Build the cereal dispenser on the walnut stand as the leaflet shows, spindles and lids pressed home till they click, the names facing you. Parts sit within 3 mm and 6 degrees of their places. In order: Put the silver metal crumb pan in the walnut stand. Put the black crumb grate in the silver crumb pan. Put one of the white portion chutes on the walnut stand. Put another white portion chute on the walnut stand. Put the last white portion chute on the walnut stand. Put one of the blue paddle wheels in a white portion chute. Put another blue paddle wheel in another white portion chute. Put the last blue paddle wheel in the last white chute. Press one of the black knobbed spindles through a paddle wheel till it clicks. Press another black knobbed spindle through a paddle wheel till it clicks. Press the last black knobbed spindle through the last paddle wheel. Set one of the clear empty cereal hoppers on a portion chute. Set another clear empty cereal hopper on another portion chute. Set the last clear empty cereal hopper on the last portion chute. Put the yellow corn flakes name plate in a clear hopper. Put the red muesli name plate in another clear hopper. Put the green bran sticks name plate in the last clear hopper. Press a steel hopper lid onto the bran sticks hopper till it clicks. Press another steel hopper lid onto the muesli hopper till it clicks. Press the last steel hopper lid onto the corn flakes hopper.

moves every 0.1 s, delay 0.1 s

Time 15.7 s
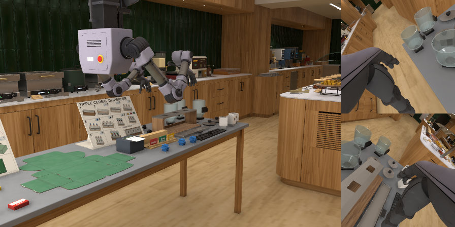C510 R526548821500600500560500580096t515488623i526605624m505606625r484606622l460602603e505555742 L450568907500600500440500420096t515512623i526395624m505394625r484394622l460398603e404558825

hold
R499500501
R497501503502500502500
R494503508506501504500
R490506513509502507500
R485507518512503511500
R480508523516505516500
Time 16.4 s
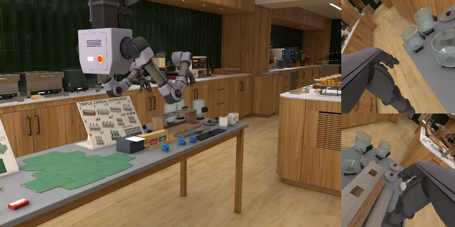C510 R524549824495600507561497579096t515488623i526605624m505606625r484606622l460602603e504557742 L450569907500600500440500420096t515512623i526395624m505394625r484394622l460398603e404558825

R477506525519506520500
R473504527523508526500
R472501527525510531500
R473497526526513537500
R477492522526515541500
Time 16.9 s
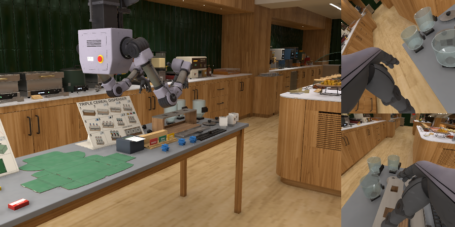C510 R510551839461582543572497569096t515488623i526605624m505606625r484606622l460602603e495562738 L450568907500600500440500420096t515512623i526395624m505394625r484394622l460398603e404558825

R484488518528517547500
R493487512528520553500
R506489504527521556500
R518493496526523559500
R530501487526525561500
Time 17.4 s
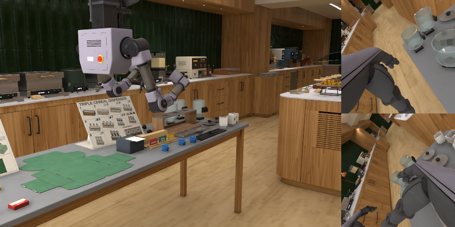C510 R503542848443505582578536552096t515488623i526605624m505606625r484606622l460602603e481569730 L450568907500600500440500420096t515512623i526395624m505394625r484394622l460398603e404558825

R540512477526526562500
R546525468525528561500
R547538459524529557500
R545549452523530554500
R538558446521530550500e469500484
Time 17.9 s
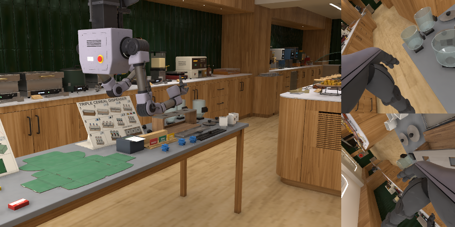C510 R527548835520440578535578551096t515488623i526605624m505606625r484606622l460602603e464572720 L450568907500600500440500420096t515512623i526395624m505394625r484394622l460398603e404558825

R530563442520531546500
R521564441518531539500
R512562444515529534500
R505556448513526528500
R499548454510523523500
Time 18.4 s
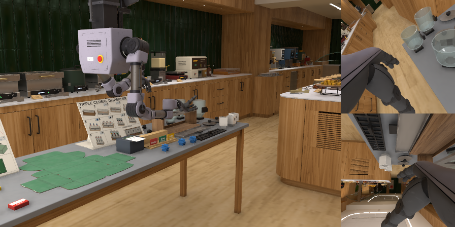C510 R544579804588464530507573568096t515488623i526605624m505606625r484606622l460602603e451571713 L450569907500600500440500420096t515512623i526395624m505394625r484394622l460398603e404558825

R497538462508519517500
R496527473505514512500
R497515485503508507500
R499506494
hold
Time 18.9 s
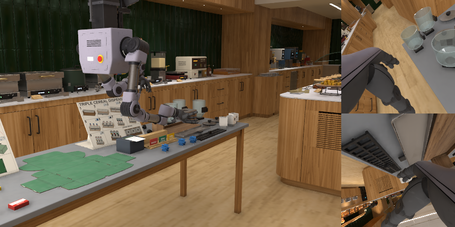C510 R543598786599489499508566575096t515488623i526605624m505606625r484606622l460602603e444570710 L450569907500600500440500420096t515512623i526395624m505394625r484394622l460398603e404558825

hold
hold
L491486502503500500500
L481471503506499500500
L472458505510499499500
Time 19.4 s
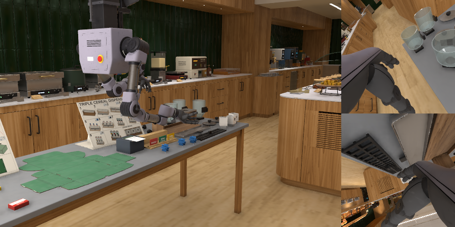C510 R543598785599489498508565575096t515488623i526605624m505606625r484606622l460602603e444570710 L449567907500600501440501420096t515512623i526395624m505394625r484394622l460398603e403558825

L467451506514498499500
L463447506517498499500
L463446506518498499500
L464447506519498499500
L463446506520498498500
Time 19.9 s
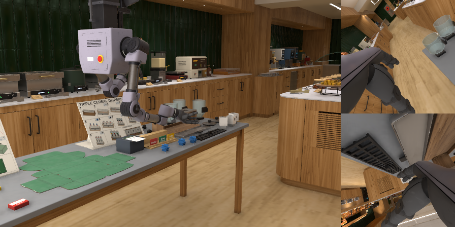C510 R543598785599489498508565575096t515488623i526605624m505606625r484606622l460602603e444570710 L432542911502596527443523421096t515512623i526395624m505394625r484394622l460398603e397559830

L463446506519498498500
L464449506518498499500
L466450506516498499500
L470456506513498499500
L475462505510498499500
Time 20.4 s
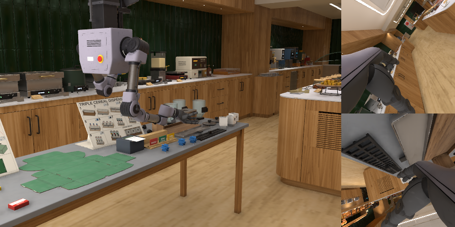C510 R543598785599489498508565575096t515488623i526605624m505606625r484606622l460602603e444570710 L414514915503582557446549432096t515512623i526395624m505394625r484394622l460398603e381557842

L481471504506499499500
L489484502503500500500
hold
L500500500
hold
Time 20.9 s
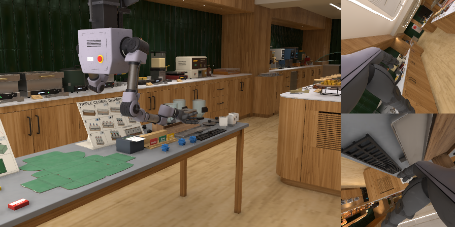C510 R543598786599489498508565575096t515488623i526605624m505606625r484606622l460602603e444570710 L405501917502576565448557436096t515512623i526395624m505394625r484394622l460398603e368552851

hold
Rr500499500
Rr502480500l502492504
Rr504448487l508464505
Rr505437457l512440485
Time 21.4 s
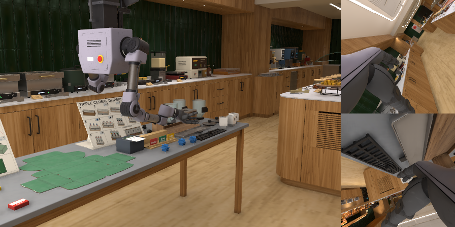C510 R543598785599489498508565575096t515488623i526605624m505606625r484602622l461601604e444570710 L405501917502576565448557436096t515512623i526395624m505394625r484394622l460398603e368552851

Rr503457447l511446458
Rr501484461l505471454
Rr500499483l501494472
Rr500500494l500501490
Rl500501496
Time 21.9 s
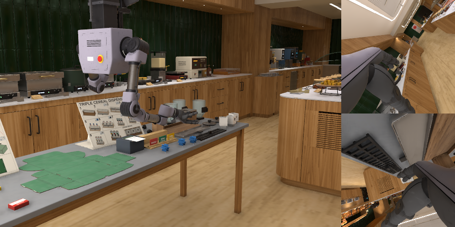C510 R543598785599489498508565575096t515488623i526605624m505606625r489540569l473537564e444570710 L405501917502576565448557436096t515512623i526395624m505394625r484394622l460398603e368552851

R500496500l500501497e500496501 L500495500e500496500
R500488500e500488501 L500487500e500488500
R500479500e499480501 L500479500e501480501
R500474500e498478501 L500475500e503476502
R500474500e498478501 L500474500e503476503
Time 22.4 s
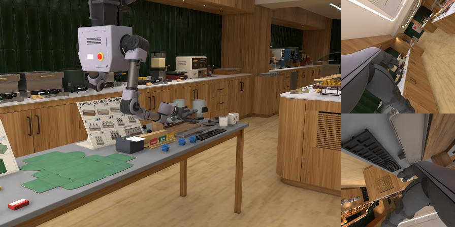C510 R543593785599489498508565575096t515488623i526605624m505606625r489540566l473538560e444566710 L405496917502576565448557436096t515512623i526395624m505394625r484394622l460398603e368547851

R500475500e499478501 L500476500e502477502
R500478500e500478501 L500478500e500478500
R500481500e501479501 L500481500e499480498
R500485500e503479500 L500485500e496483495
Re503487500 L500493500e496491495
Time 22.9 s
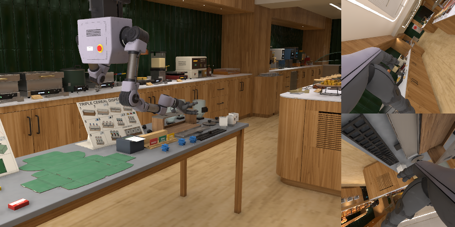C510 R543581785599490498508566575096t515488623i526605624m505606625r489540566l473538560e443555710 L405483917502576565448557436096t515512623i526395624m505394625r484394622l460398603e369535852

hold
hold
hold
hold
B501500500
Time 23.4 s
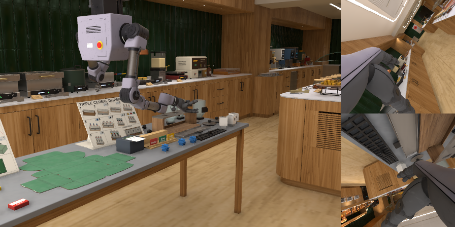C510 R543579786599489498508566575096t515488623i526605624m505606625r489540566l473538560e444551710 L405482917502576565448557436096t515512623i526395624m505394625r484394622l460398603e368533851

B509499500
B522498500
B538496500
B550495500
B557494500
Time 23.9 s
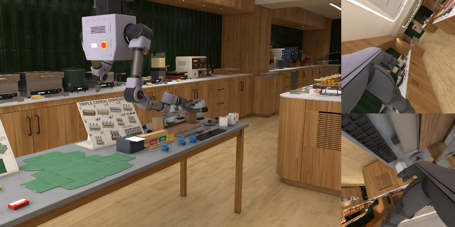C510 R550579793599490498508566575096t515488623i526605624m505606625r489540566l473538560e449551716 L412482925502576565448557436096t515512623i526395624m505394625r484394622l460398603e373533857

R501499501 B557494499
B550494499
B539496500
B524497500
hold
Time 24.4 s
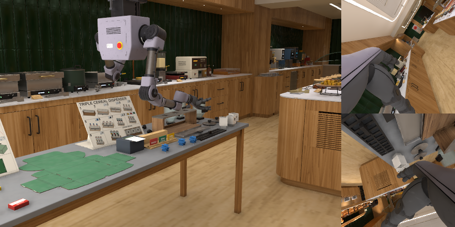C510 R568579812599489498509565575096t515488623i526605624m505606625r489540566l473538560e468551735 L431482944503576565448557436096t515512623i526395624m505394625r484394622l460398603e392533877

hold
hold
hold
hold
hold
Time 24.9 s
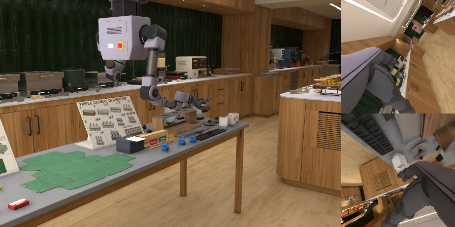C510 R568579812599489498509565575096t515488623i526605624m505606625r489540566l473538560e469551736 L431482944503576565448557436096t515512623i526395624m505394625r484394622l460398603e394533878

hold
hold
R495514500499501507500t500503501i500498501m500497500
R490527501498503515500t500506501i499494501m500494500
R486535503497507522500t500509501i499491501m500491500
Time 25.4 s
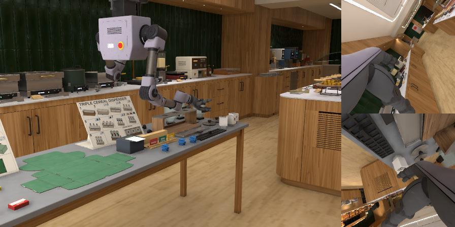C510 R567583812600496497505567574096t515489623i526604625m505605625r489540566l473538560e468551738 L431482944503576565448557436096t515512623i526395624m505394625r484394622l460398603e394533878

R485534504497508527500t500510501i499490500m500489500
R486529505498506530500t500510500i499490500m500489500
R487523505499502533500t500511500i499490500m500489500
R490517504500498533500t500511500i499490500m500489500
R492514503501494533500t500511500i499489500m500489500
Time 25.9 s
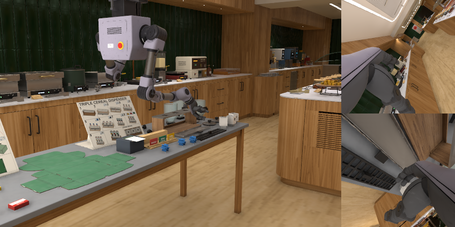C510 R560600814589543489477565572068t515505624i524588626m505589625r489540566l473538560e464552751 L431482945503576565448557436096t515512623i526395624m505394625r484394622l460398603e394533878

R494512502501492533500t500511500i499489500m500489500
R496511501501491533500t500504500i500498500m500498500
R498511500501491533500t501517497i499492499m500492498r500500498l500500498
R499513498502491533500t500499500i500498500m500498500r500501500l500499500
R499513498502492532500t500501500i500497500m500497500r500500501l500500501
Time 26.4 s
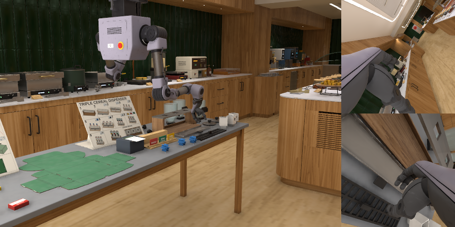C510 R555608815552585501436539566040t516521624i523576625m505576624r489540565l473538559e487553747 L431482944503576565448557436096t515512623i526395624m505394625r484394622l460398603e394533878

R499513498502493533500t499496501r500500501l500500501
R500511498502495531500
R501510498502497528500
R501511498501499524500
R502511499500499518500
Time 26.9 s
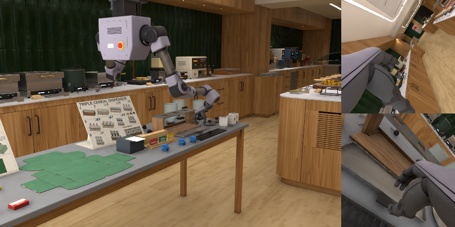C510 R552615815502600508419497559042t515518624i523575625m505575625r489540566l473538560e512548749 L431482944503576565448557436096t515512623i526395624m505394625r484394622l460398603e394533878

R501507499500500511500
R501502499500500504500
hold
hold
R501512500
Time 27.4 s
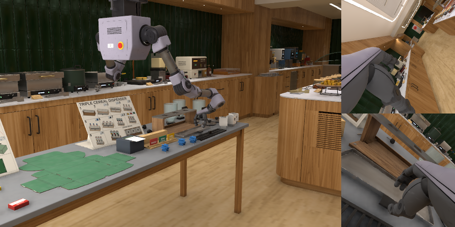C510 R552618815489599509420486558042t515518624i523575625m505575625r489540566l473538560e519545755 L431482944503576565448557436096t515512623i526395624m505394625r484394622l460398603e394533878

R501523499
R499525499
R499520500
R500512499499500499500
R500504500
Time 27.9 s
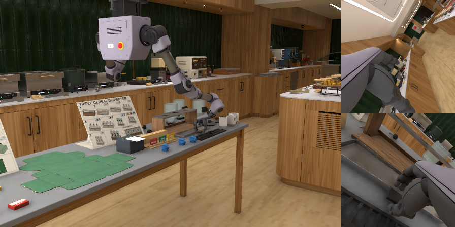C510 R552627814488599508420486559042t515518624i523575625m505575625r489540566l473538560e520544761 L431482944502576565448557436096t515512623i526395624m505394625r484394622l460398603e394533878

R500500500
hold
Rt500502500i500498500m500499500
R500500500t500505500i500495500m500496500
Rt500505500i500495500
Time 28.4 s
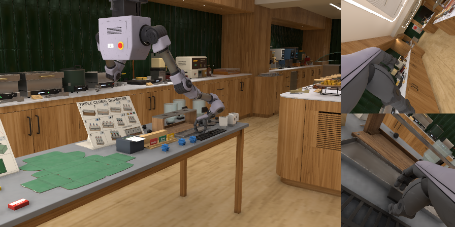C510 R552628815489599508420487559040t515519624i523574625m505575625r489540566l473538559e520544762 L431482944503576565448557436096t515512623i526395624m505394625r484394622l460398603e394533878

Rt500505500i499495500m500496500
Rt500504500i499495500m500496500
Rt500504500i499495500m500496500
Rt500504500i500499500m500496500
Rt500499500m500495500
Rt501508498i500494498m500497499
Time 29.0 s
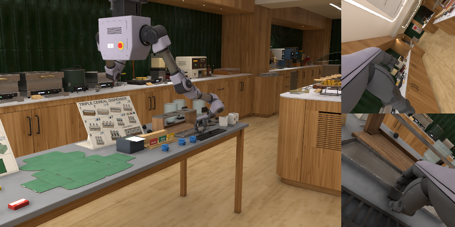C510 R552628815489599508420487559028t515525625i522569626m505568625r489540566l473538559e520544762 L431482944503576565448557436096t515512623i526395624m505394625r484394622l460398603e394533878

Rt502524492i499485496m500490496r500500497l500500498
Rt504538484i498479493m500484492
Rt505540482i498478493m500482492r500500497l500500497
R500498500i498477492m500481492r500500497
R500489501r500500497l500500498
R499480502l500500498
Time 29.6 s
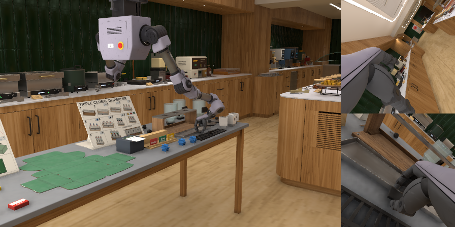C510 R552627814489599508420487559024t514528624i522567626m505567625r489540562l473538556e520544762 L431482944503576565448557436096t515512623i526395624m505394625r484394622l460398603e394533878

R491477510m500481491r500500497l500500498
R481481517501501501500
R477492520r500501497l500501498
R480501516
R489503509
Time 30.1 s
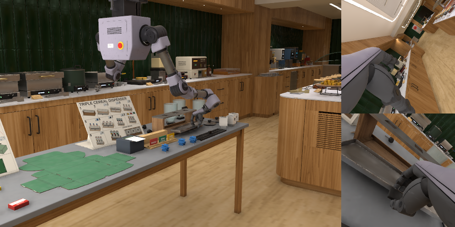C510 R545620821489599508421487559024t514528624i522567626m505568625r488541558l473538554e514547758 L431482944502576565448557436096t515512623i526395624m505394625r484394622l460398603e394533878

Rr500501499l500501498
hold
hold
R501499498501502503500r500501499l500501499
R500499498502504504500
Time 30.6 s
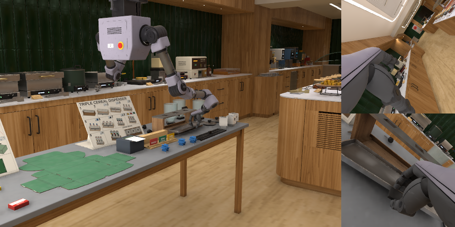C510 R543620822489599508421486559024t514528624i522567626m505568625r488542557l472539551e512548759 L431482944503576565448557436096t515512623i526395624m505394625r484394622l460398603e394533878

R490500505502503503500
R478500515501501502500
R470500521
R472499520500500501500
R478500513499500501500
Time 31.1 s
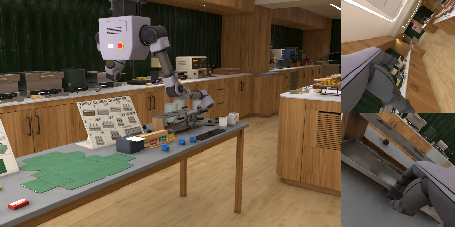C510 R534621828486598510423483562024t514528624i522567626m505568625r488543556l472540551e507549760 L431482945502576565448557436096t515512623i526395624m505394625r484394622l460398603e394533878

R484501510499500501500
R492503505499500502500
R498504502
R502503501
Rt507538482
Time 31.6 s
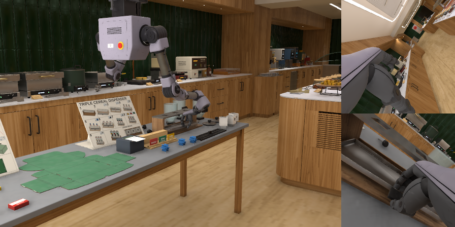C510 R528622831484598508424483562024t514528624i522567626m505568625r488543556l472540551e502550764 L431482944503576565448557436096t515512623i526395624m505394625r484394622l460398603e394533878

R502500503
R503500504
R503501503502500499500
R501503501503500498500
R499504500
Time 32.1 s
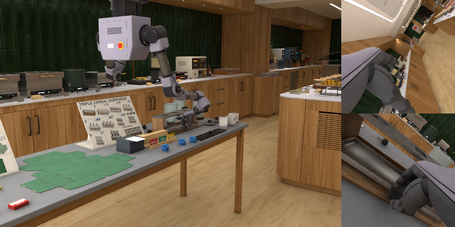C510 R529623832485598509423483562024t515528624i522567626m505568625r488543556l472540551e503550765 L431482944503576565448557436096t515512623i526395624m505394625r484394622l460398603e394533878

R499503499
R500501499
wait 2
R500500500500500500500t505529489i498482494m500485493
Rt501510497i499494498m500495498
R500499500t500499500i500501500m500501500
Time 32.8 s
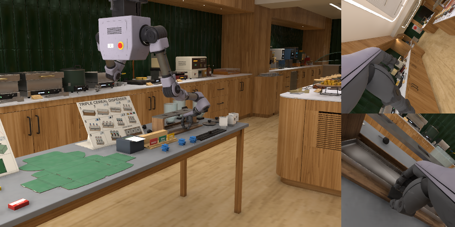C510 R529625832486599510423483562024t515528624i522567626m505568625r488543556l472540551e502550765 L431482944503576565448557436096t515512623i526395624m505394625r484394622l460398603e394533878

R500499500
R500498500i500501500m500501500
R500495500t500500499
R501490499t500498500i500503500m500503500
R504487497t500493500i501505500m500506500r500499503l500499502
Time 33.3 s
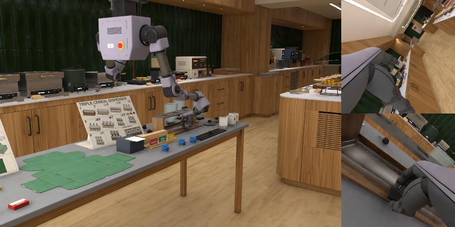C510 R529624832486599510423483562029t515525624i522569626m505570625r488543556l472540551e502550764 L431482944503576565448557436096t515512623i526395624m505394625r484394622l460398603e394533878

R517492489502498502500m500505500r500499505l500499504
R529498481503497503500t500496501m500502500r500499505l500499504
R531502480r500499506l500499505
R521504485501499501500r500499505l500499504
R509509492t500501500r500499504l500499504
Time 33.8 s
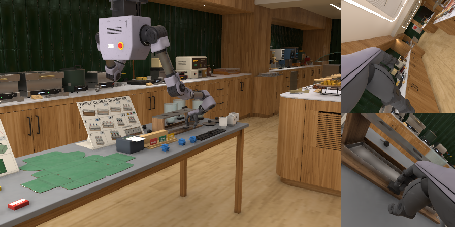C510 R538621826484598512422479559040t515519625i523574626m505574625r488541561l473539555e511548761 L431482944503576565448557436096t515512623i526395624m505394625r484394622l460398603e394533878

R504512497
R499510501r500499501
R495506504
R491502507
R488501509
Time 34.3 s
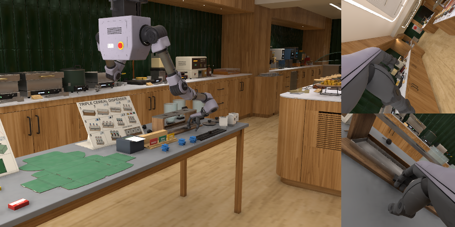C510 R540625825483598513422479559039t515520625i523574626m505574625r489540566l473538559e513547763 L431482944503576565448557436096t515512623i526395624m505394625r484394622l460398603e394533878

R486501510i500499499
R485501511
R486501510
R488500508
R491500506m500503501
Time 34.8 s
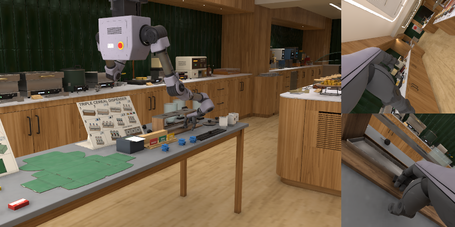C510 R534625830483598513422479559038t515520625i523573625m505572625r489540566l473538559e508548765 L431482944503576565448557436096t515512623i526395624m505394625r484394622l460398603e394533878

R495500503
R501499499
R506497495
R511491492m500501500
R513486491m500499500
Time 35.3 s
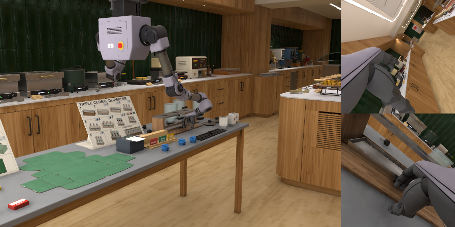C510 R532625830483598513422479559039t515520625i523573625m505575626r489540566l473538559e507549765 L431482944503576565448557436096t515512623i526395624m505394625r484394622l460398603e394533878

R508489494
hold
R500500500
hold
Ri500501501
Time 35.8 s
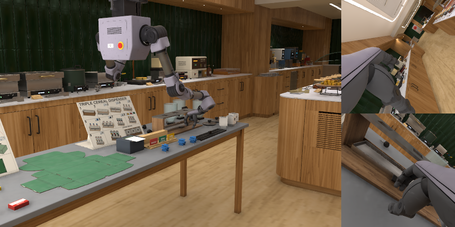C510 R535621828483598513422479559038t515520625i523573625m505574626r489540566l473538559e509549762 L431482944503576565448557436096t515512623i526395624m505394625r484394622l460398603e394533878

Rt500496501i500505502m500496497
Rt500487501i501515502m500482487
Rt500476500i502524500m500472469
Rt500473498i502525498m500477460
Rt500479497m500487466
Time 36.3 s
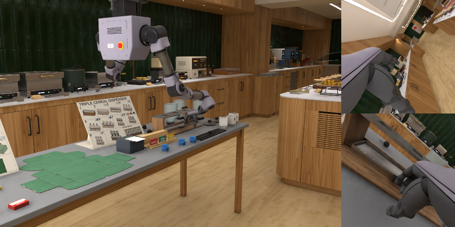C510 R536621828483598513422479559048t515508626i524588627m505556612r489540566l473538559e509549762 L431482944503576565448557436096t515512623i526395624m505394625r484394622l460398603e394533878

hold
Rm500498493
Ri500501500m500500495
R501499499500501501500t500506501i500498500
R509497493498507504500t500510502i499495501
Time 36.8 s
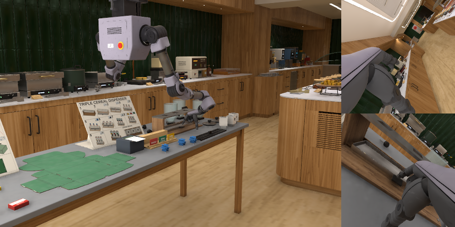C510 R536621828483598513422479559071t515488623i526604625m505543577r489540566l473538559e509549762 L431482944503576565448557436096t515512623i526395624m505394625r484394622l460398603e394533878

R520495486496513507500t500513501i499493500
R528493480495519510500t500512500i499493499
R531492478494524513500t500511500i499494499
R531492477493527515500t500510500i499493499
R530493478493527515500t500511500i499492500
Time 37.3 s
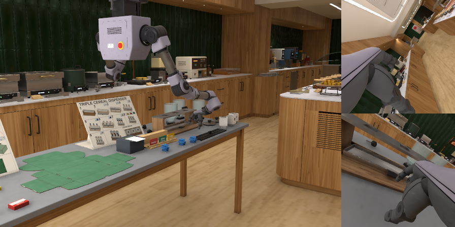C510 R545618821472595512443474578049t515504624i525593626m505544575r489540566l473538559e517546754 L431482945503576565448557436096t515512623i526395624m505394625r484394622l460398603e394533878

R528494480494526514500t500506500i499490500
R526496481494527514500t500504500i499489500
R524497482493527515500t500502500i500495500
R520497484493526515500i500495500
R518498485493527515500i500496500
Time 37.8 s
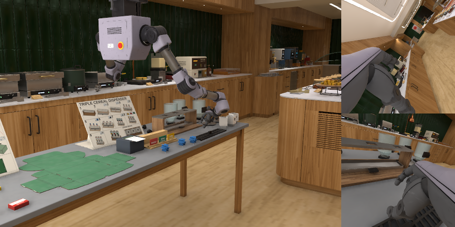C510 R559615811455587518494477597032t515514624i523579626m505544575r489540566l473538559e525540742 L431482944503576565448557436096t515512623i526395624m505394625r484394622l460398603e393533878

R516499486493527515500t500502500
R514500488493527515500t500502500i500496500
R513501489493527514500t501512499i499488498m500500497r500501498l500500499
R511503491494524513500t500502500i500501500m500500499r500500501l500500501
R509505492495522512500r500500501
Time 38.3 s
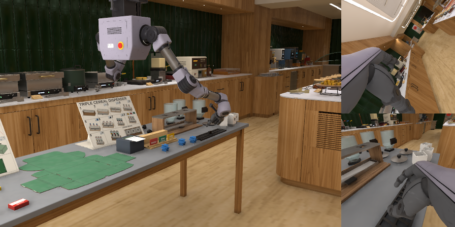C510 R567614804444576532544495589025t515518624i523572625m505544574r489540565l473538559e525538731 L431482944503576565448557436096t515512623i526395624m505394625r484394622l460398603e393533878

R507507495495518510500m500500502l500500501
R504509497496514508500i500502500m500500501
R501506499498508505500t500499500
hold
hold
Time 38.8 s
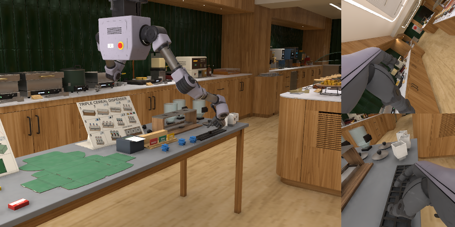C510 R570617802443569544568510573026t515518624i523575625m505544574r489540566l473538560e523538728 L431482944503576565448557436096t515512623i526395624m505394625r484394622l460398603e394533878

hold
R500511501500499499500
R500521501
R499520502
R500514501
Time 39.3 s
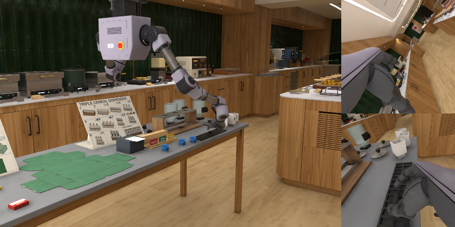C510 R570621802443570543568510573026t515518624i523575625m505544574r489540566l473538560e523539732 L431482944503576565448557436096t515512623i526395624m505394625r484394622l460398603e394533878

R500511499
R500510500
R500507500
hold
hold
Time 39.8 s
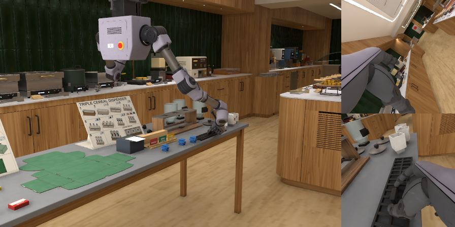C510 R570627803443570543567510573026t515518624i523575625m505544574r489540566l473538560e525540739 L431482944503576565448557436096t515512623i526395624m505394625r484394622l460398603e394533878

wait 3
Rt500504500i500497500
Rt500505500i500495500
Rt500505500
Rt500504500i500496500
Rt500504500i500496500
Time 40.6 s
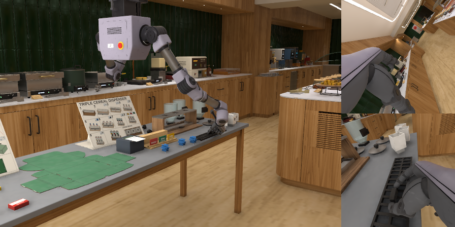C510 R570627802443570543568510573020t515522624i523571625m505544574r489540566l473538560e525540739 L431482944503576565448557436096t515512623i526395624m505394625r484394622l460398603e394533878

Rt500504500i500496500
Rt500504500i500496500
Rt500499500i500495500
Rt500503499i500497499r500500499l500500499
Rt501508498i500493498m500500497r500500497l500500497
R498494501t501510498
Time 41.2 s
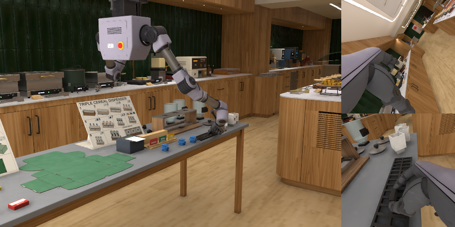C510 R570627802443570543568510573015t515524624i522566626m505544574r489540566l473538559e525540739 L431482944503576565448557436096t515512623i526395624m505394625r484394622l460398603e394533878

R496484503t501510498i500493498m500500497r500500497
R487480510m500500497r500500497l500500498
R473483520501500501500m500500497l500500498
R462490528i499492498m500500497r500500497l500500498
R459493530501501502500m500500497r500500497l500500498
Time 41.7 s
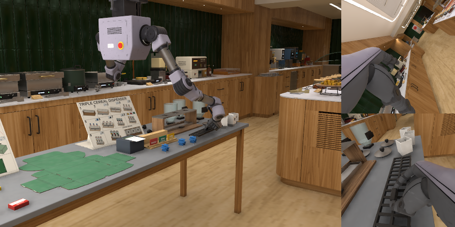C510 R562620808442569543567510573013t514527624i522566625m505544569r489540561l473538555e519541731 L431482944503576565448557436096t515512623i526395624m505394625r484394622l460398603e394533878

R460493529501501502500
R460493529501500502500m500500497r500501497l500501498
R460493530502500501500
R462494529502499501500m500500497l500501498
R466497525502499501500m500501498r500501499l500501498
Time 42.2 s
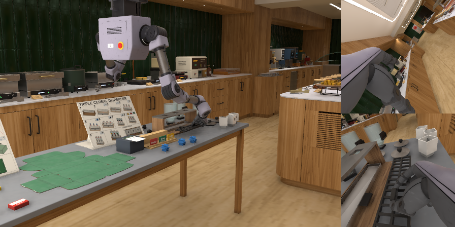C510 R541616823441567545568511573013t514527624i522566625m505544565r488541557l473539553e501548732 L431482945502576565448557436096t515512623i526395624m505394625r484394622l460398603e394533878

R471501522
R481504515
R492503507t502508499r500502499l500501499
R499501501
hold
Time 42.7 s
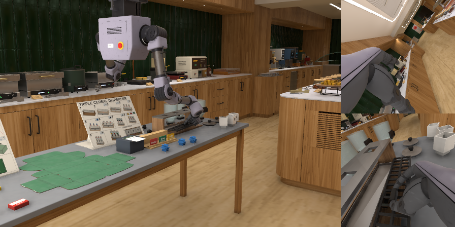C510 R531617831440566545567510573014t514527624i522566625m505545563r488543556l472540551e491552738 L431482944503576565448557436096t515512623i526395624m505394625r484394622l460398603e394533878

hold
hold
R500499500500501503500
R499499502500502506500
R489500509500502505500
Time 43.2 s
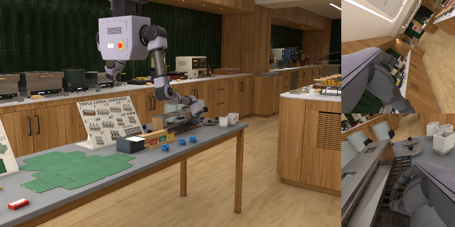C510 R531617831439565546567512573014t514527625i522566625m505545563r488544555l472540550e491552738 L431482944503576565448557436096t515512623i526395624m505394625r484394622l460398603e394533878

R478501517501501503500
R472502520502500503500t503508498m500500499
R473502520502500503500
R476501519502500503500
R478500517502500502500
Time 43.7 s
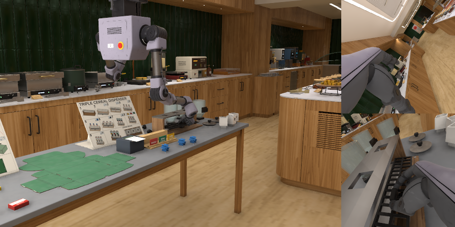C510 R519617840435559548567515572014t515527624i522567625m505545562r488544555l472540550e484553744 L431482944503576565448557436096t515512623i526395624m505394625r484394622l460398603e394533878

R481500514502500502500
R486501511501500502500
R492504506500500501500
R497506502499500499500
R500505499498500497500
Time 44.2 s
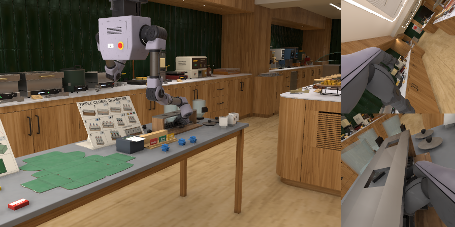C510 R512618846434557549567515573014t515527624i522567625m505545562r488544555l472540550e478554749 L431482944503576565448557436096t515512623i526395624m505394625r484394622l460398603e394533878

R502503499497500496500
R501504499497500495500
R500505500496500495500
R498505501496500495500
R498504502497500496500
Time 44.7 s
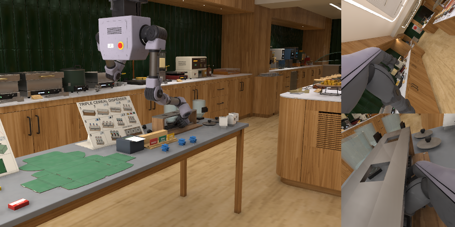C510 R512621845438564546568514572014t515527624i522567625m505545562r488544555l472540550e475554751 L431482944503576565448557436096t515512623i526395624m505394625r484394622l460398603e394533878

R498503502
R499503501499500499500
hold
hold
hold
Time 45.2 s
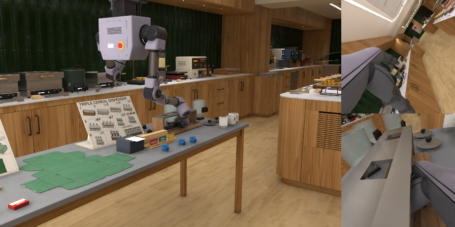C510 R512622846441568544569513571014t515527624i522567625m505545562r488544555l472540550e473553753 L431482944503576565448557436096t515512623i526395624m505394625r484394622l460398603e394533878

Rt501504499i500496499
R499500500t501500500i500499500
Rt500499500i500501500
R500500499i500501500
R501500499t500499500i500501500
R502499498i500501500
R505498496502500502500t500495500i500505500m500500501
R508495494503500503500t500493500i501507500m500499505r500498504l500498504
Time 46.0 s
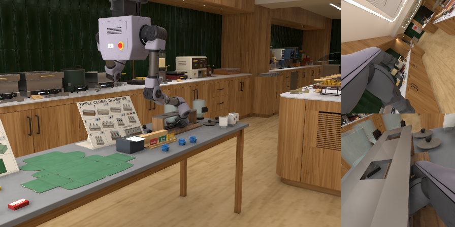C510 R512622845441567544568514572017t515525624i522569626m505545562r488544555l472540550e474554752 L431482944503576565448557436096t515512623i526395624m505394625r484394622l460398603e394533878

R514492490502500503500m500498507r500497506l500499504
R519489486501500502500t500496500m500498508r500499506l500499504
R523489483501500502500m500500506r500499506l500499505
R525489481501500501500m500501505r500499505
R528488480499499498500l500499504
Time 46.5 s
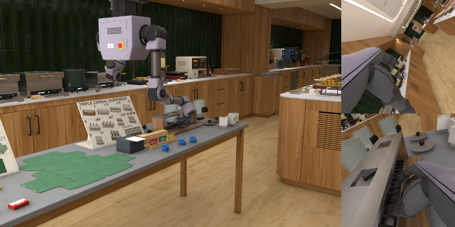C510 R519618840438563546568514572026t515518624i523576626m505543571r488541562l473539555e481553745 L431482944503576565448557436096t515512623i526395624m505394625r484394622l460398603e394533878

R532488478498498495500
R540487476495496490500r500500501
R548486472493494484500
R552484470490492478500
R552484469489491475500
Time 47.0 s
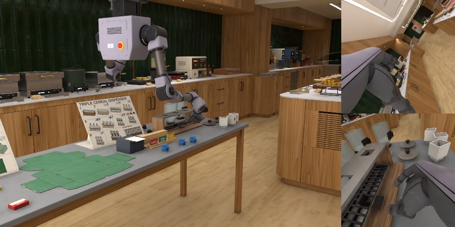C510 R539612827445574539566510575027t515517624i523576626m505544574r489540566l473538559e495550734 L431482944503576565448557436096t515512623i526395624m505394625r484394622l460398603e394533878

R552484469488492474500
R551486470488493475500
R550487471489494478500
R547488472491494482500
R541489475493495486500
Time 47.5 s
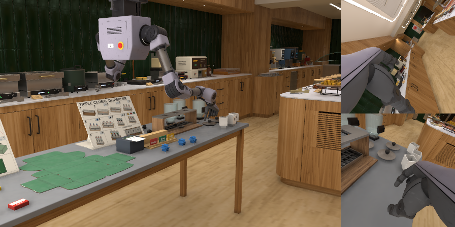C510 R567605810479597515556499583027t515517624i523576626m505544574r489540566l473538559e508544725 L431482944503576565448557436096t515512623i526395624m505394625r484394622l460398603e393533878

R534491479495496490500
R519496489497498495500
R507499496
hold
R499500500
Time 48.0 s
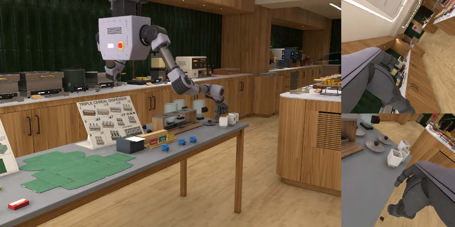C510 R582601802493600507551498586027t515517624i523576626m505544574r489540566l473538559e516539721 L431482944503576565448557436096t515512623i526395624m505394625r484394622l460398603e394533878

hold
Rt500497501i500504501m500500505
Rt500488502i501514502m500505523
Rt500478500i502524500m500528544
Rt500475498i502524498m500552544
Rt500481497i502516497m500555528
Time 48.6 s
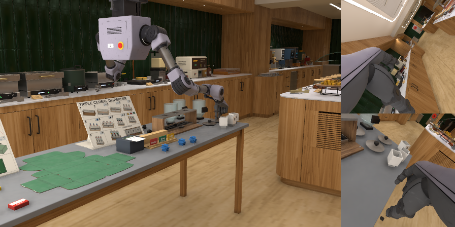C510 R582601802493600507551498586047t515506626i524589628m505548598r489540566l473538559e516539721 L431482944503576565448557436096t515512623i526395624m505394625r484394622l460398603e394533878

Rm500538508
Rm500518500
hold
hold
B499499501
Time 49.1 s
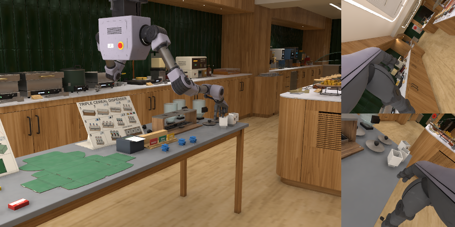C510 R581601802493600507551498586096t515488623i526605625m505606625r489540566l473538559e516539721 L431482944503576565448557436096t515512623i526395624m505394625r484394622l460398603e394533878

B498496507
B496490516
B494483526
B492477535
B491472544
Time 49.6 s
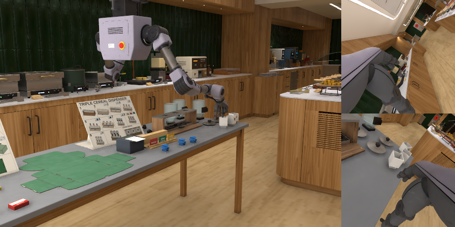C510 R582601805493600507548498588096t515487623i526605625m505607625r489540566l473538559e521539721 L426482941500576565450557434096t515512623i526395624m505394625r484394622l460398603e392533873

B490466553
B488460561
B487457565
B486454571
R500500500501500500500 B485451576
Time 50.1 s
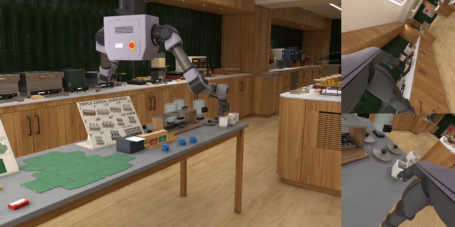C510 R587601819492600505530498596096t515487623i526605625m505607625r489540566l473538559e542539725 L407482922487576564464557426096t515512623i526395624m505394625r484394622l460398603e386533849

B485447581
B485446582
B485445584
R500499501 B484444586
B484445584
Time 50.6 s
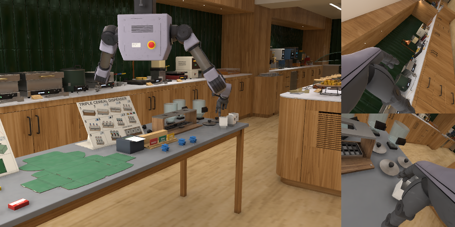C510 R587601841491600503501497600096t515487623i526605625m505607625r489540566l473538559e572539738 L385482888470576558487557419096t515512623i526395624m505394625r484394622l460398603e386533812

B485447581
B485449578
B486452574
B487455569
B488459563
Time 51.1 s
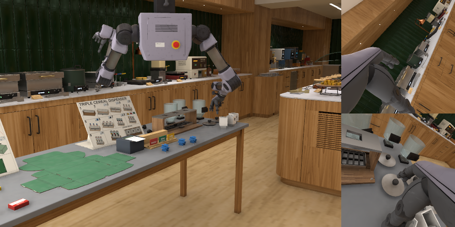C510 R582601862490600500472497596096t515487623i526605625m505607625r489540566l473538559e596539760 L375482849454576546511557418096t515512623i526395624m505394625r484394622l460398603e398533776

B489464556
B490469549
B491474540
B493480531
B495487521
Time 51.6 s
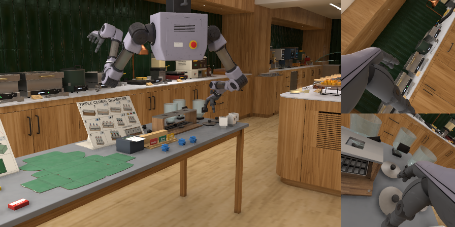C510 R575601875490600498454497589096t515487623i526605625m505607625r489540566l473538559e609539777 L374482822446576537527557422096t515512623i526395624m505394625r484394622l460398603e411533755

B497493512
hold
hold
hold
hold
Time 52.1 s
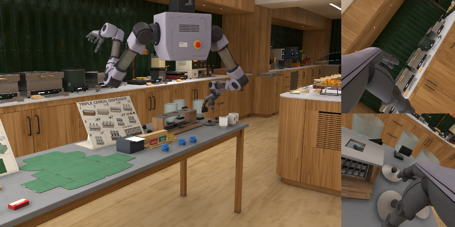C510 R573601878490600498450497587096t515487623i526605625m505607625r489540566l473538559e611539781 L375482817444576534530557423096t515512623i526395624m505394625r484394622l460398603e414533751

hold
R513500506500500498500t500508502i500497501m500496500
R526500512501500497500t500512502i499493501m500493500
R540500518502500496500t500514501i499490501m500490500
R547502519503499495500t500505500i499490500m500489500
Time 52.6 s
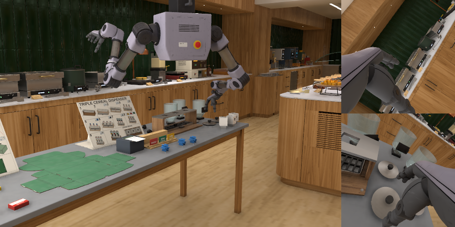C510 R580601881493600499450498587089t515496625i525600626m505602625r489540566l473538559e613537783 L375482817444576534530557423096t515512623i526395624m505394625r484394622l460398603e414533751

R550501521505498493500t500503499i500497499m500495500
R551500522506497490500t500502500i500497500m500495500
R552499522506497488500t500505500i500499500m500498500
R551498521506498488500t501513501i500494501m500493500r500500498l500500499
R547498518505498490500t500501500i500498500m500498500r500499500l500500501
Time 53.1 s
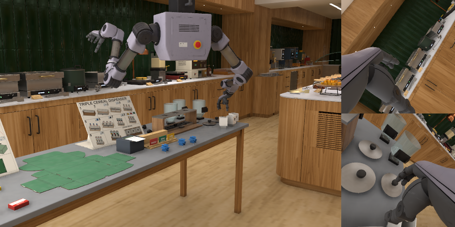C510 R607601892509599507446498584073t515504624i525592626m505592625r489540566l473538559e620529792 L375482817444576534530557423096t515512623i526395624m505394625r484394622l460398603e414533751

R542499516505498491500r500500501
R534502513504499493500r500500501l500500501
R525505509502500494500
R515504505
hold
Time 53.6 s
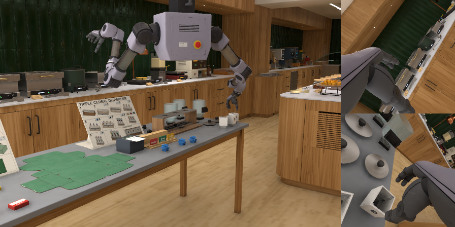C510 R626602900521597514444500583071t515504624i524590626m505590625r489540566l473538560e620526798 L375482817444576534530557423096t515512623i526395624m505394625r484394622l460398603e414533751

hold
hold
R499506496501501500500
R498511492501503500500
R498514492
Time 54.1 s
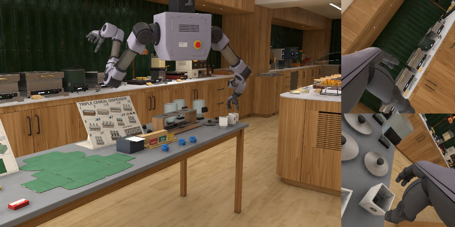C510 R626603899522597514445500584071t515504624i524590626m505590625r489540566l473538560e619526799 L375482817444576534530557423096t515512623i526395624m505394625r484394622l460398603e414533751

R499514497
R500515500
R499516500
R499517499
R500515501
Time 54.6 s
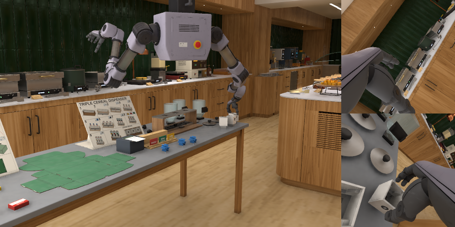C510 R626611897522597514447500585071t515504624i524590626m505590625r489540566l473538560e615530799 L375482817444576534530557423096t515512623i526395624m505394625r484394622l460398603e414533751

R500510500
hold
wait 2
Rt500502500i500499500m500498500
Rt500505500i500496500m500495500
Rt500505500
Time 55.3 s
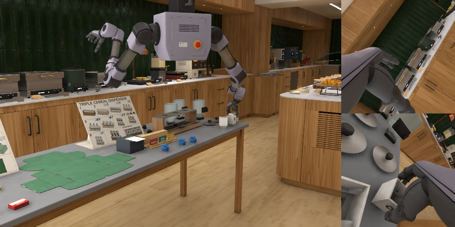C510 R625615897522597514447500585071t515504624i524590626m505590625r489540566l473538560e612531801 L375482817444576534530557423096t515512623i526395624m505394625r484394622l460398603e414533751

Rt500505500i500496500m500495500
Rt500505500i500496500m500495500
Ri500496500m500495500
Rt500504500i500495500m500495500
Rt500504500i500495500m500495500
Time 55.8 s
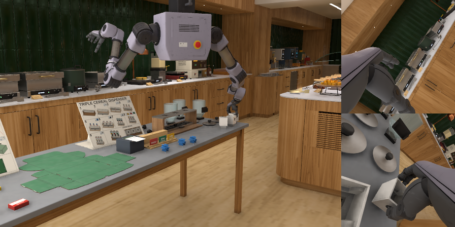C510 R625615897522597514447500585057t515511624i524584626m505582625r489540566l473538560e612531801 L375482817444576534530557423096t515512623i526395624m505394625r484394622l460398603e414533751

Rt500499500i500495500m500501500
Ri500495500m500501500
Rt500504500i500499500m500498500l500500499
Rt501513499i500497500m500494499r500500497l500500498
Rt501520497i500494499m500491498l500500497
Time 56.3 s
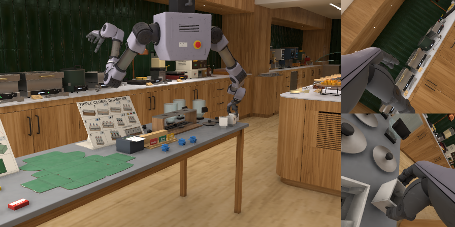C510 R625615897522597514447500585054t515511624i523580626m505580625r489540566l473538559e612531801 L375482817444576534530557423096t515512623i526395624m505394625r484394622l460398603e414533751

Ri499492499r500500497
R500498501t501518498i499490499m500490498r500500497l500500498
R497489501500499500500m500489498r500500497l500500498
R492478500499498500500r500500497l500500498
R476473499499497499500m500490498r500500497l500500498
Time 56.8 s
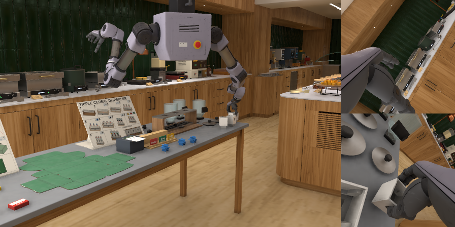C510 R625612897522597514446500584051t515513624i523579626m505579625r489540561l473538556e613531800 L375482817444576534530557423096t515512623i526395624m505394625r484394622l460398603e414533751

R459472498499496499500
R446474495499495500500t502519497i499492499m500491498r500501497l500501498
R443474492499496500500
R443474490500496500500
R442472487500496501500r500501499l500501498
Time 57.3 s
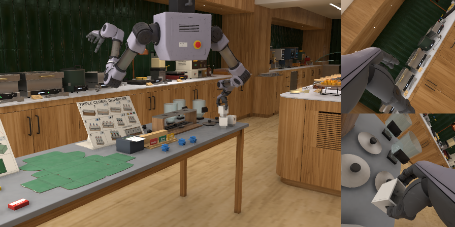C510 R601598895522596514440502580051t515513624i523579626m505579625r488541557l473539553e616532792 L375482817444576534530557423096t515512623i526395624m505394625r484394622l460398603e414533751

R444473484499497502500
R445473483499497503500
R445473483499496504500r500501499l500501499
R443474483498495504500
R443478485497492503500
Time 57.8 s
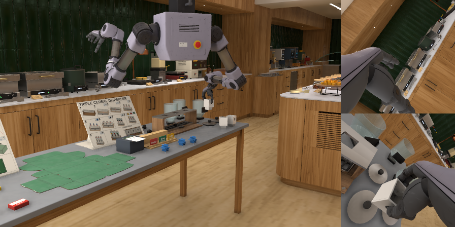C510 R572583886517597515435500576051t515513624i523579626m505579625r488542556l472540551e609539786 L375482817444576534530557423096t515512623i526395624m505394625r484394622l460398603e414533752

R440483486495490501500
R439489485495490499500
R438493484495490498500
R443497484495491498500
R452500487496493498500
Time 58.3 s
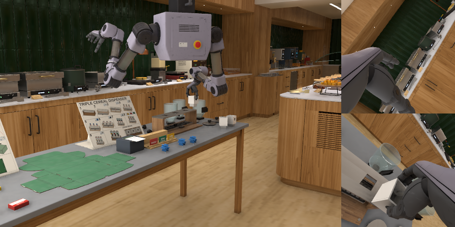C510 R541577878516598510424505565051t515513624i523579626m505579625r488543555l472540551e579550786 L374482817444576534530557423096t515512623i526395624m505394625r484394622l460398603e414533752

R468508491497495498500
R482514495498497499500
R493512498
hold
hold
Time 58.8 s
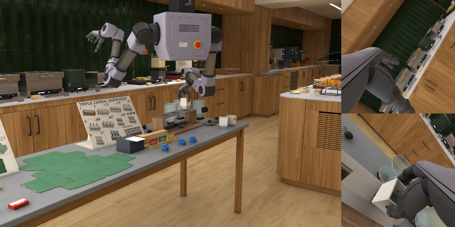C510 R529581874517598508420509559051t515513624i523579626m505579625r488543555l472540551e560552784 L375482817444576534530557423096t515512623i526395624m505394625r484394622l460398603e414533752

hold
R500502500500499500500
R499505500
R500506500
R500505500
R500503502
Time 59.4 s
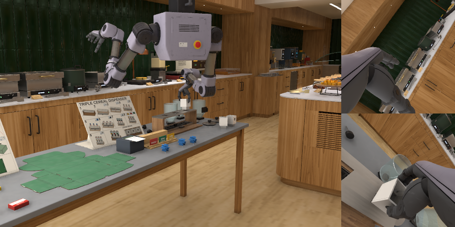C510 R529582874517598508420509559051t515513624i523579626m505579625r488543555l472540551e560552783 L375482817444576534530557423096t515512623i526395624m505394625r484394622l460398603e414533751

R499502504
R499501504501500500500
R499501503503500500500
R500502499505500501500
R501503495508500501500
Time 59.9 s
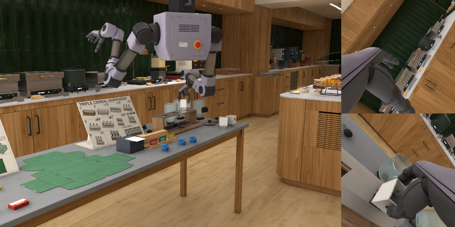C510 R529584876517598509420508559051t515513624i523579626m505579625r488543555l472540551e560552784 L375482817444576534530557423096t515512623i526395624m505394625r484394622l460398603e414533751

R501505493509500501500
R500507492508500501500
R501509494
R501510496
R500508499
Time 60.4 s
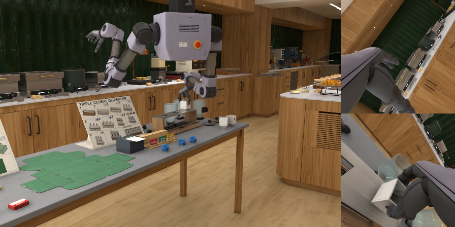C510 R529586873516597521420500559051t515513624i523579625m505579625r488543555l472540551e561553774 L375482817444576534530557423096t515512623i526395624m505394625r484394622l460398603e414533751

R500506500
R500504500
hold
hold
R500499500t501514498i500494499m500493499
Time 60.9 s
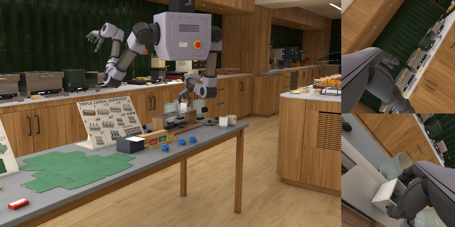C510 R529589873516596521420500559051t515513624i523579625m505579625r488543555l472540551e561553773 L375482817444576534530557423096t515512623i526395624m505394625r484394622l460398603e414533751

Rt500505500i500498500m500498500
R500499500t500499500i500501500m500501500
R500498500
R500497500t500499500i500501500m500501500
R500496500i500501500
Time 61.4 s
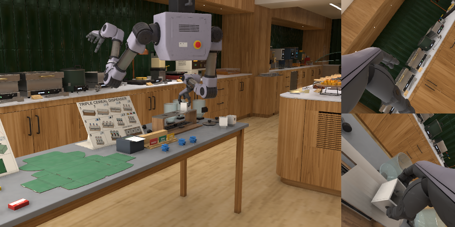C510 R529588873516596521420500559054t515511624i524581626m505580625r488543555l472540551e561553773 L375482817444576534530557423096t515512623i526395624m505394625r484394622l460398603e414533751

R500492500t500497500i500503500m500503500
R500486500t500494500i501506500m500506500r500499503l500499502
R500482500t500492500i501509500m500509500r500499505l500499504
R502480500500499501500t500495500r500499505l500499504
R514482498497496502500r500499506l500499505
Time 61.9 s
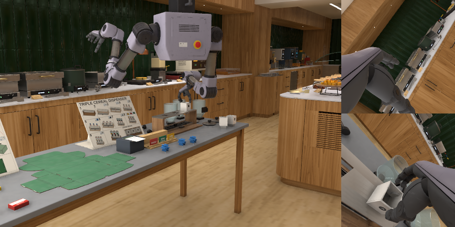C510 R529582873516596521419500559068t515504624i524588626m505588626r488542559l472539553e561553774 L375482817444576534530557423096t515512623i526395624m505394625r484394622l460398603e414533751

R530486495495493503500i500501500r500499505l500499504
R548492492493491504500r500499505l500499504
R558500489491489506500
R563507488490487507500
R562513488489486507500
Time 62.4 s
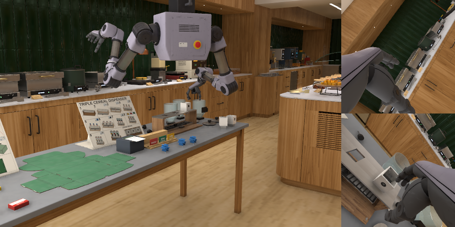C510 R549578869506599513412500547072t515503624i524590626m505590626r489540566l473538559e594547780 L375482817445576534530557423096t515512623i526395624m505394625r484394622l460398603e414533751

R562521487488485506500
R560526489488486506500
R558529491486485504500
R557530492485485503500
R551526492487487502500
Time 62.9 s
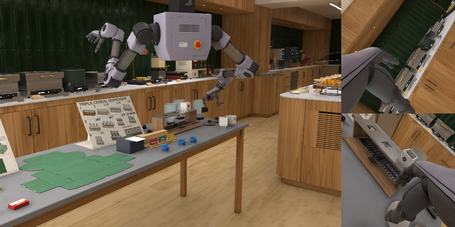C510 R579590862498600491402500521072t515503624i524590626m505590626r489540566l473538559e629520789 L375482817444576534530557423096t515512623i526395624m505394625r484394622l460398603e414533751

R547523491490490501500
R539521492492492500500
R527519494493494500500
R515513497
hold
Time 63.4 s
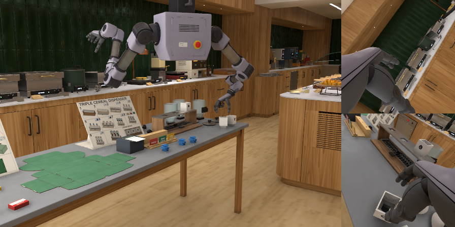C510 R599601858497597475400499506072t515503624i524590626m505590626r489540566l473538559e623523797 L375482817444576534530557423096t515512623i526395624m505394625r484394622l460398603e414533752

hold
hold
R500512500499499499500
R500522500
R498524499
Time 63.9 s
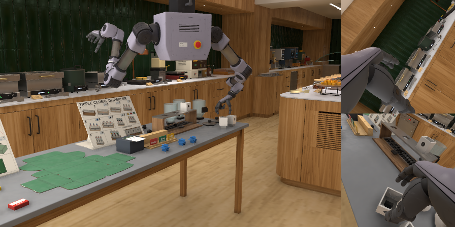C510 R600605858499597474400500505072t515503624i524590626m505590626r489540566l473538559e620525799 L375482817444576534530557423096t515512623i526395624m505394625r484394622l460398603e414533751

R499519500
R501517500
R500515500
R499510500
hold
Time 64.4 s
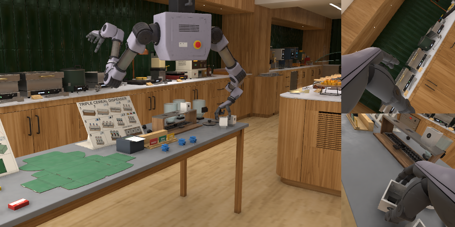C510 R599614857499596474400500505072t515503624i524590626m505590626r489540566l473538559e612530802 L375482817444576534530557423096t515512623i526395624m505394625r484394622l460398603e414533752

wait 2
Rt500501500i500499500m500498500
Rt500505500i500496500m500495500
hold
Rt500505500i500496500m500495500
Rt500504500i500496500m500495500
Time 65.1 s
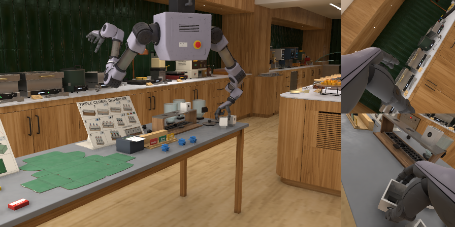C510 R599614858499597474400500505065t515507624i524587626m505586626r489540566l473538559e611531803 L375482817444576534530557423096t515512623i526395624m505394625r484394622l460398603e414533751

Rt500504500i500496500m500495500
Rt500504500i500496500m500495500
Rt500504500i500496500m500495500
Rt500499500i500495500m500499500
Ri500495500
Ri500495500
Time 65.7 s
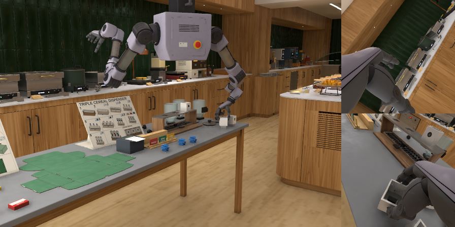C510 R599614858499597474400500505054t515511624i523580626m505580626r489540566l473538559e611531803 L375482817444576534530557423096t515512623i526395624m505394625r484394622l460398603e414533751

Rt501507500i500499500m500496499
Rt501515498i500497499m500493498r500500497l500500498
Rt502521498i500494499m500491498
R500499500t501518498i499492499r500500497l500500497
R498490500499500500500t501518498i499490499m500489498r500500497
R494480500498500499500r500500497l500500498
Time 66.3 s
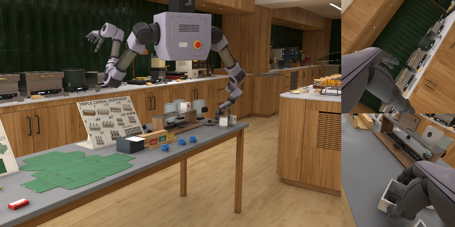C510 R599614858499597474400500505051t515513624i523579625m505579625r489540563l473538557e611531803 L375482817444576534530557423096t515512623i526395624m505394625r484394622l460398603e414533751

R481473497497500498500l500500498
R465471495497501499500m500490498r500500497l500500498
R452472492497502499500
R449473492497502499500r500501497l500501498
R446473492497503499500
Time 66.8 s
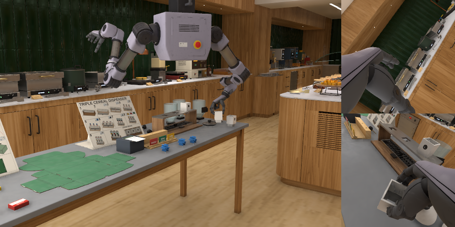C510 R586602856501595470400503506051t515513624i523578625m505578625r489540559l473538554e617529796 L375482817444576534530557423096t515512623i526395624m505394625r484394622l460398603e414533751

R446474493497505500500
R445474492496507501500i499492499r500501499l500501498
R446474491496510501500
R447473491497514500500
R447473492498516499500
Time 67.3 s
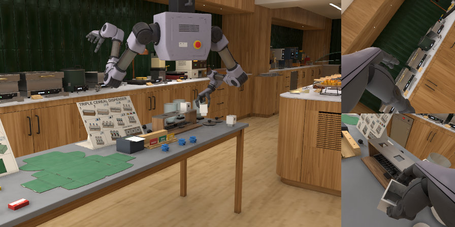C510 R558588851499594465401505516051t515513624i523579625m505578625r488542557l472540551e611536791 L375482817444576534530557423096t515512623i526395624m505394625r484394622l460398603e414533752

R445477494498517499500
R443483497499516498500
R441488499499514497500
R443492500500513497500
R447496501500512498500
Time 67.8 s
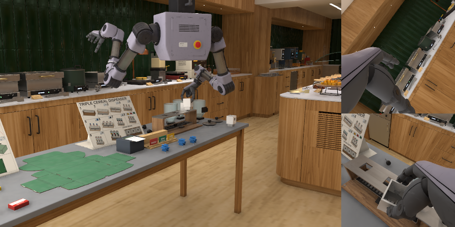C510 R529577849492593464410509543051t515513624i523579625m505578625r488542556l472540551e586549785 L375482817444576534530557423096t515512623i526395624m505394625r484394622l460398603e414533752

R455500500500511499500
R470509500500509500500
R486515500501506500500
R496512500
hold
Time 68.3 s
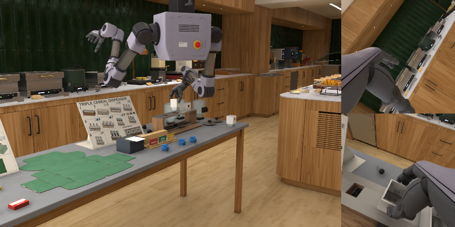C510 R510579849487593465419510558051t515513624i523579625m505578625r488542556l472540551e557553778 L374482817444576534530557423096t515512623i526395624m505394625r484394622l460398603e414533752

hold
hold
R501502500500501500500
R500505501
R500506500
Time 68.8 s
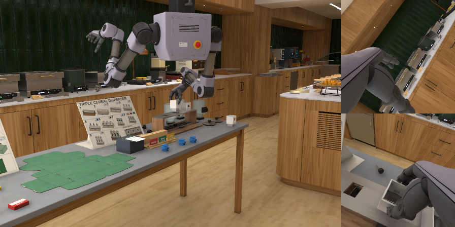C510 R510581849486593466420510559051t515513624i523579625m505578625r488542556l472540551e557553777 L375482817444576534530557423096t515512623i526395624m505394625r484394622l460398603e414533751

R500505500
R500503502
R500502504501500500500
R499500505
R499501503502500500500
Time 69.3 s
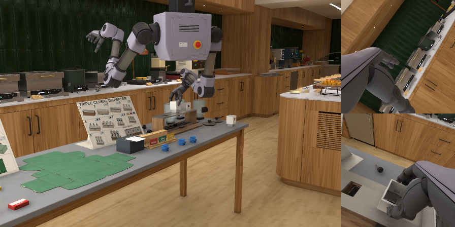C510 R510583850486593466420510559051t515513624i523579625m505578625r488542556l472540551e557553777 L375482817444576534530557423096t515512623i526395624m505394625r484394622l460398603e414533751

R500502499505500501500
R501503495508500501500
R501505492509500501500
R501506493508500501500
R501507494
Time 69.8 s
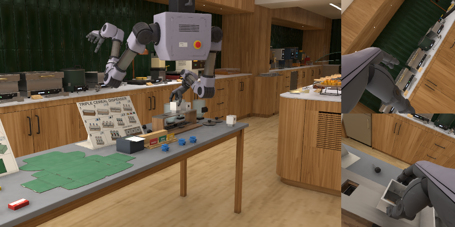C510 R510584849485596475420503560051t515512624i523579625m505578626r488542556l472540551e557553772 L375482817444576534530557423096t515512623i526395624m505394625r484394622l460398603e414533751

R500508496
R500509498
R500507499
R500504500
hold
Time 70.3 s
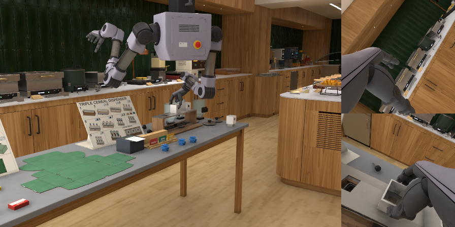C510 R510589847485597479420500560051t515513624i523579625m505578626r488542556l472540551e557554768 L375482817444576534530557423096t515512623i526395624m505394625r484394622l460398603e414533751

hold
Rt500514498i500494499m500493498r500501499
R500499500t500505500i500498500m500497500r500501500
Rt500499500i500501500m500501500r500499500
R500498500r500499501
R500497500t500499500i500501500m500501500
R500496501i500501500m500501500
R500492501t500497500i500503500m500503500
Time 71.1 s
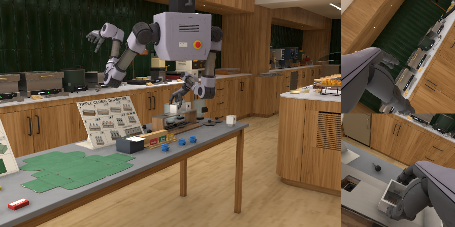C510 R510588847485597479420501560054t514510624i523580625m505580626r488542557l472540551e557554768 L375482817444576534530557423096t515512623i526395624m505394625r484394622l460398603e414533751

R500487500t501494500i501506500m500507500r500499502l500499502
R500482500t501492500i501509500m500510500r500499505l500499504
R503480500500501500500t501495500r500499505l500499505
R514484502501503500500t500498500r500499506l500499505
R528490504502507499500r500499505l500499504
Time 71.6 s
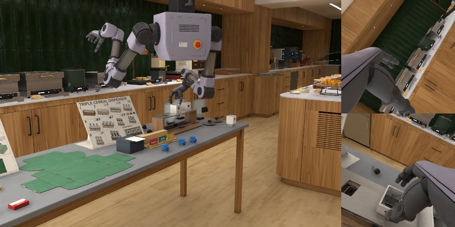C510 R510581848485597480421500561071t515503625i524589625m505590626r489541561l473539555e557553769 L375482817444576534530557423096t515512623i526395624m505394625r484394622l460398603e414533751

R544496506503514498500l500499503
R554501508504520497500
R559505510505524496500l500500501
R561506511505526496500
R559508512504526496500
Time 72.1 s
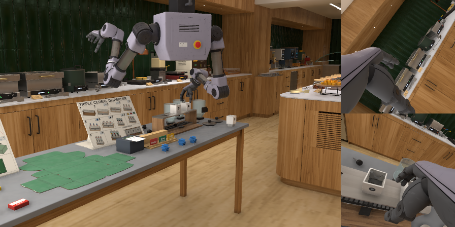C510 R533579852485598489440499580072t515503625i524590625m505591626r489540566l473537559e582552764 L375482817445576534530557423096t515512623i526395624m505394625r484394622l460398603e414533751

R560510513503528495500m500499500
R559513514502529495500
R558515515501529495500
R558517516499529495500
R558518517498528496500
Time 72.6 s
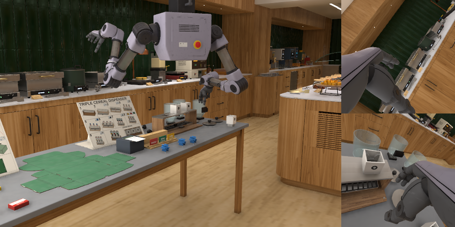C510 R563584859489599500485499599072t515503625i524590625m505590626r489540566l473538559e607542761 L375482817444576534530557423096t515512623i526395624m505394625r484394622l460398603e414533751

R557518516498527496500
R558518515498526496500
R558518515499525496500
R558517515499523496500
R554516513500521496500
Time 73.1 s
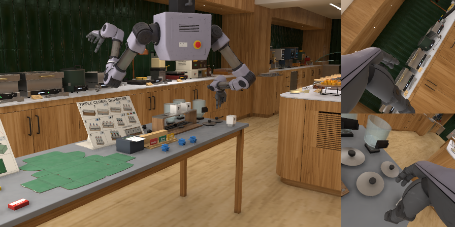C510 R593593867495600500531502595072t515503625i524590625m505590626r489540566l473538559e619534768 L375482817444576534530557423096t515512623i526395624m505394625r484394622l460398603e414533751

R549515511500518497500
R538516508500514497500
R529515506500511498500
R515510503500507499500
R506504501500503499500
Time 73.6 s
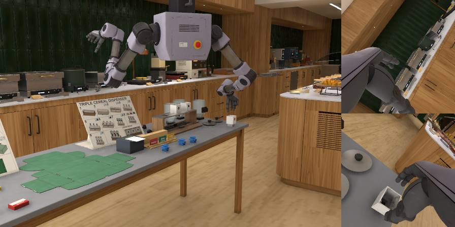C510 R616601872499600500557500582072t515503625i524590625m505590626r489540566l473538559e621532774 L375482817444576534530557423096t515512623i526395624m505394625r484394622l460398603e414533751

hold
hold
R499512500
R499522500
R498525499
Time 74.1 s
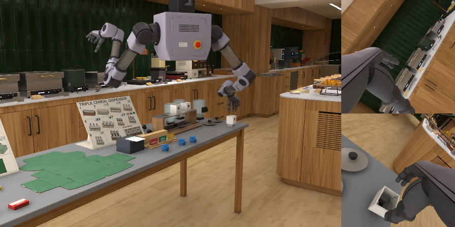C510 R617603873500600500559500581072t515503625i524590625m505590626r489540566l473538559e619534774 L375482817444576534530557423096t515512623i526395624m505394625r484394622l460398603e414533751

R499519500500499500500
R500517500
R500515500
R500510499
hold
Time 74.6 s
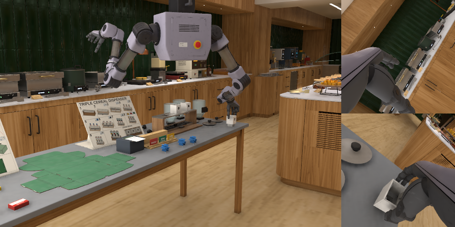C510 R617614872500600500558500581072t515503625i524590625m505590626r489540566l473538559e612539775 L375482817444576534530557423096t515512623i526395624m505394625r484394622l460398603e414533752

hold
hold
Rt500501500i500498500m500498500
Rt500504500i500495500m500495500
hold
Rt500504500i500495500m500495500
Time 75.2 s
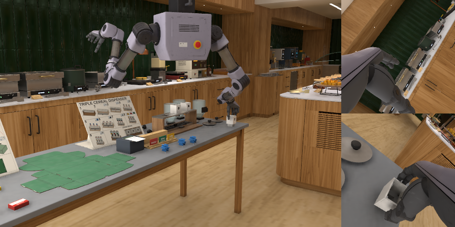C510 R617615872500600500559500581067t515505625i524587625m505587626r489540566l473538559e612539775 L375482817444576534530557423096t515512623i526395624m505394625r484394622l460398603e414533751

Rt500504500i500495500m500495500
Rt500504500i500495500m500495500
Rt500504500i500495500m500494500
Rt500504500i500495500m500494500
Rt500504500i500495500m500494500
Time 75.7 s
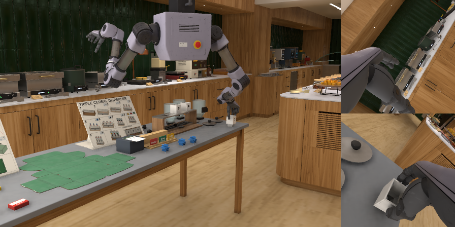C510 R617615872500600500559500581054t515510625i523580625m505580626r489540566l473538559e612539775 L375482817444576534530557423096t515512623i526395624m505394625r484394622l460398603e414533751

Rt500501500i500499500m500499499
Rt500508500i500498500m500497499r500500499
Rt501515499i500495500m500494498r500500497l500500497
R500499500t501519498i499492499m500491498
R500493500r500500497
R500485500t501518497i499490498m500489497r500500497l500500498
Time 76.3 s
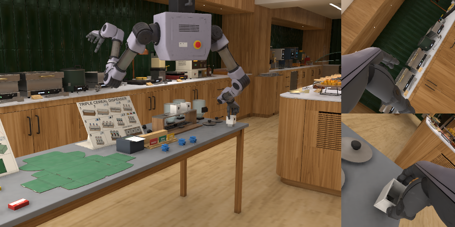C510 R617614872500600500559500581051t515512625i523578626m505578626r489540563l473538557e612539775 L375482817444576534530557423096t515512623i526395624m505394625r484394622l460398603e414533751

R501477501499501500500l500500498
R501474501499502500500r500500497l500500498
R500475501500500500500t501519498m500490498r500501497l500501498
R499481499
R499489499500499500500r500501498l500501498
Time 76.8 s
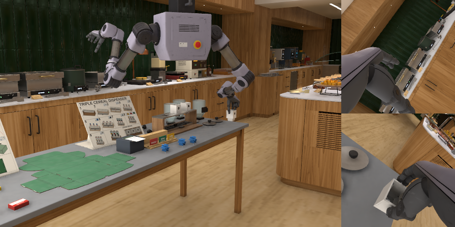C510 R617603873500600500559500581051t515511624i523577625m505577625r489540559l473538554e619534775 L375482817444576534530557423096t515512623i526395624m505394625r484394622l460398603e414533751

hold
R500499500r500501498l500501498
hold
B500501500
Rr500502499l500501499 B498506503
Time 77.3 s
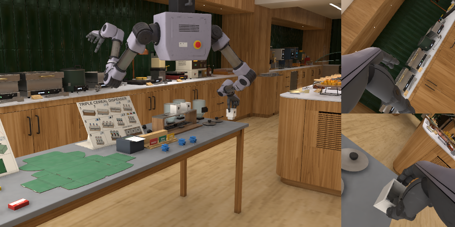C510 R617601872500600500559500581051t515511624i523577625m505577625r488542556l472540551e621532774 L375482817444576534530557423096t515512623i526395624m505394625r484394622l460398603e414533751

B493517510
B487529518
B482541524
B479549529
B476556533
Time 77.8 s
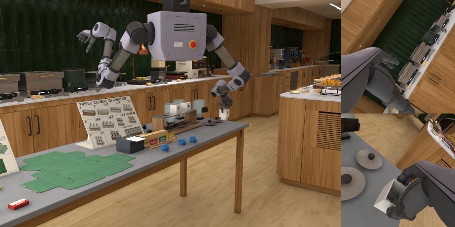C510 R600601867500600500554500584051t515511624i523577625m505577625r488543555l472540551e612532771 L361482798443576531534557425096t515512623i526395624m505394625r484394622l460398603e406533738

B474560536
B473562537
B474560536
B475556534
R500500500 B479548529
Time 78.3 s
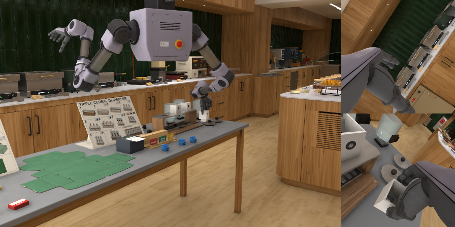C510 R559601851500600500543500590051t515511624i523577625m505577625r488543555l472540551e584532757 L331482752439576524543557430096t515512623i526395624m505394625r484394622l460398603e384533699

B483540524
B487530518
B492518511
hold
hold
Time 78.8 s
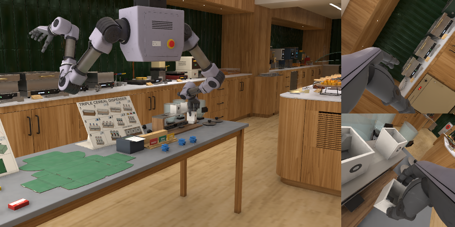C510 R539601840500600500537500593051t515511624i523577625m505577625r488543555l472540551e568532747 L319482725438576519548557433096t515512623i526395624m505394625r484394622l460398603e373533673

hold
hold
hold
hold
Rt502519497m500491498
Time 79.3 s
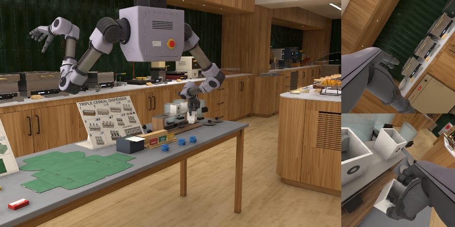C510 R540601841500600500537500593051t515511624i523577625m505577625r488543555l472540551e568532747 L319482726438576519548557433096t515512623i526395624m505394625r484394622l460398603e374533673

hold
hold
hold
R494493494500501499500
R488484488499502499500
R479476482497505497500
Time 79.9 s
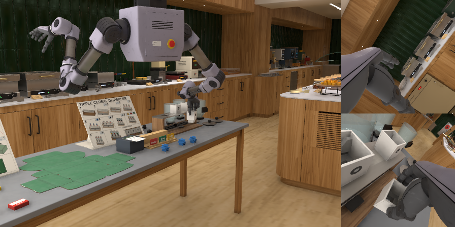C510 R538599839501600500538500593051t515511624i523577625m505577625r488543555l472540551e568532746 L319482726438576519548557433096t515512623i526395624m505394625r484394622l460398603e374533673

R473470479495509494500
R463467477494511492500
R458466478494510493500
R454467482495507495500
R452471485495504498500
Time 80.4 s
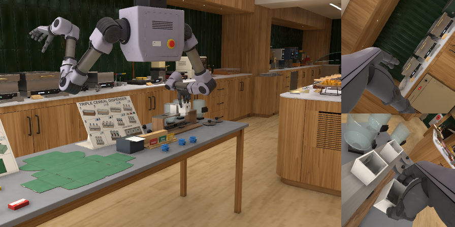C510 R522583828510599491551502586051t515511624i523577625m505577625r488543555l472540551e555542744 L319482726437576519548557433096t515512623i526395624m505394625r484394622l460398603e374533673

R448479489496502503500
R447488494498502507500
R450496497499504506500
R457502498499507503500
R472510499499506501500
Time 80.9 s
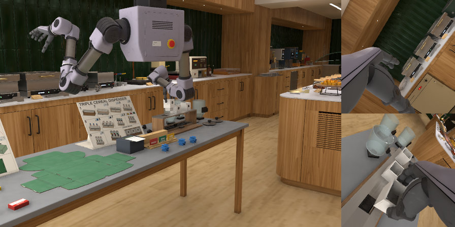C510 R496576824503599487556509582051t515511624i523577625m505577625r488543555l472540551e522552743 L319482726437576519548557433096t515512623i526395624m505394625r484394622l460398603e374533673

R486516499
R497513499500501500500
hold
hold
hold
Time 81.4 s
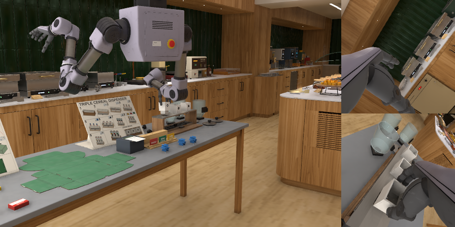C510 R490581823502599486560510579051t515511624i523577625m505577625r488543555l472540551e512552741 L319482726438576519548557433096t515512623i526395624m505394625r484394622l460398603e374533673

R500504501
R500507502500499500500
R500507502
R501505501
R500504502
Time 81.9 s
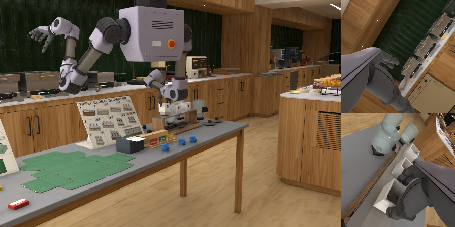C510 R490583824502599486559510580051t515511624i523577625m505577625r488543555l472540551e513552741 L319482726438576519548557433096t515512623i526395624m505394625r484394622l460398603e374533673

R499502504
R499501505501500500500
R500500503503500500500
R500502499506500500500
R501503495508500501500
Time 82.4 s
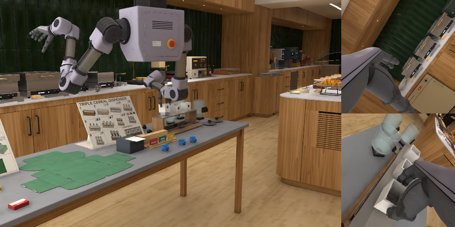C510 R490584825502599488559508580051t515511624i523577625m505577625r488543555l472540551e513552741 L319482726438576519548557433096t515512623i526395624m505394625r484394622l460398603e374533673

R502505493509500501500
R502506493508500501500
R501509494
R501509496
R500508499
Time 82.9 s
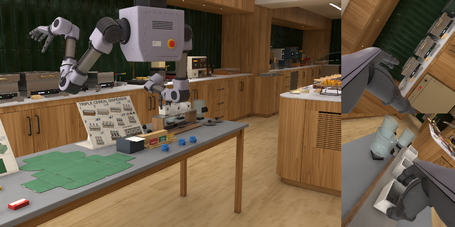C510 R491587822501600500559500581051t515511624i523577625m505577625r488543555l472540551e515554732 L319482726438576519548557433096t515512623i526395624m505394625r484394622l460398603e374533673

R500506499
R500504500
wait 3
R500500500t501510500i500496500m500496500
Rt500499500i500499500m500499500
R500499500i500501500m500501500
hold
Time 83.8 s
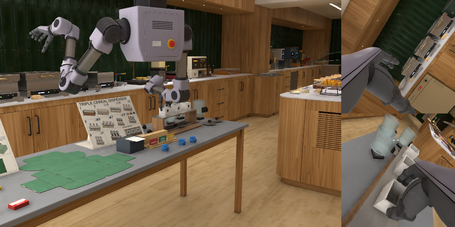C510 R491589822501600500559500581053t515509624i523577625m505577626r488543555l472540551e515554731 L319482726438576519548557433096t515512623i526395624m505394625r484394622l460398603e374533673

R500498500t500500499i500501500m500501500
R500496500t500499500i500501500m500501500
R500491500t500495500i501506500m500505500
R500486500t500493500i501509500m500510499r500498505l500499504
R500482500t500494500i501510500m500511499r500497506
R500481500t500498500r500499506l500499504
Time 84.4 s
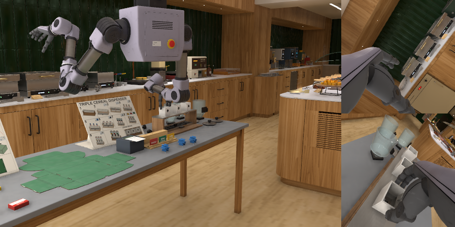C510 R491585822501600500559500581063t515505624i524583625m505583626r488543556l472540551e515554732 L319482726438576519548557433096t515512623i526395624m505394625r484394622l460398603e374533673

R500487500m500503500r500499505l500499504
Rr500499505l500499504
Ri500501500l500499504
hold
R501499498t500504500i500497500m500498500
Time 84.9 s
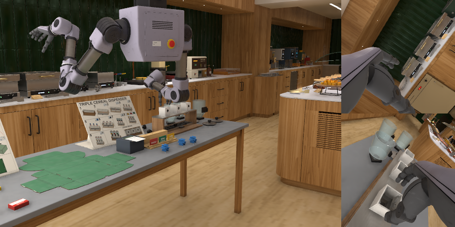C510 R491580822501600500559500581072t515502624i524590625m505590625r489540565l473538558e514553733 L319482726438576519548557433096t515512623i526395624m505394625r484394622l460398603e374533673

R505496486500499501500t500508500i499494500m500495500
R510493470499498503500t500511500i499490500m500491500
R517498455497497509500t500512500i499489500m500490500
R521505446495496514500t500512500i499489500m500489500
R524517445492497518500t500510500i499489500m500489500
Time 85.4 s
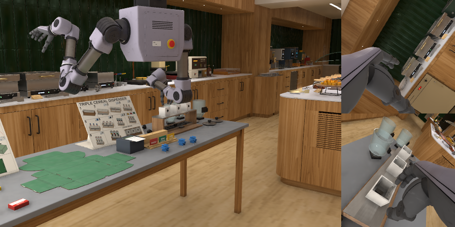C510 R494578811495600498557504582053t515513624i524581625m505582625r489540566l473538559e520554723 L319482726438576519548557433096t515512623i526395624m505394625r484394622l460398603e374533673

R523527448489499519500t500509500i499489500m500489500
R524531449488501517500t500509500i499489500m500489500
R524531447488502512500t500509500i499489500m500489500
R523531445488503508500t500509500i500495500m500490500
R522529446489502504500t500508500i500495500m500495500
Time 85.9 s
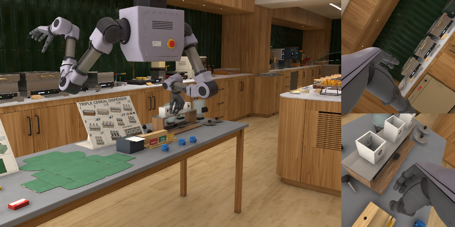C510 R505591783468593482551533579022t515527624i522564625m505565625r489540566l473538559e554541703 L319482726438576519548557433096t515512623i526395624m505394625r484394622l460398603e373533673

R522528446490501500500t500502500m500496500
R521528444491500498500t500503500
R518526447492500497500t500502499i500498499m500497499
R515524454494499496500t501509497i500495498m500495498r500500498l500500498
R512522465495499497500t500501500i500499500m500501500r500500501l500499500
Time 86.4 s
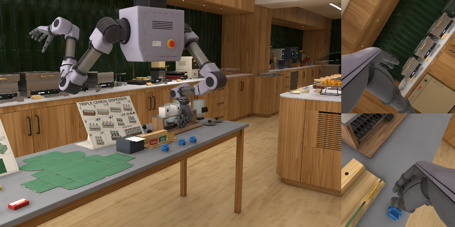C510 R516605754466588467552547571009t515534624i521559625m505558625r489540566l473538559e559529683 L319482726438576519548557433096t515512623i526395624m505394625r484394622l460398603e374533673

R509520473495499498500t500502500i500499500m500499500r500501500
R505512486497500499500t501506498i500497499m500497499r500501498l500500499
Rt500497501i500502500m500501500r500500501l500500501
Rt500497502m500503501r500499501
R500500500
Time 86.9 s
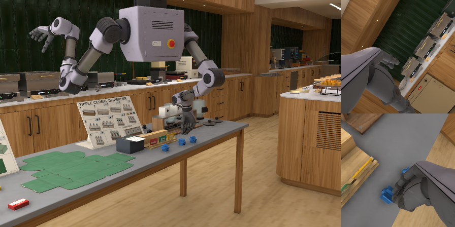C510 R520613742469587461553549569000t516541622i521555624m505554624r489541564l473538558e556526676 L319482726438576519548557433096t515512623i526395624m505394625r484394622l460398603e374533673

R501501501500501500500i500501501
R503506504499505500500
R505511507498508499500
R504514506498507499500
R501514502
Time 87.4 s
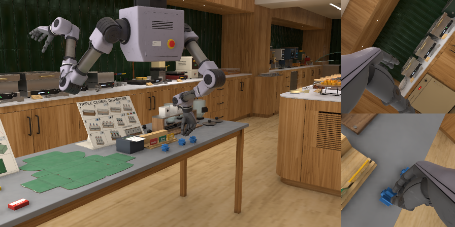C510 R521615744467587462557550565008t515536625i521559625m505559625r489540566l473537560e557527679 L319482726438576519548557433096t515512623i526395624m505394625r484394622l460398603e374533673

R498512498
R497510496
R497508497
R497507497
R498505498
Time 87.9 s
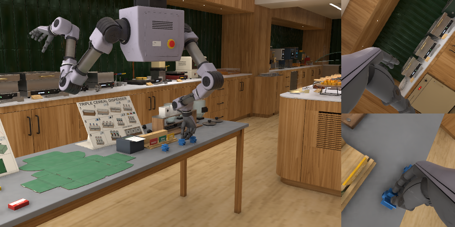C510 R520621743467586462559550563008t515536625i521558625m505559625r489540566l473537560e555530680 L319482726438576519548557433096t515512623i526395624m505394625r484394622l460398603e374533673

hold
R500500500
hold
Rt500503500i500498500m500498500
Rt500507500i499495500m500495500
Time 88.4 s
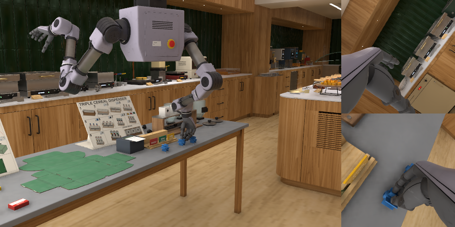C510 R520622743467586462559550563007t515536625i521558625m505559625r489540566l473537560e553530679 L319482726438576519548557433096t515512623i526395624m505394625r484394622l460398603e374533673

Ri499494500
Rt500502500i499494500m500495500
R500499500t500504498i500498499m500499499
R499489502t501509496i500497498m500498498r500500499l500500499
R498478507501500499500t501515495i500496498m500497498r500500497l500500497
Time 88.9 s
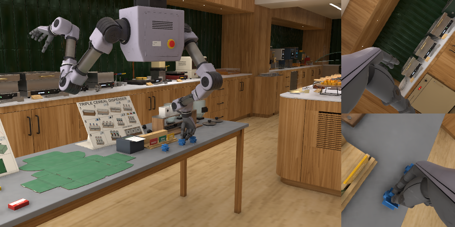C510 R520622743467586462559550563000t515539625i521553626m505554625r489540566l473537560e553530679 L319482726438576519548557433096t515512623i526395624m505394625r484394622l460398603e374533673

R493470521i500495498m500496498
R488467534500501499500t501512496i499493497m500495498r500500497
R484465544500501499500r500500497l500500498
R484465546499502499500l500500498
R483466546499502499500t502511496r500500497l500500498
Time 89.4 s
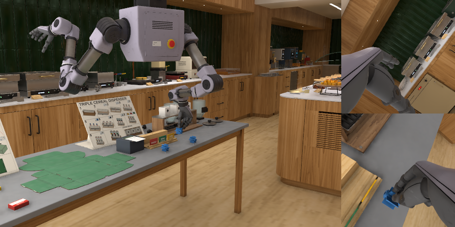C510 R515606758468587464561548563000t515541624i521555625m505555625r489540562l473537556e555534687 L319482726438576519548557433096t515512623i526395624m505394625r484394622l460398603e374533673

R484468546500502498500r500500497l500500498
R483469546501502497500
R482469548504502495500r500501497l500501498
R482468547509499492500
R482468545513497488500
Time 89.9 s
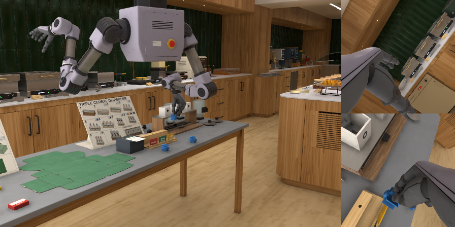C510 R506589782472591468566542562000t515541624i521555625m505555625r488540557l473538553e551545712 L319482726438576519548557433096t515512623i526395624m505394625r484394622l460398603e374533673

R481467543513495486500r500502499l500501498
R480468543512494486500
R479471546510493486500
R478477547508492487500
R478486547506492488500l500501500
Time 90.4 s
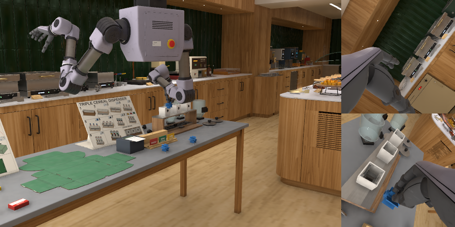C510 R497573806496599486566513574000t515541624i521555625m505555625r488543556l473539551e522554726 L319482726437576519548557433096t515512623i526395624m505394625r484394622l460398603e374533673

R480496543504493490500
R486510529503496493500
R492518515502497495500
R497515504
R499507501
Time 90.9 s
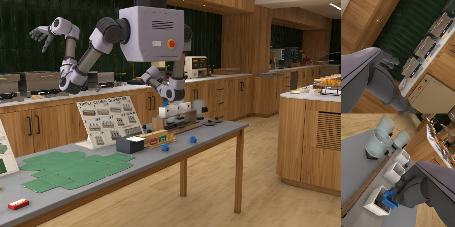C510 R490575822511599491560501580000t515541624i521555625m505554625r488543556l472540551e508552739 L319482726438576519548557433096t515512623i526395624m505394625r484394622l460398603e374533673

hold
hold
R499500499502499499500
R498500499504497497500
R497500498504496496500
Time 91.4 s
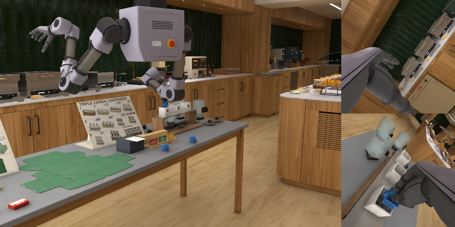C510 R490576822512599493559498581000t515541624i521555625m505554625r488543556l472540551e508553737 L319482726438576519548557433096t515512623i526395624m505394625r484394622l460398603e374533673

R498501498504497497500
R499504499503498498500
R500506499
R500507500500500500500
R500505500
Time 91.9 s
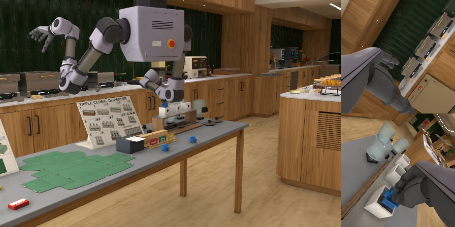C510 R490577821517599499555492583000t515541624i521555625m505554625r488543556l472540551e506553733 L319482726438576519548557433096t515512623i526395624m505394625r484394622l460398603e374533673

R499503501
R497502502
R497501502501500501500
R498500501501500502500
R501501499504500505500
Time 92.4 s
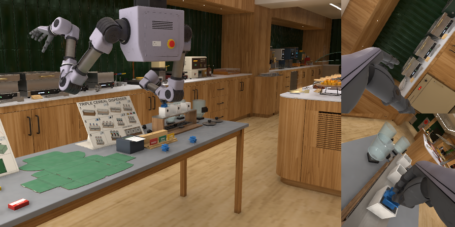C510 R489579822516599499556492583000t515541624i521555625m505554625r488543556l472540551e506553733 L319482726438576519548557433096t515512623i526395624m505394625r484394622l460398603e374533673

R503502498506500508500
R504504497506500508500
R504504498504500505500
R502506499
R502508499
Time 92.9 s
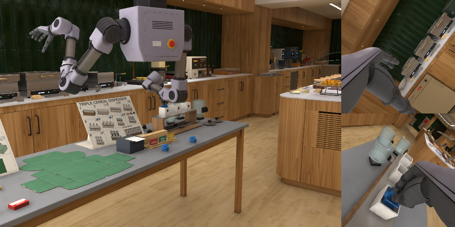C510 R490580822505600507557491582000t515541624i521555625m505554625r488543556l472540551e511554729 L319482726438576519548557433096t515512623i526395624m505394625r484394622l460398603e374533673

R501510499
R501511499
R500510500
R500508500
R500504500
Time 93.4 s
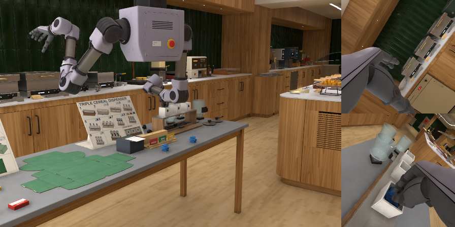C510 R490585821505600507557491582000t515541624i521555625m505554625r488543556l472540551e513554727 L319482726438576519548557433096t515512623i526395624m505394625r484394622l460398603e374533673

hold
hold
Rt501505499i500496499m500497499
Rt500501500i500499500m500499500
R500499500t500499500i500501500m500501500
hold
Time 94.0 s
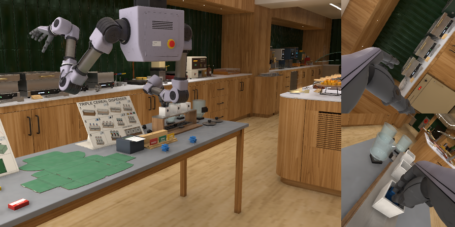C510 R490586821506600507557491582000t515540625i521555626m505554625r488543556l472540551e513554727 L319482726438576519548557433096t515512623i526395624m505394625r484394622l460398603e374533673

R500498500t500500499i500501500m500502500
R500496500t500499500i500502500m500502500
R500491501t500497500i500503500m500504500
R501487499t500497500m500503500
R509488490498501502500t500497500i500501500m500501500r500499504l500499503
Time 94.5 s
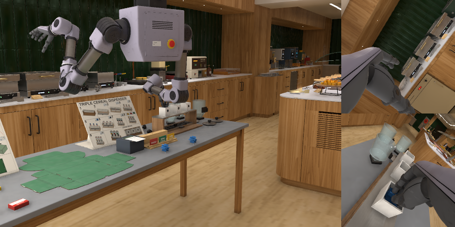C510 R490584821506600507557491582004t515538625i521557626m505557625r488543556l472540551e513554727 L319482726438576519548557433096t515512623i526395624m505394625r484394622l460398603e374533673

R518493479497502505500r500498506l500499504
R528502468494503507500r500497507l500499504
R535511459491504509500r500499505l500499505
R536518457487504511500r500500504
R536522456483504512500l500499503
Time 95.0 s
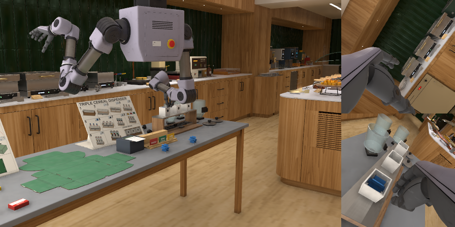C510 R500583809496600499560503580008t515535625i521558626m505558625r489540563l473539556e527553720 L319482726438576519548557433096t515512623i526395624m505394625r484394622l460398603e373533673

R535524457481504512500r500500502
R535525456481503511500l500500501
R536526455485502509500l500500501
R535526455490502507500
R534527454494502506500
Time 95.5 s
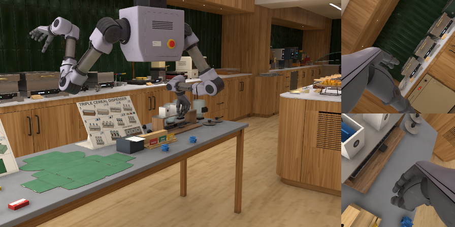C510 R517595785477593472561537571008t515535625i521558626m505558625r489540566l473538559e565538716 L319482726438576519548557433096t515512623i526395624m505394625r484394622l460398603e373533673

R534526455496501505500
R532525459497501504500
R528523464498501503500
R521521472498501502500
R516519479498501502500
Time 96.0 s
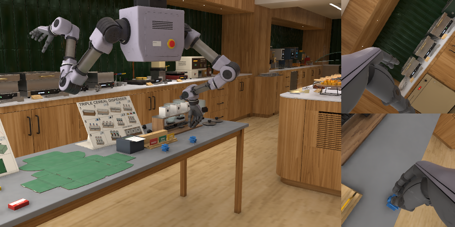C510 R534608763468588466559547566008t515535625i521558626m505558625r489540566l473538560e582518705 L319482726438576519548557433096t515512623i526395624m505394625r484394622l460398603e373533673

R509512489
R503504496499500501500
hold
hold
R502506504499502499500
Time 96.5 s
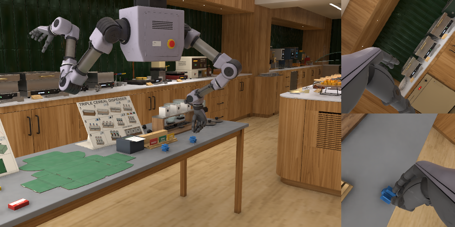C510 R538613757466587464558550564008t515535625i521558626m505558625r489540566l473538560e583516702 L319482726438576519548557433096t515512623i526395624m505394625r484394622l460398603e374533673

R504512507498504499500
R503515507
R502515502
R499512498
R497509497
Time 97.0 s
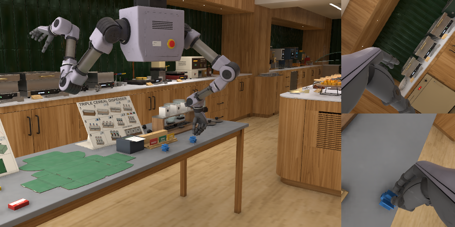C510 R539618759465586463561550561008t515535625i521558626m505558625r489540566l473538560e581520703 L319482726438576519548557433096t515512623i526395624m505394625r484394622l460398603e374533673

R496508497
R497508497
R498505497
hold
R500500500
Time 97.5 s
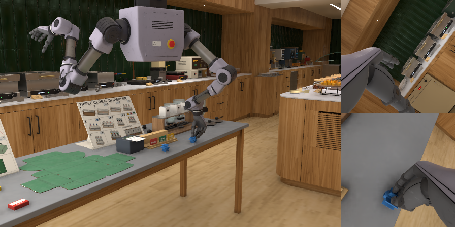C510 R537623757465586463561550561008t515535625i521558626m505558625r489540566l473538560e576524700 L319482726438576519548557433096t515512623i526395624m505394625r484394622l460398603e374533673

hold
Rt500503500i500498500m500498500
Rt500506500i499494500m500495500
hold
Rt500502500i499494500m500495500
R500498500t501504499i500498499m500499499
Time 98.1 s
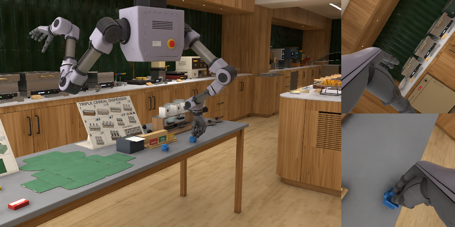C510 R537622757466586463561550561001t515539625i521554626m505555626r489540566l473538560e576524700 L319482726438576519548557433096t515512623i526395624m505394625r484394622l460398603e374533673

R499489502t501509497i500496498m500498498r500500499l500500499
R498479508500500499500t502514495i500495497m500497497r500500497l500500497
R494472522501499497500i500497498m500496498
R489471534502498496500i500497498r500500497
R485470544502497496500i500497498r500500497l500500498
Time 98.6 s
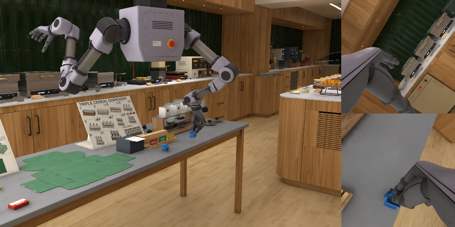C510 R536613763468588464562548562000t514539625i521551626m505554625r489540563l473538557e580521704 L319482726438576519548557433096t515512623i526395624m505394625r484394622l460398603e374533673

R485471547501497496500i500497498l500500498
R486470548501497496500i500497498r500500497l500500498
R485471548502497496500i500497498r500501497l500500498
R486472547503496495500
R486471547504496494500i500497498r500501497l500501498
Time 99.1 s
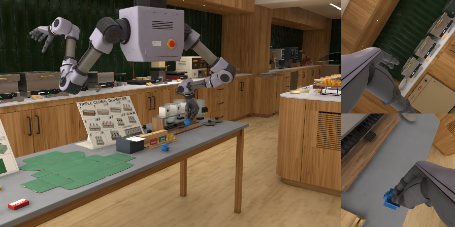C510 R529598787477591466562541567000t514539625i521551626m505554625r488541559l473538554e581524727 L319482726438576519548557433096t515512623i526395624m505394625r484394622l460398603e374533673

R487469547505497494500
R487469546506498494500
R488469544507498493500i500497498r500501499l500501498
R486468544508498492500
R484470545508498492500
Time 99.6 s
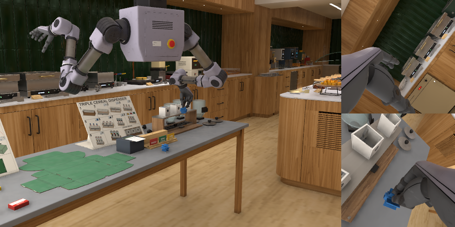C510 R523582812489596474562527574000t514539625i521551626m505554625r488542556l472539552e571531744 L319482726437576519548557433096t515512623i526395624m505394625r484394622l460398603e374533673

R482473546508498492500
R481480548508498492500
R480486550507497491500
R481494547506497492500
R483500541505497493500
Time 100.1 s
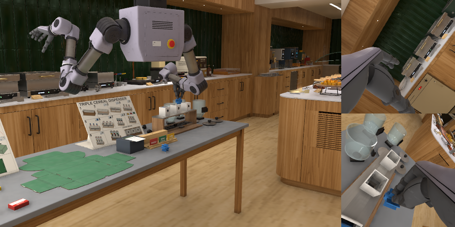C510 R514571837503599486561509578000t514539625i521551626m505554625r488542556l472539551e543543756 L319482726437576519548557433096t515512623i526395624m505394625r484394622l460398603e374533673

R488510529505498494500
R493517515504498496500
R497515505
R500507501501500499500
hold
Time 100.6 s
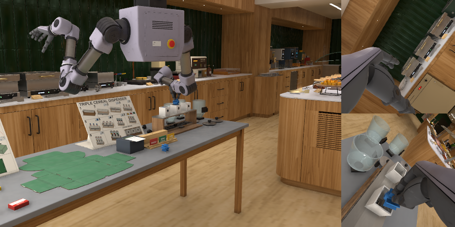C510 R510576848511599492559500580000t514539625i521551626m505554625r488542556l472539551e527545761 L319482726438576519548557433096t515512623i526395624m505394625r484394622l460398603e374533673

hold
R500500499504503501500
R500499499507506502500
R500500498508507503500
R501501498507507503500
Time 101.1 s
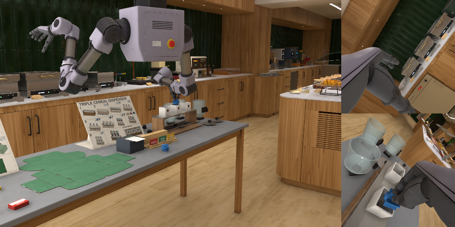C510 R510576848509600497564496577000t514539625i521551626m505554625r488542556l472539551e527546760 L319482726438576519548557433096t515512623i526395624m505394625r484394622l460398603e374533673

R501503499505504501500
R500505500502502500500
R500507500
R500505500
R499503500
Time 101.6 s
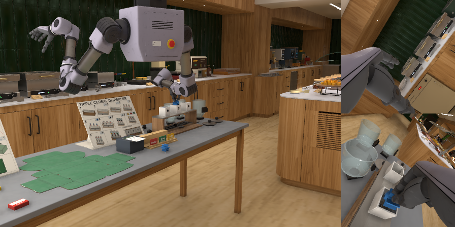C510 R510578848507600503568493573000t514539625i521551626m505554625r488542556l472539551e527547757 L319482726438576519548557433096t515512623i526395624m505394625r484394622l460398603e374533673

R497502501
R497501502501500501500
R498500502502500502500
R502501500504500505500
R503503498506500508500
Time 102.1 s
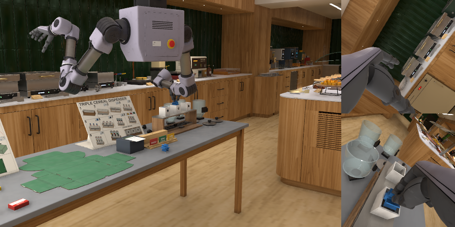C510 R509578849505600504568493573000t514539625i521551626m505554625r488542556l472539551e527547757 L319482726438576519548557433096t515512623i526395624m505394625r484394622l460398603e374533673

R504504497505500508500
R503504497503500505500
R502506498
R501508499501500501500
R501510499
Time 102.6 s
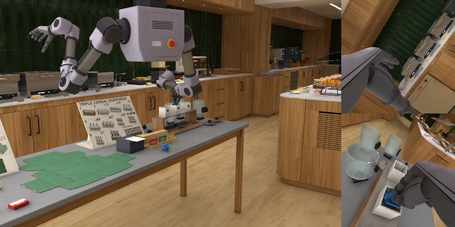C510 R510581848496599511569495572000t514539625i521551626m505554625r488542556l472539551e534547753 L319482726438576519548557433096t515512623i526395624m505394625r484394622l460398603e374533673

R501511500
R500510500
R500508500i500496498m500497499l500501500
R500504500
hold
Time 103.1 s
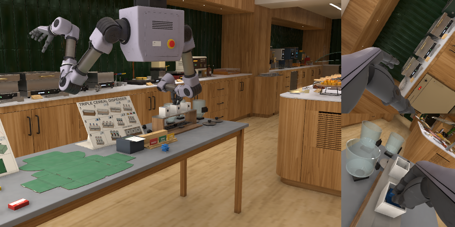C510 R510586848496599511569495572000t514539625i521551626m505554625r488542556l472540551e534548752 L319482726438576519548557433096t515512623i526395624m505394625r484394622l460398603e374533673

R500501500
hold
Rt502510497i500501500m500498499
R500500500t501503499i500499500m500499500
Rt500499500i500501500m500501500
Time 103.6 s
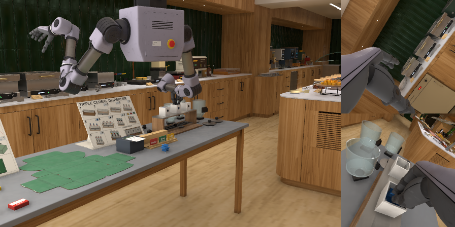C510 R510586848496599511569495572000t514539625i521552626m505554625r488542556l472540551e534548752 L319482726438576519548557433096t515512623i526395624m505394625r484394622l460398603e374533673

R500499500
Rm500502500
R500498500t500500499i500503501m500502500
R500496500t500498499i501506501m500504500
R500491500t501497499i501512501m500506500r500499503l500499502
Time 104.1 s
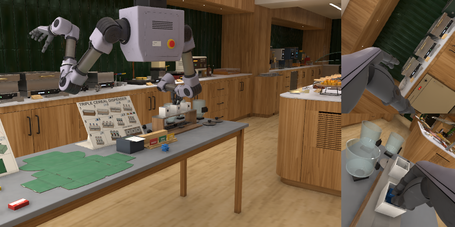C510 R510585847496599511569495572002t514536625i521552626m505556625r488542556l472540551e534548752 L319482726438576519548557433096t515512623i526395624m505394625r484394622l460398603e374533673

R500487500499498500500i501512501m500504501r500499505l500499504
R499487497496493499500t501500500i501505498m500501500r500499505l500499504
R499490490492486498500i500500498m500498500r500499506l500499505
R497492478491478499500t500502500i500497499m500498500r500499505l500499504
R496493467493472501500r500499504l500499504
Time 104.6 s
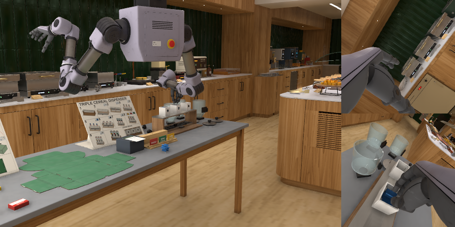C510 R509580845496600503558499581010t515534624i522560625m505559625r489541563l473539556e537546753 L319482726438576519548557433096t515512623i526395624m505394625r484394622l460398603e374533673

R494495458495469502500
R493497452498468502500
R491499451500468502500
R490502451501467503500
R490504450502466503500
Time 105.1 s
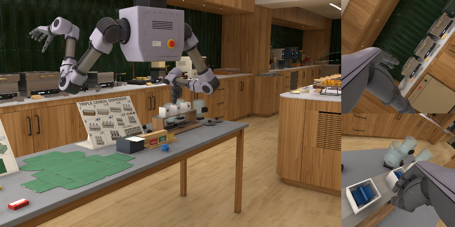C510 R506578822496600496507504600008t515535624i521559626m505558625r489540566l473538559e559541740 L319482726438576519548557433096t515512623i526395624m505394625r484394622l460398603e373533673

R489506450503467503500
R488509451503467503500
R487511452502467503500
R487513450501467504500
R487515449501468505500
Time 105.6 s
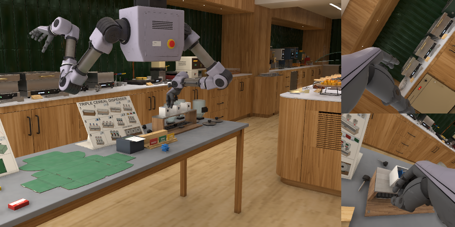C510 R500582797494600498449499586008t515535624i521559626m505558625r489540566l473538559e575530722 L319482726438576519548557433096t515512623i526395624m505394625r484394622l460398603e373533673

R488516446500468506500
R489517446499468506500
R491516445498468507500
R493517442497467509500
R496516443497468509500
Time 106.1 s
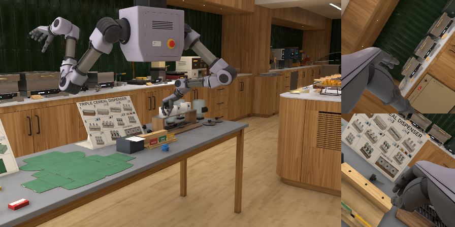C510 R494590768487599492411491544008t515535624i521559626m505558625r489540566l473538559e578525708 L319482726438576519548557433096t515512623i526395624m505394625r484394622l460398603e374533673

R498516445497469509500
R499517445497468509500
R500516447497468510500
R501517449498468511500
R502517452498469511500
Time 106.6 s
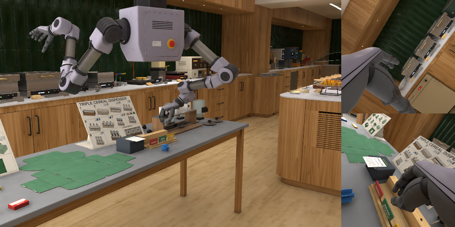C510 R493598739479596480403477491008t515535624i521559626m505558625r489540566l473538559e579522705 L319482726438576519548557433096t515512623i526395624m505394625r484394622l460398603e374533673

R503519454498469511500
R503520458499470512500
R504521462499472513500
R504521468500475514500
R504519478500482513500
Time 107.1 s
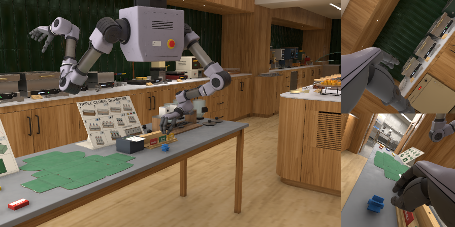C510 R494608717473590467427458445008t515535624i521559626m505558625r489540566l473538559e568530698 L319482726438576519548557433096t515512623i526395624m505394625r484394622l460398603e374533673

R503515487500488512500
R502509494500494507500
hold
hold
hold
R503507502500505499500
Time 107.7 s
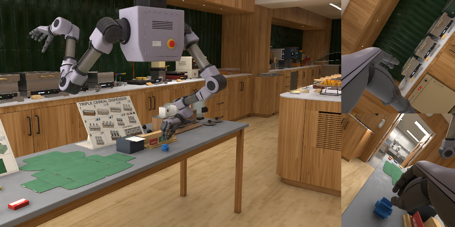C510 R495613712466587463443450435008t515535624i521559626m505558625r489540566l473538559e562535698 L319482726438576519548557433096t515512623i526395624m505394625r484394622l460398603e374533673

R506513503500509498500
R506515502500508498500
R502513501
R498511499
R496510498
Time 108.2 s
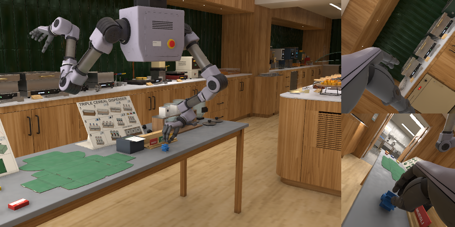C510 R497618713464587466436451441008t515535624i521559626m505558625r489540566l473538559e563535699 L319482726438576519548557433096t515512623i526395624m505394625r484394622l460398603e374533673

R497509496
R497508496
hold
R499502500
hold
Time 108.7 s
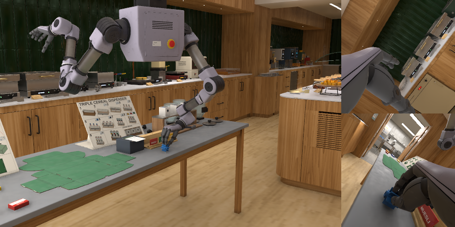C510 R495622712464587467436451441007t515536624i521559626m505558625r489540566l473538559e559537698 L319482726438576519548557433096t515512623i526395624m505394625r484394622l460398603e374533673

hold
Rt500499501i500497500m500498500
Rt500503501i499494500m500495500
Rm500495500
Rt500504500i499494499m500494499
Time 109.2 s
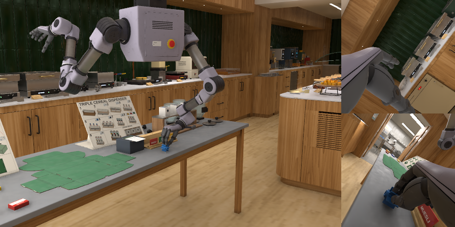C510 R495623712464587467436451441002t515538625i521555626m505555626r489540566l473538559e559537698 L319482726438576519548557433096t515512623i526395624m505394625r484394622l460398603e374533673

Rt500502499i500497499m500499499
Rt500506497i500496498m500497498l500500499
Rt501511496i500495498m500496498r500500497l500500497
Rt501512496i500494498m500495498
R500498500r500500497
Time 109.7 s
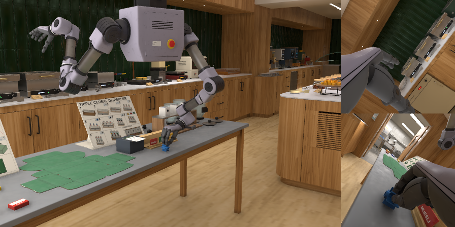C510 R495623712464587467436451441000t515539624i521553625m505554625r489540564l473538557e559537698 L319482726438576519548557433096t515512623i526395624m505394625r484394622l460398603e374533673

R500490501499500498500t501510497r500500497l500500498
R500482504499502494500l500500498
R501476516500507487500r500500497l500500498
R503474529501513481500r500501497l500501498
R504475541502518480500
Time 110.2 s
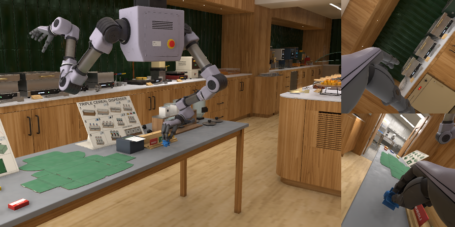C510 R496615716474591468426460446000t515540624i521554626m505553625r489540560l473538554e563534696 L319482726438576519548557433096t515512623i526395624m505394625r484394622l460398603e374533673

R506476548504521482500r500501498l500501498
R507478552505523484500
R508480553505524485500r500501498l500501498
R507482554504525486500
R508483556504526486500
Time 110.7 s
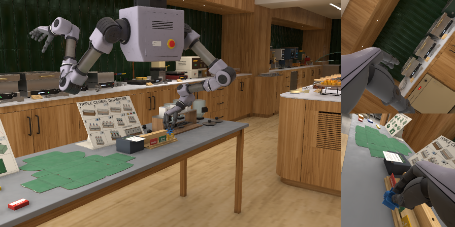C510 R500603742494598480403490479000t515540624i521554626m505553625r488542557l472540552e576526706 L319482726438576519548557433096t515512623i526395624m505394625r484394622l460398603e374533673

R509486556503526487500
R509487557503527487500
R510486557503527488500
R510486556503526488500
R512486558503527488500
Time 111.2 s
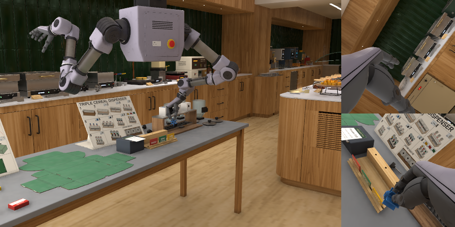C510 R505596771508598483404512525000t515540624i521554626m505553625r488542556l472540551e584520724 L319482726438576519548557433096t515512623i526395624m505394625r484394622l460398603e374533673

R512486558503527488500
R513484557503527489500
R514482556502528489500
R515480555502528489500
R516479555503528489500
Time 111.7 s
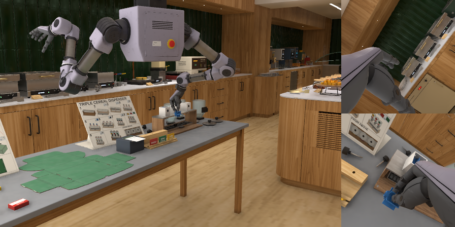C510 R512587799518596479431528567000t515540624i521554626m505553625r488542556l472540551e585516744 L319482726438576519548557433096t515512623i526395624m505394625r484394622l460398603e374533673

R516478554504528490500
R517478553504528491500
R517478554504529492500
R517479556505529492500
R515483556505528493500
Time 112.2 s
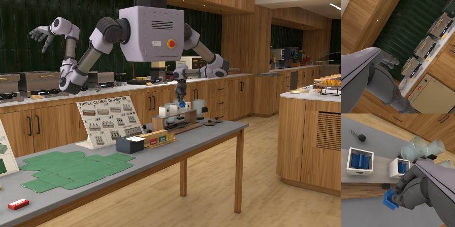C510 R520576827520595474477530592000t515540624i521554626m505553625r488542556l472540551e578517759 L319482726438576519548557433096t515512623i526395624m505394625r484394622l460398603e374533673

R514487556506527494500
R514490557507527495500
R513494558508527496500
R511499556510527497500
R508502552511526497500
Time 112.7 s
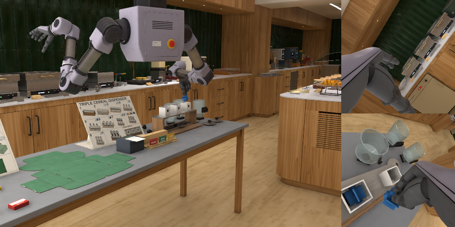C510 R527570856515596476525519595000t515540624i521554626m505553625r488542556l472540551e554530770 L319482726437576519548557433096t515512623i526395624m505394625r484394622l460398603e374533673

R506506542512525497500
R504508531512521498500
R503513516510514498500
R502516507507509499500
R500512501
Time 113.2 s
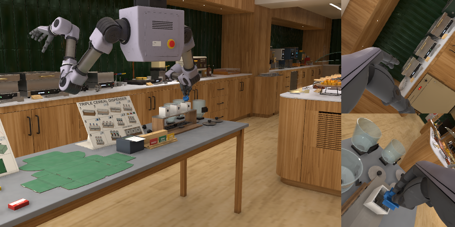C510 R529574874511599490558502582000t515540624i521554626m505553625r488542556l472540551e534532779 L319482726438576519548557433096t515512623i526395624m505394625r484394622l460398603e374533673

R500505500
R500501500501500499500
hold
hold
R500501499502498499500
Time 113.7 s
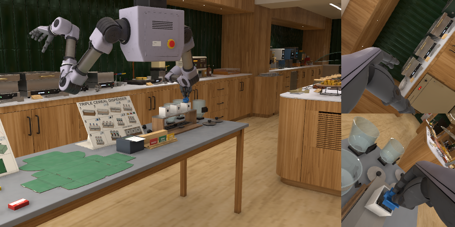C510 R529576874511599492560500580000t515540624i521554626m505553625r488542556l472540551e532533778 L319482726438576519548557433096t515512623i526395624m505394625r484394622l460398603e374533673

R499501499505497498500
R499501498506497498500
R499501498506497498500
R499503499t502510497i499493497r500501500
R499506499
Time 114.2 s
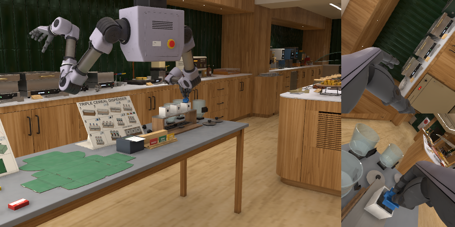C510 R529576873515599501556491583000t515540624i521554626m505553625r488542556l472540551e535535775 L319482726438576519548557433096t515512623i526395624m505394625r484394622l460398603e374533673

R500506500
R500505501
R499503501
R497501502
R498501502501499501500
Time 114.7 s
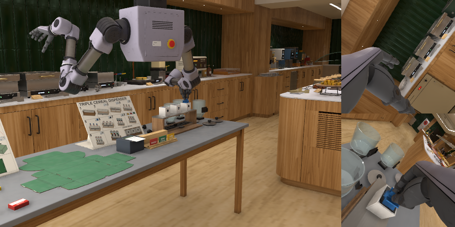C510 R529579874515599501556491583000t515540624i521554625m505553625r488543556l472540551e534536774 L319482726438576519548557433096t515512623i526395624m505394625r484394622l460398603e374533673

R499501501502499502500
R501502499504500505500
R503502498506500508500
R504503497505500507500
R503504497503500505500
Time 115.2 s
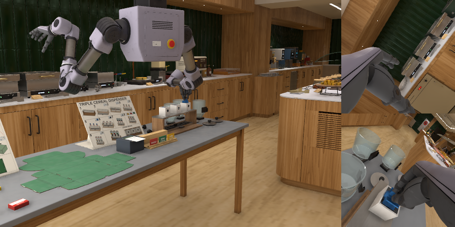C510 R529580874507599508556490582000t515540624i521554625m505553625r488543556l472540551e537537772 L319482726438576519548557433096t515512623i526395624m505394625r484394622l460398603e374533673

R501506499
R502508500501500501500
R501510500
R500511499
R500510499
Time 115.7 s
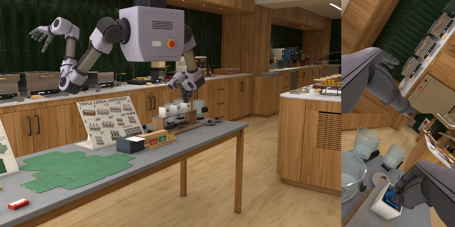C510 R529584873504599510556490582000t515540624i521554625m505553625r488543556l472540551e540537770 L319482726438576519548557433096t515512623i526395624m505394625r484394622l460398603e374533673

R500507500
R500504500
R500502500
R500501500
hold
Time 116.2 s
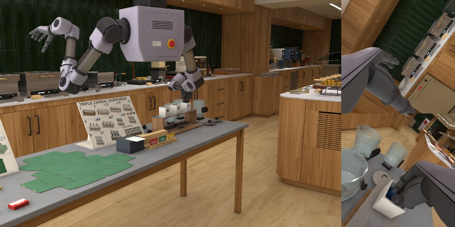C510 R529586873504599510556490582000t515540624i521553625m505553625r488543556l472540551e539538769 L319482726438576519548557433096t515512623i526395624m505394625r484394622l460398603e374533673

Rt501508497i500495498m500497498
R500500500t500503499i500498499m500499499
Rt500499500i500501500m500501500
R500499500
R500498500t500499500i500501500m500501500
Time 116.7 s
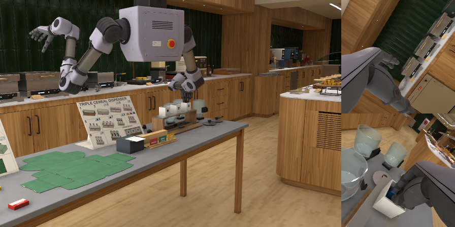C510 R529586873504599510556490582001t515539624i521555626m505554625r488543556l472540551e539538769 L319482726438576519548557433096t515512623i526395624m505394625r484394622l460398603e374533673

R500497500t500499500i500501500m500502500
R500496500t500497500i500503500m500504500
R500492500t500493500i501507500m500507500r500499503l500499502
R499488499500499500500t500494500r500499505l500499504
R494486494500493498500r500499505l500499504
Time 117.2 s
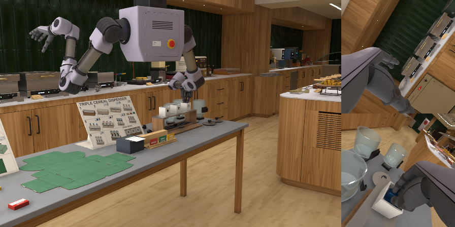C510 R529584873504599510556490582010t515534625i522559625m505559625r488542557l472539552e540537769 L319482726438576519548557433096t515512623i526395624m505394625r484394622l460398603e374533673

R488488487501485495500t500499500r500499505l500499505
R476490474501477492500r500499505l500499504
R465492463502473490500r500499504l500499504
R459492456502470489500r500499503
R459493454501470490500
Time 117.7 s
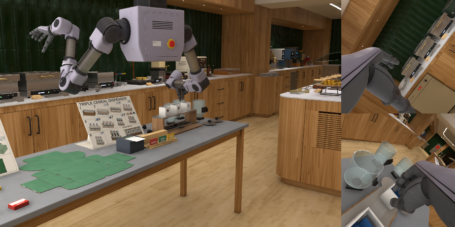C510 R518578861512598515523482596015t515532625i522562626m505562625r489541565l473538559e546540760 L319482726438576519548557433096t515512623i526395624m505394625r484394622l460398603e374533673

R461493455500469489500
R464494456500469489500
R466495457500468490500
R469497458500468491500
R470499460500468491500
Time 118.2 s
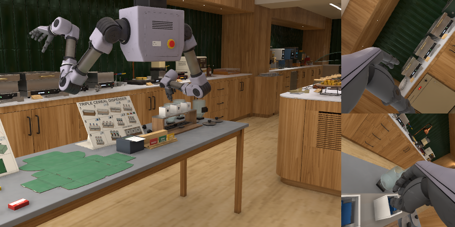C510 R499574839520595526466482592015t515532625i522562626m505562625r489540566l473538560e546546742 L319482726438576519548557433096t515512623i526395624m505394625r484394622l460398603e374533673

R470502460499468492500
R469507460499468493500
R468512460500467493500
R469518463501468494500
R470524466502468494500
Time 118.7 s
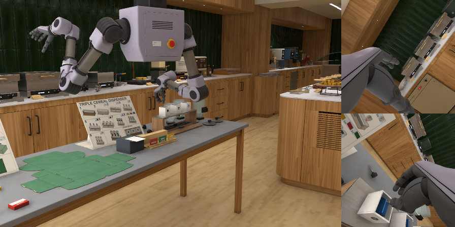C510 R484577818516591537419491558015t515532625i522562626m505562625r489540566l473538560e541550724 L319482726438576519548557433096t515512623i526395624m505394625r484394622l460398603e374533673

R473530468502467494500
R476536469502467494500
R480542472503468494500
R483548474503468494500
R487548479503471494500
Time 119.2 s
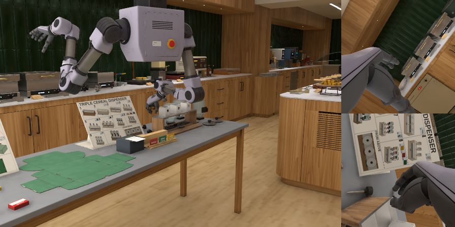C510 R471594803503588548400501505015t515532625i522562626m505562625r489540566l473538560e534551713 L319482726438576519548557433096t515512623i526395624m505394625r484394622l460398603e374533673

R490548483503473494500
R494542489502478495500
R497534493501482496500
R499519497500490497500
hold
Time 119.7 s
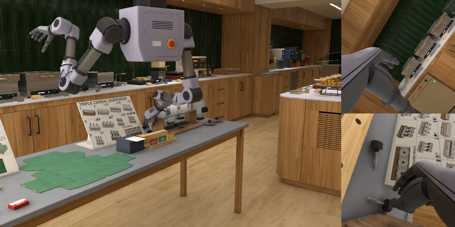C510 R467615797491586551407511465015t515532625i522562626m505562625r489540566l473538560e531552715 L319482726438576519548557433096t515512623i526395624m505394625r484394622l460398603e374533673

R500501500
hold
hold
R501504502498498497500
R503509504496496495500
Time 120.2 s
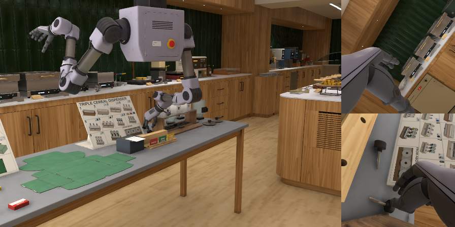C510 R467616797491586550407511464015t515532625i522562626m505562625r489540566l473538560e531552716 L319482726438576519548557433096t515512623i526395624m505394625r484394622l460398603e374533673

R504511506495495493500
R504511506495495493500
R503511505495495493500
R503511505495496493500
R502511506
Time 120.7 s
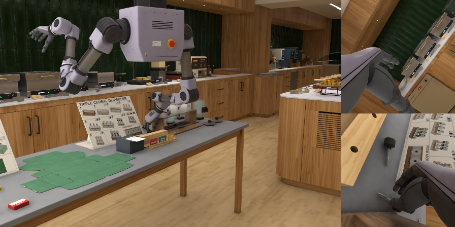C510 R469622799498591542413519455015t515532625i522562626m505562625r489540566l473538560e527553724 L319482726438576519548557433096t515512623i526395624m505394625r484394622l460398603e374533673

R501512506498499498500
R501512504
R500511505500500500500
R500507503
hold
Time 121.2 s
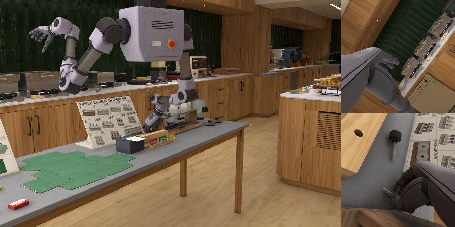C510 R469628802500592539414520453014t515532625i522561625m505562625r489540566l473538560e524553729 L319482726438576519548557433096t515512623i526395624m505394625r484394622l460398603e374533673

hold
Rt500504500i500498500m500497500
Rt500506500i500497500m500495500
Ri500497500
Rt500505500i500497501m500495500
Rt500505500i500497501m500495500
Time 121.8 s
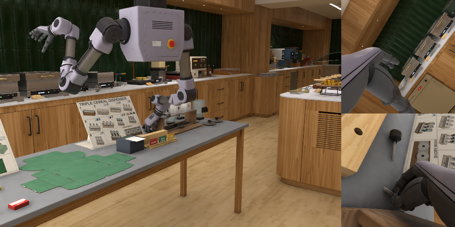C510 R469628802500592539414520453005t515537625i521557625m505557625r489540566l473538560e524553729 L319482726438576519548557433096t515512623i526395624m505394625r484394622l460398603e374533673

Rt500501500i500498501m500495500
R501502500t501507498i500499499m500498499r500500499l500500499
Rt501514495i500496498m500496497r500500497l500500497
Rt502520492i500494497m500494496
Rt502518493r500500497
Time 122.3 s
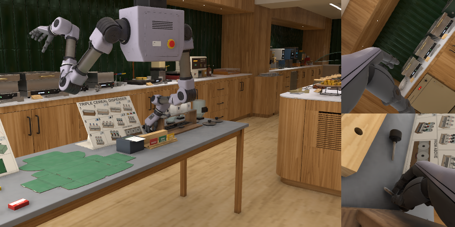C510 R469628802500592540414520453002t515538625i521555625m505555625r489540564l473538558e524553729 L319482726438576519548557433096t515512623i526395624m505394625r484394622l460398603e374533673

R500496497t503518493i499492497m500492496r500500497l500500498
R500486492500501500500t502513495i499493497m500493497l500500498
R500476485500508500500t502512496r500500497l500500498
R501472478499518500500t502511496m500494497r500500497l500500498
R504473474498526500500t502514496l500501498
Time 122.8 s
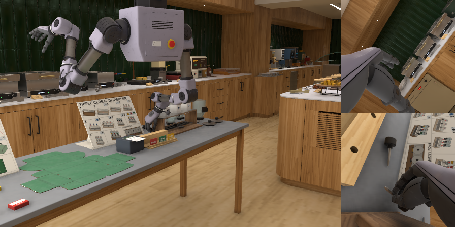C510 R469621798503592539411520459001t515539624i521556625m505555625r489540560l473538555e526553725 L319482726438576519548557433096t515512623i526395624m505394625r484394622l460398603e374533673

R507475473497531500500t502516494i499492497m500493496r500501497l500501498
R512478475496532500500t502517494i499491497m500494497l500501498
R516480478496533500500m500493497l500501498
R521485483497532500500r500501499
R526488488497532499500t503515494r500502499l500501499
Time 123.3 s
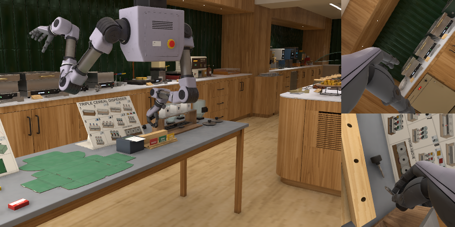C510 R476609785521594526402519511000t515541624i521556625m505554625r488541557l472539552e525550703 L319482726438576519548557433096t515512623i526395624m505394625r484394622l460398603e373533673

R531491492497533499500
R534493496497533498500
R537495499498532498500
R537497501499532497500
R536498502500532497500
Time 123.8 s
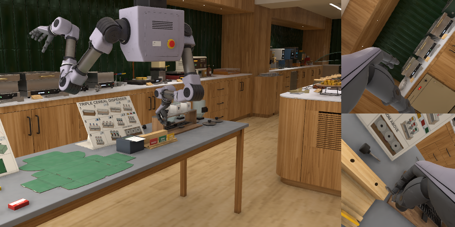C510 R494605781533594505425522562000t515541624i521556625m505554625r488543556l472540551e531546694 L319482726438576519548557433096t515512623i526395624m505394625r484394622l460398603e374533673

R532499503501532496500
R530502504502532496500
R528506507502532496500
R529513512503532496500
R533521518503533496500
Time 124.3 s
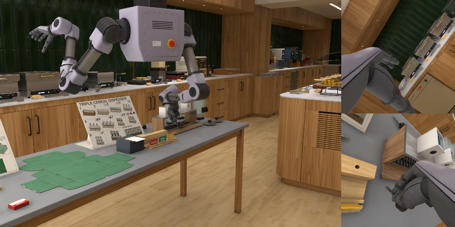C510 R510607782535593487473523593000t515541624i521556625m505554625r488543556l472540551e539545695 L319482726438576519548557433096t515512623i526395624m505394625r484394622l460398603e374533673

R532526520502530496500
R527528519502527497500
R519529514502521498500
R509527507501513499500
R504520503500507500500
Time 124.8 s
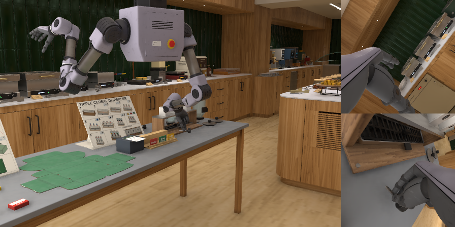C510 R523620790531592475519520596000t515541624i521556625m505554625r488543556l472540551e543548710 L319482726438576519548557433096t515512623i526395624m505394625r484394622l460398603e374533673

R500509501500503500500
Rt503514495i499489496
R500500499t502509497i499492497m500496498
hold
R500501499502500497500
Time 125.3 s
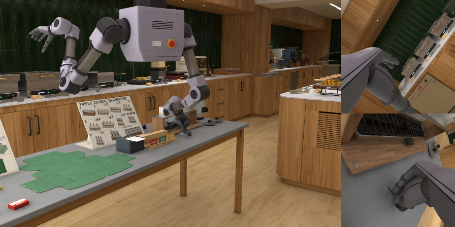C510 R523624790529592473523520595000t515540624i521556625m505554625r488543556l472540551e541549712 L319482726438576519548557433096t515512623i526395624m505394625r484394622l460398603e374533673

R498504499506499490500t503510496
R497507498508498486500
R496509497509498484500t503511496i499492497
R498508499508498487500
R498506499505499491500t502512496m500496498
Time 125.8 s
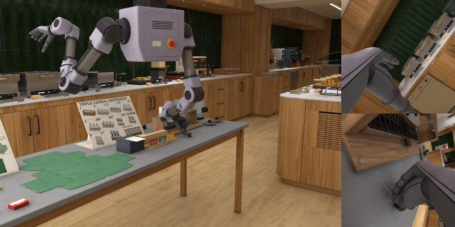C510 R523627790548586484524504597000t516540624i521555625m505553625r488543556l472540551e533550709 L319482726438576519548557433096t515512623i526395624m505394625r484394622l460398603e374533673

R499504500t502513496i499491497
R500503499501500499500t500506498i500498499m500498499r500500501
Rt501504499i500499499m500499499r500499502l500499502
Rr500498503l500499503
Rr500498503
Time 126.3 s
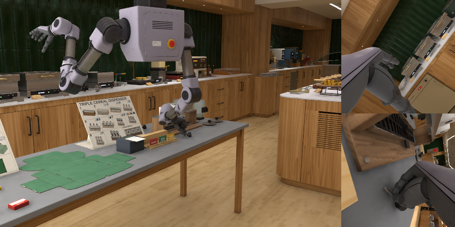C510 R523627790553584488523499597000t515543623i521555625m505553624r488542557l472539552e530551709 L319482726438576519548557433096t515512623i526395624m505394625r484394622l460398603e374533673

Rt501501499i500499500m500501500r500499503l500500502
Rt501490501i501509501m500510501r500499504l500499503
Rt500478501i501515501m500516501r500499506l500499504
Rt500475501i502519500m500522501l500499504
Rt500481500i501515500r500500504l500499503
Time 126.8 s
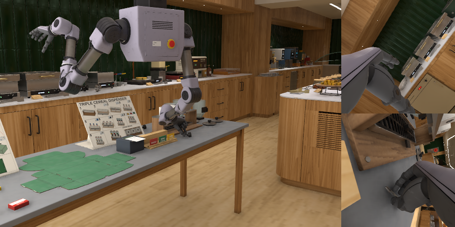C510 R523628790553584488523500597020t515530624i522565626m505565625r489540564l473538557e530551709 L319482726438576519548557433096t515512623i526395624m505394625r484394622l460398603e374533673

R500500500t500491500
Rl500500501
hold
hold
Ri500501500
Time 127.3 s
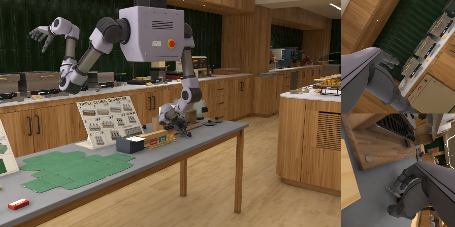C510 R523628790552584488523500597046t515516625i523577625m505577626r489540566l473538559e530551709 L319482726438576519548557433096t515512623i526395624m505394625r484394622l460398603e374533673

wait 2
R501497500500500503500
R501491500501500507500
R504486500503501512500
R505484499504501515500
R507485498504501516500
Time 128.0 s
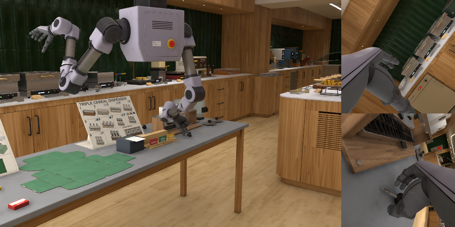C510 R523624790542590490524500597046t515516625i523577625m505578626r489540566l473538559e534550707 L319482726438576519548557433096t515512623i526395624m505394625r484394622l460398603e374533673

R509487498504501516500
R511489497504501516500
R513490497505500516500
R514491496505500516500
R514492496504501517500
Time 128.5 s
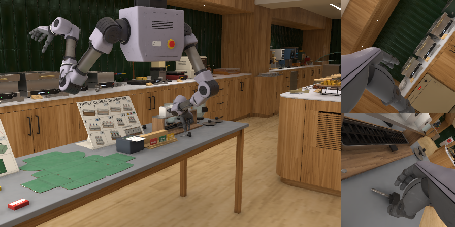C510 R528618789514599497525499597046t515516625i523578625m505578626r489540566l473538559e552542702 L319482726438576519548557433096t515512623i526395624m505394625r484394622l460398603e373533673

R513492497504501516500
R513492497504501515500
R510494497503501512500
hold
R500500500500500502500
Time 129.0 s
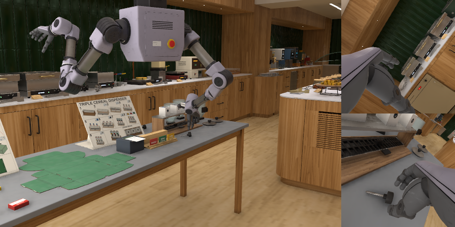C510 R533615788489599503527500596046t515516625i523578625m505578626r489540566l473538559e571529702 L319482726438576519548557433096t515512623i526395624m505394625r484394622l460398603e374533673

hold
R501500500
R501501501500497500500
R501503504500493500500
R502505506500491499500
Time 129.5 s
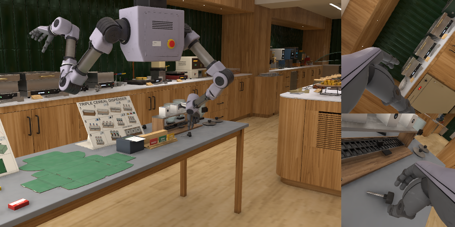C510 R533615788488599503524500597046t515516625i523578625m505578626r489540566l473538559e573528703 L319482726438576519548557433096t515512623i526395624m505394625r484394622l460398603e374533673

R502506507500490499500
R501508505500491500500
R501511503
R500514501
R499516500
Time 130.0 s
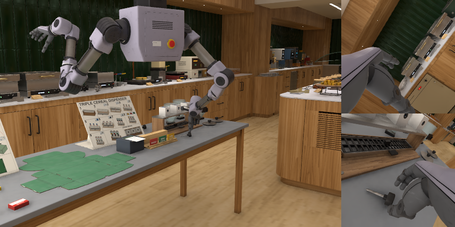C510 R533619790489599501511500599046t515516625i523578625m505578626r489540566l473538559e574528707 L319482726438576519548557433096t515512623i526395624m505394625r484394622l460398603e374533673

R500517499
R500516500
R500513500
hold
hold
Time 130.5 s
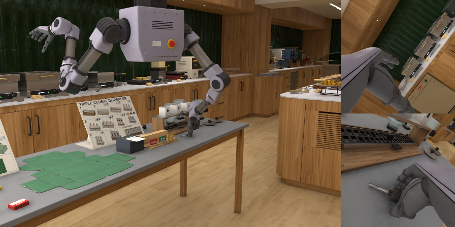C510 R533627790489599501511500599046t515516625i523578625m505578626r489540566l473538559e569533707 L319482726438576519548557433096t515512623i526395624m505394625r484394622l460398603e374533673

R501500499
hold
hold
Rt500504500i500497500m500496500
Rt500506500i500495500m500495500
Rm500495500
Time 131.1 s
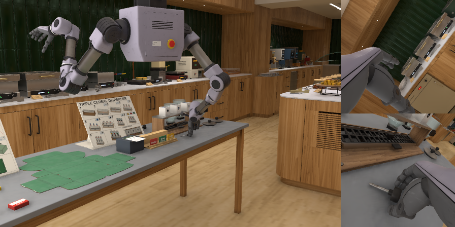C510 R533627790489599501511500599045t515517625i523577625m505577626r489540566l473538559e569533707 L319482726438576519548557433096t515512623i526395624m505394625r484394622l460398603e374533673

Rt500505500i500495500m500494500
Rt500504500i500495500m500495500
Rt500504500i500495500m500494500
Rt500505500i500495500m500494500
Rt500500499i500499500m500494500
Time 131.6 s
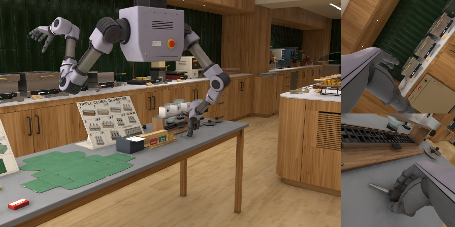C510 R533627790489599501511500599030t515523625i523570625m505568626r489540566l473538559e569533707 L319482726438576519548557433096t515512623i526395624m505394625r484394622l460398603e374533673

Rt501509498i500496499m500496498r500500499
R500500500t503526492i499489497m500490495r500500497l500500498
Rt505540484i499482494m500484492
Rt505542482i498480493m500482491r500500497l500500497
R500494501i498478493m500480491r500500497
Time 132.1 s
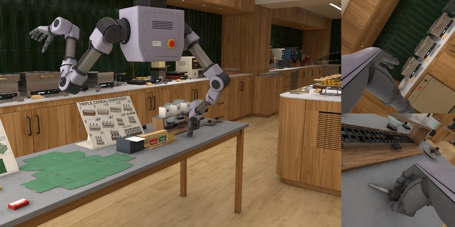C510 R533627790489599501511500599026t515526624i522568625m505566625r489540564l473538558e569533707 L319482726438576519548557433096t515512623i526395624m505394625r484394622l460398603e374533673

R501483502i498478492l500500498
R505475511501501500500t505537484i498480493m500482492r500500497l500500498
R511472526503503501500t504529489i499484495m500486494r500500497l500500498
R516473541505506501500t505528490l500500498
R518474549507508501500r500501497l500501498
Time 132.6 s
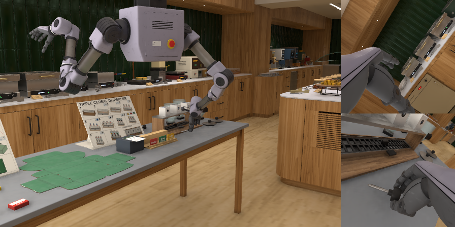C510 R535618795488599503513498599025t514527624i522568625m505566625r489540560l473538555e575528711 L319482726438576519548557433096t515512623i526395624m505394625r484394622l460398603e374533673

R518475551510510501500t505531489i499483495m500485494l500501498
R517475552514514501500t505535486i498481494m500483493l500501498
R517475551517516501500t505538484i498479493m500481492r500501499
R516474551519517501500t506540482i498478492m500480491l500501499
R517474551517515501500r500501499l500501499
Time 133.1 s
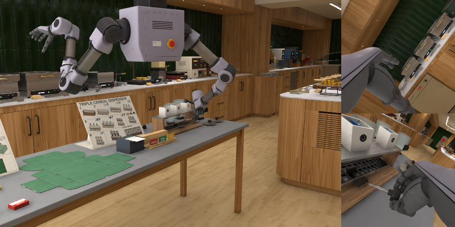C510 R545605822489596525533480592025t514527624i522568625m505566625r488541557l473539552e581524728 L319482726438576519548557433096t515512623i526395624m505394625r484394622l460398603e374533673

R517475551514512501500r500501499
R516478548510509500500
R513481544508508500500
R506487537507507500500
R496496527505505500500
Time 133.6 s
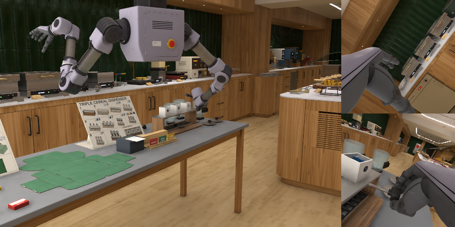C510 R553592848495588547551462577025t514527624i522568625m505565625r488543556l472540551e578525742 L319482726438576519548557433096t515512623i526395624m505394625r484394622l460398603e374533673

R492502516503503500500
R494502506
Rt505533487i498481494m500484493l500501499
Rt504528490i499484495m500486494
hold
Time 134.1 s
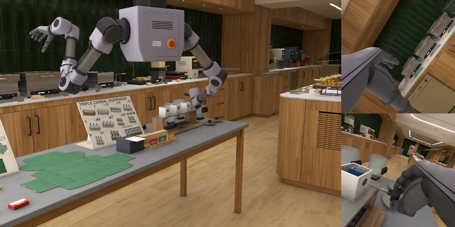C510 R552591857497585552555458572025t514527624i522568625m505565625r488543555l472540551e571530745 L319482726438576519548557433096t515512623i526395624m505394625r484394622l460398603e374533673

R500501501500501501500
R501502501501502502500
R500503502501502502500
R497502504
R494500505
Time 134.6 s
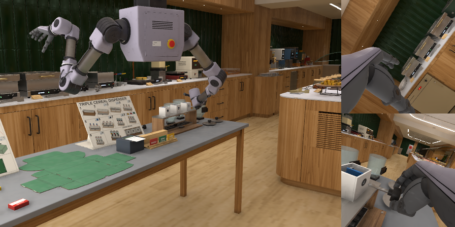C510 R552592857496585553557458571025t514526624i522568625m505566625r488543555l472541550e570531745 L319482726438576519548557433096t515512623i526395624m505394625r484394622l460398603e374533673

R494499505
R494500504
R494500504
R495500503
hold
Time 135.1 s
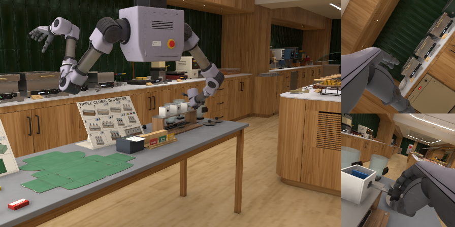C510 R549592859496585553557459571025t514526624i522568625m505566625r488543555l472541550e567534747 L319482726438576519548557433096t515512623i526395624m505394625r484394622l460398603e374533673

hold
hold
R495500504
R489500508
R483499512499500500500
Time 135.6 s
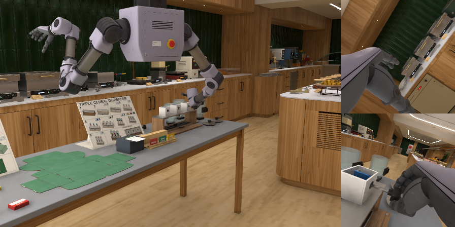C510 R548592860496585553557458571025t514526624i522568625m505566625r488543555l472541550e566534747 L319482726438576519548557433096t515512623i526395624m505394625r484394622l460398603e374533673

R483499512499500499500
R485499512499500498500
R487500509498500498500
R488500508
R491500506499500499500
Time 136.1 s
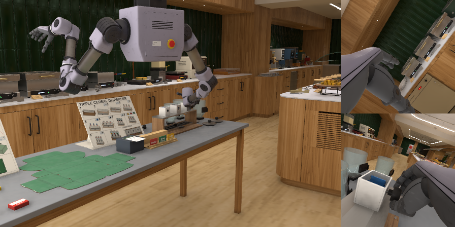C510 R540592866498586551556459572025t514526624i522568625m505566625r488543555l472541550e557539751 L319482726438576519548557433096t515512623i526395624m505394625r484394622l460398603e374533673

R491500507t506533488i499482494m500484493l500500501
R491501507t508536485i498480493m500482492
R491501506t509540482i498478492m500480490
Rt507540482i498479493m500480491
hold
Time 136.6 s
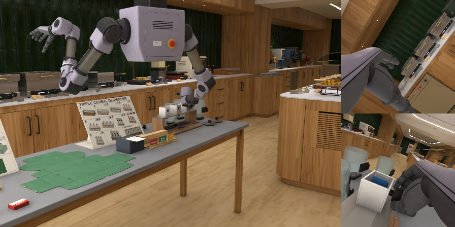C510 R539592867500587550556459572025t513526624i522567625m505566625r488543555l472541551e554540752 L320482726438576519548556433096t515512623i526395624m505394625r484394622l460398603e374533673

hold
R496501502501499502500
R501501499502499503500
R504502497502499503500
R506502495502500502500
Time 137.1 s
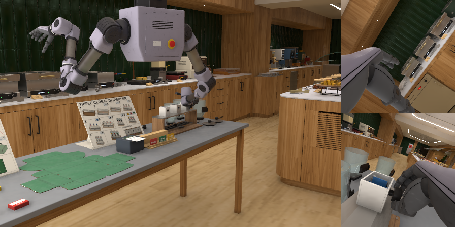C510 R539591867498586551557459571025t512527624i522568625m505566625r488543555l472541551e555539752 L319482726438576519548557433096t515512623i526395624m505394625r484394622l460398603e374533673

R505501496
hold
R502500499500499500500
hold
hold
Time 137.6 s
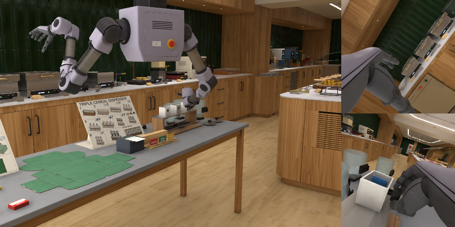C510 R540592866496585553557459571025t514527624i522568625m505565625r488543555l472541551e557539750 L319482726438576519548557433096t515512623i526395624m505394625r484394622l460398603e373533673

Rt504540481m500482491
R502500499t502528490i499486496m500488495
R500500501t500507498i500497499m500497499
R498500502t500499500i500501500m500501500
R498500502
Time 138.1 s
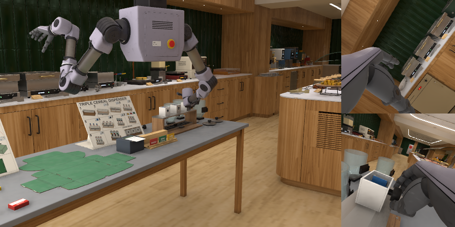C510 R540592866496585553557459571027t514526624i522569625m505566625r488543555l472541551e557539751 L319482726438576519548557433096t515512623i526395624m505394625r484394622l460398603e374533673

Rt501500500i500501500
Rt501500500i500501500m500501500
R500500499t501497500i500504500m500503500
R501499499t501493500i501507500m500508500r500498504l500498503
R503497498t501491500i501509500m500511499r500499505l501498505
R506493496t500494500i501506500m500507500r500500506l501498506
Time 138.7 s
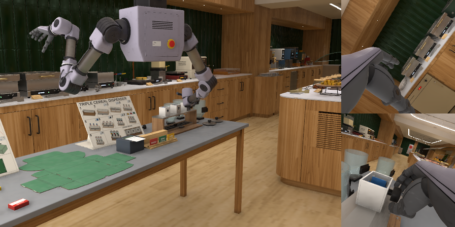C510 R540592866496585553557459571038t515520624i523575625m505572625r488542557l472540552e557539751 L319482726438576519548557433096t515512623i526395624m505394625r484394622l460398603e374533673

R508488494i500502500r500499506l500499505
R510483493i500499500r500499505
R506480494499499500500r500498504l500500502
R491480498497496499500t500501500
R472481503494491497500
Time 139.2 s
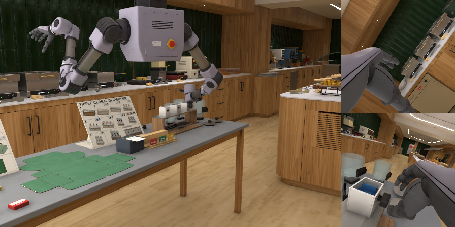C510 R543584863495585552556459572047t515515624i523578625m505578625r489540565l473538559e566534749 L319482726438576519548557433096t515512623i526395624m505394625r484394622l460398603e374533673

R454483507491485495500
R444486509490480494500
R438490508491476494500
R437496506494475494500
R437506502497476495500
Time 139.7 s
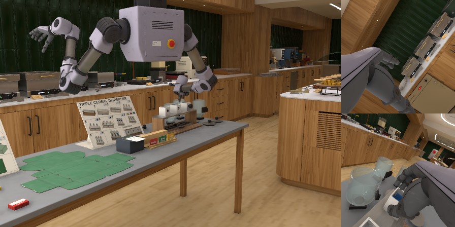C510 R517577866490593536526467591046t515516624i523578625m505578625r489540566l473538559e558537754 L319482726437576519548557433096t515512623i526395624m505394625r484394622l460398603e374533673

R439516498499478496500
R442525494499482497500
R445531493498485497500
R446535493496486497500
R447536493494487497500
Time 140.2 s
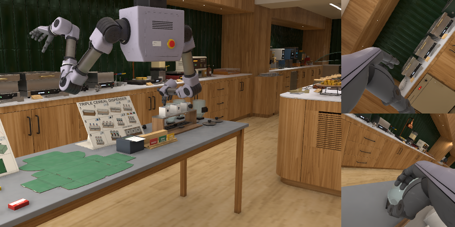C510 R486589864485595528492470595046t515516624i523578625m505578625r489540566l473538559e534547754 L319482726437576519548557433096t515512623i526395624m505394625r484394622l460398603e374533673

R448536494491488497500
R450534494489488497500
R453532495487488497500
R459529495487488497500
R468524494489490497500
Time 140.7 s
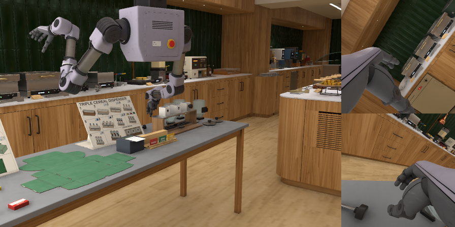C510 R460607860486599507470489595046t515516624i523578625m505578625r489540566l473538559e508546760 L319482726437576519548557433096t515512623i526395624m505394625r484394622l460398603e374533673

R478518493491492498500
R490510495495495499500
hold
R501500500
hold
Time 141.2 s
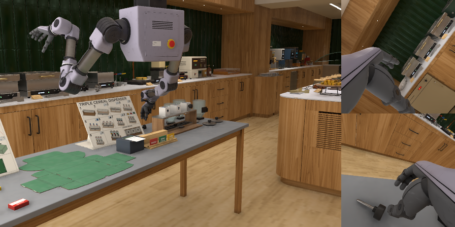C510 R452613858489599495460500592046t515516624i523578625m505578625r489540566l473538559e498541767 L319482726438576519548557433096t515512623i526395624m505394625r484394622l460398603e374533673

R500501498500501500500
R501505491500503500500
R503509484500505500500
R503510480499505501500
R503511482499504500500
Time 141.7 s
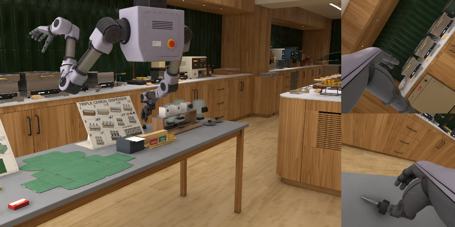C510 R453616853489599496464500593046t515516624i523578625m505578625r489540566l473538559e499543763 L319482726438576519548557433096t515512623i526395624m505394625r484394622l460398603e374533673

R502512490500503500500
R500513497
R499515501
R500516501
R500516500
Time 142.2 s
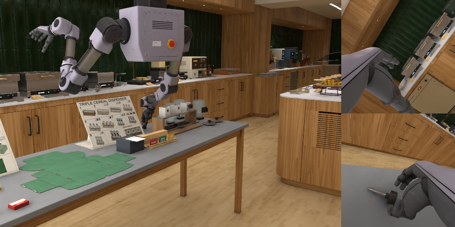C510 R453622850488599496468500595046t515516624i523578625m505578625r489540566l473538559e499545760 L319482726438576519548557433096t515512623i526395624m505394625r484394622l460398603e374533673

R500515499
R500509500
hold
hold
hold
Rt500502500i500497500m500497500
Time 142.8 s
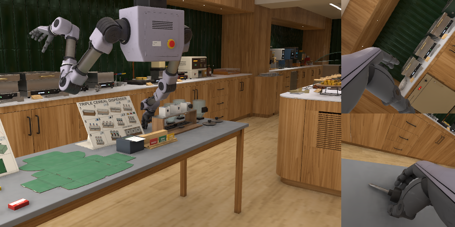C510 R453627850488599496468500595046t515516624i523578625m505578625r489540566l473538559e496543763 L319482726438576519548557433096t515512623i526395624m505394625r484394622l460398603e374533673

Rt500504500i500495500m500495500
Rt500504500m500495500
Rt500504500i500495500m500495500
Rt500504500i500495500m500495500
Ri500495500m500495500
Rt500503500i500495500m500495500
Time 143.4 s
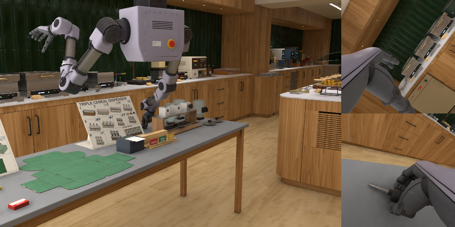C510 R453627850488599496468500595034t515521624i523571625m505571625r489540566l473538559e496543762 L319482726438576519548557433096t515512623i526395624m505394625r484394622l460398603e374533673

Rt500504500i500495500m500495500
Rt500499500i500500499m500495500
Rt500502499i500498499m500498499
Rt502519495i499490497m500492496r500501498l500500499
Rt503536488i499483495m500486493r500500497l500500497
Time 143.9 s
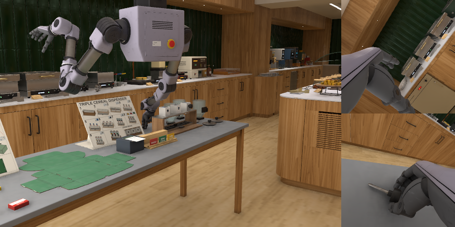C510 R453627850488599496468500595030t515521624i522568625m505565626r489540566l473538559e496543762 L319482726438576519548557433096t515512623i526395624m505394625r484394622l460398603e374533673

R500496500t505542483i498479493m500482491
R500486500r500500497
R503474499501502500500i498478492m500481491r500500497l500500498
R512462496503504500500l500500498
R522456492504506501500i498477492r500500497l500500498
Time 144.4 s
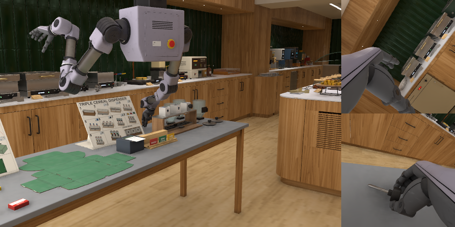C510 R454622850488599497469499595025t514526624i522567625m505565625r489540562l473538556e499545759 L319482726438576519548557433096t515512623i526395624m505394625r484394622l460398603e374533673

R530452489504507501500l500501498
R534450489505508501500
R536449490505508501500r500501498l500501498
R539452490506509502500
R544455491508511504500
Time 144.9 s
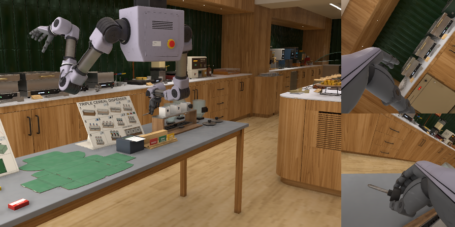C510 R468597845487599507481491598025t514526624i522567625m505564625r489540558l473539553e518551746 L319482726438576519548557433096t515512623i526395624m505394625r484394622l460398603e373533673

R549462490510514506500r500501499l500501499
R553471487511516509500
R556479483511517510500
R557486478509516509500r500501499
R556490476508516507500
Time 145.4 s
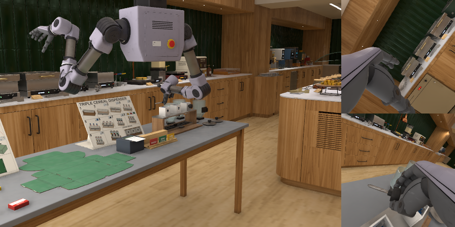C510 R494579839479594528508473596025t514526624i522567625m505564625r488542557l472540551e549546735 L319482726438576519548557433096t515512623i526395624m505394625r484394622l460398603e373533673

R556496475506516505500
R556504477505517503500
R555514483505517500500
R549524490505517498500
R540531497504517498500
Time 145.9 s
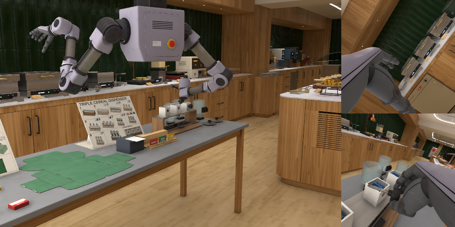C510 R522578828483588544537464586025t514526624i522567625m505564625r488543556l472540551e577528728 L319482726438576519548557433096t515512623i526395624m505394625r484394622l460398603e373533673

R526531504504514498500
R506524510503509499500
R493517511502506500500
R492508507
hold
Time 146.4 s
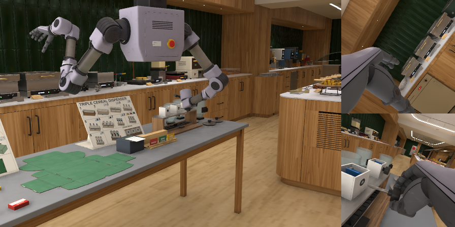C510 R533591830495585552554458574025t514526624i522567625m505564625r488543556l472540551e568536724 L319482726438576519548557433096t515512623i526395624m505394625r484394622l460398603e374533673

hold
hold
R497499503500501501500t507539483i498477491m500482492
R495499505501502502500
R494499506501502502500
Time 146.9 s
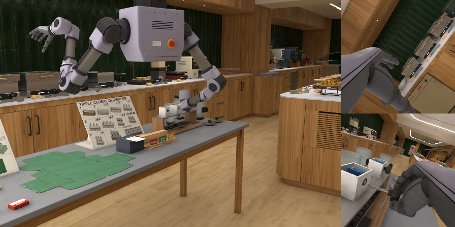C510 R532592831495585552555459573025t514526624i522567625m505564625r488543556l472540551e566537725 L319482726438576519548557433096t515512623i526395624m505394625r484394622l460398603e374533673

R494500505
R495500504
R495500504
R496500503
hold
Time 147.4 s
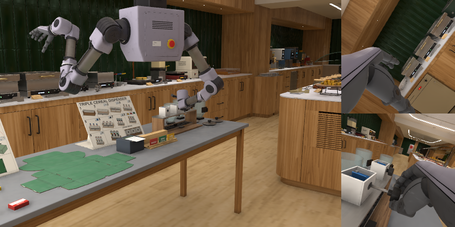C510 R529591834494585553557459571025t515526624i522567625m505564625r488543556l472540551e562540726 L319482726438576519548557433096t515512623i526395624m505394625r484394622l460398603e374533673

hold
hold
hold
hold
R495500504
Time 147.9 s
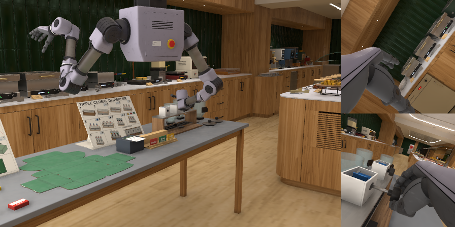C510 R529591834494585553557459572025t515526624i522567625m505564625r488543556l472540551e562540726 L319482726438576519548557433096t515512623i526395624m505394625r484394622l460398603e374533673

R489500508
R484499511
R483499512499500499500
R485499511498500498500
R486499510498500498500
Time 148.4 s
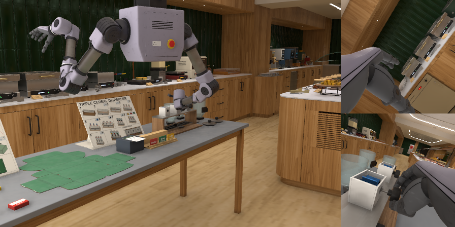C510 R523591838495585552556459572025t515526624i522567625m505564625r488543556l472540551e555544729 L319482726438576519548557433096t515512623i526395624m505394625r484394622l460398603e374533673

R488500508499500498500
R491500506
R492501506
R492501506
hold
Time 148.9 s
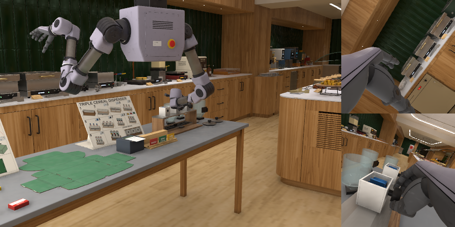C510 R519591841498586551555459572025t513526624i522566625m505565625r488543556l472540551e549547731 L320482726438576519548556433096t515512623i526395624m505394625r484394622l460398603e374533673

Rt506539483i498479493m500481491
hold
hold
R497502502501499502500
R501502499
R504502497502499503500
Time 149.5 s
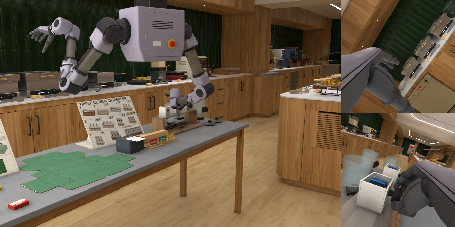C510 R519591841497586551556459572025t513526624i522567625m505565625r488543556l472540551e549547731 L319482726438576519548556433096t515512623i526395624m505394625r484394622l460398603e374533673

R506502495
R505502496
hold
R502500499500500500500
hold
hold
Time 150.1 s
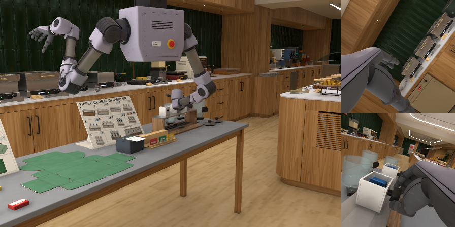C510 R520591840494585553557459572025t515526624i522567625m505564625r488543556l472540551e553545730 L319482726438576519548557433096t515512623i526395624m505394625r484394622l460398603e374533673

R499497501497500496500t503539482i498478492
R496495503494500492500
R495493504492500488500
R495492503491500487500
R495492503492500489500
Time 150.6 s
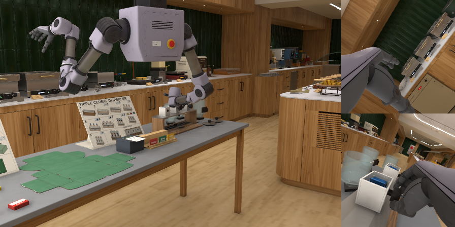C510 R519590841505589546552459575024t514526624i522567625m505564625r488543556l472540551e549547731 L319482726438576519548557433096t515512623i526395624m505394625r484394622l460398603e374533673

R496493503493499491500
R496494504496499494500
R493494505
R491494506
R489494508500499500500t502539482
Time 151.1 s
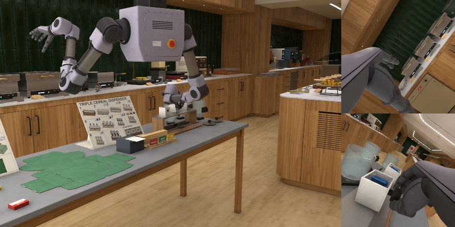C510 R518588842515591538548459578025t514525624i522567625m505564625r488543556l472540551e542549735 L319482726438576519548556433096t515512623i526395624m505394625r484394622l460398603e374533673

hold
R491495506
hold
hold
hold
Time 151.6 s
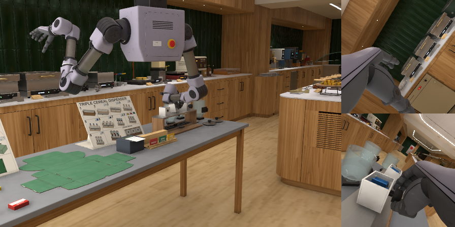C510 R517588842516591538548460578025t511525624i522566625m505564625r488543556l472540551e540550736 L319482726438576519548556433096t515512623i526395624m505394625r484394622l460398603e374533673

hold
R499498501
R505499497
R506499497t507539483i498480493
R505500497501499501500
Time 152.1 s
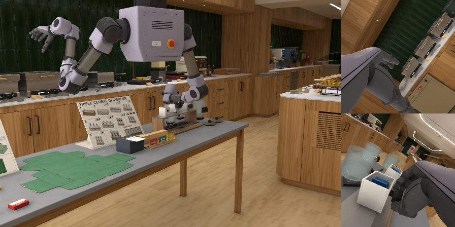C510 R517588842514591539547460578025t511525623i522566625m505565625r488543556l472540551e542549735 L319482726438576519548557433096t515512623i526395624m505394625r484394622l460398603e374533673

R504502497502500503500
R505505496504500506500
R507509495508500512500
R508512494511500516500
R507510495509500513500
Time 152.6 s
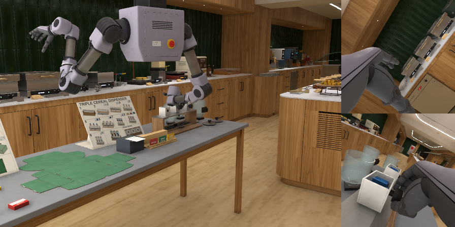C510 R519590841503588547552459575025t512525624i522566625m505565625r488543556l472540551e547547732 L319482726438576519548557433096t515512623i526395624m505394625r484394622l460398603e374533673

R503505498505500508500
R504501498
R505500496501500501500t507537485i499481493m500482491l500500499
Rt506530489i499484495m500485493
Rt506534487i499482494m500483492
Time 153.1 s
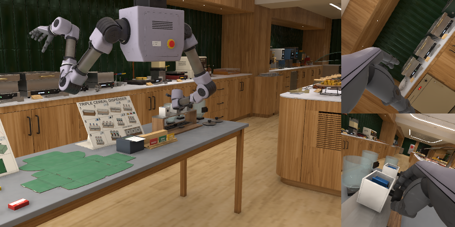C510 R520591840494584553557459572025t512525624i522566625m505565625r488543556l472540551e553545730 L319482726438576519548557433096t515512623i526395624m505394625r484394622l460398603e374533673

Rt505538484i498480493m500482491
Rt505540483i498479493m500481491
Rt504531489i499484495m500485493
R500500500t501511498i500495499m500495498
R497500502t500499500i500501500m500501500
R497501502
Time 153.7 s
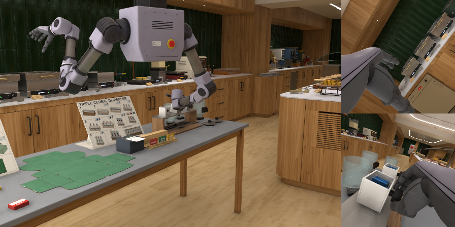C510 R520591840494584553556459572026t512524624i522566625m505565625r488543556l472540550e553545730 L319482726438576519548557433096t515512623i526395624m505394625r484394622l460398603e374533673

Rt501500500i500501500m500501500
Rt501500500i500501500
R501499500t501498500i500503500m500503500
R501499499t501495500i501506500m500507500r500499503l500499503
R503497498t502492500i501509500m500509500r500498506l500499504
R505494496t502494500m500508500r500497507l500499505
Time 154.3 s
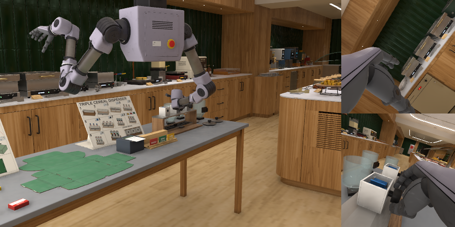C510 R520591840494585553557459572034t513520624i523571626m505569626r488543556l472540551e552546730 L319482726438576519548557433096t515512623i526395624m505394625r484394622l460398603e374533673

R508490495t501498500i500503500r500499506l500499505
R509484494r500500504l500499504
R509479494r500500503l500499504
R502473495500499499500
R493467499500498497500
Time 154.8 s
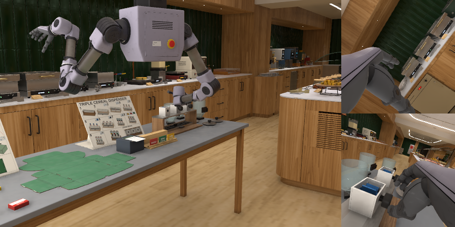C510 R524585838494585553557459572046t515516624i523577626m505577626r489540565l473538558e559542729 L319482726438576519548557433096t515512623i526395624m505394625r484394622l460398603e374533673

R483459503500497497500
R476452505500497497500
R472446505500496496500
R470445506500494496500
R471446506500492495500
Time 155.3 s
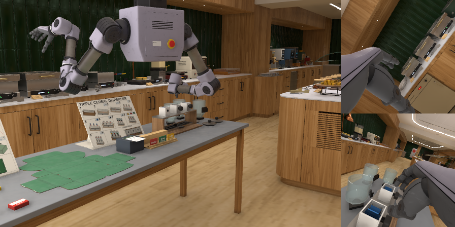C510 R515562839496585553550456575046t515516624i523577626m505577626r489540566l473538560e558542733 L319482726438576519548557433096t515512623i526395624m505394625r484394622l460398603e374533673

R472445506501490494500
R471444506501486492500
R471445506501483489500
R472444506502479487500
R472445506503476486500
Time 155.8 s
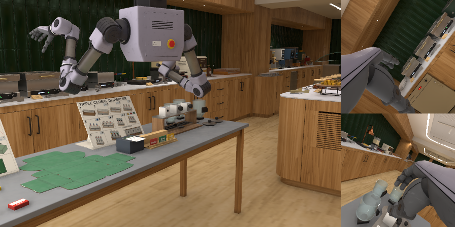C510 R500534842496585552527451583046t515516624i523577626m505577626r489540566l473538560e545546745 L319482726437576519548557433096t515512623i526395624m505394625r484394622l460398603e374533673

R473445506504474484500
R472444507505474483500
R472445506506476483500
R473447506506479485500
R474450505507482487500
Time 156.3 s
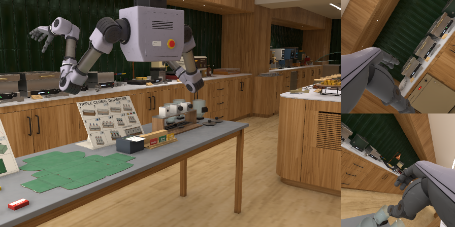C510 R485505845496582557476444579046t515516624i523577626m505577626r489540566l473538560e536540767 L319482726437576519548557433096t515512623i526395624m505394625r484394622l460398603e374533673

R477455504508485488500
R481463503507489491500
R484470502505493494500
R491484502503497497500
R497495500
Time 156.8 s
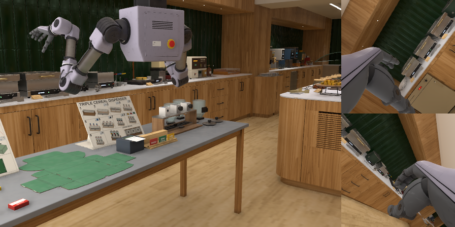C510 R474483847496576565447443564046t515516624i523577626m505577626r489540566l473538560e513533781 L319482726437576519548557433096t515512623i526395624m505394625r484394622l460398603e374533673

hold
hold
hold
Lr500502500
Lr502520501l502508504
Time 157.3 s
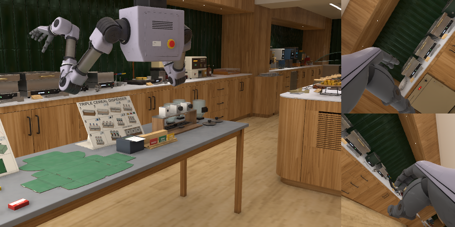C510 R473482847497575566446443563046t515516624i523577626m505577626r489540566l473538560e511533781 L319482726438576519548557433096t515512623i526395624m505394625r484394622l460398603e374533673

Lr504552487l508536505
Lr505562457l512560485
Lr503543447l511554458
Lr501516459l505529454
Ll501506472
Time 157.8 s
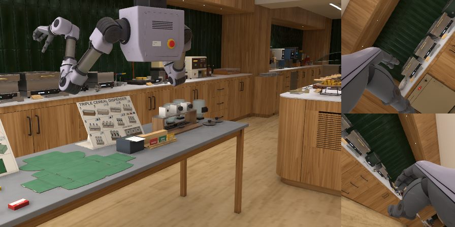C510 R474482847497575566447443563046t515516624i523577626m505577626r489540566l473538560e511533781 L319482726438576519548557433096t515512623i526395624m505394625r489459585l473457590e374533673

Lr500500494l500499490
Ll500499496
Ll500499497 B500497501
B500492502
B499485503
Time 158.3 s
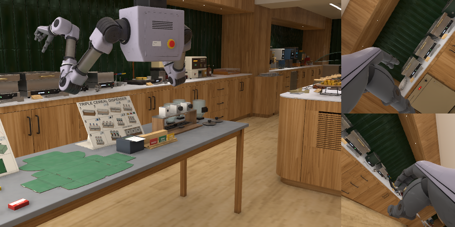C510 R473482847497575566447443563046t515516624i523577626m505577626r489540566l473538560e511533782 L319482726438576519548557433096t515512623i526395624m505394625r489460566l473462560e374533673

B499478504
B499472505
B499466506
B499461507
B499456509
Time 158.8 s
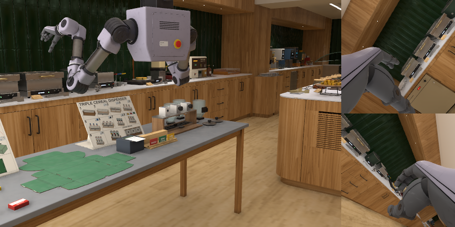C510 R480482854496575566446443562046t515516624i523577626m505577626r489540566l473538560e519533789 L328482731437576518549557434096t515512623i526395624m505394625r489460566l473462560e383533678

B498451510
B498446510
B498442511
B498438512
B498434513
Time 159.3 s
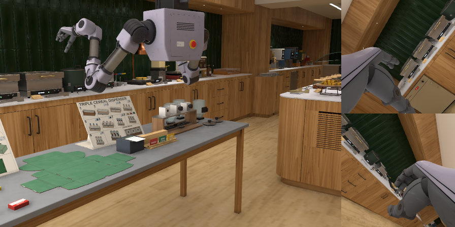C510 R496482870493575565443443560046t515516624i523577626m505577626r489540566l473538560e536533806 L348482741437576516551557435096t515512623i526395624m505394625r489460566l473462560e405533691

B498431513
B498429513
B498428514
B498424515
B498423515
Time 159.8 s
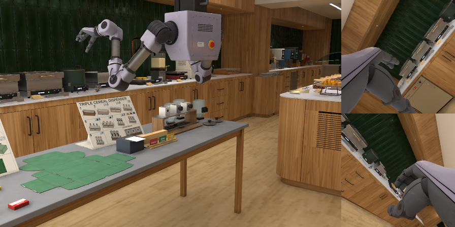C510 R515482892490575565441443557046t515516624i523577626m505577626r489540566l473538560e559533830 L374482756436576513554557438096t515512623i526395624m505394625r489460566l473462560e433533709

B498421515
B498422515
B498423515
B498426514
R499500500 B498427514
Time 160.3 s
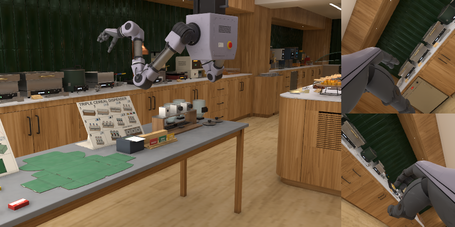C510 R536482919487575564438443554046t515516624i523577626m505577626r489540566l473538560e583533859 L402482776435576509558557441096t515512623i526395624m505394625r489460566l473462560e464533731

B498427514
B498430513
B498433513
B498437512
B498441511
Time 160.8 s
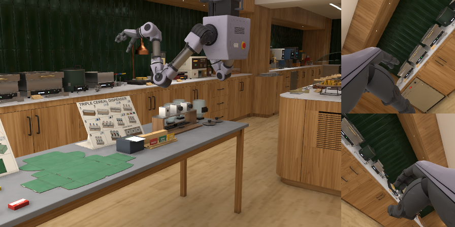C510 R554481944484575564435443551046t515516624i523577626m505577626r489540566l473538560e604533887 L427482794435576506561557444096t515512623i526395624m505394625r489460566l473462560e491533753

B498446510
B498449510
B498454509
B499460508
B499466507
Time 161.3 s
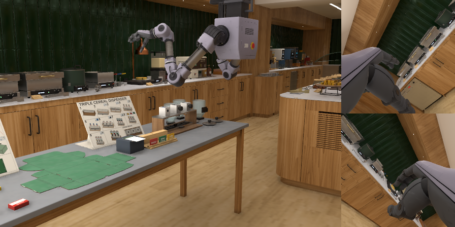C510 R567481963481575563433443548046t515516624i523577626m505577626r489540566l473538560e619533908 L446482809435576504563557446096t515512623i526395624m505394625r489460566l473462560e511533770

B499472506
B499478504
B499484503
B500490502
hold
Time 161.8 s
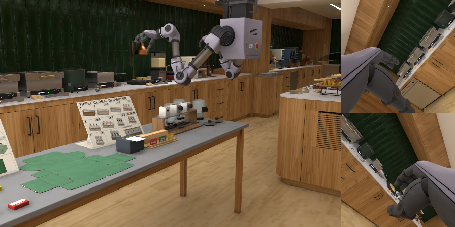C510 R572481973480575563432443547046t515516624i523577626m505577626r489540566l473538560e626533919 L454482816435576503564557448096t515512623i526395624m505394625r489460566l473462560e521533779

hold
hold
hold
hold
L500514495500499498500t500498501i500502501m500502500
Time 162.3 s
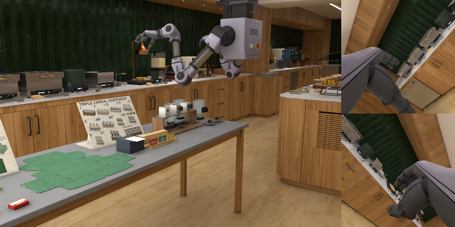C510 R573482974480575563432443547046t515516624i523577626m505577626r489540566l473538560e626533919 L455482817435576502564557448096t515512623i526395624m505394625r489460566l473462560e521533779

L500529488500498495500t500495501i499505501m500506500
L500544482500497491500t500492501i499508501m500509500
L500550480500496489500t500490501i499510500m500510500
L499555478500495487500t500489500i499510500m500511500
L499558477500495486500t500489500i499510500m500511500
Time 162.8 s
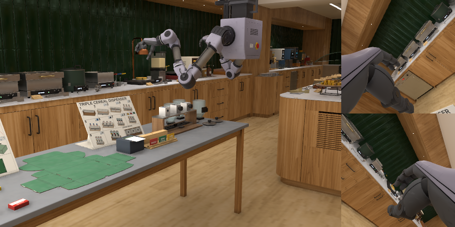C510 R573482974480575562432443547046t515516624i523577626m505577626r489540566l473538560e626533920 L455498810443582500572549450086t515504624i525403626m505402625r489460566l473462560e527535759

L499558477500495487500t500489500i499510500m500511500
L499559477500496488500t500489500i499511500m500511500
L499557478500497489500t500498500i500501500m500503500
L499556477500498489500t500488499i500504500m500505499r500500499l500500499
L499558477501498490500t500501500i500501500m500501500r500501500l500501500
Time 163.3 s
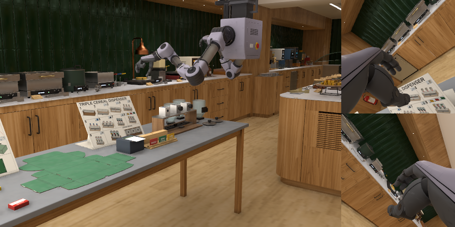C510 R573482974480575562432443547046t515516624i523577626m505577626r489540566l473538560e626533920 L455528798463593496584531457056t515489624i524418626m505418625r489460566l473462560e536525728

L500559477501498491500t500497500i500505500m500505500r500500501l500500501
L500558479500498492500t500499500i500501500m500501500r500500501l500500501
L500557479500498493500t501481497i499508499m500508498r500499498l500499498
L500558478500499494500t500499500i500502500m500501500r500500499l500500499
L501557477500499494500t500497500i500503500m500502500
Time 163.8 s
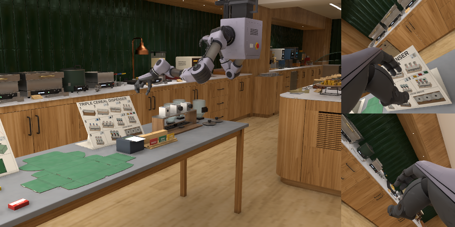C510 R573481974480575563432443547046t515516624i523577626m505577626r489540566l473538560e626533920 L455559787479598495590517460045t515482624i523421625m505422625r489460566l473462560e545523720

L501558477500498494500t499508501i500498500m500498501r500500501l500500501
L500558478500498495500l500500501
L500559477500498495500
L500557478500499495500
L499552480500499496500
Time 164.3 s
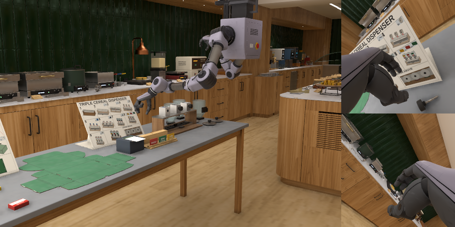C510 R573482974480575563432443547046t515516624i523577626m505577626r489540566l473538560e626533919 L456590775489599495592508462045t515483624i523423625m505423625r489460566l473462560e553532726

L499547482500498496500
L500539486500498496500
L500531490500499496500
L500518495
L499506498
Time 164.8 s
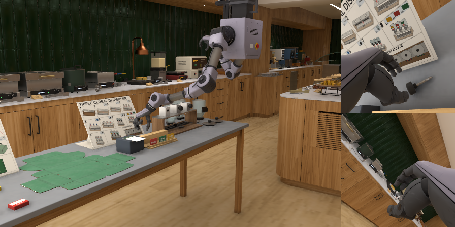C510 R573482974480575563432443547046t515516624i523577626m505577626r489540566l473538560e626533919 L456613766498600495593500465046t515483624i523423625m505423625r489460566l473462560e553538735

hold
hold
L499510500
L499520499
L499522500
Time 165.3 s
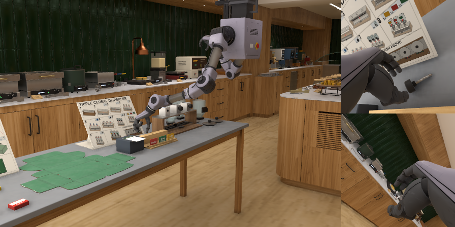C510 R573482974480575563432443547046t515516624i523577626m505577626r489540566l473538560e626533919 L456616765498600495594500465046t515483624i523423625m505423625r489460566l473462560e552539737

L499519499
L500516499
L500515500
L500510501
L500504500
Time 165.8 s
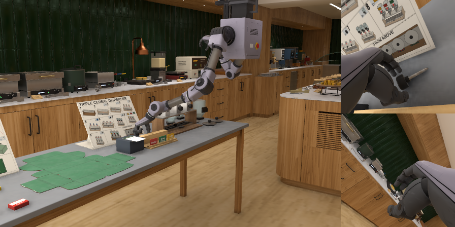C510 R573482974480575563432443547046t515516624i523577626m505577626r489540566l473538560e626533919 L455626765498600495594500465046t515483624i523423625m505423625r489460566l473462560e550542744

hold
hold
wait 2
Lt500496500i500503500m500503500
Lt500495500i500505500m500504500
Lt500495500m500504500
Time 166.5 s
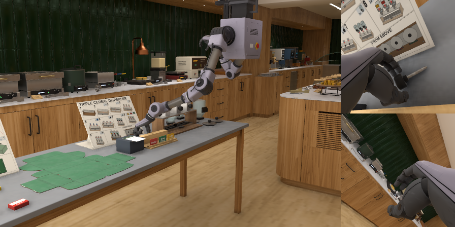C510 R573482974480575563432443547046t515516624i523577626m505577626r489540566l473538560e626533919 L455627765498600495594500465045t515483624i523423625m505423625r489460566l473462560e550543745

Lt500496500i500504500m500504500
Lt500497500i500504500m500504500
Lt500497500i500504500m500504500
Lt500497500i500504500m500504500
Lt500496500i500502500m500504500
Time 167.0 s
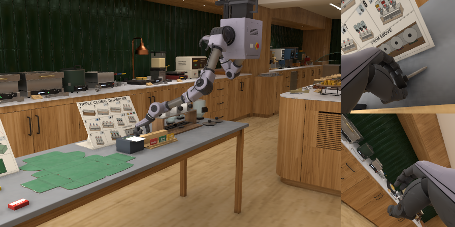C510 R573482974480575563432443547046t515516624i523577626m505577626r489540566l473538560e626533920 L455627765498600495594500465032t515477624i523430625m505430625r489460566l473462560e550543745

Lt500501500i500499500m500504500
Lt500499500i500501500m500499500
Lt501484496i499509498m500506498r500500499l500500499
Lt503468490i499516496m500513495r500500497l500500497
Lt504464486i499518494m500517493
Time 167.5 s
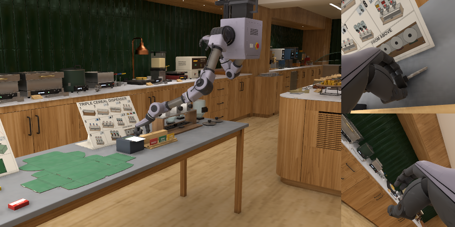C510 R573482974480575563432443547046t515516624i523577626m505577626r489540566l473538560e626533919 L455627765498600495594500465029t515476624i522431625m505432625r489460566l473462560e550543745

Li498519494r500500497
L500494500500499500500t505465485i498521493m500517492r500500497l500500498
L500483500t506466486m500517493l500500498
L505472502502495498500i498522493r500500497l500500498
L515464505504489495500t507464484r500499497l500500498
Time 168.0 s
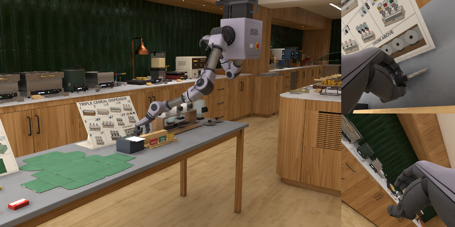C510 R573481974480575563432443547046t515516624i523577626m505577626r489540566l473538560e626533920 L456624765498600495594500465024t513472624i522431625m505435624r489460561l473462556e551542743

L528463510507482493500t507462482i498523492m500518492l500499498
L539465515509477491500i498524492r500499497l500499498
L545469517510475489500r500499498l500499498
L547471519510474488500
L547472519509473490500
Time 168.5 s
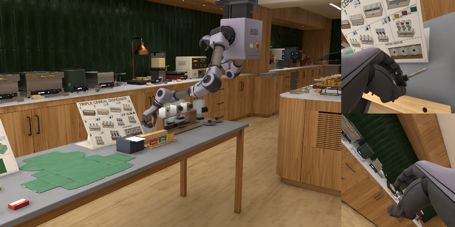C510 R573482974480575562432443547046t515516624i523577626m505577626r489540566l473538560e626533920 L471606772510599509599490497024t514472624i522431626m505435625r488458557l473461553e561536728

L547473521508472492500i498525491r500499499l500499499
L549477525506471493500
L548484530505471494500
L547489535505471493500
L545493537505472492500
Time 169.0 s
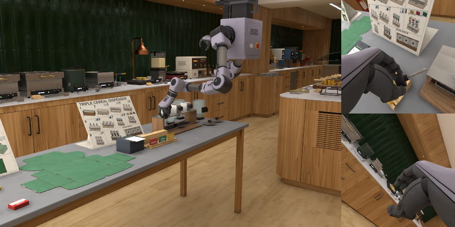C510 R572482974480575562432443547046t515516624i523577626m505577626r489540566l473538560e626533919 L495593784513595528587476542023t514471624i522431626m505435625r488457556l472460551e578541732

L539495536506475491500
L531497533506478491500
L518500527505484492500
L503503522503489495500
L494505513501495497500
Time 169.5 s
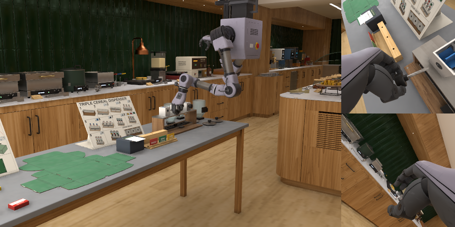C510 R573481974480575563432443547046t515516624i523577626m505577626r489540566l473538560e626533919 L513590801510590542558460571023t514471624i522431626m505435625r488457556l472460551e596551763

L495503506
hold
hold
hold
L502500501500496499500
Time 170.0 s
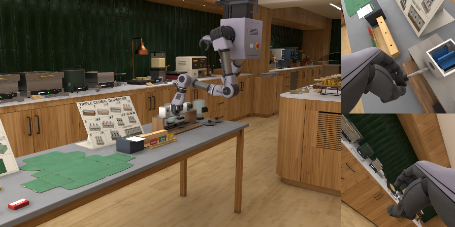C510 R573482974480575563432443547046t515516624i523577626m505577626r489540566l473538560e626533919 L512592804511590543554458573023t514471624i522431626m505435625r488457556l472460551e594552768

L503501502500492497500
L500501504
L495500505500498499500
L494500505
L494500504
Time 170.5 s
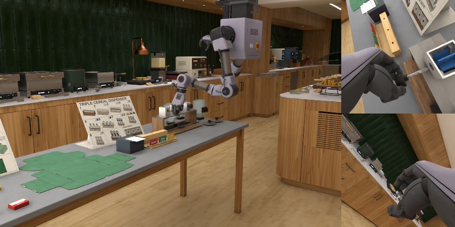C510 R573482974480575563432443547046t515516624i523577626m505577626r489540566l473538560e626533919 L512592806510589544548457577023t514471624i522431626m505435625r488457556l472460551e593552771

L494500504
L494499504
hold
hold
Lt507463483l500499500
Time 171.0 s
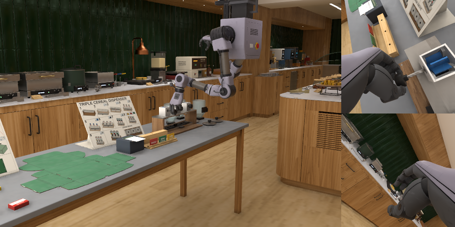C510 R572481974480575563432443547046t515516624i523577626m505577626r489540566l473538560e626533919 L509592808510589544548457577023t514471624i522431626m505435625r488457556l472460551e590553773

hold
L499500501
L494500504
L489500508
L484499511500500499500
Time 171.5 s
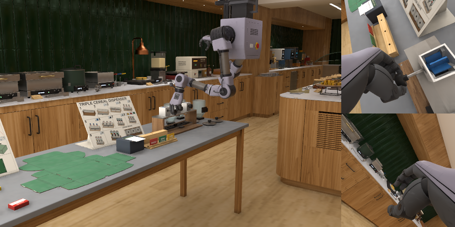C510 R573482974480575563432443547046t515516624i523577626m505577626r489540566l473538560e626533919 L508592808510589544548457577023t515472624i522431626m505436624r488457556l472459551e589553773

L483500512499500498500
L484499512498500498500
L486500510
L489500508499499499500
L491500507499499499500
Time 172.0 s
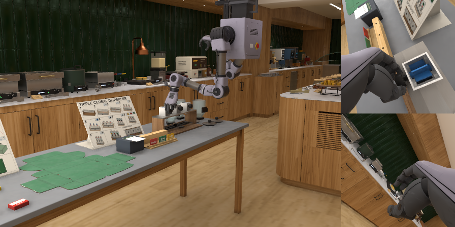C510 R573481974480575563432443547046t515516624i523577626m505577626r489540566l473538560e626533919 L500592814512590542546457577023t514472624i522431625m505436624r488457556l472459551e580554779

L491500508500500500500
hold
L493500507t507461482i498522493
hold
hold
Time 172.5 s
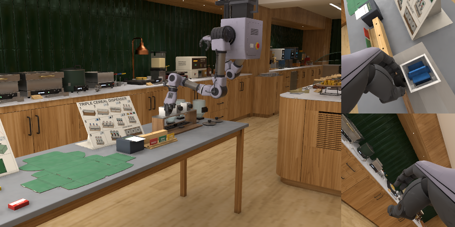C510 R573482973480576562432443547046t515516624i523577626m505577626r489540566l473538560e626533919 L500592814514590541545457579023t512472623i522432625m505435624r488457556l472459551e577554781

L497500504502501502500
L502500500503501503500
L505501498503501504500
L507501496502500503500
L506501497
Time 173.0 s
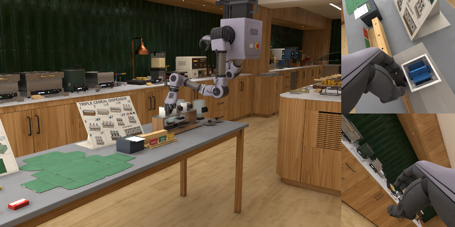C510 R572482974480575563432443547046t515516624i523577626m505577626r489540566l473538560e626533920 L501592814511589543547457577023t513472624i522431626m505436625r488457556l472459551e580554779

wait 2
Ri500501500
Rt500494501i501510499m500504500r500500501
Rt500477500i503526496m500517498r500500513l500499506
Rt500461494i504543487m500535493r499525541l499508529 Lt505463483i498524491m500515492
Rt501455483i504540483m500548482r494571543l492543545
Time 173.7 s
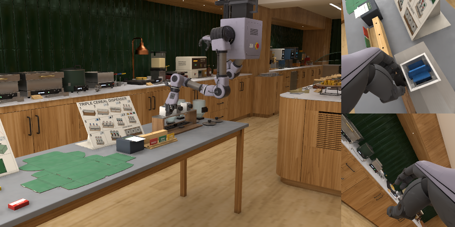C510 R572481974480575563432443547061t514509625i524587625m505582625r489539569l473537561e626533920 L501592813510589544547457577022t513471623i522431626m505437624r488457556l472459551e582554778

Rt501468484i503531483m500536485r492589522l483584519
Rt501483488i502515489m500519489r494564500l484577497
Rt500494494m500509493r497532488
Rr499511493l497512488
Rl499504495
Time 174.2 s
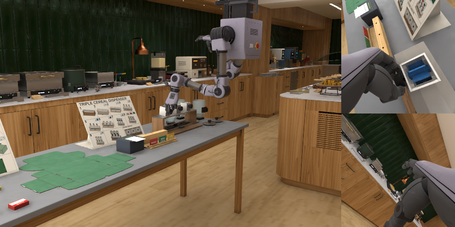C510 R572481974480575563432443547096t515463608i529632605m505630608r482626606l456620589e626533920 L501592813510589544547457577022t513471623i522431626m505437624r488457556l472459551e582554778

R500503499500499500500t500500499i500499501m500498502r500499502l501497503 Lt504471489i499518495m500512495
R499515495498494497500t500503502i499495505m500493506r501494506l501495506 L499500500t501490498i500506499m500504499
R498530491497488494500t500507505i499492508m500490509r501490509l501495506 L497500502t500501500i500499500m500499500
R496545487494482491500t500506506i499489510r501495505l501497503 L497500503
R495554485492476489500t500505504i499495504r501495504 Li500499500m500499500
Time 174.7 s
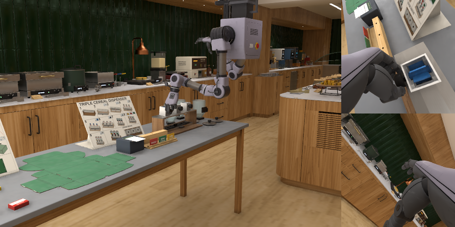C510 R572488972478577559426447542096t515465609i528628609m505627611r482626608l457617592e634534920 L501592813510589544547457577025t513473624i523430626m505436625r488457556l472459551e581554778

R494558484492474488500t500503503i499495503m500497502r500497502l500499501 Lt500500499i500499500m500499500
R494561482491473488500t500503503i500498501m500499500 Lt500502500i500497500m500496501
R492562481491474488500t500505502i500496502m500499500 L500499499t500507500i501493500m500491501r500501503l500501502
R493561482492474489500t500499500i500500501m500499501 L502497498t501512501i501492500m500486501r500501505l501502505
R493562482493474489500t500501501i500501500m500501500 L505494496t502509500m500489500r500501505l501502506
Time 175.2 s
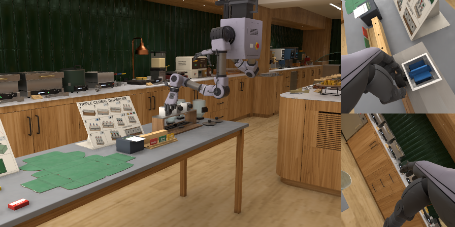C510 R569518963475589538405470510096t515472615i528620615m505622615r482621612l457615593e666530923 L501592814510589544547457577032t513476624i523426626m505432625r488457556l472460551e581554779

R493561483494474489500t499505503i500498501m500499500 L508490494t502504501i500499500m500495500r500501505l500502505
R492561482493473489500t500499500i500499500m500499501 L509484492r500501505l500501504
R492560481493473489500t500500501i500499500m500499500 L508479492500501501500i500502499m500501500r500501504
R493559482494473489500t500504502i500497501m500499501 L505473494497506504500i500501500r500501503
R493559482494474488500t500511505i500494503m500497501 L499466496494512508500i500501500
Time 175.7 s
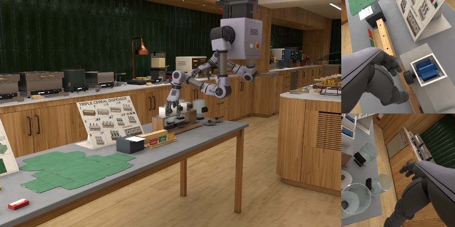C510 R565550952482597516407488466096t515473616i527619616m505621616r482621612l457615593e658538915 L504585811510589544547457577047t515484625i523422626m505422625r489459564l473462559e584554777

R493556483494475489500 L489456500491516511500
R493551484495477490500t500495497i500504498m500501500 L479449502489519513500
R495543489496481491500 L473445504487521515500
R497534492497486493500 L471444504487523516500
R499519497498492496500 L472444504487524515500
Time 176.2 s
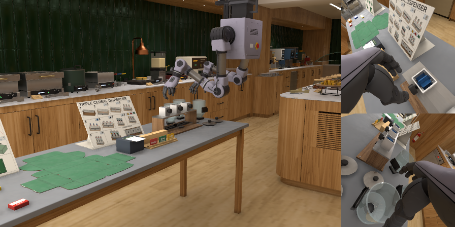C510 R563578944496600502428498431096t515478618i527618616m505620616r482621612l457615593e636543907 L498562810501596527574481565046t515484625i523423626m505422625r489460566l473462559e581553788

L472445503487524515500
Rt500497499 L471444504487525515500
R500499500 L472446504488524515500
L471445505488525515500
L471445507488525516500
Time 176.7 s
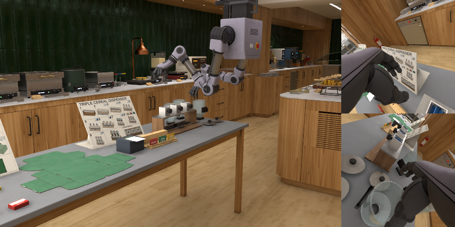C510 R563583943499600500433499426096t515473616i528620615m505621616r482621612l457615593e632543906 L482534811482598507595515527046t515484625i523423626m505422625r489460566l473462559e565551796

L472445508488524516500
L473447509489523517500
L473447508489523518500
L473447507488523518500
L476452505489520516500
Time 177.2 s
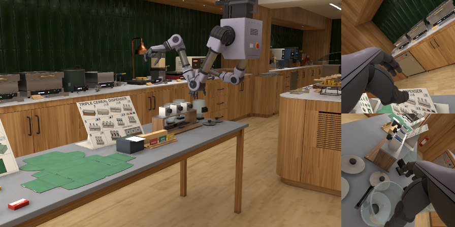C510 R563583943500600500433499426096t515472616i528620615m505621616r482621612l457615593e632543906 L467505815455589500587544480046t515484625i523423626m505422625r489460566l473462559e541544794

L478456504491517515500
L482463503493514512500
L486471502495510508500
L492484501498506504500
hold
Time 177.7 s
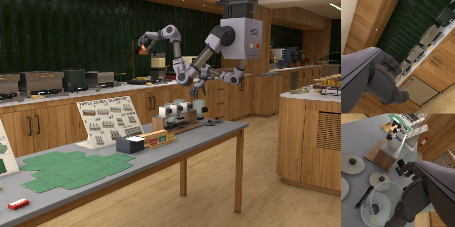C510 R562583943499600500433499426096t515472616i528620615m505621616r482621612l457615593e632543906 L455483817436577502566556449046t515484625i523423626m505422625r489460566l473462559e522533782

hold
hold
R500511500
R499521500501500499500
R500523500
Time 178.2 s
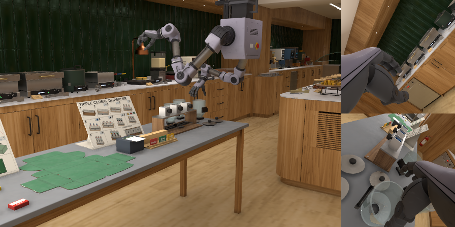C510 R563584943499600500433499426096t515472616i528620615m505621616r482621612l457615593e632543906 L455482817435576503564557448046t515484625i523423626m505422625r489460566l473462559e521532779

R500517500
R500514500
R500514500
R500514500
R500513500
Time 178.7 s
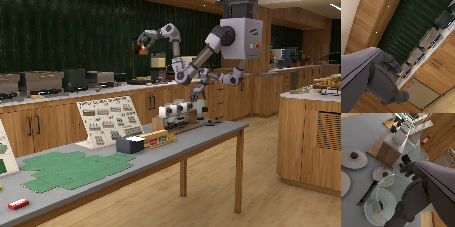C510 R563594943501600500433501426096t515472616i528620615m505621616r482621612l457615593e630544904 L455482817435576503564557448046t515484625i523423626m505422625r489460566l473462559e521533779

R500508500
hold
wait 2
Rt500502500m500498501r500499501l500498502
Rt500505502i500497503m500495504r500495504l501495504
Rt500505502l501495504
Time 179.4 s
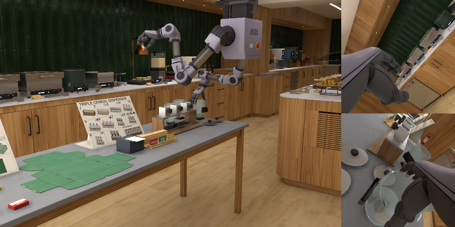C510 R562597943500600500433501426096t515473616i528620615m505621616r482621612l457615593e629544903 L455482817435576503564557448046t515484625i523423626m505422625r489460566l473462559e521533779

Rt500505502i499496503m500495503r501495504l501495504
Ri499494504m500495504r501494503l501495503
Rt500503501i499494504m500495503r501494503l501495503
Rt500503501i499494503m500495503r501494503l501495503
Ri500498501m500494503l501497503
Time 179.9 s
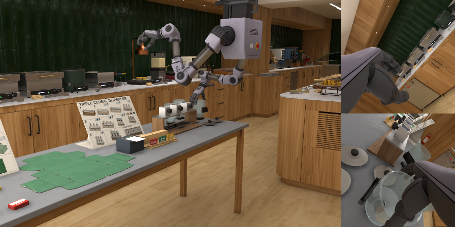C510 R562597943500600500433501426096t515480619i527614620m505613622r483612618l459606600e629544903 L455482817435576503564557448046t515484625i523423626m505422625r489460566l473462559e521533779

Rt500497498m500494502r500496502l501497503
Rm500495502r500496502l501497502
Rt499500500i500498501m500499500r500496502l501497502
Rt500512504i500493502m500498500r500497501
Rt500523507i499488504m500495501
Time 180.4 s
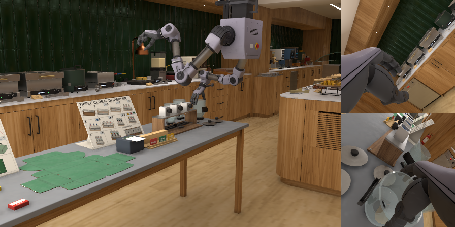C510 R562597943500600500433500426096t515479618i527612621m505607625r484606621l461600604e629544903 L455482817435576503564557448046t515484625i523423626m505422625r489460566l473462559e521533779

Rt500528506i499484504m500491501
R500499499t499523504i499485504m500489501
R498490498i499484505m500487502r500499500
R495478497499501501500t500520503r500494501
R487465494500502501500t500519503i499483505m500486502
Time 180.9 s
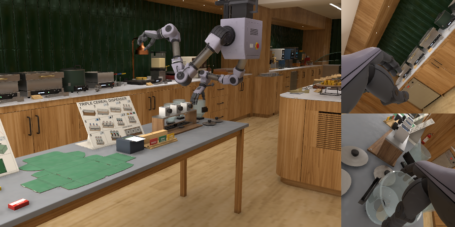C510 R562596942501600501433501426096t515489622i526610621m505609624r484605621l461600604e629544903 L455482817435576503564557448046t515484625i523423626m505422625r489460566l473462559e521533779

R480458488500503501500
R473455482
R471454481499502500500
R470454482499504500500
R471453483499508500500
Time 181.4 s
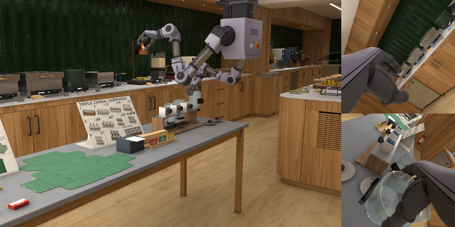C510 R552575936499600501430500429096t515488622i526610621m505609625r484604621l461601604e622544900 L455482817435576503564557448046t515484625i523423626m505422625r489460566l473462559e521533779

R472454483499512501500t500518503i499482505m500485501
R472455483500516503500
R472456483501519504500
R474459484502519505500
R478466487502514505500
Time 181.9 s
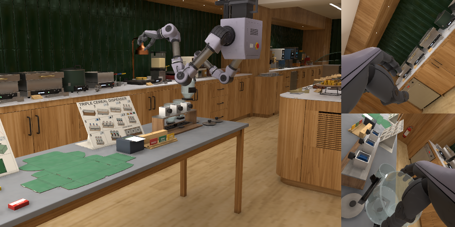C510 R537551927496600501415497448096t515488622i526610621m505608625r484604622l461601604e607541891 L455482817435576503564557448046t515484625i523423626m505422625r489460566l473462559e521533779

R482473490501508503500
R489484494
Rt499517503i499483505
R500500500500500500500
hold
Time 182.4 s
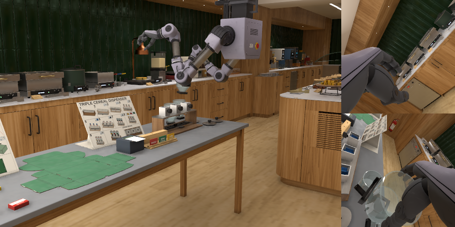C510 R529540923492600504409494460096t515488622i526610621m505608625r484604622l461601604e597538884 L455482817435576503564557448046t515484625i523423626m505422625r489460566l473462559e521533779

B500501501
B498504508
B493510520
B488517536
Rt499516502i499483505m500485502 B483523550
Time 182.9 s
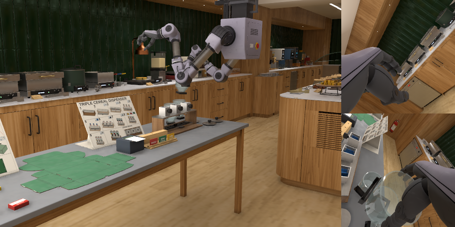C510 R527540919492600504409494458096t515487622i527611621m505609624r484604621l461601604e596538881 L455482811435576501565557450046t515484625i523423626m505422625r489460566l473462559e522533775

B479528562
B476532569
Rt498515502i499481506m500483502r500493502 B474534573
R501500500500500501500 B473534575
R501499500 B474533575
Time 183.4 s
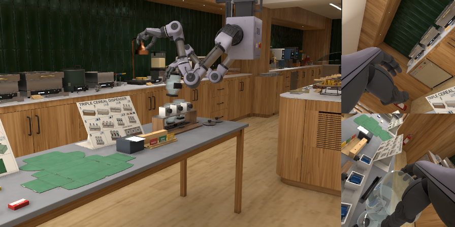C510 R507540877491600502421494439096t516489622i527612620m505610624r484605621l461601604e583538856 L460482756436576487575557465046t515484625i523423626m505422625r489460566l473462559e534532735

B476531570
B479528562
B483523550
B488517536
Rt497515502i499479506 B493510522
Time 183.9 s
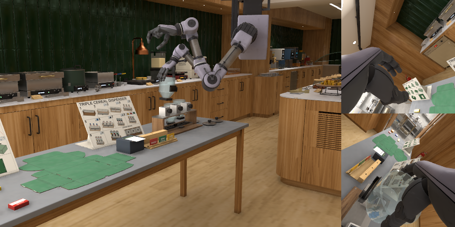C510 R497540829491600499438494422096t516488622i527613620m505610624r484605621l461601604e576538827 L480482701441576473581557483046t515484625i523423626m505422625r489460566l473462559e557532698

hold
hold
hold
R500500500
hold
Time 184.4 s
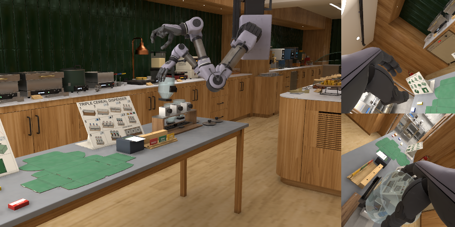C510 R496540822490600499441494420096t515488622i527612620m505610624r484605621l461601604e575538822 L485482693442576470581557487046t515484625i523423626m505422625r489460566l473462559e561533693

hold
hold
R499506498
R499512496t498516502i499479506
R499518496
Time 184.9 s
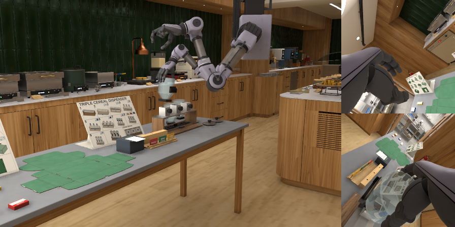C510 R496542822491600499441494420096t515488622i527612620m505610624r484605621l461601604e576538822 L485482693442576470581557487046t515484625i523423626m505422625r489460566l473462559e561533693

R499518499
R500512500
hold
hold
R499499500
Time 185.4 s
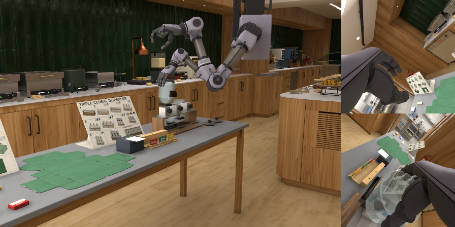C510 R496548821491600499441494420096t515488622i527612620m505610624r484605621l461601604e579540821 L485482693442576470581557487046t515484625i523423626m505422625r489460566l473462559e561533693

hold
R499499502501500499500
R499499503502500499500
R499502502
R500505501501500500500
R501506500i499478506m500483502
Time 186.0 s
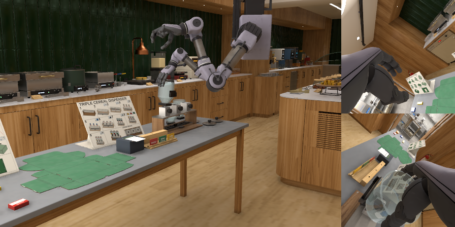C510 R496548822491600501441495420096t515488622i527612620m505610624r484605621l461601604e578540821 L485482693442576470581557487046t515484625i523423626m505422625r489460566l473462559e561533693

R499504500
R496502499
R493501499
R492501499500500498500
R492501499501500496500
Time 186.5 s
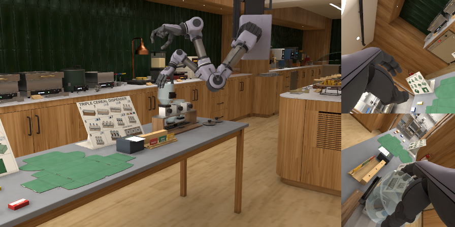C510 R495551822492600501441496420096t515488622i527612620m505610624r484605622l461601604e578539821 L485482693442576470581557487046t515484625i523423626m505422625r489460566l473462559e561533693

R492502498501500494500
R493503498501500495500
R497504499500501497500
R500504499
R501504500
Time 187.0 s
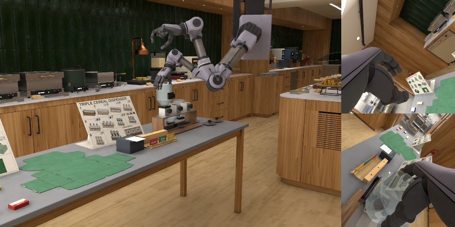C510 R492552821500600503440502420096t515488622i527612620m505610624r484605622l461601604e573536821 L485482693442576470581557487046t515484625i523423626m505422625r489460566l473462559e561533693

R501503500500501501500
hold
hold
hold
Rt498512502i499483505m500487502r501495502
Rt499504501i500494502m500496501r500498501
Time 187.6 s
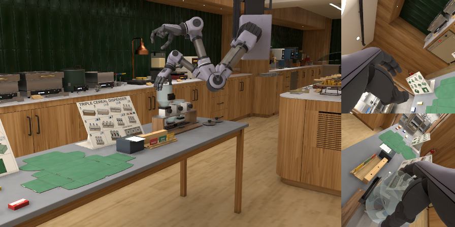C510 R492554821500600503439502421096t515488622i527612620m505610624r484605622l461601604e574537821 L485482693442576470581557487046t515484625i523423626m505422625r489460566l473462559e561533693

R499498500t500499500i500501500m500501500r500501500
Rl500501500
R500497500i500499500m500500499
R500496500t500501501i500499500m500500499r500501500l500502499
R500491500t500499500i500502498m500503497r500503498l499504498
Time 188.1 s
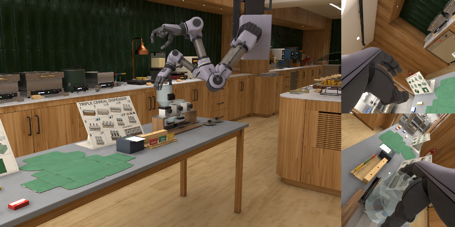C510 R492553821500600503439502421096t515484621i527614620m505612624r484607621l461600604e574537821 L485482693442576470581557487046t515484625i523423626m505422625r489460566l473462559e561533693

R500486500500500499500t500496498i501507494m500506495r499506496l499505497
R500482500t500491495i501510493m500508494r499508495l498508495
R500481502t500489494i501511491m500509493r499509494l498511492
R502484514499499501500i501509493r499508495
R505489529497499502500i501504497m500502498
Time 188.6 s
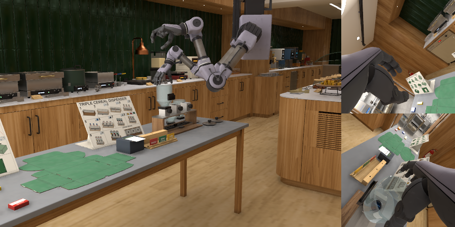C510 R492545822500600503439502420096t515475617i528625611m505621616r483617615l458610598e571534821 L485482693442576470581557487046t515484625i523423626m505422625r489460566l473462559e561533693

R508497546493500503500i500501500l499503497
R508503556489502504500i500498502m500498501r500501499
R507509562487505503500i500497502
R506515563488507501500i500497502m500499501
R505523560494505499500i500497502
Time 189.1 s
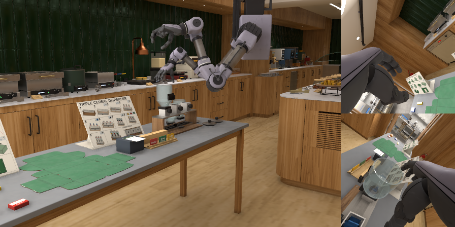C510 R495545847495599488437487424096t516474617i528626610m505621616r482621613l458613595e578537852 L485482693442576470581557487046t515484625i523423626m505422625r489460566l473462559e561532693

R506529555501501498500i500497502
R506534551505498498500i500497502
R507538550506496498500i500497503
R508540546506495498500i500497503
R508540544506496499500
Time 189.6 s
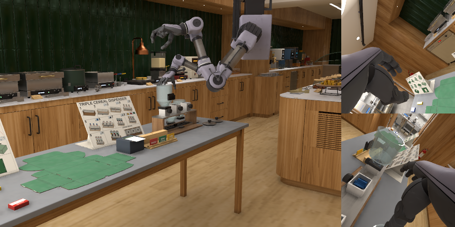C510 R499562875498600490438491422096t516475617i528621614m505621616r482621612l458613595e586532873 L485482693442576470581557487046t515484625i523423626m505422625r489460566l473462559e561533693

R507538540506496499500i500499501
R507536535505497500500
R505531527504497500500t499497498
R504525520503498500500
R501515510502499500500
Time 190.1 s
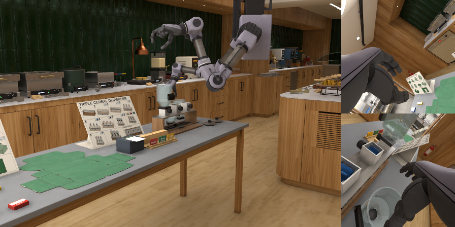C510 R502580893500600498443498418096t515476618i528620615m505621616r482621612l458613595e584528877 L485482693442576470581557487046t515484625i523423626m505422625r489460566l473462559e561533693

R500505503
R500501500
hold
R500502500
R501510500501500499500
R501519500501501499500
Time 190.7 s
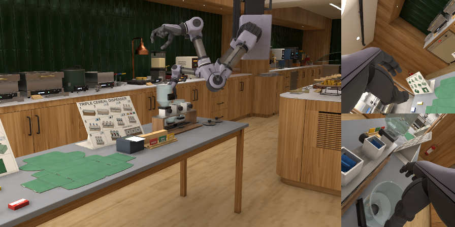C510 R502583895500600499443499418096t515476618i528620615m505621616r482621612l458613595e582527877 L485482693442576470581557487046t515484625i523423626m505422625r489460566l473462559e561533693

R501521500
R500517500t500496498
R500514500
R499514500
R500514500
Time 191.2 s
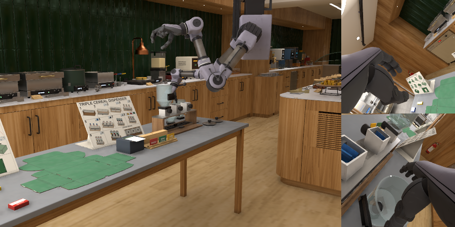C510 R503592895501600500442500418096t515474617i528620615m505621616r482621612l458613595e580527875 L485482693442576470581557487046t515484625i523423626m505422625r489460566l473462559e561533693

R500513500
R500508500
hold
hold
Rt500501500i500498501m500498501r500499501l500498502
Rt500505502i499494504m500495504r500495503l501495504
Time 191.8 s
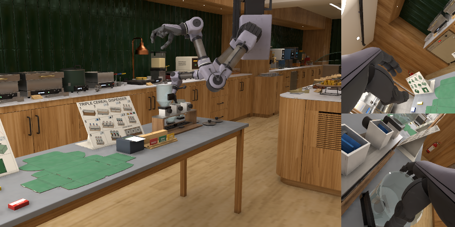C510 R503597895501600500442500418096t515474616i528620615m505621616r482621612l458614595e577525873 L485482693442576470581557487046t515484625i523423626m505422625r489460566l473462559e561533693

Rm500495504
Rt500504501i499495503m500495503r501495503l501495503
Rt500503501i499495503m500494503r500496503l501495503
Rt500503501i499495503m500494503l501495503
Rt500503502m500495503r500496503l501496503
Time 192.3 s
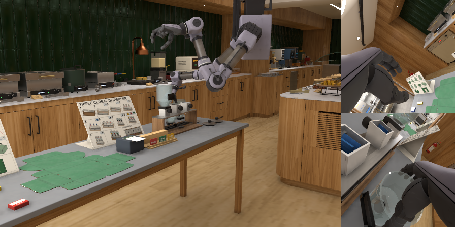C510 R503597895501600500442501418096t515480619i527612620m505613621r483614617l459606600e577526873 L485482693442576470581557487046t515484625i523423626m505422625r489460566l473462559e561533693

Ri500501500m500496503r500496503l501497503
Rt500497498i500501499m500495502r500495503l501497502
Rt500495498m500495502r501495503l501497502
R500501500t500501500i500497501m500499500r501494502
Rt500515505i499492503m500497500
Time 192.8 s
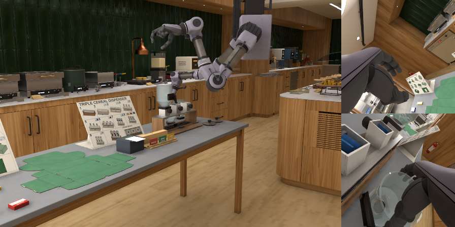C510 R503597895501600500442500418096t515477618i527613620m505607625r484608621l461599605e577526873 L485482693442576470581557487046t515484625i523423626m505422625r489460566l473462559e561533693

Rt500527507i499487505m500494501
Rt500531506i499484505m500490501
R500499499t499525504i499483505m500488501r500499500
R499490499500500500500i499481505m500487501r500495501
R498477499501501499500i499481505
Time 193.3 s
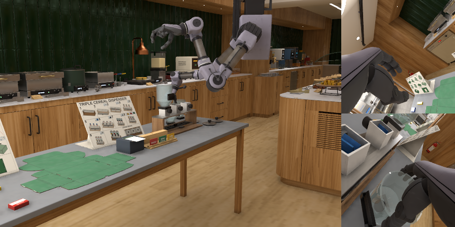C510 R503597895501600500442501418096t515489622i527611621m505609624r484606622l461600604e577526874 L485482693442576470581557487046t515484625i523423626m505422625r489460566l473462559e561533693

R496461497502503498500i499483505m500486502r500494501
R493452494502505496500
R492448490502507495500
R491447487502509495500
R495450479503511496500
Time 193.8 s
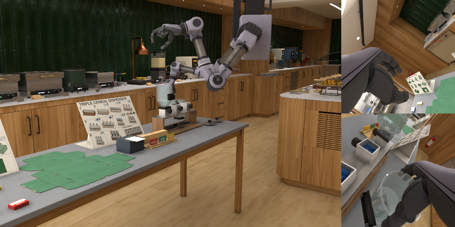C510 R500575892506600504436507424096t515489622i527612621m505610624r484605621l461600604e582528875 L485482693442576470581557487046t515484625i523423626m505422625r489460566l473462559e561533693

R499452472503513496500
R506460464502514497500t499519503i499483506m500484502r501493502
R511465459501516500500
R518468458500518505500
R521470459499520509500t499519503i498477507
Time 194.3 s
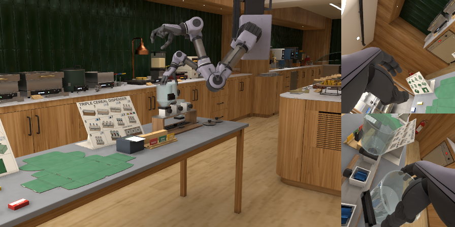C510 R503553875511599506419512443096t516488622i527615620m505611624r484606621l461600604e585534869 L485482693442576470581557487046t515484625i523423626m505422625r489460566l473462559e561533693

R521475456498520510500
R521483451497520509500i498478507
R519491452496518508500i499480506
R516498458496516507500
R510508474497512504500t498518503i499479506
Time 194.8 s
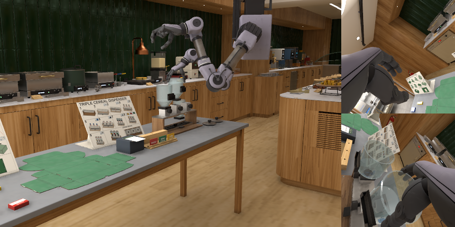C510 R513544852495600501403495474096t516488622i527613620m505610624r484606622l461600604e596547847 L485482693442576470581557487046t515484625i523423626m505422625r489460566l473462559e561533693

R505514487498508502500i499481506
R501511497499503501500
hold
Rt498518503i499480506
hold
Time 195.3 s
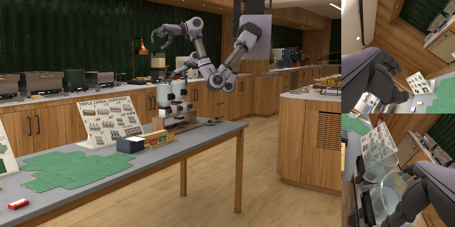C510 R515548847492600499402491484096t515487622i527613620m505610624r484606622l461600604e602551832 L485482693442576470581557487046t515484625i523423626m505422625r489460566l473462559e561533693

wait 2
R501502500
R502505500500501499500
R502506500
R500505500
R496503499
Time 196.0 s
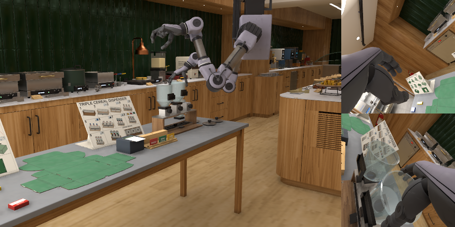C510 R515550847493600499401492485096t515487622i527613620m505610624r484606622l461600604e603551831 L485482693442576470581557487046t515484625i523423626m505422625r489460566l473462559e561533693

R493502499
R491501499501500498500
R492501499501500496500i498479506m500483502r501492502
R492501499501500494500
R493503499501500495500
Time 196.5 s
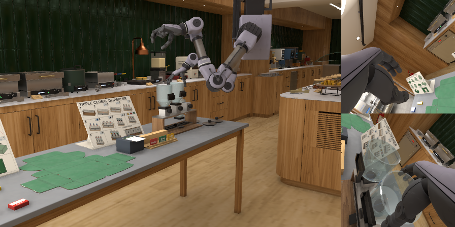C510 R512551846496600499401496485096t515487622i527612620m505610624r484605622l461600604e599550830 L485482693442576470581557487046t515484625i523423626m505422625r489460566l473462559e561533693

R496504499501500497500
R500504499501501499500
R501503500
R500503500500501500500
hold
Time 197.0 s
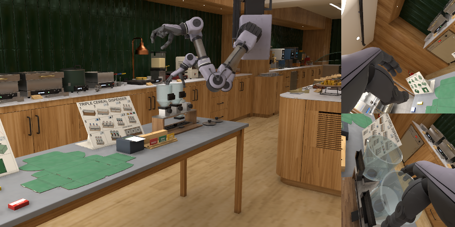C510 R511553846501600501401501486096t515487622i527612621m505610625r484605622l461600604e596549828 L485482693442576470581557487046t515484625i523423626m505422625r489460566l473462559e561533693

hold
Rt499514503i499485505m500488502r501494502
Rt500505501i500495502m500496501r500498501
R500499500t500499500i500501500m500501500r500501500
Rl500501500
R500497500i500499500m500500499
R500495500t500501501i500499500m500501499r500501499l500502499
R500490500t500500501i500501498m500503497r500503498l499504498
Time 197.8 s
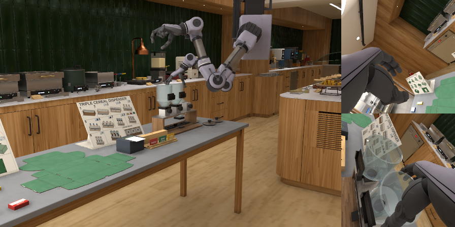C510 R511553846501600501401501486096t515483621i527614619m505612624r484607622l461599605e596549827 L485482693442576470581557487046t515484625i523423626m505422625r489460566l473462559e561533693

R499486500t500497499i501507495m500506496r499505497l498508495
R500483500t500492495i501509493m500508494r499509495l499506496
R500482502t500489494i501511491m500509493r499511493l498508494
R500486514500501501500i501508493
R500493529500503502500t500496498i501504497
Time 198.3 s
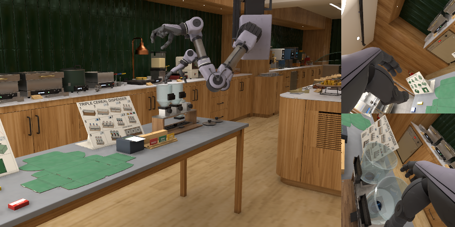C510 R511545846500600500401501486096t515475617i528624611m505621616r483618615l459607600e592547828 L485482693442576470581557487046t515484625i523423626m505422625r489460566l473462559e561533693

R500502543499505503500m500499500l499504497
R501509552499507504500i500498502m500498501
R502514557498509505500i500497502l499503497
R504517559497511506500i500497503m500499501l499504496
R506520557497512506500i500497503
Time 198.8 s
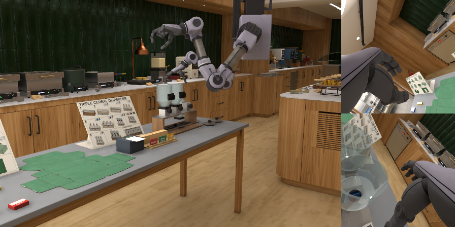C510 R511548871494600499400494498096t515473616i528625611m505621616r482621613l458611597e603546859 L485482693442576470581557487046t515484625i523423626m505422625r489460566l473462559e561532693

R507523556496513505500l499503497
R508526556495514503500i500497502l499503497
R508527556495515502500i500497502
R507528556496516500500
R506527557497517498500
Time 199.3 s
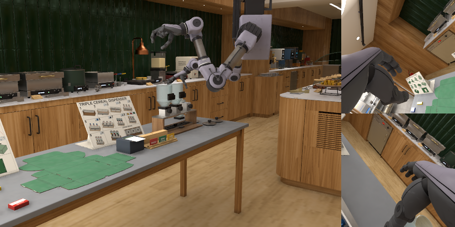C510 R514560900488599494403490523096t515473616i528621614m505621616r482621613l458611597e622534886 L485482693442576470581557487046t515484625i523423626m505422625r489460566l473462559e561532693

R504525557498516496500
R503524557500515495500
R503523557502514494500
R504523556503514494500
R504522551504513495500
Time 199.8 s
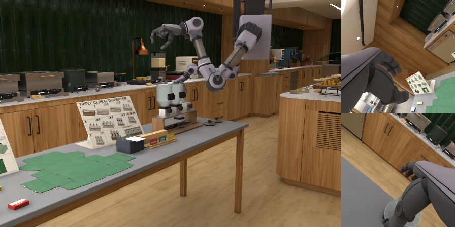C510 R517572929495600494412498548096t515473616i528620615m505621616r482621613l458611596e619529891 L485482693442576470581557487046t515484625i523423626m505422625r489460566l473462559e561533693

R504521543504511496500
R503520534503510497500
R502519525503510498500
R501513513
hold
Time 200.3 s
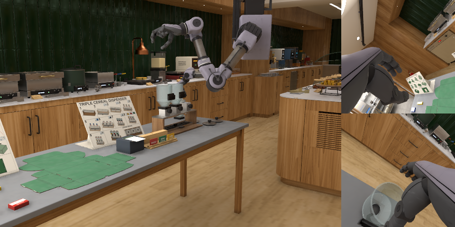C510 R519582948500600499423500564096t515473616i528620615m505621616r482621613l458611596e607529889 L485482693442576470581557487046t515484625i523423626m505422625r489460566l473462559e561533693

hold
hold
hold
hold
R500512499500501499500
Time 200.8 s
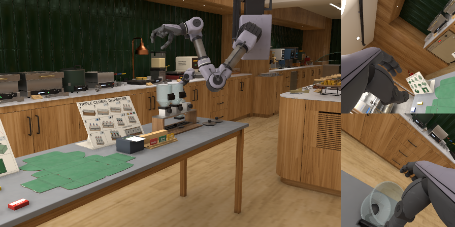C510 R519583948500600500423500564096t515473616i528620615m505621616r482621613l458611596e606529888 L485482693442576470581557487046t515484625i523423626m505422625r489460566l473462559e561533693

R500522499
R500523498501501500500
R500517500
R501515500
R500514500
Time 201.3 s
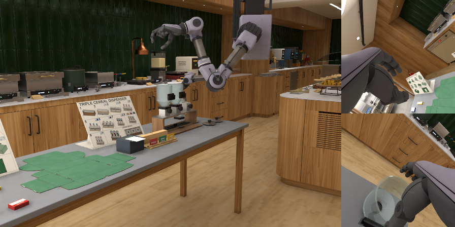C510 R519592948500600501424500565096t515473616i528620615m505621616r482621613l458611596e603531885 L485482693442576470581557487046t515484625i523423626m505422625r489460566l473462559e561533693

R500514500
R500513500
R500509500
hold
hold
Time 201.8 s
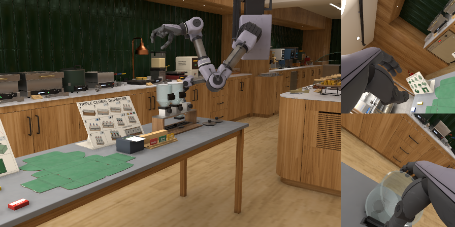C510 R519598948500600501424500565096t515473616i528620615m505621616r482621613l458611596e600532883 L485482693442576470581557487046t515484625i523423626m505422625r489460566l473462559e561533693

hold
Rt500504501i500496502m500496502r500496503l503489508
Rt500505502i499495504m500495504r501495504l503488508
Rt500505501r501495504
Rt500505502i500496503m500496503r501494504l501496502
Ri499494504m500494503r501494503l501497501
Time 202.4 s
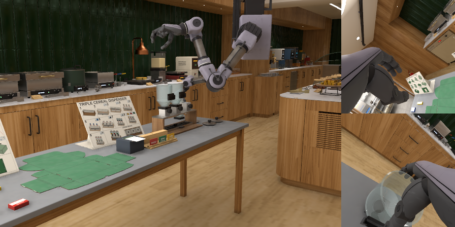C510 R519598948500600501424500565096t516478618i527616619m505616620r483616617l461598605e600532883 L485482693442576470581557487046t515484625i523423626m505422625r489460566l473462559e561533693

Rt500504502i499494503m500494503r501494503l501496502
Rt500503502i500499500m500495503r501494503l501495502
Rt500499500m500496503l501495502
Rm500495502r500495501
Rm500495501r500495501
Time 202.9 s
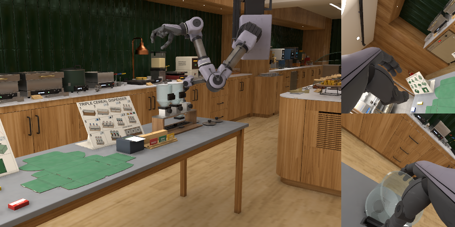C510 R519597948500600501424500565096t516480619i527613620m505609624r484607621l463591608e600532883 L485482693442576470581557487046t515484625i523423626m505422625r489460566l473462559e561533693

Rt499507502i500499500m500498500r500499500l498511495
Rt499519505i500493502m500497500
Rt499529506i499488504m500493501
Rt500528505i499487504m500489502r500498501
R500495500t500523504i499487504m500486502r500494502
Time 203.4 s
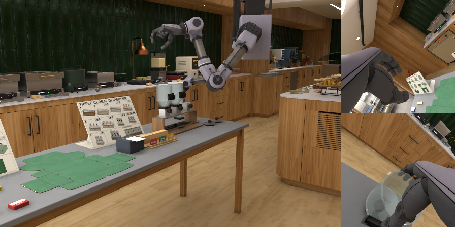C510 R519597948500600501424500565096t515489622i527611620m505610624r484606621l460601604e600532883 L485482693442576470581557487046t515484625i523423626m505422625r489460566l473462559e561533693

R500484498i499487504r501492502l500499500
R502472490i499488504
R505464477i499488504l500501500
R509462465501500501500i499488504l499503498
R510464460
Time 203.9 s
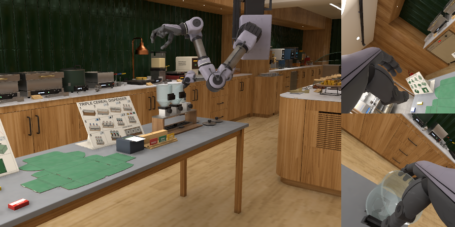C510 R520586941500600501424499565096t516489622i527611620m505610624r484605622l460601603e608533885 L485482693442576470581557487046t515484625i523423626m505422625r489460566l473462559e561533693

R510464458501499500500
R510464458501499500500
R510464458501500500500
R511464458501500499500t499521503i499486505m500484502
R511463457502500499500
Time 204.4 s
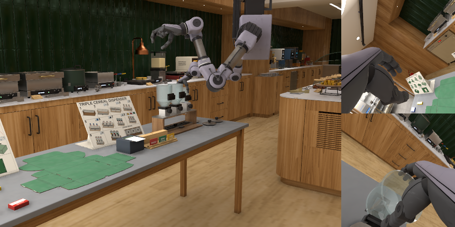C510 R526567920499600505424496565096t516489623i527612620m505611624r484606621l460603602e624533887 L485482693442576470581557487046t515484625i523423626m505422625r489460566l473462559e561532693

R511464457502499499500
R511465457501498499500t498520503i499484505m500484502
R510464456500498499500
R508468454498497501500
R505475450496496503500
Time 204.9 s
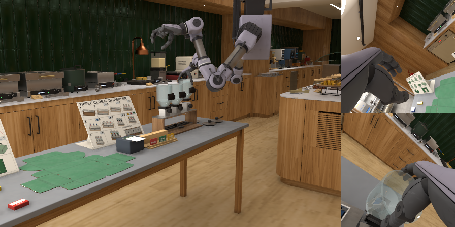C510 R532549897499600507423495563096t516489623i527612620m505611624r484606621l460603602e625538880 L485482693442576470581557487046t515484625i523423626m505422625r489460566l473462559e561533693

R504485451495496504500
R502492452495497504500t498519503i499485505m500484502
R501502462496498503500
R500512476498499502500
R501514489499499501500
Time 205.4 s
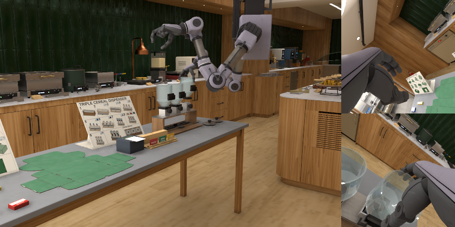C510 R533545874492600500420494560096t516489623i527612620m505611624r484606621l460603602e617551853 L485482693442576470581557487046t515484625i523423626m505422625r489460566l473462559e561533694

Rt497518502i499484505r501491502
R500501500
hold
hold
hold
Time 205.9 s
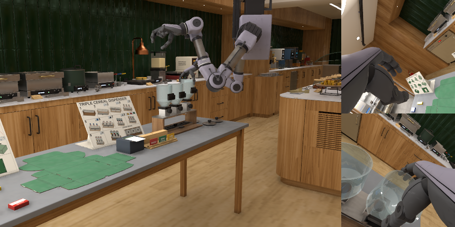C510 R533548873492600499419494559096t516490623i527612620m505611624r484606621l460603602e619552847 L485482693442576470581557487046t515484625i523423626m505422625r489460566l473462559e561533693

R501500499500501500500
R501501498
R501503498
R500505499
R500505500
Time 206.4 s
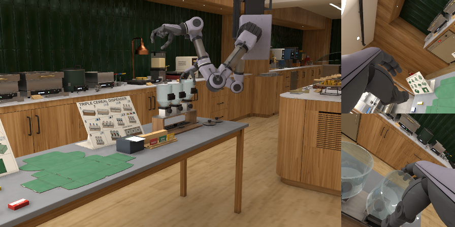C510 R534549872492600499420494560096t516490623i527612620m505611624r484607621l460603602e620552845 L485482693442576470581557487046t515484625i523423626m505422625r489460566l473462559e561533693

R499505500
R497503499
R494501499500501499500
R491500499501501497500
R491501499501500495500t497516502i499483505m500482502r501490503
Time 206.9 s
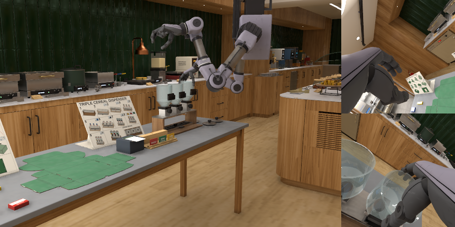C510 R532551872493600499420495560096t516490623i527612620m505611624r484607621l460603602e619553843 L485482693442576470581557487046t515484625i523423626m505422625r489460566l473462559e561533693

R492503499501499494500
R493504499501500495500
R496504499
R500504499
R501503500
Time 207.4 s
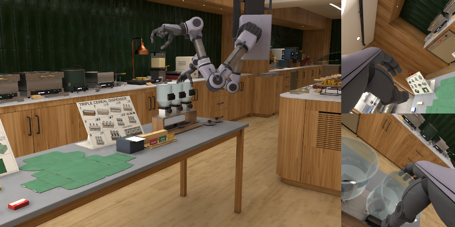C510 R529553871500600501420500560096t516490623i527612620m505611624r484607621l460603602e611552839 L485482693442576470581557487046t515484625i523423626m505422625r489460566l473462559e561533693

R500503500
R499502500500501500500
hold
hold
hold
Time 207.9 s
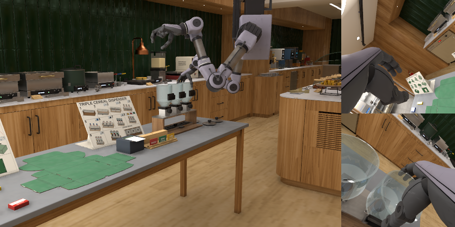C510 R529554871500600501421500561096t516490623i527612620m505611624r484607621l460603602e612553838 L485482693442576470581557487046t515484625i523423626m505422625r489460566l473462559e561533693

Rt499508502i500492503m500491502r501495501
R501499500t499500500i500500501m500500501r500500501
Rt500499500i500501500m500501500r500501500l500501500
R500499500m500500499l500501499
R499498500i500498500m500500499r500500499l500501499
R500495500t500502501i500499500m500501499l500502499
R500490500t500499500i500504496m500505496r500504497l499505497
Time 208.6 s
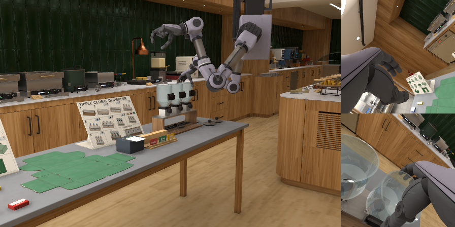C510 R529553871500600501421500561096t515485622i527614619m505613623r484609621l460604601e612553838 L485482693442576470581557487046t515484625i523423626m505422625r489460566l473462559e561533693

R500486500t500494497i501511491m500508493r499508495l498508494
R500482500t500488494i502514489m500509492r499510493
R501481502t500487494i502513490m500508493r499510493l498509492
R509486510500506502500t500491496i501507495m500504497
R520495519501513506500i500502499m500501500r500502499l499505495
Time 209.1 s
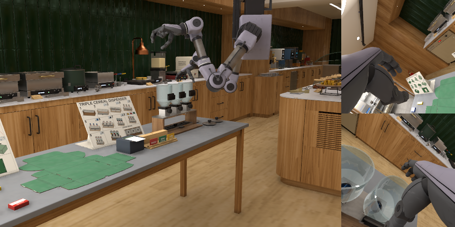C510 R530545872500600501421499562096t515474617i529629607m505623614r482620613l458612596e607552840 L485482693442576470581557487046t515484625i523423626m505422625r489460566l473462559e561533693

R532513525501520509500i500499502m500498502
R539527526500524511500t500501500i500497502m500497502l499503497
R540539523497526510500t500501500i500497502l499503497
R538547518494528508500i500497502
R536551516492528505500t499500500i500498502l500502498
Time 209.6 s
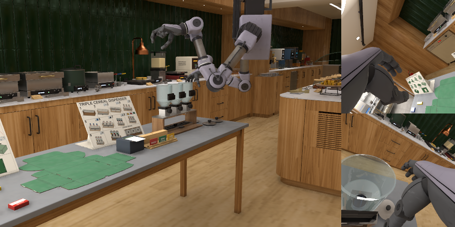C510 R546556884485599502452491587096t515472615i528627609m505621616r482621613l458614595e634551852 L485482693442576470581557487046t515484625i523423626m505422625r489460566l473462559e561532693

R534553515491527503500i500497503
R531549515493523501500t500499500i500497503
R528547514495519501500t501500500i500497503
R523540512497513501500t501500500i500497502
R519534510498509501500t500501500i500497502
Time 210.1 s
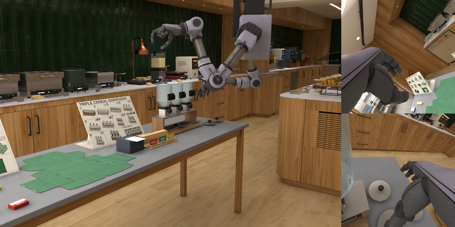C510 R562582891480598497491501600096t515472616i528623613m505621616r482621613l458613595e654544856 L485482693442576470581557487046t515484625i523423626m505422625r489460566l473462559e561532693

R511519505499505501500i500497502
R504507501
R500501500t500499500
hold
Rt500499500
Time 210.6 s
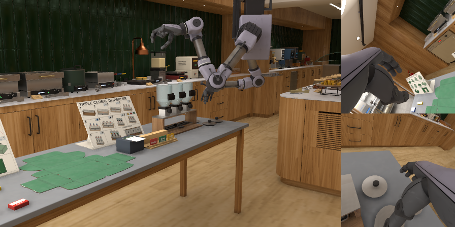C510 R566589893479598497497502600096t515472616i528620615m505621616r482621613l458613595e659542857 L485482693442576470581557487046t515484625i523423626m505422625r489460566l473462559e561533693

hold
Rt500501500i500499501m500499501
Rt500504502i500496504m500485503r501491503
Rt500509504i499491507m500446494r504457503l504481510
Rt500512506i499487508m500431473r506427479l512444506
Rt500512505i499488506m500443460r505433455l515426478
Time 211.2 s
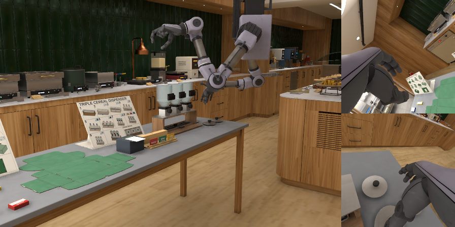C510 R566589893479598497497502600096t515477618i527615620m505586617r485594617l460604601e659542857 L485482693442576470581557487046t515484625i523423626m505422625r489460566l473462559e561533693

Rl511446456
Rr500490472l504478460
Rm500498493
Rm500499495r500499494l500500494
Rm500499496
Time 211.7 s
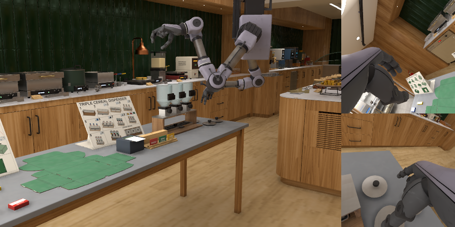C510 R566589893479598497497502600072t515488623i526605624m505544577r489540568l473537561e659542857 L485482693442576470581557487046t515484625i523423626m505422625r489460566l473462559e561533693

B501502499
B502506497
B503512495
B505518494
B507523492
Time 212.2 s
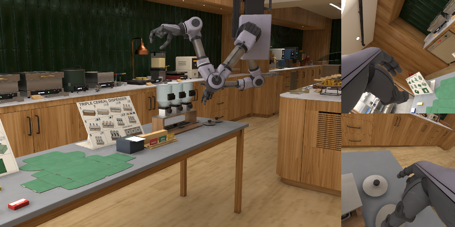C510 R566589891479598497498502600071t515488623i526605624m505543575r489540566l473537560e658542854 L483482691442576471581557486046t515484625i523423626m505422625r489460566l473462559e559533692

B508529490
B509533487
B511539485
B513543484
B514548483
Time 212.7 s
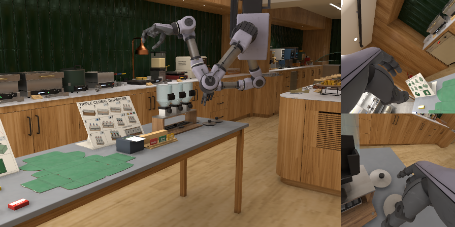C510 R565589877479598498503502600071t515488623i526605624m505543575r489540566l473537560e655542838 L472482682441576473581557482046t515484625i523423626m505422625r489460566l473462559e550533680

B515552481
B516556479
B517559478
B518562477
B519564476
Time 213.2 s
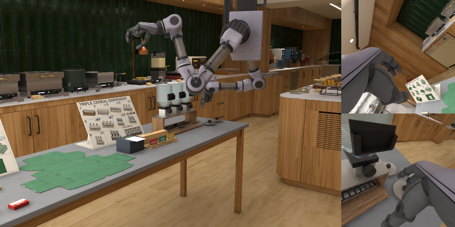C510 R560589854479598500510502599071t515488623i526605624m505543575r489540566l473537560e648542810 L453482666439576478579557477046t515484625i523423626m505422625r489460566l473462559e531533659

B520567475
B521570474
B521572473
B522574472
B522574473
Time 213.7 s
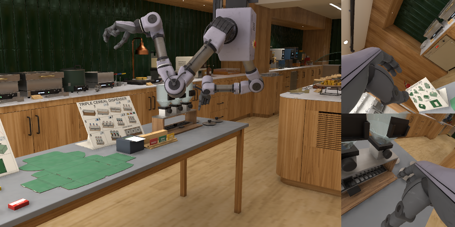C510 R552589826479598502519502598071t515488623i526605624m505543575r489540566l473537560e636542774 L428482649437576483577557469046t515484625i523423626m505422625r489460566l473462559e506533635

B523575473
B523575472
B522574472
B521573473
B521572473
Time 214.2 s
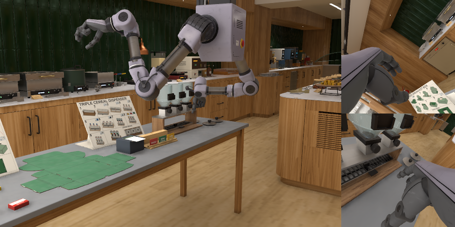C510 R540589797479598504529502596071t515488623i526605624m505543575r489540566l473537560e618542737 L400482633436576490573557462046t515484625i523423626m505422625r489460566l473462559e475533611

B521571474
B520568475
B520567475
B519563476
B518560477
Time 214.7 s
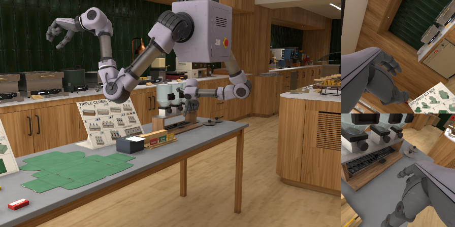C510 R527589771479598506538502593071t515488623i526605624m505543575r489540566l473537560e599542704 L372482620435576496569557455046t515484625i523423626m505422625r489460566l473462559e445533592

B516555480
B515552481
B514548482
B513545483
B511539486
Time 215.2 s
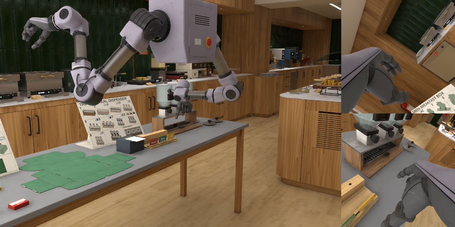C510 R515589752480598507544502590071t515488623i526605624m505543575r489540566l473537560e581542678 L349482613435576500566557450046t515484625i523423626m505422625r489460566l473462559e419533579

B510535487
B508530489
B507524491
B505518493
B504513495
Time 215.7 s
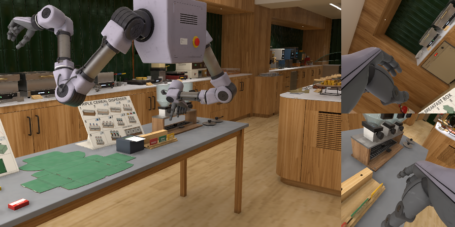C510 R507589741480598508548502588071t515488623i526605624m505543575r489540566l473537560e570542664 L336482609435576503564557448046t515484625i523423626m505422625r489460566l473462559e404533572

B502508497
hold
hold
hold
hold
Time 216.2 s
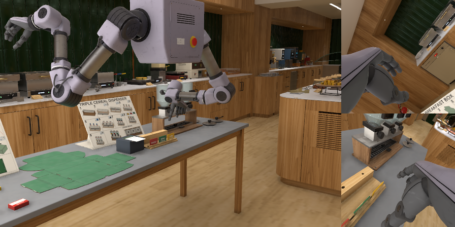C510 R506589740480598508549502587071t515488623i526605624m505543575r489540566l473537560e567542661 L334482609435576504563557447046t515484625i523423626m505422625r489460566l473462559e400533570

hold
hold
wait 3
R506509507501506502500t500508502i500495501
R512518513502511503500t500511502i499491501
R516524518504515505500i499489501
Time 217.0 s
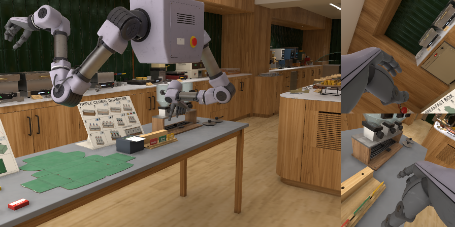C510 R507591740480597509551502586070t515489623i526604625m505543575r489540566l473537560e568542662 L334482609435576504563557447046t515484625i523423626m505422625r489460566l473462559e400533570

R515525519505516506500t500506500i499489500
R511524517505515505500t500504500i500495500
R506520513504511504500t500504500i500496500
R502513507502506502500t500504500i500496500
R501505502501502501500t500511500i499489500m500500498r500501498l500500498
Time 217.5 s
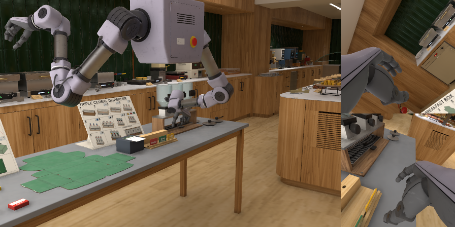C510 R513603750475594522571502571051t516501624i524591626m505543575r489540566l473537560e565543665 L334482609435576504563557447046t515484625i523423626m505422625r489460566l473462559e400533570

Rt499502500i500499500m500500499r500501500l500501500
Ri500503500l500500501
Rm500500501r500500501l500500501
Rt500498500
R498501502
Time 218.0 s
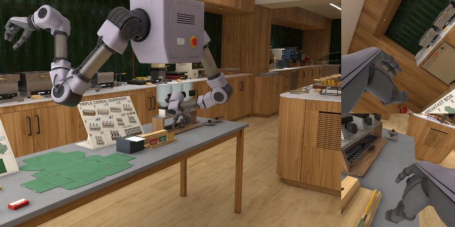C510 R513604750475594523572502570046t515505624i524588626m505543574r489540566l473538560e565544665 L334482609435576504563557447046t515484625i523423626m505422625r489460566l473462559e400533570

R492506506
R485511511
R482513513
R482513513500499500500
R483513513
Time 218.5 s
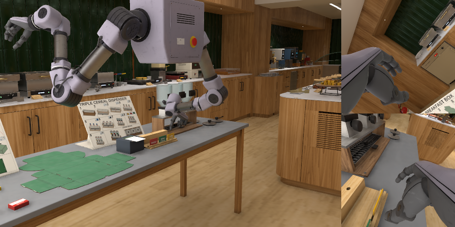C510 R508608754475594523572502570047t515504625i524589626m505543574r489540566l473538560e558547666 L334482609435576504563557447046t515484625i523423626m505422625r489460566l473462559e400533570

R485513511
R490514507
R497515502
R501517500
R501516499
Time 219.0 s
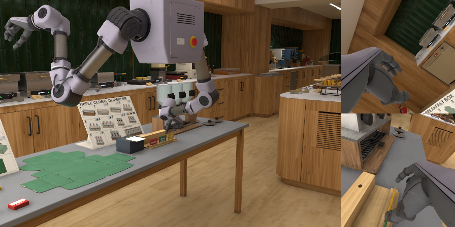C510 R502615759475594523571502570047t515504625i524589626m505543574r489540566l473538560e548550669 L334482609435576504563557447046t515484625i523423626m505422625r489460566l473462559e400533570

R500509499
R500503500
hold
hold
hold
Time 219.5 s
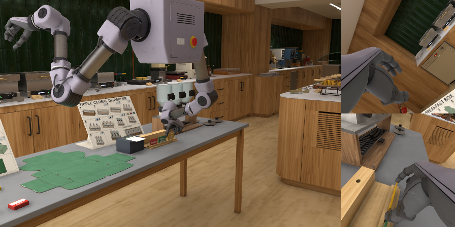C510 R502619758474594523571502570047t515504625i524589626m505543574r489540566l473538560e546550669 L334482609435576504563557447046t515484625i523423626m505422625r489460566l473462559e400533570

hold
Ri500499500
Rt500503500i499496500
Rt500504500i499495500
Ri499495500
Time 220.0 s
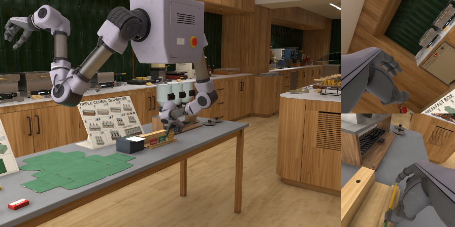C510 R502619758474594523571502570046t515504625i524588626m505543574r489540566l473538560e546550669 L334482609435576504563557447046t515484625i523423626m505422625r489460566l473462559e400533570

Rt500503500i499495500
Rt500503500i499495500
Rt501500500i500499500
Rt501505500i500495500m500500499r500500499l500500499
Rt500509500i499491499m500500497r500500497l500500497
R500491500
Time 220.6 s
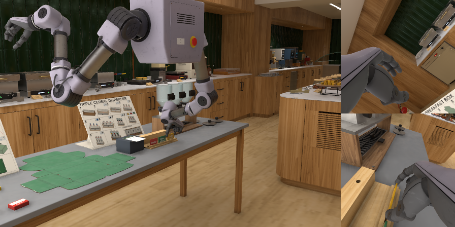C510 R502619758474594523571502570041t515507624i524583626m505543574r489540566l473538559e546550669 L334482609435576504563557447046t515484625i523423626m505422625r489460566l473462559e400533570

R500479500t500510500i499491499m500500497r500500497
R501465504500499500500m500500497r500500497l500500498
R501456509t502510500m500500497l500500498
R501453519499499501500m500500497r500500497l500500498
R502453530499498502500m500500497r500501497l500500498
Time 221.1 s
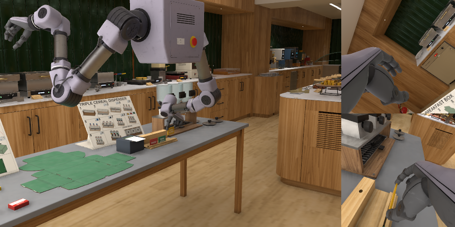C510 R503606760474594523571502571040t514508624i524581625m505544569r489540561l473538556e552548671 L334482609435576504563557447046t515484625i523423626m505422625r489460566l473462559e400533570

R504456537499498502500
R505457540498498503500m500500497r500501497l500501498
R505457540
R505457539499499502500
R504455538m500501498r500501499l500501498
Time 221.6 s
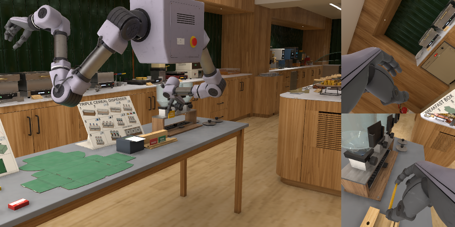C510 R505583778469593520569507573040t514508625i524581625m505544565r488542557l473538553e561537692 L334482609435576504563557447046t515484625i523423626m505422625r489460566l473462559e400533570

R504455537
R504455538499500500500
R504456538
R503459536499499501500
R502463533
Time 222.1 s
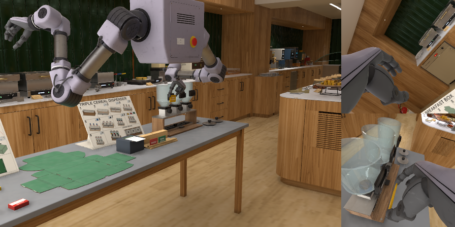C510 R507560797468593518568509573040t514508625i524581625m505545563r488543556l472539551e564520712 L334482609435576504563557447046t515484625i523423626m505422625r489460566l473462559e400533570

R500476528
R495493522
R494503512
hold
hold
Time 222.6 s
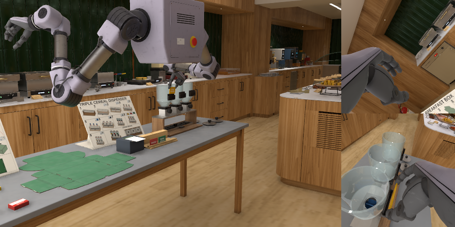C510 R505551810467593517567511573040t514508625i524581625m505545563r488543556l472539551e556518719 L334482609435576504563557447046t515484625i523423626m505422625r489460566l473462559e400533570

hold
R497504502501501500500
R495506504501502501500
R495508503
R499506501
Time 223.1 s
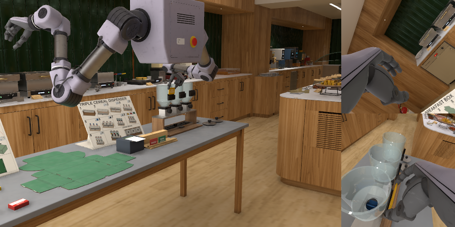C510 R505552811467593518568510573040t514508625i524581625m505545563r488543556l472539551e553520719 L334482609435576504563557447046t515484625i523423626m505422625r489460566l473462559e400533570

R502505501
R503503503501500499500
R500503502503500498500
R498504498505500496500
R497506496504500495500
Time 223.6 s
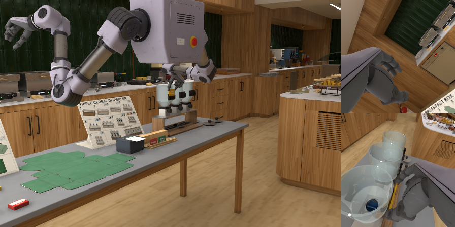C510 R505554812468592520568508573040t514508625i524581625m505545563r488543556l472539551e551522718 L334482609435576504563557447046t515484625i523423626m505422625r489460566l473462559e400533570

R498508497500500496500
R498509500
R500511500
R501510500
R500508500
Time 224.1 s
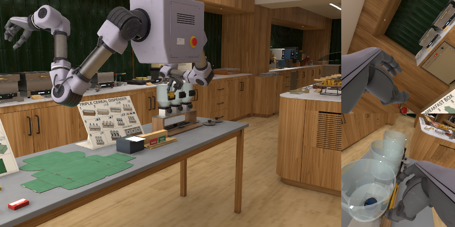C510 R504558812473594522569503573040t514508625i524581625m505545563r488543556l472539551e547526715 L334482609435576504563557447046t515484625i523423626m505422625r489460566l473462559e400533570

R500504501
hold
R500501500
hold
Rt501507500i499494500l500501500
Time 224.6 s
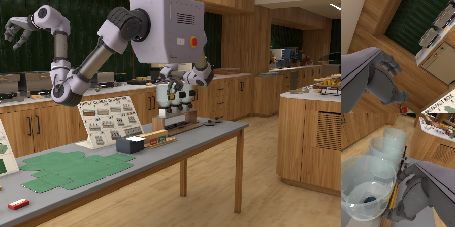C510 R504560812473594522569503573040t514508625i524581625m505545563r488543556l472539551e547527715 L334482609435576504563557447046t515484625i523423626m505422625r489460566l473462559e400533570

Rt501502500i500498500
R501500499t500499500i500501500l500499500
Rl500499500
R501500499t500499500i500501500
R502499498t500499500
R504497497t500497500i500503500
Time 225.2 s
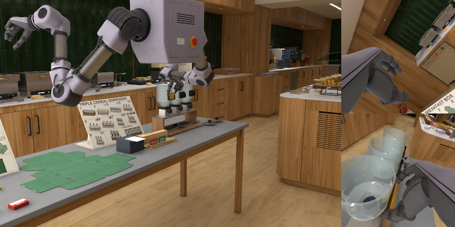C510 R504560811473594522569503573043t514506624i524583626m505545563r488543556l472539551e548527715 L334482609435576504563557447046t515484625i523423626m505422625r489460566l473462559e400533570

R507495495t500497500i500503500
R508493492i500504500m500499503r500499502l500500502
R505499483i500503500m500500506r500499505l500499504
R500509472501500501500t501500500m500498507r500499505l500499505
R494520461501500502500t501501500m500500506r500499506l500499505
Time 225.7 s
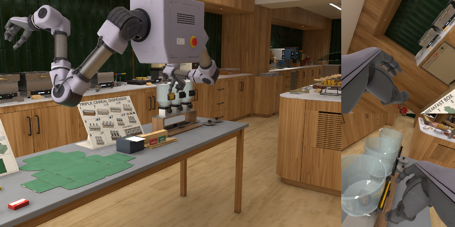C510 R507559806473593523569502573048t514503624i524588626m505544567r488542559l473538554e555524714 L334482609435576504563557447046t515484625i523423626m505422625r489460566l473462559e400532570

R490527454501500502500i500501500m500500505r500499505l500499505
R487530452500501502500r500499504
R485532450500501502500m500500502r500499503l500500502
R485531451500500502500m500500501
R485532450501500502500m500500501r500500501
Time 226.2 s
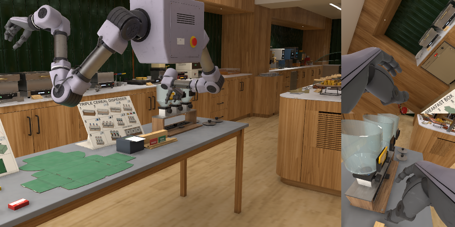C510 R501573782470592525569503572047t515504624i524589626m505544573r489540566l473537559e560534699 L334482609435576504563557447046t515484625i523423626m505422625r489460566l473462559e400533570

R485532450502501502500
R486532450502501502500
R486532450504500503500
R487532450506500503500
R487533450508500506500
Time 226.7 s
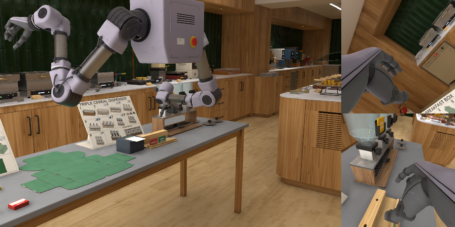C510 R494589756467589530570502571047t515504624i524589626m505544574r489540566l473538559e552548669 L334482609435576504563557447046t515484625i523423626m505422625r489460566l473462559e400533570

R487533451509500509500
R489532455507500510500
R491529461505500510500
R490525470504500509500
R491520478503500507500
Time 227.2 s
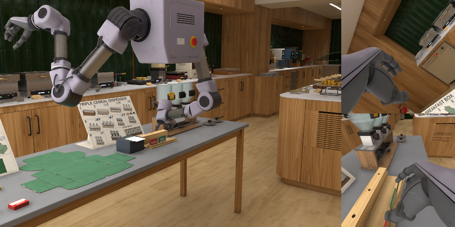C510 R487605733455579541570503571047t515504625i524589626m505544574r489540566l473538559e546550640 L334482609435576504563557447046t515484625i523423626m505422625r489460566l473462559e400533570

R494511489
R497505496
hold
hold
hold
hold
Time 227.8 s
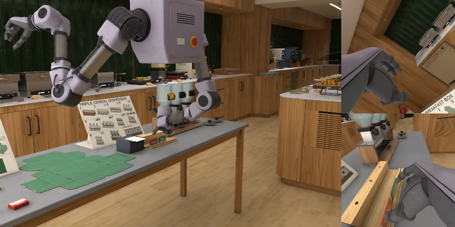C510 R485609729451577542570505571047t515504625i524589626m505544574r489540566l473538559e545549636 L334482609435576504563557447046t515484625i523423626m505422625r489460566l473462559e400533570

R497484504501498498500
R493468509503495495500
R488453514506491492500
R486445516508488489500
R485440517509486487500
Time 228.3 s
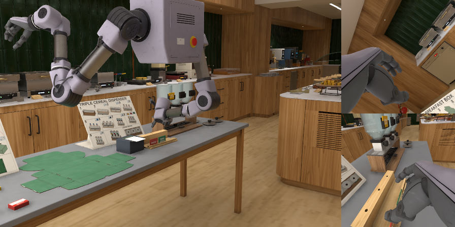C510 R481595733454578542563495578047t515504625i524589626m505544574r489540566l473538559e544549636 L334482609435576504563557447046t515484625i523423626m505422625r489460566l473462559e400533570

R484439517509484486500
R484439517510483484500
R484437518512482483500
R484439517512481483500
R484437517513480482500
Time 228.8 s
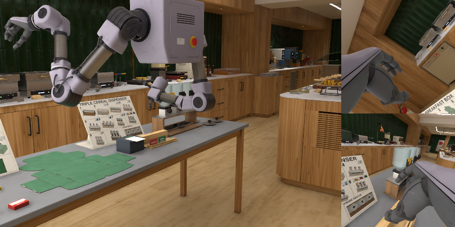C510 R474563742463582544533467588047t515504625i524589626m505544574r489540566l473538559e539551641 L334482609435576504563557447046t515484625i523423626m505422625r489460566l473462559e400533570

R484437517513479481500
R485439517513480481500
R485439517513480482500
R484437517513480482500
R485439517512481482500
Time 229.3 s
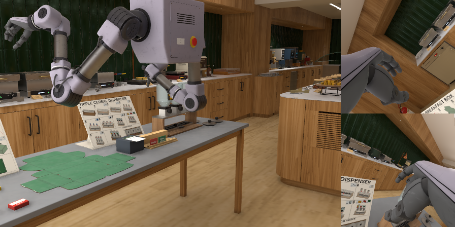C510 R466530751473581551485444581047t515504625i524589626m505544574r489540566l473538559e531554658 L334482609435576504563557447046t515484625i523423626m505422625r489460566l473462559e400533570

R485440516511482483500
R485438517511482484500
R485438517510483485500
R487443515508486487500
R488448513507489490500
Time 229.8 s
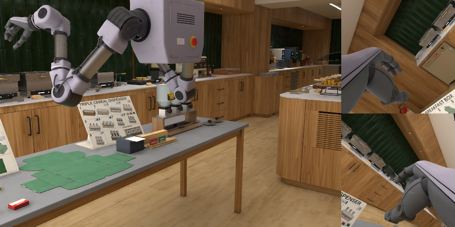C510 R458499760479578559445440559047t515504625i524589626m505544574r489540566l473538559e519546692 L334482609435576504563557447046t515484625i523423626m505422625r489460566l473462559e400533570

R489458511505492492500
R492468509503494495500
R495480505502496497500
R499493502
hold
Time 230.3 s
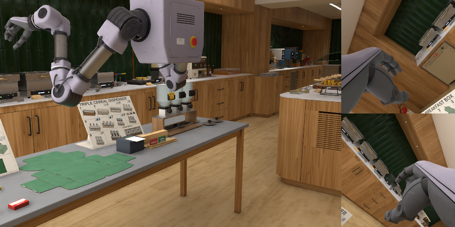C510 R454481765480576562433444548047t515504625i524589626m505544574r489540566l473538559e508533710 L334482609435576504563557447046t515484625i523423626m505422625r489460566l473462559e400533570

hold
hold
Lt500503500i500496501m500505498
Lt500512501i501487502m500520488
Lt500521500i502478500m500528472
Lt500524498i502478498m500528458
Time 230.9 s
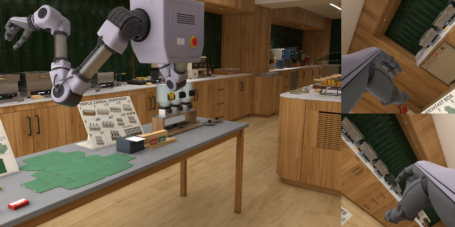C510 R454482764480576562433443548047t515504625i524589626m505544574r489540566l473538559e508533710 L334482609435576504563557447048t515487625i524418627m505429622r489460566l473462559e400533570

Lt500518497i501485497m500515463
hold
Lm500501492
Lm500500497
hold
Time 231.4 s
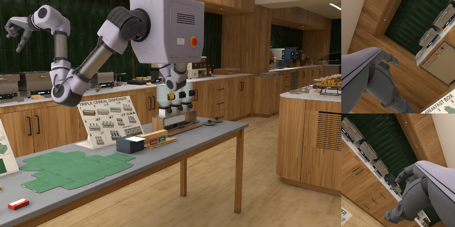C510 R454482764480576562433443548047t515504625i524589626m505544574r489540566l473538559e508533710 L334482609435576504563557447071t515512623i526395625m505457576r489460566l473462559e400533570

B500499499
B501494493
B503487484
B505479474
B506471465
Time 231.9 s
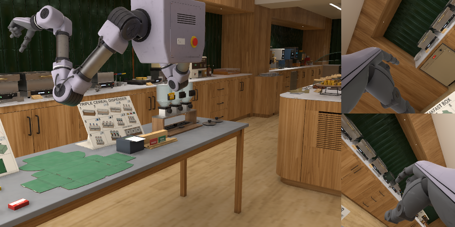C510 R460482769482576563434443550047t515504625i524589626m505544574r489540566l473538559e511533712 L336482617435576506562557445071t515512623i526395624m505456574r489460566l473462559e400533575

B507464455
B508458447
B509452440
B510445432
B510441427
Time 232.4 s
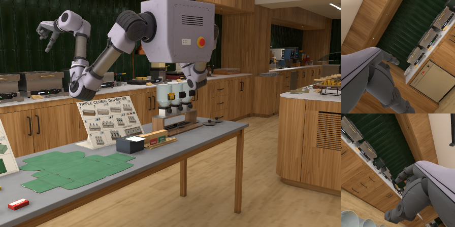C510 R501482792494576565445443561047t515504625i524589626m505544574r489540566l473538559e539533726 L351482665437576517551557435071t515512623i526395624m505456574r489460566l473462559e406533609

B511439424
B511435420
B511434418
B511433416
B511432416
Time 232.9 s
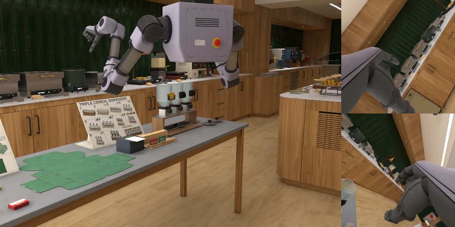C510 R572481812512576564464443574047t515504625i524589626m505544574r489540566l473538559e589533738 L392482734445576534530556423071t515512623i526395624m505456574r489460566l473462559e428533663

R500500500 B511432416
B511434418
B510437421
B510441426
B510444431
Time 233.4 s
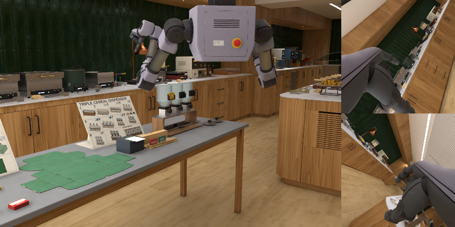C510 R648481811530576558487443581047t515504625i524589626m505544574r489540566l473538559e642532736 L452482788457576549506556418071t515512623i526395624m505456574r489460566l473462559e467533711

B509450438
B508456445
B507463454
B506470462
B505478471
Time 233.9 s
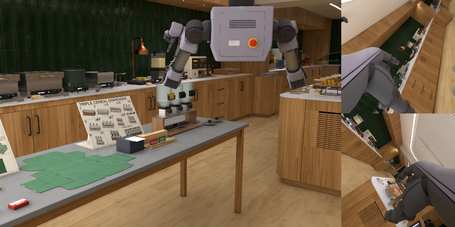C510 R698481797542576550504443582047t515504625i524589626m505544574r489540566l473538559e680532723 L502482815468576556490556418071t515512623i526395624m505456574r489460566l473462559e503533737

B504486481
B502493491
hold
hold
hold
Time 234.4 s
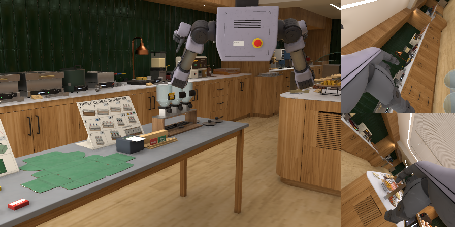C510 R709482793544576548508443582047t515504625i524589626m505544574r489540566l473538559e689532719 L514482819471576558486557419071t515512623i526395624m505456574r489460566l473462559e514533743

hold
hold
hold
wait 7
L496513492499496500500t500496501i499503501
L492528483498491500500t500490501i499508501
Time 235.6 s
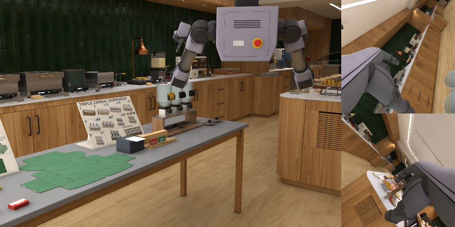C510 R709482793544576548508443582047t515504625i524589626m505544574r489540566l473538559e689532719 L514482819471576558486557419071t515512623i526395624m505456574r489460566l473462559e514533743

L489542474497489504500t500487501i499511501
L487548470497491509500t500492501i499512500
L485552468497493513500t500494500i499505500
L483555466498495516500t500496500i499504500
L483556465500497517500t500491501i499506501m500500499
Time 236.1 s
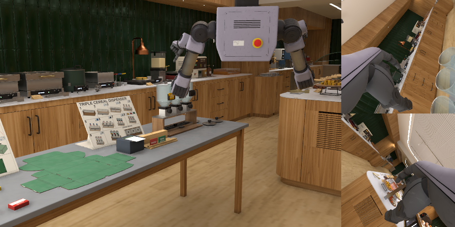C510 R709482793544576548508443582047t515504625i524589626m505544574r489540566l473538559e689532719 L508502806455574550492552415052t515500624i525409626m505456574r489460566l473462559e515545720

L482556464502499516500t500498500i500501500m500500499
L482554465502500513500i500501500m500501500
L482554466501501510500m500500501
L482555467500502508500
L482556467499502506500t500501500
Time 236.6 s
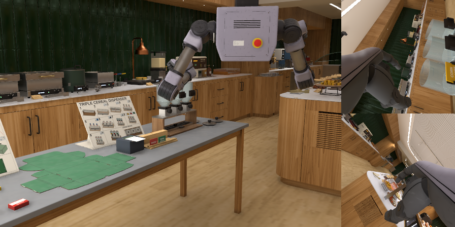C510 R709482793544576548508443582047t515504625i524589626m505544574r489540566l473538559e689532719 L498530788436559550481551416046t515495624i524412626m505457574r489460566l473462559e495538673

L482555468499503506500
L481557468498505506500
L480556468497507507500
L480556468496508508500
L481556468495508509500
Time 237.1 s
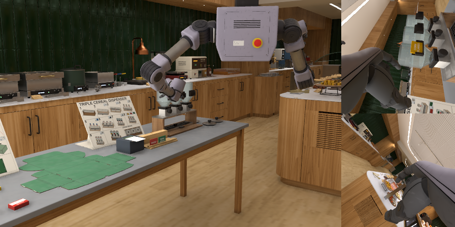C510 R709482793544576548508443582047t515504625i524589626m505544574r489540566l473538559e689532719 L488558771433552553469546417047t515496624i524412626m505456575r489460566l473462559e477516658

L481555468494508509500i500499500
L481554467493508510500
L481554466492508510500
L484548468490507508500
L487543471489507507500
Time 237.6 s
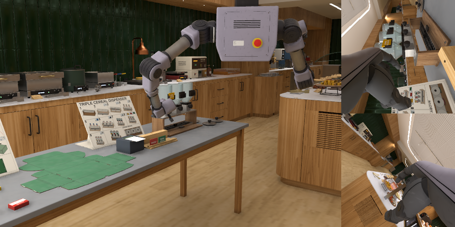C510 R709482793544576548508443582047t515504625i524589626m505544574r489540566l473538559e689532719 L478587754432545558450530419048t515496624i524411626m505456575r489460566l473462559e478514654

L491535474488506505500
L494527478489505503500
L498514487493503501500
hold
L500500500
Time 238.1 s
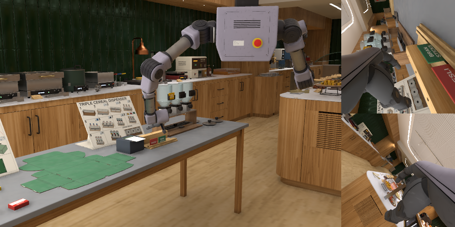C510 R709482793544576548508443582047t515504625i524589626m505544574r489540566l473538559e689532719 L474603742434549557440511421048t515496624i524411626m505456575r489460566l473462559e479514653

hold
L500500500499500500500
hold
L501503496
L501507487
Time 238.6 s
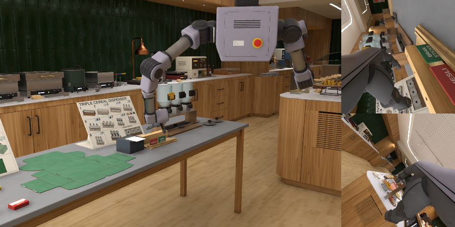C510 R709482793544576548508443582047t515504625i524589626m505544574r489540566l473538559e689532719 L474603742434550556440510421048t515496624i524411626m505456575r489460566l473462559e478514653

L502512479
L503514476
L503513478
L502513478
L501514482
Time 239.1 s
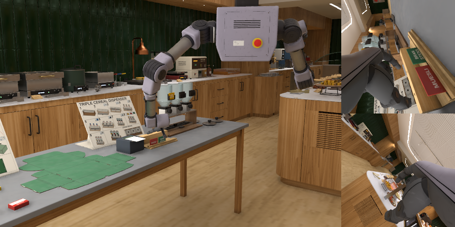C510 R709482793544576548508443582047t515504625i524589626m505544574r489540566l473538559e689532719 L475609733434550557440510421048t515496624i524411626m505456575r489460566l473462559e482515649

L501514491
L500515499
L500517500
L500514500
L501509499
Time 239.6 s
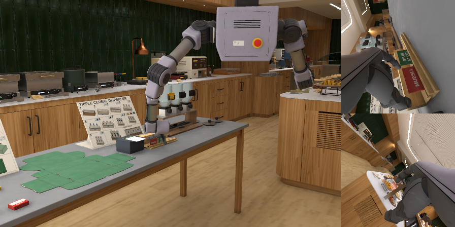C510 R709482793544576548508443582047t515504625i524589626m505544574r489540566l473538559e689532719 L476616728434549557440511421048t515496624i524411626m505456575r489460566l473462559e487520649

L501508498497500500500
hold
L501508498
L501505498
L502500498
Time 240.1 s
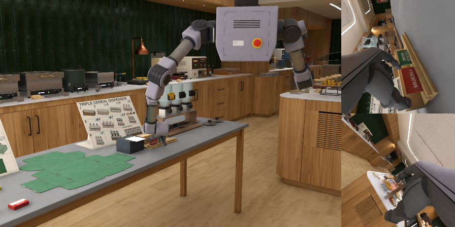C510 R708482793544576548508443582047t515504625i524589626m505544574r489540566l473538559e689533719 L475616728435549558440514421047t515496624i524412626m505456575r489460566l473462559e488521649

L501499499
L500500499
L498502499
L498504498i500499499
L499505498
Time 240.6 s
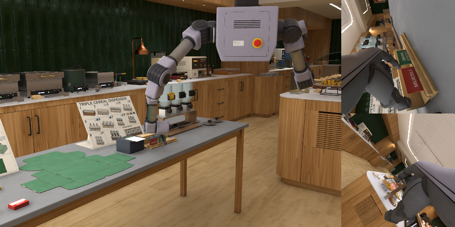C510 R709482793544576548508443582047t515504625i524589626m505544574r489540566l473538559e689532719 L476616728435550557440511421048t515496624i524411626m505456575r489460566l473462559e487520649

L500507498
hold
L501507498i500501501
hold
hold
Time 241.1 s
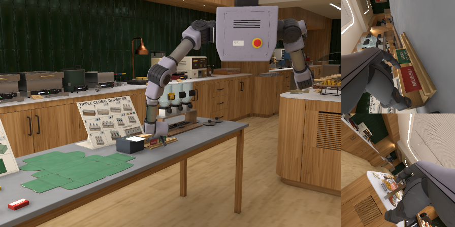C510 R709482793544576548508443582047t515504625i524589626m505544574r489540566l473538559e689532719 L475617728435550558440513421048t515496624i524410625m505456575r489460566l473462559e488521649

hold
hold
hold
hold
hold
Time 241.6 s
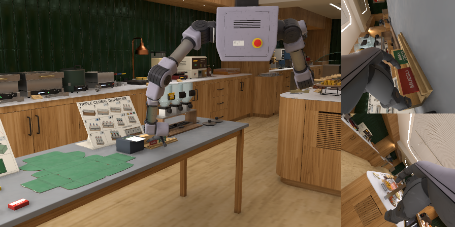C510 R709482793544576548508443582047t515504625i524589626m505544574r489540566l473538559e689532719 L475618727435550556440510421048t515496624i524411626m505456575r489460566l473462559e488522650

hold
Lt500498500i500501500
Lt500495500i499504500
hold
Lt500495500i499504500
Lt500496500i499504500
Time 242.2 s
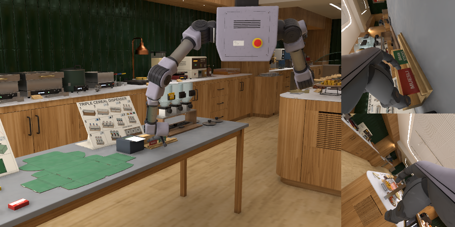C510 R709482793544576548508443582047t515504625i524589626m505544574r489540566l473538559e689532719 L475618727435550556440510421042t515492624i524414626m505456575r489460566l473462559e488522650

Lt500496500i499504500
Lt500498500i500502500m500500499
Lt501494500i500506500m500500497r500500498l500500498
L500497500t501491500i499509500r500500497
L500486500m500500497l500500497
L501473502t501491500m500500497r500500497
L505462510m500500497r500500497l500500498
L511458521m500500497l500500498
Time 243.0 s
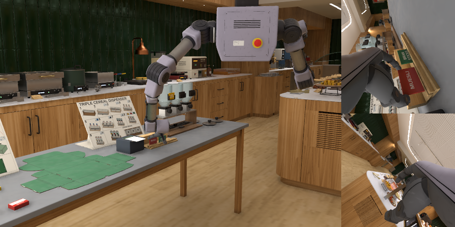C510 R709482793544576548508443582047t515504625i524589626m505544574r489540566l473538559e689532719 L475613728435551556440510421039t515491624i524416626m505456571r489460563l473462557e485517648

L518464534501499501500i500509499m500500497r500500497l500500498
L523469544501498502500
L525472547m500500497r500499497l500499498
L526472549501499501500
L525473549502498502500m500500497r500499498l500499498
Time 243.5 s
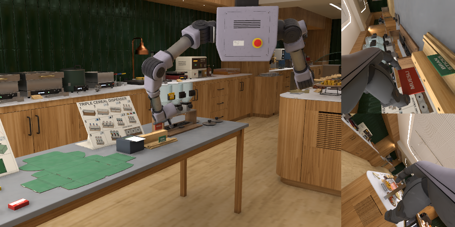C510 R709482793544576548508443582047t515504625i524589626m505544574r489540566l473538559e689532719 L485595745433550555441509420039t515491625i524417626m505456567r489460558l473462554e481513649

L525474548502498502500
L525474549502498502500
L523474550502498501500m500499499r500498499l500499499
L523474551502498501500
L522474550502499501500
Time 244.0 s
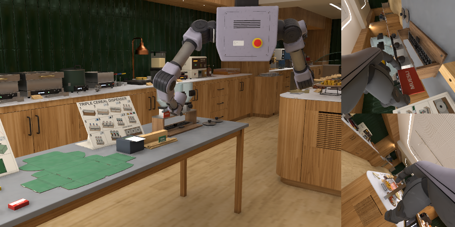C510 R709482793544576548508443582047t515504625i524589626m505544574r489540566l473538559e689533719 L497581771430547553444510418039t515491625i524417626m505456564r488458556l473461552e496531654

L522473550503499501500
L522473550
L523474549501500500500
L524474549
L524473548498501500500
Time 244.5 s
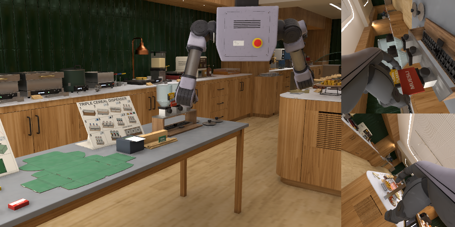C510 R709482793544576548508443582047t515504625i524589626m505544574r489540566l473538559e689533719 L508567797429545554446513417040t515491625i524417626m505455563r488457556l472460551e522549672

L524472549497501500500
L524472548496501501500
L523472548496501502500
L521474547495500502500
L517479542496500502500
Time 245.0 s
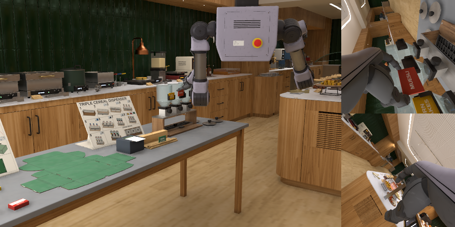C510 R709482793544576548508443582047t515504625i524589626m505544574r489540566l473538559e689533719 L521553822429547552444508417040t515491625i524417626m505455563r488457556l472460551e543553701

L508493532497500501500
L500504521498500501500
L496507510
hold
hold
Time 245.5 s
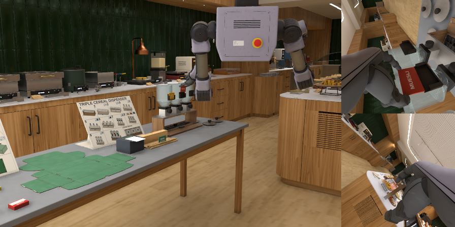C510 R709482793544576548508443582047t515504625i524589626m505544574r489540566l473538559e689533719 L524550837427548550445503417040t515491625i524417626m505455563r488457556l472460551e547550718

hold
hold
L498501502501500500500
L496503504502500501500
L497505503
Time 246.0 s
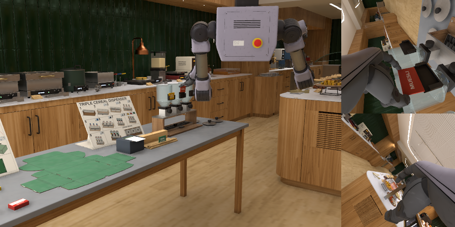C510 R709482793544576548508443582047t515504625i524589626m505544574r489540566l473538559e689532719 L524551837428547550445503417040t515491625i524417626m505455563r488457556l472460551e547550717

L499506501
L501505502
L502503503501500499500
L501502501504500498500
L499505498505500496500
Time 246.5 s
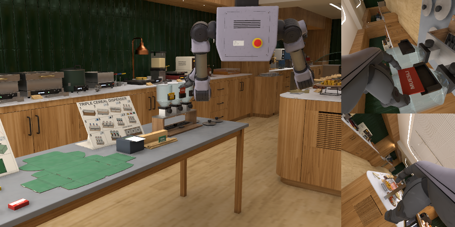C510 R709482793544576548508443582047t515504625i524589626m505544574r489540566l473538559e689532719 L524553839428546551445505417040t515491625i524417626m505455563r488457556l472460551e546550718

L497507497503500495500
L497507498500500496500
L499509499499501498500
L500511499
L500511499
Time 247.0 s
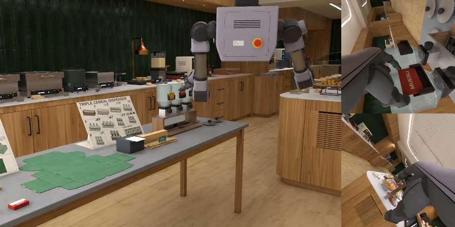C510 R709482793544576548508443582047t515504625i524589626m505544574r489540566l473538559e689532719 L523557838431549553445511417040t515491625i524417626m505455563r488457556l472460551e544551715

L500507500500501500500
L500504500
hold
hold
hold
Lt500495500i500504500
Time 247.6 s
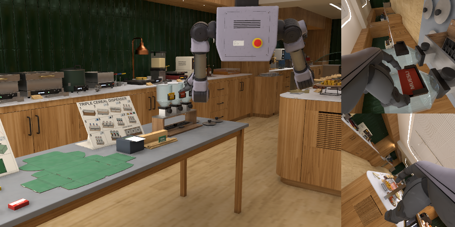C510 R709482793544576548508443582047t515504625i524589626m505544574r489540566l473538559e689532719 L523559837431549553444511418040t515491625i524417626m505455563r488457556l472460551e543551714

Lt500499500i500500501
L501499499t500501500i500499500
L502499499
L502499498t500502500i500500499
L503498497i500499500
L506494495t500504500i500497500
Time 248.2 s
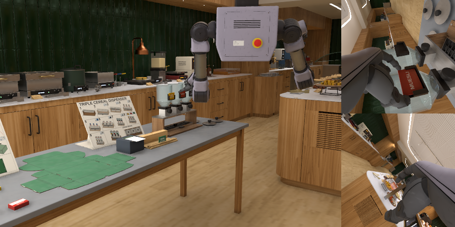C510 R709482793544576548508443582047t515504625i524589626m505544574r489540566l473538559e689532719 L523559837431549553444511418042t514492625i524415626m505455563r488457556l472460551e543551714

L509492493499500501500t500503500i500496500m500500502r500501502l500501501
L509494492495502505500m500501506r500501505l500501504
L507497489490504511500t501501500m500500506r500501505
L503500484484507515500m500500506r500501505l500501505
L501504478481510517500m500500505r500501505l500501504
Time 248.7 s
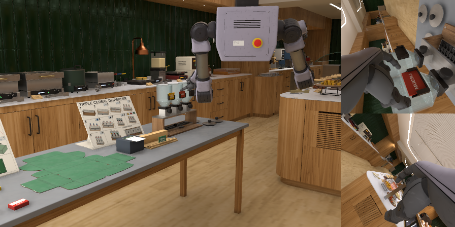C510 R709482793544576548508443582047t515504625i524589626m505544574r489540566l473538559e689532719 L527556833429547552441500419047t514495625i524411626m505456568r488458560l473461554e549551712

L499507473478513517500m500501505r500501504l500501504
L497509471477515517500r500501503
L494510471478516517500r500501502
L492512470478516517500
L490513469478516516500
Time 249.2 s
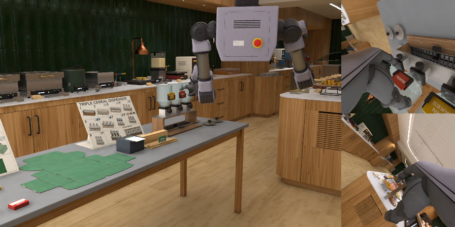C510 R709482793544576548508443582047t515504625i524589626m505544574r489540566l473538559e689532719 L526560820427544553431454443047t515496625i524411626m505457574r489460565l473463559e550552708

L489514470478515516500
L488515470477515516500
L487516468477515517500
L485517467477514517500
L484518466476513517500
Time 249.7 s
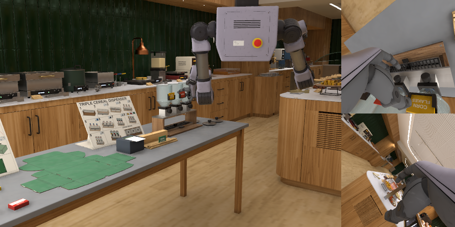C510 R709482793544576548508443582047t515504625i524589626m505544574r489540566l473538559e689532719 L521567804430544556440421488047t515496625i524411626m505457574r489460566l473463559e548553703

L485517465476513518500
L486517464476513518500
L486518463477513518500
L486517464478513518500
L486519461477514518500
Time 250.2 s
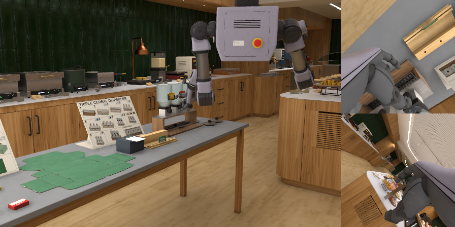C510 R709482793544576548508443582047t515504625i524589626m505544574r489540566l473538559e689532719 L513576785430545555470411535047t515496625i524411626m505457574r489460566l473463559e548553695

L486520460477514518500
L484522459479515518500
L482524457479516518500
L480527453478516518500
L479529453479515518500
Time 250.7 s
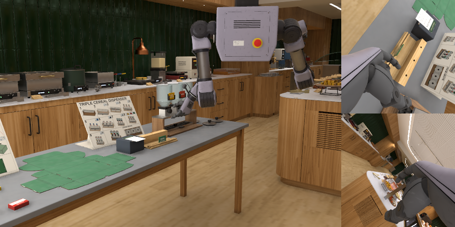C510 R709482793544576548508443582047t515504625i524589626m505544574r489540566l473538559e689532719 L505587764431545557511429570047t515496625i524411626m505457574r489460566l473463559e548552679

L478532452479515518500
L477533453478515517500
L480530460479513514500
L482526468481511513500
L488520480483508510500
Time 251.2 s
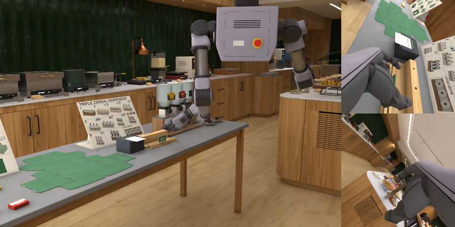C510 R709482793544576548508443582047t515504625i524589626m505544574r489540566l473538559e689532719 L494603741432546557548469582047t515496625i524411626m505457574r489460566l473463559e541548662

L492514489485506507500
L496507497492503503500
hold
hold
hold
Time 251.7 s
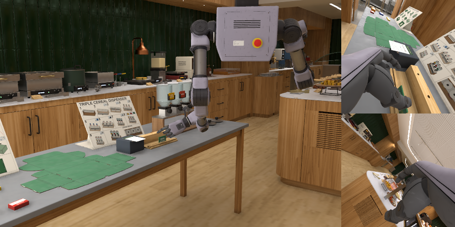C510 R709482793544576548508443582047t515504625i524589626m505544574r489540566l473538559e689532719 L490609735432550554558491581047t515496625i524411626m505457574r489460566l473463559e538548661

L500504508499500500500
L499508515
L499509519
L498509517
L499511510
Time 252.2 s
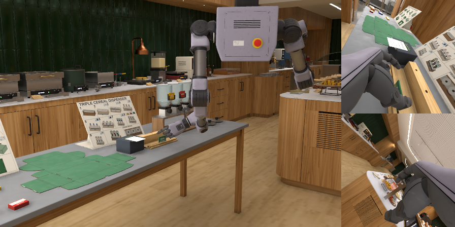C510 R709482793544576548508443582047t515504625i524589626m505544574r489540566l473538559e689532719 L490612740432550554558492581047t515496625i524411626m505457574r489460566l473463559e538550667

L500513504
L500516500
L500517499
L500511500
hold
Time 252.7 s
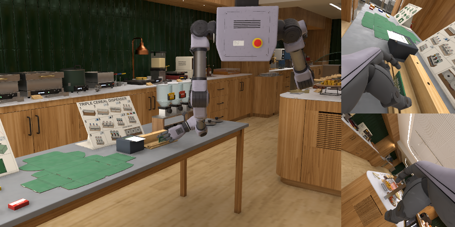C510 R709482793544576548508443582047t515504625i524589626m505544574r489540566l473538559e689532719 L490619742432550554558492581047t515496625i524411626m505457574r489460566l473463559e538552673

hold
hold
Li500502500
Lt500497500i500506500
hold
Lt500497500i500505500
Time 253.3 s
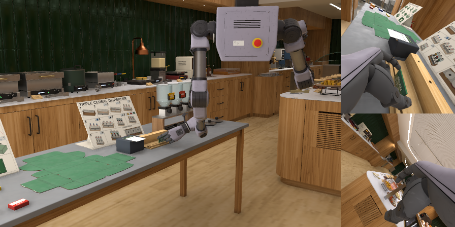C510 R709482793544576548508443582047t515504625i524589626m505544574r489540566l473538559e689532719 L490620743432550554558492581044t515495625i524414626m505457574r489460566l473463559e538552673

Lt500497500i500505500
Lt500497500i500505500
Lt500498500i500503500
Lt500493500i499507500m500500497r500500498l500500498
L500498500t500491500i499508499r500500497
L500488500t500490500i499509499m500500497l500500497
L500477500t501490500m500500497r500500497
L500472500t502490500m500500497r500500497l500500498
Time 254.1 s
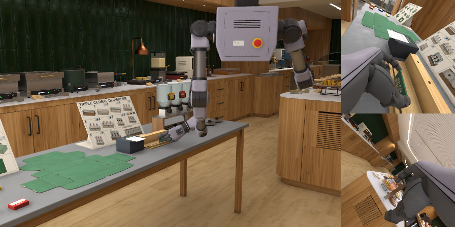C510 R709482793544576548508443582047t515504625i524589626m505544574r489540566l473538559e689532719 L490618743432550554558492581040t514493624i524419625m505457571r489460563l473462557e538551672

L500475500m500500497l500500498
L499485500m500500497r500500497l500500498
hold
Lm500500497r500499497l500499498
hold
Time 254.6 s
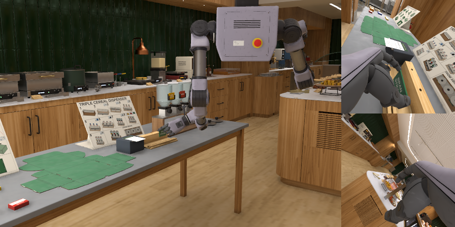C510 R709482793544576548508443582047t515504625i524589626m505544574r489540566l473538559e689532719 L490609742433551554558492581040t515493625i524419625m505457567r489460559l473462554e537550667

Lm500500497r500499498l500499498
B503498501
B508494503
Lm500498499r500499499l500499499 B515489505
L502500502 B521484507
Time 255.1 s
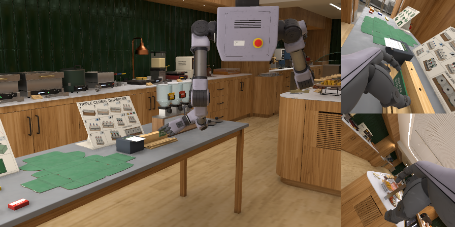C510 R710482795544576548508443582047t515504625i524589626m505544574r489540566l473538559e690532721 L491609743432550553558492581040t515493625i524419625m505457563r488459557l473461552e538550668

B527480509
B531476511
B537472513
B542469514
B546466515
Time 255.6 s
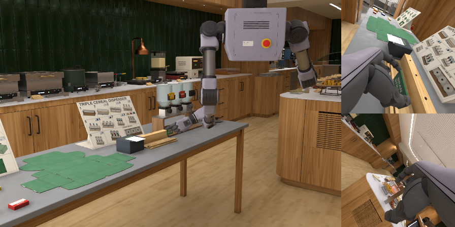C510 R719482814542576550504443582047t515504625i524589626m505544574r489540566l473538559e701533737 L502609754430550551555492583041t515493625i524419625m505455563r488458556l472460551e551550679

B549463516
B553460518
B556459519
B559457520
B560456520
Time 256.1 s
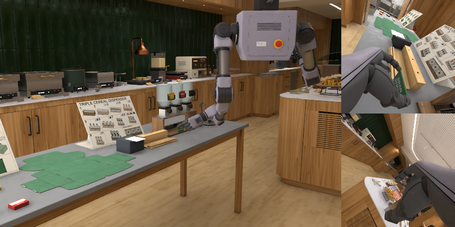C510 R733482846539576552499443582047t515504625i524589626m505544574r489540566l473538559e719533767 L521609773427550546549492587041t515493625i524419625m505455563r488458556l472460551e574550700

B561455520
B560456520
B560456520
B559457519
B556458519
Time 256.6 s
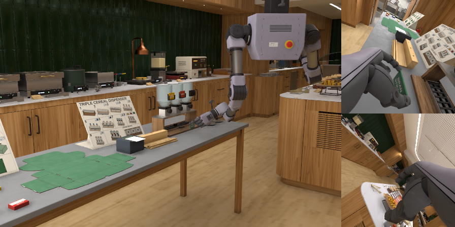C510 R747481884535576555493443582047t515504625i524589626m505544574r489540566l473538559e739533805 L541609796424550541543491590041t515493625i524419625m505455563r488458556l472460551e599550728

B555459519
B551462517
B548465516
B544467515
B539471513
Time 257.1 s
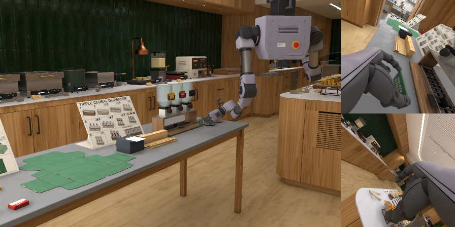C510 R757481918531576557488443581047t515504625i524589626m505544574r489540566l473538559e754532839 L556609817421550536537492592041t515493625i524419625m505455563r488458556l472460551e619550753

B534474511
B530478510
B523482508
B518487506
B509493504
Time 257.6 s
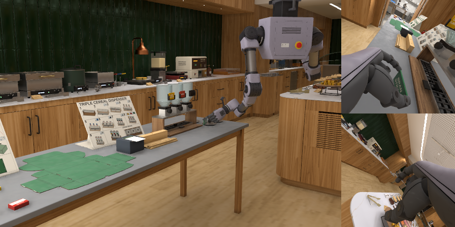C510 R762481938529576558485443581047t515504625i524589626m505544574r489540566l473538559e762532861 L565609830420550533534492594041t515493625i524419625m505455563r488458556l472460551e631550769

hold
hold
hold
Lt503490500i499509500r500499500l500499499
hold
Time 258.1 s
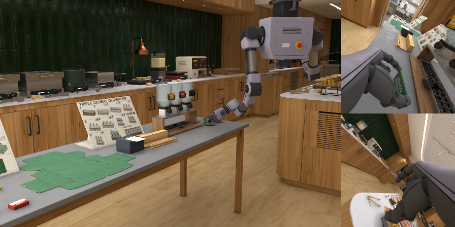C510 R762482940529576559485443581047t515504625i524589626m505544574r489540566l473538559e763532864 L565609830420550533533492594041t515493625i524419625m505455563r488458556l472460551e632550771

hold
hold
L499495503505497502500
L499489505511494504500
L498483508518490505500t500491500
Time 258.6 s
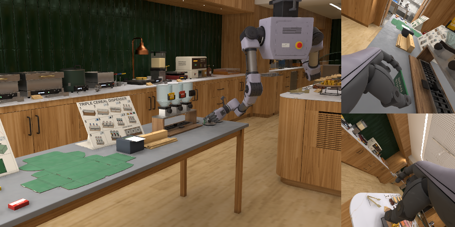C510 R762482940529576559485443581047t515504625i524589626m505544574r489540566l473538559e763532864 L565607831418547533531488594041t516493625i524419626m505455563r488457556l472460550e632550772

L497480509523486505500
L497478511526482505500
L497478511528479505500
L497479512529478505500
L496480511529477505500
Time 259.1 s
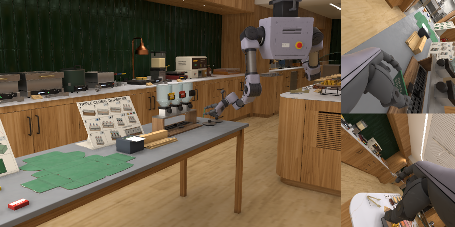C510 R762482940529576559485443581047t515504625i524589626m505544574r489540566l473538559e763532864 L563596836406527523506449586041t515493625i524419626m505455563r488457556l472460550e632551776

L496481511528477505500
L497483511528477505500
L498484510528476505500
L497485509528476505500
L496485509528476506500
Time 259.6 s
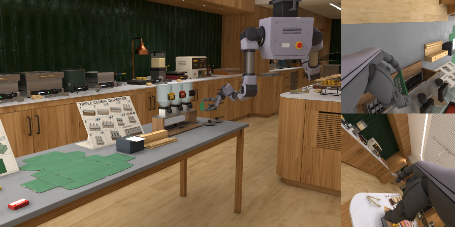C510 R762482940529576559485443581047t515504625i524589626m505544574r489540566l473538559e763532864 L562586840401514492484413547041t515493625i524419626m505455563r488457556l472460550e628553784

L496486509528476506500
L497487508528477506500
L497487507528477507500
L496487507528477507500
L496487507528477507500
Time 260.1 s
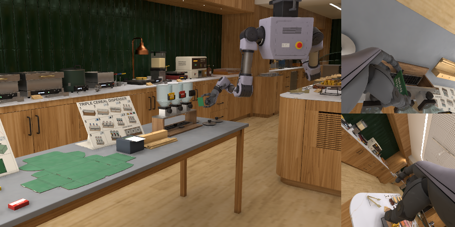C510 R762482940529576559485443581047t515504625i524589626m505544574r489540566l473538559e763532864 L560579843410516459486401492041t515493625i524419626m505455563r488457556l472460550e621553789

L496487506528478507500
L496487505528478507500
L496487505529478507500
L495487505530478507500
L495487504530478506500
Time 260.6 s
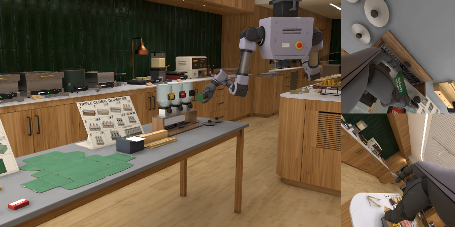C510 R762482940529576559485443581047t515504625i524589626m505544574r489540566l473538559e763532864 L559573845429533438511418443041t515493625i524419626m505455563r488457556l472460550e614552789

L495487503529478506500
L496486503529479505500
L496487503529479505500
L495486503529478505500
L495486503529478504500
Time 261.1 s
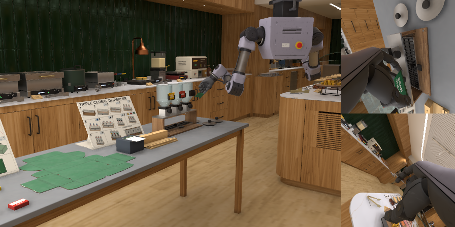C510 R762482940529576559485443581047t515504625i524589626m505544574r489540566l473538559e763532864 L557567847449561439545459421041t515493625i524419626m505455563r488457556l472460550e605550783

L496487503529478504500
L496487502529477504500
L495487502529477504500
L495488502528478504500
L495488502529477504500
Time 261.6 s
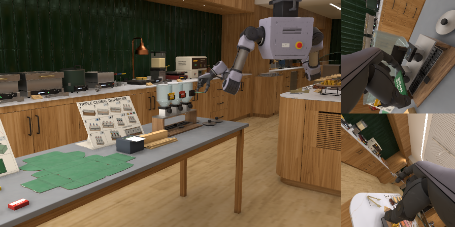C510 R762482940529576559485443581047t515504625i524589626m505544574r489540566l473538559e763532864 L555561849465585461577502436041t515493625i524419626m505455563r488457556l472460550e597546776

L496489503529477503500
L495489503529477504500
L495490503529477504500
L496490503528477504500
L496491504529477505500
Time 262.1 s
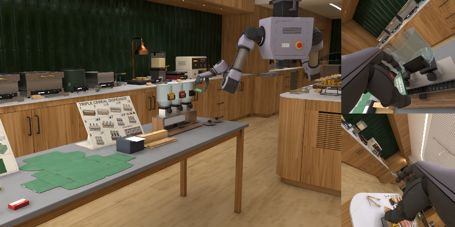C510 R762482940529576559485443581047t515504625i524589626m505544574r489540566l473538559e763532864 L553556852468595495593530481041t515493625i524419626m505455563r488457556l472460550e595544772

L496492505528477505500
L495493505528477505500
L495493506528478506500
L495494506529478507500
L496496507529479506500
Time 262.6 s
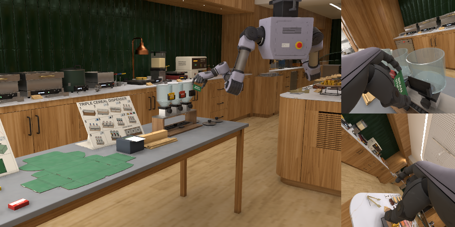C510 R762482940529576559485443581047t515504625i524589626m505544574r489540566l473538559e763532864 L550551856455585527587534536041t515493625i524419626m505455563r488457556l472460550e601547775

L495497507529479506500
L495498507529480507500
L496499507528482507500
L496501506526485506500
L496502504522488504500
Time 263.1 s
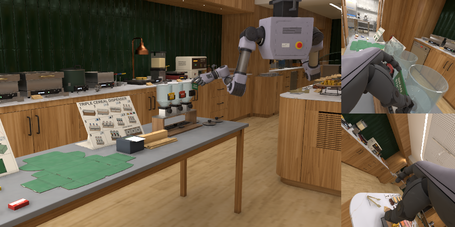C510 R762482940529576559485443581047t515504625i524589626m505544574r489540566l473538559e763532864 L547549860433559545564513576041t515493625i524419626m505455563r488457556l472460550e608550782

L498502502513493502500
L499501501505498501500
hold
L500500500500500500500
L500501500
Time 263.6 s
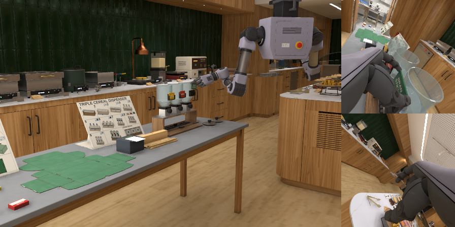C510 R762482940529576559485443581047t515504625i524589626m505544574r489540566l473538559e763532864 L546550861428550549557502582041t515493625i524419626m505455563r488457556l472460550e609551784

L497506502503499500500
L495510504505498501500
L496507503
hold
hold
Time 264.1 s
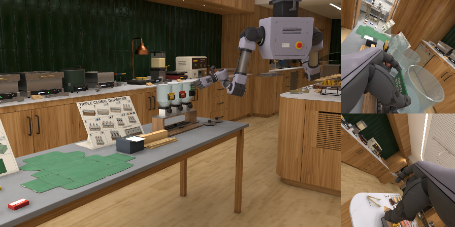C510 R762482940529576559485443581047t515504625i524589626m505544574r489540566l473538559e763532864 L545552862426547549555499584041t515493625i524419626m505455563r488457556l472460550e609551784

L499500499500499499500
L498499499500498499500
L496500501
L495503503
L496506502
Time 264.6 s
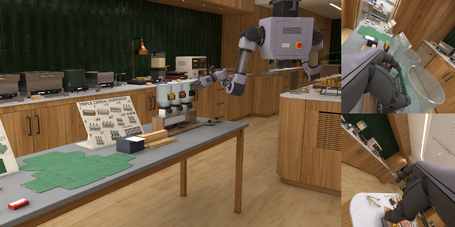C510 R762482940529576559485443581047t515504625i524589626m505544574r489540566l473538559e763532864 L544552862426547548553498585041t515493625i524419626m505455563r488457556l472460550e608551785

L499507501
L501505502
L502503503
L501503501503500497500
L499504498505500495500
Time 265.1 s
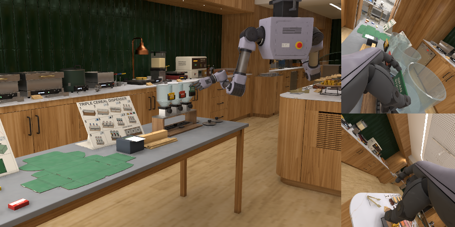C510 R762482940529576559485443581047t515504625i524589626m505544574r489540566l473538559e763532864 L543555863426547548553498585041t515493625i524419626m505455563r488457556l472460550e608551786

L498505497503500495500
L498507498500500496500
L499510499
L500511499
L501510500
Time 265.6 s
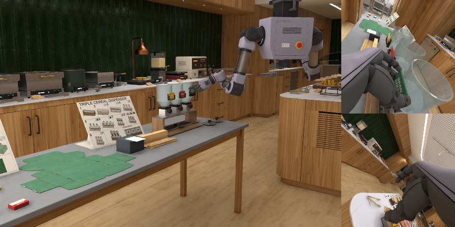C510 R762482940529576559485443581047t515504625i524589626m505544574r489540566l473538559e763532864 L543559862429551550553491584041t515493625i524419626m505455563r488457556l472460550e607550784

L501508500500501500500
hold
hold
hold
Lt500493500i499507499
Lt500498500i500502500
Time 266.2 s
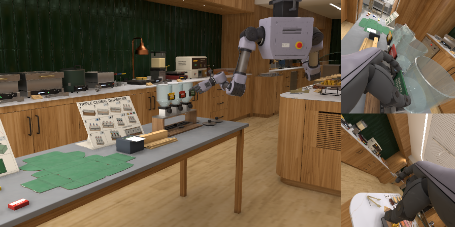C510 R762482940529576559485443581047t515504625i524589626m505544574r489540566l473538559e763532864 L543561862430551550554491584041t515493625i524419626m505455563r488457556l472460550e608551784

L501499499t500501500i500499500
hold
L502499498t500501500i500499500
L504498497t500501500i500499500
L507495495t500503500i500497500
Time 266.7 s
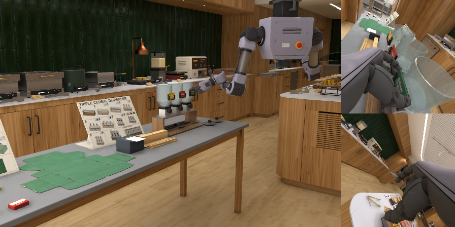C510 R762482940529576559485443581047t515504625i524589626m505544574r489540566l473538559e763532864 L543561862430551550554491584044t515494625i524417626m505455563r488457556l472460550e608551783

L509493494i500496500m500500501r500501501l500500501
L506494496i500495500m500501505r500502505l500501504
Lm500502507r500501505l501502506
Lt500499500m500502508r500501505l501502506
L500500500m500500506r500501505l500502505
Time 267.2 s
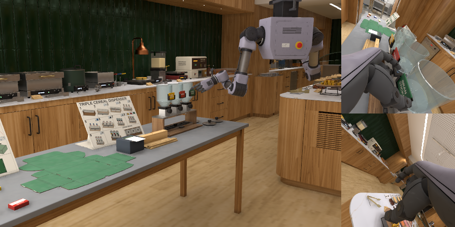C510 R762482940529576559485443581047t515504625i524589626m505544574r489540566l473538559e763532864 L546559860430551550554491584048t515497625i524412626m505456567r488459560l472461554e610551782

Lm500500504r500501504
Lt500501500i500497500m500500506
Lt500507500i501492500m500498522
Lt500512499i501487499m500478543r500500501
Lt500514499i501487499m500445546l500500501
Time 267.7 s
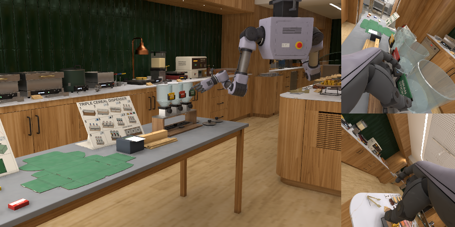C510 R762482940529576559485443581047t515504625i524589626m505544574r489540566l473538559e763532864 L546559860430551550554491584050t515498625i525408626m505457580r489459565l473463559e610551782

Li501491498m500446530
Lm500461510
Lm500481500
hold
hold
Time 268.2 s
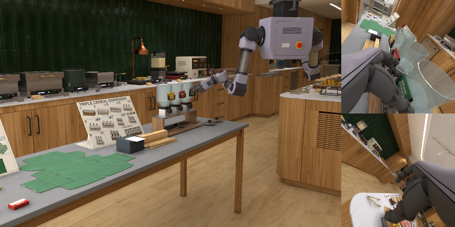C510 R762482940529576559485443581047t515504625i524589626m505544574r489540566l473538559e763532864 L546559860430551550554491584096t515511623i526395624m505398626r489460566l473463560e610551782

hold
hold
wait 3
L511500501496506500500t500493501i499507501m500502500
L522501503491514501500t500489501i499510501m500506500
L530503505486521502500t500487501i499512501m500509500
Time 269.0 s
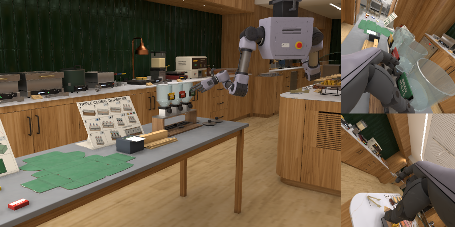C510 R761482940529576559485443581047t515504625i524589626m505544574r489540566l473538559e763532864 L549559860433552552558494581096t515508624i526399625m505395625r489460566l473463560e612551781

L529504508484524502500t500488500i499511500m500511500
L526507512483526502500t500489500i499511500m500511500
L523511516482527501500t500489500i499511500m500511500
L520516524481528501500t500489500i499511500m500511500
L516521532482528501500t500493500i499507500m500511500
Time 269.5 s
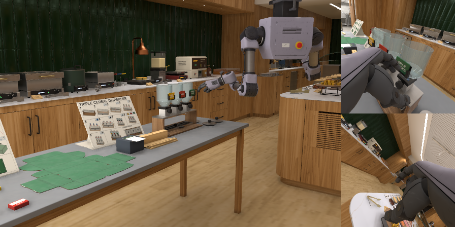C510 R762482940529576558485443581047t515504625i524589626m505544574r489540566l473538559e763532864 L564563867456568558587516546061t515490624i524417625m505411625r489460566l473463560e626551774

L506525542483528500500t500496500i500505500m500511500
L496528547483528500500t500497500i500504500m500505500
L486527550483529501500t500497500m500505500
L480525547483528501500t500501500i500500501m500501500
L476525542483529502500t501493499i500504500m500505499l500500499
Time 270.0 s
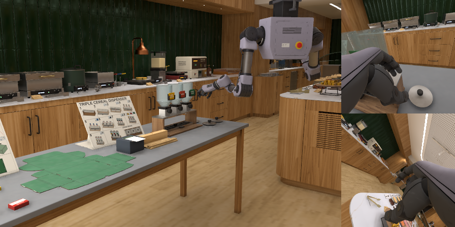C510 R762482940529576559485443581047t515504625i524589626m505544574r489540566l473538559e763532864 L565578889482585549597525492044t515483624i523424625m505423625r489460566l473463560e620552783

L476524537484528502500t500499500i500501500m500501500l500499500
L477527531484528502500t500496500i500503499m500503500l500500499
L478529528485528502500t500501501i500499500m500500501l500500501
L479533524485529503500
L480535521484528503500t500501500m500499500
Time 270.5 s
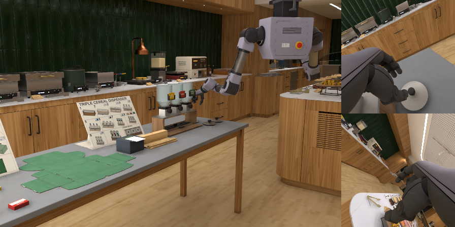C510 R762482940529576559485443581047t515504625i524589626m505544574r489540566l473538559e763532864 L554592906498596527578518440039t515480624i523426625m505426626r489460566l473462559e602550799

L483536517485526503500
L486534514487523502500
L490532509489519502500
L493527506491515502500
L497517503494509501500
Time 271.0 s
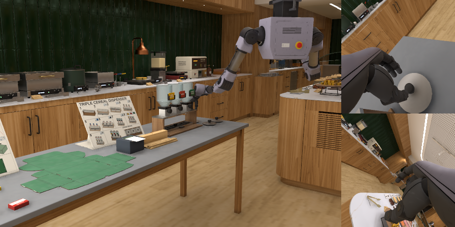C510 R762482940529576559485443581047t515504625i524589626m505544574r489540566l473538559e763533864 L547610912500600503545503411041t515481624i523425625m505425625r489460566l473462560e595545817

hold
L500500499
hold
hold
hold
L500511500
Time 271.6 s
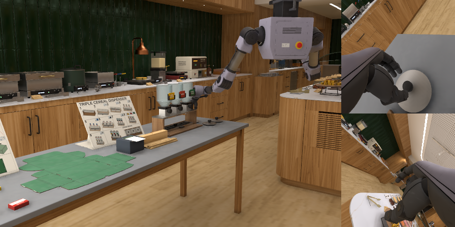C510 R762482940529576559485443581047t515504625i524589626m505544574r489540566l473538559e763532864 L547613912500600500540500409041t515481624i523425625m505425625r489460566l473462560e594543822

L500520499500501500500
L501521499
L500514500
L500511500
L500510501
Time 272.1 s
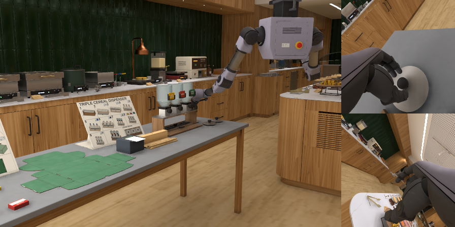C510 R762482940529576559485443581047t515504625i524589626m505544574r489540566l473538559e763532864 L547621912500600500540500408041t515481624i523425625m505425625r489460566l473462560e596542826

L500507500
hold
hold
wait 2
Lt500496500i500504500m500504500
Lt500495500i499505500m500505500
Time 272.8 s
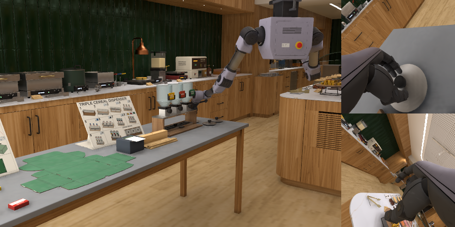C510 R762482940529576559485443581047t515504625i524589626m505544574r489540566l473538559e763532864 L546623912500600500540500408041t515481624i523425625m505425625r489460566l473462560e596541829

Li499505500m500505500
Lt500496500i499506500m500505500
Lt500496500i499506500m500505500
Li499506500m500505500
Lt500496500i499506500m500505500
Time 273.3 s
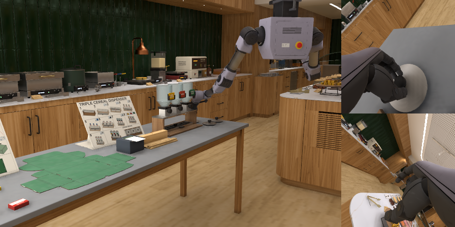C510 R762482940529576559485443581047t515504625i524589626m505544574r489540566l473538559e763532864 L546623912500600500540500408027t515475624i522433626m505432625r489460566l473462560e596541829

Lt500496500i500500499m500505500
Lt500501500m500506500
Lt500492498i499506498m500504498l500500499
Lt502477493i499514497m500510495r500500498l500500497
Lt502473491i499515496m500510494r500500497
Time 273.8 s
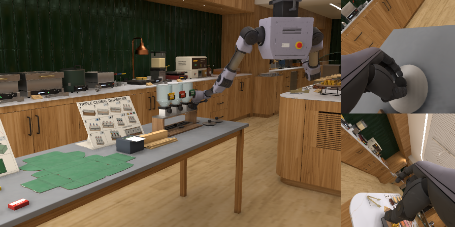C510 R762482940529576559485443581047t515504625i524589626m505544574r489540566l473538559e763532864 L546623912500600500540500408022t515474625i522436625m505438626r489460566l473462560e596541829

L500495500t503472490i499514496m500512495
L500484500t504470489i499515495m500513494r500500497l500500498
L500470501500498500500t504470488i499516494r500500497l500500498
L501458501500497500500t504470488i499517494m500514493l500500498
L504449501500496500500t505466485i498519492m500516492r500500497l500500498
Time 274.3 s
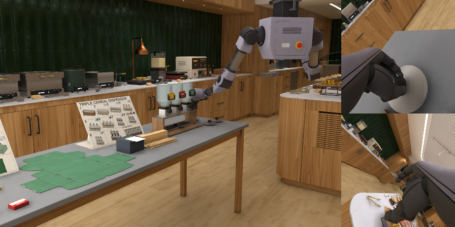C510 R762482940529576559485443581047t515504625i524589626m505544574r489540566l473538559e763532864 L547617912500600500541500409018t515471624i522438625m505438625r489459561l473462556e595543824

L505443500500495499500t505463483i498521491m500518491l500500498
L506442500500494499500t505461481i498522490m500519490r500499497l500499498
L506440501500494499500i498522491l500499498
L506439501500495500500r500499498l500499498
L505440501500496500500r500499499
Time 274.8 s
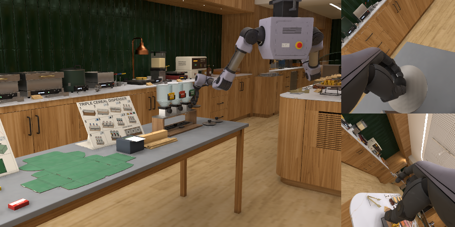C510 R762482940529576559485443581047t515504625i524589626m505544574r489540566l473538559e763532864 L549588912500600500549500413018t514471624i522438625m505438625r488459557l473462553e592544815

L505438501500495500500
L506439501500494500500r500499499l500499499
L506440500500494500500
L506439500499495499500
L505442500499495499500t507462481l500499500
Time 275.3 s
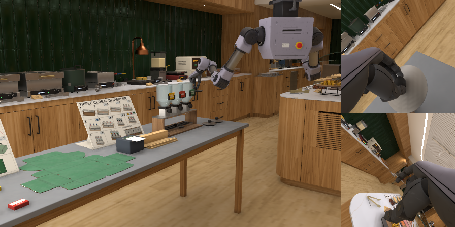C510 R762482940529576559485443581047t515504625i524589626m505544574r489540566l473538559e763532864 L553557912499600501557502418018t514470624i522438625m505438625r488457556l472461551e587541819

L505447500499496500500
L505455500499497500500
L504463500
L503475500
L501488500
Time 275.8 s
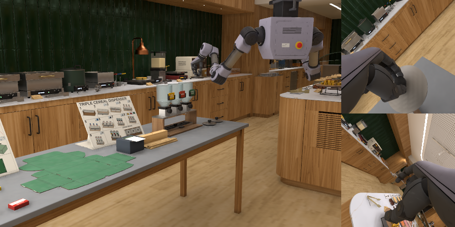C510 R762482940529576559485443581047t515504625i524589626m505544574r489540566l473538559e763532864 L555532912500600501562501422018t515470624i522438626m505438625r488457555l472460551e585535830

hold
hold
L500499500
Lt505463482i498523490 B500500505
B499501518
B498502537
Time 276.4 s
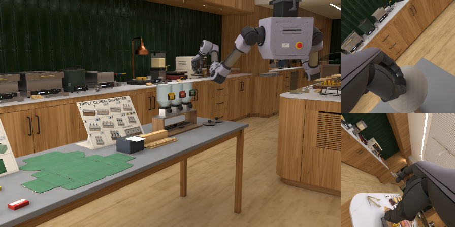C510 R761482940529576559484443581047t515504625i524589626m505544574r489540566l473538559e763532864 L555529911500600500563500422018t515470624i522438626m505438625r488457555l472460551e585534832

B497502553
B496502561
B496502560
B497502552
B498502537
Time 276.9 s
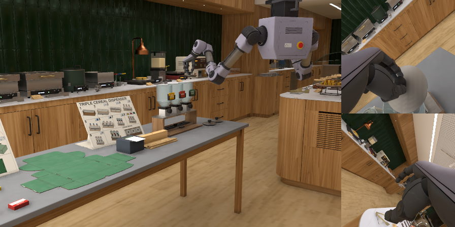C510 R734482950518576563470443577047t515504625i524589626m505544574r489540566l473538559e748532875 L536529885500600500575500434018t515470624i522438626m505438625r488457555l472460551e579534812

B499501518
hold
hold
hold
hold
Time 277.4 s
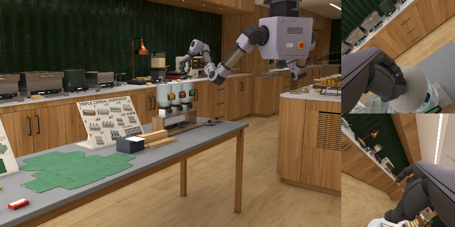C510 R722482952514576564465443575047t515504625i524589626m505544574r489540566l473538559e742532879 L530529874500600500580500440018t515470624i522438626m505438625r488457555l472460551e578534804

hold
hold
L499507499
L499514498500499500500i498524489m500518491
L500519498
L500518499
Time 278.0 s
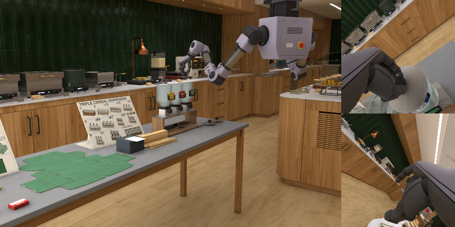C510 R722482952513576564465443575047t515504625i524589626m505544574r489540566l473538559e743532879 L529532874500600500580500440018t515470624i522438625m505438625r488457555l472460551e578534802

L500512500
hold
L500500500
hold
hold
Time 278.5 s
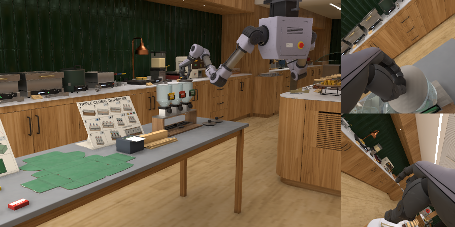C510 R722482952513576564465443575047t515504625i524589626m505544574r489540566l473538559e743532879 L529537873500600500580500440018t515470624i522438625m505438625r488457555l472460551e580536800

L499499500502499500500
L499499500504498499500
L500502500
L500507500502499500500
L500508500
L500507499
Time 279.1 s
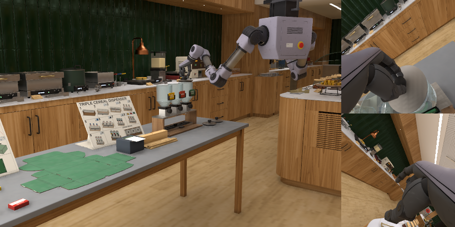C510 R722482952513576564465443575047t515504625i524589626m505544574r489540566l473538559e743532879 L529538874501600504581502442018t515470624i522438625m505438625r488457555l472460551e580537797

L500507500
L500509500
L501510499
L502511498
L503514498
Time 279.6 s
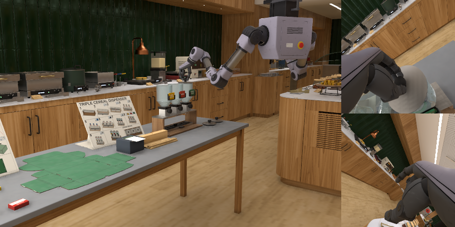C510 R722481952513576564465443575047t515504625i524589626m505544574r489540566l473538559e743532879 L529541874500600505581503442018t515471624i522438625m505438625r488457555l472460551e581538796

L503517497t505461482i498521492m500518491
L503517497
L503515497
L502511498
L501506499
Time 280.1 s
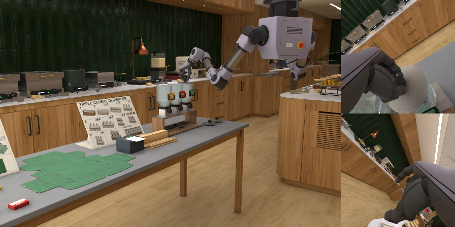C510 R722482952513576564465443575047t515504625i524589626m505544574r489540566l473538559e743533879 L529542873499600506581504442018t515471624i522438625m505438625r488457555l472460551e581539795

L500502499
L500498500
L500496500
L500495500
hold
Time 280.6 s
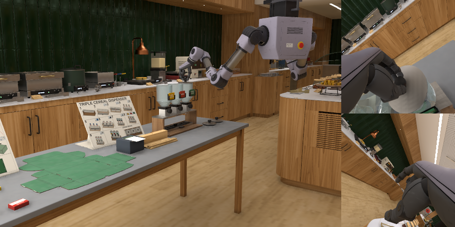C510 R722482952513576564465443575047t515504625i524589626m505544574r489540566l473538559e743533879 L529541873500600504582502442018t515471624i522438626m505438625r488457555l472460551e580538796

hold
hold
L500501501500501500500
L501504501500502500500
L501504501500502500500
hold
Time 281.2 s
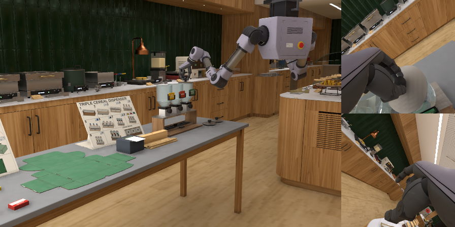C510 R722482952513576564465443575047t515504625i524589626m505544574r489540566l473538559e743532879 L529541874500600505581502441018t515471624i522438626m505438625r488457555l472460551e580538796

hold
Lt502479493i499511496m500510495
Lt501500500i500501500m500501500
Lt500501500i500499500m500499500
hold
Lt500499500i500499500m500499500
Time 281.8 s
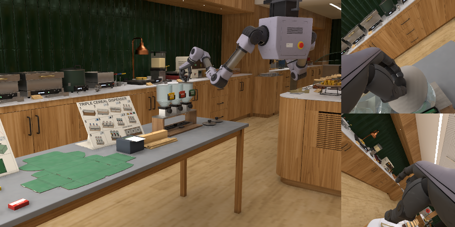C510 R722482952513576564465443575047t515504625i524589626m505544574r489540566l473538559e743532879 L529541874500600505580503440021t515473624i522437626m505437625r488457555l472460551e580538795

Lt500500499i500499500m500499500
Lt500503500i501495500m500495500r500500501
Lt500507500i501490500m500491500r500502505l500502504
L500500500t500509500i501489499m500488499r500503506l501503505
Lt500506501i501493500m500493500r500503507l501502506
Lt500502500r500501506l500501505
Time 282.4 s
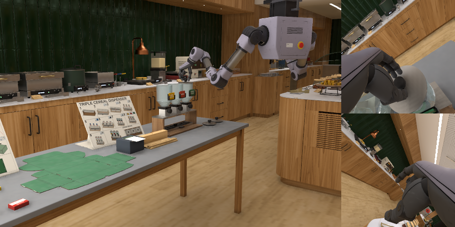C510 R722482952513576564465443575047t515504625i524589626m505544574r489540566l473538559e743532879 L530542874500600505580502440040t515481624i523426625m505426625r489460561l473462555e580538795

hold
Lm500501500
hold
L500498500r500500501
L500496500
L500492500
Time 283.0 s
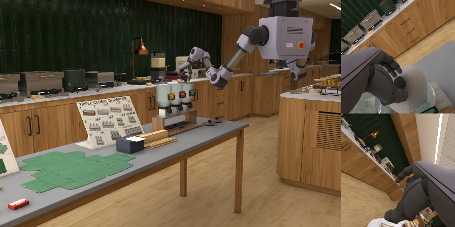C510 R722482952513576564465443575047t515504625i524589626m505544574r489540566l473538559e743532879 L530541874500600505580502440041t515481624i523425626m505425625r489460566l473462559e580538796

L500487500
L506486504499504499500
L516491510498510498500
L527502519497517496500
L536515527496522496500
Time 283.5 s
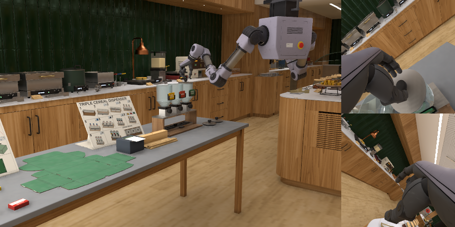C510 R722482952513576564465443575047t515504625i524589626m505544574r489540566l473538559e743532879 L532536875502600503576501435041t515481624i523425626m505425625r489460566l473462559e580537799

L538527531496526496500
L538536531497529497500
L536542528497530499500
L536546524498530500500
L536547520499526500500
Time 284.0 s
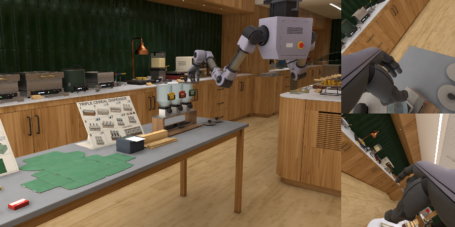C510 R722482952514576564465443575047t515504625i524589626m505544574r489540566l473538559e742532879 L551550890506600494538492408041t515481624i523425626m505425625r489460566l473462559e593540811

L536548517500522501500
L538549516501517501500
L538547517503512500500
L537548519503509500500
L536547522503506501500
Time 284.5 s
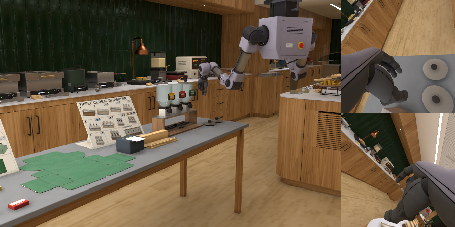C510 R722482952514576564465443575047t515504625i524589626m505544574r489540566l473538559e742532879 L570575899503600492503492400041t515481624i523425626m505425625r489460566l473462559e610545813

L536546524503505501500
L536546524503504501500
L532545523503503501500
L528542521503503501500
L521536517503504501500
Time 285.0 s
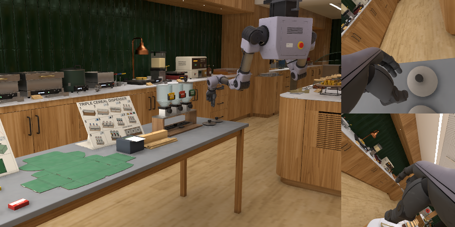C510 R722482952514576564465443575047t515504625i524589626m505544574r489540566l473538559e742533879 L588599911501600496494496400041t515481624i523425626m505425625r489460566l473462559e623544819

L515532511503504501500
L508522506
L503511502501501500500
hold
hold
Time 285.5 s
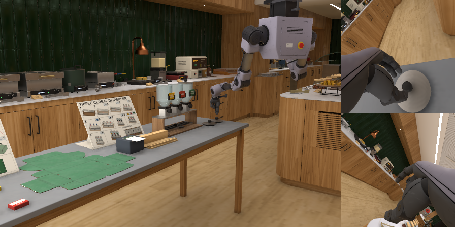C510 R722482952514576564465443575047t515504625i524589626m505544574r489540566l473538559e743532879 L596613917500600500488500401041t515481624i523425626m505425625r489460566l473462559e625541824

L499500500
hold
hold
hold
L500511500
L500521500501500500500
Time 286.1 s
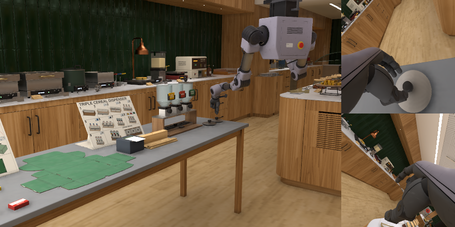C510 R722482952513576564465443575047t515504625i524589626m505544574r489540566l473538559e743532879 L595613917500600500488500401041t515481624i523425626m505425625r489460566l473462559e624541824

L500521500
L500515500
L500511501
L500510500
L500506500
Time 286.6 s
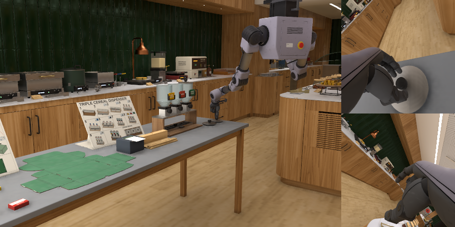C510 R722482952514576564465443575047t515504625i524589626m505544574r489540566l473538559e743532879 L595622917500600501488501401041t515481624i523425626m505425625r489460566l473462559e622539827

hold
L500500501
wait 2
Lt500499500i500503499m500502500
Lt500496500i499507499m500505500
Li499506500
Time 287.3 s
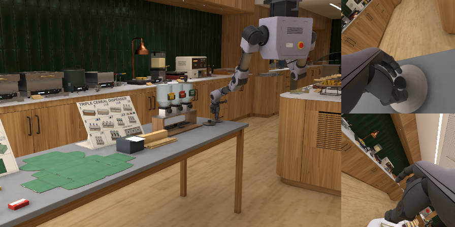C510 R722482952513576564465443575047t515504625i524589626m505544574r489540566l473538559e743532879 L595624917500600501488501401040t515481624i523426625m505426625r489460566l473462559e621539828

Lt500496500m500505500
Lt500496500i500504500m500505500
Li499506500m500505500
Lt500497500m500505500
Lt500496500i500505500m500505500
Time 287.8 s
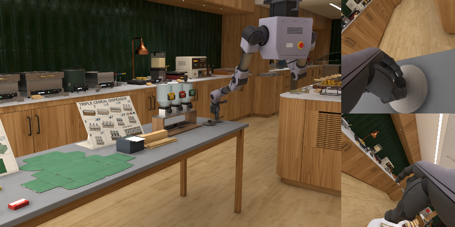C510 R722482952513576564465443575047t515504625i524589626m505544574r489540566l473538559e743532879 L595624917500600501488501401026t515475624i522435625m505434625r489460566l473462559e621539828

Li499506500m500505500
Lt501500500i500502500m500501500
L500500499t502485496i499508497m500507497r500500498l500500499
Lt503469489i499515494m500513493r500500497l500500498
L500498499t505459481i498520491m500518490l500500497
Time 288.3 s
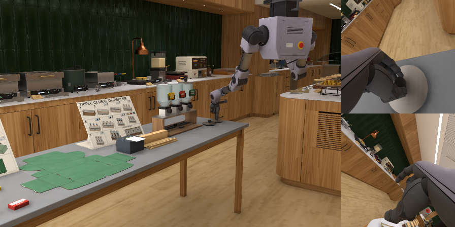C510 R722482952513576564465443575047t515504625i524589626m505544574r489540566l473538559e743532879 L596624917500600501488501401020t515473624i522438625m505438625r489460565l473462559e621539828

L499487500t505461482r500500497
L498474500t505461482i498522491m500520490r500500497l500500498
L494459496499498500500l500500498
L489449492499495500500r500500497l500500498
L483441488499493500500
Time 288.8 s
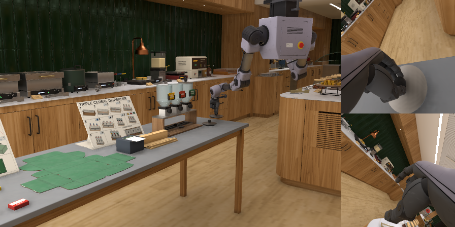C510 R722482952513576564465443575047t515504625i524589626m505544574r489540566l473538559e743532879 L594611916500600500490500400018t514471624i522439625m505438625r489460561l473462555e624542824

L479440485498492500500t506461481r500499497l500499498
L476439483498492500500
L475440482498491499500
L474441481498491499500r500499498l500499498
L472441481497491499500
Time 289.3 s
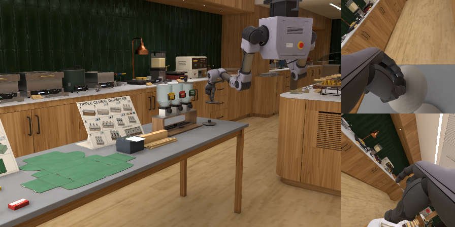C510 R722482952513576564465443575047t515504625i524589626m505544574r489540566l473538559e743532879 L583580907500600499505499400018t514471624i522439625m505438625r488459558l473462553e624545817

L471442480497490500500
L471444480498490500500r500498499l500499499
L470444478498489500500
L469444476498487500500
L468446475498485500500
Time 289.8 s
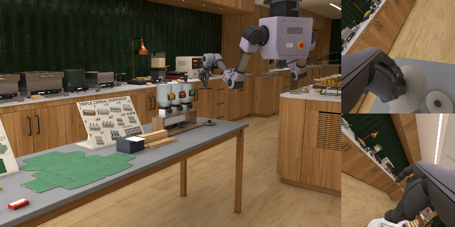C510 R722482952513576564465443575047t515504625i524589626m505544574r489540566l473538559e743532879 L568551896501600496523495403018t514471624i522439625m505438625r488457555l472460551e612544817

L467450473498483500500
L462454468500480500500
L458461464501476500500
L454472459503472500500
L452484459505470501500
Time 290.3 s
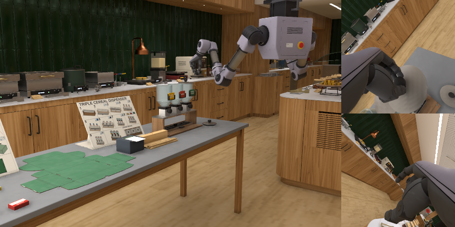C510 R722482952513576564465443575047t515504625i524589626m505544574r489540566l473538559e743532879 L550528880503600497556496418018t514471624i522439625m505438625r488457555l472460551e590538813

L449494459504469501500
L448501460503469500500
L446506460500470500500
L449509462498472501500
L456512467497475501500
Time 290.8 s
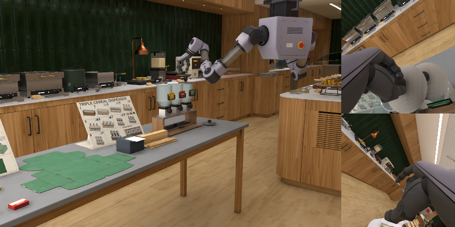C510 R722482952513576564465443575047t515504625i524589626m505544574r489540566l473538559e743532879 L523527859502600502591499458018t514471624i522439625m505438625r488457555l472460551e567529787

L463516471496477501500
L477521480497483501500
L490523490498489501500
L498516497499495500500
hold
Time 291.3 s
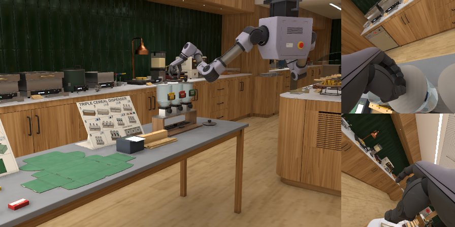C510 R722482952513576564465443575047t515504624i524589626m505544574r489540566l473538559e743532879 L510537848501600499599499489018t514471624i522439625m505438625r488457555l472460551e564526779

hold
hold
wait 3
L500500501
hold
hold
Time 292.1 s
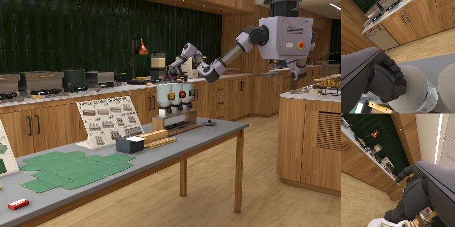C510 R722482952513576564465443575047t515504625i524589626m505544574r489540566l473538559e743532879 L510537848501600498599499489018t514471624i522439625m505438625r488457555l472460551e565527780

L500499500
hold
L500501499t507461481
L501505498501500501500
L501508498
L501508499501499501500
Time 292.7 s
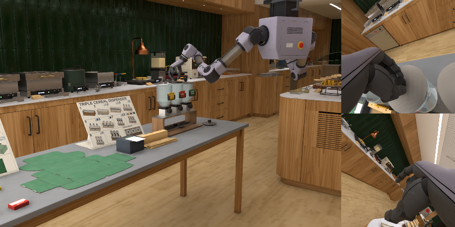C510 R722482952513576564465443575047t515504625i524589626m505544574r489540566l473538559e743532879 L510538848500600499599500489018t515471624i522439625m505438625r488457555l472460551e565527779

L500507500
L500508500
L500509499
L501509499
L502512499
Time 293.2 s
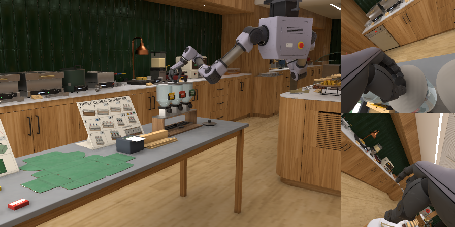C510 R722482952513576564465443575047t515504625i524589626m505544574r489540566l473538559e743532879 L510542848499600500599501490018t515471624i522439625m505438625r488457555l472460551e567528777

L504515498
L504516498
hold
L503513498
L502508499
L501504499
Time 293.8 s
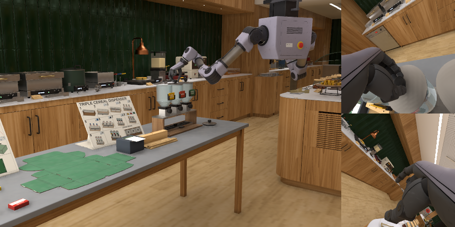C510 R722482952513576564465443575047t515504625i524589626m505544574r489540566l473538559e743533879 L510542848498600501599502490018t515472624i522439625m505439624r488457555l472460551e567529777

L500500500
L500497500t505461482
L500496500
L500495500
hold
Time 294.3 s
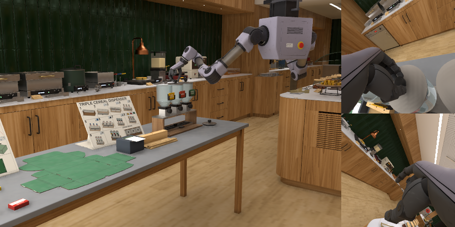C510 R722482952513576564465443575047t515504625i524589626m505544574r489540566l473538559e743533879 L510541848500600500599500490018t515471624i522439625m505438625r488457555l472460551e566528778

hold
hold
L499501500
L499504501500501500500
hold
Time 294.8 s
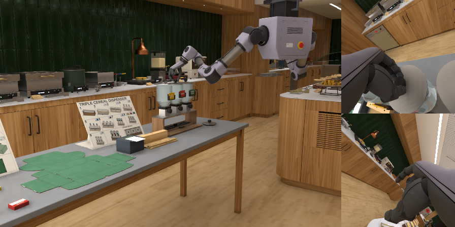C510 R722482952513576564465443575047t515504625i524589626m505544574r489540566l473538559e743532879 L510541848499600500599500490018t514471624i522439625m505438625r488457555l472460551e566528778

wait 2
L500501500t503479493i499511496m500510495
Lt501500500i500501500m500501500
Lt500501500i500499500m500499500
hold
Lt500499500i500499500m500499500
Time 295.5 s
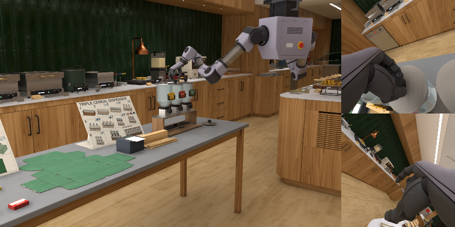C510 R722482952513576564465443575047t515504625i524589626m505544574r489540566l473538559e743532879 L510542848499600500599501489022t514474624i522438626m505437625r488457555l472460551e567528777

Lt500500499i500499500m500499500
L500500500t500503500i501495500m500495500
Lt500506500i501489500m500490500r500502504l500501504
Lt501509501i501488500m500488500r500503506l501503505
Lt501505500i501492500m500493500r500501506l501502506
Li500497500r500501506l500501505
Lr500501505l500500504
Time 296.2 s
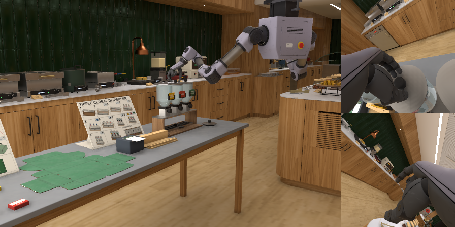C510 R722482952513576564465443575047t515504625i524589626m505544574r489540566l473538559e743532879 L510542848500600500599500489042t515482624i523425626m505425625r489459561l473463555e567528777

Lt500499500
hold
L500499500
L500497500
L500492500
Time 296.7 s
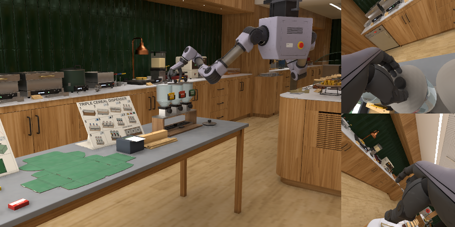C510 R722482952513576564465443575047t515504625i524589626m505544574r489540566l473538559e743532879 L510541848500600500599500489041t515481624i523425626m505425625r489460566l473462559e567528777

L500486500
L506483501500504500500
L517485503501511500500
L533491504502518500500
L548498505502522500500
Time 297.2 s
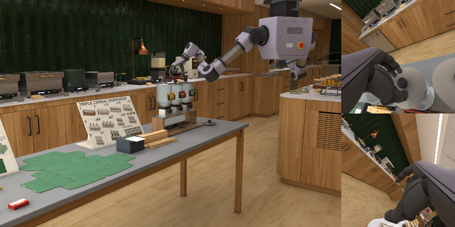C510 R722482952513576564465443575047t515504625i524589626m505544574r489540566l473538559e743532879 L514535849499600501598501479041t515481624i523425626m505425625r489460566l473462559e564526775

L559505506503526499500
L563512508503528499500
L562518510502530498500
L557524516501530497500
L550528523500531498500
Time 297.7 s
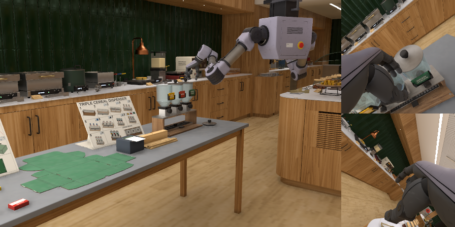C510 R722482952514576564465443575047t515504625i524589626m505544574r489540566l473538559e743532879 L544540853501600504577502436041t515481624i523425626m505425625r489460566l473462559e569528761

L545532531499533499500
L538535536499531500500
L533540537499529500500
L528545535499526501500
L525550533500523501500
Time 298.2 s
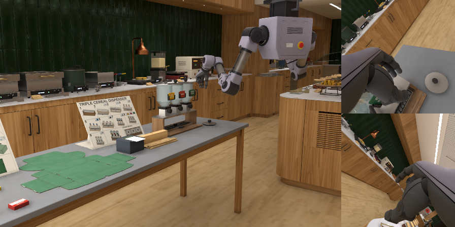C510 R722482952514576564465443575047t515504625i524589626m505544574r489540566l473538559e742533879 L565558869503600501532500405041t515481624i523425626m505425625r489460566l473462559e596548779

L521552530500519502500
L519556527500517502500
L516557523501515501500
L513559519501513501500
L509559514501511501500
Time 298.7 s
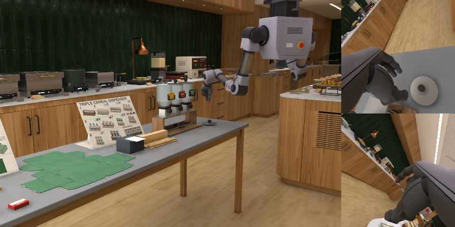C510 R722482952514576564465443575047t515504625i524589626m505544574r489540566l473538559e742533879 L575586884501600500500500400041t515481624i523425626m505425625r489460566l473462559e613552791

L506555510501508501500
L502548505500505501500
L501541502500503501500
L500528500
L499513499
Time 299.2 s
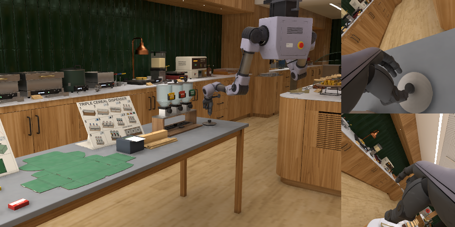C510 R722482952514576564465443575047t515504625i524589626m505544574r489540566l473538559e743532879 L578611888500600500488500401041t515481624i523425626m505425625r489460566l473462559e615551797

L499503499
hold
hold
hold
L499510500
L499520500
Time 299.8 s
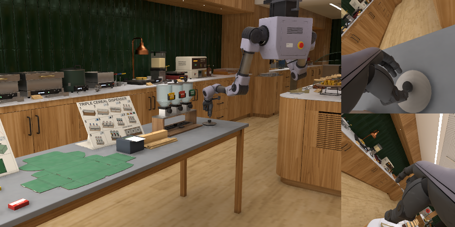C510 R722482952513576564465443575047t515504625i524589626m505544574r489540566l473538559e743532879 L578613888500600500489500401041t515481624i523425626m505425625r489460566l473462559e615551797

L500521500
L500515500
L500511500
L500510500
L500506500
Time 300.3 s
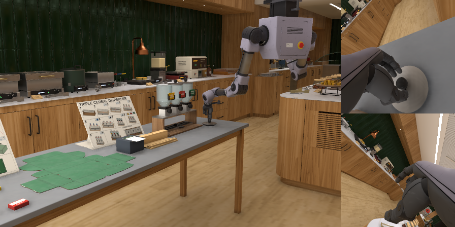C510 R722482952514576564465443575047t515504625i524589626m505544574r489540566l473538559e743532879 L577622888500600500489500401041t515481624i523425626m505425625r489460566l473462559e615551799

L500502500
hold
L500500500500501500500
hold
hold
Lt500499500i500502500m500502500
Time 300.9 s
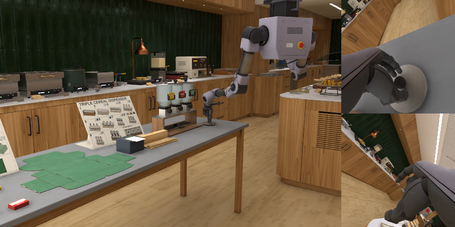C510 R722482952513576564465443575047t515504625i524589626m505544574r489540566l473538559e743532879 L578623888500600500488500401041t515481624i523425626m505425625r489460566l473462559e614550800

Lt500496500i499506500m500505500
hold
Lt500496500i499506500m500505500
Lt500497500i499506500m500505500
Lt500497500i499506500m500505500
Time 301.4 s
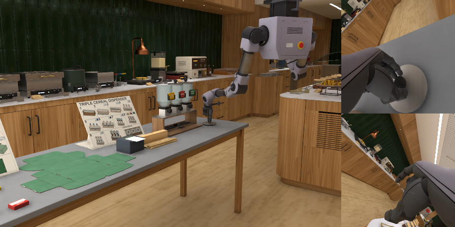C510 R722482952513576564465443575047t515504625i524589626m505544574r489540566l473538559e743532879 L577623888500600500488500401031t515477624i522432626m505431625r489460566l473462559e614550800

Lt500497500i499506500m500505500
Lt500496500i499506499m500505500
Lt500496500i500501499m500505500
Lt500501500m500505500
Lt500493499i500505499m500503499
Lt502478493i499513497m500510495r500499498l500500498
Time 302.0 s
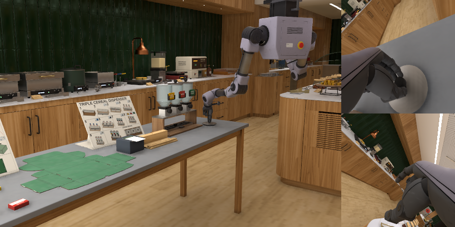C510 R722482952513576564465443575047t515504625i524589626m505544574r489540566l473538559e743532879 L577623888500600500488500401022t515474625i522437625m505437626r489460566l473462559e614550800

L500499499t502474491i499513496m500510494r500500497
L500488499500498500500t503472490i499514495m500512494l500500497
L499474499499497499500t503472489i499515494r500500497
L498459496498494498500t503472489m500513494r500500497l500500498
L496449491497491497500t504470488i499517493m500515493l500500498
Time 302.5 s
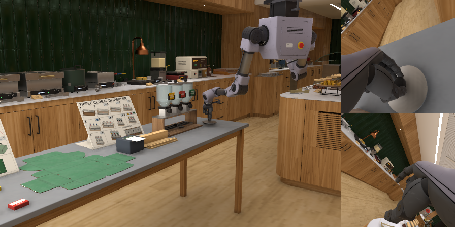C510 R722482952513576564465443575047t515504625i524589626m505544574r489540566l473538559e743532879 L578618887501600500490500400018t515472624i522439625m505438625r489460562l473462556e615551798

L495441486498489496500t505466486i498519493m500516492r500500497l500500498
L494438484498489496500t505463483i498520491m500518491l500500498
L493436483499489496500t505462482i498521491r500499497l500499498
L492438482499489496500l500499498
L491437480499488496500t506462482r500499498l500499498
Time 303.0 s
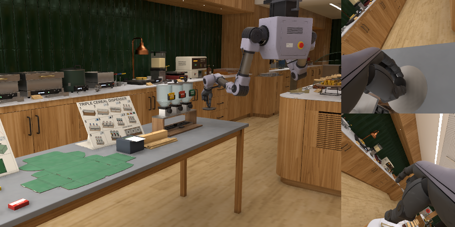C510 R722482952513576564465443575047t515504625i524589626m505544574r489540566l473538559e743532879 L575589880506600498508497400018t514471624i522439625m505438625r488459558l473462554e614552789

L490439480499488496500
L488438480499487496500
L485438480499486496500r500498499l500499499
L481439479499483497500
L476442478499481497500
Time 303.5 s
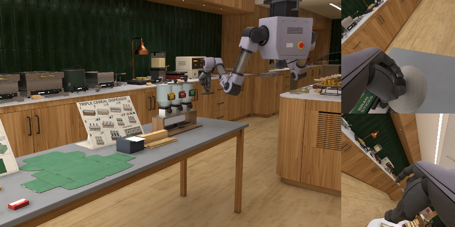C510 R722482952513576564465443575047t515504625i524589626m505544574r489540566l473538559e743532879 L570557870513599499530495405018t514471624i522439625m505438625r488458556l473461551e598549783

L468447478499477497500
L459454478498473499500
L451467479497470501500
L446478480496469503500
L442485479495468505500
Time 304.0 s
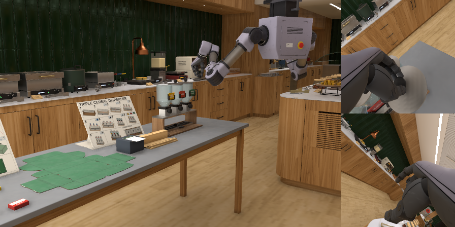C510 R722482952513576564465443575047t515504625i524589626m505544574r489540566l473538559e743532879 L552532859514599503568492427018t514471624i522439625m505438625r488457555l472460551e568529771

L442489478495469507500
L443491475496470508500t508463483l500499500
L443491471497471507500
L444492467498471506500
L445495464498470505500
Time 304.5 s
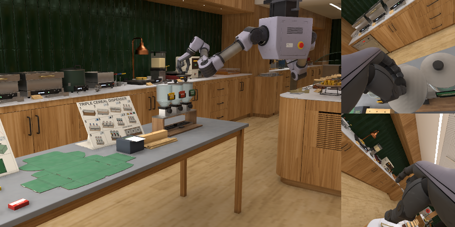C510 R722482952513576564465443575047t515504625i524589626m505544574r489540566l473538559e743532879 L522526846503600501597497474018t516471624i522439625m505439625r488457555l472460551e557516767

L449503463499470503500
L452510461500470501500
L458517462500472501500
L468521468501477501500t504462482
L481526479500486500500
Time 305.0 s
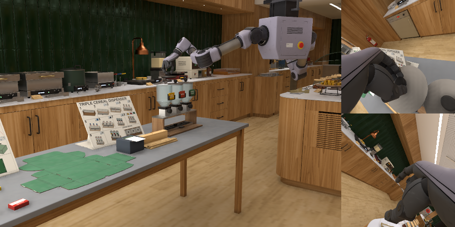C510 R722482952513576564465443575047t515504625i524589626m505544574r489540566l473538559e743532879 L495528827499600500596501527017t517472624i522439625m505439625r488457555l472460551e552503760

L490525487499495499500
L497517496
hold
L500501500500500500500
hold
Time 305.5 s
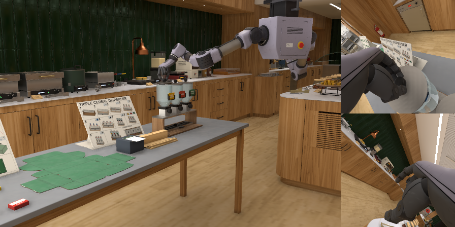C510 R722482952513576564465443575047t515504625i524589626m505544574r489540566l473538559e743532879 L490537821500600500592500538017t516472624i522439625m505439625r488457555l472460551e553505759

L500500500
L500499501
L500499502501499501500
L500499502501498502500
L500503502
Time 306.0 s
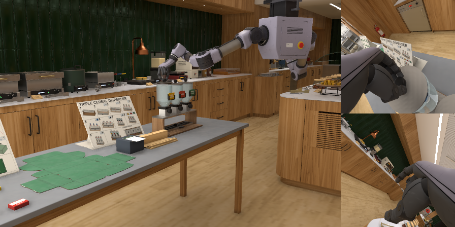C510 R722482952513576564465443575047t515504625i524589626m505544574r489540566l473538559e743532879 L490537821499600501592501539017t516472624i522439625m505439625r488457555l472460551e553505759

L500507501500500501500
L500508500
L499508499
L500508500
L500508500
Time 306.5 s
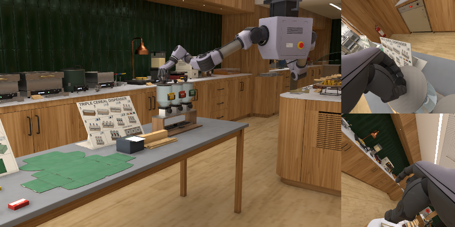C510 R722482952513576564465443575047t515504625i524589626m505544574r489540566l473538559e743532879 L490540822498600501592502540017t516472624i522439625m505439625r488457555l472460551e555509760

L501509500
L502511499
L504514498
L505517498
hold
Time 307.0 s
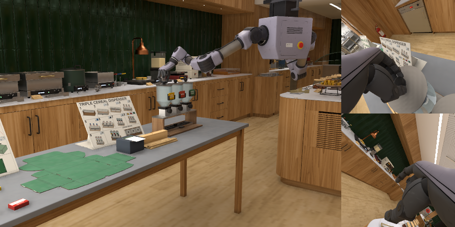C510 R722482952513576564465443575047t515504625i524589626m505544574r489540566l473538559e743532879 L490542822496600501592503540018t515472624i522440625m505439624r488457555l472460551e555510760

L504515499
L503511499
L502506499
L501502500
L500499500
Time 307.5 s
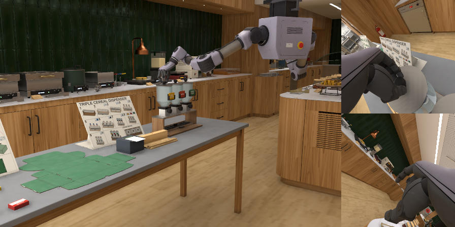C510 R722482952513576564465443575047t515504625i524589626m505544574r489540566l473538559e743533879 L490542822497600501592502540018t515472624i522440625m505439624r488457555l472460551e555510760

L500497500
L500495500
hold
hold
hold
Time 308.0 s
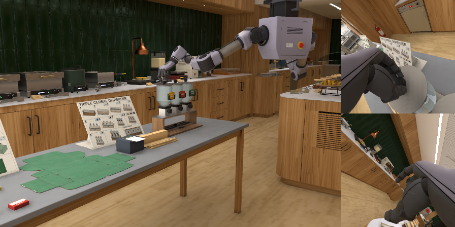C510 R722481952513576564465443575047t515504625i524589626m505544574r489540566l473538559e743532879 L490541822498600501592502540018t515472624i522440625m505439625r488457555l472460551e555509760

L500501500
L500504500
hold
L500501500
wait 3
Lt503471489i499515494m500514493
Lt501489497i500505498m500505498
Lt500501500i500499500m500499500
hold
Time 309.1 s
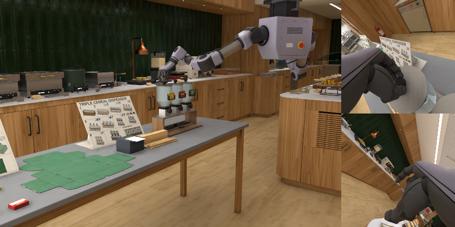C510 R722482952513576564465443575047t515504625i524589626m505544574r489540566l473538559e743532879 L490541822497600501592502540018t515472624i522439625m505438625r488457555l472460551e555510761

Lt500501500
Li500499500m500499500
Lt500502500i500497500m500497500
Lt500505500i501492500m500493500r500501503l500501502
Lt500509500i501487500m500488500r500503506l501502505
Lt500506500i501490500m500491500r500503506l501503506
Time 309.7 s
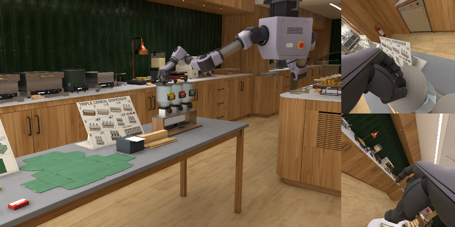C510 R722482952513576564465443575047t515504625i524589626m505544574r489540566l473538559e743532879 L490542822497600501592502540027t515476624i522434625m505434625r488457556l472460551e555510761

Li500495500r500502507l500502506
hold
hold
Lr500500502l500500501
L500499500
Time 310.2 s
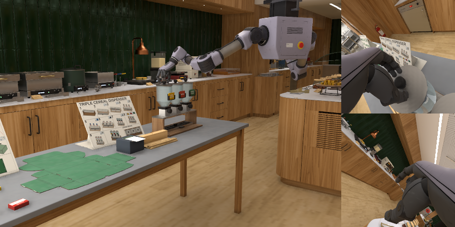C510 R722482952513576564465443575047t515504625i524589626m505544574r489540566l473538559e743532879 L490542822497600501592502540042t515482624i523425625m505425625r489460565l473463559e555510761

L500498500
L500495500
L500489500
L500482500
L499474500
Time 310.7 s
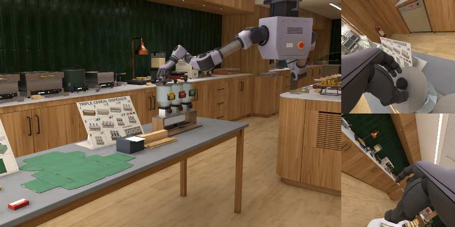C510 R722482952513576564465443575047t515504625i524589626m505544574r489540566l473538559e743532879 L490538822497600501592502540042t515482624i523425625m505425625r489460566l473463559e554509760

L500470500
L500478500
hold
hold
hold
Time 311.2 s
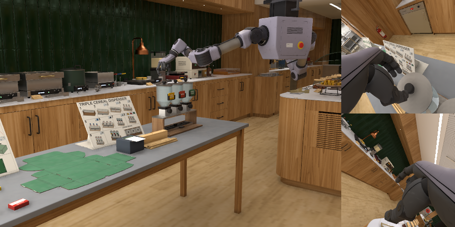C510 R722482952513576564465443575047t515504625i524589626m505544574r489540566l473538559e743532879 L490529822497600501592502540042t515482624i523425625m505425625r489460566l473463559e551501759

hold
hold
hold
hold
hold
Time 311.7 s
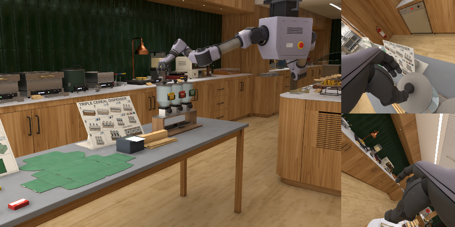C510 R722482952513576564465443575047t515504625i524589626m505544574r489540566l473538559e743532879 L490529822497600501592502540042t515482624i523425625m505425625r489460566l473463559e551501759

hold
hold
hold
hold
hold
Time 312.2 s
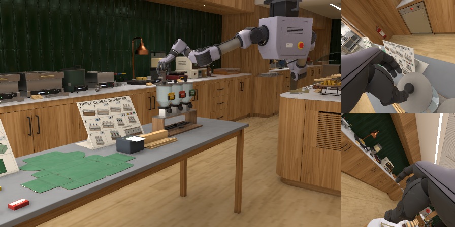C510 R722482952513576564465443575047t515504625i524589626m505544574r489540566l473538559e743532879 L490529822497600501592502540042t515482624i523425625m505425625r489460566l473463559e551501759

done
